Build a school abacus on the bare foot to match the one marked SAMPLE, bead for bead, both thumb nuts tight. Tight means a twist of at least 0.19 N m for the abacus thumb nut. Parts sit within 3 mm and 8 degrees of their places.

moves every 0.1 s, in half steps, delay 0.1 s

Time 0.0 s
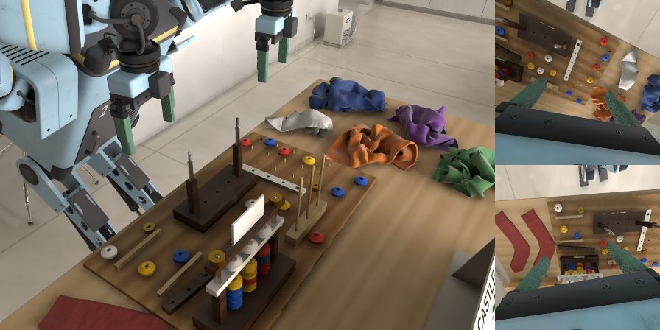C536 R459604413500600501542500591110e385545392 L517602482500600500541500591110e513563557

hold
R500496500 L500494500e505506496
R500484500e497482505 L500482500e509510496
R499468502e496466507 L498468499e510504494
R499454502499500497500e494456508 L497456501499500497500e506494492
R499446502e493450510 L497446501e503484490
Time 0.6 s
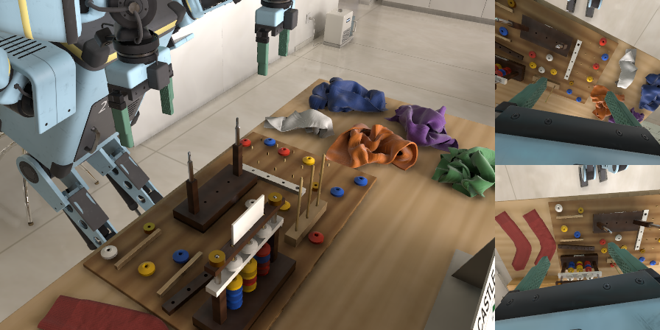C536 R458599414500600500542500591110e384541393 L517596482501600499541500591110e514564556

R498448499e495450509 L499446502e500476491
R498452499e497450510 L500450500e496470494
R500456500e498452508 L500458500e496470495
R500458500e498452508 L500460500e495468497
R500458500e496452507 L500456500e492466498
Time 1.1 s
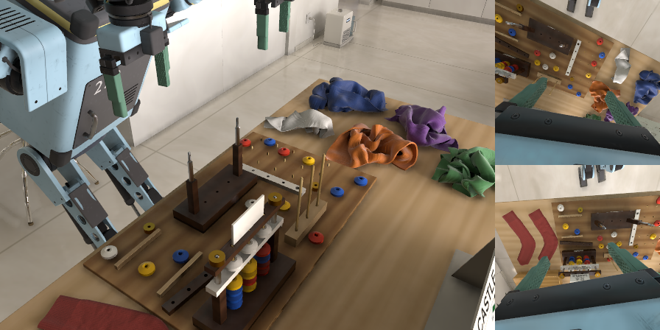C536 R458585414501600500542500591110e383527396 L516582482502600499541500591110e514557554

R499458502e496452507 L500456500e490466497
R500458500e497450510 L498460499e490466497
R500462500e497452510 L500464500e487468498
R503470499e501456507 L503470499e487472498
R503484499e506460505 L503486499e487480498
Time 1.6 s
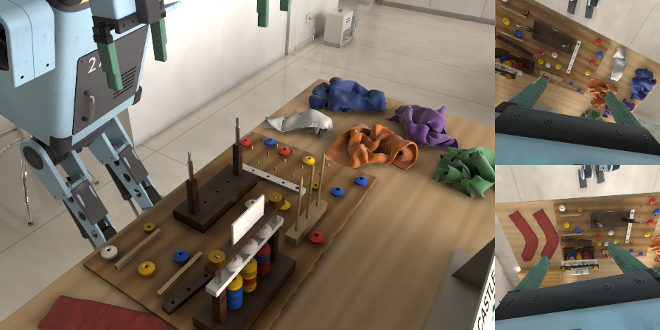C536 R458574414501600500542500591110e382514398 L516571482502600499541500591110e511547553

R504498497501500503500 L504502497501500503500e493494496
R503506499 L504508497e499506497
hold
hold
hold
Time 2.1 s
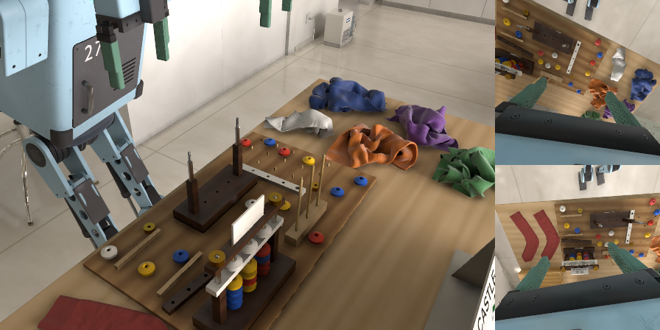C536 R459574413499600501542500591110e384509399 L517571482500600500541500591110e510546553

hold
B505496493
B514487480
B522479467
B527474459
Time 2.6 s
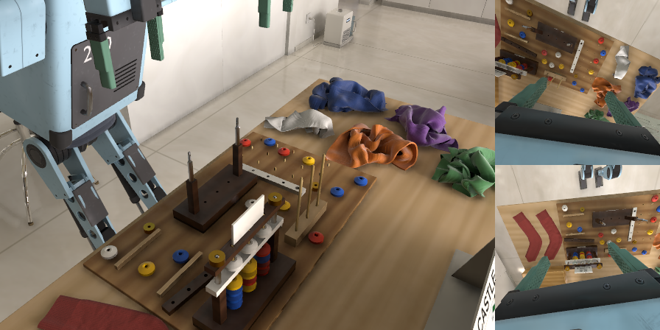C536 R456572408500600500546500589110e382509396 L517570474500600499545501589110e512546547

B528473459
B524477465
B516485476
R498494508
hold
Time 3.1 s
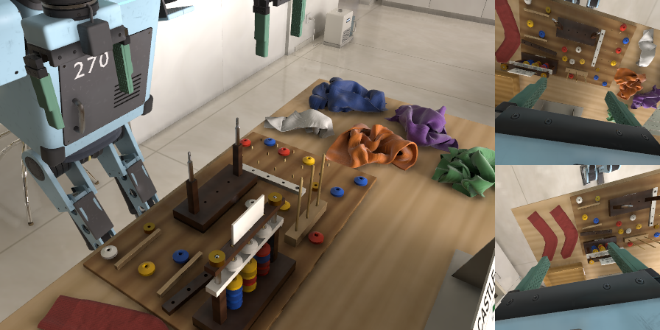C536 R448574383500600501557499582110e372509382 L517571441500600500556500583110e521546514

hold
hold
hold
hold
hold
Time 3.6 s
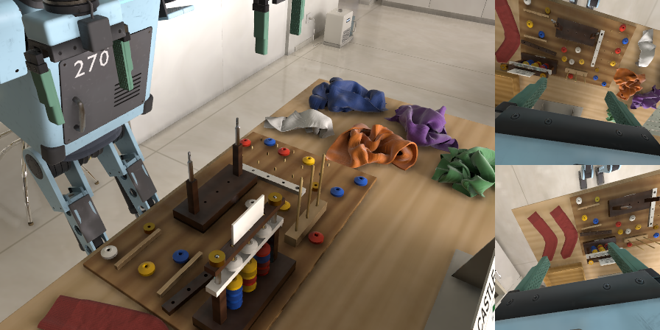C536 R448573385500600501556500583110e372509383 L517571443500600500555500583110e520546514

hold
L499500502
R499500497
R496500494500502500500
R491496491
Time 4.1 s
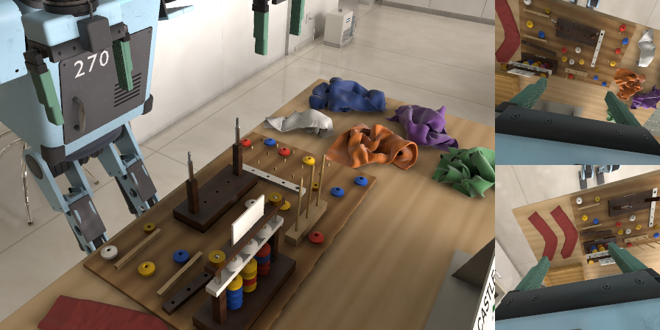C536 R448573384500600501556500583110e372509383 L516571443500600500556500583110e521546514

R485492486499504497500
R481490481500506496500
R476490477500506496500e468504501
R473490473500508496500
R469488473500510496500
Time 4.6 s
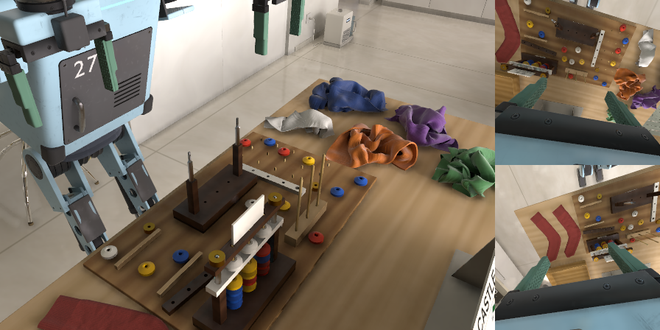C536 R443571379503600501560498580110e366510382 L516571443500600500556500583110e521546514

R464488470498510495500e454512499
R460492468501510494500e449514499
R457494469502510492500e447522498
R456496468504510493500e445528497
R455500470504510493500e445534494
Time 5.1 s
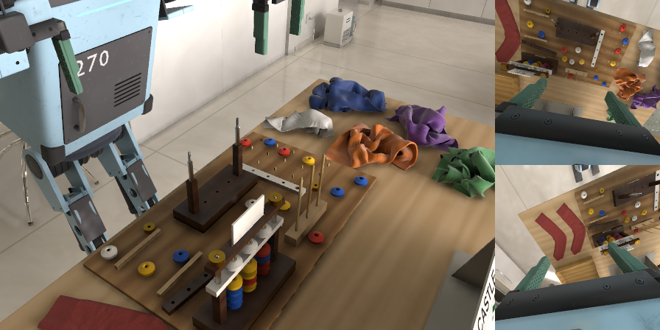C536 R432569371509600501567493574110e352514381 L516571443500600500556500583110e521546514

R456502473505508491500e444536496
R454508476506508492500e445544494
R456512480507506490500e448552491
R463516484510504489500e453556491
R468522488509502491500
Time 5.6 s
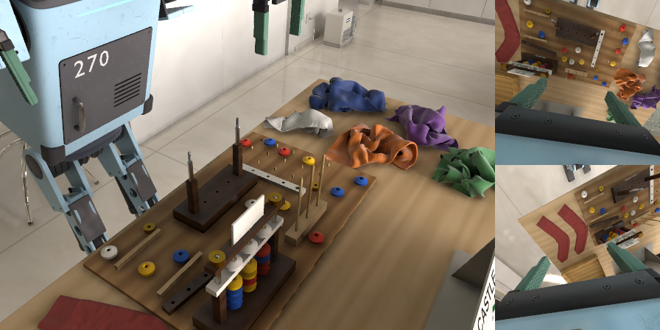C536 R420570365519598506571482568110e337526380 L516571443500600499556500583110e521546514

R474528493509500491500
R483528498510498489500
R490532502512498490500e483572480
R499534506514496491500e493572478
R511536510514494491500e503572477
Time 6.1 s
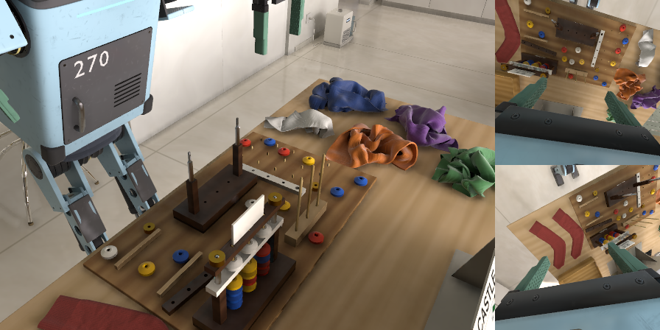C536 R416578365528594517568468566110e329545376 L516571443500600499556500583110e521546514

R520538513514494491500e513572475
R528534515513494493500e523568473
R537534519513494496500e532560473
R545534521513496496500e541554474
R550532526514496498500e548550473
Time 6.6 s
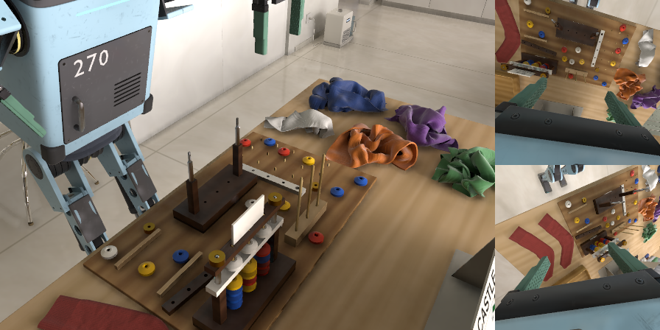C536 R423588369533589530561455565110e333563369 L516571443500600500556500583110e520545514

R553526527511494501500e554538474
R558522532508492502500e560528475
R558522536507492504500e564520476
R557518538504492505500e565512479
R557512538501492507500e568502481
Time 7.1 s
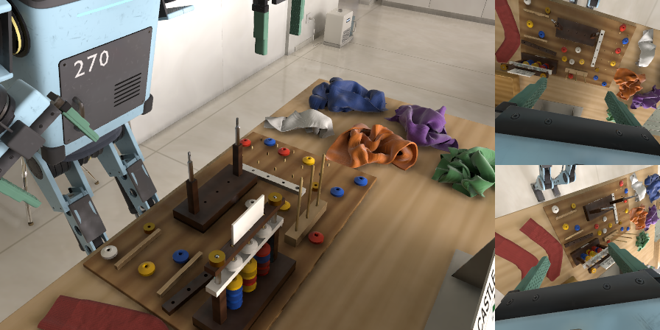C536 R439595378529587540558451565110e348573362 L516571443500600500555500583110e521546514

R552510538496492507500e571492485
R550510539494492508500e567486487
R545508539493492510500e564480490
R541504534489492508500e562474493
R536504530486492509500e560470497
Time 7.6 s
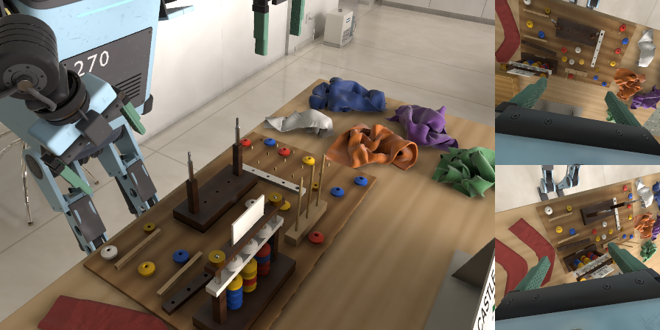C536 R452597388518591537556459572110e367571357 L516571443500600500555500583110e521546514

R532504525486494509500e554466501 L500500500
R529500522485496508500e550462503
R524502519485496508500e545460505
R520502515482496509500e539458507
R518498509483498507500e536458509
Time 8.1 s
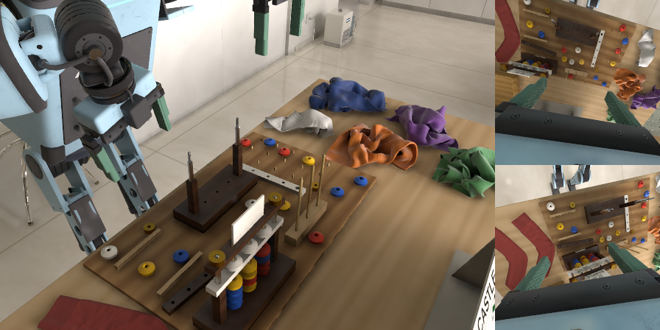C536 R460598394508597525555475580110e382562357 L517571443500600500555500583110e521546514

R514498507483500507500e533462510
R513500505484500505500e529466510
R511498501485500503500e523464512
R510498498487500504500e520470510
R507498499487500504500e516476508
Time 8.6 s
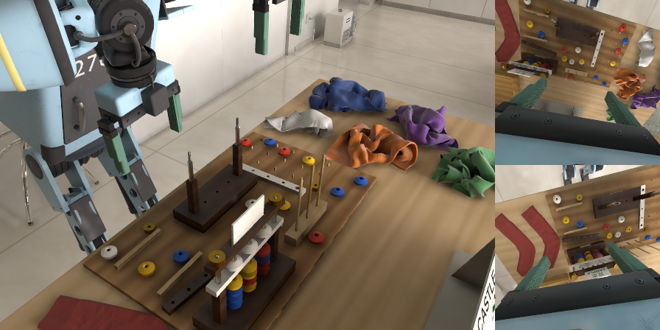C536 R464598395503600509556491582110e390551360 L517571443500600500556500583110e520546514

R505498498489502503500
R504494497492502503500e507476508
R502498496495500502500
R501500498496500500500
hold
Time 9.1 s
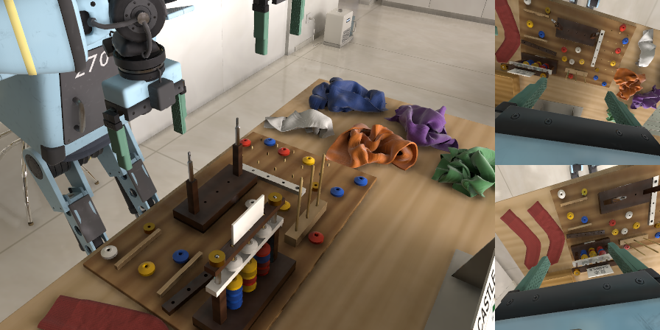C536 R465597394500600501557499582110e394545362 L516571443500600500556500583110e521546514

R500500500
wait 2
L511522501500500500460e503496511
L522548500500500500460e506496519
L535574502500500500460e511508519
L542588501500500500460e514528521
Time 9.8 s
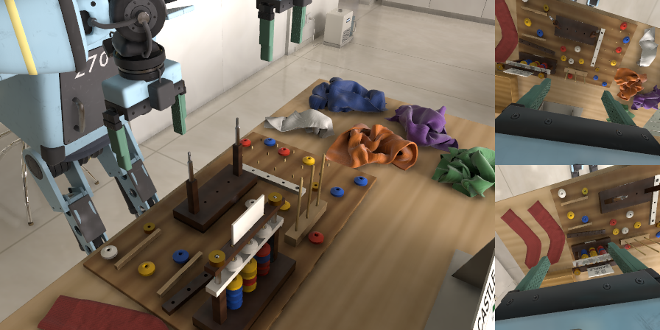C536 R465597394500600500557500582110e394545362 L519576443500600500556500583089e521545516

L545600500500500500460
L546596501500500500460
L545596500
L545596500
L544598502
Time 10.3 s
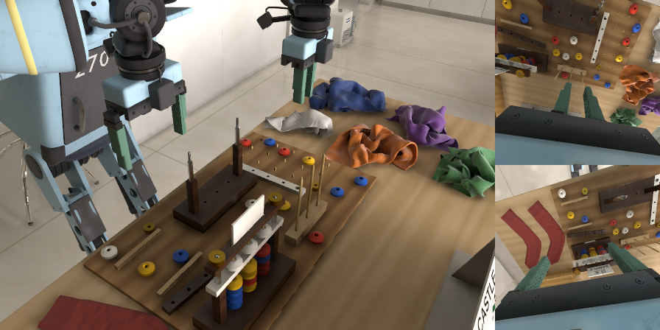C536 R465597394500600500557500582110e394545362 L531601443500600500556500583020e525557519

L544594502
L539584502
L531570500
L523552498
L516534499
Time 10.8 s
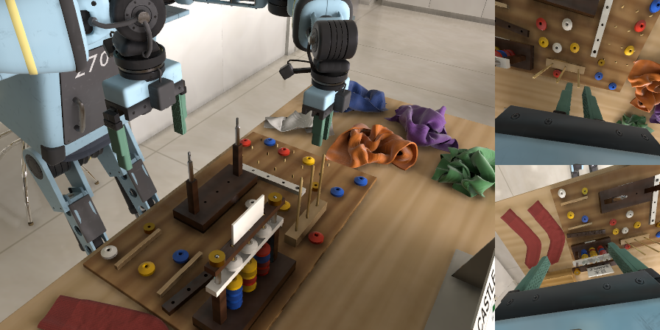C536 R465597394500600500557500582110e394545362 L542625443500600500556500583021e526569519

L508516502
hold
L500500500
hold
L500502500
L501516498
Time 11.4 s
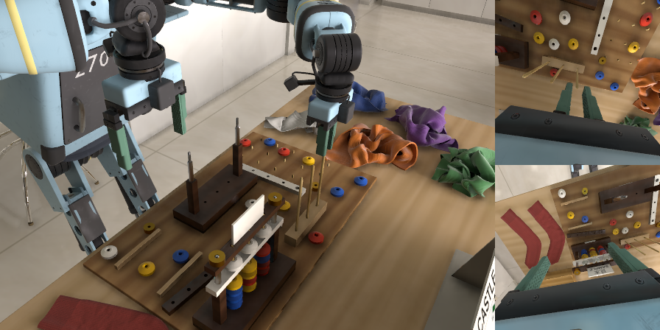C536 R465597394500600500557500582110e394545362 L544630443500600500556500583021e525571518

L502530496501502498500
L501540498
L501540498
L500536500
L500526500
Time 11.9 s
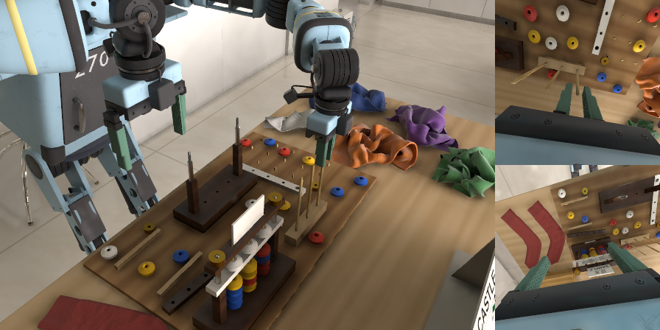C536 R465597394500600500557500582110e394545362 L544638443501600501556499583021e525575517

L500514500
L500506500
L500502500
L500502500500500500480
L500500500
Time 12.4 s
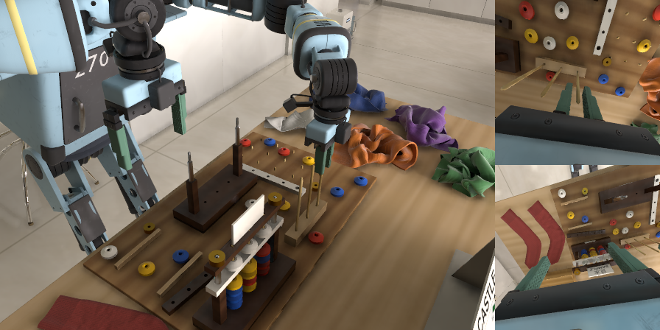C536 R465597394500600500557500582110e394545362 L544642443501600500556499583021e525577517

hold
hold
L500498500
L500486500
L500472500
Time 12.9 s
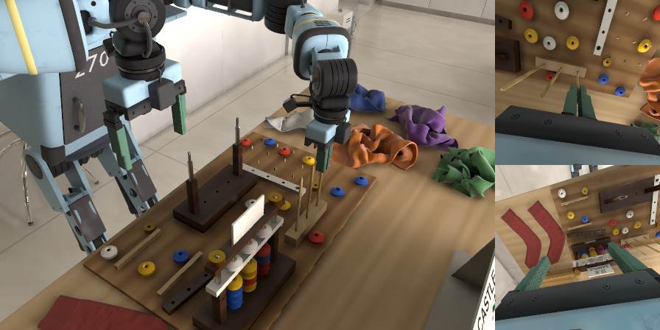C536 R465597394500600500557500582110e394545362 L544642443501600500556499583005e525577517

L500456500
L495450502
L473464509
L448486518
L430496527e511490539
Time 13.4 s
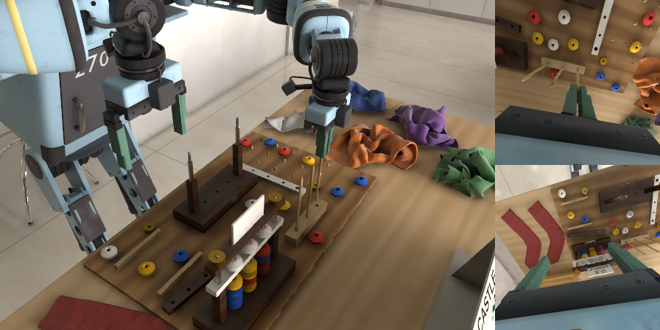C536 R465597394500600500557500582110e394545362 L542632444501600500556499583006e526572519

L417496531
L411496533
L412496531
L412496531
L412496531
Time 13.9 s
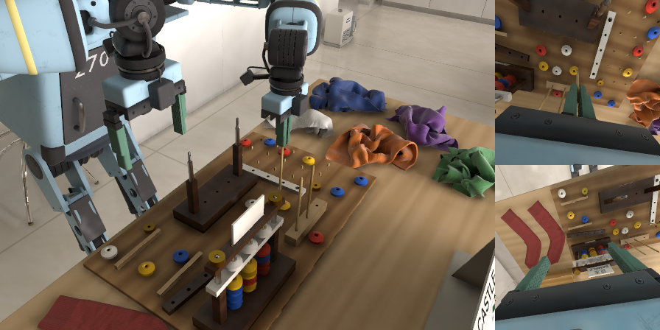C536 R465597394500600500557500582110e394545362 L520631452502600500556499583005e528571528

L414496532
L415498530
L423502528
L437508522e498500495
L459514515
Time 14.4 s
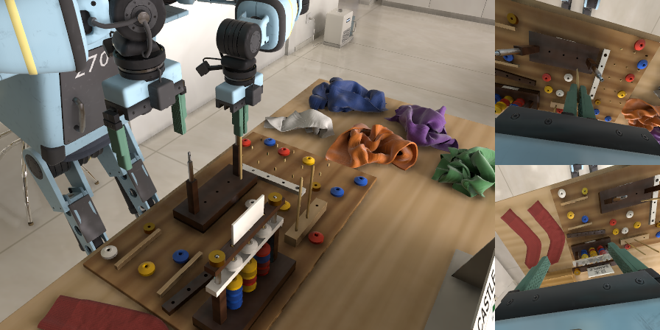C536 R465597394500600500557500582110e394545362 L497630461502600500556499583005e529571530

L478518507
L491514504
L497504501
hold
hold
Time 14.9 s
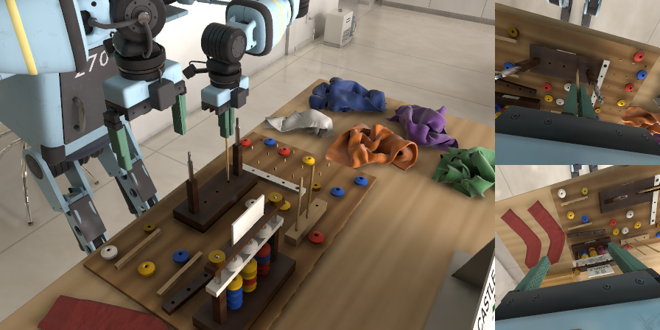C536 R465597394500600500557500582110e394545363 L491633463501600500556499583005e528572529

hold
L501504498
L503506499
L503508499
L501510498
L500512500
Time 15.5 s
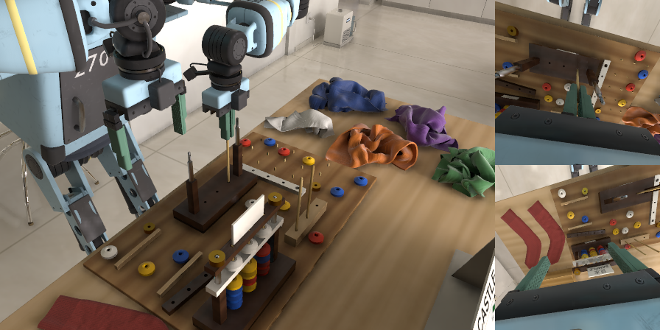C536 R465597394500600500557500582110e394545363 L491635463501600500556499583005e528573529

L500512500
L500512500
L500510500
L500510500
L500510500
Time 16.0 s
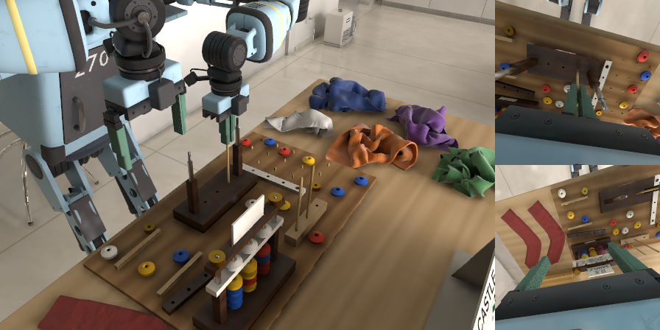C536 R465597394500600500557500582110e394545363 L491638463501600500556499583005e528575529

L500510500
L500508500500500500515
hold
hold
hold
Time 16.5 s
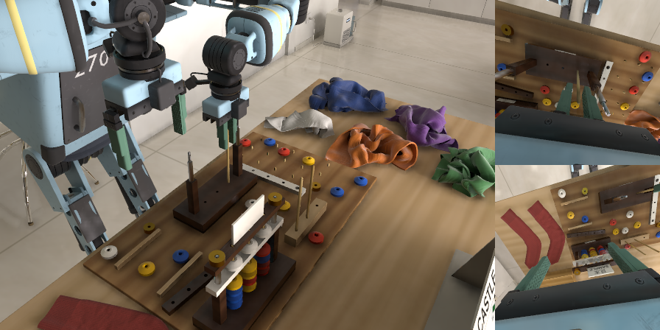C536 R465597394500600500557500582110e394545363 L491640463501600500556499583020e528576529

hold
hold
hold
L500476500
L501450498
L505426496
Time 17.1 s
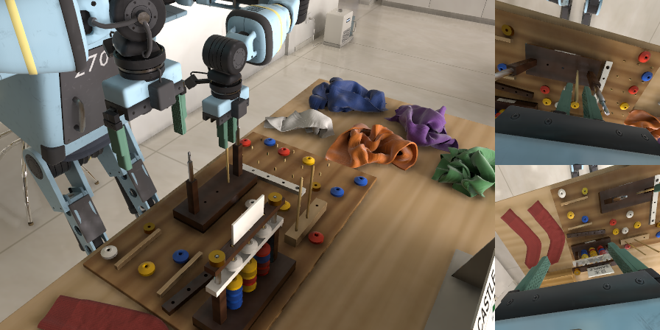C536 R465597394500600500557500582110e394545362 L491638463501600500556499583020e528575529

L514418491500498500500
L540440475
L567476458
L580502449e497496480
L584514446e496502478
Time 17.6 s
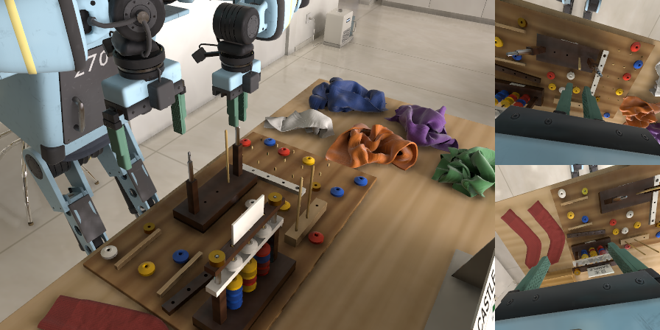C536 R465597394500600500557500582110e394545363 L499622457501600500556499583020e528567528

L584518446e493508470
L583520448
L584522446
L583522448
L573520454498500499500
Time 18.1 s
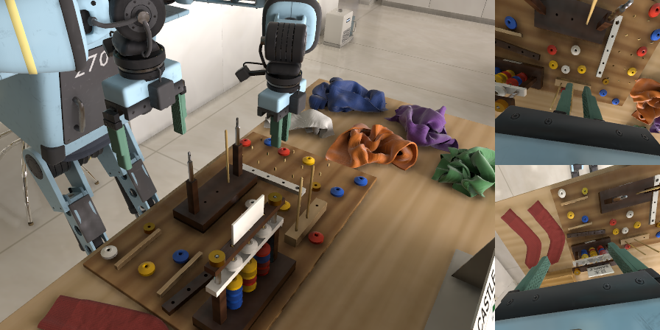C536 R465597394500600500557500582110e394545363 L522626443501600500556499583020e526569519

L562516462
L546510472
L530508482
L514506489
hold
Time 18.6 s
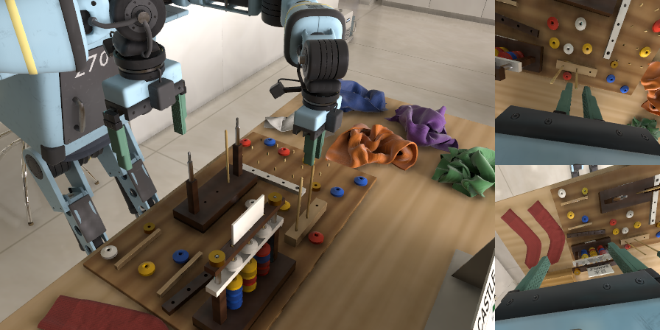C536 R465597394500600500557500582110e394545363 L537629433500600500556500583020e522571509

hold
hold
L500516500
L500532500
L498544499
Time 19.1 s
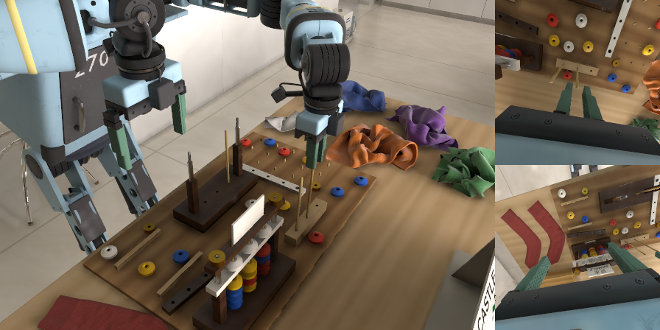C536 R465597394500600500557500582110e394545363 L537632433501600500556500583020e521572508

L498542499
L500536500500502500500
L500524500
L500514500
L500508500
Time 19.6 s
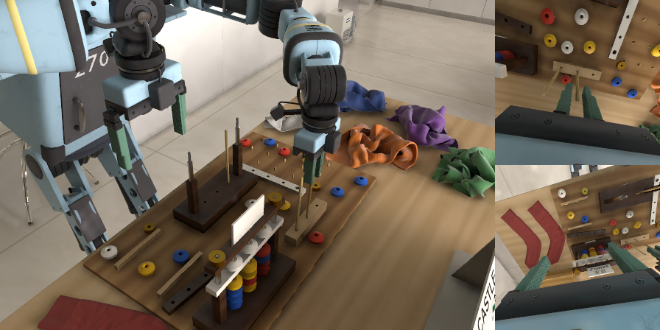C536 R465597394500600500557500582110e394545362 L537641433501600500556500583020e521577508

L500504500
hold
L500500500500500500480
hold
hold
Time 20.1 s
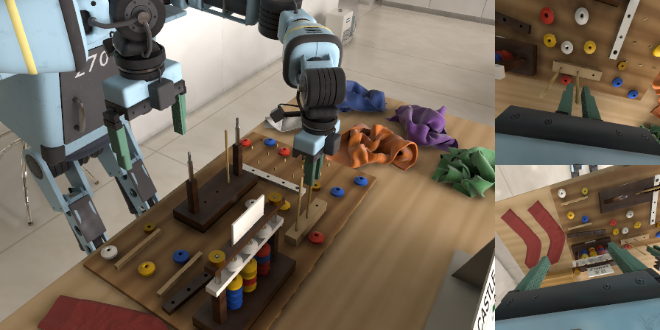C536 R465597394500600500557500582110e394545362 L537642433501600500556500583009e521578508

hold
L500498500
L500486500
L500472500
L500456500
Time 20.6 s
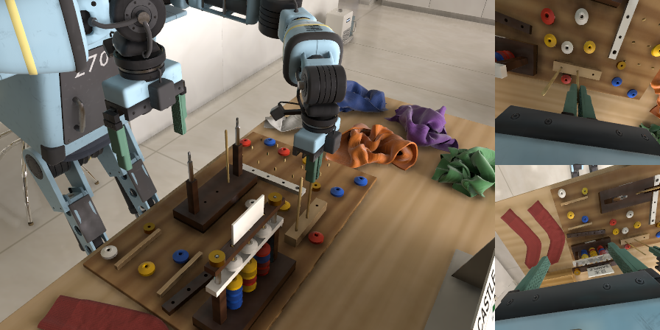C536 R465597394500600500557500582110e394545362 L537640433501600500556500583005e521577508

L495450502
L475464510
L450486519
L430496527
L418496532
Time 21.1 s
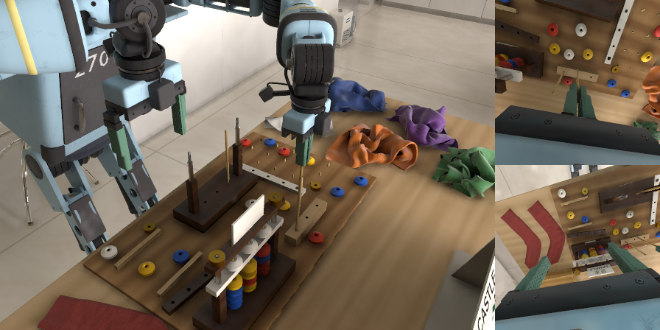C536 R465597394500600500557500582110e394545362 L530631436501600500556500583005e523572512

L413496534
L413496534e507490522
L414496532
L414496532
L413498534
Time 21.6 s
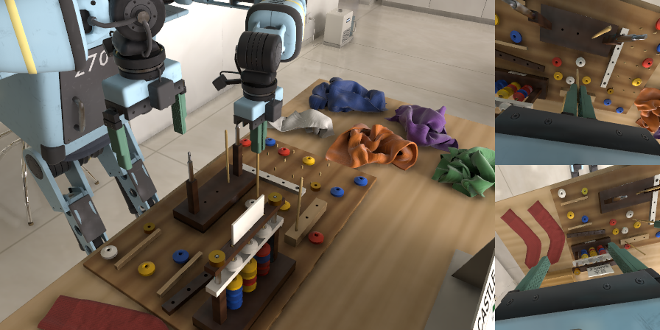C536 R465597394500600500557500582110e394545363 L506630445502600499556500583005e526570519

L416496533
L425500529
L439508523
L459516515
L478518509
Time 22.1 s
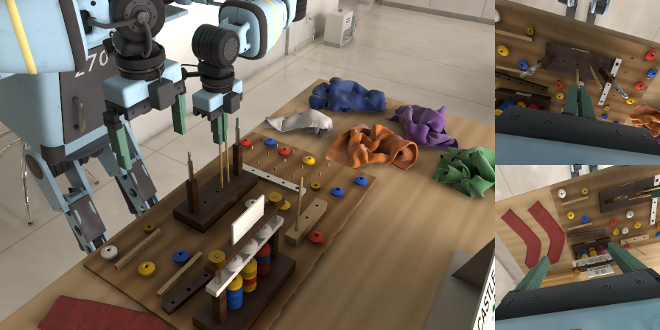C536 R465597394500600500557500582110e394545363 L487631453501600499556500583005e526571519

L492512503
hold
L500500500
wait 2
L502502501
L502506501
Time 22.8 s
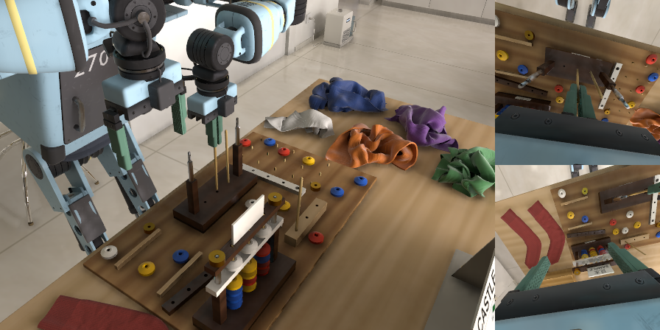C536 R465597394500600500557500582110e394545363 L485633453501600500556500583005e525573518

L500510500
L500510500
L500510500
L500512500
L500512500
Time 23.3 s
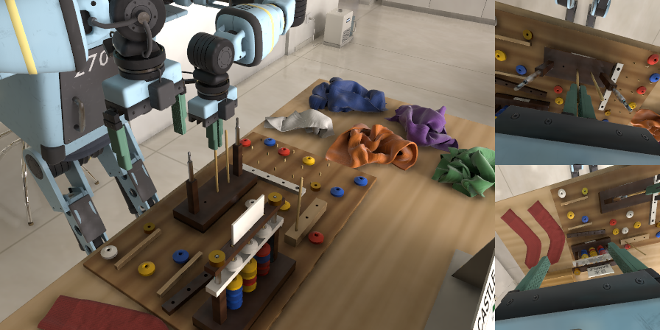C536 R465597394500600500557500582110e394545363 L485635453501600500556500583005e525574519

L500512500
L500512500
L500510500
L500508500
L500506500500500500515
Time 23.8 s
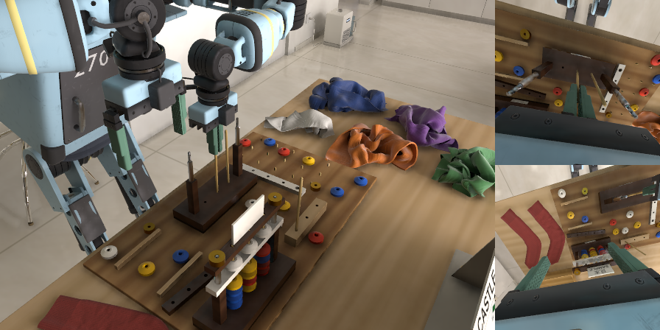C536 R465597394500600500557500582110e394545363 L485639453501600500556500583005e525576519

L500504500
hold
hold
hold
hold
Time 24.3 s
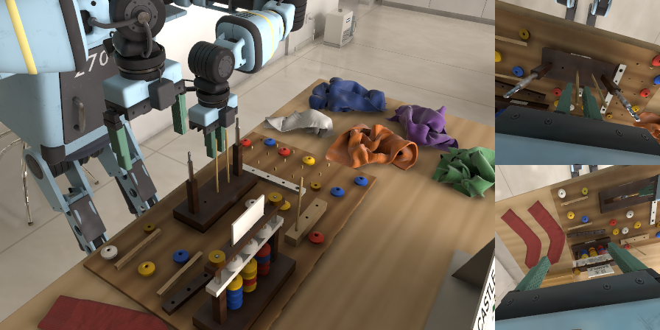C536 R465597394500600500557500582110e394545363 L485639453501600500556500583020e525576518

hold
hold
L500476500
L501450498
L505426496500498500500
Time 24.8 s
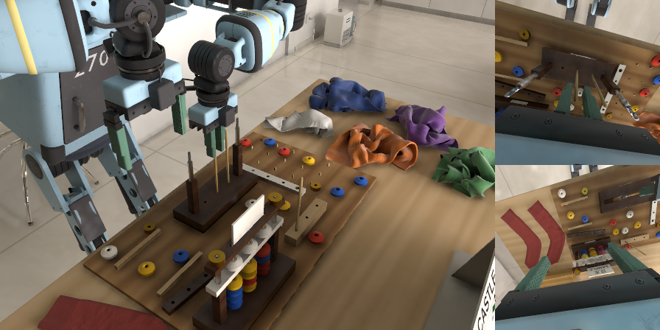C536 R465597394500600500557500582110e394545363 L485638453501600500556500583020e525575519

L514418491
L541442474
L565478457e497482489
L578502448
L582512445
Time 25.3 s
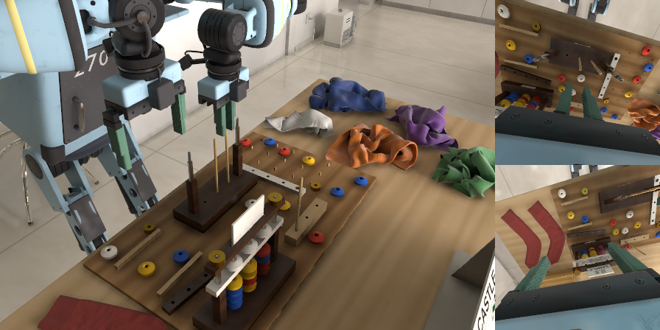C536 R465597394500600500557500582110e394545363 L493622448501600500555500583020e525567518

L582520445
L582520445
L582520445
L580520444
L572518452
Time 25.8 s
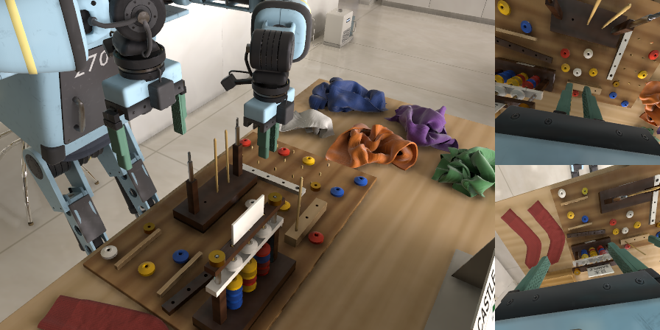C536 R465597394500600500557500582110e394545363 L515626433500600500555500583020e522569509

L559514460
L544512471
L529510479
L514506489
L504502497501500498500
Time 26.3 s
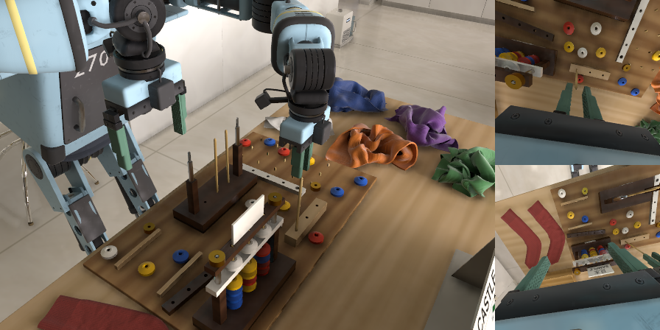C536 R465597394500600500557500582110e394545363 L530630423500600500556500583020e516572499

L500500500
hold
L500502500
L501516498
L501532498498502499500
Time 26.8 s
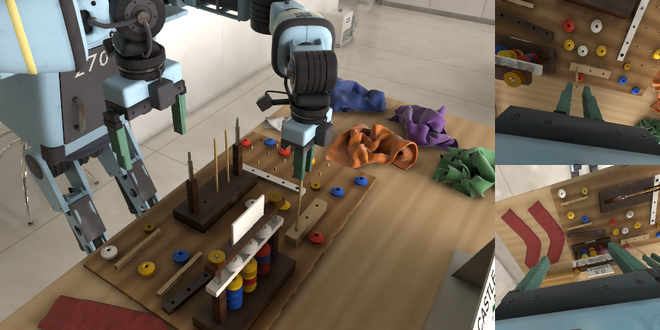C536 R465597394500600500557500582110e394545363 L530630423501600500556499583020e515572498

L499540497
L500542500500500500500
L500536500
L500526500
L500514500
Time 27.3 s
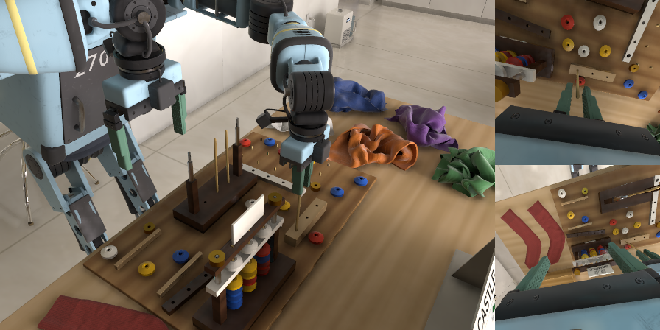C536 R465597394500600500557500582110e394545363 L530640422501600500556499583020e514577497

L500508500
hold
hold
L500500500500500500480
hold
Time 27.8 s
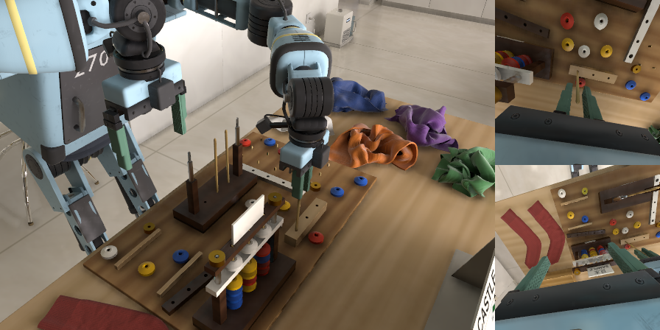C536 R465597394500600500557500582110e394545363 L530642422501600500556499583020e514578497

hold
hold
L500496500
L500486500
L500472500
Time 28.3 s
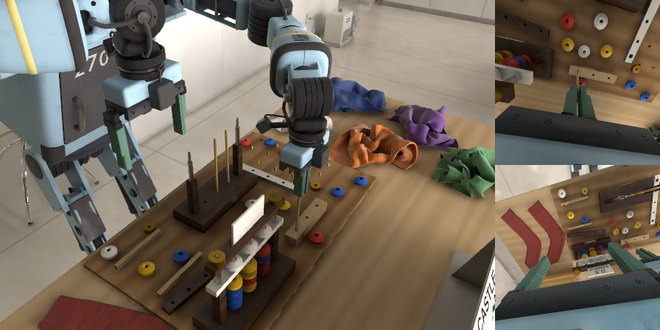C536 R465597394500600500557500582110e394545363 L530642422501600500556499583005e514578497

L500456500
L495450502
L475464510
L449488521
L431496530
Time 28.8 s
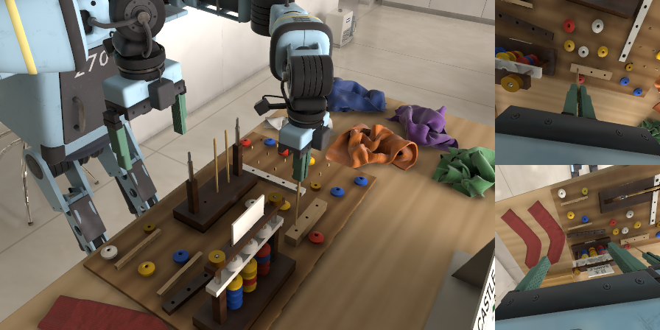C536 R465597394500600500557500582110e394545363 L528632423501600500556499583005e516573499

L420496533
L415496535
L413496534
L415496535
L415496535e506492510
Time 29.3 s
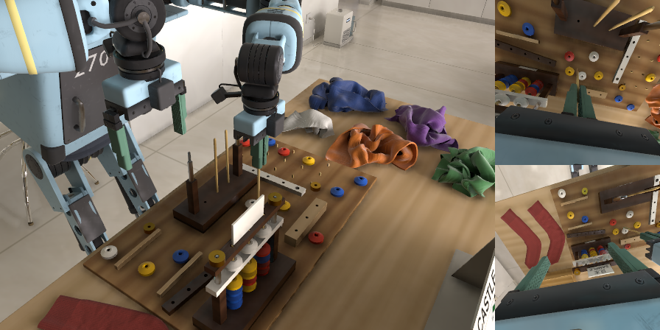C536 R465597394500600500557500582110e394545363 L507631432502600500556499583005e521572508

L415496535
L416498533
L425500529
L438508524
L460516516
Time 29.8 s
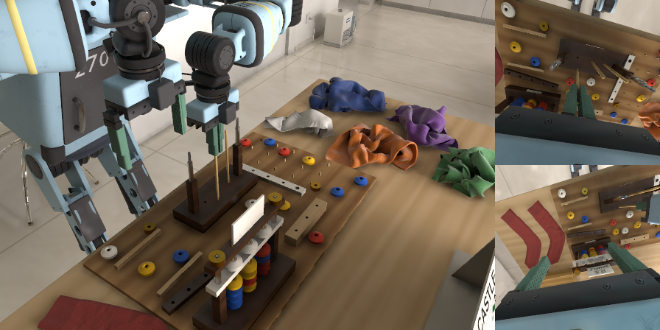C536 R465597394500600500557500582110e394545362 L484630441502600500556499583005e522571508

L478518507
L491512504
hold
hold
hold
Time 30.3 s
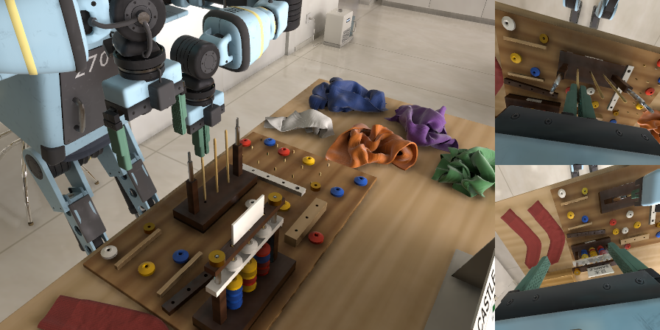C536 R465597394500600500557500582110e394545362 L478633444501600500556499583005e521573507

L501502498
L502506496
L499508497
L500508500
L500510500
L500512500
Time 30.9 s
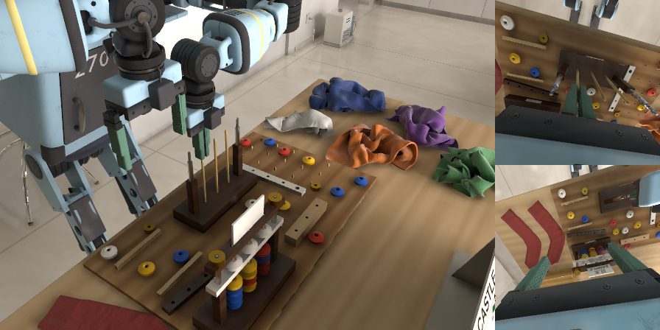C536 R465597394500600500557500582110e394545362 L478635444501600500556499583005e521574507

L500512500
L500512500
L500512500
L500510500
L500508500
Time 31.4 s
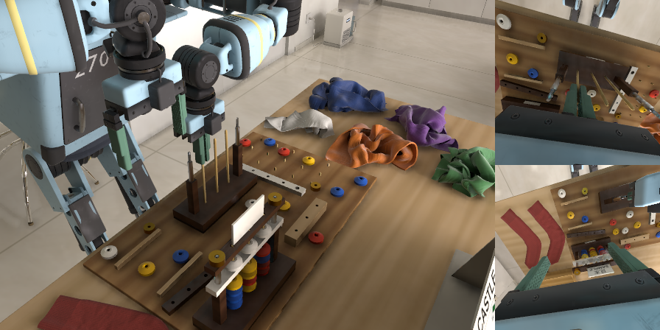C536 R465597394500600500557500582110e394545362 L478638444501600500556499583005e521576507

L500508500
L500506500500500500515
hold
hold
hold
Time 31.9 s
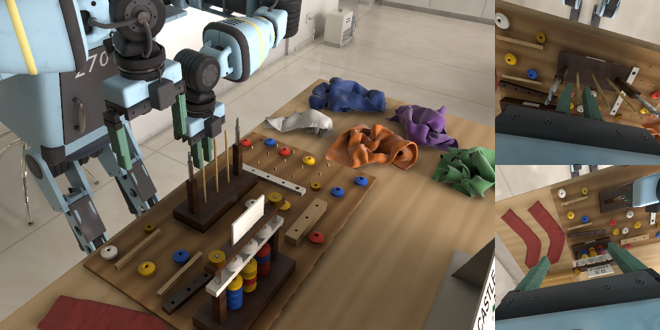C536 R465597394500600500557500582110e394545362 L478640444501600500556499583020e521577507

hold
hold
L511482501500500500525
L526468502
L553488502
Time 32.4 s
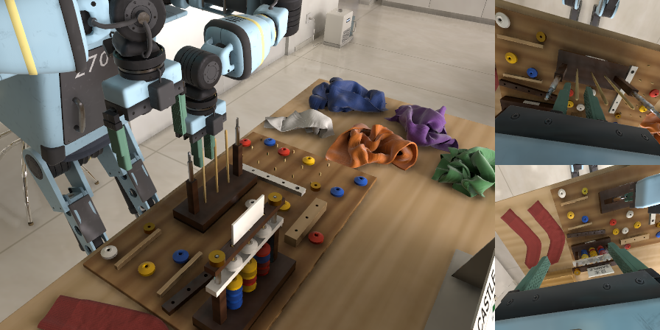C536 R465597394500600500557500582110e394545362 L480637444501600500556499583034e521576508

L575524507
L583546509
L582556506
L579560504
L575562507
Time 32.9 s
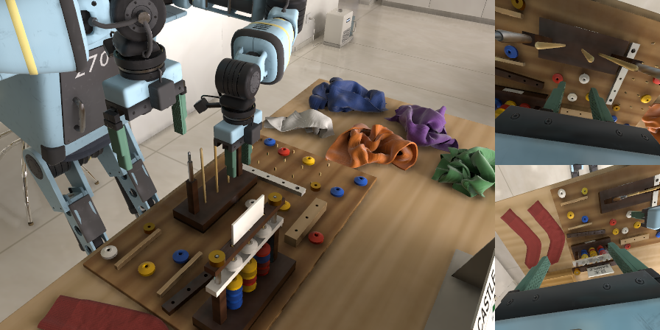C536 R465597394500600500557500582110e394545362 L500646445501600500556499583045e524578516

L577562508
L575560507
L567554505
L556544504
L541532503
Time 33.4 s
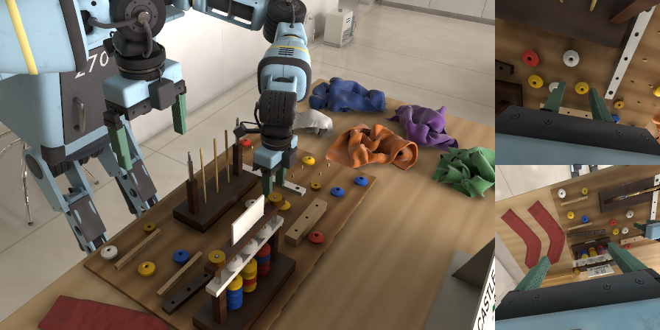C536 R465597394500600500557500582110e394545362 L520662447501600500556499583045e524586520

L526522502
L511512501
hold
hold
L503510499
L503522499499498502500
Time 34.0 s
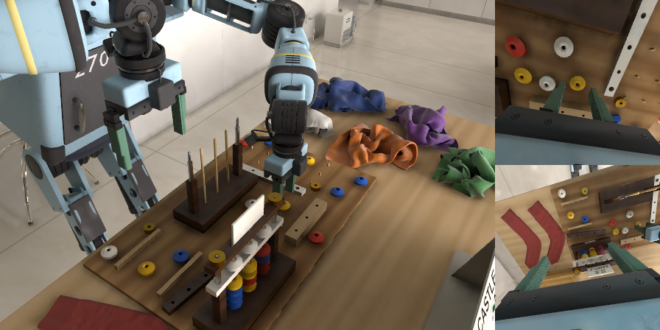C536 R465597394500600500557500582110e394545362 L525666447501600500556499583045e524588521

L500530500
L500530500
L500526500
L500518500
L500510500
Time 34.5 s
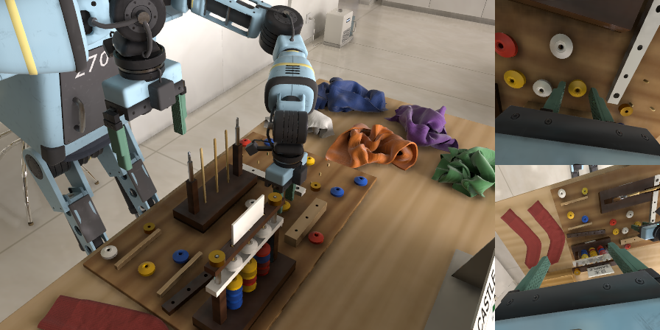C536 R465597394500600500557500582110e394545362 L525673447500600500555500583045e523592520

L500506500
hold
hold
L500500500500500500480
hold
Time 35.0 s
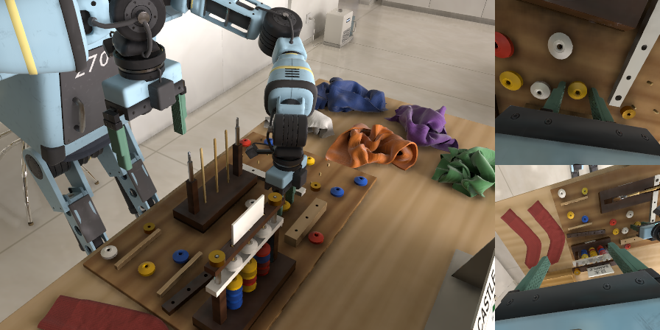C536 R465597394500600500557500582110e394545362 L525674447500600500555500583045e522593519

hold
hold
L498498499
L496484500500500500493
L490468502500500500504
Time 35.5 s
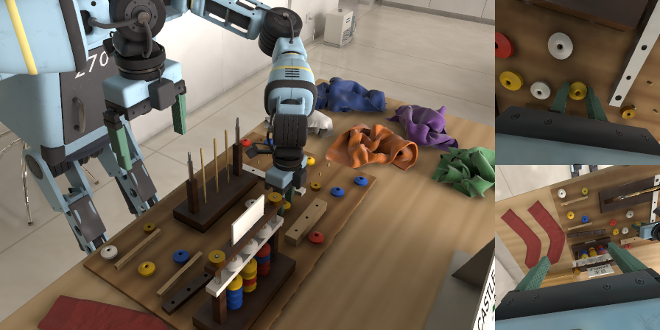C536 R465597394500600500557500582110e394545362 L525674447500600500555500583031e522593519

L475450505
L458438508
L447428507e512458508
L440424507
L439422509
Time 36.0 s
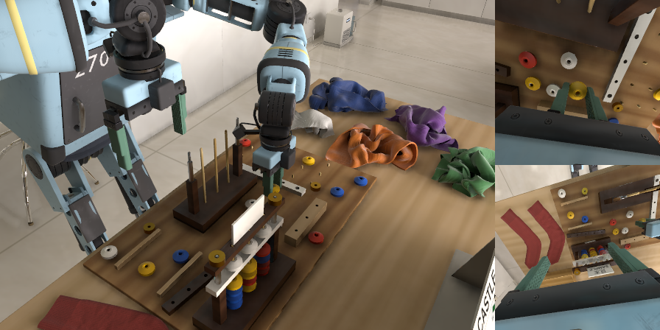C536 R465597394500600500557500582110e394545362 L517660448501600499556500583031e525585522

L439424509
L440422507
L440422507
L439424509
L439426509
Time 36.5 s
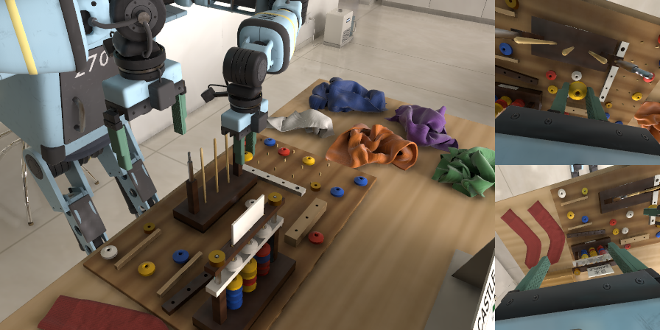C536 R465597394500600500557500582110e394545362 L500639451501600499555500583031e527575523

L442438508
L449456508
L464486504
L481510502
L493512501500500500500
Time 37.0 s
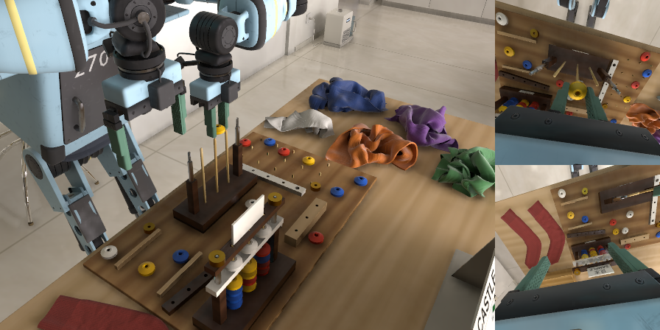C536 R465597394500600500557500582110e394545363 L486625453501600499555500583031e526568519

hold
L500500500
hold
L500502500
L499506502505500503500
L501510503510500503500
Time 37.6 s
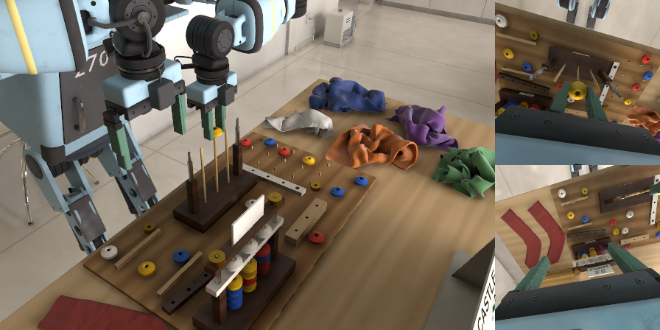C536 R465597394500600500557500582110e394545362 L485627453501600499555500583031e526569518

L502516501508500502500
L500520500
L498526499e500508500
L500534500e500510500
L500548500
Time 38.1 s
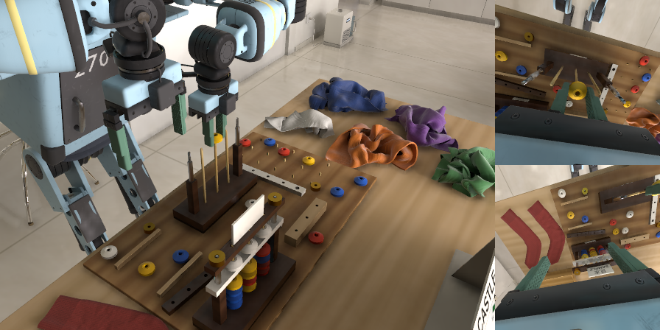C536 R465597394500600500557500582110e394545363 L485632453499600505555497583031e525571517

L500558500
L502556501
L502548501
L500534500
L500524500500500500512
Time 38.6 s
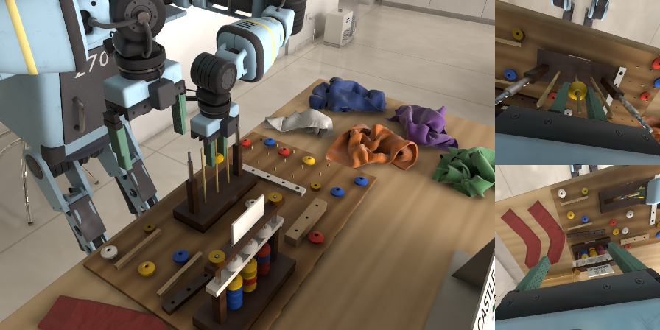C536 R465597394500600500557500582110e394545362 L485645453499600505555497583031e524579516

L500512500
hold
hold
hold
hold
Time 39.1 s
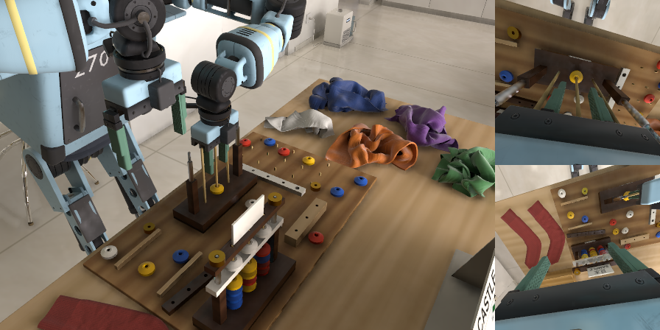C536 R465597394500600500557500582110e394545362 L485649453499600505555497583043e524580516

L500476500498500499500
L500448500498500499503
L502422501
L503406504
L510402512
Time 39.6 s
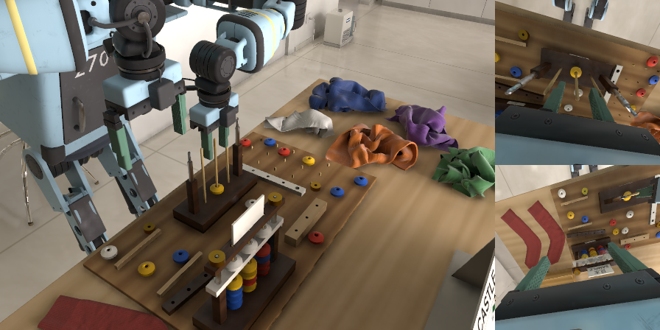C536 R465597394500600500557500582110e394545362 L485636454500600504555497583046e525575517

L522410527499500502500
L541438548497500501500
L556468567e518478588
L563500575
L565520576
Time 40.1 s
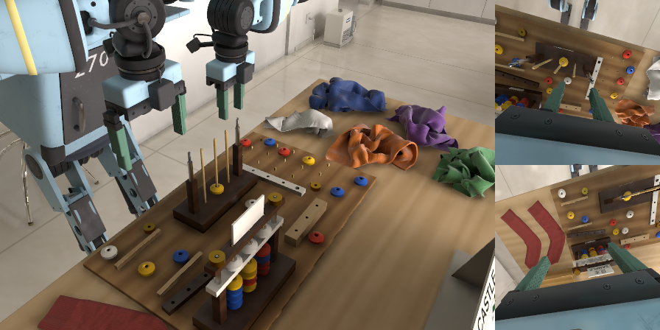C536 R465597394500600500557500582110e394545362 L495619465499600502555499583046e529564531

L563532575501500498500
L563532575499500497500
L563534575
L563536575498500499500
L560542571e479512584
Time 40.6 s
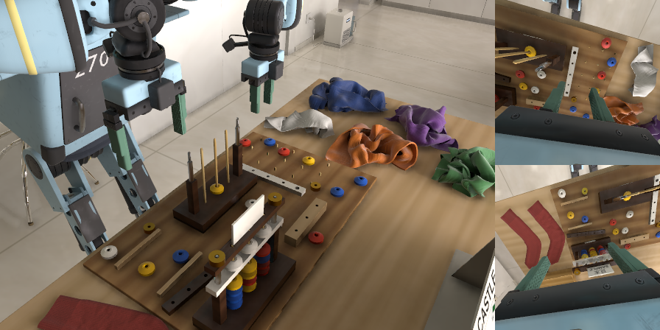C536 R465597394500600500557500582110e394545362 L513627486500600501556499583046e529569558

L557550568e478510574
L551562558
L542576549498500499500
L531588536
L519594523
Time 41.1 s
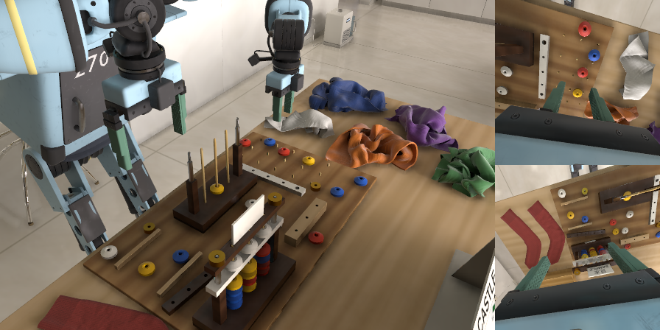C536 R465597394500600500557500582110e394545362 L527644502500600500556500583046e523574577

L510588512
L504574505498500499500
L500554500
L498536499
L500518500
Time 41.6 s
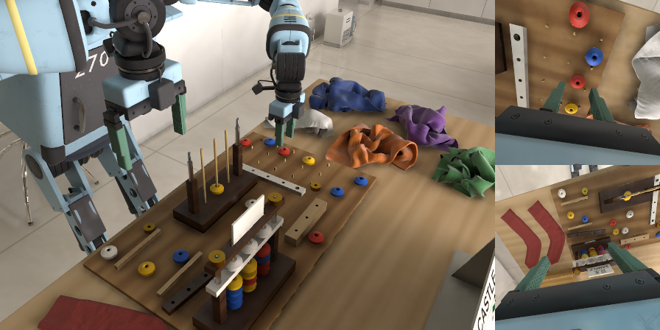C536 R465597394500600500557500582110e394545362 L529664504500600499556500583046e522583577

hold
hold
L500510500501500498500e503498495
L502522501
L503530499
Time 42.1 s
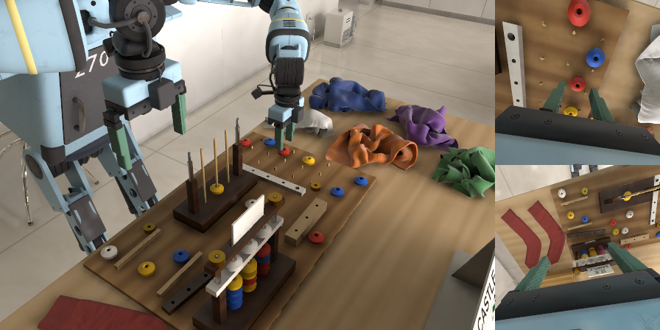C536 R465597394500600500557500582110e394545362 L529667504501600500556500583046e522583576

L500532500
L500526500
L500516500
L500510500
hold
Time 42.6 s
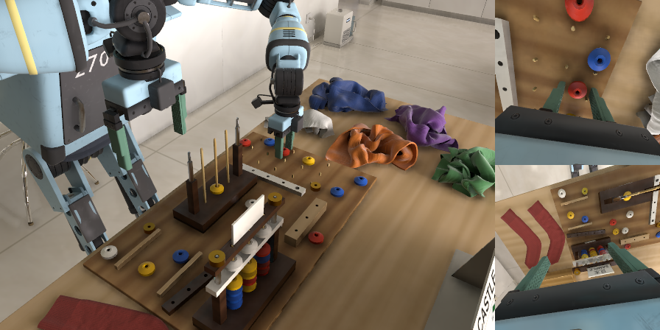C536 R465597394500600500557500582110e394545362 L529674504501600500556500583046e523586574

L500502500
L500500500500500500479
hold
hold
hold
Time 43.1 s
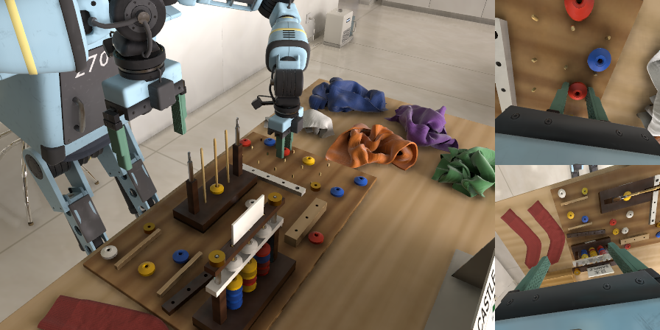C536 R465597394500600500557500582110e394545362 L529674504501600500556500583033e523587574

L500496500
L500482500500500500492
L500462500
L500438500
L498418499
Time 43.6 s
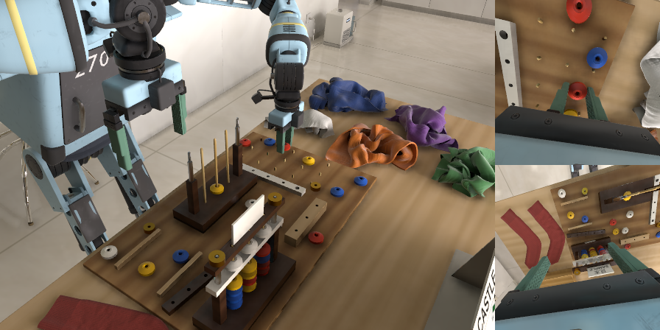C536 R465597394500600500557500582110e394545362 L529668504501600500556500583033e523585575

L498402499
L496398498e500456513
L490398488
L481400477
L466412460
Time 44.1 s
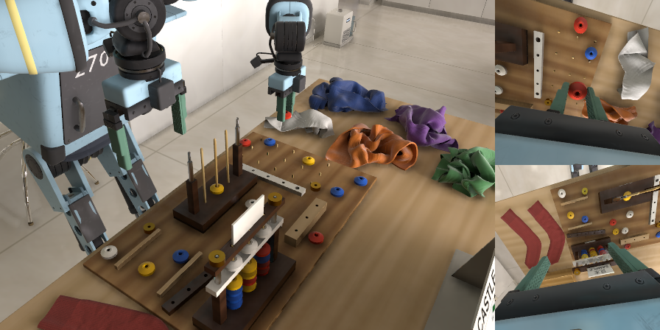C536 R465597394500600500557500582110e394545362 L527641503501600499556500583033e522575579

L454428445
L443448432
L435464424e526482414
L433476421e522484404
L431484420500500500500e516490398
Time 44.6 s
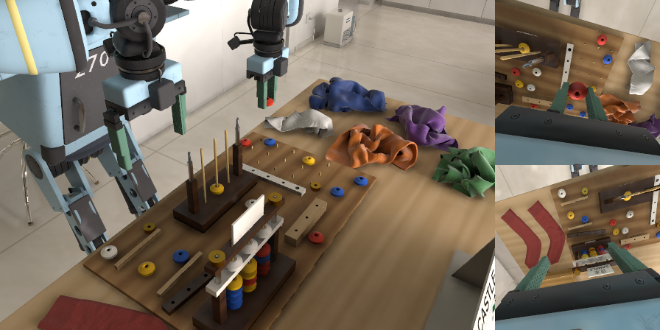C536 R465597394500600500557500582110e394545362 L513626486502600500556499583033e528569564

L431486420e509492395
L431486420
L431488420
L433492421
L442504430
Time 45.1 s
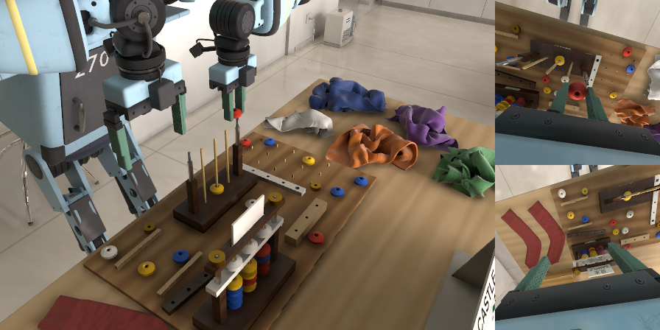C536 R465597394500600500557500582110e394545362 L493622464502600500556499583033e529566535

L452516444
L472526468
L488526485
L496516494
hold
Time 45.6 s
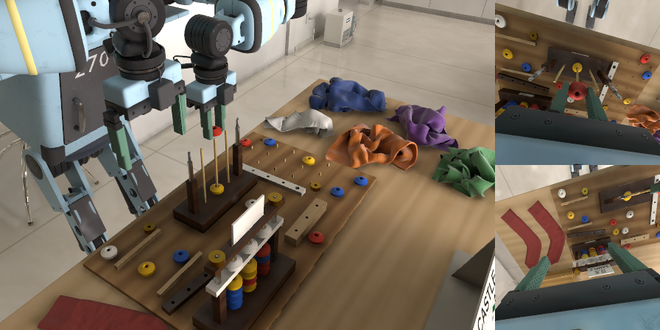C536 R465597394500600500557500582110e394545362 L484627453501600500556499583033e526569518

hold
hold
L501504503
L501508503
L502514501
L502520501
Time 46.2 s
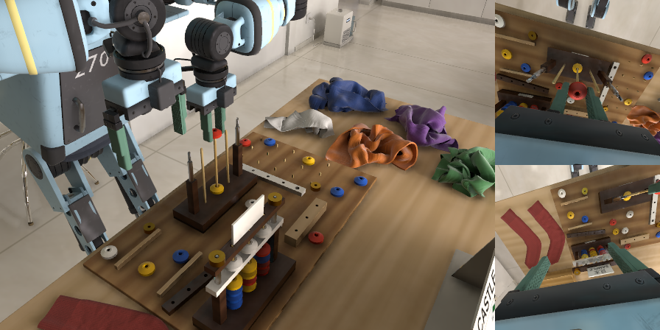C536 R465597394500600500557500582110e394545362 L484628453501600500556500583033e526570518

L500526500
L500532500e498510499
L500546500
L500556500
L500558500
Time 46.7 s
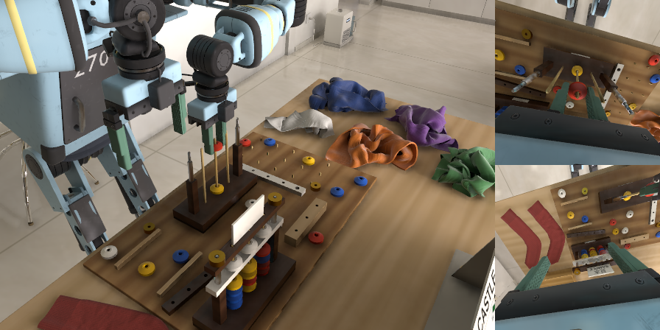C536 R465597394500600500557500582110e394545363 L485638453501600500556499583033e525574518

L500548500
L500536500
L500524500500500500511
L500512500
hold
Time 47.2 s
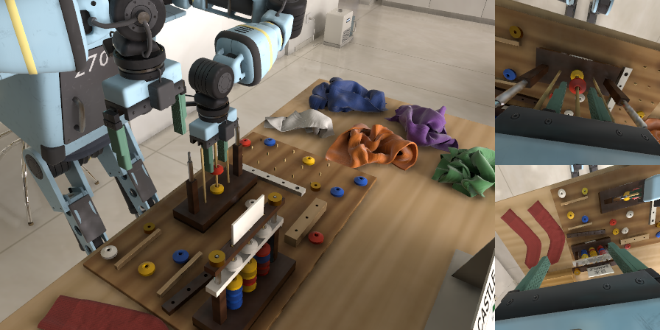C536 R465597394500600500557500582110e394545363 L485649454501600500556499583044e524581518

hold
hold
hold
L500476500
L500450500500500500503
L499426502
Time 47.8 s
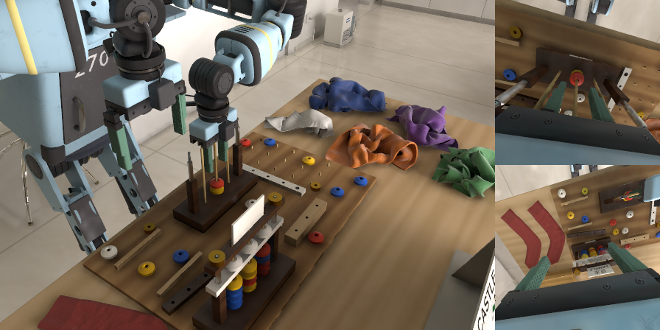C536 R465597394500600500557500582110e394545362 L485647453501600500556499583044e525580518

L498410504
L503406515
L509416531501498498500
L516456557500490500500
L521502578500480500500e517494581
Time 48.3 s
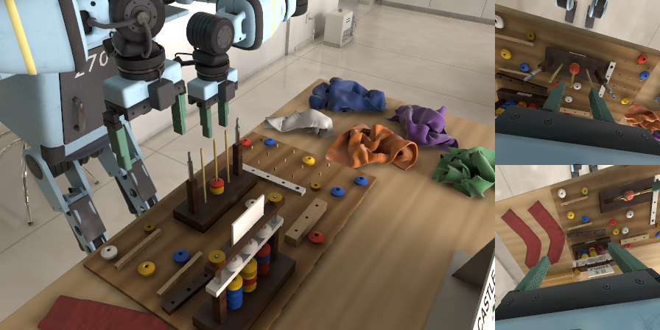C536 R465597394500600500557500582110e394545363 L485624457502600500555499583047e527568522

L522536585500476500500
L522552581500474500500
L521560578502474501500
L519560577501474503500
L521560578499474502500
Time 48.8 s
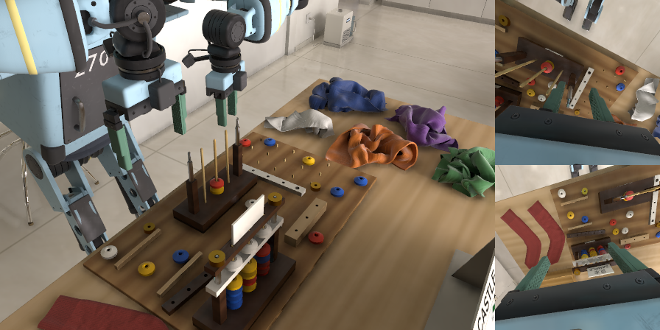C536 R465597394500600500557500582110e394545363 L491632479502600500536500593047e530572545

L521562578500474500500
L519562577500474500500
L520560575500474500500
L522560576500474500500
L520560575500474500500e467508577
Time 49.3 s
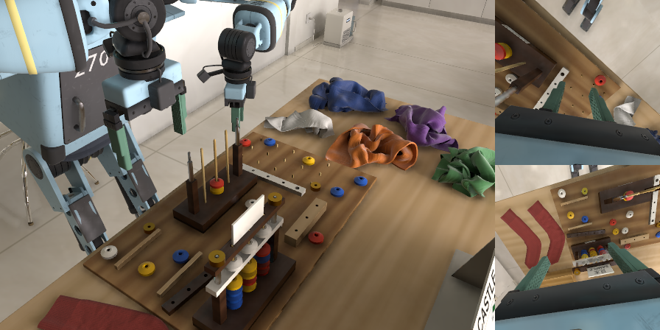C536 R465597394500600500557500582110e394545363 L497649500501600499511501599047e525580570

L516556565500478500500
L513548549500482500500
L507540530502486501500
L504530513500490500500
L503516504
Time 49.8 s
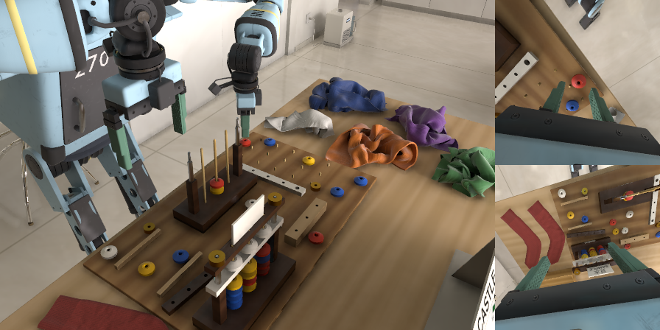C536 R465597394500600500557500582110e394545362 L501664515500600500492500600047e518582586

L501504503500498500500
hold
L500500500
L500502500
L500512500
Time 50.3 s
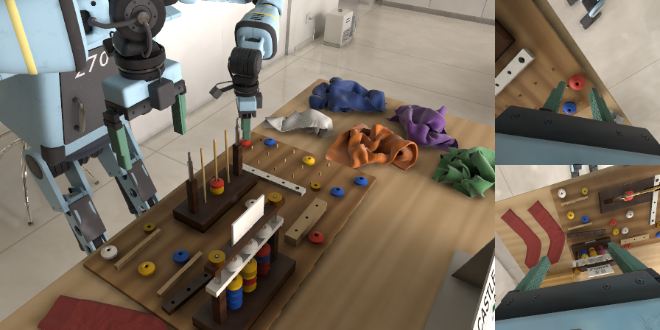C536 R465597394500600500557500582110e394545362 L502666516501600499490501599047e518583586

L498522499502500501500
L498530499
L501532498
L500526500
L500518500
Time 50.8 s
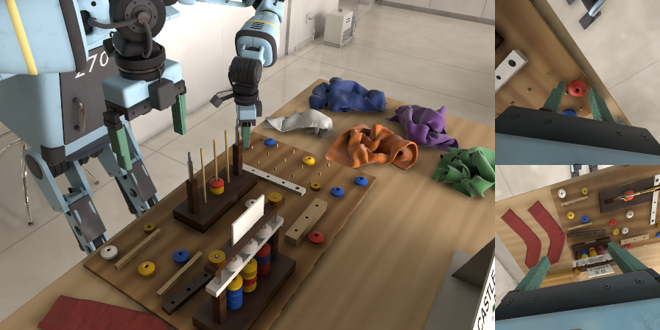C536 R465597394500600500557500582110e394545362 L502673516500600500490500599047e518586584

L500510500
L500506500
hold
hold
L501498498501500498478
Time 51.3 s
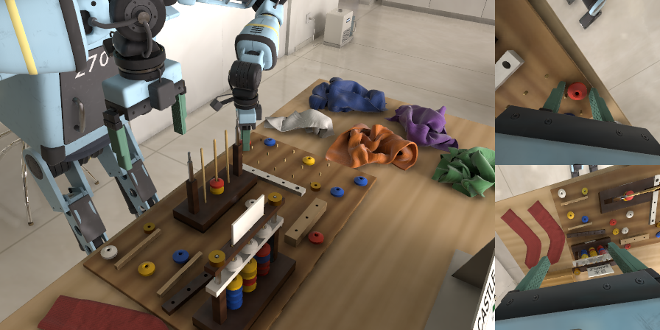C536 R465597394500600500557500582110e394545362 L501675516500600500490500599047e518587583

hold
L500500500
hold
L499498502
L500484500
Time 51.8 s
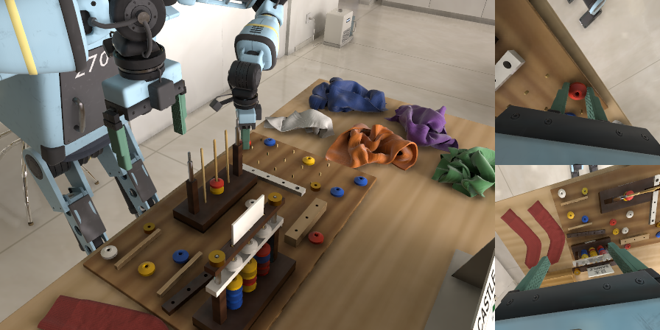C536 R465597394500600500557500582110e394545362 L502674516501600501490500599031e518587583

L501464498
L501440498500498500500
L501424498500496500500
L502412487500494500500e504462505
L503408477500494500500e512460490
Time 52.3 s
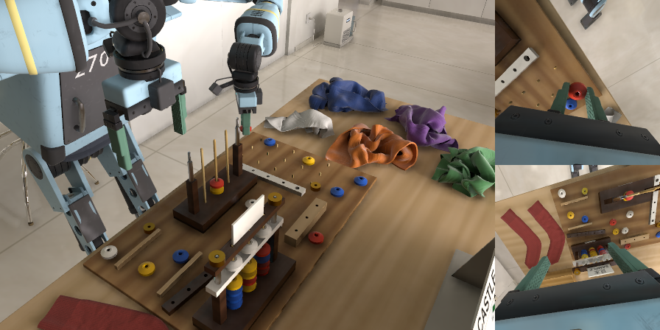C536 R465597394500600500557500582110e394545362 L502660515501600500487500599031e518583586

L502412461502494501500
L497420449502494501500
L487426437500494500500
L477434430500494500500
L476444425500494500500
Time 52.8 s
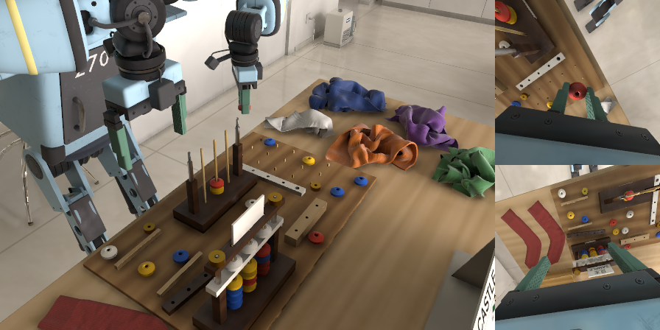C536 R465597394500600500557500582110e394545362 L500637502501600500482500598031e523574576

L478452417500494500500
L479456413e522474396
L480458411500496500500e513472396
L481464409499494502500e504478401
L481472409499494502500
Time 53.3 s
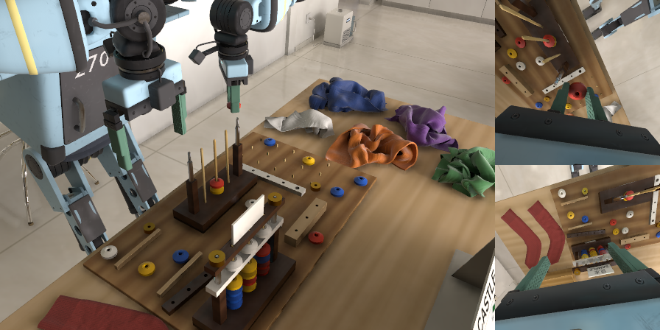C536 R465597394500600500557500582110e394545362 L494624479501600501477500597031e530568549

L484494422498494499500
L489516438498496499500
L493528465
L498526486500498500500
L499516497
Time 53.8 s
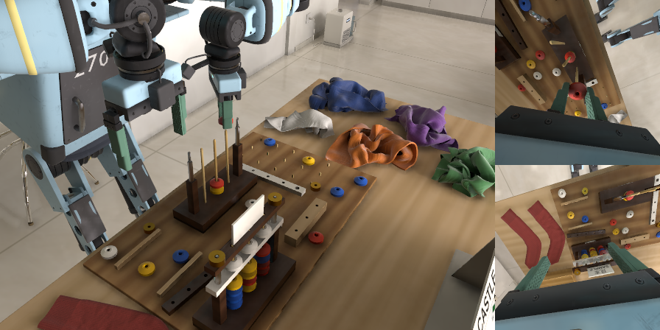C536 R465597394500600500557500582110e394545363 L490626462501600501473500596031e528569529

hold
hold
hold
L502504501
L502508501
L501514503
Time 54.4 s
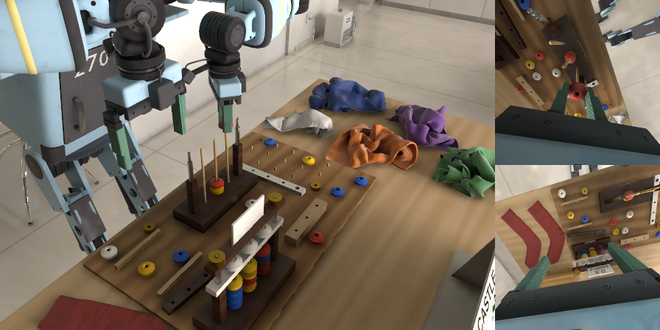C536 R465597394500600500557500582110e394545363 L490628462501600501472500596031e528570529

L499518502
L500528500
L503536499
L502550501
L504562502
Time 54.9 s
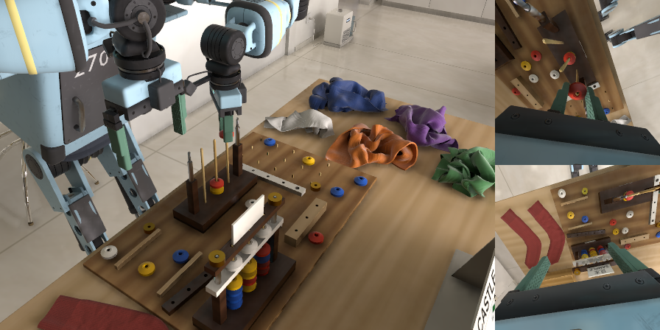C536 R465597394500600500557500582110e394545363 L491635462501600501472499596031e528574529

L504562502
L504552502
L502538501
L500526500498500499512
L500512500
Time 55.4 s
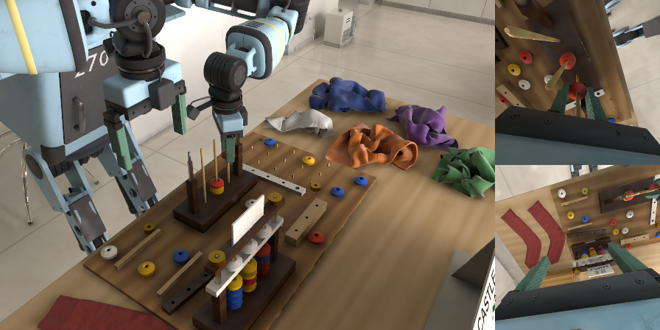C536 R465597394500600500557500582110e394545363 L491649463501600501473500596033e527582529

hold
hold
L500500500
hold
hold
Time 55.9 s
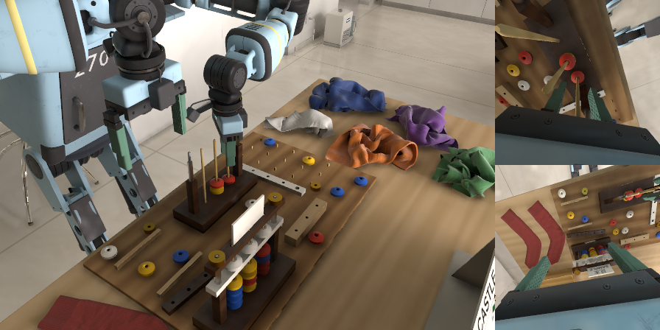C536 R465597394500600500557500582110e394545363 L491650463501600500473500596043e527583529

hold
L500478500500498500503e503480499
L500450500
L500424500500496500500
L502412501
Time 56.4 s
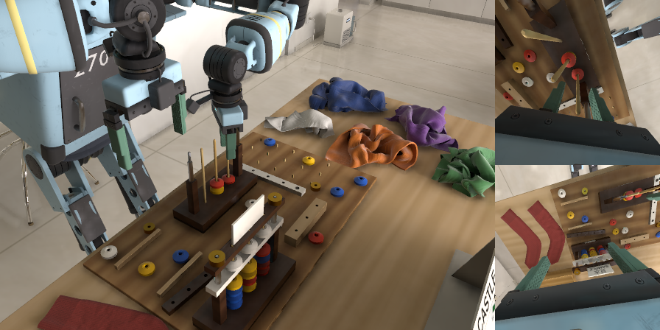C536 R465597394500600500557500582110e394545363 L491643463501600500471500596046e528579529

L512406506500496500500
L526416515502494501500
L551452528502494501500
L571494541500496500500
L576528545500496500500
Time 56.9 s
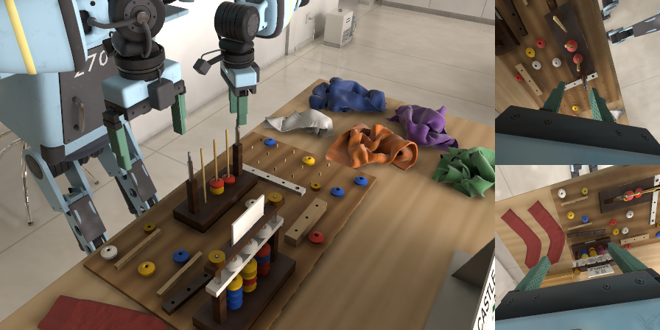C536 R465597394500600500557500582110e394545363 L500624467501600500467500594046e529568536

L572546544500496500500
L571554541500494500500e498520557
L569558540500494500500e496518552
L569558540500496500500
L569556540500496500500
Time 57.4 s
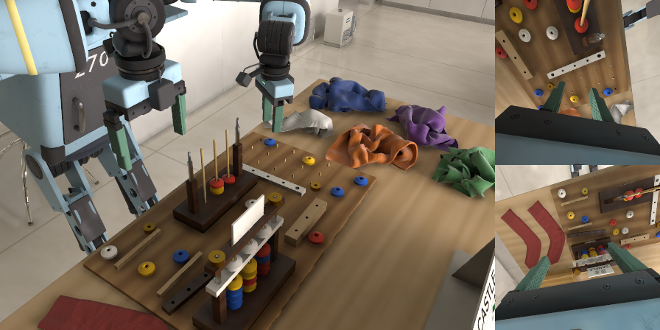C536 R465597394500600500557500582110e394545362 L519637479500600500463500593046e529573553

L569558540500494500500
L569558540
L568560539498496499500
L562562536498494499500
L550562530
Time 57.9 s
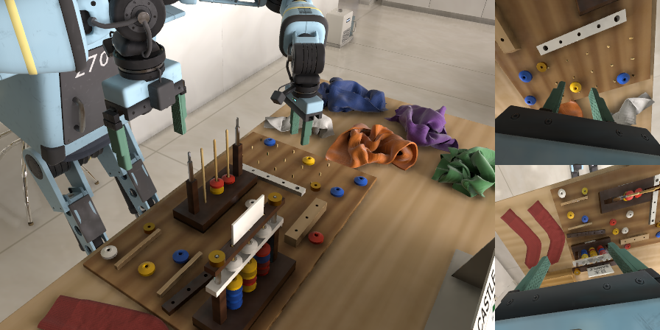C536 R465597394500600500557500582110e394545362 L538653490500600500459500591046e527579563

L536556521501496498500
L520544513
L508532506
L504516502
L500506500
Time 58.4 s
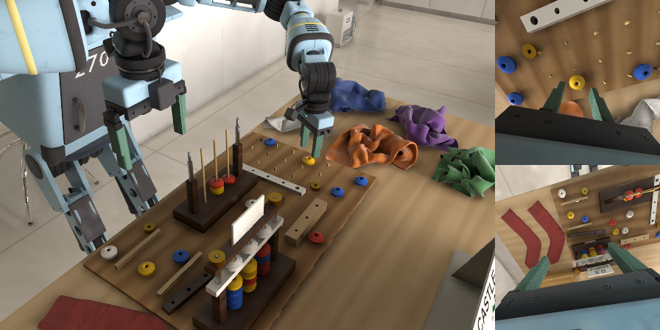C536 R465597394500600500557500582110e394545362 L545666494500600501456500590046e526585564

hold
hold
L501510498
L501522498e501502494
L500530500
L500530500
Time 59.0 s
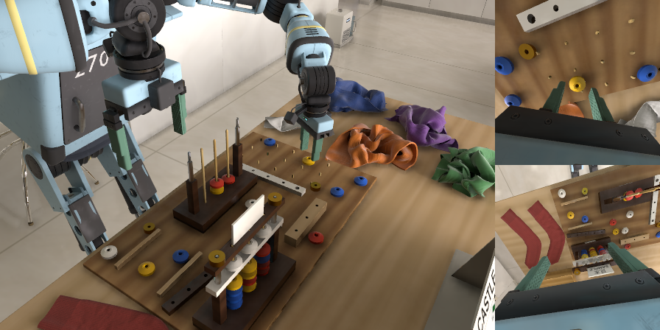C536 R465597394500600500557500582110e394545362 L545668494500600500456500590046e526586563

L498526499
L500518500
L500510500
L500506500
hold
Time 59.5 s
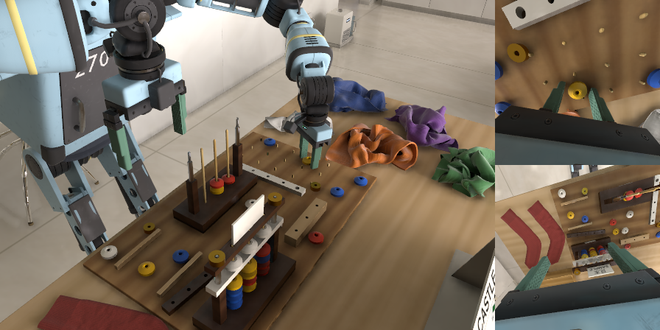C536 R465597394500600500557500582110e394545362 L545674494500600500456500590046e526588561

L500500500
L500500500500500500479
hold
hold
hold
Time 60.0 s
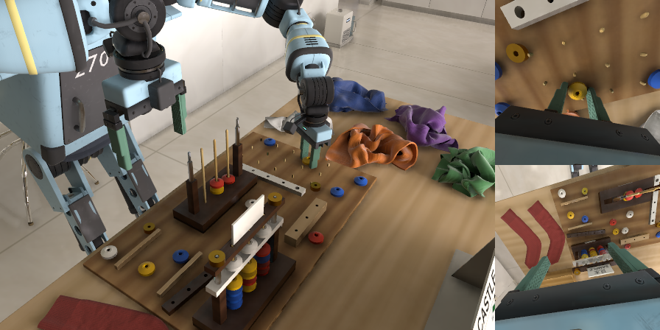C536 R465597394500600500557500582110e394545362 L545674494500600500456500590033e526588561

L500496500
L500480500
L500462500498498499493
L500438500500498500504
L496418498
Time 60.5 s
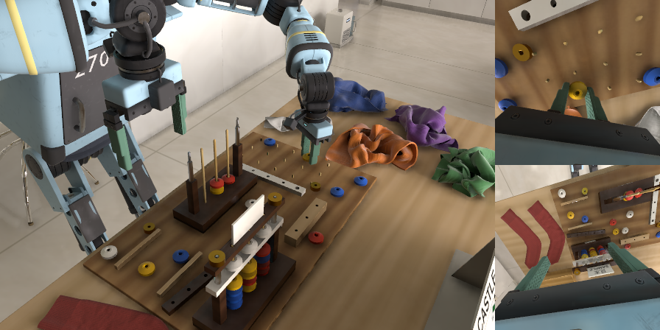C536 R465597394500600500557500582110e394545362 L546670494501600500456501590031e526586563

L489404490
L479402485500500500500
L464408475e505460498
L448418465e507464481
L436432454e509474469
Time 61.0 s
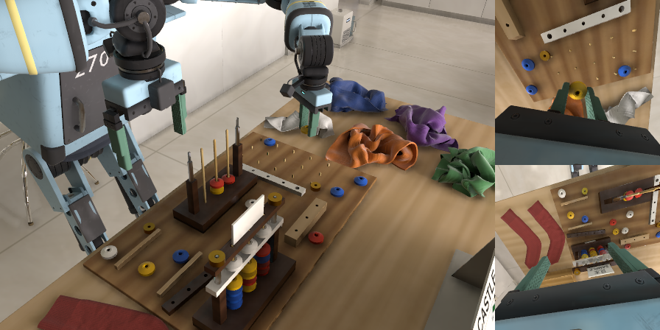C536 R465597394500600500557500582110e394545362 L541645490501600500456501590031e527576565

L428446447e510480458
L422458446
L419460443
L417464442
L417466442
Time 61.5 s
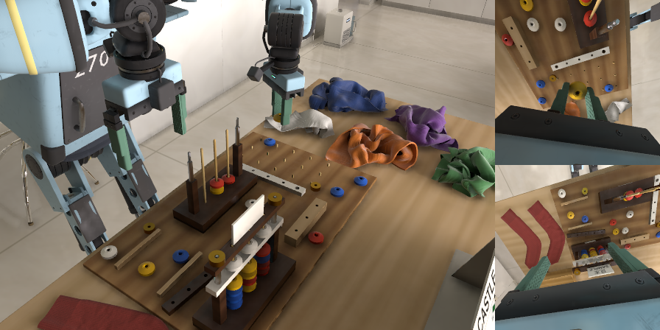C536 R465597394500600500557500582110e394545363 L521631476501600500456501590031e529571553

L417464442
L418466445e496478419
L417472442e491478417
L417480442
L429500450
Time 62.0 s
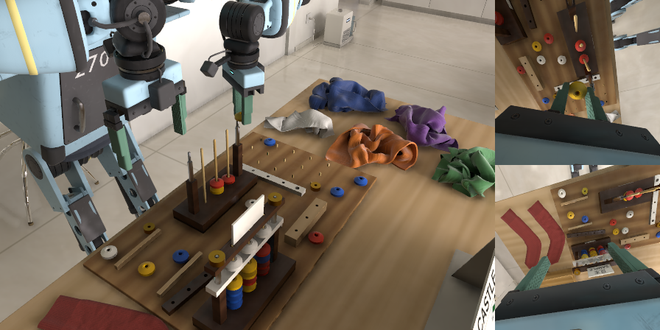C536 R465597394500600500557500582110e394545362 L498622461501600500456500590031e529566531

L445522463
L469530477
L487528491
L496518498
hold
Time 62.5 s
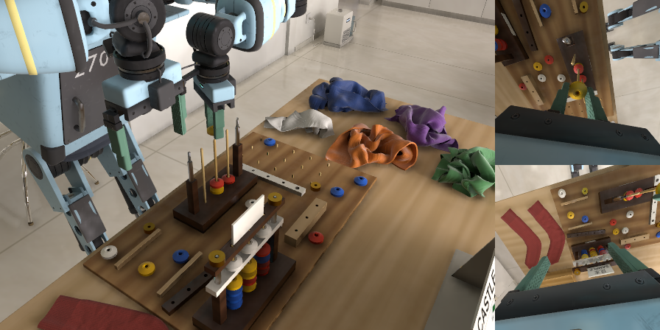C536 R465597394500600500557500582110e394545363 L485626452501600500455500590031e525569518

hold
hold
L499506502
L499510502
L499516502
L500520500
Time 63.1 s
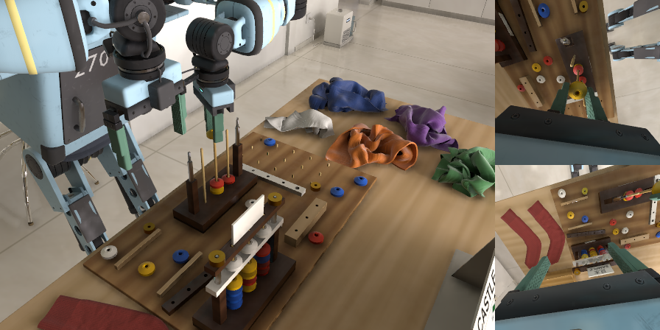C536 R465597394500600500557500582110e394545362 L485628452501600500456500590031e525570518

L500528500
L500536500
L501550503
L503560504
L502562505
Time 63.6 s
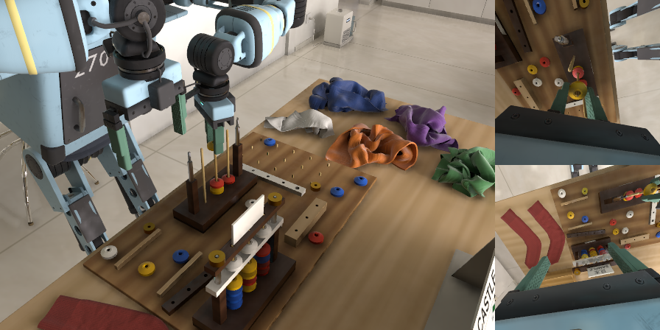C536 R465597394500600500557500582110e394545363 L485637453501600500456500590031e525575518

L500554504
L501538503
L500524500500500500512
L500512500
hold
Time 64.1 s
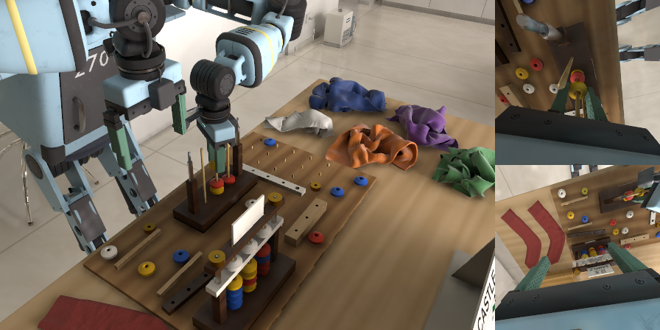C536 R465597394500600500557500582110e394545363 L485649453501600500456500590035e524582518

hold
L500500500
hold
hold
L500476500500500500503
L500446500500502500503
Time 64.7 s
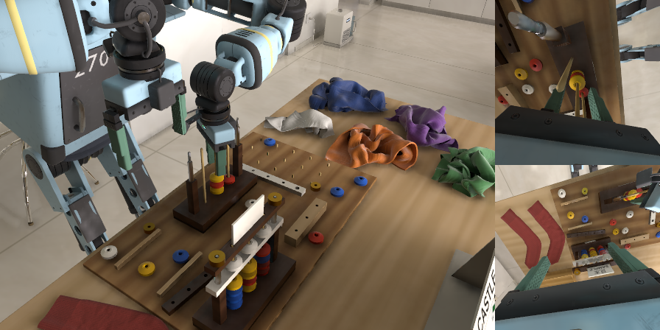C536 R465597394500600500557500582110e394545362 L485650454501600500456500590043e524583518

L502418501e508448502
L504404500500500500500e507440504
L523404503
L545418505
L571464507
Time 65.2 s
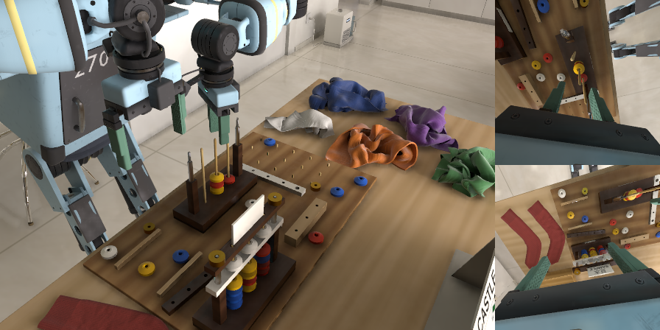C536 R465597394500600500557500582110e394545362 L488626454501600499456501590046e526570520

L590510508
L595542508
L592556509
L589562510
L588562509
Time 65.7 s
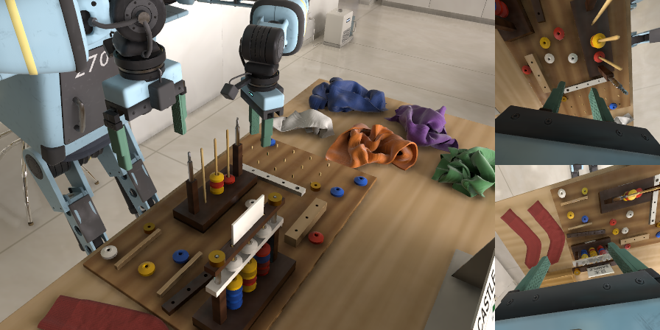C536 R465597394500600500557500582110e394545362 L512633456500600500456500590046e529572530

L588562509
L586562508
L586560508
L588560509
L588560509
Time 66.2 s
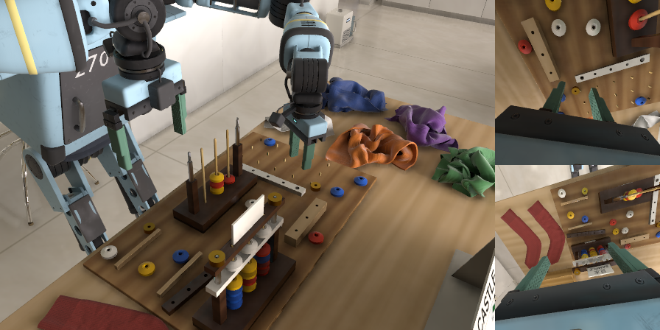C536 R465597394500600500557500582110e394545362 L536649458500600500456500590046e528580533

L584560507
L576554505
L564544506
L546530503
L530522499
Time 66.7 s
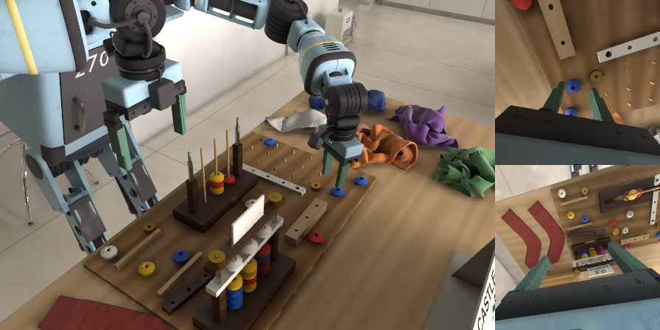C536 R465597394500600500557500582110e394545362 L557664460500600500456500590046e526587528

L514510498
hold
L500500500
hold
L500502500
L500510500
L501522503
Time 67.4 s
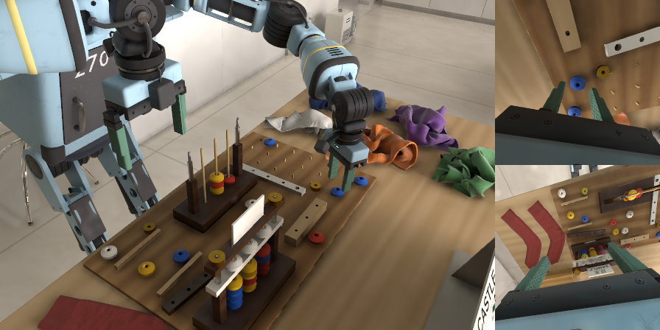C536 R465597394500600500557500582110e394545362 L560666460501600500456500590046e525589526

L501530503
L502532501
L500526500
L500518500
L501510498
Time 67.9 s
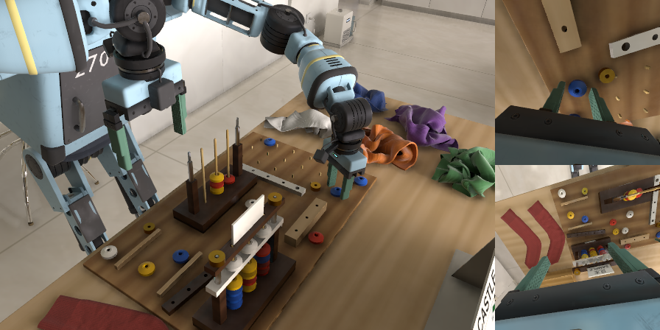C536 R465597394500600500557500582110e394545362 L560673461500600500456500590046e524593524

L500506500
hold
L500500500500500500479
hold
L500500500
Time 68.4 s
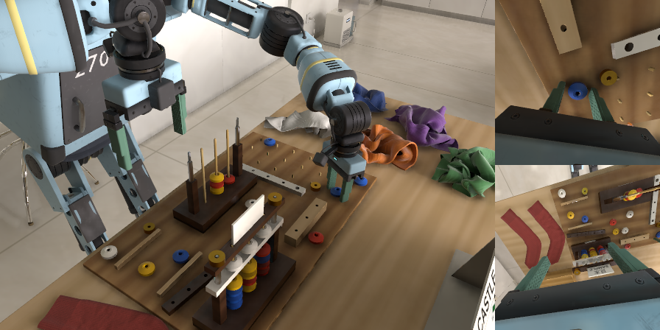C536 R465597394500600500557500582110e394545362 L560674461501600500456500590041e523594523

hold
L500498500
L498484499500500500493
L494466499500500500504
L473452495
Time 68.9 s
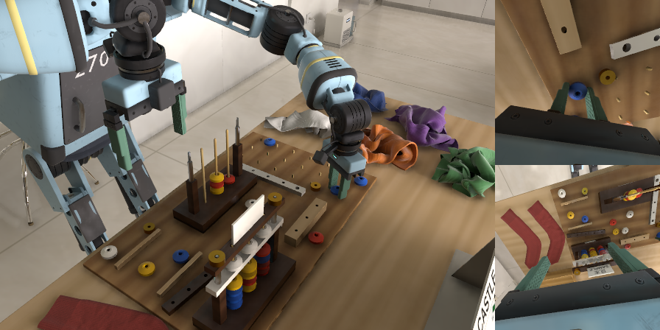C536 R465597394500600500557500582110e394545362 L560672461501600500456500590031e524593524

L447446489e515464523
L429444484
L419446483
L414450483
L414450483
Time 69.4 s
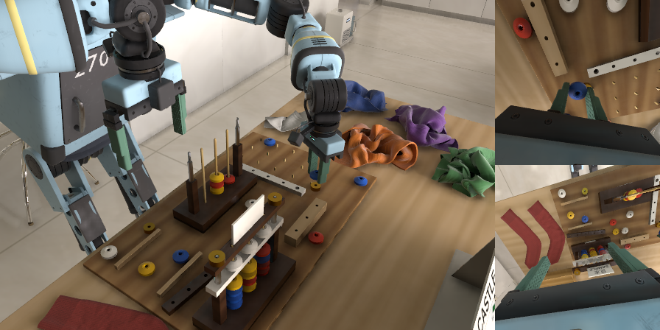C536 R465597394500600500557500582110e394545362 L543658457501600500456501590031e527584530

L413450480
L413450480
L413450480
L415448481
L415450481
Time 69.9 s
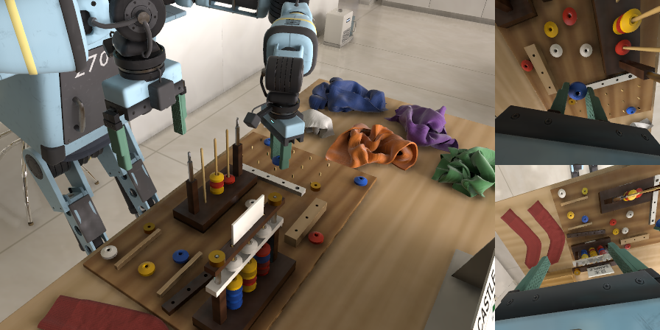C536 R465597394500600500557500582110e394545362 L519644452501600500456501590031e528578529

L415450481
L415450481
L414448483
L414452483
L415456481e484470449
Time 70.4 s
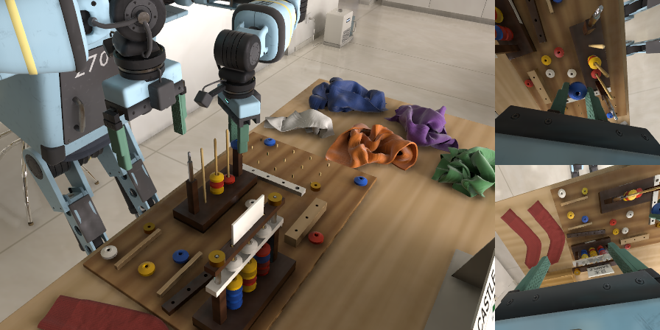C536 R465597394500600500557500582110e394545363 L496630448501600500456501590031e526573520

L421470482e481476450
L433486486
L457504492500502500500
L479518496
L494516499
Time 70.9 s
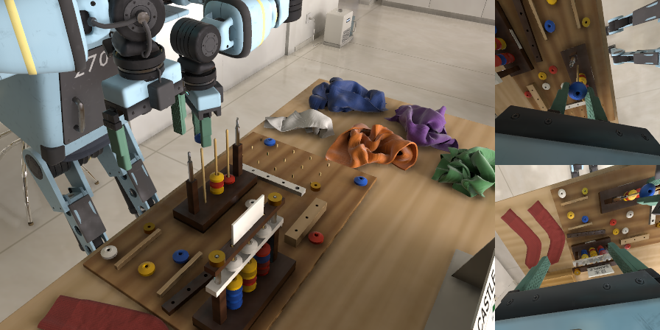C536 R465597394500600500557500582110e394545362 L479626444501600500457500590031e521568508

L498506499
hold
hold
L500504500
L501508498
L501514498
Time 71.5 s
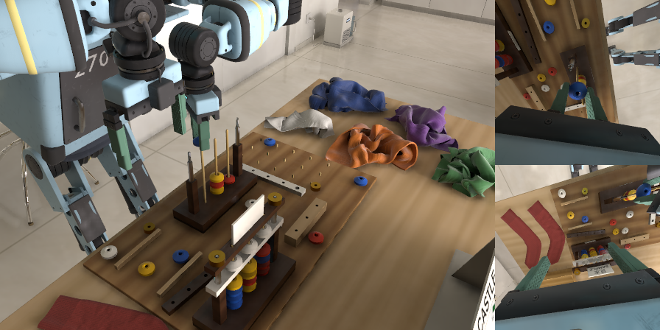C536 R465597394500600500557500582110e394545362 L478627444501600500457501590031e521570508

L500520500
L500528500
L500536500
L500550500
L502562501
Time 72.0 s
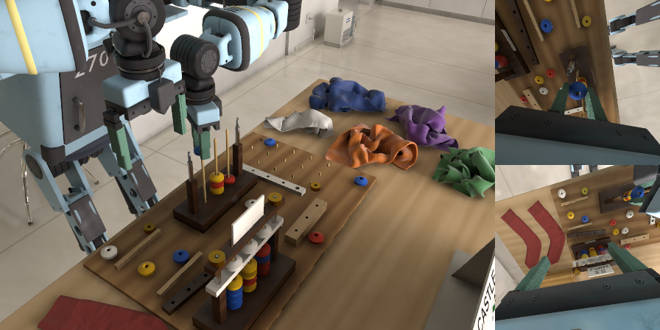C536 R465597394500600500557500582110e394545362 L478634444501600500457500590031e521573507

L500562500
L500552500
L500538500
L502526501500500500512
hold
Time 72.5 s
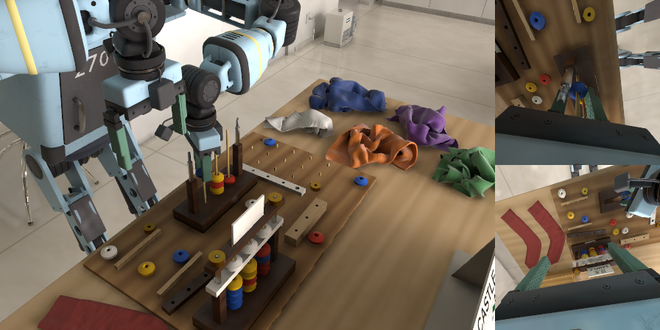C536 R465597394500600500557500582110e394545362 L478648444501600500457500590031e520582507

L500504500
hold
hold
hold
L500474500
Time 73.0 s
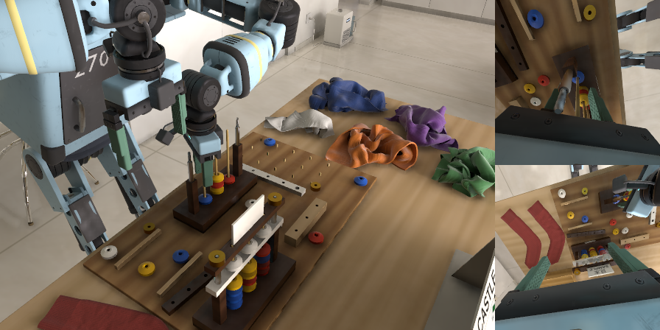C536 R465597394500600500557500582110e394545362 L478650444501600500457500590043e520583507

L500444500500498500503
L502418501
L504404502
L521400506
L543412513
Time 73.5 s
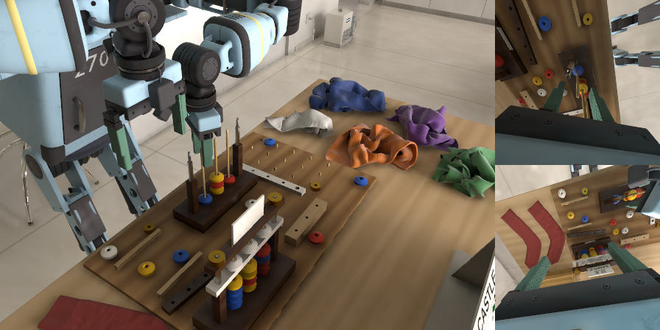C536 R465597394500600500557500582110e394545362 L479634444501600500456501590046e521574508

L570452520
L590494526
L597526530
L595542529
L592548527e512518551
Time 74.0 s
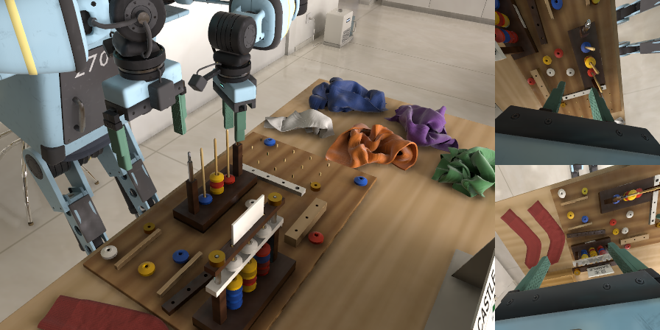C536 R465597394500600500557500582110e394545362 L498624450501600500456500590046e526569521

L592548527e509516547
L594548528e508518542
L594550528
L594550528
L592548527
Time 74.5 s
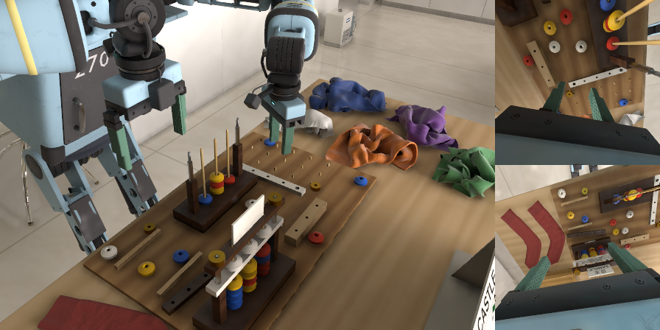C536 R465597394500600500557500582110e394545362 L524638457501600500456500590046e529575533

L592548527
L591548529
L592548527
L592550527
L592548527
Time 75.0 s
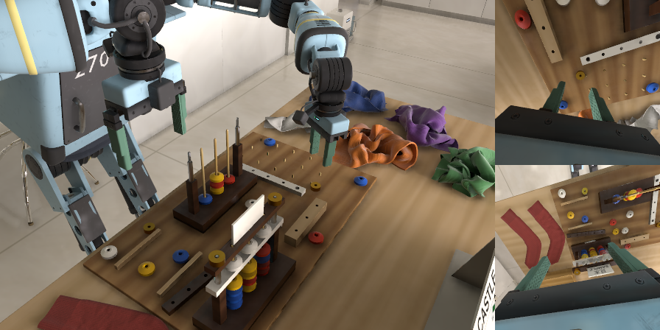C536 R465597394500600500557500582110e394545362 L550651464501600501456500590046e529581537

L590548526
L580542523
L567534519
L550524512
L532516507
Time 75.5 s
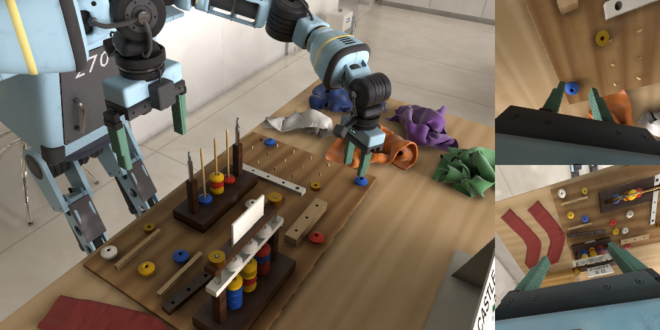C536 R465597394500600500557500582110e394545362 L572663471500600501456500590046e526588530

L514508503
hold
hold
L501500498500498500500
hold
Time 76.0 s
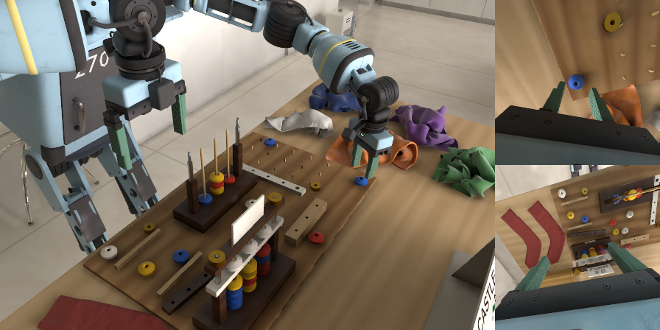C536 R465597394500600500557500582110e394545362 L577665473501600500456500590046e525589526

hold
L501512498
L501524498502502501500
L499534497
L501534498
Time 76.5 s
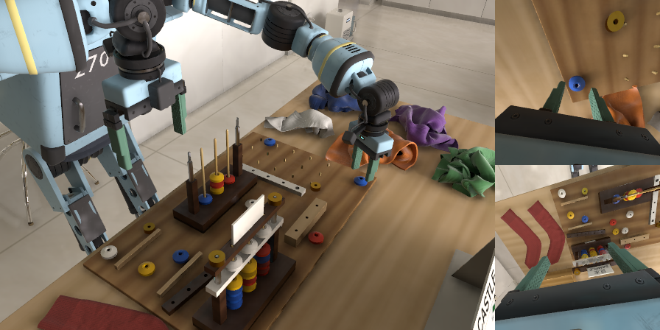C536 R465597394500600500557500582110e394545362 L577668472500600501456499590046e524591524

L500528500
L501518498
L501510498
L500506500
L500504500
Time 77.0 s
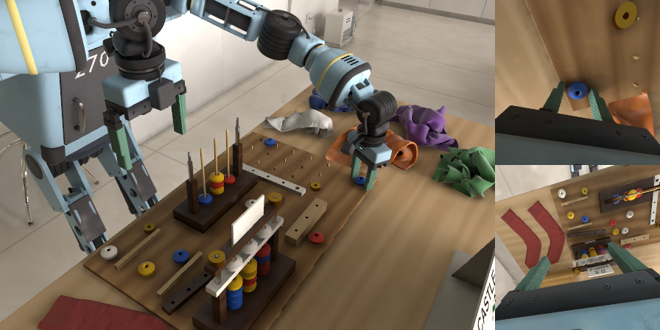C536 R465597394500600500557500582110e394545362 L577674472500600501456499590046e522594519

hold
L500500500
L500500500500500500479
hold
hold
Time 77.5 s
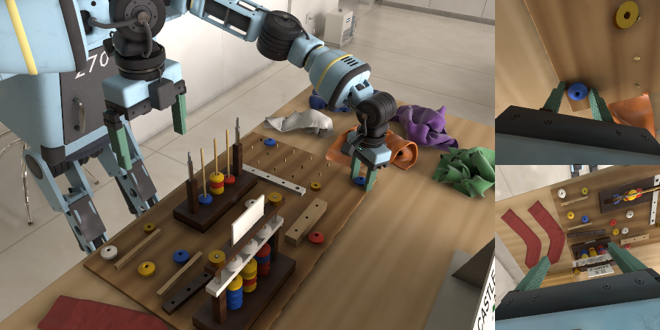C536 R465597394500600500557500582110e394545362 L577675472500600501456499590040e522595519

hold
L498498499
L494486499500500500492
L486472497
L463464490
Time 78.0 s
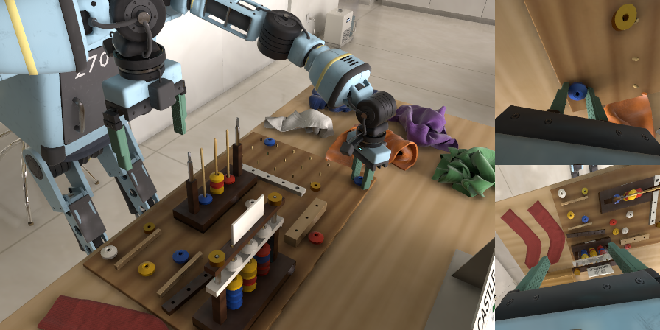C536 R465597394500600500557500582110e394545362 L576674472500600501456499590033e522594521

L439462482
L423458479
L414452474497500501500
L410450474
L410450474e508470515
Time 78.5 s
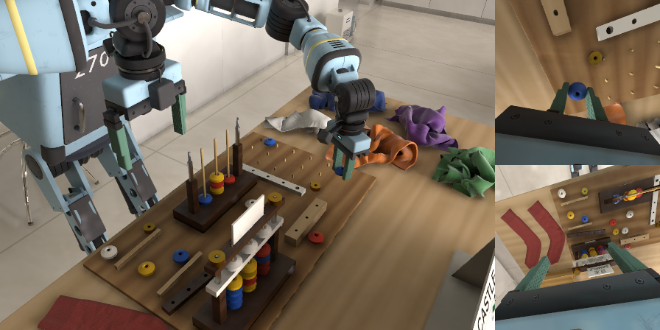C536 R465597394500600500557500582110e394545362 L560663467501600500456500590032e527587534

L408452473e504470505
L409452471
L409452471
L408452473
L408450473
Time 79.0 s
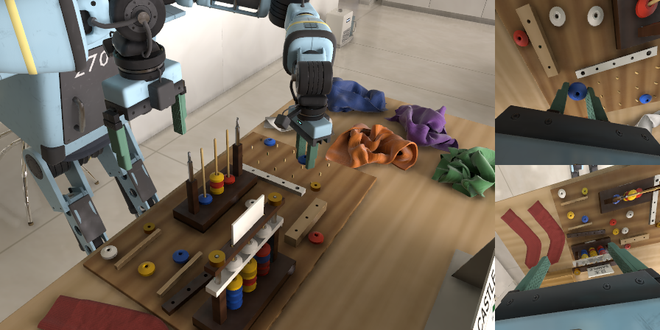C536 R465597394500600500557500582110e394545362 L535649460501600500456501590032e529580535

L409452471
L411454472
L410452474
L410452474
L410452474
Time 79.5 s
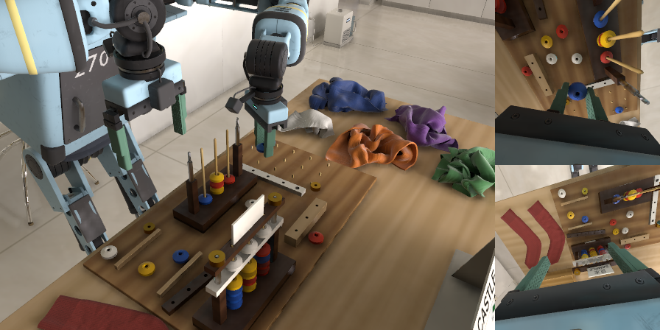C536 R465597394500600500557500582110e394545363 L510636453501600500456501590032e528575527

L410454474
L408456473
L416470475e480478443
L428486479
L451504486
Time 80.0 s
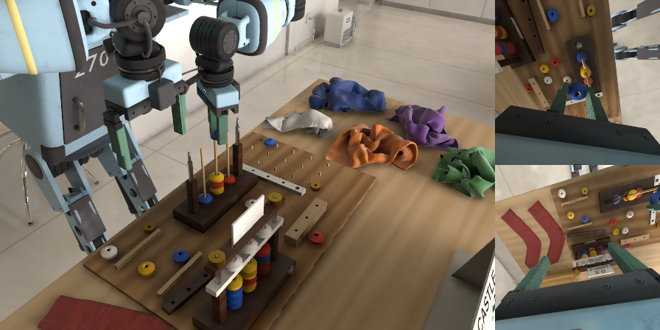C536 R465597394500600500557500582110e394545362 L485624446501600500456501590032e523569513

L474518493
L490518497
hold
hold
L501506498
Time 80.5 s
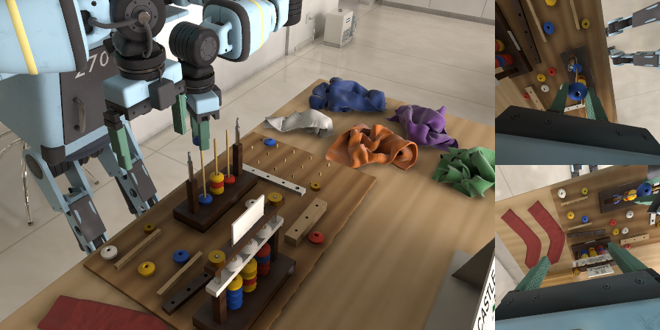C536 R465597394500600500557500582110e394545362 L478627444501600500456500590032e521570508

L501512498
L500516500
L500520500
L500528500
L500536500
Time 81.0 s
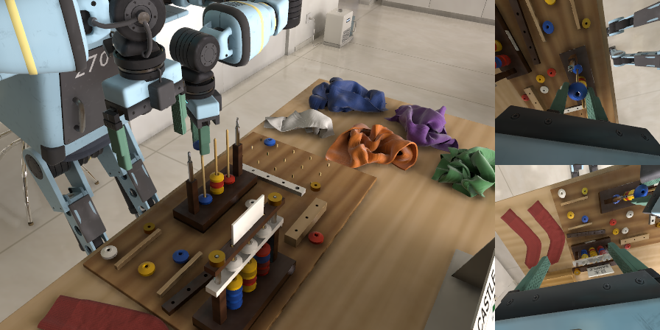C536 R465597394500600500557500582110e394545362 L478630444501600500456500590032e521572507

L500550500
L502562501
L502562501
L502554501
L500538500
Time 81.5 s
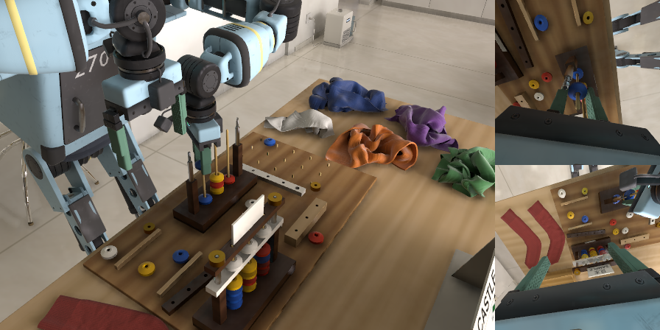C536 R465597394500600500557500582110e394545362 L478644444501600500456500590032e520580507

L500524500500500500511
L500512500
hold
hold
hold
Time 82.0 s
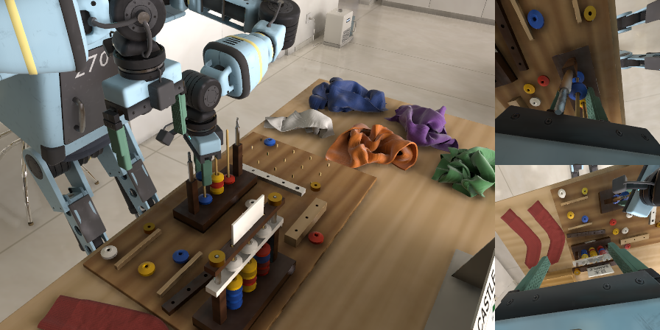C536 R465597394500600500557500582110e394545362 L478650444500600500456500590032e520583507

hold
hold
hold
R490520493 L500476500
R479542485 L500450500
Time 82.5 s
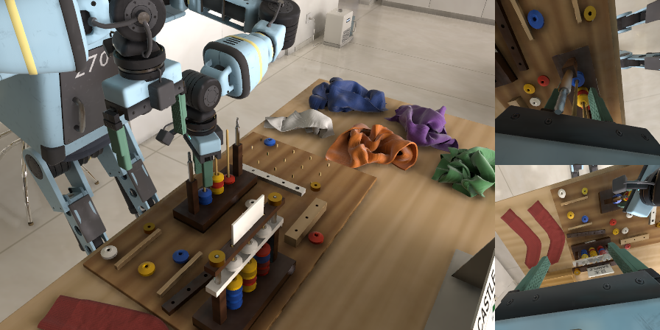C536 R465598394500600500557500582110e394545362 L478650444500600500456500590043e520583507

R467564476499500502500 L501426498500500500503
R460578473e461536484 L502410496
R456586471e455536486 L514406491
R456584471e456538489 L529422483
R462576474e462534492 L547478470
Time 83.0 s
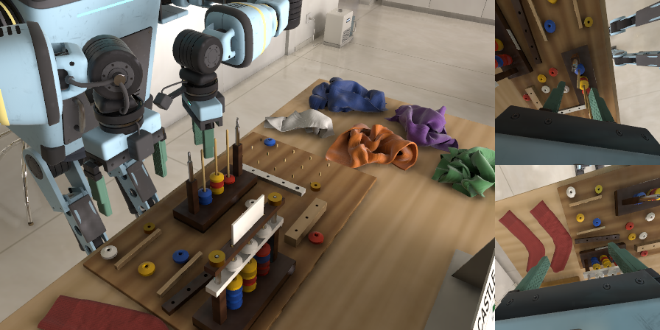C536 R455617388499600500557500582110e385554359 L480628442500600499456501590046e521572508

R471562478 L559532460
R479546485499500502500 L560566461501500498500
R485528490 L557574464
R492512494 L556578466
R496504498 L555580467
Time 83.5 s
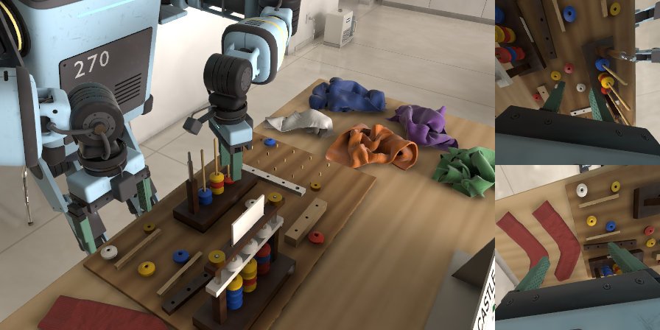C536 R448631383499600500557501582110e377561357 L496639432501600501456500590046e520576505

L553580467
L551578466
L544572471
L533562479
L521548486
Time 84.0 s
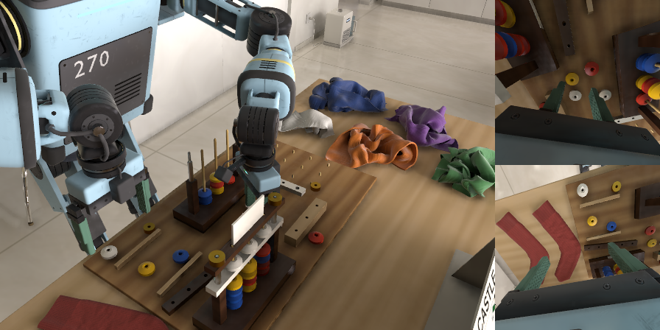C536 R448631383499600500557501582110e377561357 L509659424501600501456500590046e514587499

L511534492
L504518497
hold
hold
hold
L500512500
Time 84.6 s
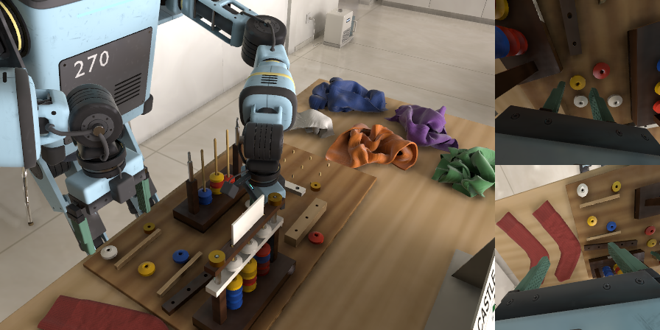C536 R448631383499600500557501582110e377561357 L511666423501600500456500590046e511591497

L500524500
L500532500
L502532501
L499528502
L500518500
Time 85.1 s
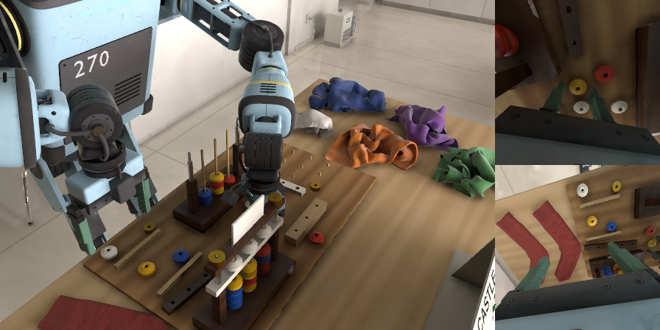C536 R448631383499600500557501582110e377561357 L511672423501600500456500590046e509594496

L500510500
L500506500
hold
hold
L500500500500500500479
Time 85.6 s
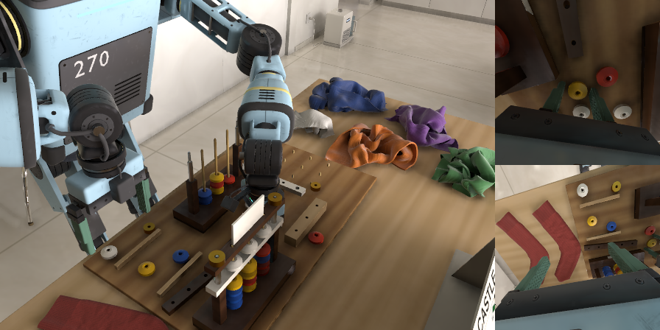C536 R448631383499600500557501582110e377561357 L511675423501600500456500590046e508596496

hold
hold
hold
L500496500
L500482500
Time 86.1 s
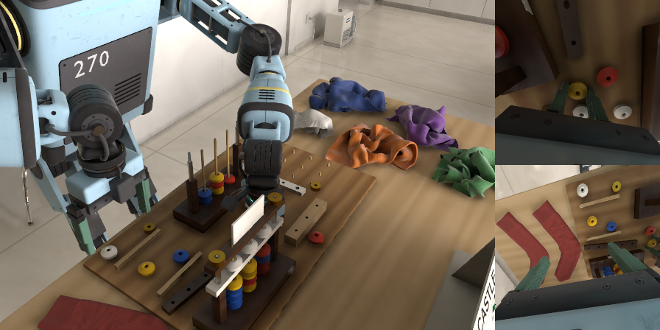C536 R448631383499600500557501582110e377561357 L511675423501600500456500590033e508596496

L499464502500500500490
L495440504
L491420509
L483410520
L474408529
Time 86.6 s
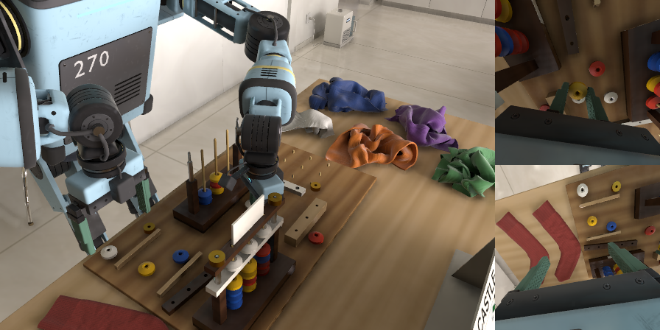C536 R448631383499600500557501582110e377561357 L510660424502600500456501590033e513589499

L466412541
L459418549
L454426555e526456541
L448432559e523458539
L446436562e518464539
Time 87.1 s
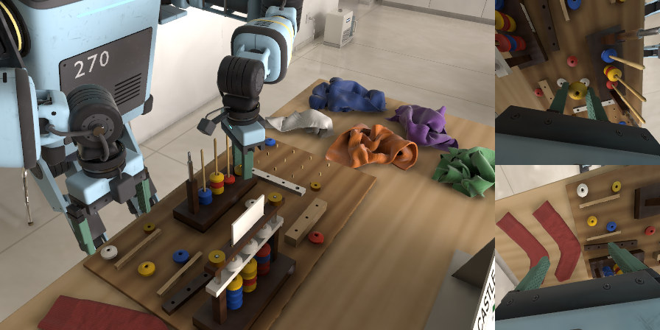C536 R448631383499600500557501582110e377561357 L499637437502600499456501590033e521576509

L446440562e514468534
L450452558
L457472550
L471496535
L485514517
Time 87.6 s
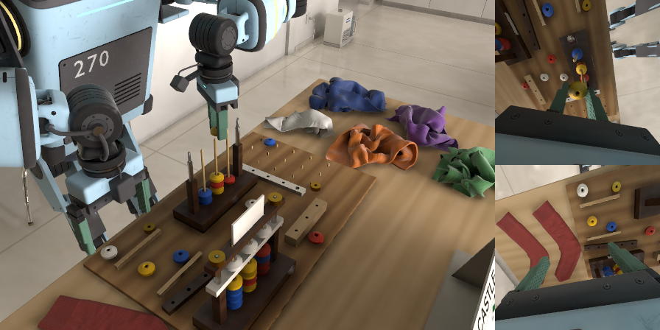C536 R448631383499600500557501582110e377561357 L486625452502600500456501590033e525569518

L495514506
L497506501499500502500
hold
hold
L502504501
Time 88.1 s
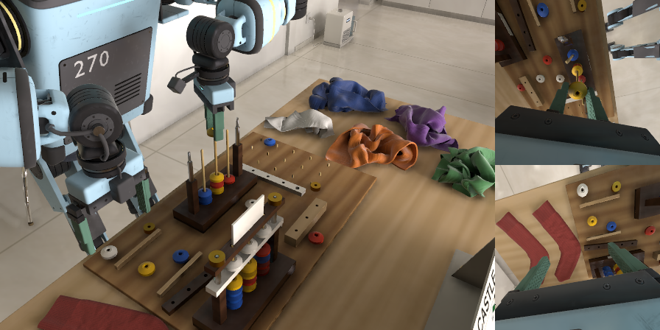C536 R448631383499600500557501582110e377561357 L485627453501600500456501590033e526570519

L502510501
L500516500
L500520500
L501528498
L501536498
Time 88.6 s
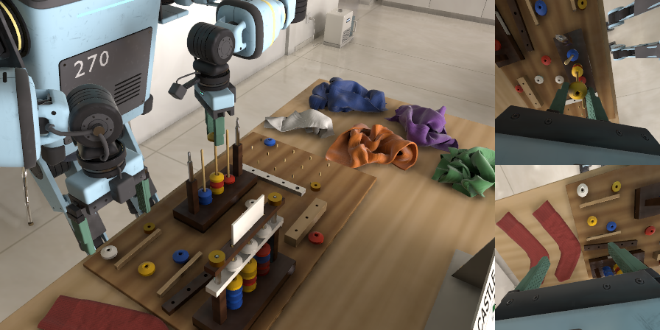C536 R448631383499600500557501582110e377561357 L485631454501600500456501590033e526572519

L500550500
L500562500
L500560500
L500552500
L500538500
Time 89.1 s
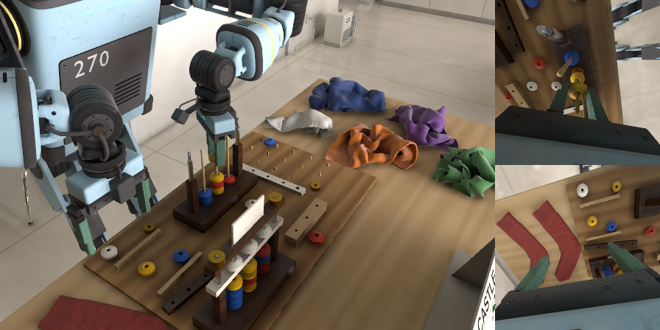C536 R448631383499600500557501582110e377561357 L485645453501600500456501590033e525580519

L500526500500500500510
L500512500
hold
hold
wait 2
L500476500
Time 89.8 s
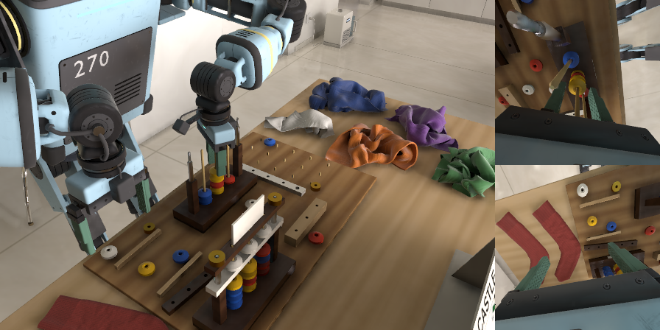C536 R448631383499600500557501582110e377561357 L485650453501600500456500590043e524583518

L500448500500500500503
L500422500e506450501
L500406504
L508400515
L517412533
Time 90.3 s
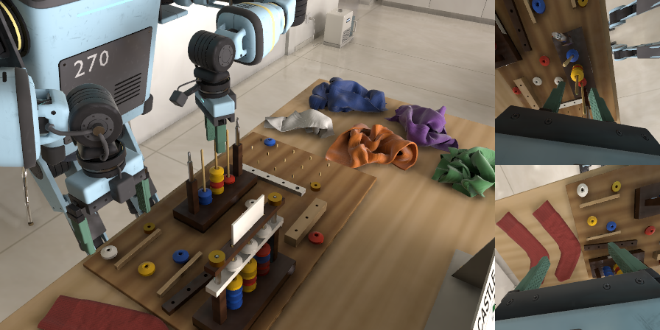C536 R448631383499600500557501582110e377561357 L485632454501600499456501590046e526574519

L529440558500502500500
L541472577500504500500
L546502586500506500500
L547522587500506500500
L546534586503506499500e500512606
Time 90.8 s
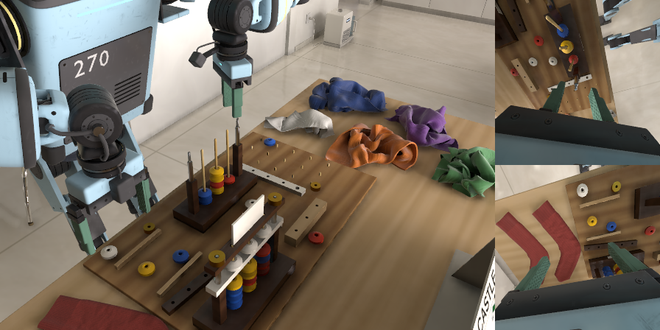C536 R448631383499600500557501582110e377561357 L495622472501600499459502591046e530567539

L546536586503506499500
L546536586500506500500
L545536588500504500500
L544538585500504500500
L544542581502506501500
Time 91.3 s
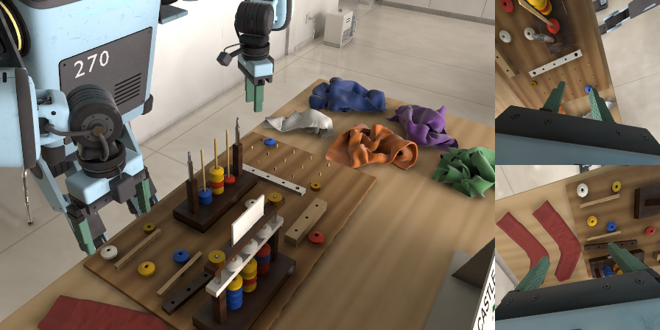C536 R448631383499600500557501582110e377561357 L508632496501600499464501593046e526572569

L540554576503506499500
L537566568501506498500
L531580554500506500500e473512544
L522588540500504500500
L512582524500504500500
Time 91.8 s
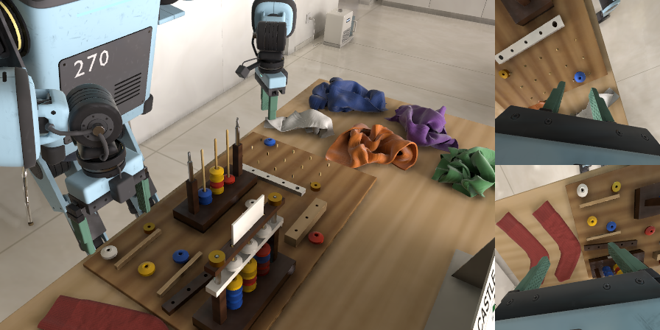C536 R448631383499600500557501582110e377561357 L518650514501600500470500595046e517576589

L505572512500504500500
L504554505
L502536501501502498500
L500518500
hold
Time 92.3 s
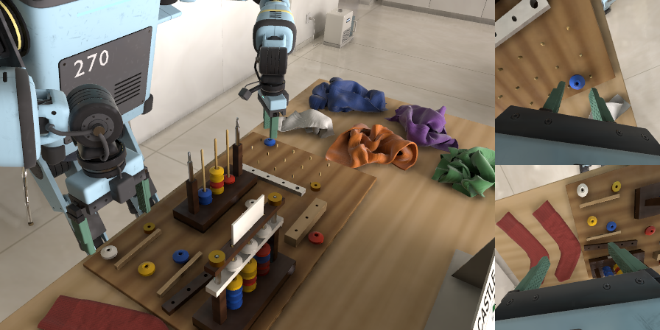C536 R448631383499600500557501582110e377561357 L519665517501600500472500596046e517581588

hold
hold
L500512500497500501500
L500524500
L502532501
L501532498
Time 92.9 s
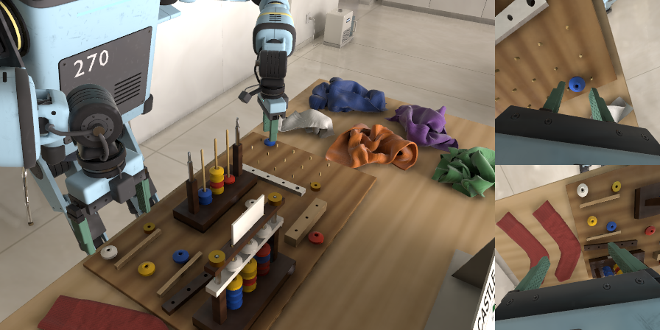C536 R448631383499600500557501582110e377561357 L519668517501600499472501596046e517582588

L500526500
L500518500
L500512500
L500506500
hold
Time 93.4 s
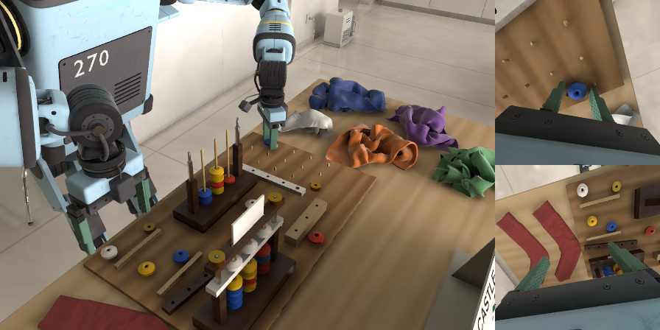C536 R448631383499600500557501582110e377561357 L520675517501600499472501596046e517585586

L500500500500502500479
hold
hold
hold
L500496500
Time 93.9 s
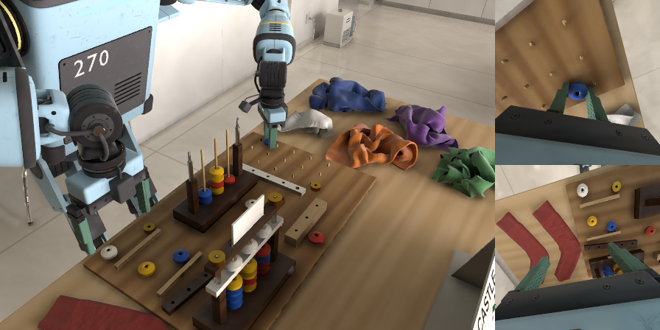C536 R448631383499600500557501582110e377561357 L520675517501600499473501596033e517585586

L500482500500498500492
L500464500
L500440500e497472514
L500420500e495464518
L497408496
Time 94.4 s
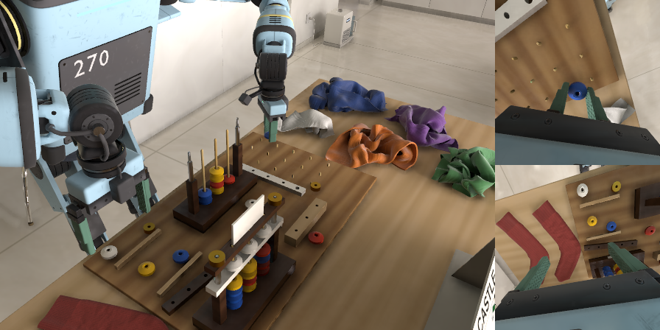C536 R448631383499600500557501582110e377561357 L520667517501600499472501596033e516582588

L496402491
L489404478
L481410463
L473422448
L466434435e537478436
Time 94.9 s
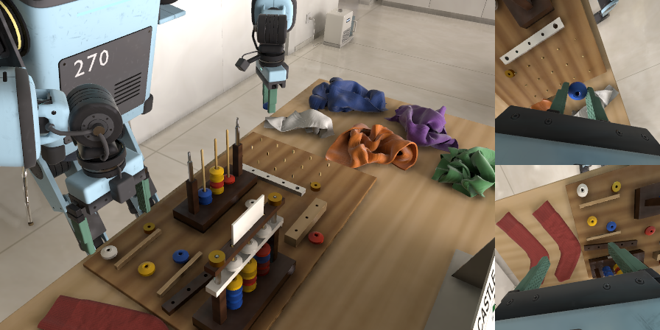C536 R448631383499600500557501582110e377561357 L517641512501600499472501596033e517574589

L459448423
L455460416
L453468415
L454472414
L453472413e521482389
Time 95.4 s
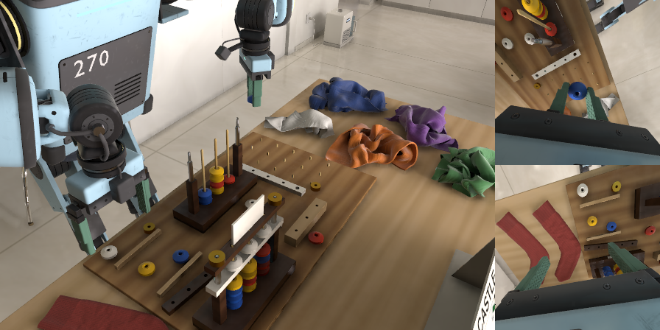C536 R448631383499600500557501582110e377561357 L506627492501600499472501596033e527570566

L453472413
L453472413500502500500
L453472413
L453474413
L453478413
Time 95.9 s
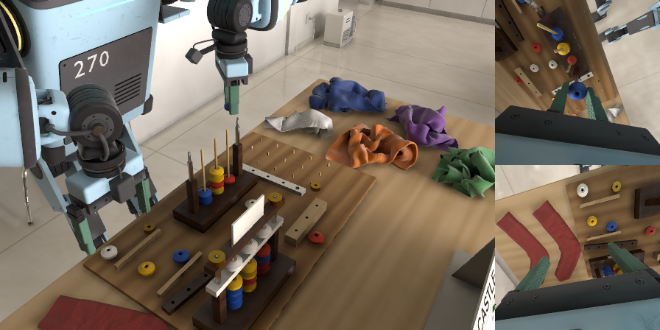C536 R448631383499600500557501582110e377561357 L492620468501600500473500596033e529566535

L453488413e473486403
L455504416e470494410
L464528434e475512431
L475546456
L491544478
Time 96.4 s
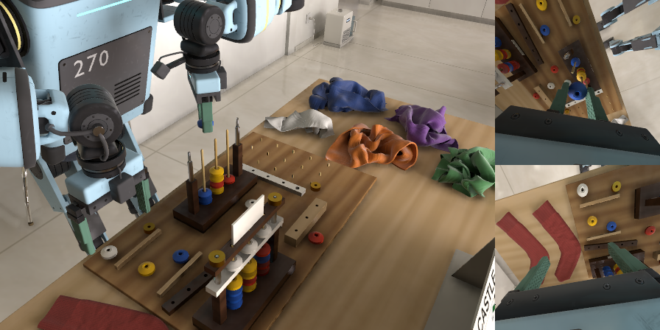C536 R448631383499600500557501582110e377561357 L480619446501600500473500596033e522565510

L497532492
L498518499
hold
hold
hold
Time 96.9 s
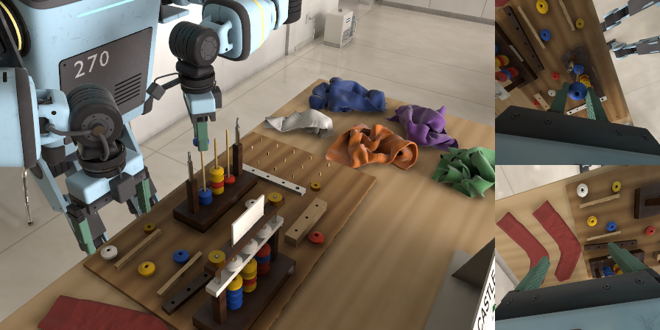C536 R448631383499600500557501582110e377561357 L478626443501600499473501596033e521569507

L502508501
L502514501
L500518500
L500522500
L500528500
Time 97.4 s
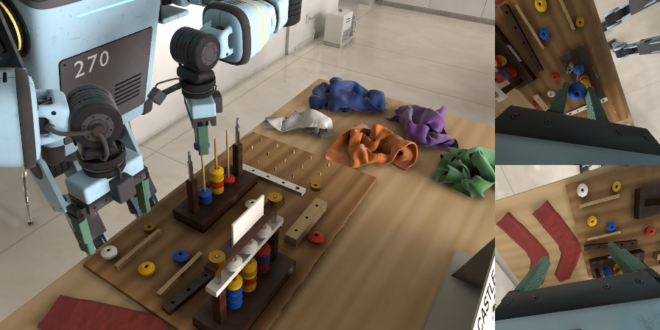C536 R448631383499600500557501582110e377561357 L478630443501600499473501596033e521570507

L502536501
L501550503
L498562504
L497562505
L498552504
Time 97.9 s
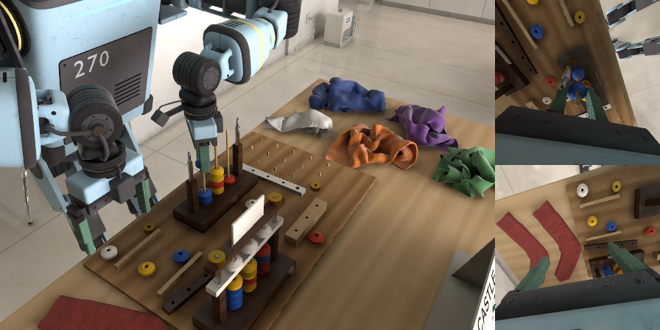C536 R448631383499600500557501582110e377561357 L478643443501600500473501596033e520577507

L500538504
L501526503500500500511
L500514500
hold
hold
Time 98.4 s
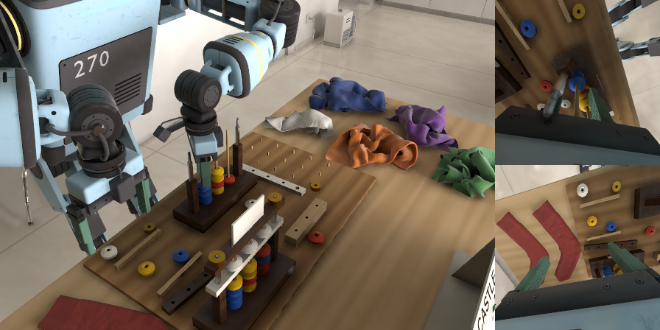C536 R448631383499600500557501582110e377561357 L478651444501600500473501596044e520582507

hold
hold
R503522508500500500460 L500474500
R506546519500500500460 L502446501
R507570530500500500460 L504420505
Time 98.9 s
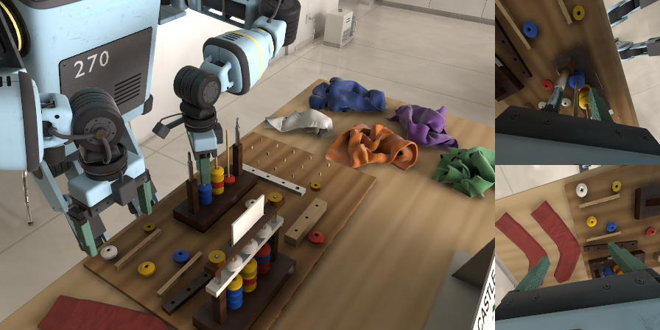C536 R448634384499600500557501582103e378561357 L478646444501600499473501596044e520581507

R509586536500500500460 L511406514
R508592538500498500463e543534504 L525410531e519442537
R508592538e544536507 L541424548
R510582534499500497500e539538507 L554450566
R508568529e532534507 L562476577
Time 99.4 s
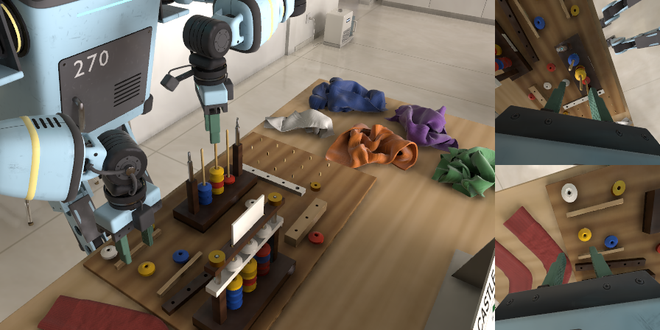C536 R450657394498600500556501583045e388571358 L485624452501600499473501596044e525567516

R503548520 L566498581
R503530513 L569504580
R500518509 L568512582
L568510582
L566510581
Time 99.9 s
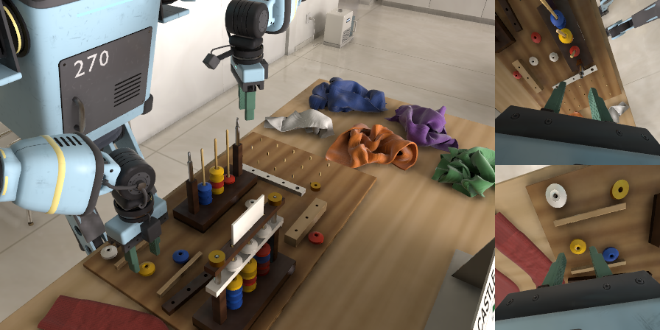C536 R451667398499600500556501583045e394577360 L504624474501600499473501596044e530567544

L568512582
L569512580
L569510580e475498593
L566510581e471496584
L565510578
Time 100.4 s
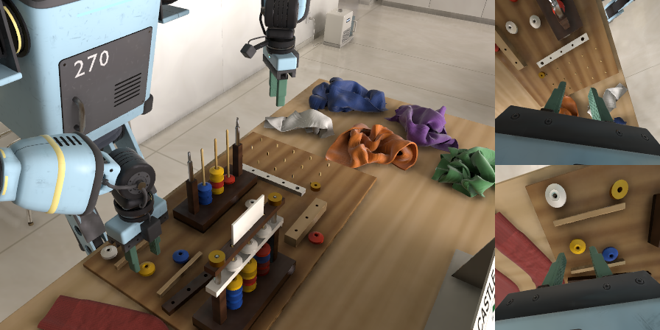C536 R451667398499600500556501583045e394577359 L523627496501600499473501596044e526569571

L558510570
L550508560
L536506543
L524504528
L513502514
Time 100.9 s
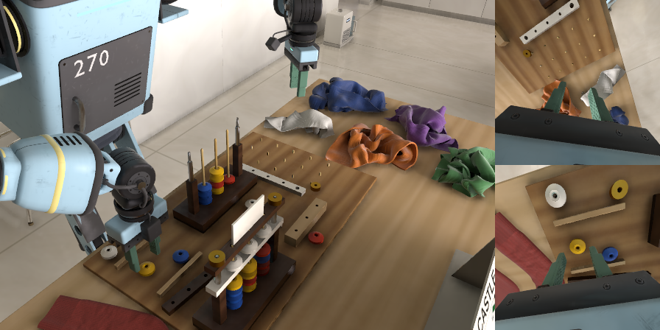C536 R451667398499600500556501583045e394577360 L536629512500600500473501596044e518570587

hold
hold
hold
R499512502500498500500
R498522504502498501500
R496530503
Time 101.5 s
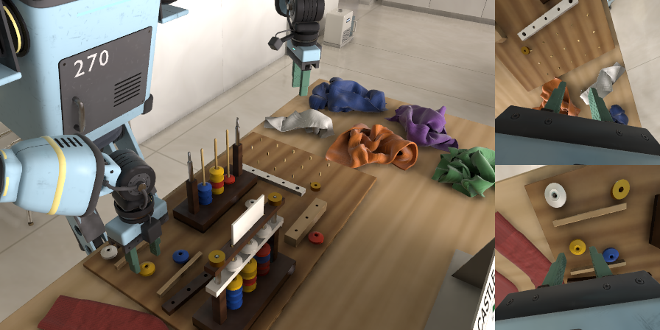C536 R451669399499600500555501583045e394577360 L537629513501600500473500596044e518570588

R497532501
R499526502
R499518502
R500510500
R500506500
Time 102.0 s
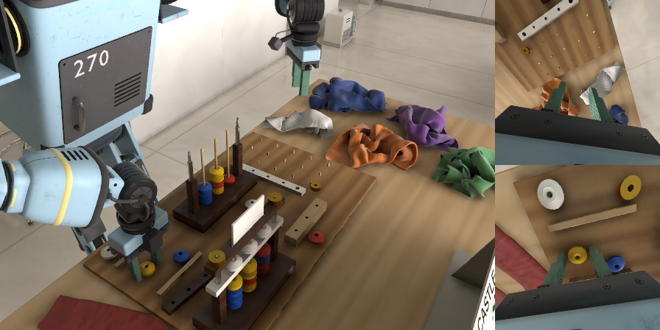C536 R451675399499600501555500583045e396582361 L537629513501600500473500596044e518570588

hold
hold
R500500500500500500480
hold
hold
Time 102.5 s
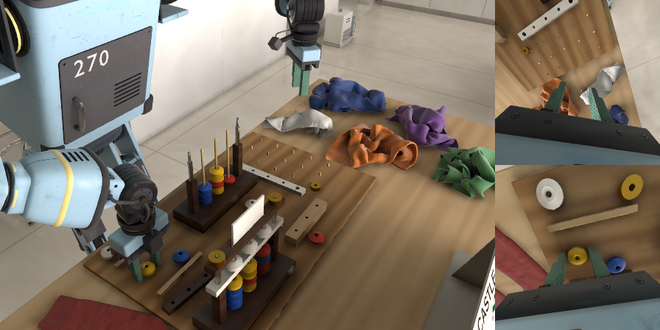C536 R451676399499600500555500583034e396582361 L537629513501600500473500596044e518570588

hold
R500498500
R500484500500498500492
R500464500500494500500
R502440501500486500500e493462492
R504422506500480500500e495452493
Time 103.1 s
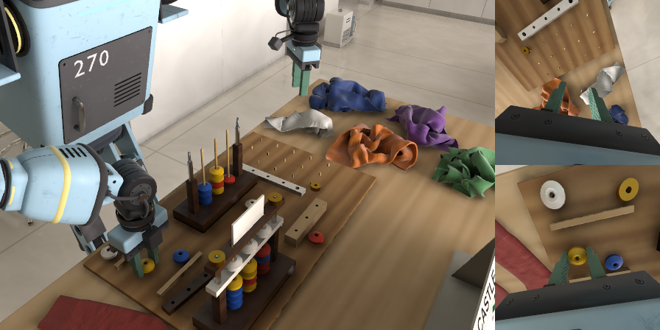C536 R451672399499600500554500584032e395580360 L537629513501600500473500596044e518570588

R508412515500476500500e500450496
R514408525500472500500 L500498500
R521412538501472503500
R528416546500472500500
R532426557500470500500
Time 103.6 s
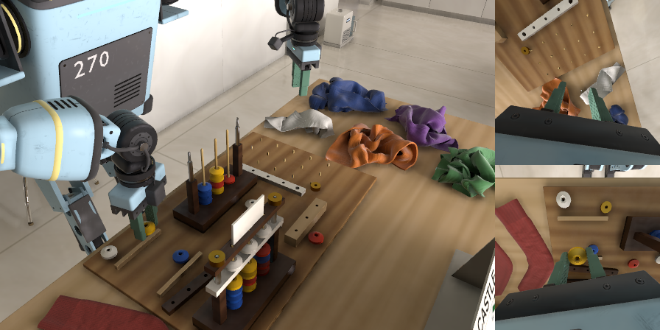C536 R454649404499600500533500594032e396567359 L537629513501600500473500596044e518570588

R535434563502470501500
R541440568502472501500e566464529
R542444571500472500500e569466536
R540446575500472500500e568468542
R541448573500472500500e567470545
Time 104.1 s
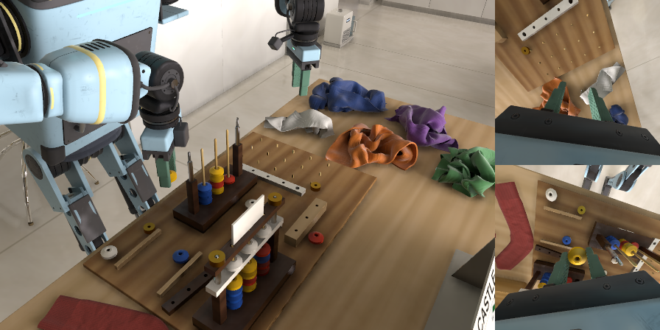C536 R464631421499600500506500600032e413558366 L537629513501600500473500596044e518570588

R544454576500472500500e568474551
R542470576500472500500e566486552
R535498563501476498500
R525528547503480499500
R514538525503484499500
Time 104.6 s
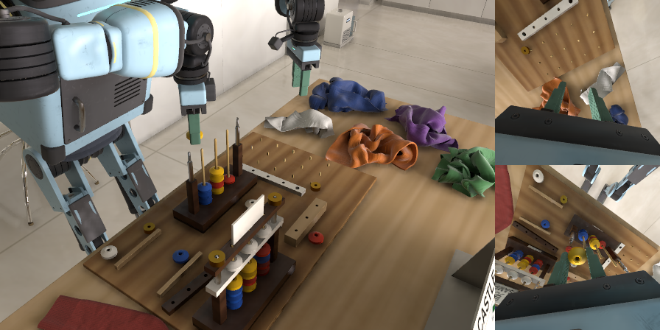C536 R475622441499600499480500598032e430553379 L537629513501600500473500596044e518570588

R505532507500490500500
R500518500
hold
hold
hold
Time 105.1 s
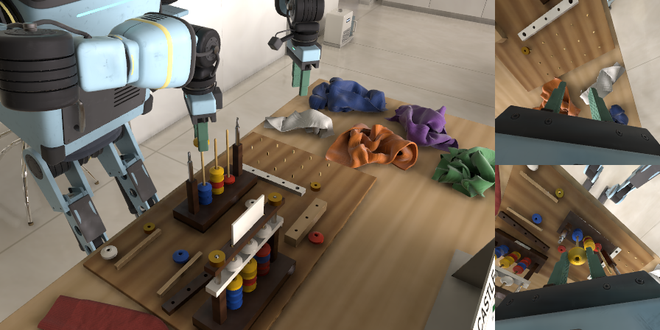C536 R477628444499600500472500596032e434557382 L537629513501600500473500596044e518570588

R501504498
R501508498
R501514498
R500520500
R500528500
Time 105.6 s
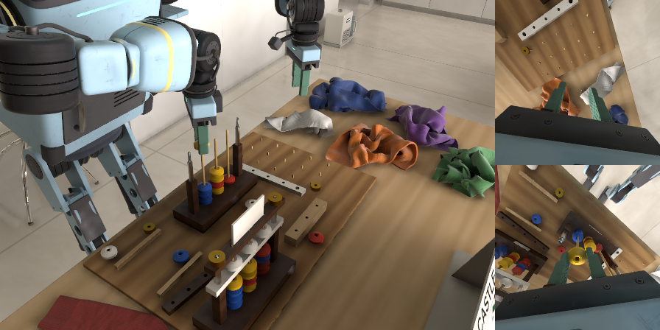C536 R477631444499600500472500596032e434558382 L537629513501600500473500596044e518570588

R500536500
R499552502e507524504
R501562503e508528506
R501560503
R501552503
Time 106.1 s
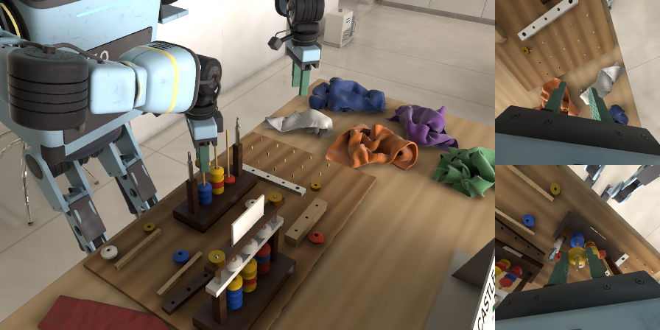C536 R477643444499600500472500596032e436565383 L537629513501600500473500596044e518570588

R499540502
R500526500500500500511
R500512500
hold
hold
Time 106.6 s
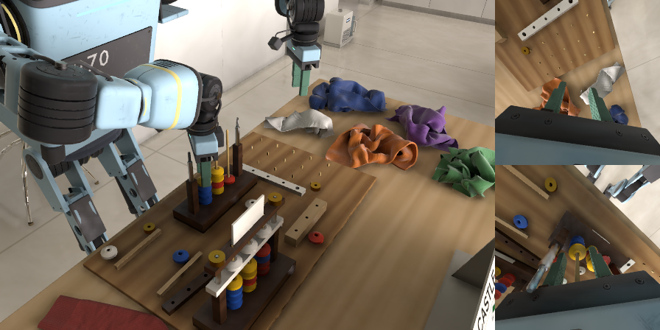C536 R477651445499600500472500596043e437571384 L537629513501600500473500596044e518570588

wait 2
R500476500
R500448500
R501420498e493448492
R502406496e490440493
R516412486
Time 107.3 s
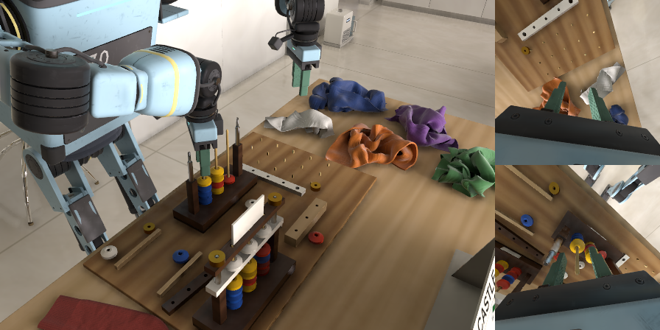C536 R477641444499600500472500596043e436564383 L537629513501600500473500596044e518570588

R534434473
R546496463500500500500
R552552459
R549584462
R545592465e512550511
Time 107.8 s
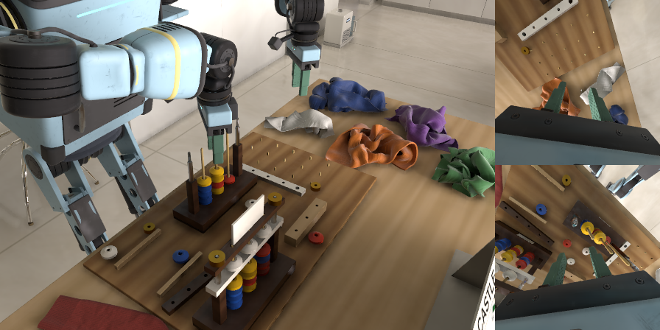C536 R486633437499600500472500596043e435561382 L537629513501600500473500596044e518570588

R538596470e513550514
R531596475499500497500e512554515
R523592482e511554514
R515576488
R507558495
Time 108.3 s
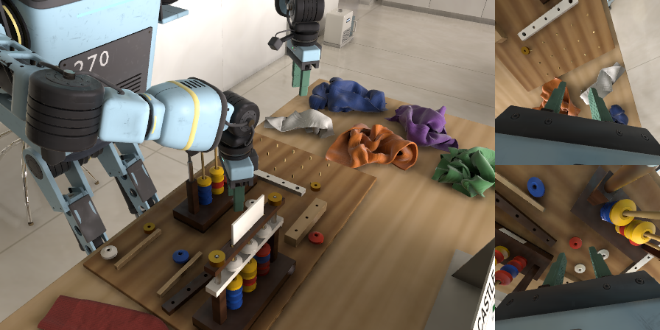C536 R496658429499600500472500596043e438575385 L537629513501600500473500596044e518570588

R504538497
R500518500
hold
R500500500
hold
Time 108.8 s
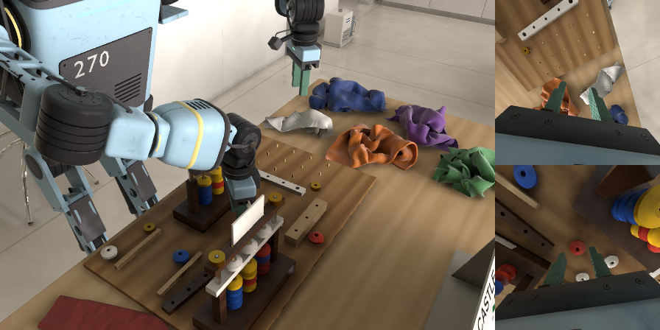C536 R497667429500600500472500596043e439581387 L537629513501600500473500596044e518570588

R500502500
R500512500
R499524502497498501500
R501532503
R502532501500500500500
R500528500
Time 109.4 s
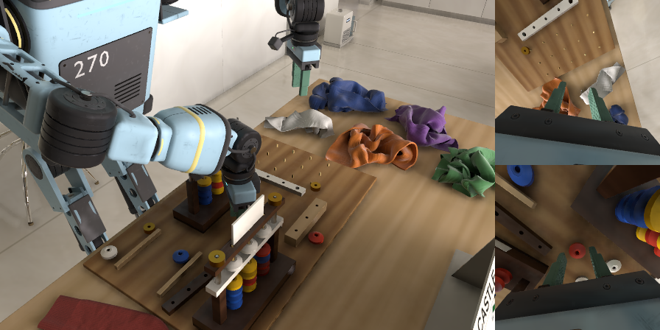C536 R497671429499600499471501596043e440584389 L537629513501600500473500596044e518570588

R498520499
R500512500
hold
hold
R500500500500500500481
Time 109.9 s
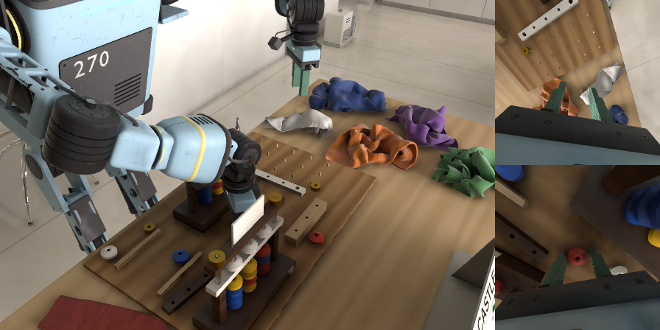C536 R497676429500600499471501596043e440587390 L537629513501600500473500596044e518570588

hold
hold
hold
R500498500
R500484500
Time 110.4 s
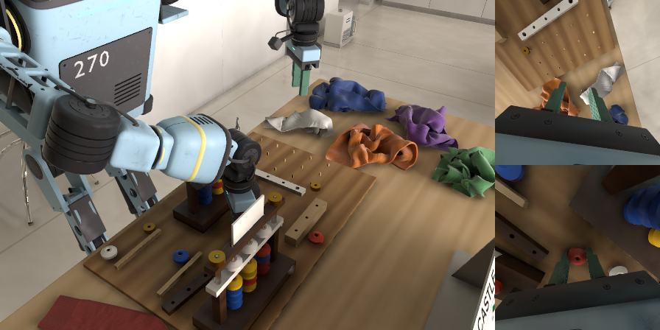C536 R497676429500600499471501596031e440587390 L537629513501600500473500596044e518570588

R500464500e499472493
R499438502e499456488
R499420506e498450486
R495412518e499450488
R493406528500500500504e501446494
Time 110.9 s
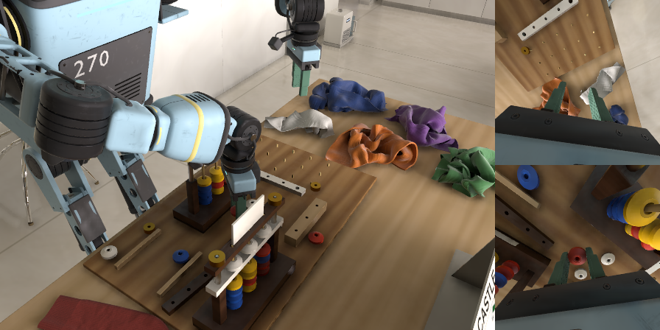C536 R497661430500600499471501596031e439579387 L537630513501600500473500596044e518570588

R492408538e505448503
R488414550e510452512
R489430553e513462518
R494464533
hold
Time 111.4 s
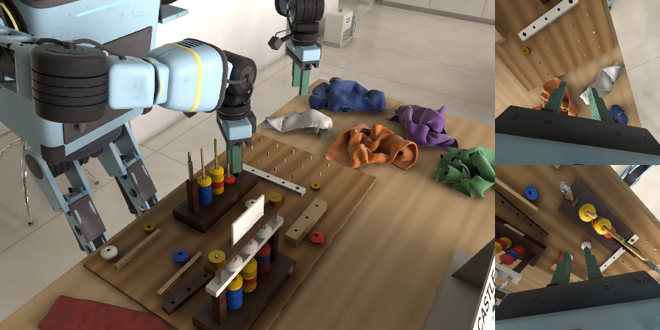C536 R494639441500600499471501596025e441565388 L537629513501600500473500596044e518570588

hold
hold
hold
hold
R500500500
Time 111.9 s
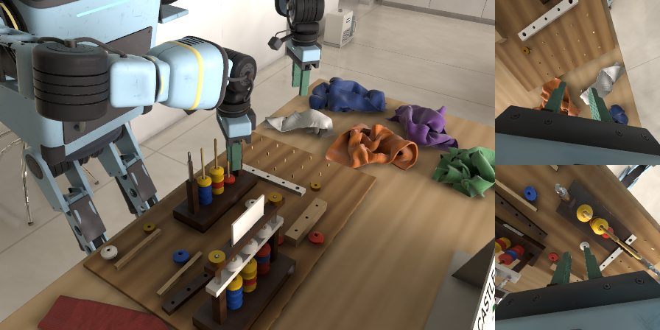C536 R494639442500600499472501596025e441565389 L537629513501600500473500596044e518570588

hold
R501498498500500500520
R510490489500494500500
R524484479500488500500
R542492461500482500500
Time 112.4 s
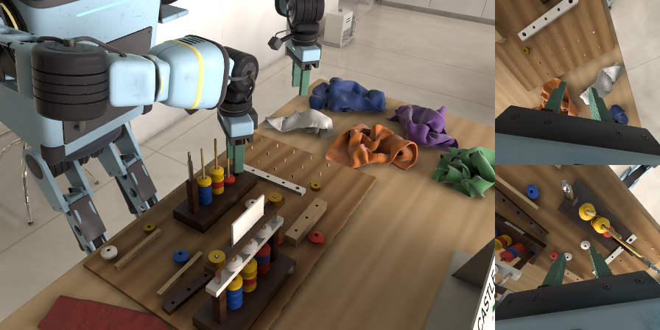C536 R496638440500600499469501595045e441565389 L537629513501600500473500596044e518570588

R560508445500478500500
R566518437500476500500
R565520439500476500500e516520522
R560534445500474500500e519524528
R551550452500476500500
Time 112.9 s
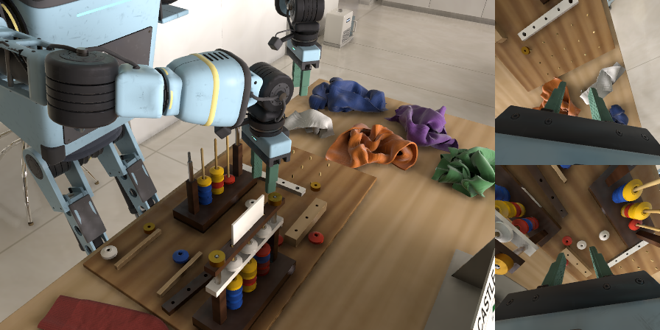C536 R512641425499600500449500586045e443569392 L537629513501600500473500596044e518570588

R533572470500484500500
R516584486
R504582497
R500570500
R500552500
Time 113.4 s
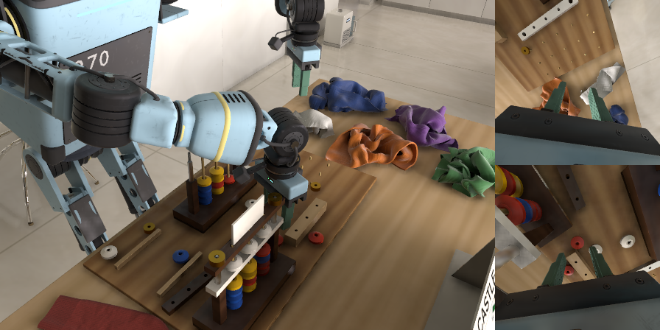C536 R518660420499600500441499581045e447582399 L537629513501600500473500596044e518570588

R500536500498500499500
R500518500
hold
hold
hold
R500510500
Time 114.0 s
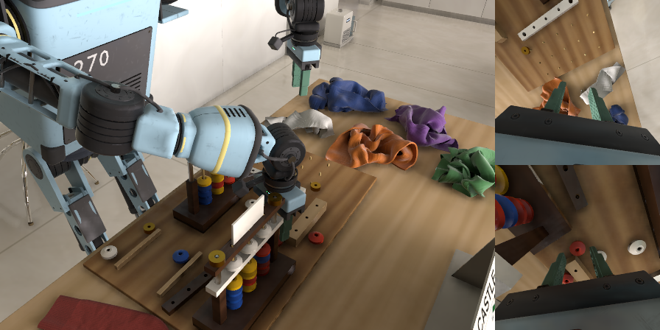C536 R518667420499600499441500581045e447587402 L537629513501600500473500596044e518570588

R502522501501500498500e502506505
R501530503e502512510
R500530500e501516512 L500500500
R500526500
R500520500
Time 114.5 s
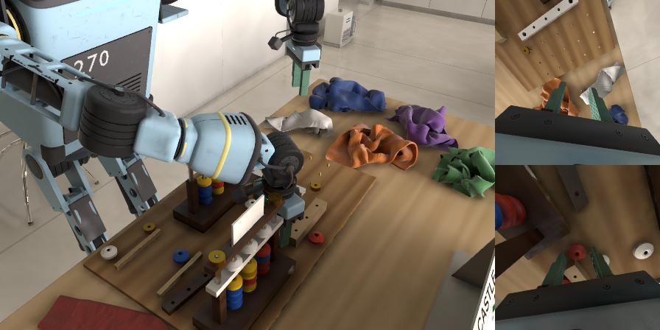C536 R518673420500600500441500581045e448589404 L537629513501600500473501596044e518570588

R500510500
R500504500
hold
hold
R500500500500500500479
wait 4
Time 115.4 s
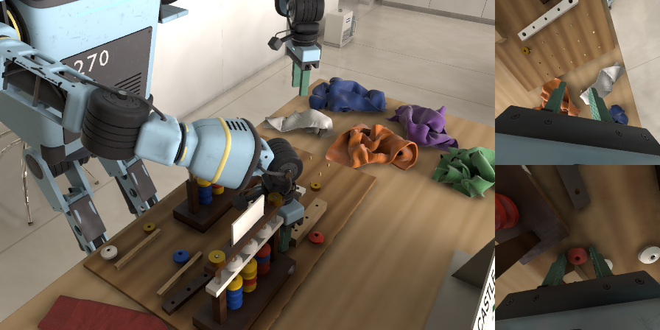C536 R518675420500600500441501580045e448591405 L537629513501600500473500596044e518570588

hold
hold
hold
R500498500
R499484502
R498466504500502500500
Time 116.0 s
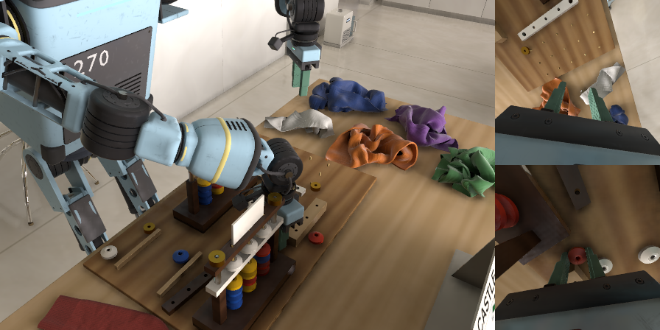C536 R518675420500600500441501580031e448591405 L537629513501600500473500596044e518570588

R491446513500506500500
R484432528500510500500
R475428541502512501500e493448470
R467430551502512501500
R462432557501512503500
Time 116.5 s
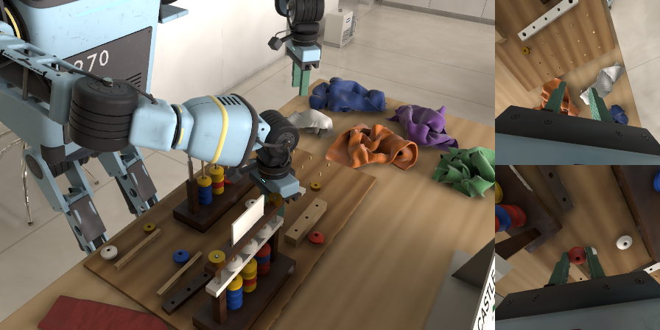C536 R515661425501600500446501584031e446581397 L537629513501600500473500596044e518570588

R460436560501514503500
R461436563499514502500
R461436563500512500500e503456499
R459436562502512501500e503454504
R459438562501514503500
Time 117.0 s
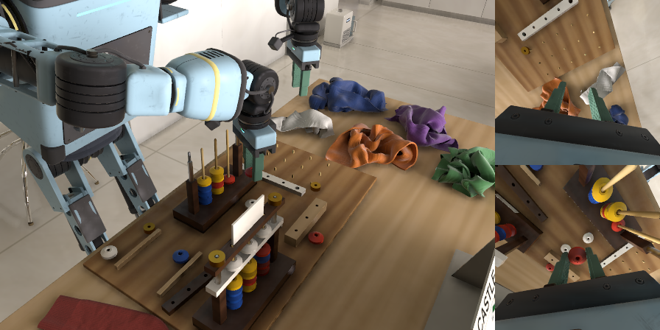C536 R504643442501600499457501590031e445569394 L537629513501600500473500596044e518570588

R461438563501514503500
R458444564502512501500
R461454559500510500500
R467472551499510502500
R478496534
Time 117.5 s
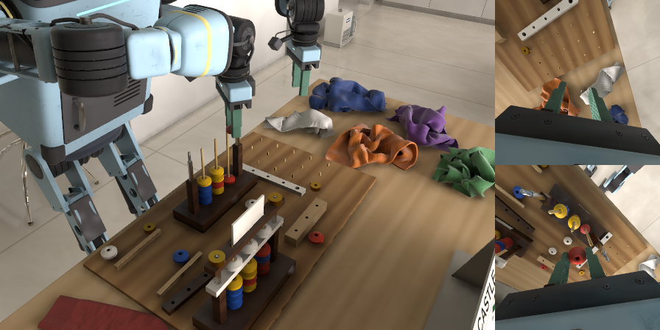C536 R493627459500600499468501595031e447560398 L537629513501600500473500596044e518570588

R488514519502504501500e505500507
R497514505
hold
hold
hold
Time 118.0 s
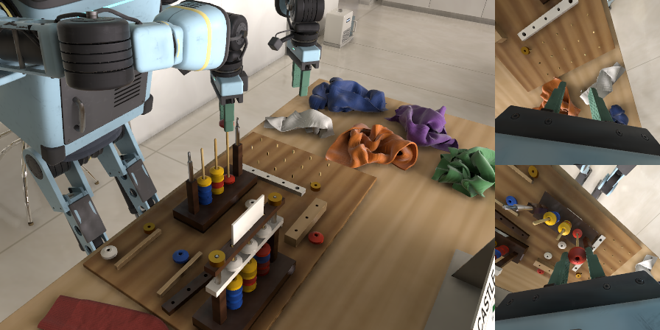C536 R490628463499600500472500596031e448559400 L537629513501600500473500596044e518570588

R502506501504500497500
R502510501507500495500
R500516500506500496500
R500520500
R500528500
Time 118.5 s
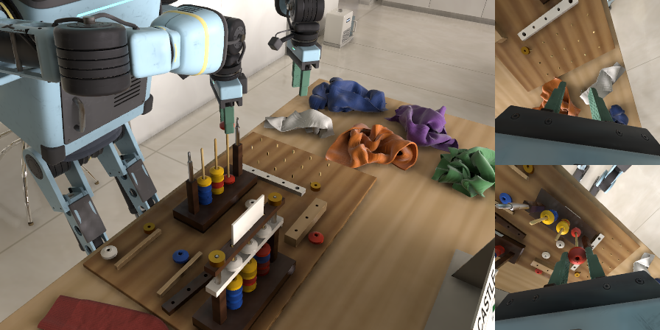C536 R490630463502600503472497596031e447561398 L537629513501600500473500596044e518570588

R502536501
R502552501
R500562500
R500560500
R500552500e503524508
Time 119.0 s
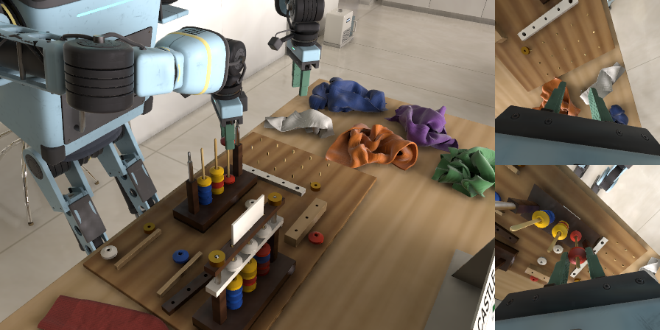C536 R490642464501600504472497596031e448568399 L537629513501600500473500596044e518570588

R500538500
R500526500500500500512
R500514500
hold
hold
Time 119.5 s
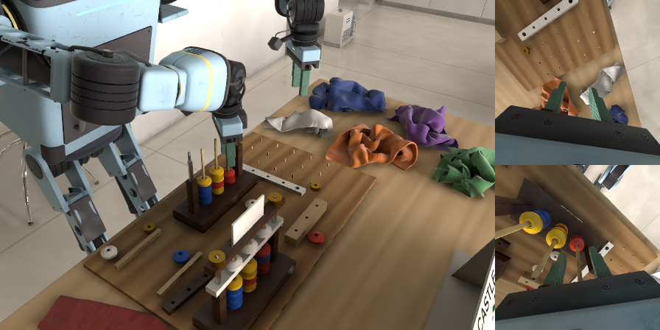C536 R490651464501600504472497596043e448573400 L537629513501600500473500596044e518570588

hold
R500500500
hold
hold
R500476500500506500503
R500446500499512502500
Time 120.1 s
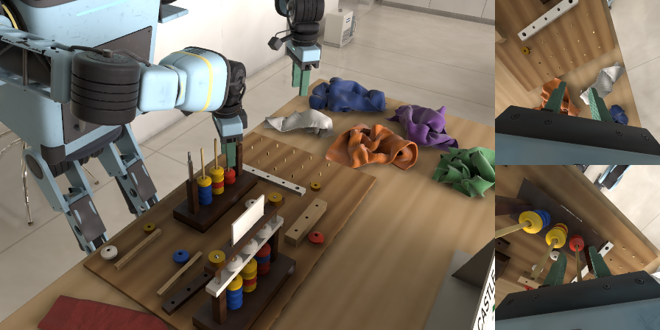C536 R490651464501600504472497596043e448573400 L537629513501600500473500596044e518570588

R499418497497518501500
R498402495497522501500e494440490
R492400480499524502500e485434481
R483410462499524502500
R473442434500524500500
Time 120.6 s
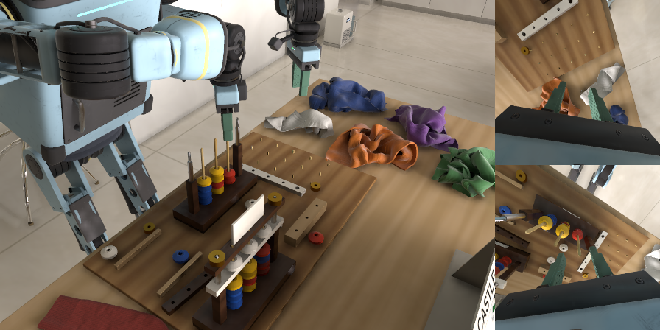C536 R489630462501600502489498599046e446560397 L537630513501600500473500596044e518570588

R464478412499524502500
R462508404499524502500
R462526404499524502500e437506434
R462536404499524502500e434510437
R463538405499524502500e434514444
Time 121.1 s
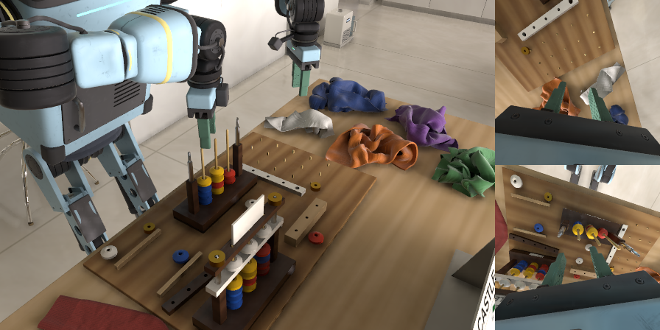C536 R480625439501600501512499599046e431556379 L537629513501600500473500596044e518570588

R463544409498524504500
R466550413497524501500
R468564423499524502500
R473576434499522502500
R481590450499514502500e475542487
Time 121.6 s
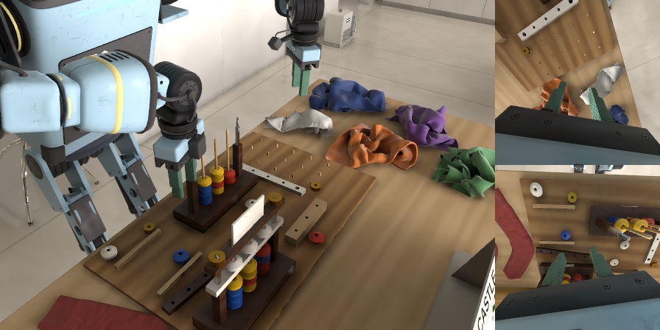C536 R470638415500600500535500594046e414563366 L537629513501600500473501596044e518570588

R488598467e489544495
R495590484e501544503
R496578494e506542505
R500554500
R499540502
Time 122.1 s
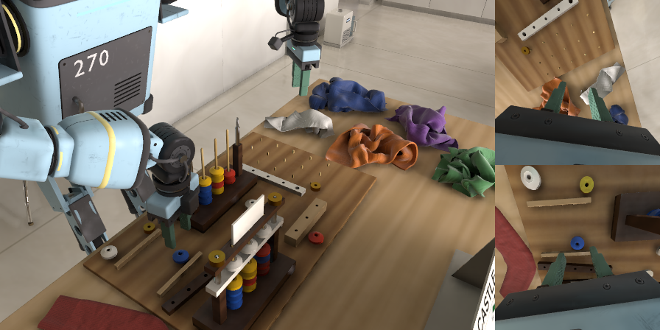C536 R467662407499600500540500592046e411575365 L537629513501600500473501596044e518570588

R502518501
hold
hold
R500510500498500499500
R499522497
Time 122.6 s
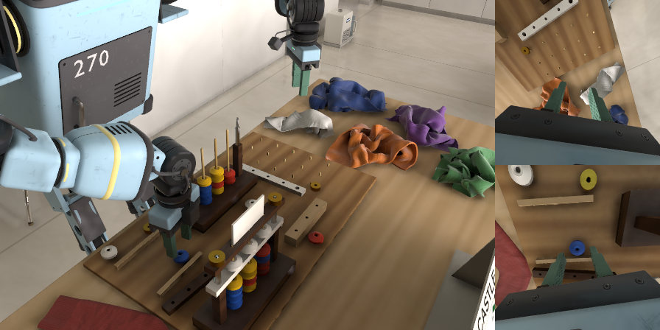C536 R467667408499600500540500592046e412578366 L537629513501600500473500596044e518570588

R500532500
R500532500
R500526500
R500518500
R500510500
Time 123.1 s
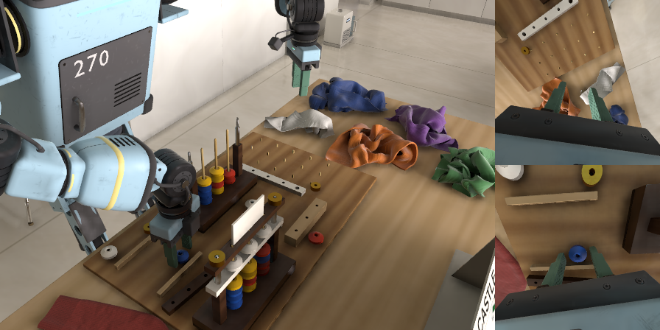C536 R467674408499600499540501592046e413582367 L537629513501600500473500596044e518570588

R500506500
hold
hold
R500500500500500500479
hold
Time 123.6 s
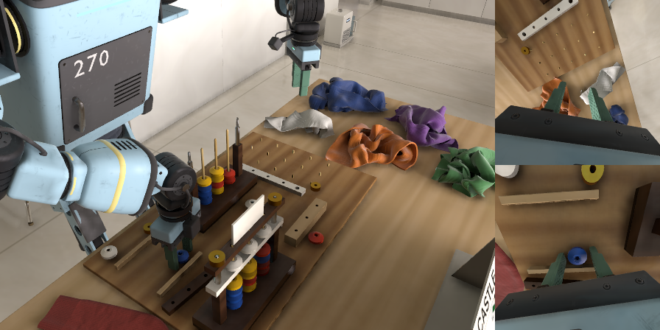C536 R467676408499600499540501592046e413583367 L537629513501600500473500596044e518570588

hold
hold
R500498500
R500482500
R500462500500498500500e495472493
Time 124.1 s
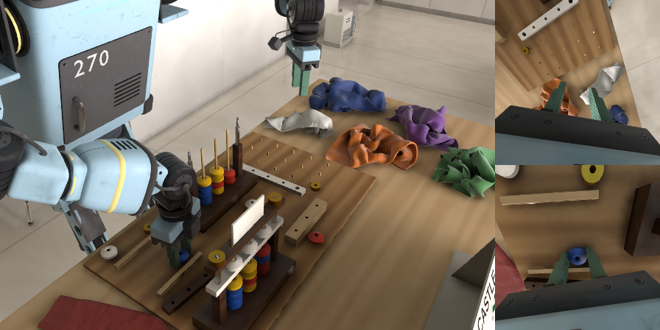C536 R467675408499600499540501592033e413583367 L537629513501600500473500596044e518570588

R500438500500490500500e494458490
R500420500500484500500e488450487
R499406502500482500500e486446488
R501398503500480500500e487444491
R503398511499480502500e495446497
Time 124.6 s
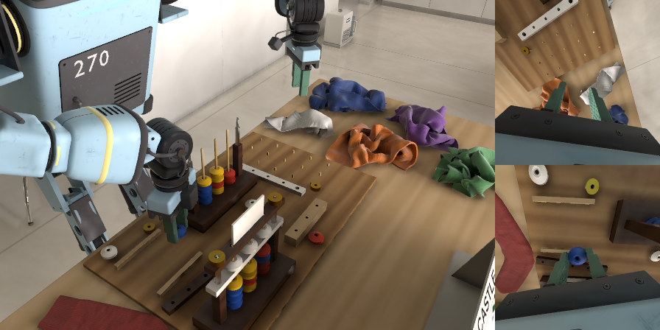C536 R467655408500600499529501596033e410572364 L537629513501600500473500596044e518570588

R507402522499480502500e504448505
R516410540502480501500e519452512
R523422557502480501500e537460524
R528438573499478502500e556468535
R533452584500480500500e567474545
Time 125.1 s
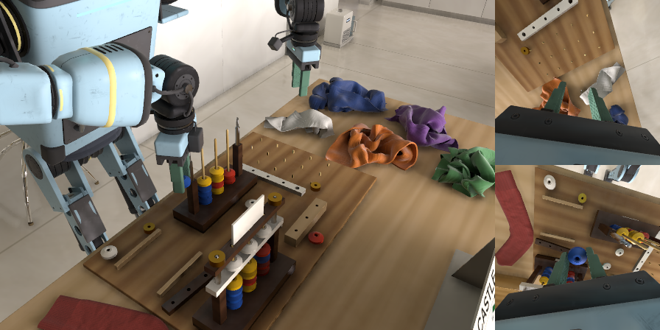C536 R471630418500600499510501600033e413559367 L537629513501600500473500596044e518570588

R537468591500480500500e573484551
R538474593500480500500e572486557
R537478595500480500500e569490562
R537478595500480500500e566490570
R537488595500480500500e562496572
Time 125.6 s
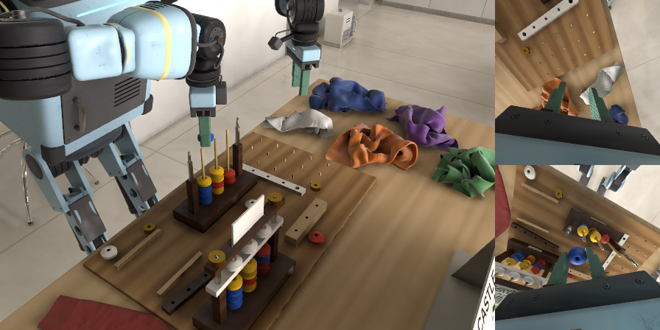C536 R481622443499600499490501600033e433554381 L537629513501600500473500596044e518570588

R538494592501480498500e558502575
R532514577500482500500e547514562
R522530558500486500500e535520550
R512534533501490498500
R507530513501492498500
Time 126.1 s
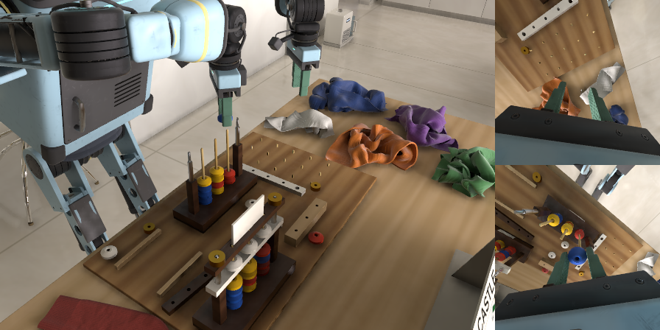C536 R489625463499600498474502597033e447555399 L537630513501600500473500596044e518570588

R503518504
hold
hold
hold
R500502496
R500506496
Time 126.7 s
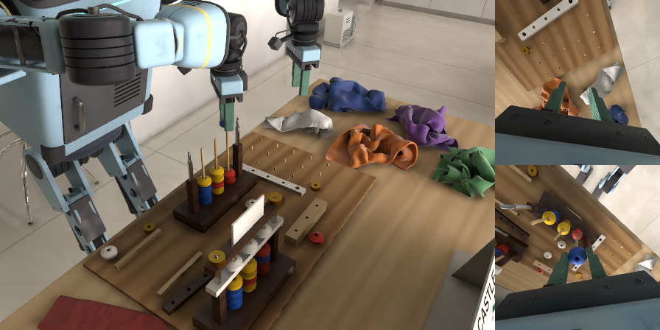C536 R490628464500600499472501596033e448558401 L537629513501600500473500596044e518570588

R501512498
R500520500
R500528500
R500536500
R500550500
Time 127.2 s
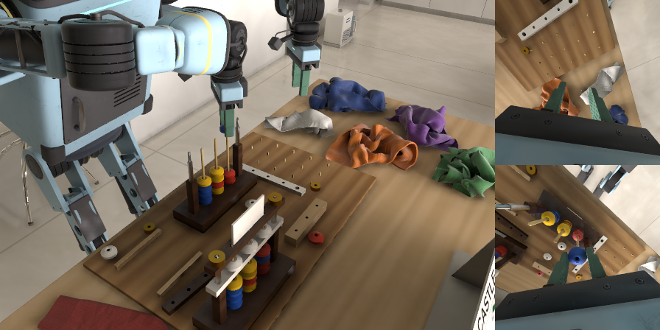C536 R490633463500600498472501596033e449561401 L537629513501600500473500596044e518570588

R501562498
R501562498e505530507
R500552500
R500538500
R500526500500500500510
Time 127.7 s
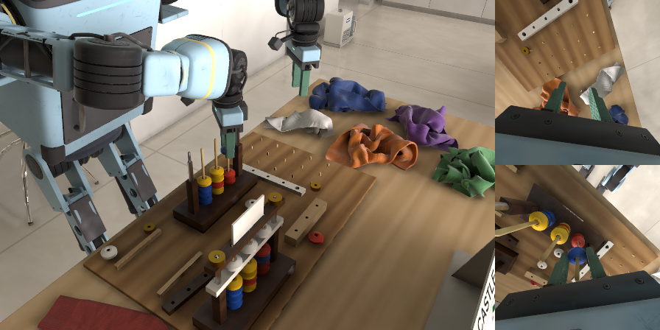C536 R490647463500600499472501596033e450569402 L537629513501600500473500596044e518570588

R500512500
hold
hold
R500500500
hold
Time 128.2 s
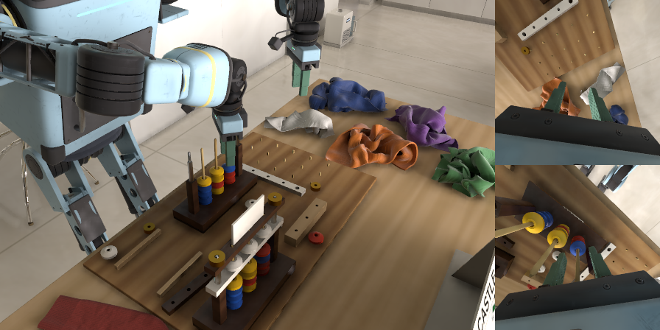C536 R490651463500600499472501596043e450571402 L537629513501600500473500596044e518570588

hold
R500476500500500500503
R500450500
R502424501
R501410498e494444495
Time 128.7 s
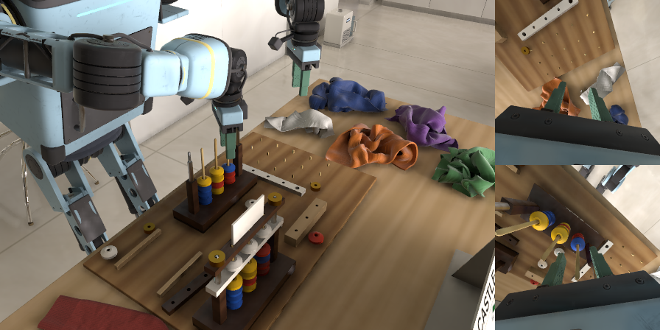C536 R490644463500600498472501596046e450568402 L537629513501600500473500596044e518570588

R508406493501504498500
R519420485502512496500
R540470471502520492500
R559522456502528487500
R564552450503530486500
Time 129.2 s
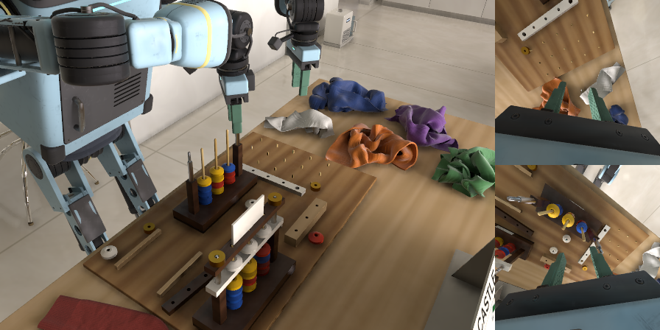C536 R496627459505600499483502599046e447557399 L537629513501600500473500596044e518570588

R567556449501530485500e499528493
R566556451499532484500e502526501
R564556450499532484500e503532504
R564558450497532483500e505536507
R564558450497530483500e507540513
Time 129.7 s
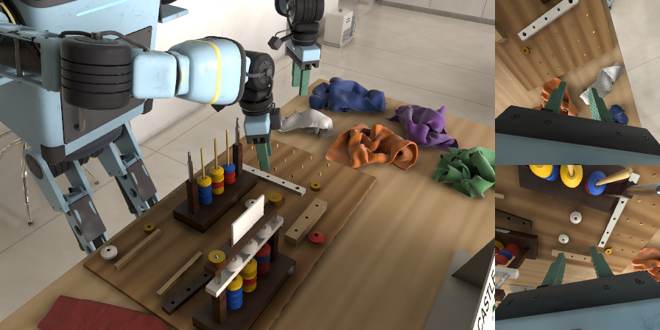C536 R514642445518598496513501599046e447566398 L537629513501600500473501596044e518570588

R562558449497530485500e509540518
R563554447495532484500e511540526
R562560449495532484500e514546534
R562554449495530484500e515546541
R553550453493526487500e513546545
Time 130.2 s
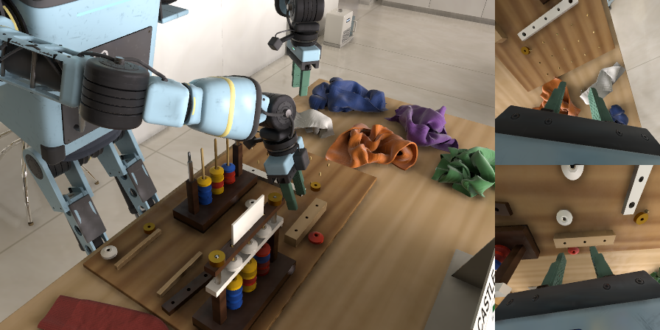C536 R531658430529594486541501591046e450577404 L537629513501600500473500596044e518570588

R544542462495522488500e512542547
R534532473496516491500e509532540
R523518482496512494500
R510512494
hold
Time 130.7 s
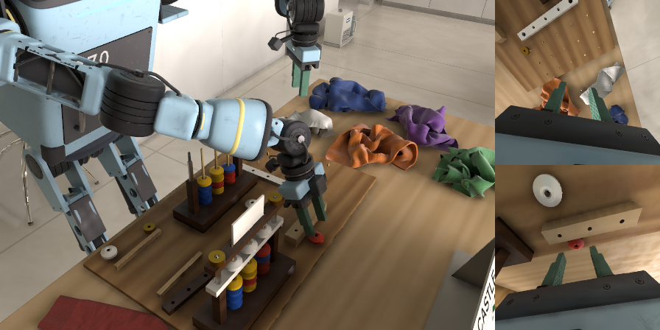C536 R541666422533591477556501583046e453587415 L537630513501600500473500596044e518570588

R500500500
R500500500
R501502498
R503512499
R504522497501498503500
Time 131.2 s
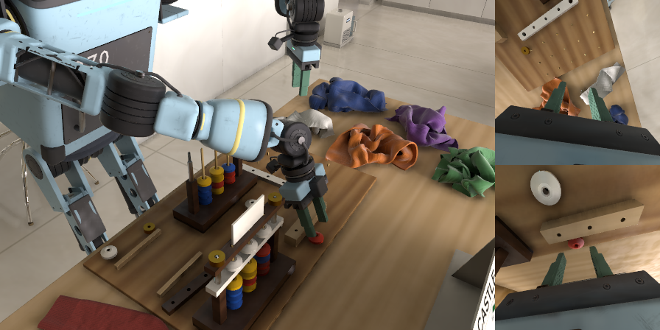C536 R541667422534591477556501583046e453588416 L537629513501600500473500596044e518570588

R501530498
R499532497502500501500
R500526500
R500518500
R500510500
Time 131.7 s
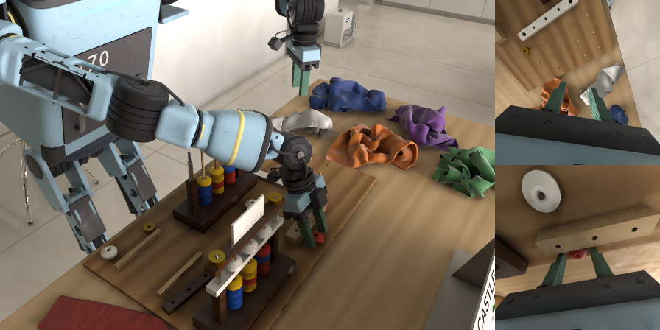C536 R542674422533592478555500583046e453594421 L537629513501600500473500596044e518570588

R500506500
hold
hold
R500500500500500500479
hold
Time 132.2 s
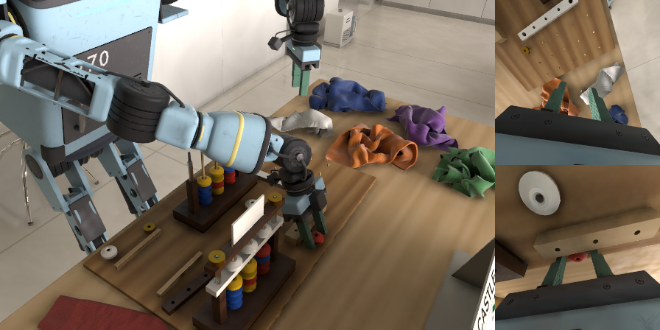C536 R541675422533592478555500583046e453595422 L537629513501600500473500596044e518570588

hold
hold
R500498500
R500484500500498500492
R499464502500494500500
R493444510500486500500
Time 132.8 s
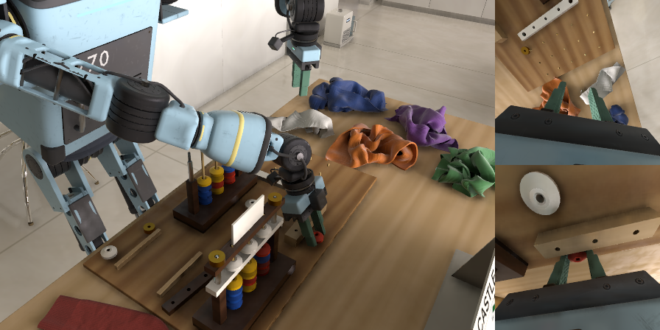C536 R541674422533592478555500584032e453594421 L537629513501600500473500596044e518570588

R482434518500476500500e491438430
R467428530500470500500
R453430539502466501500
R444436548502466501500
R440440550500466500500e476444450
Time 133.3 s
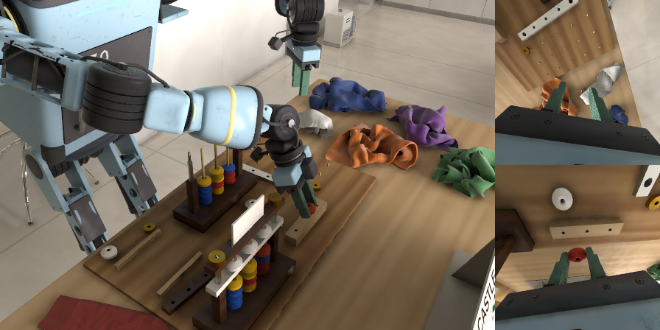C536 R534656428537592486535501594032e449578403 L537629513501600500473500596044e518570588

R437444553500466500500e478446460
R436446555501466503500e479452467
R434448554501464503500e479458471
R434448554500464500500e480460474
R434448554500466500500e481462479
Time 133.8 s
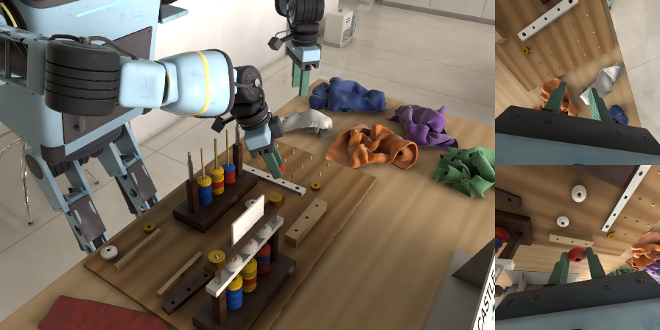C536 R517641442540592498503501600032e443564392 L537629513501600500473500596044e518570588

R433450556500466500500e483464485
R433448556500464500500e485462490
R433454556501464503500e488464494
R438466551501470503500
R446482544500474500500
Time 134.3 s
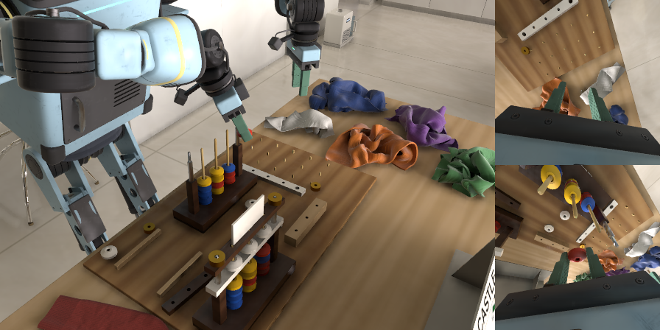C536 R499627457538592511471501596032e438554387 L537629513501600500473500596044e518570588

R465504529500480500500
R483516516502486501500
R492516507
R499506502500498500500
hold
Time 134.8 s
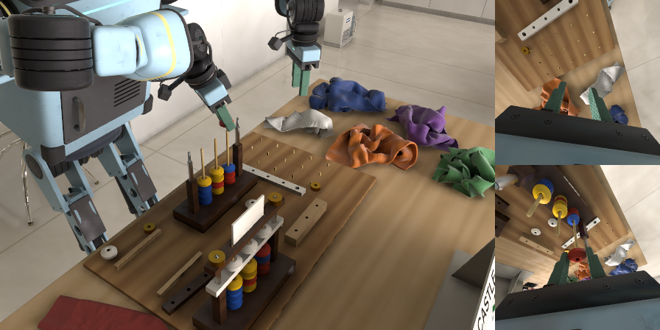C536 R490627464535592518456500590032e438554387 L537629513501600500473500596044e518570588

hold
R500504500501500503500
R500510500502500505500
R500516500
R500520500
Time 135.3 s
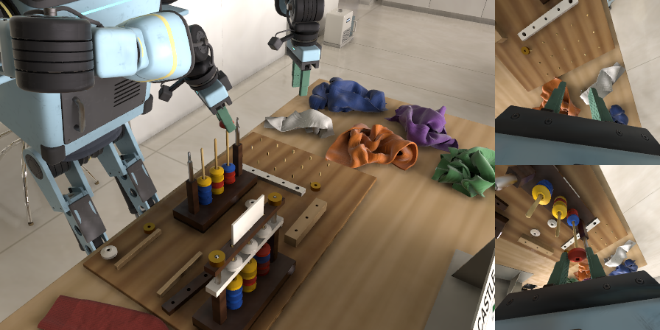C536 R490628464534592518455499590032e438555387 L537629513501600500473500596044e518570588

R499530502
R499540502
R500548500e507526504
R501552498e507528504
R501544498e505526503
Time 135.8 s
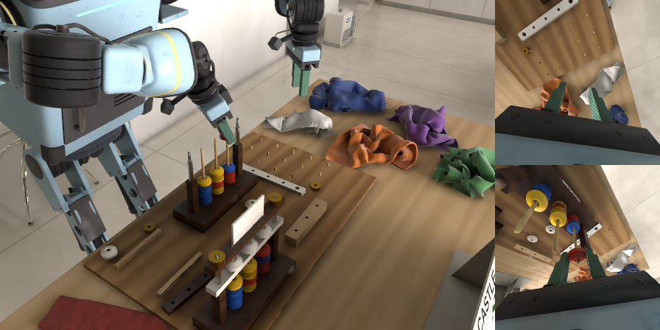C536 R490638464533592518455498589032e440560388 L537629513501600500473500596044e518570588

R500530500500502500511
R500514500
R500506500500500500500
R500500500
hold
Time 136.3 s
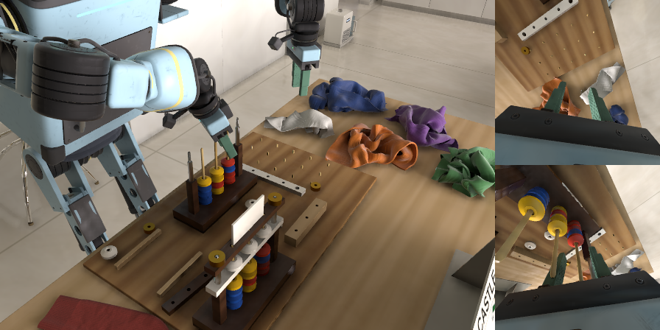C536 R490645464534592518456498590043e441565388 L537629513501600500473500596044e518570588

hold
R498476499499500502500 L500500500500500500490
R497450496497500505500 L499502497500502500500
R493428487496500507500 L494510486500508500500
R484418474495498509500e476438485 L489524474500516500500
R475426451495498509500e461440471 L483538460500524500500
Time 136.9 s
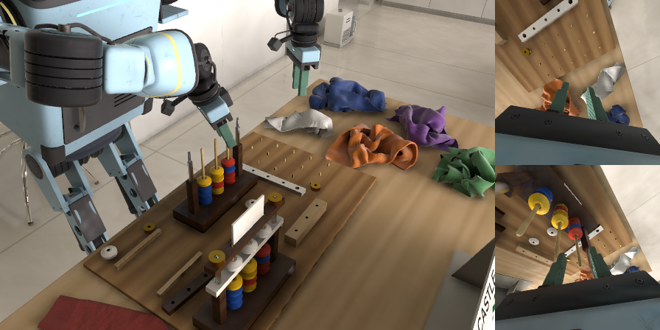C536 R490635463531594517456498590043e440558388 L537630512501600500475500597034e518570587

R465444433495500511500 L477546448500530500500
R456472419495500511500 L475550444500534500500
R455490412494500508500 L476548443500534500500
R453506408495500511500e432498449 L475550444500534500500
R452510410495500511500e430500453 L476550445500534500500
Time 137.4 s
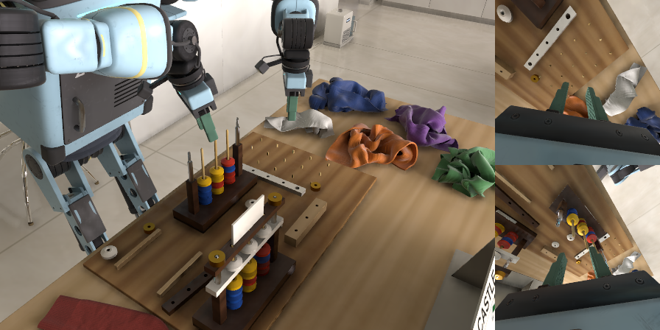C536 R480623444523597512456499590043e425549376 L531643499501600500503500600034e524575574

R453512411495500511500e430504457 L476550445500534500500
R453514411495500511500e430508462 L475550444500534500500
R454512409494500508500e426508464 L476548443498534499500
R452514410493500510500e428508470 L475550444498534499500
R453512411493500510500e430508475 L479544453500530500500
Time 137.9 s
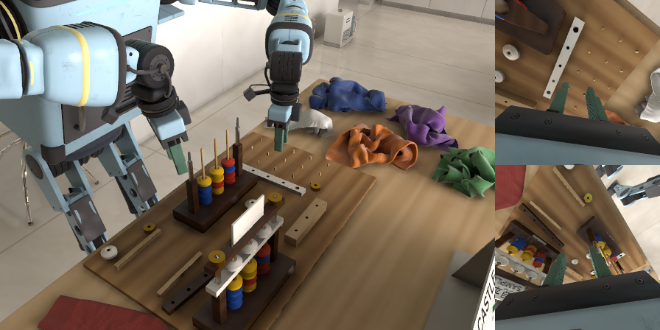C536 R467626419514599508456499590043e404550364 L524656483501600500535500594034e528582558

R454510409493500510500e430506480 L483534460500524500500
R452514410495500511500e430512482 L486530470500518500500
R454512414495500509500e433514486 L492518480498512499500
R460510421494500508500e442508490 L496508491
R466508435494500508500
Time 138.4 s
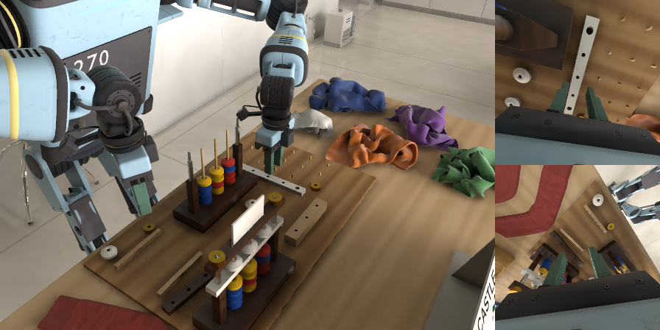C536 R454629395505600503455500590043e385553359 L520665473501600500554500584034e528587546

R475506453
R485506468498500504500
R493502483
hold
R500500500
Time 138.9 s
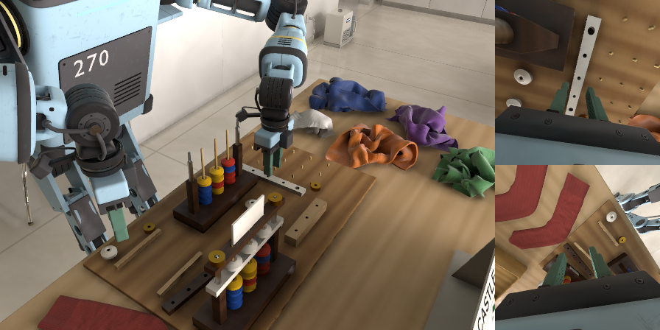C536 R448631383500600500455500589043e377555358 L519666473501600500554500584034e528587546

hold
L500502500
L500510500
L500522500
L502530501
L500532500
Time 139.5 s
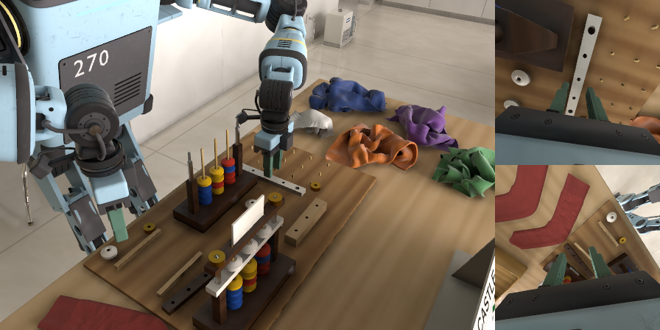C536 R447631383500600500455500589043e377555358 L519668473501600500554500584034e527588546

L500528500
L500520500
L500510500
hold
L500502500
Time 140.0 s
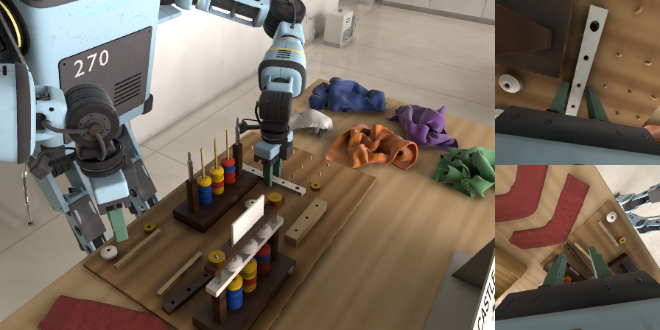C536 R448631383500600500455500589043e377555358 L520674473501600500554500584034e526592545

L500502500502500501479
hold
hold
hold
L500496500
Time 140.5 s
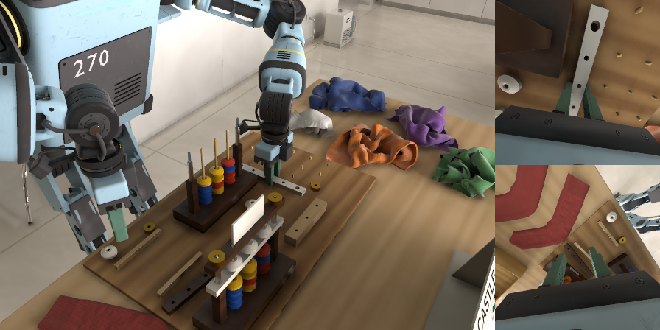C536 R448631383500600500455500589043e377555358 L520675473501600500554499584022e526592544

L500482500
L500464500
L500440500
L498420499
L498406499500500500500e511450510
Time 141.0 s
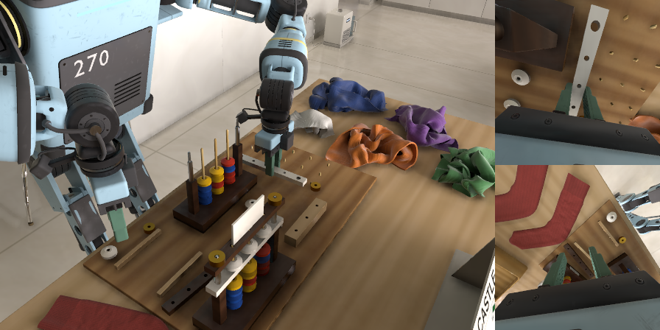C536 R448631383500600500455500589043e377555358 L519665473501600500554500584022e527588546

L501400498e510446507
L501398498e507448508
L500400500
L498414499500492500500
L498428499500482500500
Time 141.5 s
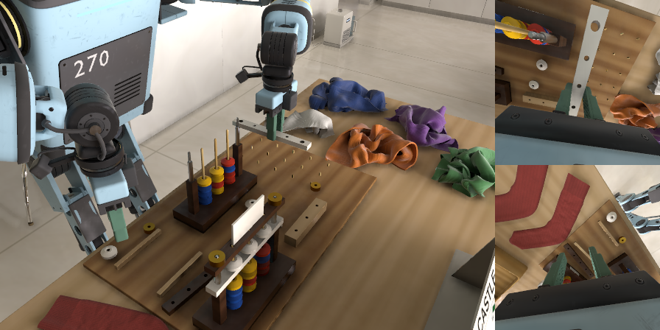C536 R448630383500600500455500589043e377555358 L519638473501600500554500584022e530575549

L497446496502474501500
L492458494502468501500
L487468491500466500500
L479472489500466500500
L473480486500466500500
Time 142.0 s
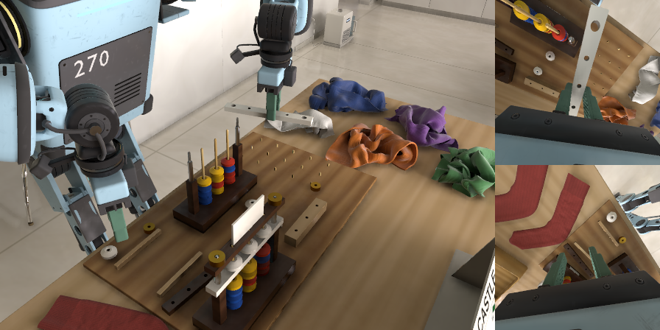C536 R448631383500600500455500589043e377555358 L517625472501600500529500596022e530568548

L471484483500464500500
L469488482500464500500
L468492484500466500500e499488475
L468494484500466500500
L466494483500466500500
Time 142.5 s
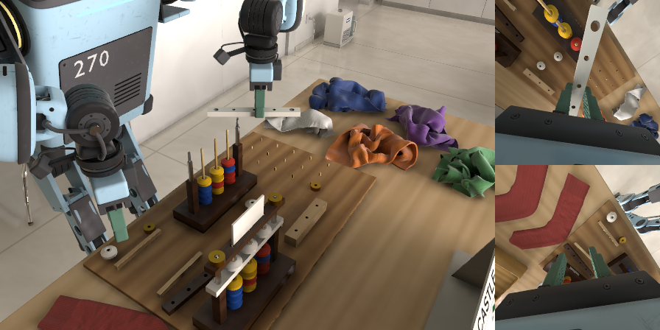C536 R448631383500600500455500589043e377555358 L509621467501600500495500600022e530566542

L466494483500466500500
L469494482500464500500
L467494481500464500500
L466494483500466500500
L466494483498466499500
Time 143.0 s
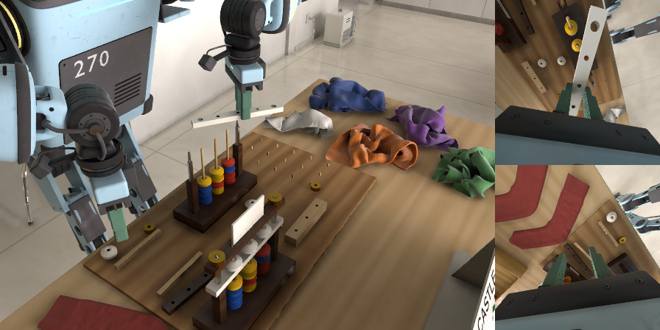C536 R448631383500600500455500589043e377555358 L499620462501600501463500593022e529565534

L467494481498464499500
L469496482500464500500
L468500484500466500500
L468508484500466500500
L472516485500466500500
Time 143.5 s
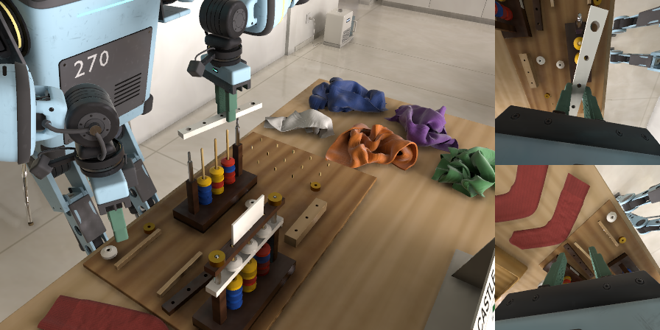C536 R448631383500600500455500589043e377555358 L490619458501600500434501575022e527564526

L480522490500470500500
L489522495500474500500e497504489
L496518498500480500500
L500512500498488499500
L500508500
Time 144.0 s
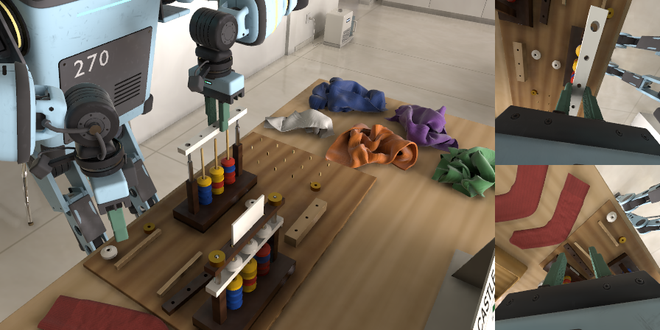C536 R448630383500600500455500589043e377555358 L487624456501600501418501557022e526565521

L500502500500498500500
hold
hold
L500500500499500502500
L498502499498500504500
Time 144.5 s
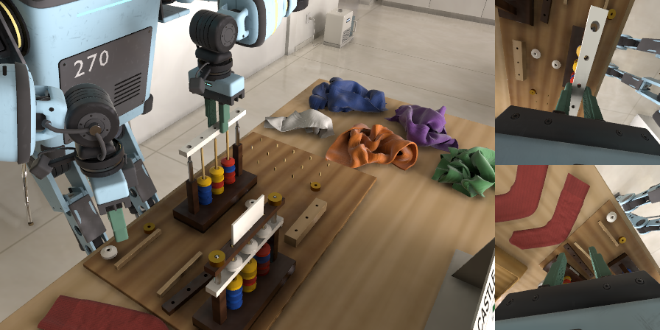C536 R448631383500600500455500589043e377555358 L487625456501600500417501556022e526566521

L497504501498500504500
L500508500
L500510500
L500510500
L500510500
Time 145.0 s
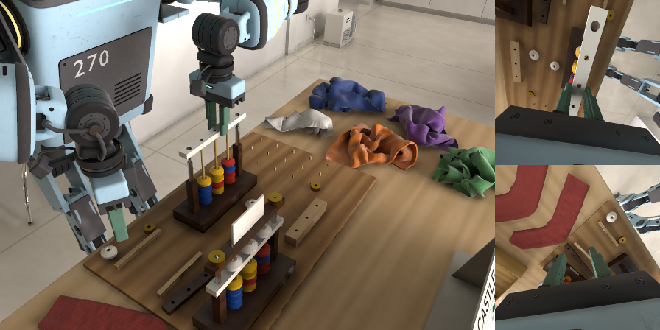C536 R448631383500600500455500589043e377555358 L486627456499600499417500556022e527568522

L500510500
L500510500
L500510500
L500512500
L500512500
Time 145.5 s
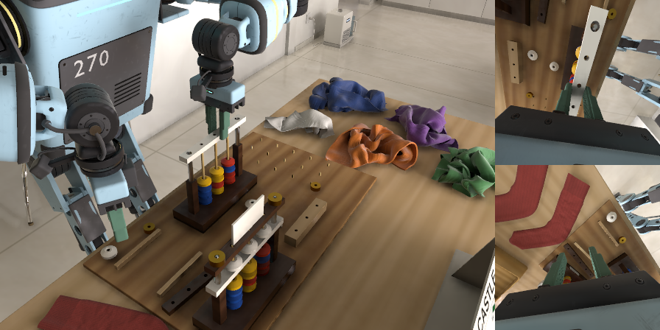C536 R448631383500600500455500589043e377555358 L486629456499600500417500556022e526569522

L500510500
L500510500
L500510500
L500512500
L500512500
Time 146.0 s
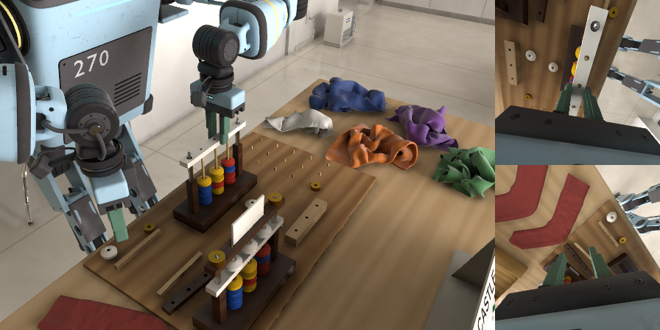C536 R448631383500600500455500589043e377555358 L486632456499600499417500556022e526571522

L500512500
L500510500
L500510500
L500510500
L500512500
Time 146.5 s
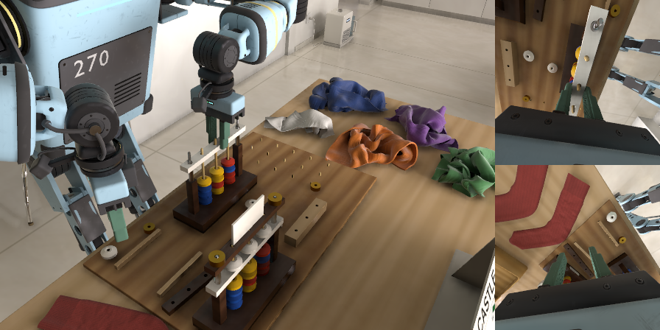C536 R448631383500600500455500589043e377555358 L486636456499600500417500556022e526573522

L500512500
L500510500
L500510500
L500512500
L500512500
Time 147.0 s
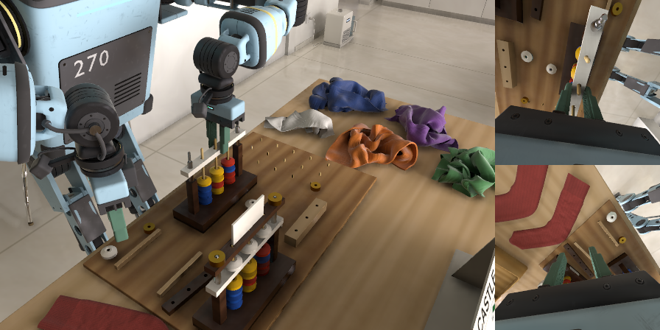C536 R448631383500600500455500589043e377555358 L486639456499600500417500556022e526574522

L500512500
L500510500
L500510500
L500510500
L500512500
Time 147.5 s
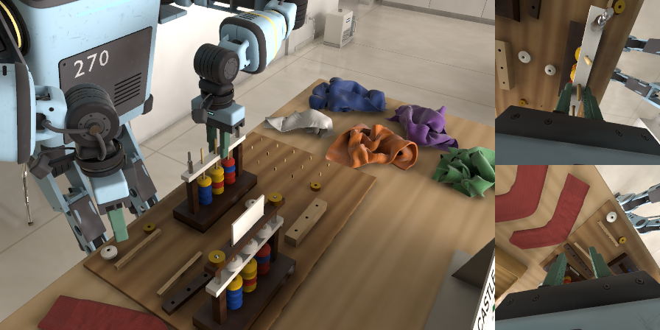C536 R448631383500600500455500589043e377555358 L486642456499600500417500556022e526576521

L500512500
L500510500499500502510
hold
hold
hold
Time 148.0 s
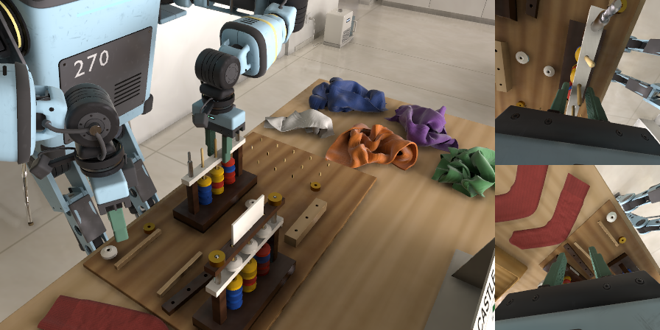C536 R448631383500600500455500589043e377555358 L486644456499600499417499556032e526578522

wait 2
L500478500501500498514
L500452500
L502428496
L508420493e503450499
L529436479
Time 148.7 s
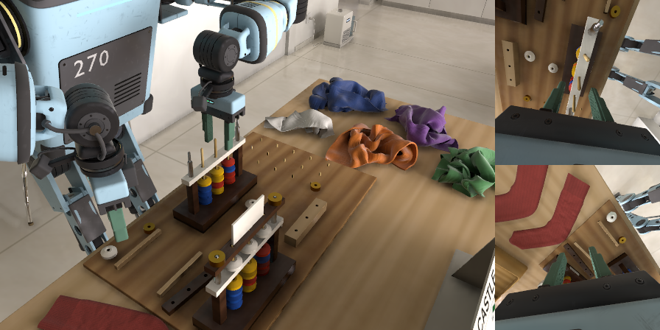C536 R448631383500600500455500589043e377555358 L487632455499600499417500556046e526573522

L548466464
L557512459
L559548460501500498500
L556566461
L554570460
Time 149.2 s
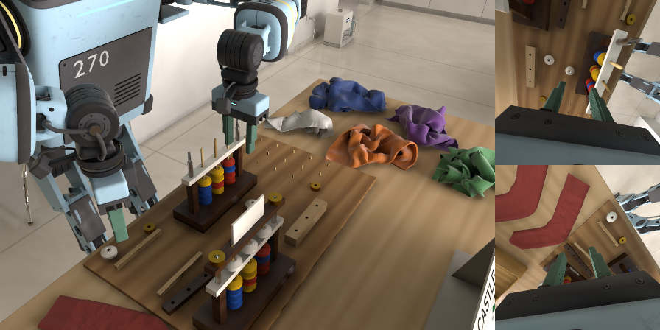C536 R448631383500600500455500589043e377555358 L500633446500600500417500556046e526570519

L551572461
L552574464501500498500
L550576465
L546576467
L538572474499500497500
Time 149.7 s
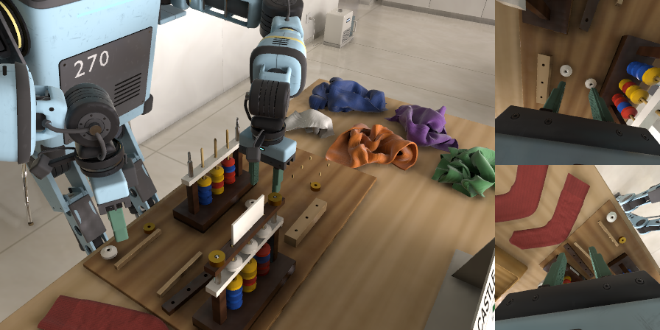C536 R448631383500600500455500589043e377555358 L514652436500600501417499556046e522581511

L527562482
L514548489
L505534494
L502518496
hold
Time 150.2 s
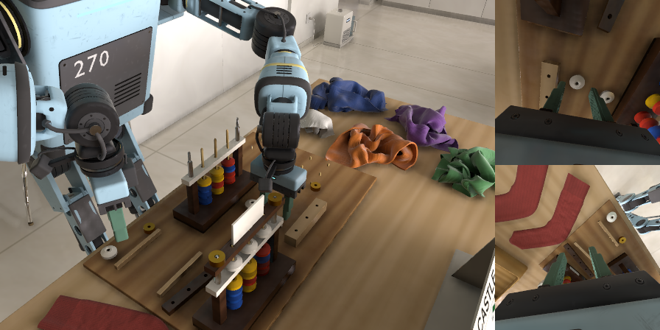C536 R448631383500600500455500589043e377555358 L519665432501600501417500556046e517589505

hold
hold
L502512501
L502524501
L500532500
L500534500
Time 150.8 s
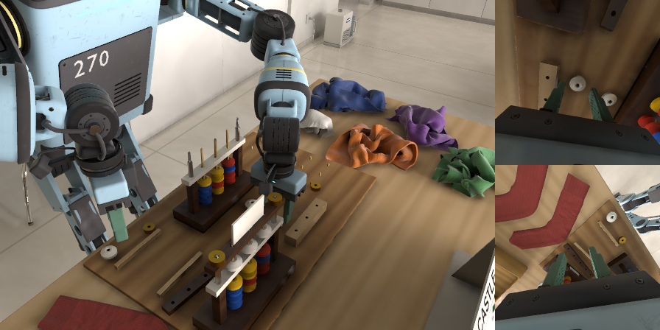C536 R448631383500600500455500589043e377555358 L520668432501600501417500556046e516591505

L499528502
L500518500
L500512500
hold
L500502500
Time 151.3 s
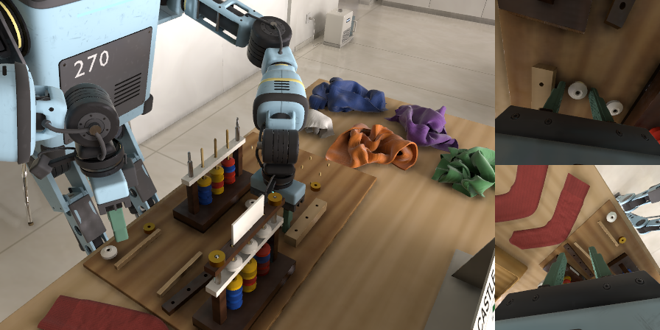C536 R448631383500600500455500589043e377555358 L519675432501600501417500556046e515594504

L500500500498500499479
L500500500
hold
hold
L500496500
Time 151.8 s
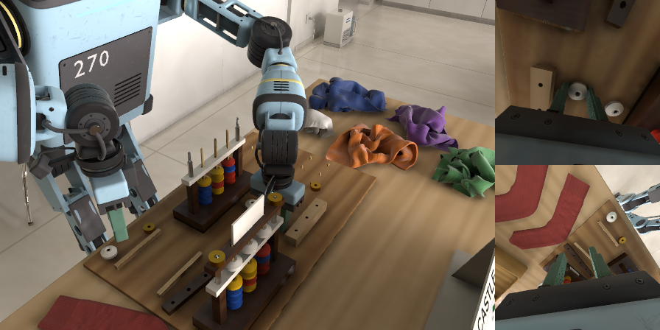C536 R448631383500600500455500589043e377555358 L519675432501600500417501556033e515594504

L500482500
L500462500
L494440504
L487420507
L478410513
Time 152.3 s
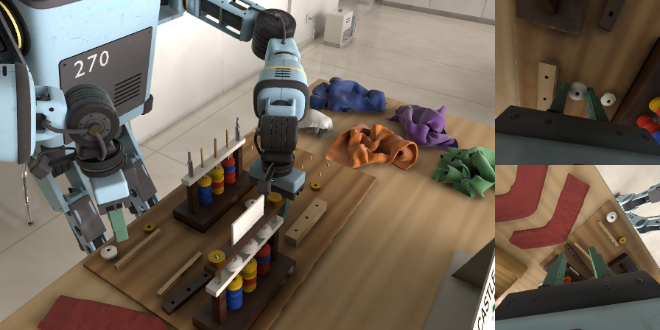C536 R448631383500600500455500589043e377555358 L519665433502600500417501556033e517590506

L467408521e521444524
L454412528
L445418533
L438428538
L433432542
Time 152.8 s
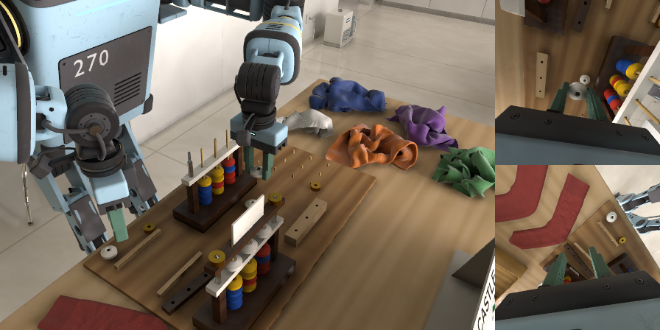C536 R448631383500600500455500589043e377555358 L507641440502600500417502556033e523576513

L431434543
L429440542
L433454540501500503500
L442472535
L461496523
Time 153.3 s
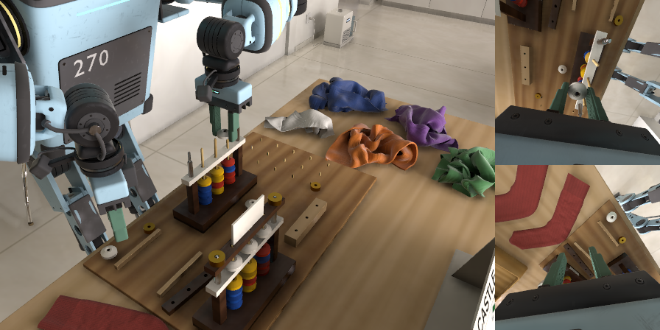C536 R447631383500600500455500589043e377555358 L489625451501600499417501556033e525568518

L481514511
L491514504
L497506501
hold
hold
L500504500
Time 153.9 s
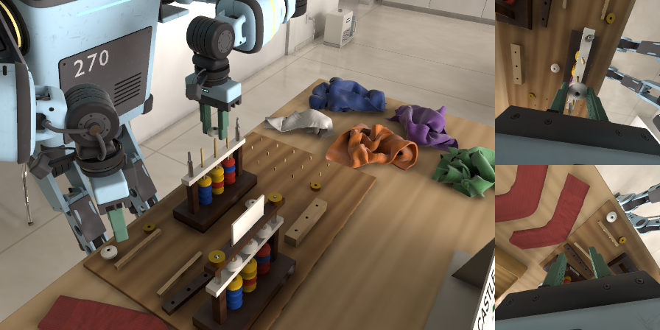C536 R448631383500600500455500589043e377555358 L485627453501600500417501556033e525569519

L501508498
L501514498e499500497
L500520500
L500526500
L500532500
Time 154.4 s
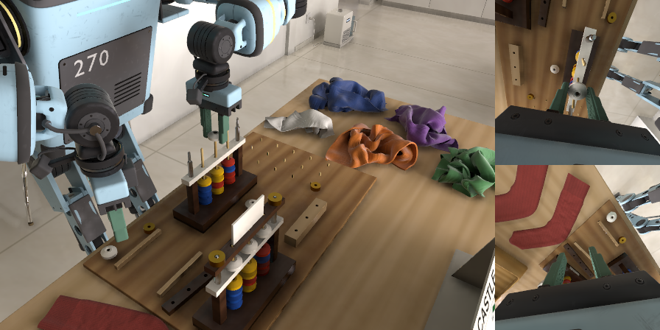C536 R448631383500600500455500589043e377555358 L485630453501600500417501556033e525569518

L500538500
L497540501
L497532501
L500522500500500500510
L500512500
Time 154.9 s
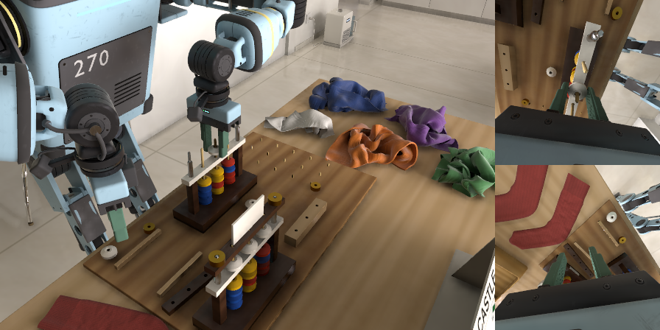C536 R448631383500600500455500589043e377555358 L485640453501600500417501556033e525575518

hold
hold
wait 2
R491516513 L502478501
R480536526 L506454505
R471556539 L515434519
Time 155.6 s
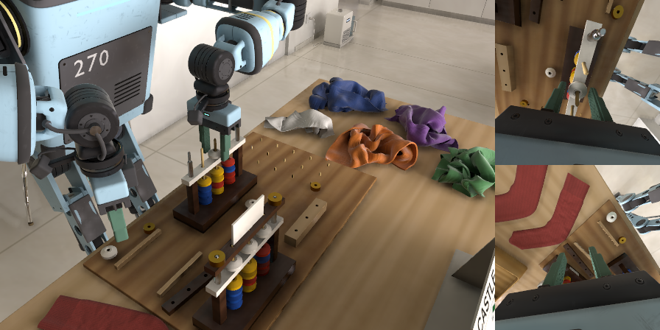C536 R447632384500600500455500589043e377556358 L485639453501600500417501556043e525575518

R465568547 L527428534
R462572552e514524498 L544442550
R461572554e517530497 L556464562e515476584
R462572552499502502500e513552497 L561486569e512486591
R463568551e512556499 L562498572
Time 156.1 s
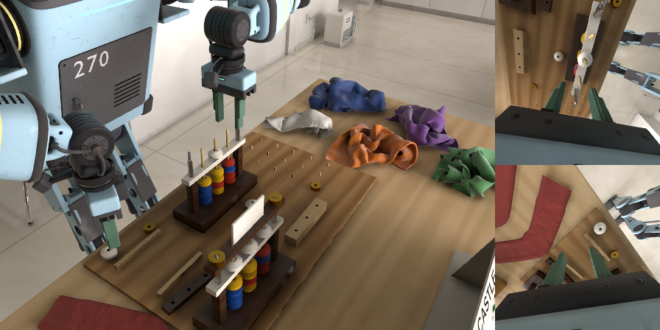C536 R437650397500600500455500589043e379563357 L494624464501600500417501556043e529566533

R466564545 L564510573
R472552537 L564508573
R479540528 L564510573
R486526518 L562510572
R493512510 L562510572
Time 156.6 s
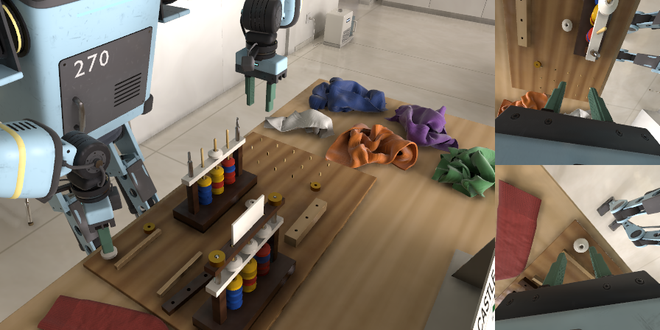C536 R429665409500600500456500590043e383575358 L512625484501600500417501556043e529567559

L564510573
L565510571e473498574
L561510569
L556508562
L545508552
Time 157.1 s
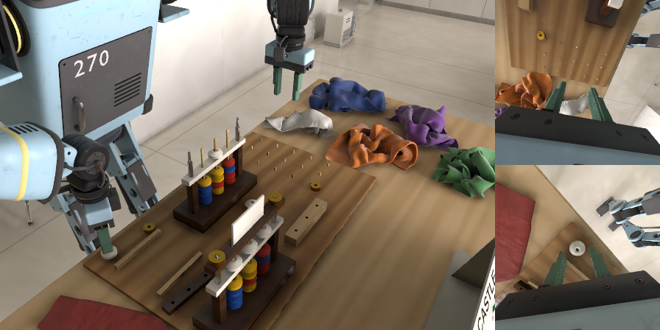C536 R428667410500600500456500590043e383576358 L529628503501600500417501556043e522568580

L535506538
L523504525
L512502513
L503500504
hold
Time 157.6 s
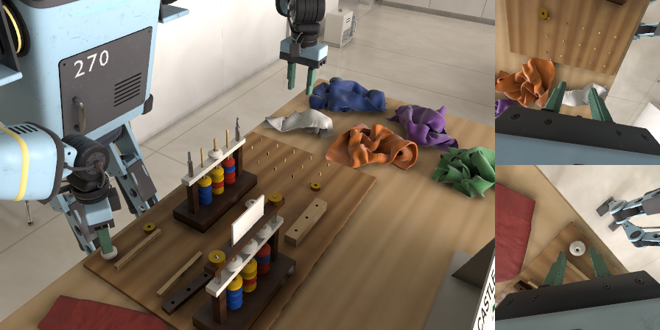C536 R428667410500600500456500590043e383576358 L538629513501600500417500556043e518569587

hold
R500510500
R500522500e497520501
R500530500501498498500e494530504
R501532498e496526503
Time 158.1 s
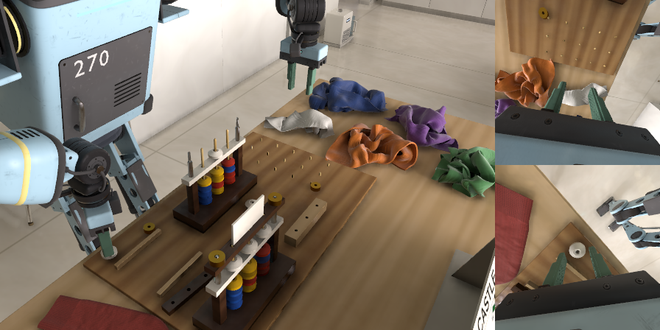C536 R428670410500600500456500590043e383578358 L538629513501600500417500556043e518569587

R503524499e503518504
R502516501
R500510500
hold
R500502500
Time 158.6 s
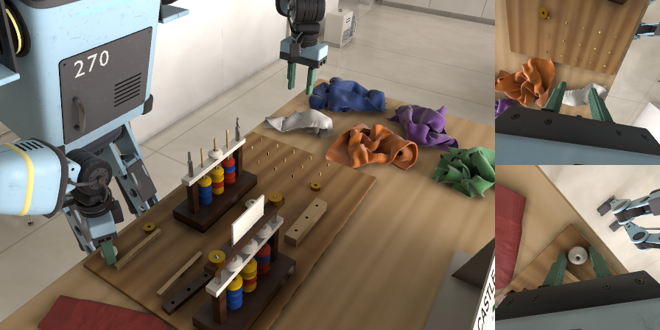C536 R428675410501600500455500589043e383583359 L538629513501600500417500556043e518569587

R500500500500500500481
hold
hold
hold
R500498500
R500484500
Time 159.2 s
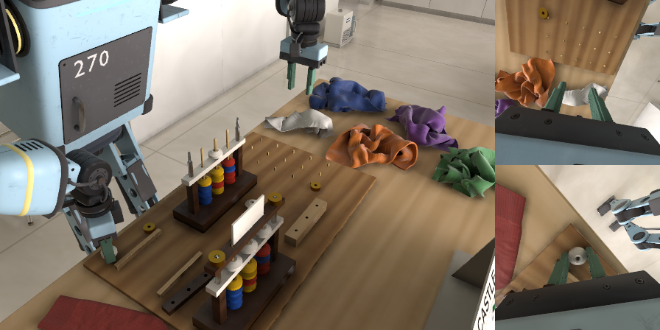C536 R428675410501600500455500589033e383583359 L538629513501600500417500556043e518569587

R503466504
R514446512
R528432521
R541426530e550464503
R551428537
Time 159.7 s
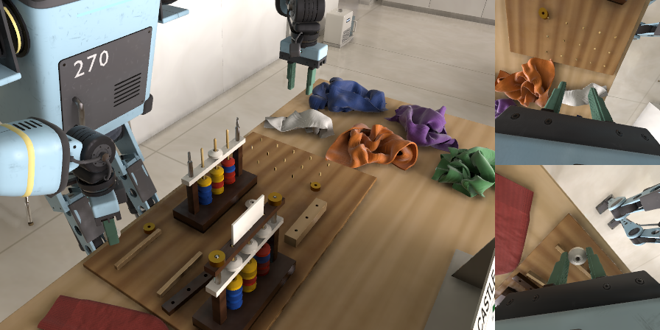C536 R433662413501600500455500589033e385578358 L538629513501600500417500556043e518569587

R558432541
R560434544
R560434544
R560434544
R560436544
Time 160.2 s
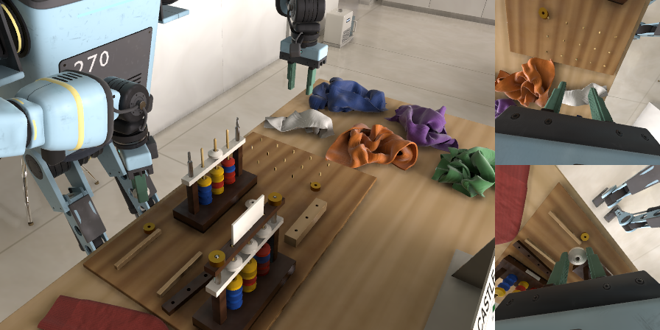C536 R448643424500600500455500589033e404569362 L538629513501600500417500556043e518569587

R560436544e567460536
R560436544e561458538
R562436545499500502500
R564442546
R566454547
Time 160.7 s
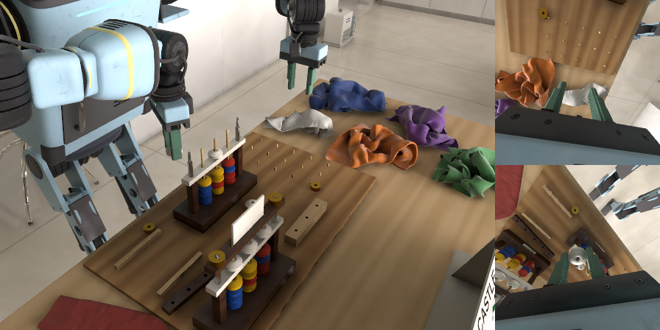C536 R466626436499600499455501589033e422559372 L538629513501600500417500556043e518569587

R555488542
R541520530
R523534516
R508530506
R502518501
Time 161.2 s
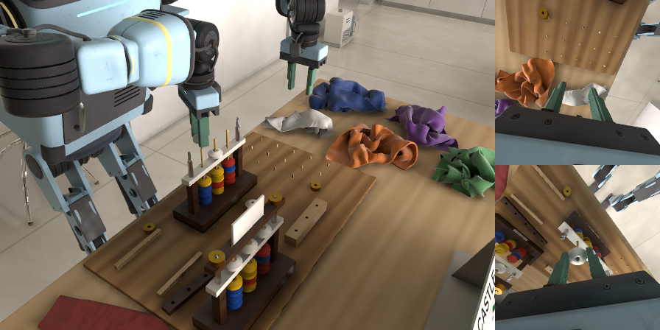C536 R477627444499600499455501589033e434559381 L538629513501600500417500556043e518569587

hold
hold
hold
R501502498505500498500e492498494
R501506498508500497500
R499512497
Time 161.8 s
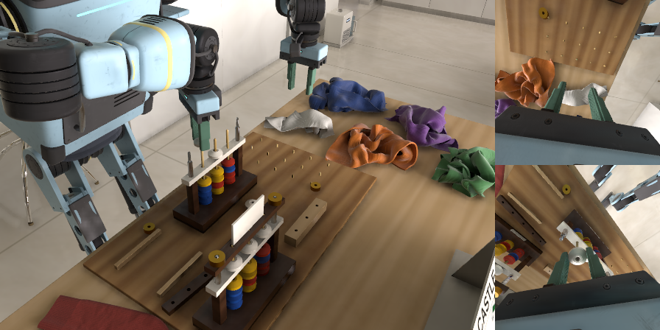C536 R477628444500600500455500589033e434560381 L538629513501600500417500556043e518569587

R498520499
R500526500
R501532503
R502538501
R500540500
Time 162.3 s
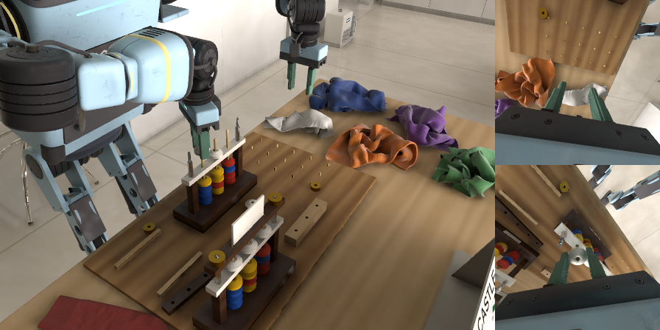C536 R477634444501600502455498589033e433564380 L538629513501600500417500556043e518569587

R498534499
R500522500501500498510
R500512500
hold
hold
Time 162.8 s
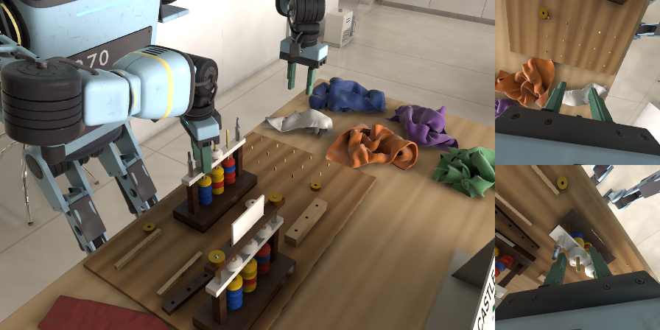C536 R477642444501600503455498589043e433569380 L538629513501600500417500556043e518569587

hold
hold
R502476501499496502497
R506450501497490501500
R522430505498484499500e508456511
R541428508499482502500e517456520
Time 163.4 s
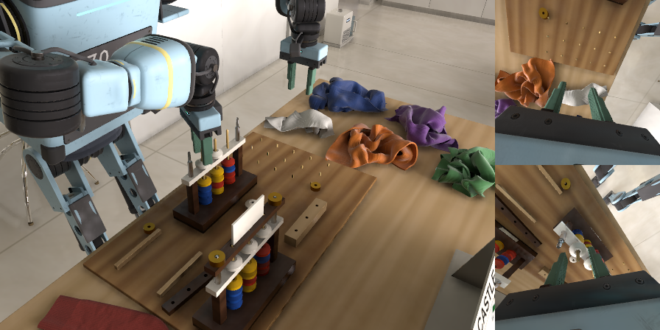C536 R478635444501600502451499587040e434566381 L538629513501600500417500556043e518569587

R566454511499480502500
R585492514497480501500
R586530512497480501500
R575558511500480500500
R556580509498480499500
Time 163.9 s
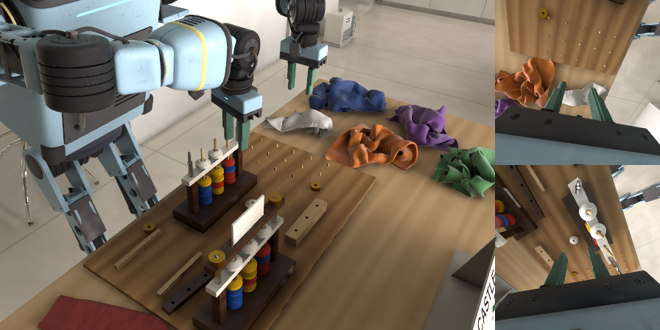C536 R498631448499600501435499576040e443563391 L538629513501600500417500556043e518569587

R538592504498478499500e522550536
R520600501498478499500e513550527
R509600500498480499500e506554519
R503590499499482497500e503550515
R498576499499486497500
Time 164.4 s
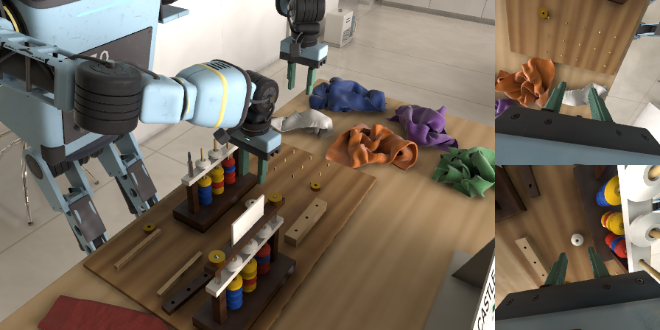C536 R505656449499600500421499562040e449577400 L538629513501600500417500556043e518569587

R498554499498490499500
R500538500498492499500
R502518501
R500506500
hold
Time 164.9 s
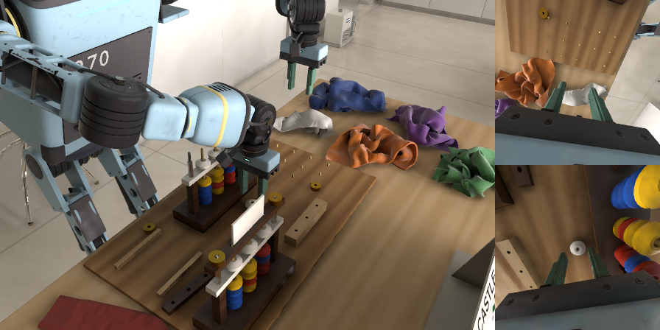C536 R505667448500600499417501556040e449585403 L538629513501600500417500556043e518569587

hold
R499510502502500501500
R499522502
R499532502
R500534500
R498528499
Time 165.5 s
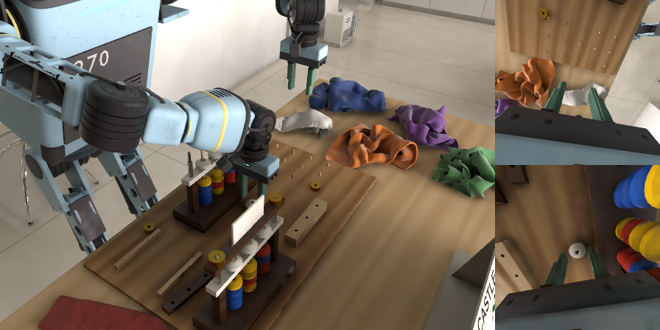C536 R505671449500600500417500556040e448588404 L538629513501600500417500556043e518569587

R501518498
R500510500
hold
R500502500
R500502500500500500485
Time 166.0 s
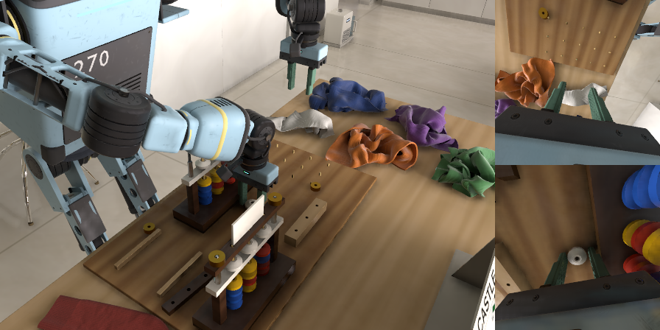C536 R505675449500600500417500556040e448591405 L538629513501600500417500556043e518569587

R500500500
hold
hold
hold
hold
hold
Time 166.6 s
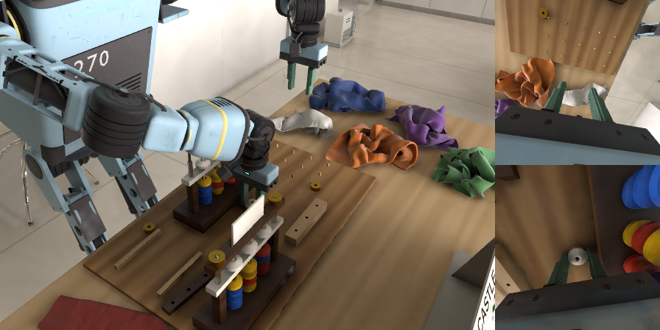C536 R505675449500600499417500556032e448591405 L538629513501600500417500556043e518569587

hold
R500498500500500500492
R500484500
R500466500e503474490
R500444500e503460486
R500428500e502456483
R500416500e500450482
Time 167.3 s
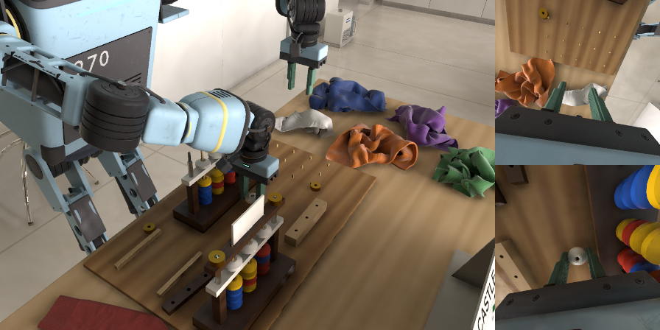C536 R505669449500600499417500556032e448586403 L538629513501600500417500556043e518569587

R499412502e499448484
R495406506e498448486
R489408512e497448489
R482412518e496448491
R474416525
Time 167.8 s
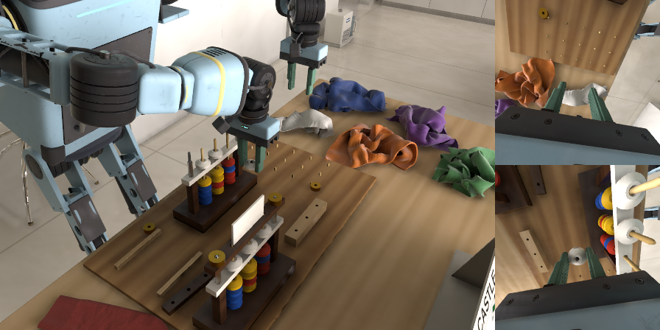C536 R504644450500600499417500556032e448572399 L538629513501600500417500556043e518569587

R464426535
R457438545
R454460546
R458482542
R473504527e503494508
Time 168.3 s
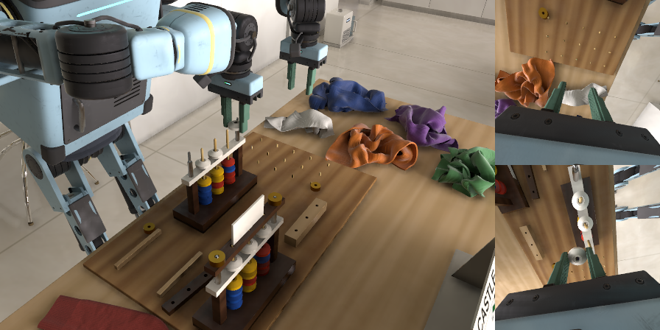C536 R494626460500600499417501556032e447561399 L538629513501600500417500556043e518569587

R489516512
R498514504
hold
hold
R500500500
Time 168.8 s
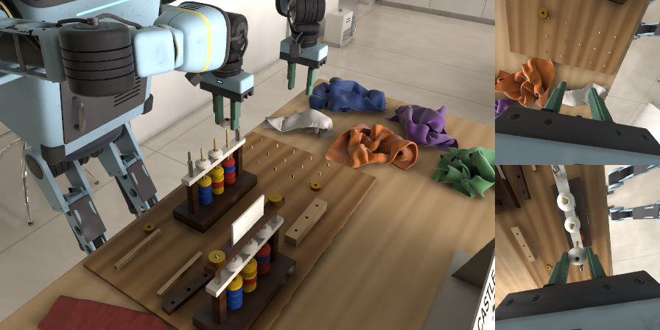C536 R490628463499600499417500556032e448561400 L538629513501600500417500556043e518569587

hold
R500506500499500497500
R501512498
R500516500499500497500
R500520500
R498526499
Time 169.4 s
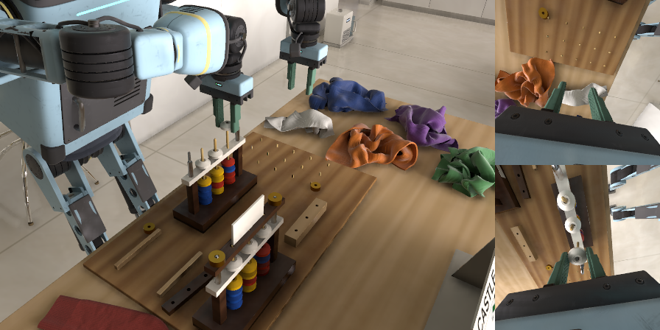C536 R490630463501600499417502556032e448562400 L538629513501600500417500556043e518569587

R500532500
R500538500
R500540500
R500532500
R500522500500500500511
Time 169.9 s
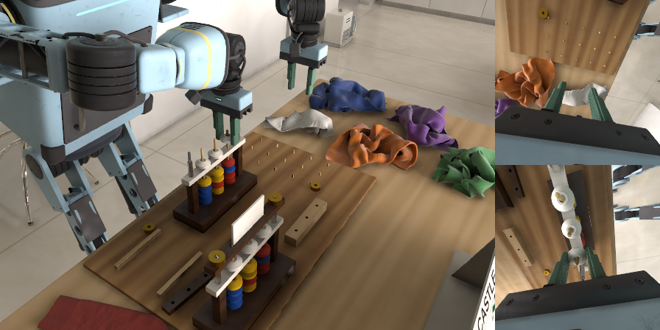C536 R490639463501600499417502556032e448568400 L538629513501600500417500556043e518569587

R500512500
hold
hold
hold
hold
R500474496500502500490
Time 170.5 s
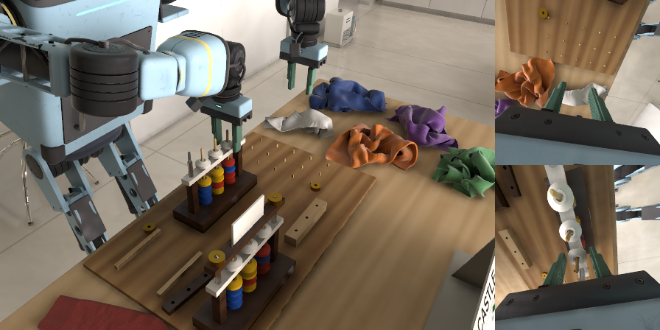C536 R490642463501600499417502556043e449569400 L538629513501600500417500556043e518569587

R499448488e496464491
R497432467500502500500
R492434442500504500500
R489458416500504500500
R488492401499504502500
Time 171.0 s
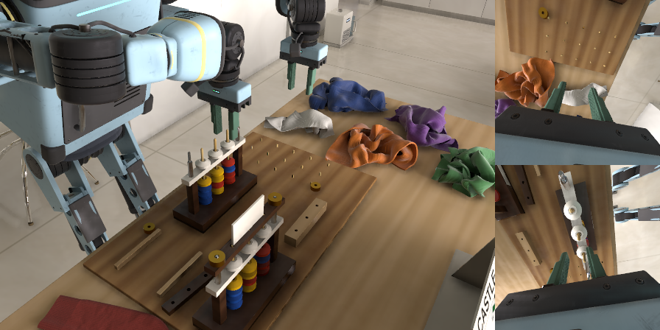C536 R489629456502600499418502558033e445561394 L538629513501600500417500556043e518569587

R488514397e446504434
R488524397500504500500e443508440
R488528397500504500500e443512444
R488528397500504500500e444514451
R487534399e446518457
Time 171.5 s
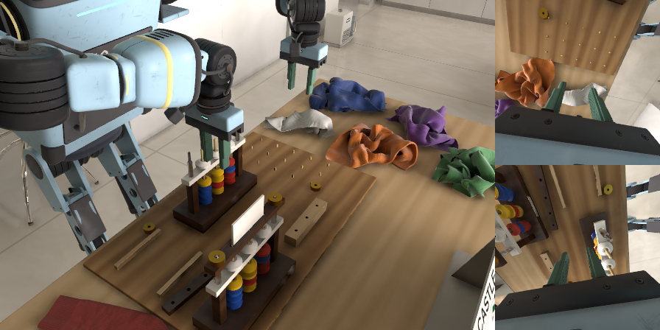C536 R486632429501600499420502560033e429562377 L538629513501600500417501556043e518569587

R488532400500504500500e448516462
R489546407e453522469
R490558414500504500500
R492574428500504500500
R493588447500504500500
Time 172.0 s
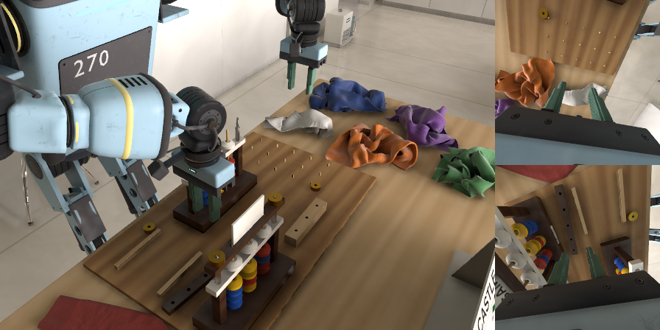C536 R482643403501600499422501563033e416568367 L538629513501600500417501556043e518569587

R498586470
R498574486498502499500e506534505
R498556495e510522507
R501536498500502500500
R500518500
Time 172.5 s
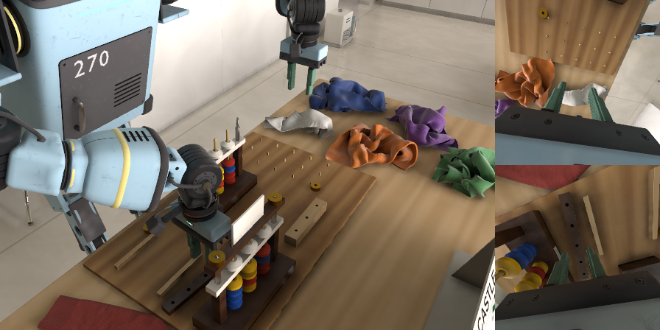C536 R481664395500600499424501565033e415579367 L538629513501600500417500556043e518569587

hold
hold
hold
R502512501
R504524500499500502500
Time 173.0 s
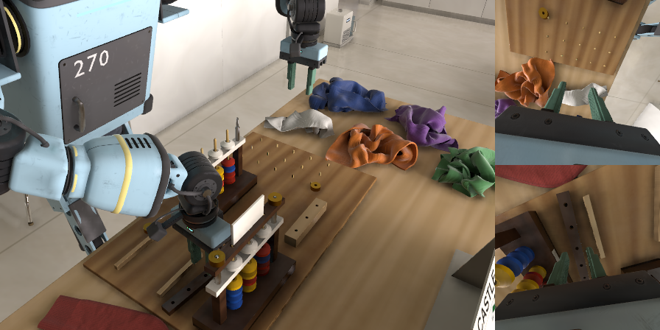C536 R481667395501600500424501565033e415580368 L538629513501600500417500556043e518569587

R502534501
R502534501
R500528500
R500520500
R500512500
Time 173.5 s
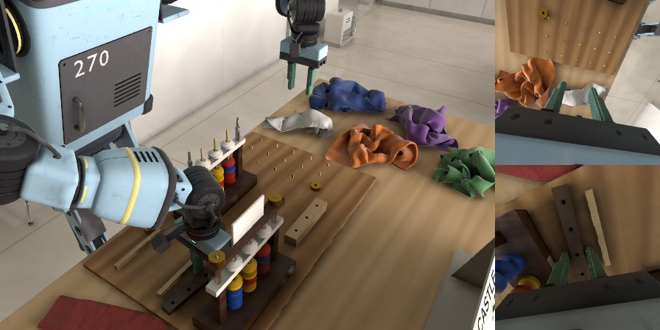C536 R482675395500600499424500565033e417585370 L538629513501600500417500556043e518569587

R500506500
hold
hold
R500500500500500500479
hold
hold
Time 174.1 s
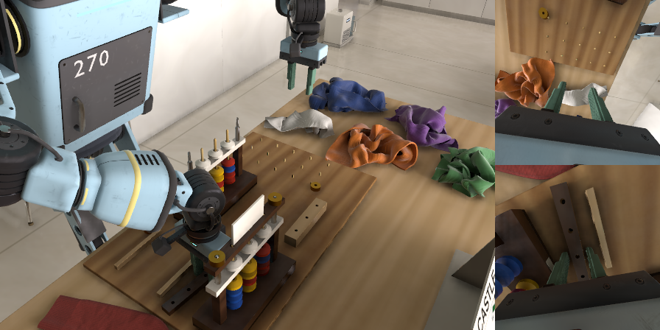C536 R482676395500600499424500565030e417586370 L538629513501600500417500556043e518569587

hold
R499498502
R499484506
R500466513
R502450535502498501500
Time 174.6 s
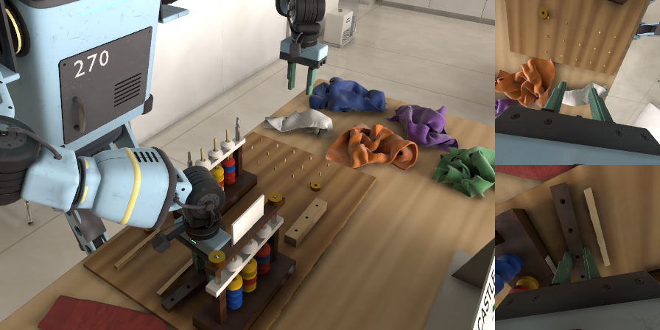C536 R482674396500600499424500565021e417585370 L538629513501600500417500556043e518569587

R502440557e516466504
R502430571500496500500e523460507
R502426575500494500500e526460511
R503424578500494500500
R503424578500496500500
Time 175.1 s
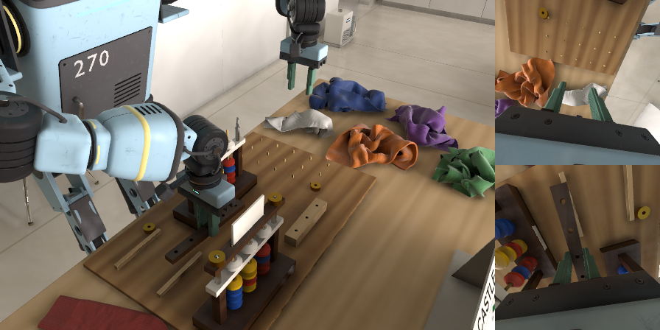C536 R482656412500600499422500562021e421576371 L538629513501600500417500556043e518569587

R503424578502496501500
R501424577502496501500
R501424577500496500500
R502426580500494500500e540456536
R504428581499494502500
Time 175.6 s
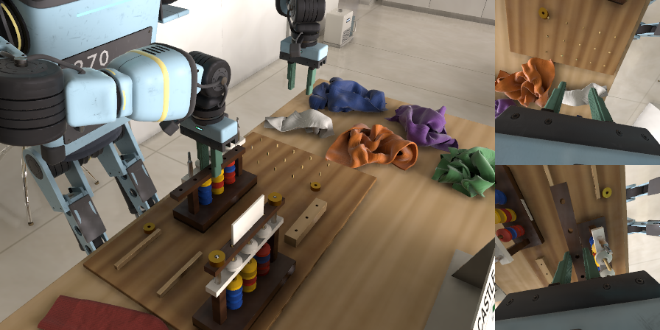C536 R483635434500600499419501559021e430566377 L538629513501600500417500556043e518569587

R504432581499496502500
R502454575500496500500
R501482564
R501508541502498501500
R503520517
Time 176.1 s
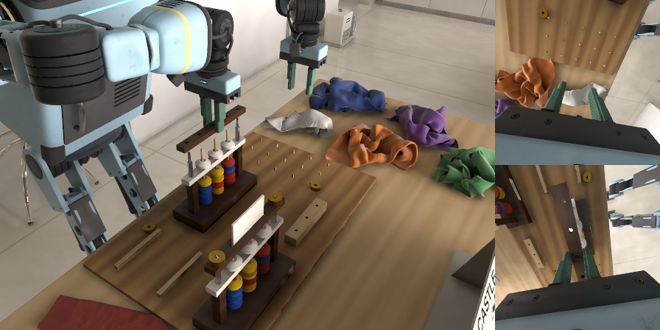C536 R484623453500600499417500556021e440558389 L538629513501600500417500556043e518569587

R500518504
hold
hold
hold
R501502498500498500500
R501504498
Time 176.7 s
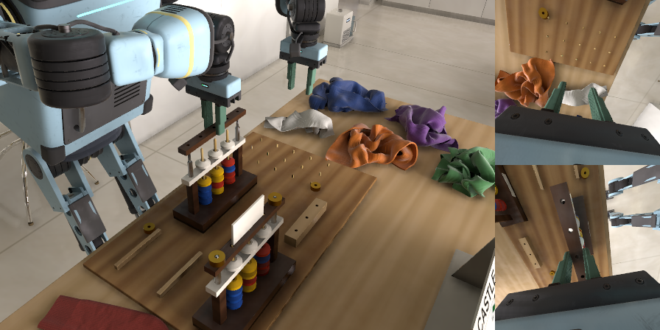C536 R484626454499600499417500556021e442560390 L538629513501600500417500556043e518569587

R500506500
R500508500
R500510500
R500512500
R500512500
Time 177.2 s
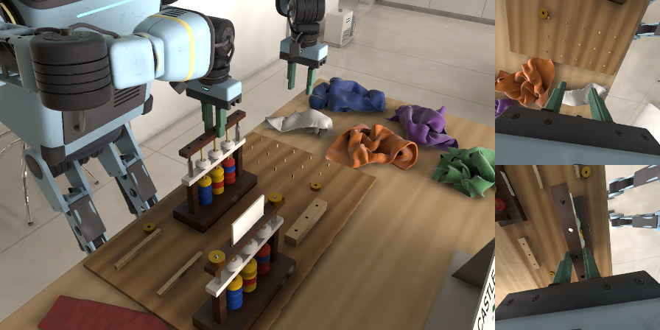C536 R484628454499600499417500555021e442562390 L538629513501600500417500556043e518569587

R500510500
R500510500
R500510500
R500510500e501498503
R500510500
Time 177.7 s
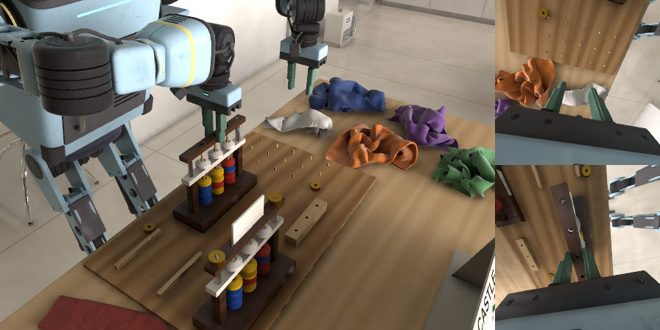C536 R484631454499600499417500555021e442563390 L538629513501600500417500556043e518569587

R500508500
R500508500
R500504500498500499510
R500502500
hold
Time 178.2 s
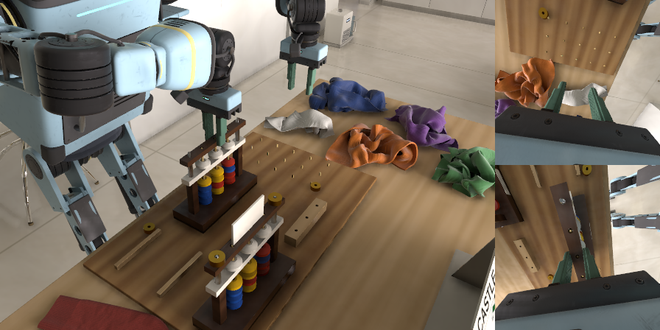C536 R484633454499600499417500555023e442564391 L538629513501600500417500556043e518569587

hold
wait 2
R496482498500490500505
R490462493500482500500
R475448483500474500500
R460444473500468500500
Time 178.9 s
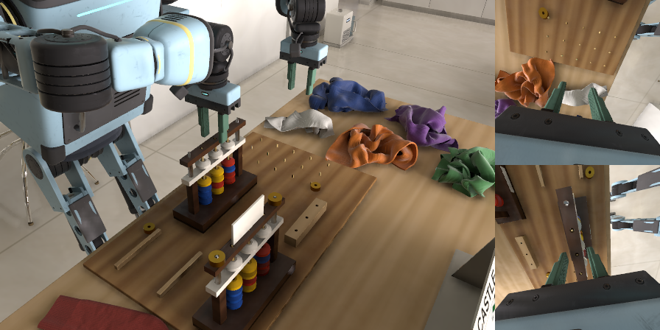C536 R483629453500600498413501549036e441561390 L538629513501600500417500556043e518569587

R448448465500464500500
R444456460500464500500
R439464457500466500500e444476451
R437468456500466500500e441480454
R433474455499464502500e436490454
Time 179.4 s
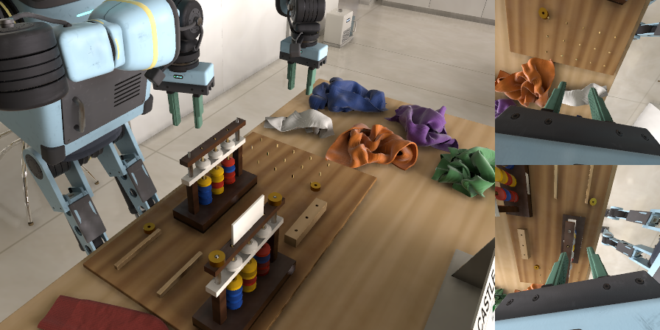C536 R469616444501600499402501519036e429554378 L538629513501600500417500556043e518569587

R434482453499464502500e433496455
R436500454501466503500e432506456
R439520457499466502500
R452544466499464502500
R467566476499464502500
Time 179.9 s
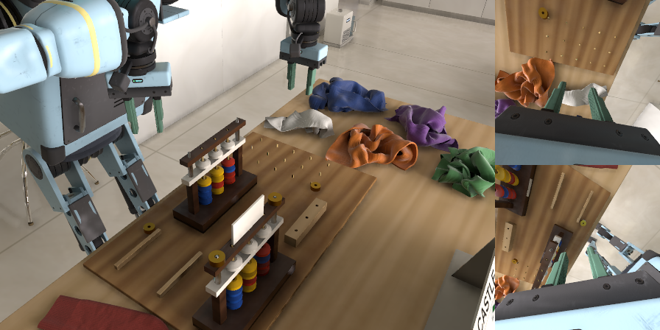C536 R451614432500600499401500486036e411555366 L538629513501600500417500556043e518569587

R481578488500466500500
R492584494500466500500
R498584499499464502500e506544501
R500584500499464502500e509540505
R502582501500466500500e506542505
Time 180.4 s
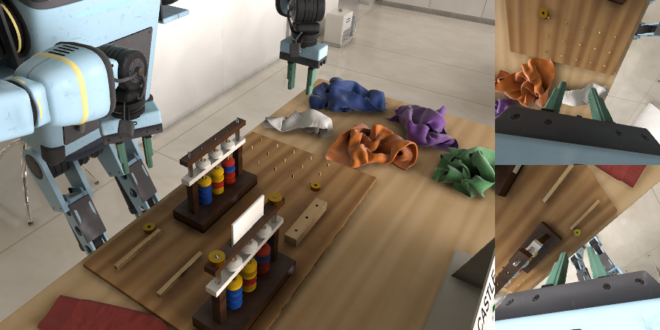C536 R446635428499600500412499453036e407568363 L538629513501600500417500556043e518569587

R502584501500466500500e506546505
R500582500501466498500e508542506
R500582500501466498500e508540506
R500572500500470500500e507536508
R502558501498474499500
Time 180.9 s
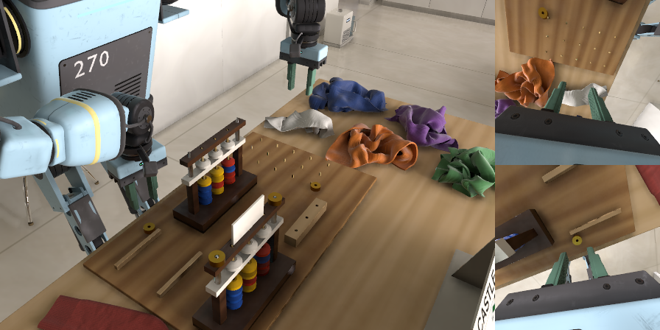C536 R446658429499600500432500427036e409580365 L538630513501600500417500556043e518569587

R500544500500480500500
R500530500500488500500
R500514500
R500504500500498500500
hold
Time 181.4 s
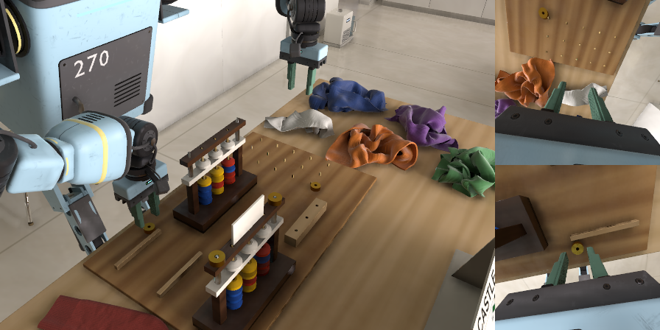C536 R446668429499600500444499417036e410585366 L538629513501600500417500556043e518569587

hold
R500510500499502497500
R500520500500502496500
R498526499
R500526500501500498500
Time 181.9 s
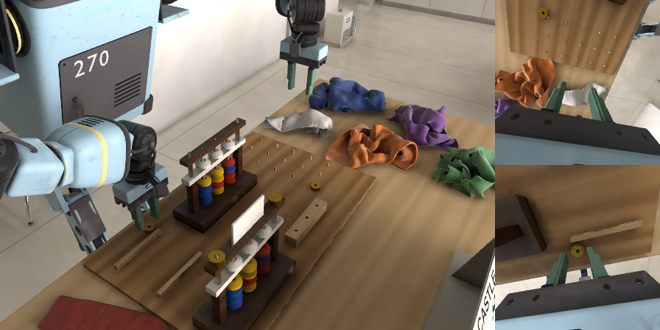C536 R446671429501600500444500417036e410587367 L538629513501600500417500556043e518569587

R502524501
R500518500
R500508500
R500504500
R500502500
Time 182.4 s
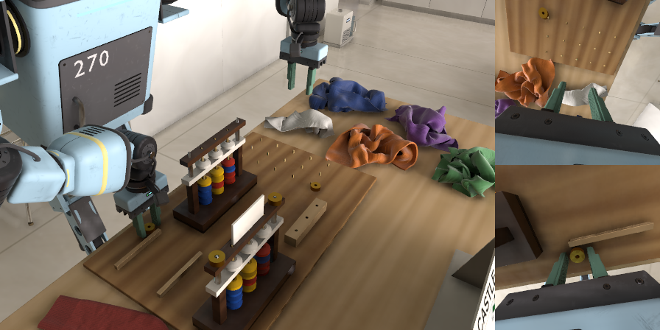C536 R446676429502600500444501417036e410590367 L538629513501600500417500556043e518569587

R500500500500500500479
hold
hold
hold
R499492502500498500500
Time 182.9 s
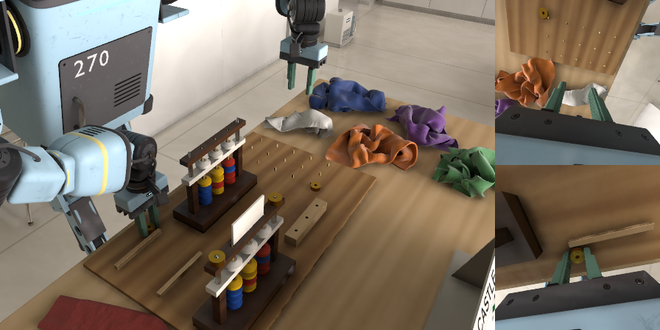C536 R446676429502600500444501417025e410590367 L538629513501600500417500556043e518569587

R499478502500496500500
R500462500498490499500
R501452498498478499500
R500444500500470500500
R503440499499466502500
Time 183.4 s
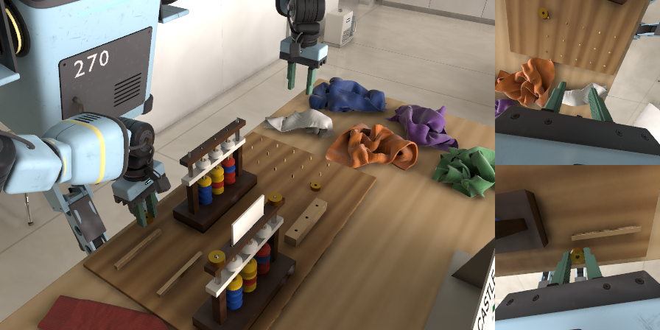C536 R446667429502600500455501411025e410585366 L538629513501600500417500556043e518569587

R504438500499466502500
R507438504500466500500
R512438504500464500500e509448500
R515440506499464502500e513448505
R519440507499464502500e512452506
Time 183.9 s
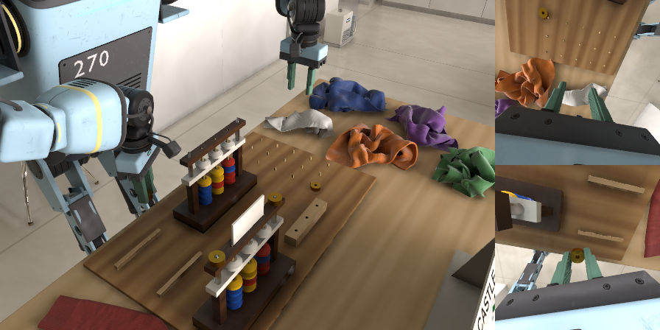C536 R448650429502600500487500401025e411572365 L538629513501600500417500556043e518569587

R523440507500466500500
R528446507500466500500
R534448508500464500500
R539450511499464502500
R543452513499466502500
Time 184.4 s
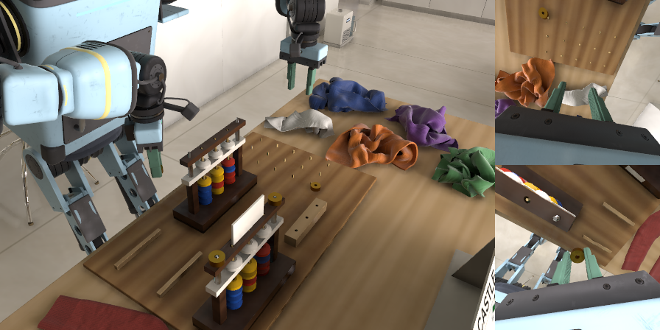C536 R456635431501600500520500402025e415561367 L538629513501600500417500556043e518569587

R545456514498466499500
R546458515498466499500
R546468515500468500500
R543484513500472500500
R531500509500478500500
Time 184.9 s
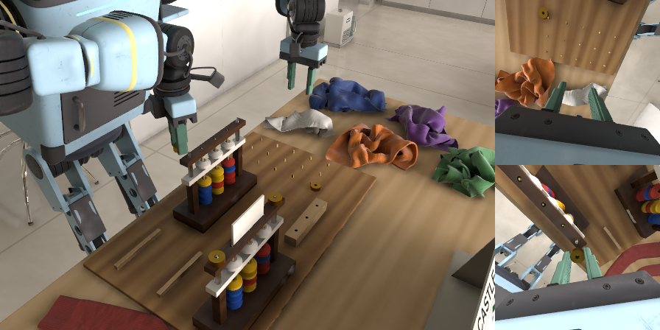C536 R468624435501600499550499413025e423555373 L538629513501600500417500556043e518569587

R516512504500484500500e513502509
R506514501500490500500
hold
hold
hold
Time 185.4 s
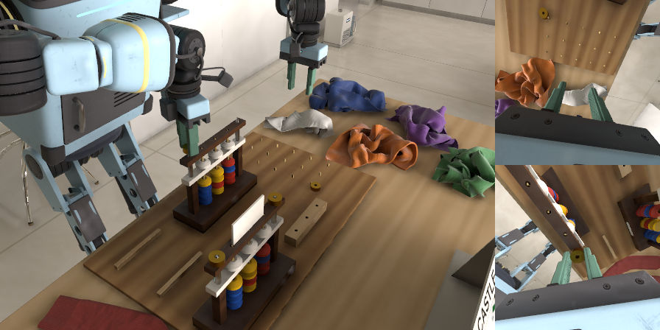C536 R472626436501600499559499419025e426555375 L538629513501600500417501556043e518569587

hold
R500502500501500498500
R499504502503500499500
R499506502503500499500
R500506500
R500508500
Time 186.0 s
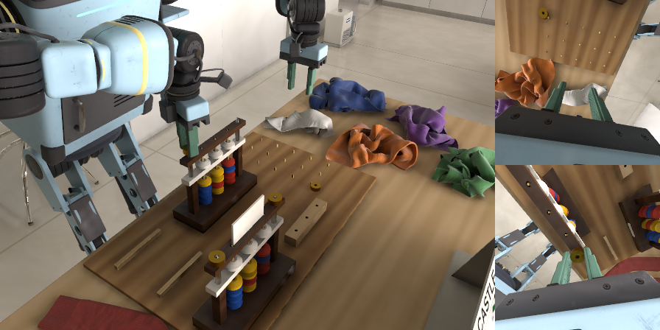C536 R472627436501600501559500419025e426556375 L538629513501600500417500556043e518569587

R500508500
R500508500
R500506500
R500506500
R500504500
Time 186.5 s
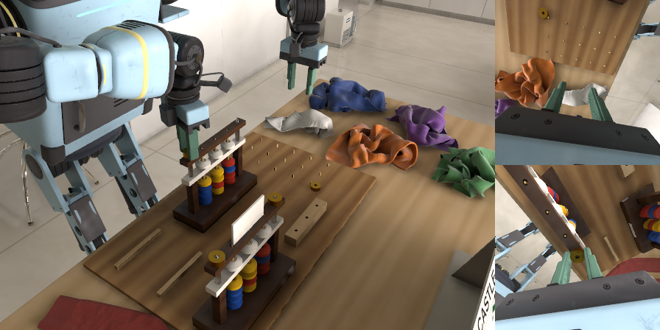C536 R472629436501600501559500419025e426558375 L538629513501600500417500556043e518569587

R500504500
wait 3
R500504500500514500500
R500504500502532501500
R500504500502564501500
R500504500502594501500e500496500
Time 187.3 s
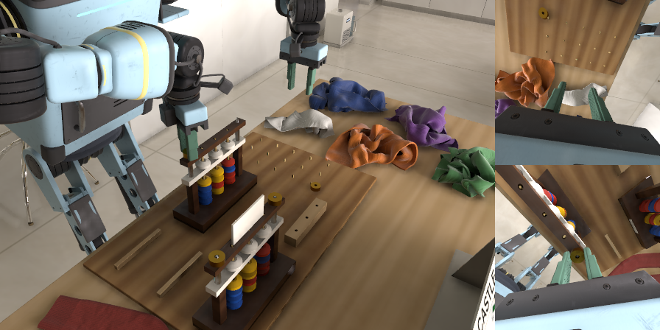C536 R472629436501600501549500413025e426558375 L538629513501600500417500556043e518569587

R500504500504608502500
R500504500504612502500
R500504500504612502500e501496503
R500504500504610502500
R500504500504610502500
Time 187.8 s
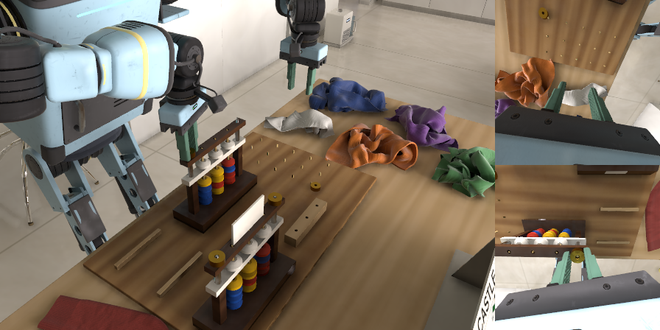C536 R472629436502600501456501410025e426557375 L538629513501600500417500556043e518569587

R500504500504612502500e500498500
R500504500504612502500
R502504501504612502500
R502504501504612502500e500498500
R502504501504612502500
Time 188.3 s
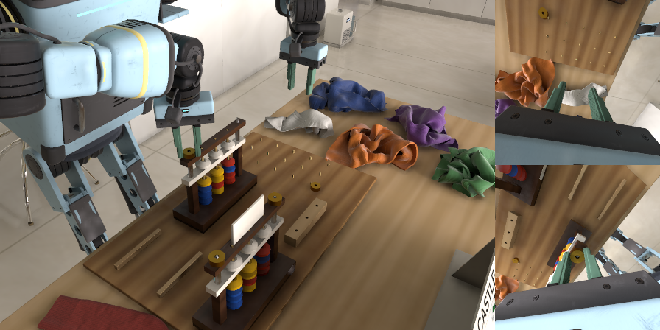C536 R471629436501600501400501492025e426556375 L537629513501600500417500556043e518569587

R502504501502610501500e501494503
R502504501502610501500
R502504501504610502500e500496500
R502504501504612502500
R502504501504612502500e500494500
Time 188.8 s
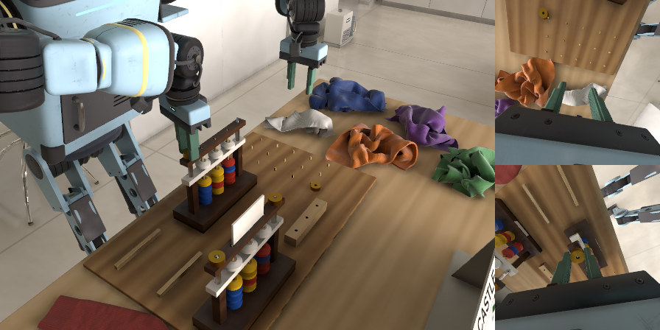C536 R471629436501600501443500582025e426555375 L537629513501600500417500556043e518569587

R502504501504612502500
R502504501504612502500
R502504501504612502500e501494503
R502502501504610500500
R502502501504610500500
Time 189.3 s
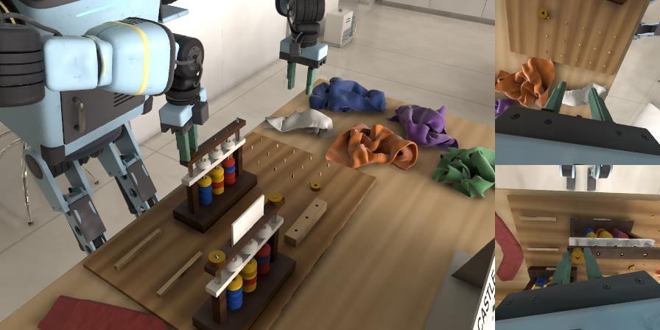C536 R471630436501600500542499591025e426553376 L537629513501600500417501556043e518569587

R502502501504612500500e498496499
R502502501504612500500
R502502501504610502500
R502502501504604502500e501492503
R502502501503564499500
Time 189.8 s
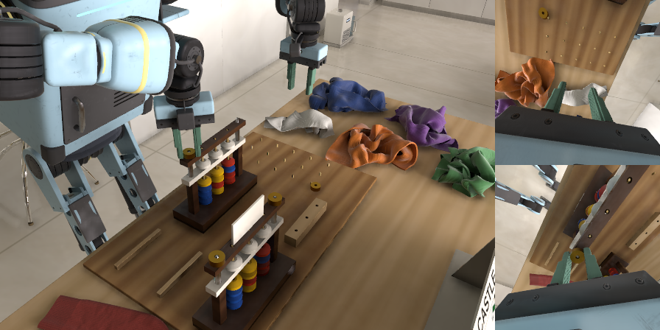C536 R471630436501600501600499510025e426552376 L538629513501600500417500556043e518569587

R502502501501522498500
R502502501500504500500
hold
R500500500
hold
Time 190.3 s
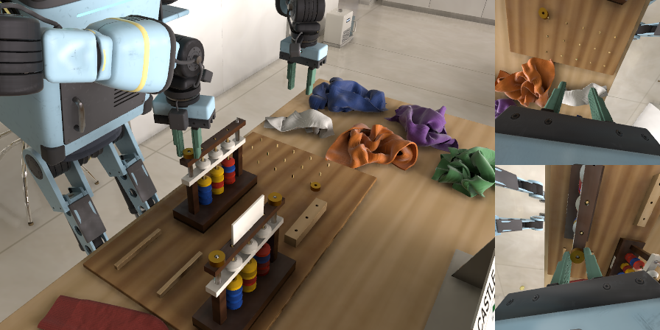C536 R471630436501600501598499481025e426550377 L538629513501600500417500556043e518569587

hold
hold
R502502501500486500510
R502502501500468500508
R502502501499436497500
R500502500497406496500e499506497
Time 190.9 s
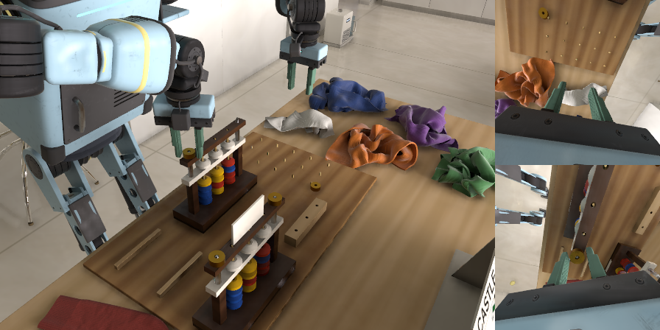C536 R472630436501600501600499498033e426551377 L538629513501600500417500556043e518569587

R498502499496394498500
R500500500498392499500
R500500500498390499500e500504500
R500500500496390498500
R500500500496392498500
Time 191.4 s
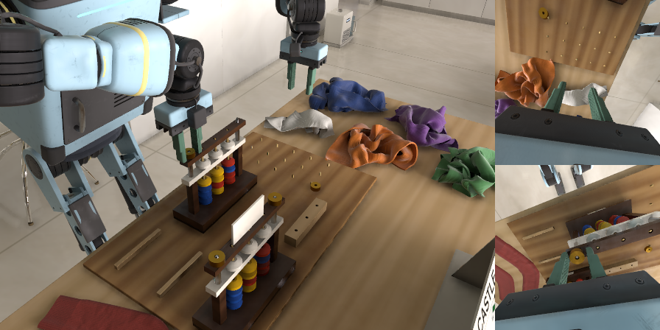C536 R472630436502600501555498584033e426553376 L538629513501600500417501556043e518569587

R500502500498392499500e499506497
R501500498498392499500
R500500500496390498500
R500500500496390498500e500504500
R500500500498392499500
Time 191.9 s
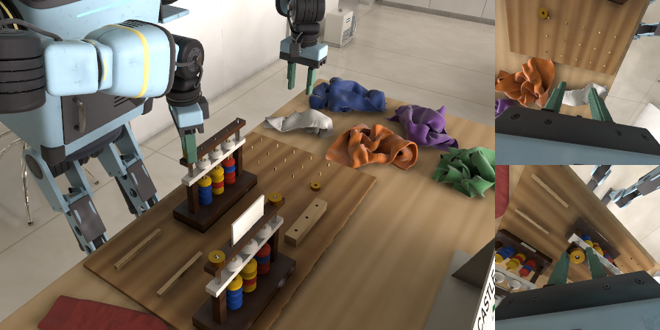C536 R472630436501600501456500590033e426555375 L538629513501600500417500556043e518569587

R500500500498392499500e500500500
R498502499498392499500
R500500500497390496500
R500500500497390496500e500504500
R500500500496392498500
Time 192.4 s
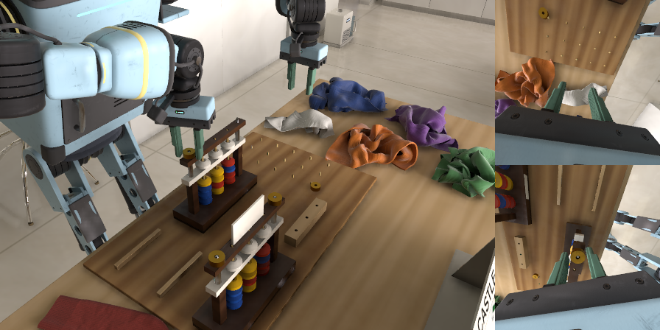C536 R472630436502600501400502509033e426556375 L538629513501600500417500556043e518569587

R500500500496392498500
R500500500498390499500e500502500
R500500500498390499500
R500500500496392498500
R500500500496392498500e502502501
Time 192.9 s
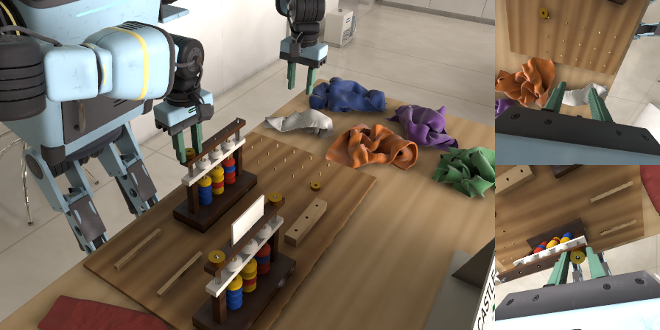C536 R472630436501600501441502419033e426557375 L538629513501600500417500556043e518569587

R500500500499392497500
R500500500498392499500
R500500500498390499500e500500500
R500500500498400499482
R500500500498450499500
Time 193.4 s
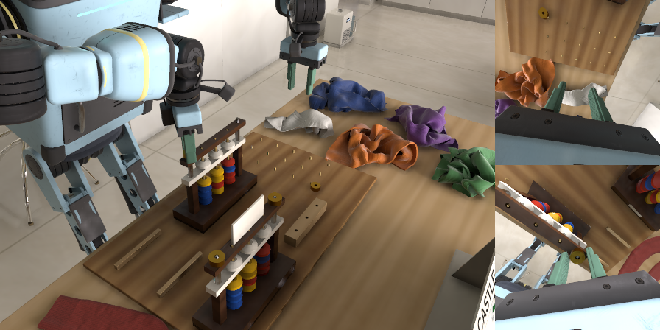C536 R472630436501600501538501408031e426558375 L538629513501600500417501556043e518569587

R500500500500510500500
R500500500502562501500
R500502500502594501500e500494500
R500502500502606501500
R500502500504610502500
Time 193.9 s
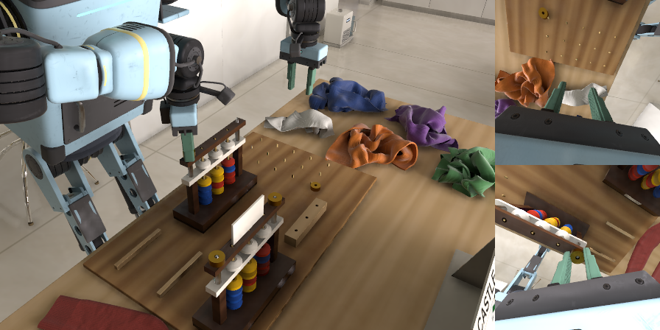C536 R472630436502600501501500400023e426558375 L538629513501600500417500556043e518569587

R500502500504610502500e500496500
R499500502504610502500
R499500502504610502500
R499502502504610500500e498498499
R499502502504610500500
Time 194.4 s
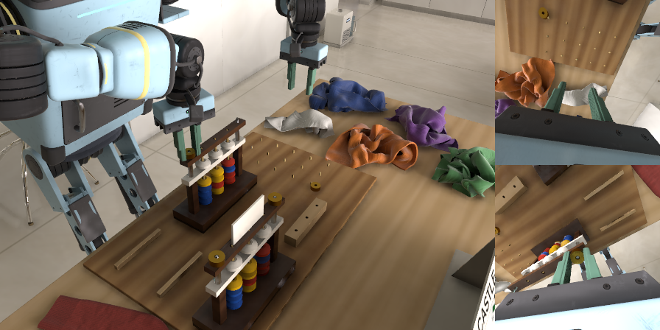C536 R472630436501600500414501448023e426557375 L538629513501600500417500556043e518569587

R501500503504610500500
R501500503504610500500e498496499
R501500503504610500500
R501500503504610502500e498496499
R502500501504610500500
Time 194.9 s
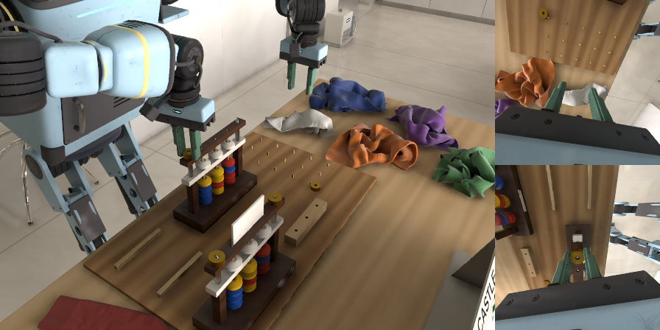C536 R471630436501600500412501548023e426556375 L538629513501600500417500556043e518569587

R502500501504610500500e499494502
R502500501504610502500
R502500501504610502500
R502500501504610500500e498494499
R502500501504610500500
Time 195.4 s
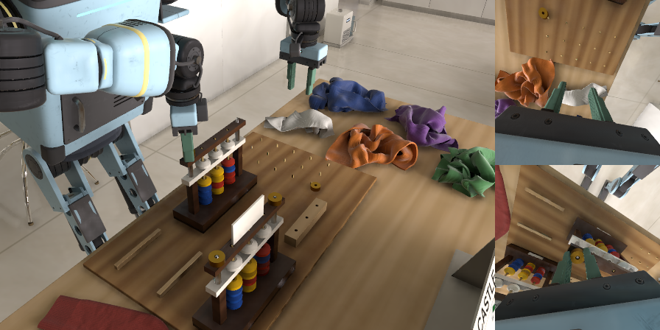C536 R471630436501600500497500600023e426555376 L538629513501600500417500556043e518569587

R502500501504610500500
R502500501506610501500e497494501
R502500501506610501500
R502500501504610500500
R502500501504610502500e501492503
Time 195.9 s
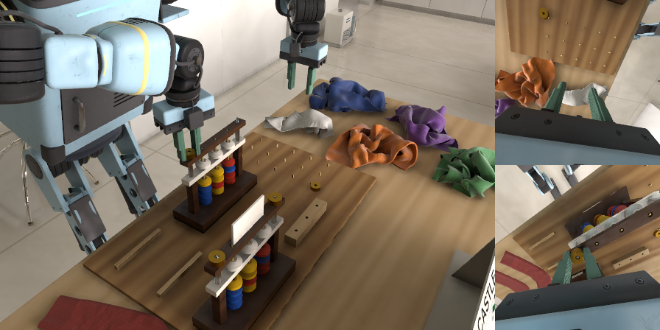C536 R471630436501600501585499553023e426553376 L538629513501600500417501556043e518569587

R502500501504610502500
R502500501503602499500
R502500501503564499500
hold
hold
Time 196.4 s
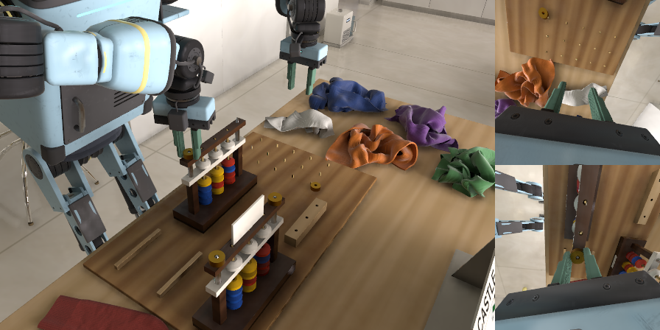C536 R471630436501600501597499476023e427551377 L538629513501600500417500556043e518569587

hold
R500500500500486500510
R500500500500468500500
R500502500499436497500e498502499
R500502500499406497500
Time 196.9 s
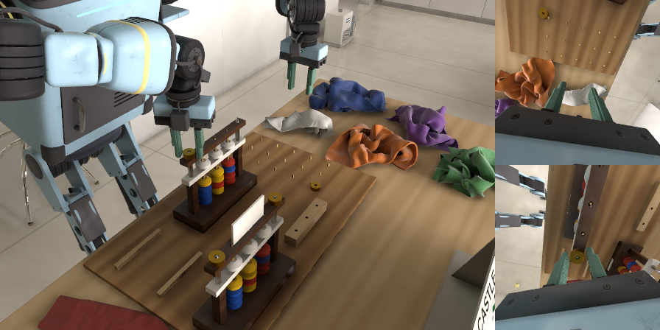C536 R472630436501600501600499493033e426552376 L538629513501600500417500556043e518569587

R500500500498392499500
R500500500496390498500e501504498
R500500500496390498500
R500500500496390498500
R501498498498390499500e498504499
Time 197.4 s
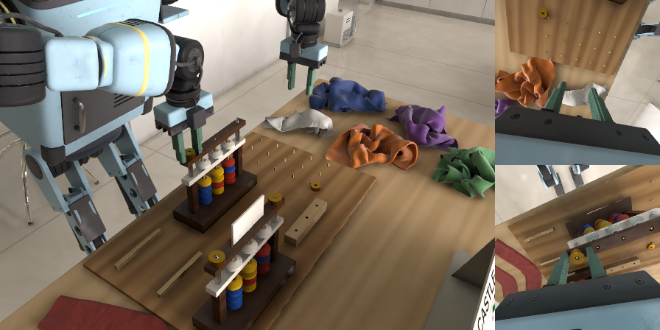C536 R472630436501600501558499581033e426553376 L538629513501600500417500556043e518569587

R498500499498390499500
R500502500498390499500
R500502500496390498500e501504498
R500498500497390496500
R499500502498390499500e500500500
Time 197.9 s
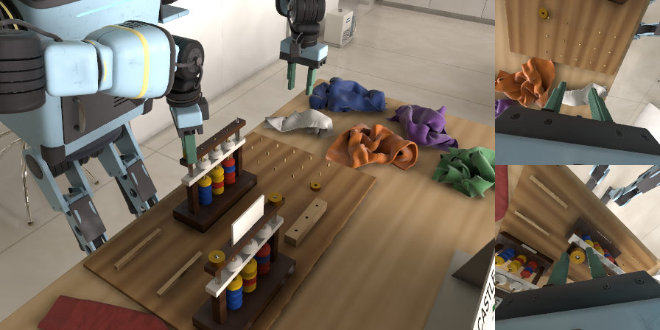C536 R472630436502600501459500591033e426555375 L538629513501600500417500556043e518569587

R500500500496390498500
R500500500496390498500
R500502500498390499500e501504498
R501500498498390499500
R500500500496390498500
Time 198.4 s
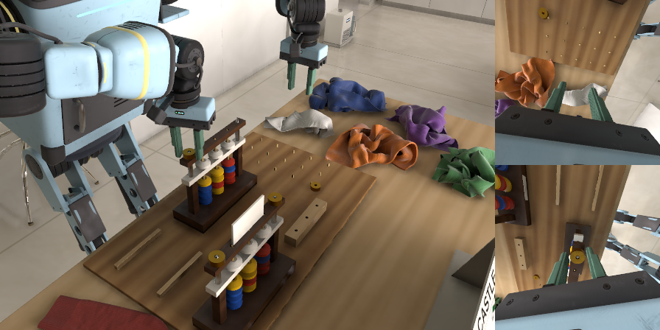C536 R472630436501600501401501511033e426556375 L538630513501600500417500556043e518569587

R500498500497390496500e498502499
R500500500498390499500
R500500500498390499500
R500502500498390499500e500502500
R500500500497390496500
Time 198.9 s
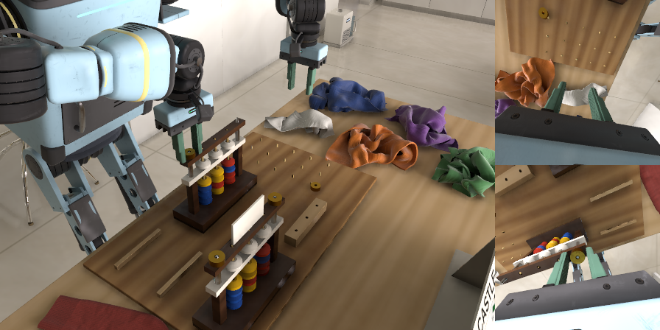C536 R471630436501600501440502420033e426558375 L538629513501600500417500556043e518569587

R500500500497390496500
R500500500498390499500e500502500
R500500500498392499500
R500500500498400499482
R500500500498450499500
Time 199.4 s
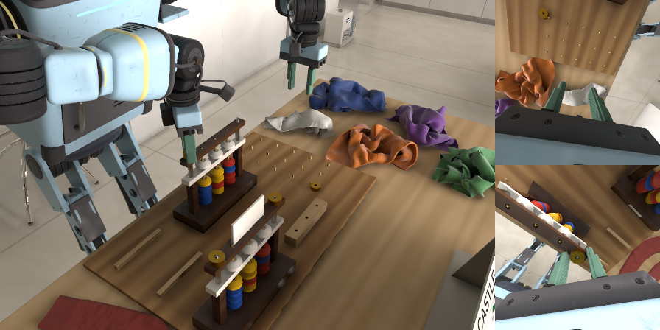C536 R472630436501600501538501408031e426558375 L538629513501600500417500556043e518569587

R500500500500508500500e500494500
R500500500502560501500e500492500
R500500500502594501500
R500500500502608501500
R500500500504610502500e499496502
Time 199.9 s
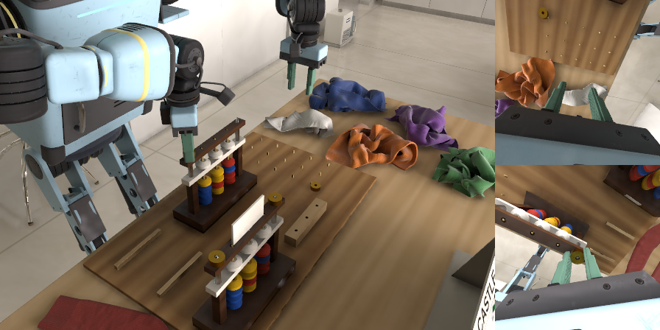C536 R472630436502600500502500400023e426558375 L538629513501600500417500556043e518569587

R500500500504610502500
R499500502504610500500
R499498502504610500500e498496499
R499498502504610500500
R499498502504610502500e500494500
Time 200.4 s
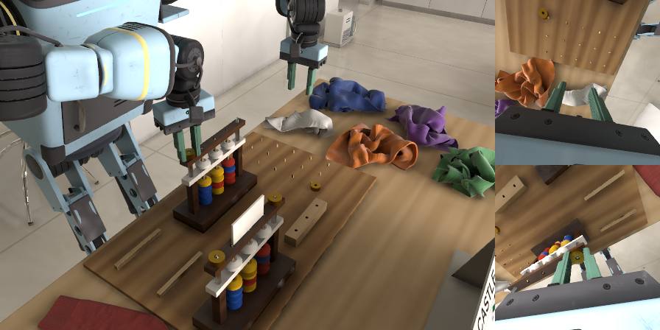C536 R472630436502600500415501448023e426557375 L538629513501600500417500556043e518569587

R501498503504610502500
R501498503504610500500
R501498503504610500500e497494501
R501498503504610502500
R501498503504610502500
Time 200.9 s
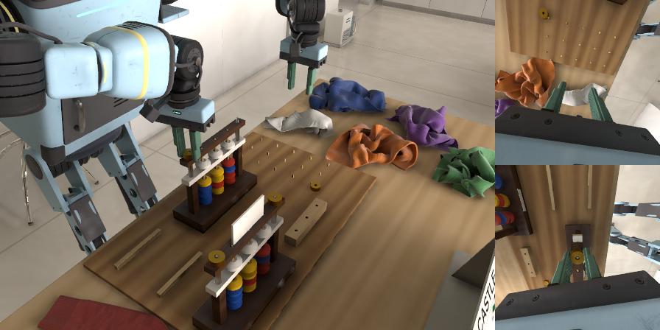C536 R471630436502600500412501547023e426556375 L538629513501600500417501556043e518569587

R502498501504610502500e500494500
R502498501504610500500
R502498501504610500500
R502498501504610500500e499492502
R502498501504610502500
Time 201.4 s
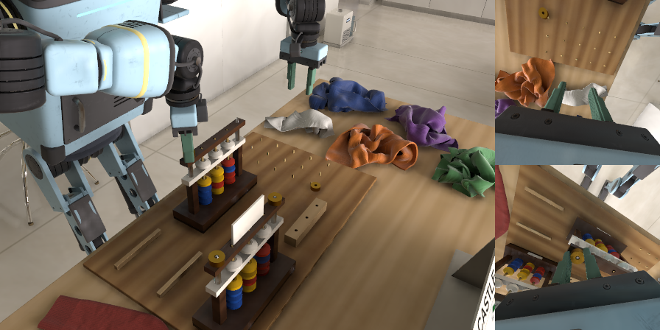C536 R471630436502600500496500600023e426555375 L538629513501600500417500556043e518569587

R502498501504610502500
R502498501504610500500e498494499
R502498501504610500500
R502498501504610500500
R502498501504610500500e497492501
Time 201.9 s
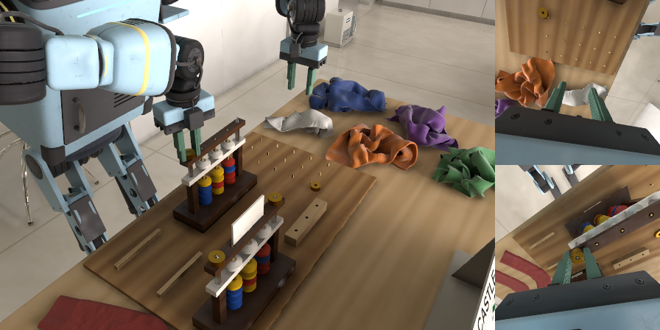C536 R471630436501600500584499554023e427553376 L538629513501600500417500556043e518569587

R502498501504610500500
R502498501504602500500
R502498501502564501500
hold
R502498501500504500500
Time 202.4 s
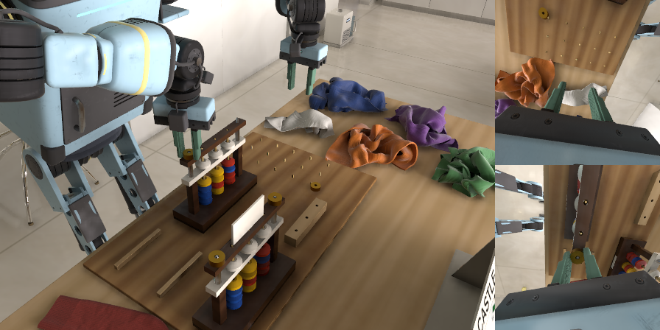C536 R471630436501600501597499477023e427552376 L538629513501600500417500556043e518569587

hold
hold
R500498500500486500510
R500498500501466498500e496496498
R500500500498434499500
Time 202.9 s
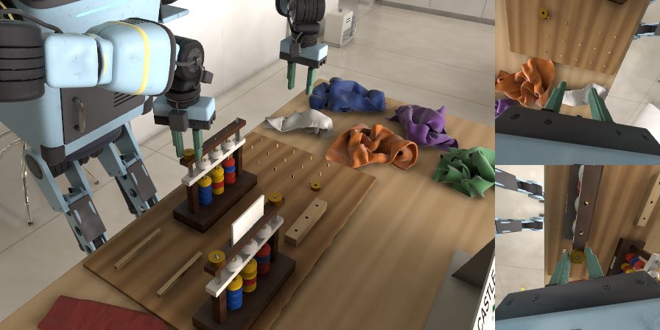C536 R472630436502600501599499483033e426552376 L538629513501600500417500556043e518569587

R500500500496406498500
R500500500498392499500e499506497
R498500499498390499500
R500500500496390498500
R500500500496390498500e502504501
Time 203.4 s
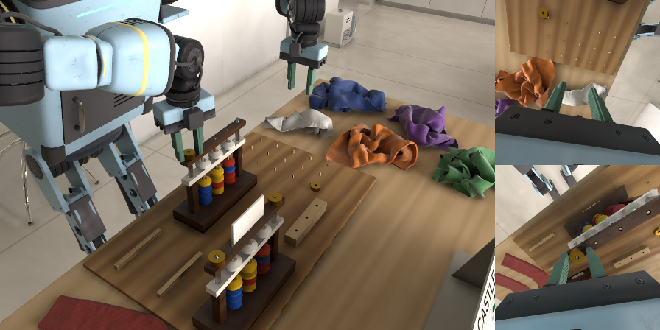C536 R472630436501600501574498568033e426553376 L538629513501600500417500556043e518569587

R500500500498390499500
R500500500498390499500e500502500
R500502500496390498500
R500500500496390498500
R498500499498390499500e497504496
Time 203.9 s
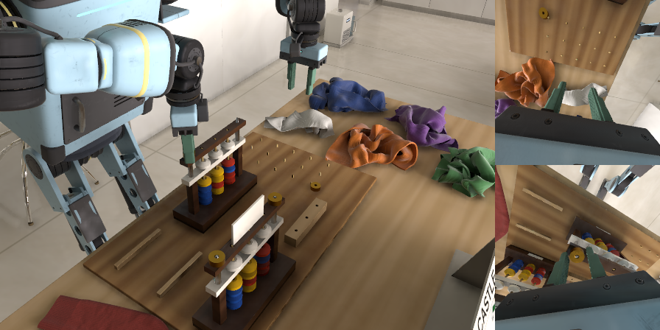C536 R472630436502600501479500598033e426554376 L538629513501600500417500556043e518569587

R500500500498390499500
R500500500496390498500
R500500500497390496500e500502500
R500500500498390499500
R500500500498390499500
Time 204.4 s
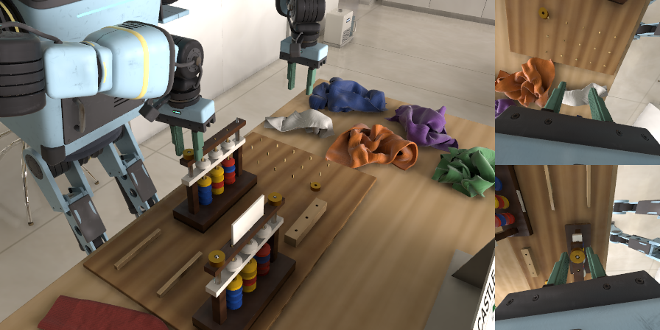C536 R471630436502600501405501531033e426556375 L538629513501600500417500556043e518569587

R500500500498390499500e500502500
R500500500496390498500
R500500500497390496500
R500502500499390497500e498504499
R501500498498390499500
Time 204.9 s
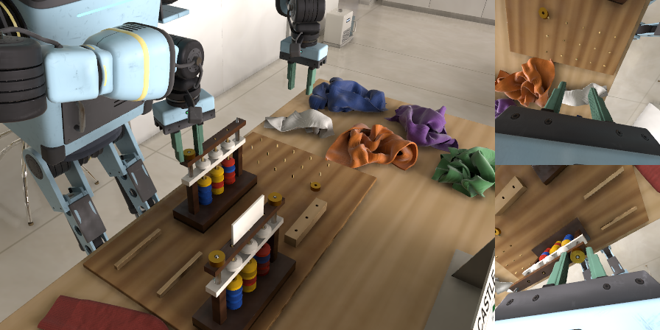C536 R471630436501600501425502433033e426557375 L538629513501600500417500556043e518569587

R500498500496390498500
R499500502496390498500e501502498
R500500500499390497500
R500500500498390499500e500500500
R500500500496400498482
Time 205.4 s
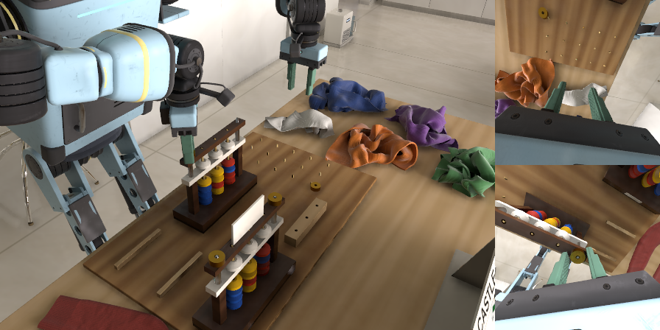C536 R472630436501600501520501402033e426558374 L538629513501600500417500556043e518569587

R500500500498450499500
R500500500502510501500
R500500500502562501500
R500500500502594501500e500494500
R500500500504608502500
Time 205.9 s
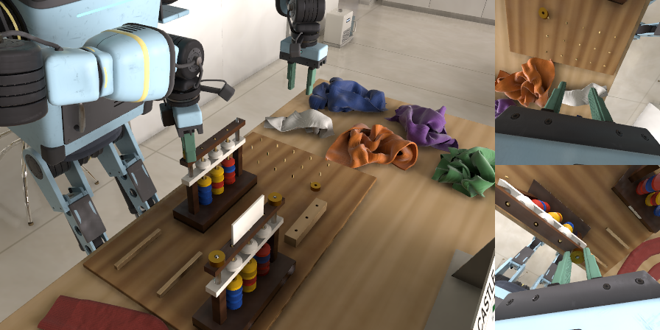C536 R472630436501600500522500403023e426558375 L538629513501600500417500556043e518569587

R500500500504610502500
R500500500504610502500e498496499
R500500500504610500500
R499500502504610500500
R499500502504610502500e499494502
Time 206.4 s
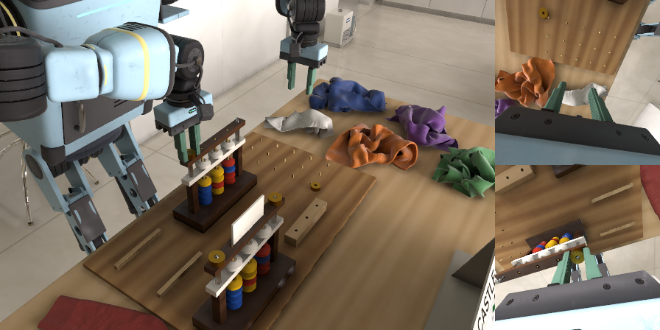C536 R472630436501600501427501431023e426557375 L538629513501600500417500556043e518569587

R501500503504610502500
R501500503504610502500
R502500501504610502500e500496500
R502498501504610502500
R502498501502610501500
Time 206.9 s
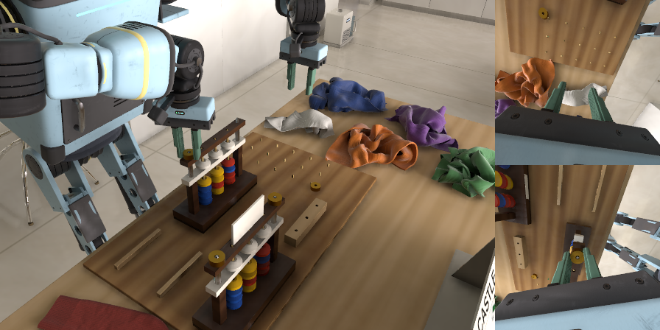C536 R471630436501600501404501528023e426556375 L537629513501600500417500556043e518569587

R502498501504610502500e500494500
R501498503504610500500
R501498503504610502500
R502498501504610502500e499494502
R502498501504610502500
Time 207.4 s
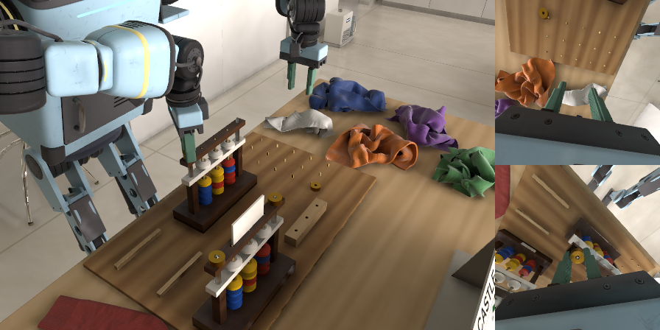C536 R471630436501600500476500597023e426555375 L538629513501600500417500556043e518569587

R502498501504610500500
R502498501504610500500e498494499
R502498501504610500500
R502498501504610500500e499492502
R502498501504610500500
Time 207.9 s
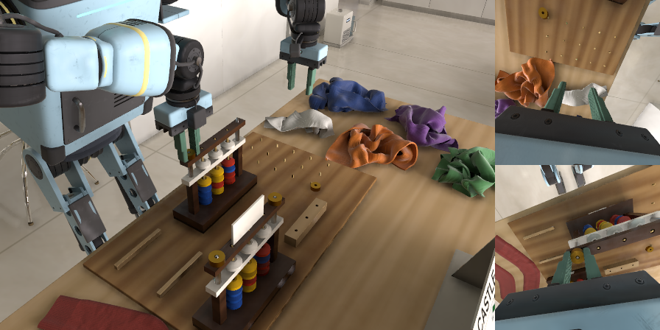C536 R471630436501600500571499570023e426553376 L538629513501600500417500556043e518569587

R502498501504610500500
R502498501504610500500e499492502
R502498501504602502500
R502498501502564501500
hold
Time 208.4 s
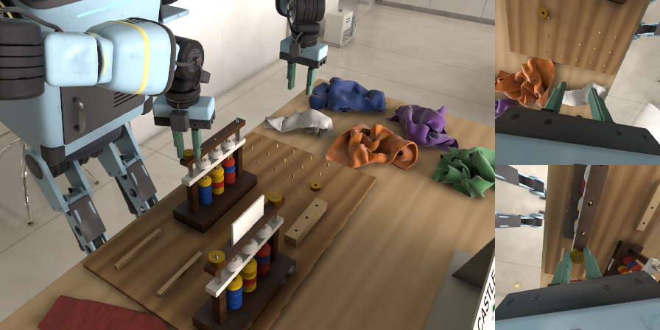C536 R471630436501600501598499481023e427552376 L538629513501600500417500556043e518569587

hold
hold
R502498501500486500510
R502498501500468500500
R497500501498436499500e498502499
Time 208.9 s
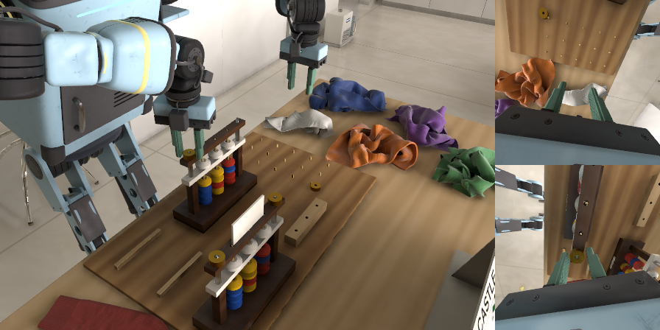C536 R472630436502600501599499484033e427552376 L538629513501600500417501556043e518569587

R498502499498406499500
R498502499498394499500
R498502499498394499500e499506497
R500500500499394497500
R502500501496392498500
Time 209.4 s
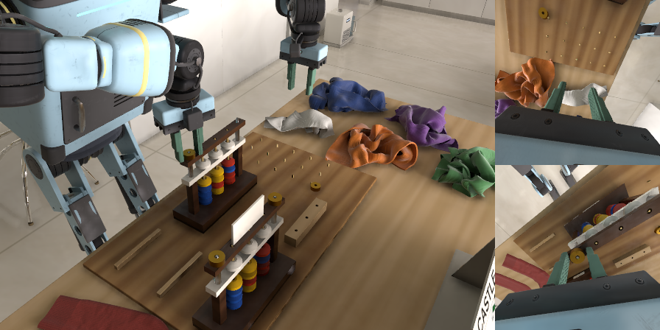C536 R471630436501600501575498566033e426553376 L538629513501600500417500556043e518569587

R500500500496392498500e502502501
R500500500498392499500
R500500500498392499500
R500500500496394498500e502502501
R500500500496392498500
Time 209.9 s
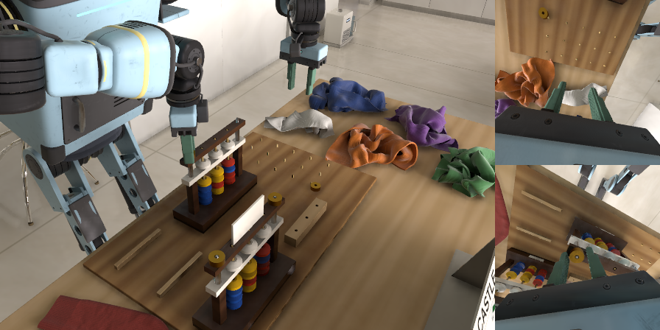C536 R472630436501600501482499598033e426555375 L538629513501600500417500556043e518569587

R500500500498392499500
R500500500498394499500e499502497
R500500500499392497500
R500500500497392496500
R500498500496392498500e500500500
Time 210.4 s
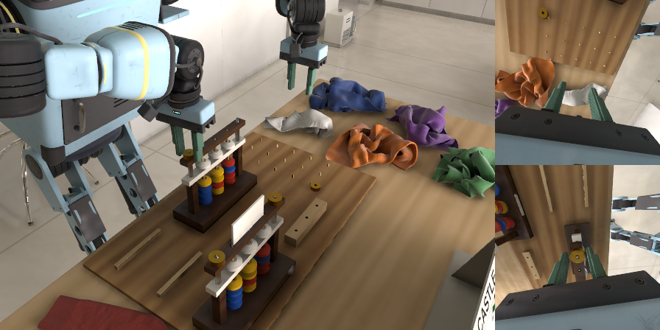C536 R472630436502600502407501537033e426556375 L538629513501600500417500556043e518569587

R500500500496392498500
R500500500496392498500
R498502499498394499500e500502500
R500500500498394499500
R501498498496392498500
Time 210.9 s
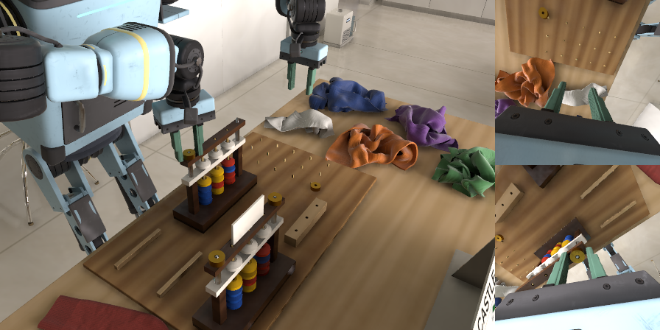C536 R471630436501600501420502440033e426557375 L538629513501600500417500556043e518569587

R500500500496392498500e500502500
R500500500499392497500
R500500500499402497482
R500500500500452500500
R500500500500510500500e503494504
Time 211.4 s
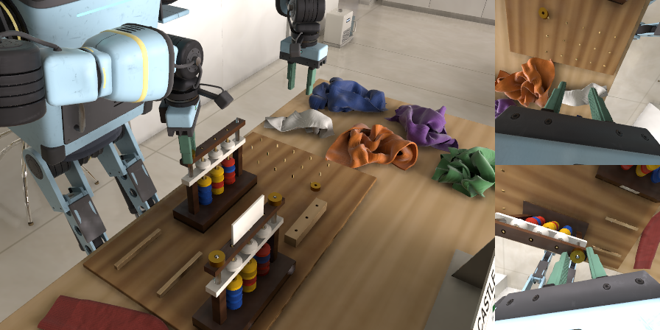C536 R471630436502600501500501400033e426558374 L538629513501600500417500556043e518569587

R500500500502560501500e501490503
R500500500502592501500
R500500500502604501500
R500500500504606502500e501494503
R500500500504608502500
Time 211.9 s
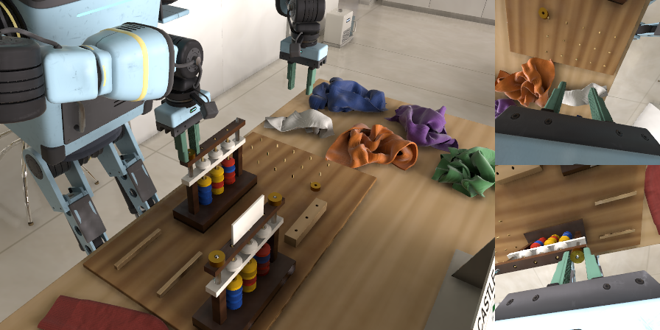C536 R472630436502600501436502423024e426558375 L538629513501600500417500556043e518569587

R500500500504608502500
R502500501504608502500
R502500501502608501500e503494504
R502500501501608503500
R502500501504608502500e501492503
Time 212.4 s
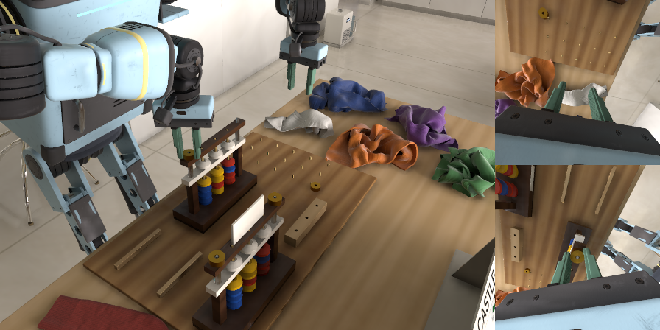C536 R471630436502600501401502514024e426557375 L537629513501600500417501556043e518569587

R502500501504608502500
R500500500502606501500
R500500500502606501500e500494500
R500500500504608502500
R500498500504608502500
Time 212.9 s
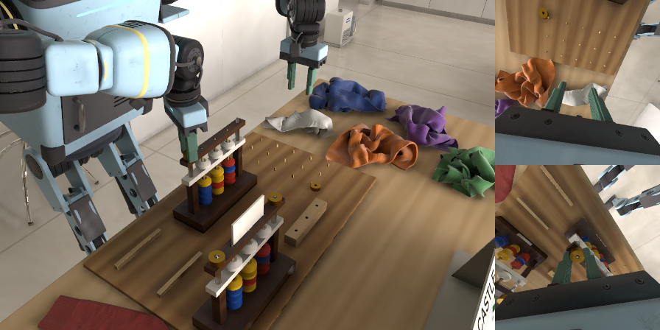C536 R472630436502600500460500592023e426555375 L538629513501600500417500556043e518569587

R500498500504608502500e498496499
R499500502504608502500
R499498502504608500500e497492501
R499498502504608500500
R501498503504608500500e499490502
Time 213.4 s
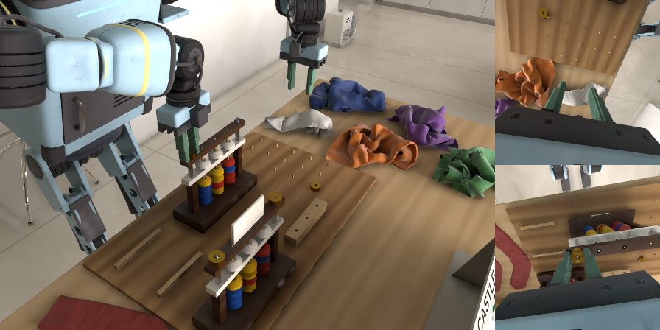C536 R472630436501600500557499582023e426554376 L538629513501600500417501556043e518569587

R501498503504608500500
R500500500500486500500
hold
hold
hold
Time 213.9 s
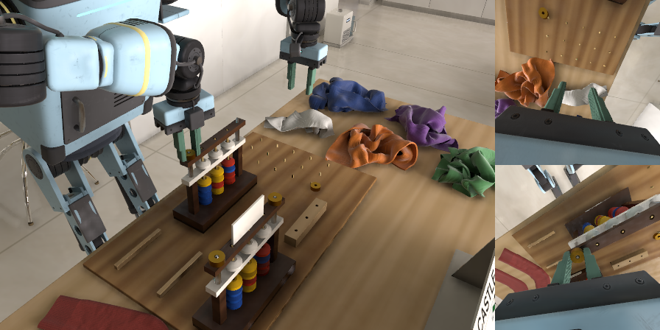C536 R471630436501600500575499566024e427553376 L538629513501600500417500556043e518569587

hold
R500500500500500500513
hold
hold
hold
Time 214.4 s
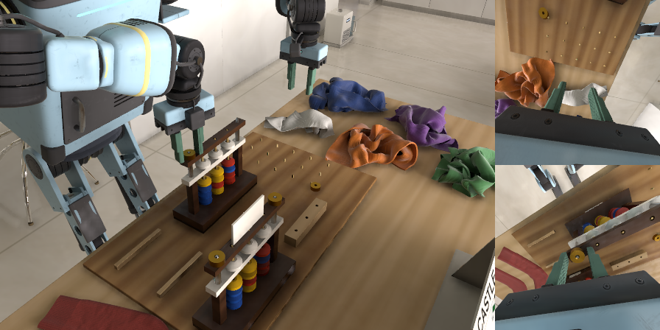C536 R471630436501600500575499566036e427554376 L538629513501600500417500556043e518569587

R500498500 L500500500500500500494
R496480494 L502506492500492500500
R491462482 L504512484500484500500
R480462452 L504518475500474500500
R467474425e424484455 L505524469500466500500
R459492409e413496451 L507526465500464500500
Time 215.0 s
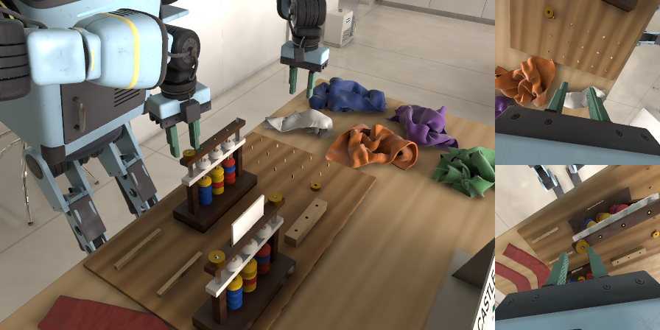C536 R469624431501600500575499566036e421551372 L538632510500600500411500546037e520570584

R458508407e413508455 L507526465500464500500
R458518407 L506528467500464500500
R460518407499500502500 L507526468500464500500
R460520407 L507526468500464500500
R459522409e420518481 L506526467500464500500
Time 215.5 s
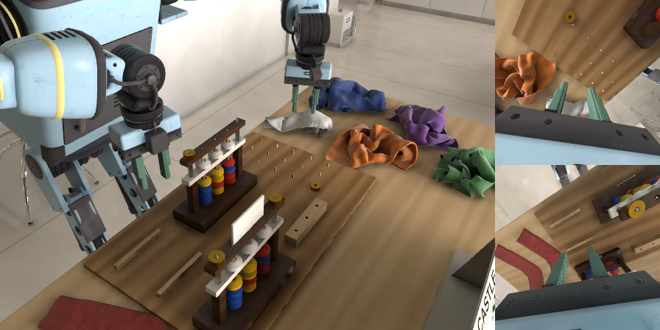C536 R458626406501600500575499566036e396553361 L540639500500600501401500513037e524573575

R463518418499500502500e432514488 L507526465499464497500
R470514431e446512492 L508526466499464497500
R477512448 L507528468500464500500
R484506465 L507524468500464500500
R493504483 L506526467500464500500e506508462
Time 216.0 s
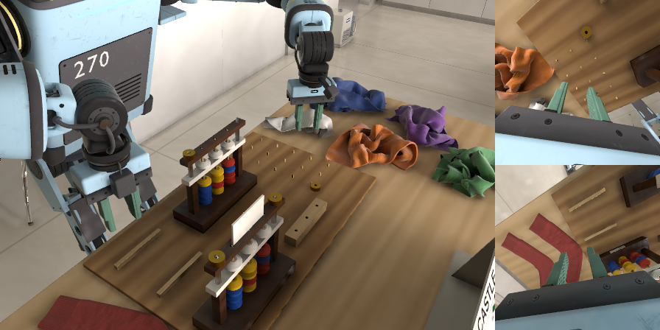C536 R449630386500600501575500566036e378558358 L542646491500600500402500478037e527577565

R498502495 L508528466500464500500
L508526466500464500500
L506530467500464500500
L507524465499464497500
L507524468499464497500
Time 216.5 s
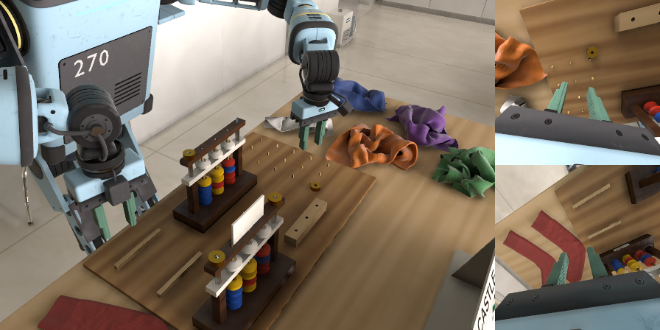C536 R448631384500600500575500566036e377558358 L544654482500600501416500446037e528581555

L507526468500464500500
L508526466500464500500
L507528465500464500500
L506526467500464500500
L506524471500468500500
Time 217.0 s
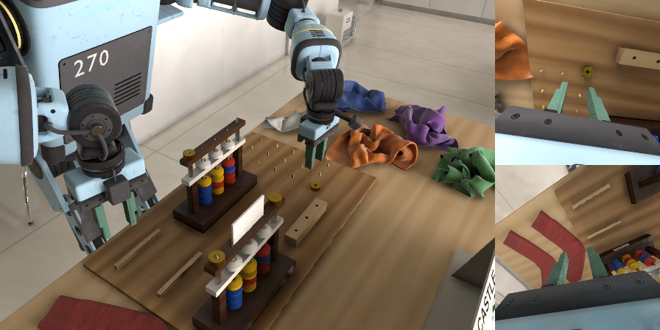C536 R448631384500600500575500566036e377558358 L546661473500600501439500420037e528586544

L506520476499474497500
L505514482499480497500
L502508487500486500500
L501504494
L501502498
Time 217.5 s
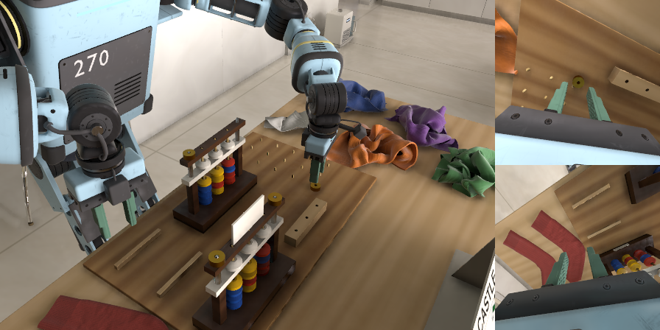C536 R448631384500600500575500566036e377558358 L547666467500600501459501409037e527589538

hold
hold
L500512500
L500524500
L499530502
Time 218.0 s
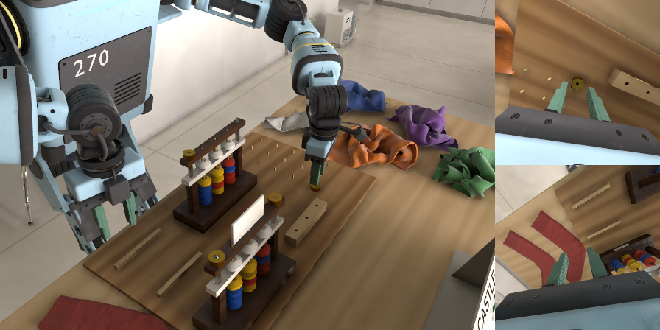C536 R448631384500600500575500566036e377558358 L547668467500600501460501408037e527590537

L500530500498500499500
L500526500
L500520500
L500510500
L500506500
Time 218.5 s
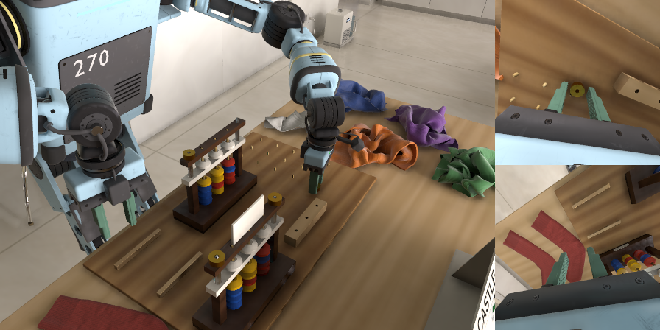C536 R448631384500600500575500566036e377558358 L547674467500600500460500408037e525593536

hold
hold
L500500500500500500479
hold
hold
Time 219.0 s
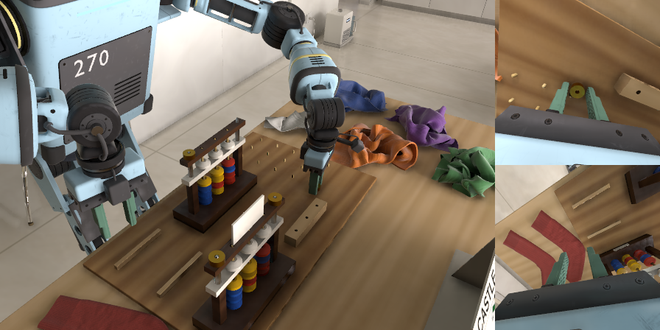C536 R448631384500600500575500566036e377558358 L547675467500600500460500409027e525594536

hold
L500496500
L500484500500498500500
L498466499500494500500
L490448502500484500500e511468514
L480436503500476500500
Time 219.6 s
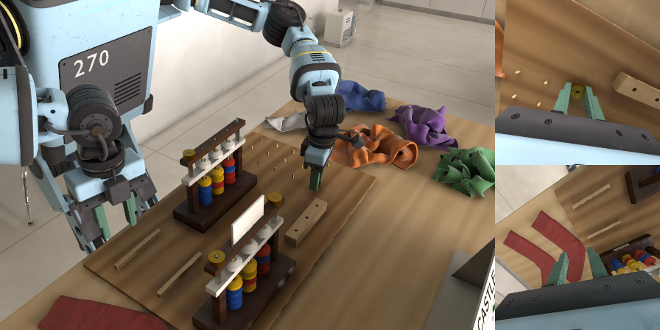C536 R448631384500600500575500566036e377558358 L547671466500600500462500408025e526592537

L467430503502470501500
L455430504502466501500
L446434504500466500500
L442436504499466502500
L439440505501466503500
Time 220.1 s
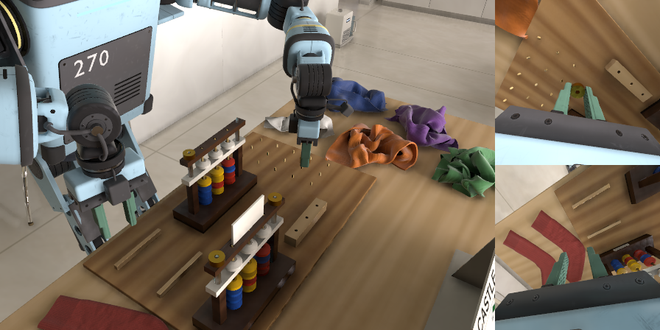C536 R448631384500600500575500566036e377558358 L537653467501600500489500401025e528583543

L437442504502466501500
L435444505502464501500
L435444505500464500500
L436444506500466500500
L436444506502466501500e503472495
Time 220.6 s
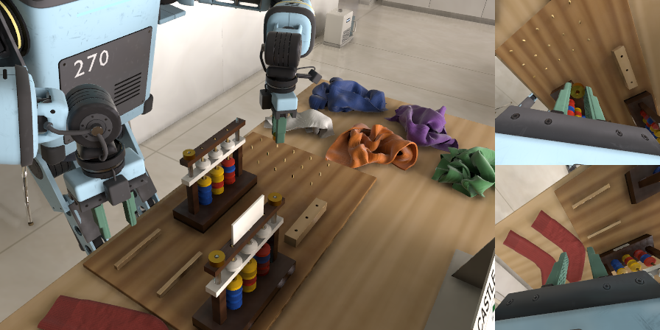C536 R448631384500600500575500566036e377558358 L519637469501600500522499402025e529578545

L433446504501466503500e504472488
L433450504499466502500e502476487
L438464507500470500500
L446478504500474500500
L463500501502482501500
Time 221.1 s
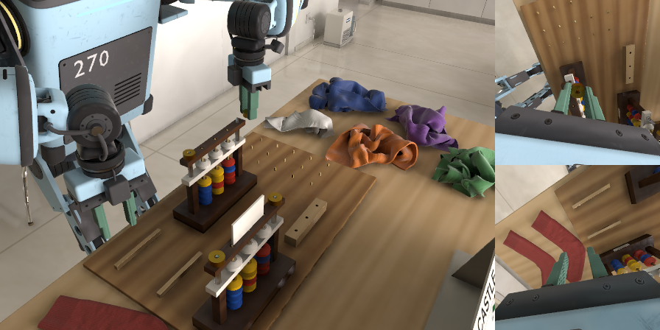C536 R448631384500600500575500566036e377558358 L502623471501600499551499414025e530571543

L484514501502488501500
L496514500
hold
hold
hold
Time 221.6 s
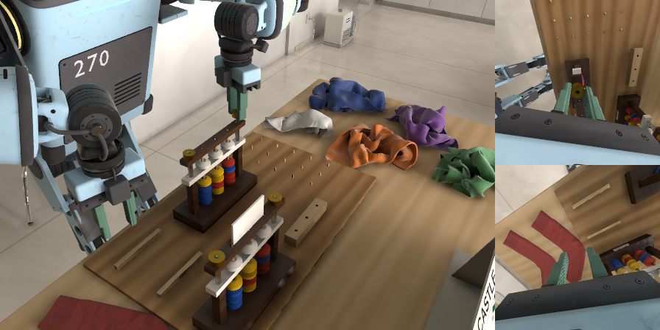C536 R448631384500600500575500566036e377558358 L497625471501600500559500420025e530572540

hold
L500504500
L499508502
L499510502
L500508500
L501508498
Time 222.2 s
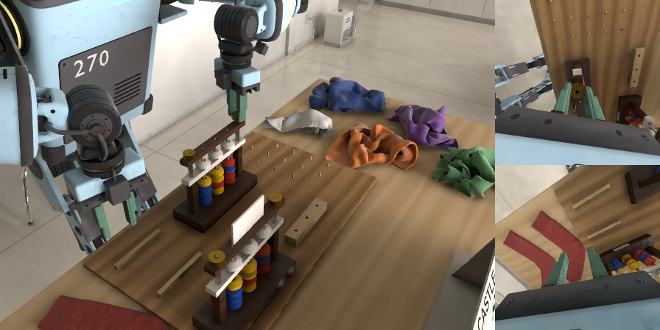C536 R448631384500600500575500566036e377558358 L497626471501600500559500419025e530573541

L500508500
L500506500
L500504500
L500504500
hold
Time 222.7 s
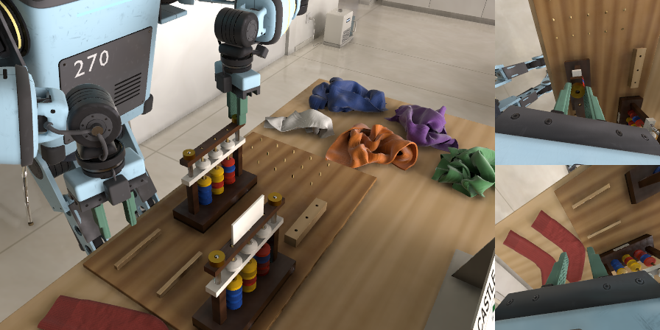C536 R448631384500600500575500566036e377558358 L497628471501600500559500419025e529574540

L500502500
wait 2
L500502500500512500500
L500502500500532500500
L500502500500564500500
L500502500500594500500e500494500
L500502500500608500500
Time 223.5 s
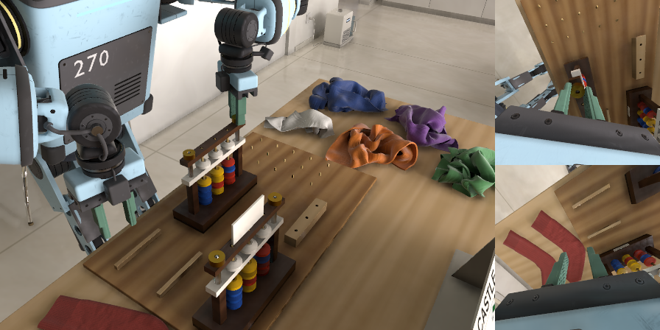C536 R448631384500600500575500566036e377558358 L497628471501600500537500407025e529574541

L500502500500612500500
L500502500500612500500
L500502500500610500500e500494500
L500502500500610500500
L498502499500610500500
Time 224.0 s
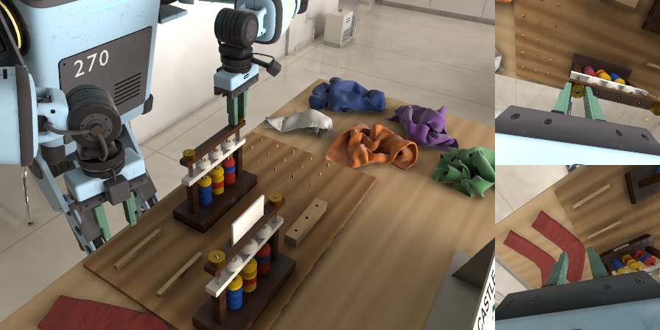C536 R448631384500600500575500566036e377558358 L497628471501600500439500421025e530573541

L498502499500610500500
L498502499499610502500e502494501
L498502499499610502500
L498502499500610500500
L498502499500610500500
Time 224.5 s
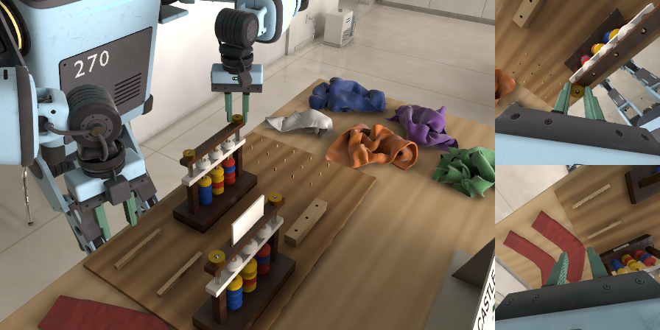C536 R448631384499600500575500566036e377558358 L497628471501600500401501512025e530572541

L498502499500610500500e500494500
L498502499500610500500
L498502499500610500500
L498502499499610502500
L498502499499610502500e500494500
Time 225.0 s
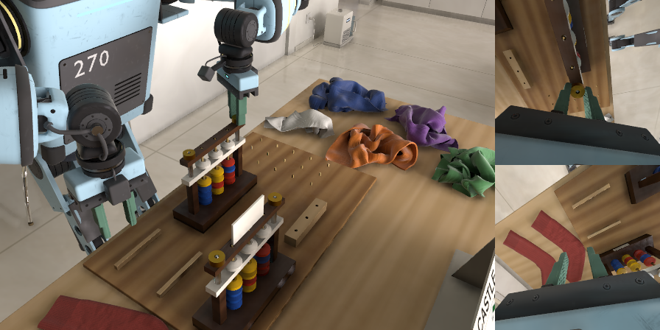C536 R448631384500600500575500566036e377558358 L497628471501600500460501592025e530571540

L498502499500610500500
L498502499500610500500
L498502499500612500500
L498502499500610500500e500496500
L498502499500610500500
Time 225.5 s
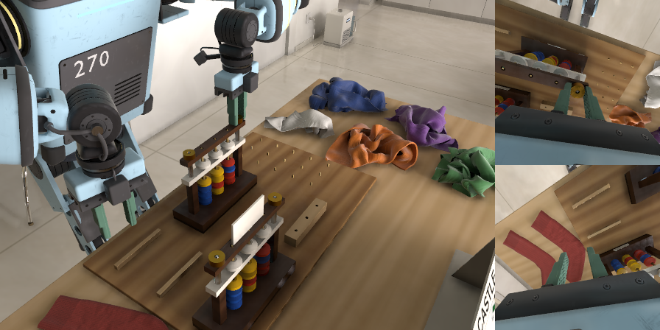C536 R448631384500600500575500566036e377558358 L497628471501600500559500580025e530570541

L498502499500610500500
L500502500500610500500
L500502500500602500500e500494500
L500502500500564500500
L500502500500524500500
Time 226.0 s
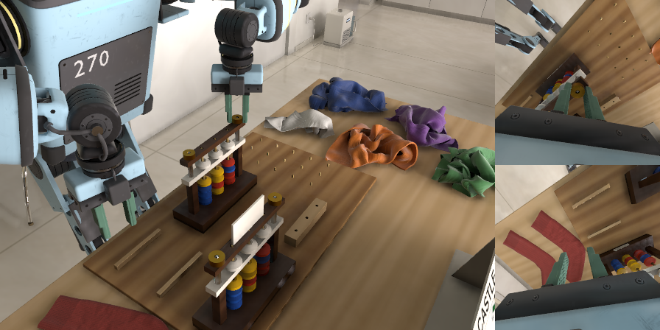C536 R448631384500600500575500566036e377558358 L497628471500600500600500492025e530569541

hold
hold
L500502500500484500510
L500502500500466500509
L500502500500436500500
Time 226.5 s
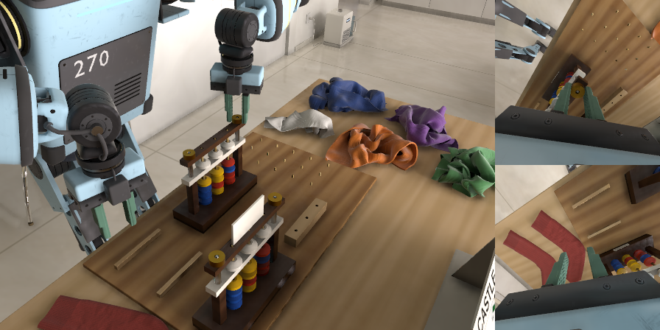C536 R448631384500600500575500566036e377558358 L497628471500600500599500485026e530569541

L500500500500406500500
L500500500500392500500
L500500500500392500500e500498500
L500500500500392500500
L500500500500390500500
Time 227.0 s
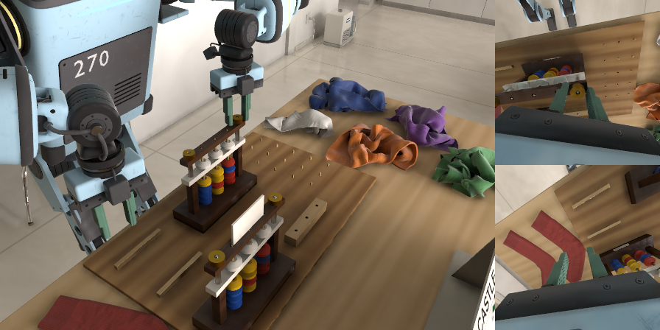C536 R448631384500600500575500566036e377558358 L497629471500600500577500563034e530570541

L500500500500390500500
L500500500500392500500e500500500
L500500500500392500500
L500500500500392500500
L500500500500392500500
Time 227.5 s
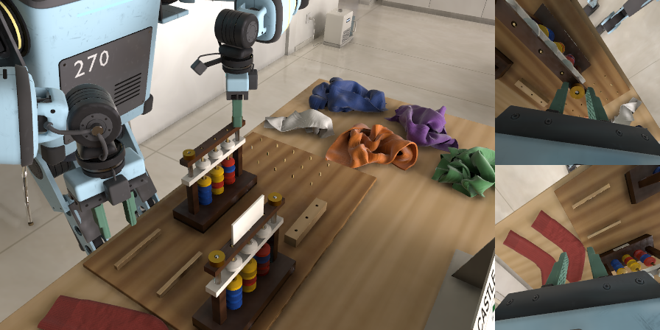C536 R448631384500600500575500566036e377558358 L497629471500600500485500599034e530571541

L500500500500390500500e500500500
L500500500500390500500
L500500500500392500500
L500502500500392500500
L500500500500392500500
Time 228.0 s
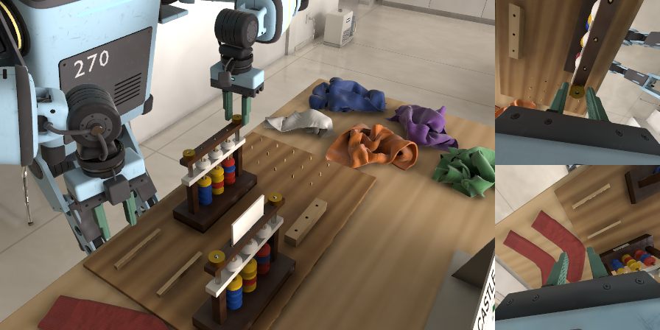C536 R448631384500600500575500566036e377558358 L497629471500600500408500538034e530572541

L500500500500392500500e500498500
L500500500500390500500
L500500500500390500500
L500500500500392500500
L500500500500392500500
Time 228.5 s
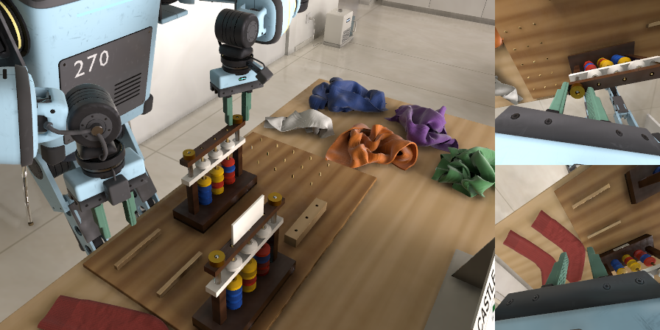C536 R448631384500600500575500566036e377558358 L497629471500600500420500440034e530573541

L500500500500392500500e499500497
L500500500500392500500
L500500500500392500500
L500500500502390501500
L500500500500400500482e499500497
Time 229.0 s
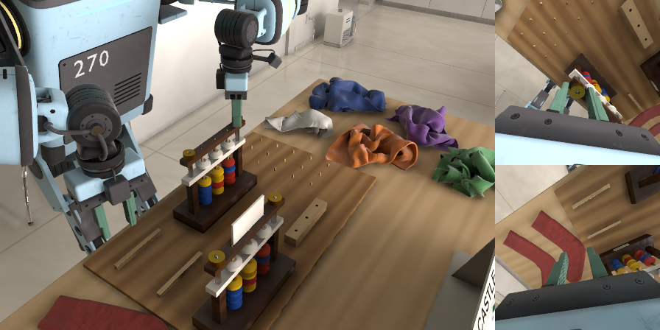C536 R448631384500600500575500566036e377558358 L497629471500600499509499400034e530574541

L500500500500450500500
L500500500500510500500
L500500500500562500500
L500500500500594500500
L500500500500606500500
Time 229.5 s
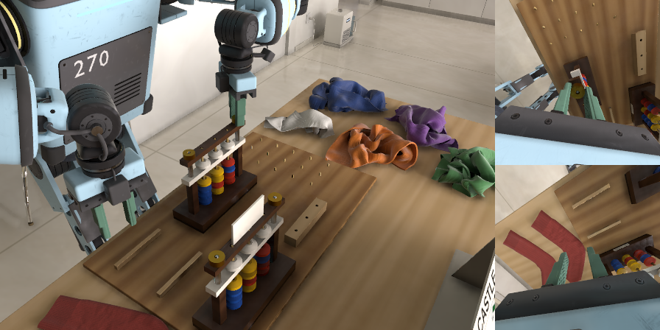C536 R448631384500600500575500566036e377558358 L497629471500600500531499405025e530574541

L500500500500610500500e501490498
L500500500500610500500
L500500500500610500500
L500500500500610500500
L500500500498610499500e499492502
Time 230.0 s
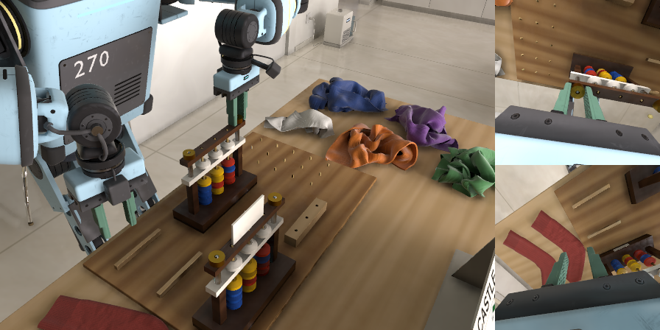C536 R448631384500600500575500566036e377558358 L497629471500600500435500424025e530573541

L500500500498610499500
L500500500500610500500
L500500500500610500500
L498500499500610500500
L498500499500610500500e501492498
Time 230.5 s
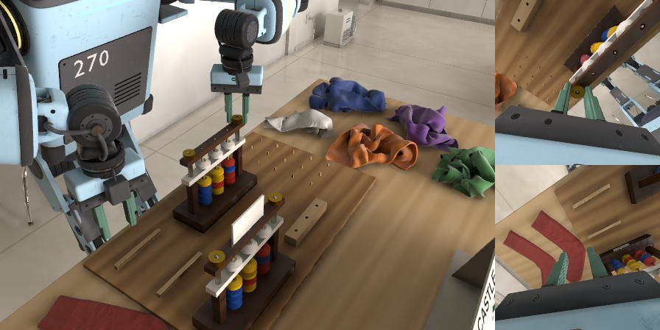C536 R448631384500600500575500566036e377558358 L497629471500600500402501518025e530572541

L498500499500610500500
L498500499500610500500
L498500499500610500500
L498500499500610500500e500492500
L498500499500610500500
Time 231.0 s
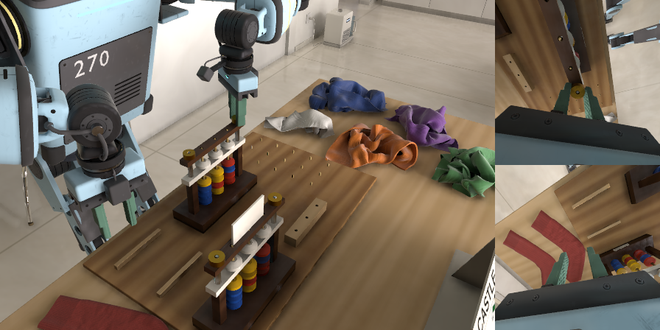C536 R448631384500600500575500566036e377558358 L497629471500600500465500594025e530571540

L498500499500612500500
L498500499500612500500
L498500499500610500500e501494503
L498500499499610502500
L500500500499610502500
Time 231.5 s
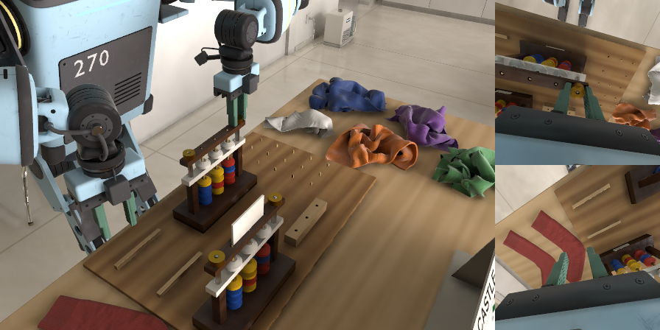C536 R448631384500600500575500566036e377558358 L497629471501600500564499577025e530570540

L500500500500610500500
L500500500500610500500e502494501
L500500500500602500500
L500500500500564500500
hold
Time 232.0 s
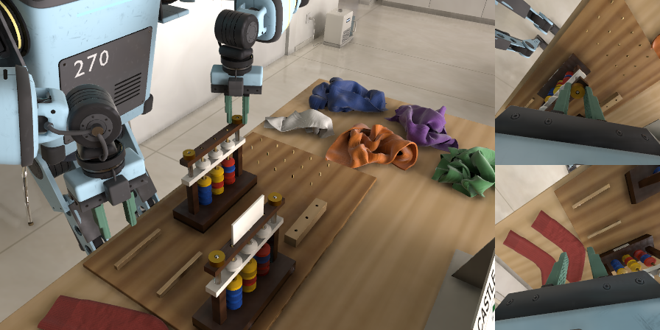C536 R448631384500600500575500566036e377558358 L497629471501600500599499486025e530569540

hold
hold
L500500500500486500510
L500500500500468500508
L500500500500436500500
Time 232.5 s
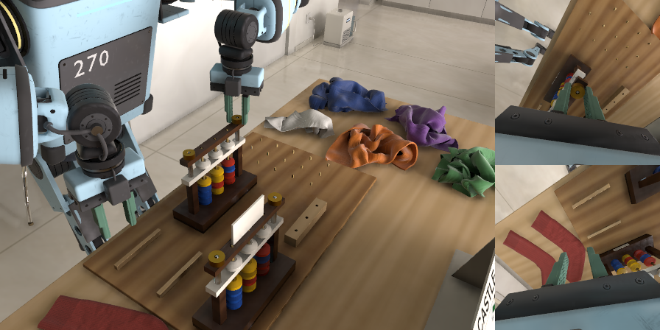C536 R448631384500600500575500566036e377558358 L497629471501600500598499480032e530569540

L500500500500406500500
L500500500500392500500e501498503
L500500500500390500500
L500500500500392500500
L500500500500392500500
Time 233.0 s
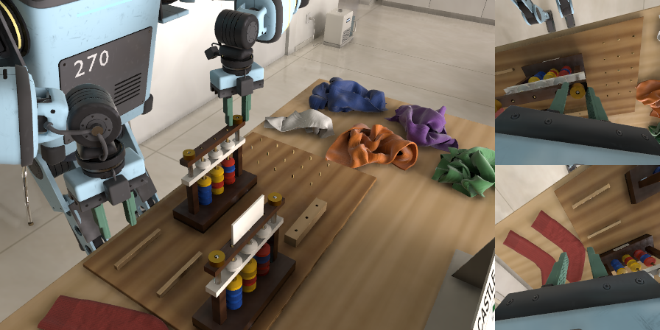C536 R448631384500600500575500566036e377558358 L497629471500600500580500560033e530570540

L500500500500390500500e499500502
L500500500500390500500
L500500500500390500500
L500502500500390500500
L500500500500390500500e500500500
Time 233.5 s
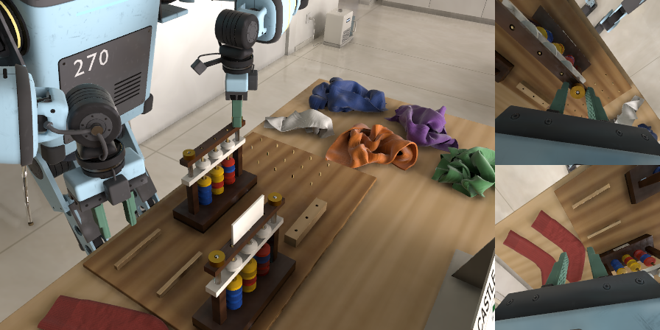C536 R448631384500600500575500566036e377558358 L497629471500600500490500599033e529571541

L500500500500390500500
L500498500500390500500
L499500502500390500500
L499500502501390498500e501500498
L500500500500390500500
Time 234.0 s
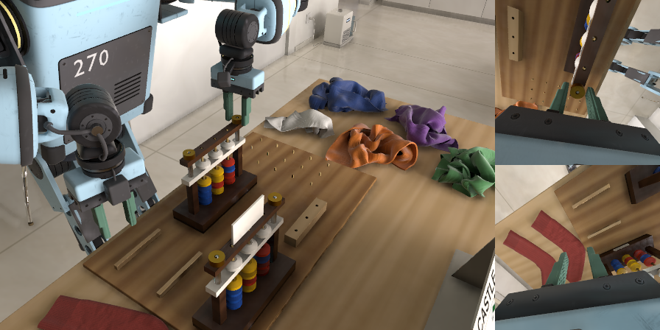C536 R448631384500600500575500566036e377558358 L497629471500600500409500541033e529572541

L499500497500392500500
L500500500500390500500
L500500500500390500500e500500500
L500500500500390500500
L500500500500390500500
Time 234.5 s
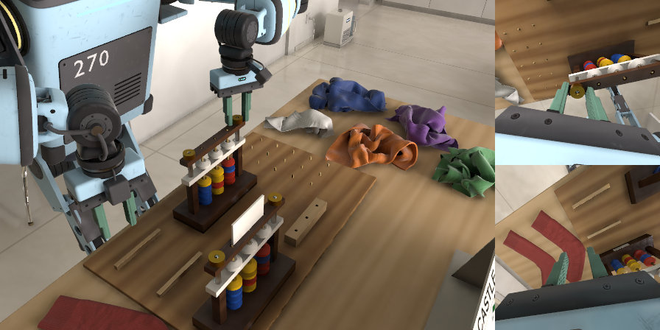C536 R448631384500600500575500566036e377558358 L497629471500600500418500442033e530573541

L500500500500392500500
L500500500500392500500e500502500
L500500500500390500500
L500500500500390500500
L500500500500400500482
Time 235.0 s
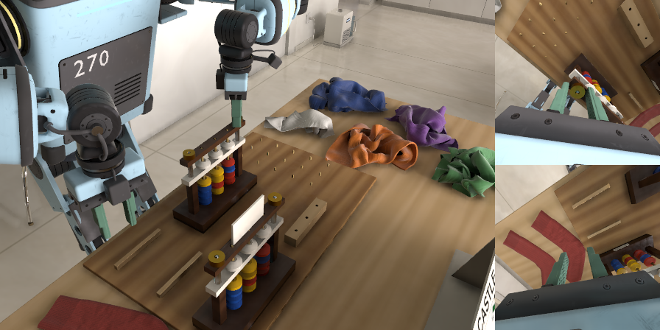C536 R448631384500600500575500566036e377558358 L497629471500600499508499400033e530574541

L500500500500450500500
L500500500502508501500
L500500500502560501500e501490498
L500500500500594500500
L500500500500608500500
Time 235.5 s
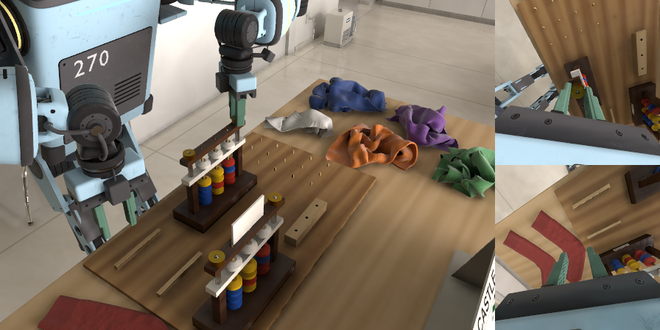C536 R448631384500600500575500566036e377558358 L497629471500600500531500405025e529574541

L500500500500610500500
L500500500500610500500e500492500
L500500500500610500500
L500500500500610500500
L500500500498610499500
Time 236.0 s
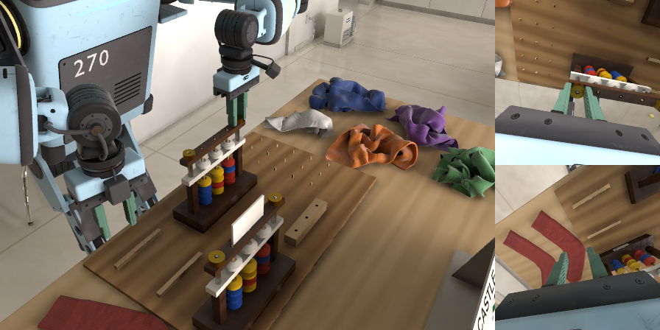C536 R448631384500600500575500566036e377558358 L497629471500600500434500425025e529573541

L500500500498610499500e502492501
L500500500500610500500
L500500500500610500500
L498500499500610500500
L498500499500610500500e498492499
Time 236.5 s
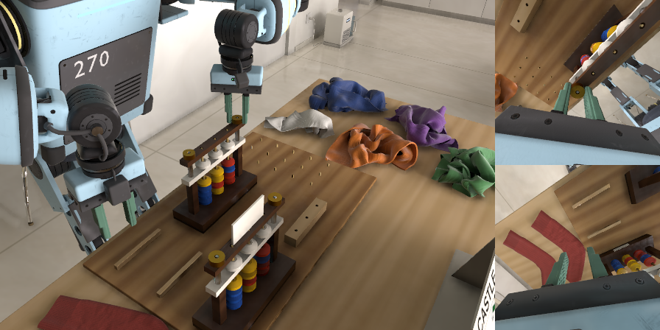C536 R448631384500600500575500566036e377558358 L497629471501600500402501519025e530572541

L498500499500610500500
L498500499500610500500
L498500499500610500500
L498500499500610500500e502494501
L498500499500610500500
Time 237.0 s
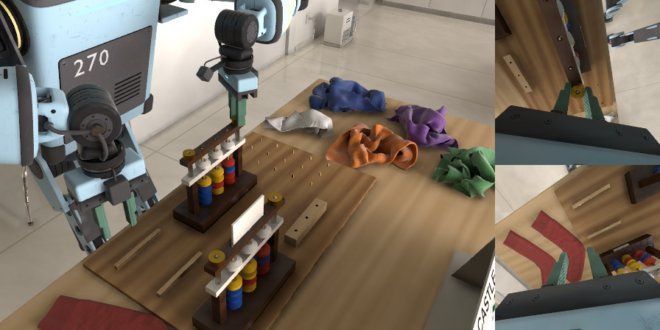C536 R448631384500600500575500566036e377558358 L497629471501600500466500594025e529571541

L498500499500612500500
L498500499500612500500
L498500499500610500500e500494500
L498500499500610500500
L500500500500610500500
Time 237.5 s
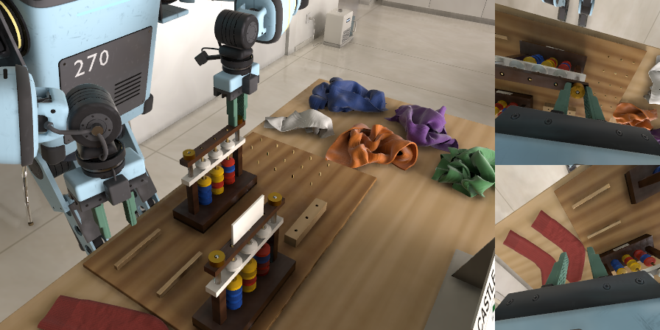C536 R448631384500600500575500566036e377558358 L497629471501600500564500576025e530570540

L500500500500610500500
L500500500500610500500e502494501
L500500500500602500500
L500500500500564500500
hold
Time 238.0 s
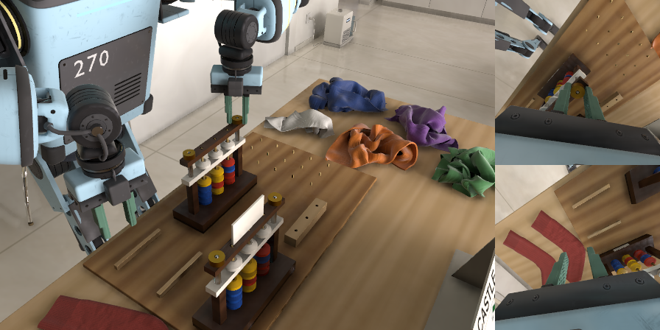C536 R448631384500600500575500566036e377558358 L497629471501600500599499485025e530569540

hold
hold
L500500500500486500510
L500500500500468500508
L500500500500436500500
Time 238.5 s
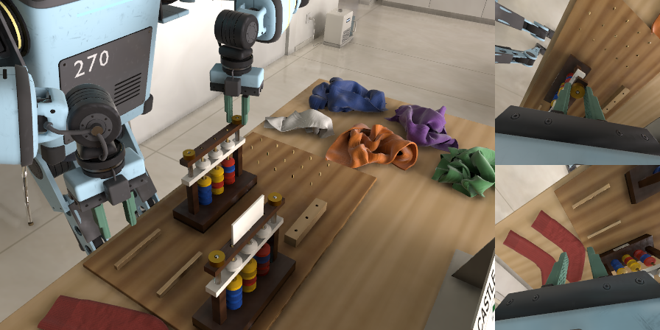C536 R448631384500600500575500566036e377558358 L497629471501600500598499480032e530569540

L500500500500406500500e501498503
L500500500500392500500
L500500500500390500500
L500500500500390500500
L500500500500390500500e499500502
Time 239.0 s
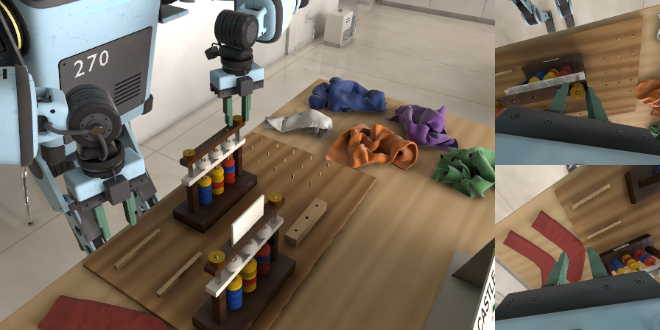C536 R448631384500600500575500566036e377558358 L497629471500600500581500559033e530570540

L500500500500390500500
L500500500500390500500
L500502500500390500500
L500500500498390499500e502500501
L500500500500392500500
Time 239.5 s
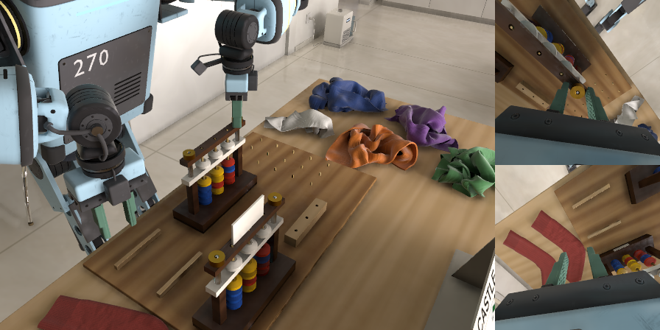C536 R448631384500600500575500566036e377558358 L497629471500600500490500599033e529571541

L500500500500392500500
L498498499500390500500
L499500502500390500500
L500500500500390500500e500500500
L500500500500390500500
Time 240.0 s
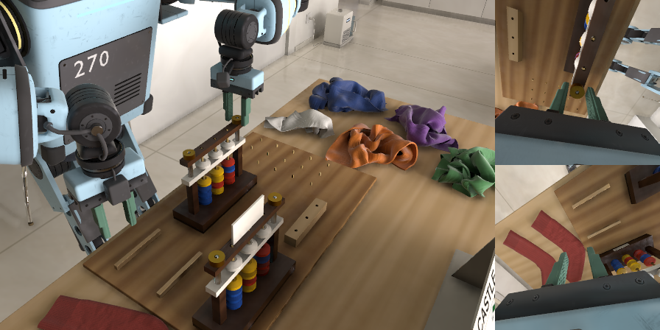C536 R448631384500600500575500566036e377558358 L497629471500600500409500542033e530572541

L500500500500390500500
L500500500500390500500
L500500500500390500500e500500500
L500500500500390500500
L500500500500390500500
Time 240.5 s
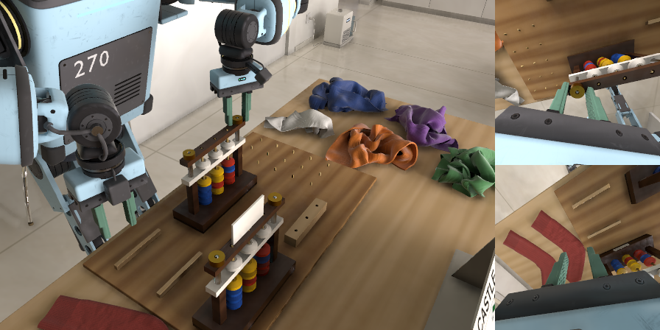C536 R448631384500600500575500566036e377558358 L497629471500600500418500443033e530573541

L500500500500390500500
L500500500500390500500e498502499
L500500500500390500500
L500500500500390500500
L500502500502400501482
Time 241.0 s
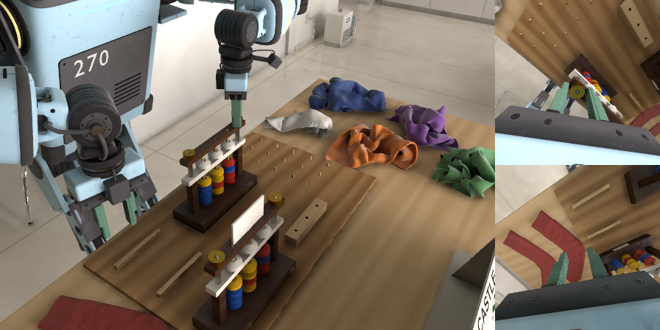C536 R448631384500600500575500566036e377558358 L497629471501600499508499400033e529574541

L500500500500450500500
L500500500500508500500e501492498
L500500500500562500500e501490498
L500500500500596500500
L500500500500608500500
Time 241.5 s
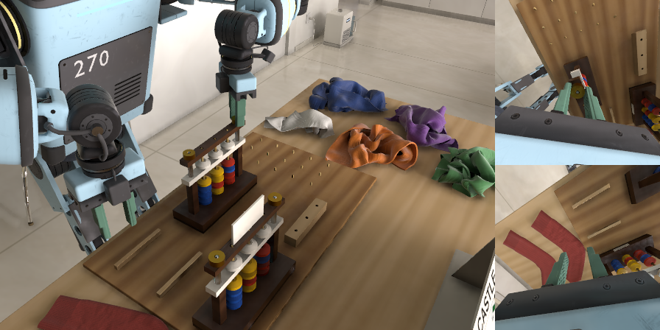C536 R448631384500600500575500566036e377558358 L497629471500600500530500405025e530574541

L500500500500608500500
L500500500500610500500e500490500
L500500500500610500500
L500500500500610500500
L500500500498610499500
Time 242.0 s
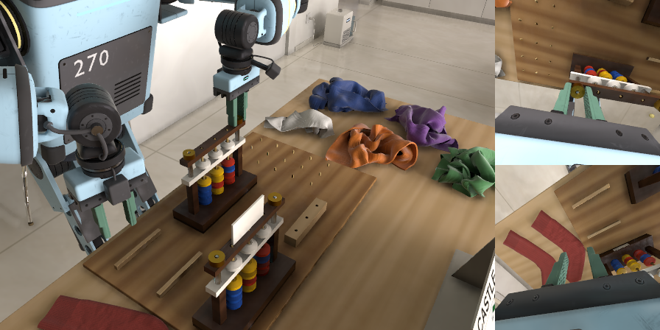C536 R448631384500600500575500566036e377558358 L497629471500600500434500425025e529573541

L500500500498610499500
L500500500500610500500e500490500
L500500500500610500500
L500500500500610500500
L500500500500610500500
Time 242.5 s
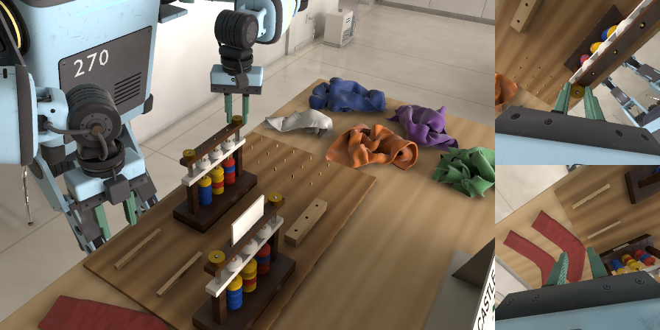C536 R448631384500600500575500566036e377558358 L497629471501600500402501519025e529572541

L498500499500610500500
L498500499500610500500e501492498
L498500499500610500500
L498500499500610500500
L500500500500610500500
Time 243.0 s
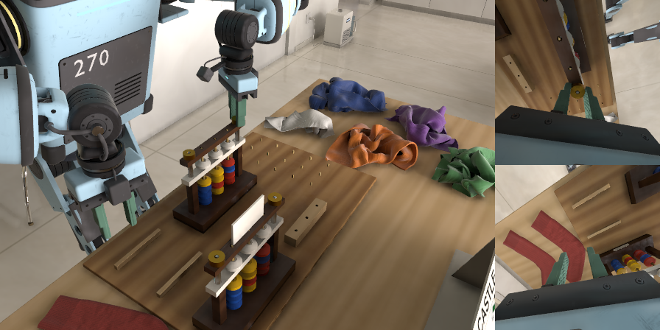C536 R448631384500600500575500566036e377558358 L497629471500600500466500594025e530571541

L500500500500610500500e500494500
L500498500500610500500
L498498499500610500500
L500500500500610500500
L500500500500610500500e502492501
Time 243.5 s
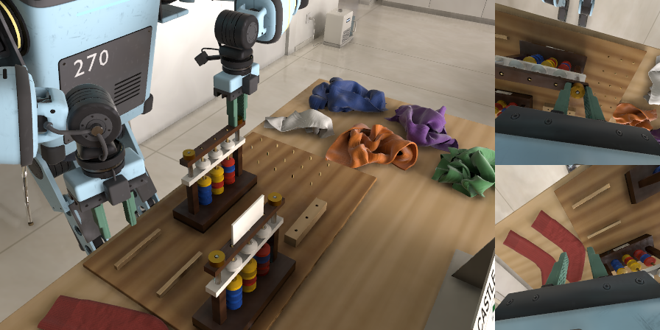C536 R448631384500600500575500566036e377558358 L497629471501600500564499577025e530570540

L500498500500610500500
L500498500500612500500
L500498500499604502500
L500498500499564502500
L500498500500522500500
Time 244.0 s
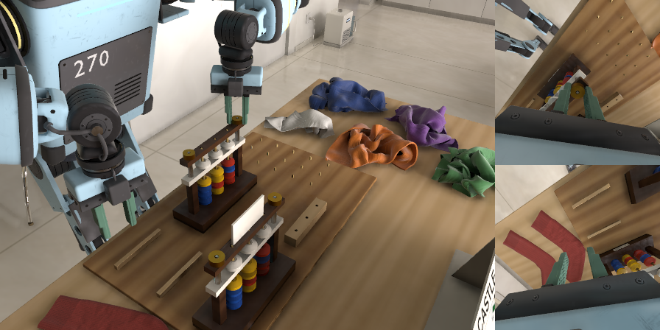C536 R448631384500600500575500566036e377558358 L497629471500600500599500485025e530570540

hold
hold
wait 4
L500498500500486500510
L500498500500468500508
L499498502500436500500e499494502
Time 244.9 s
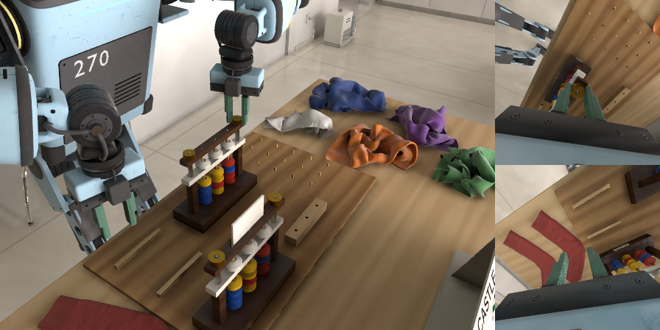C536 R448631384500600500575500566036e377558358 L497629471500600500598500479030e530570540

L499500502500408500500
L500500500500394500500
L500502500500392500500
L500500500500392500500e500500500
L500500500500394500500
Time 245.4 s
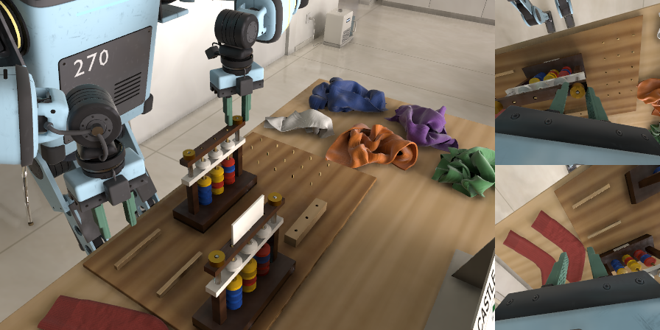C536 R448631384500600500575500566036e377558358 L497629471500600500582500558033e530570541

L500500500500392500500
L500500500500392500500
L500500500500392500500e500500500
L500500500500392500500
L500500500500394500500
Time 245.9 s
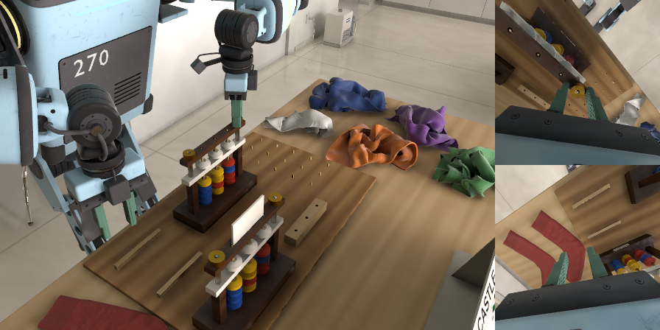C536 R448631384500600500575500566036e377558358 L497629471500600500493500600033e530571541

L500500500500392500500
L500500500500392500500e500498500
L500500500500392500500
L500498500500392500500
L500500500500392500500
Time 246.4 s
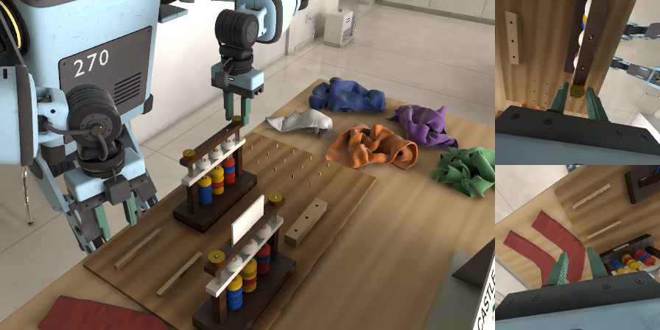C536 R448631384500600500575500566036e377558358 L497629471500600500412500547033e530571541

L500500500500392500500
L500500500500394500500e501500498
L500500500500394500500
L500500500500392500500
L500498500500392500500
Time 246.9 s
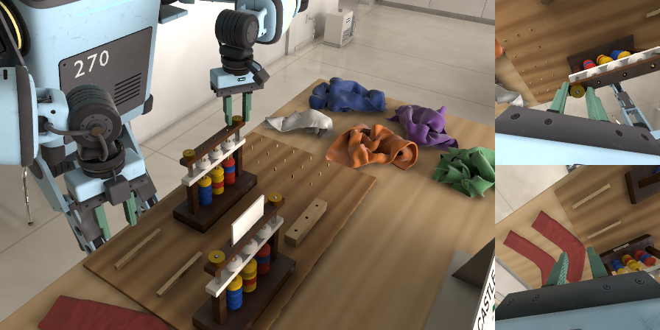C536 R448631384500600500575500566036e377558358 L497629471500600500414500450033e530573541

L500500500500392500500e499500497
L500502500500392500500
L500500500500402500482
L500500500502452501500
L500500500500508500500
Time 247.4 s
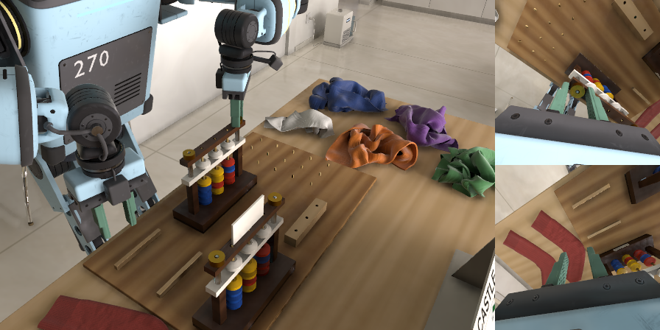C536 R448631384500600500575500566036e377558358 L497629471500600499495499400030e530574541

L500500500500560500500
L500500500500592500500e499492497
L500500500500606500500
L500500500500608500500
L500500500500608500500
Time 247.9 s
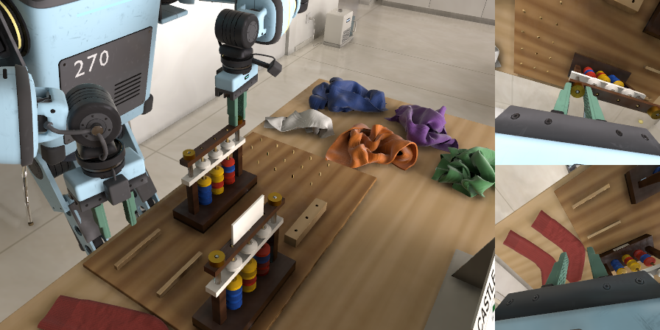C536 R448631384500600500575500566036e377558358 L497629471500600500443500418025e530573541

L500500500500608500500e501492498
L500500500498608499500
L500500500498608499500
L500500500500608500500
L500500500500608500500e499492497
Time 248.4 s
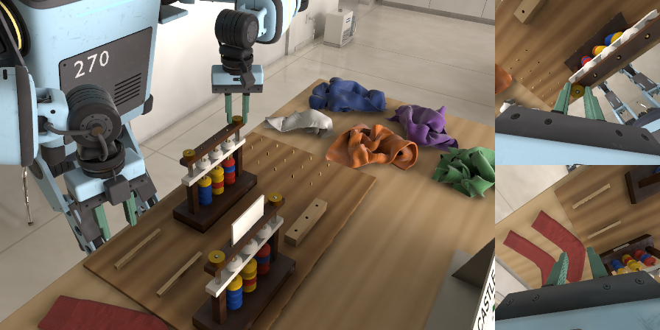C536 R448631384500600500575500566036e377558358 L497629471500600499400500505025e530572541

L500500500500606500500
L500500500500606500500
L500500500500608500500
L498500499498608499500e500492500
L498500499498608499500
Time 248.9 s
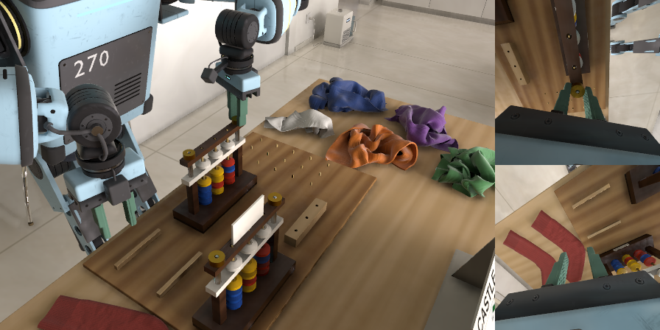C536 R448631384500600500575500566036e377558358 L497629471500600500452500588025e530571541

L498500499500608500500
L500500500500608500500
L500500500500608500500
L500500500500608500500e500492500
L500500500500604500500
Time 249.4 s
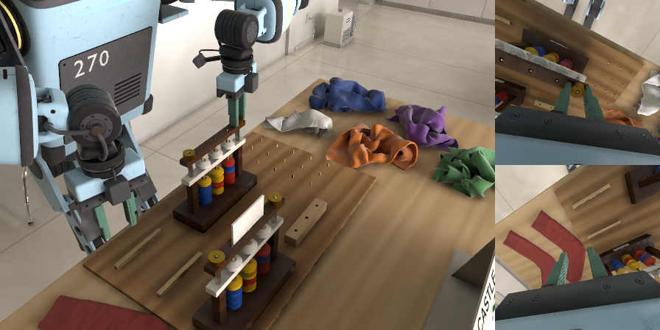C536 R448631384500600500575500566036e377558358 L497629471501600500549500587026e530570541

L500498500500580500500
L500500500500552500500
L500500500500538500500
L500500500500492500500
hold
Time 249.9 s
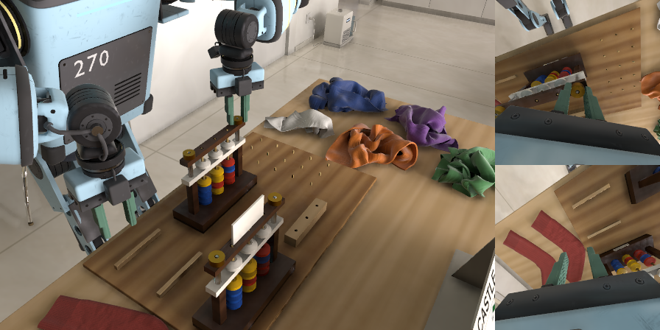C536 R448631384500600500575500566036e377558358 L497629471500600500592500539025e530570541

hold
hold
hold
L500500500500500500514
hold
hold
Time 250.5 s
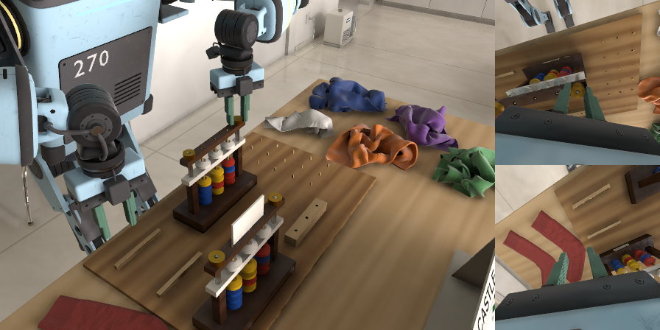C536 R448631384500600500575500566036e377558358 L497629471501600500588500547033e530570541

hold
L500494500500500500513
L503474504
L507452513
L521436533
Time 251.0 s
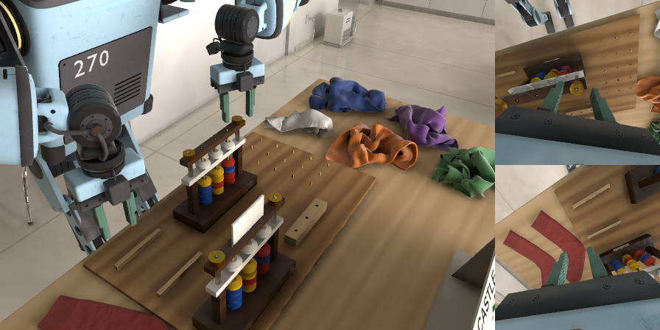C536 R448631384500600500575500566036e377558358 L497625472501600500588500547051e530569541

L534432551
L535436554
L531448545e491472556
L522462532
L514474521
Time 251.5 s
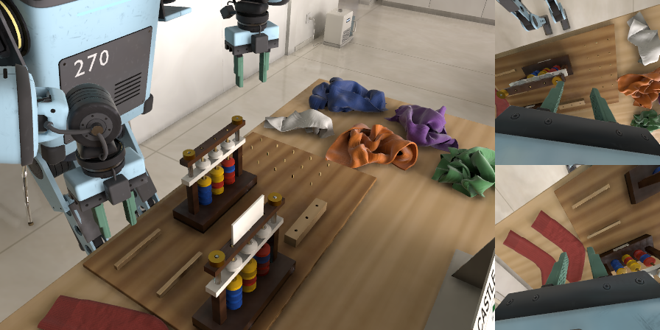C536 R448631384500600500575500566036e377558358 L505609484501600499588500547051e529561556

hold
hold
L500500500
hold
hold
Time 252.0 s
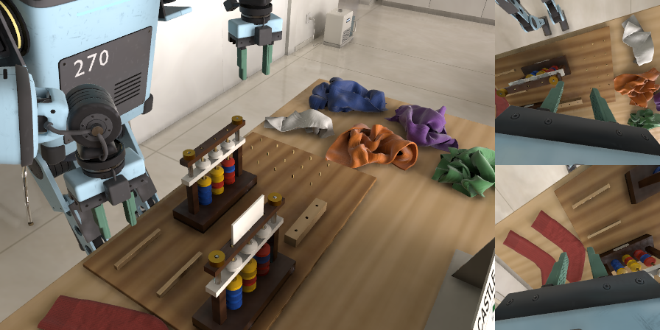C536 R448631384500600500575500566036e377558358 L506606485500600500588500547051e528559559

hold
hold
hold
hold
hold
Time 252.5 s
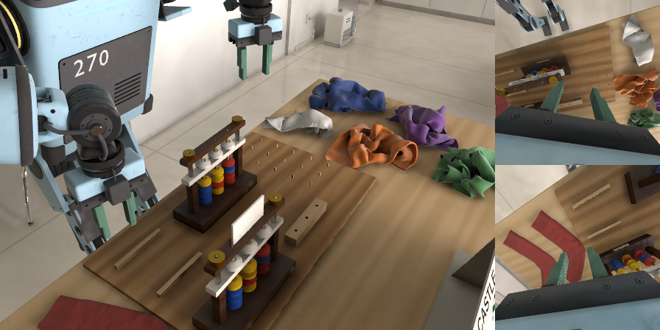C536 R448631384500600500575500566036e377558358 L506606486501600500588500547051e528559559

done
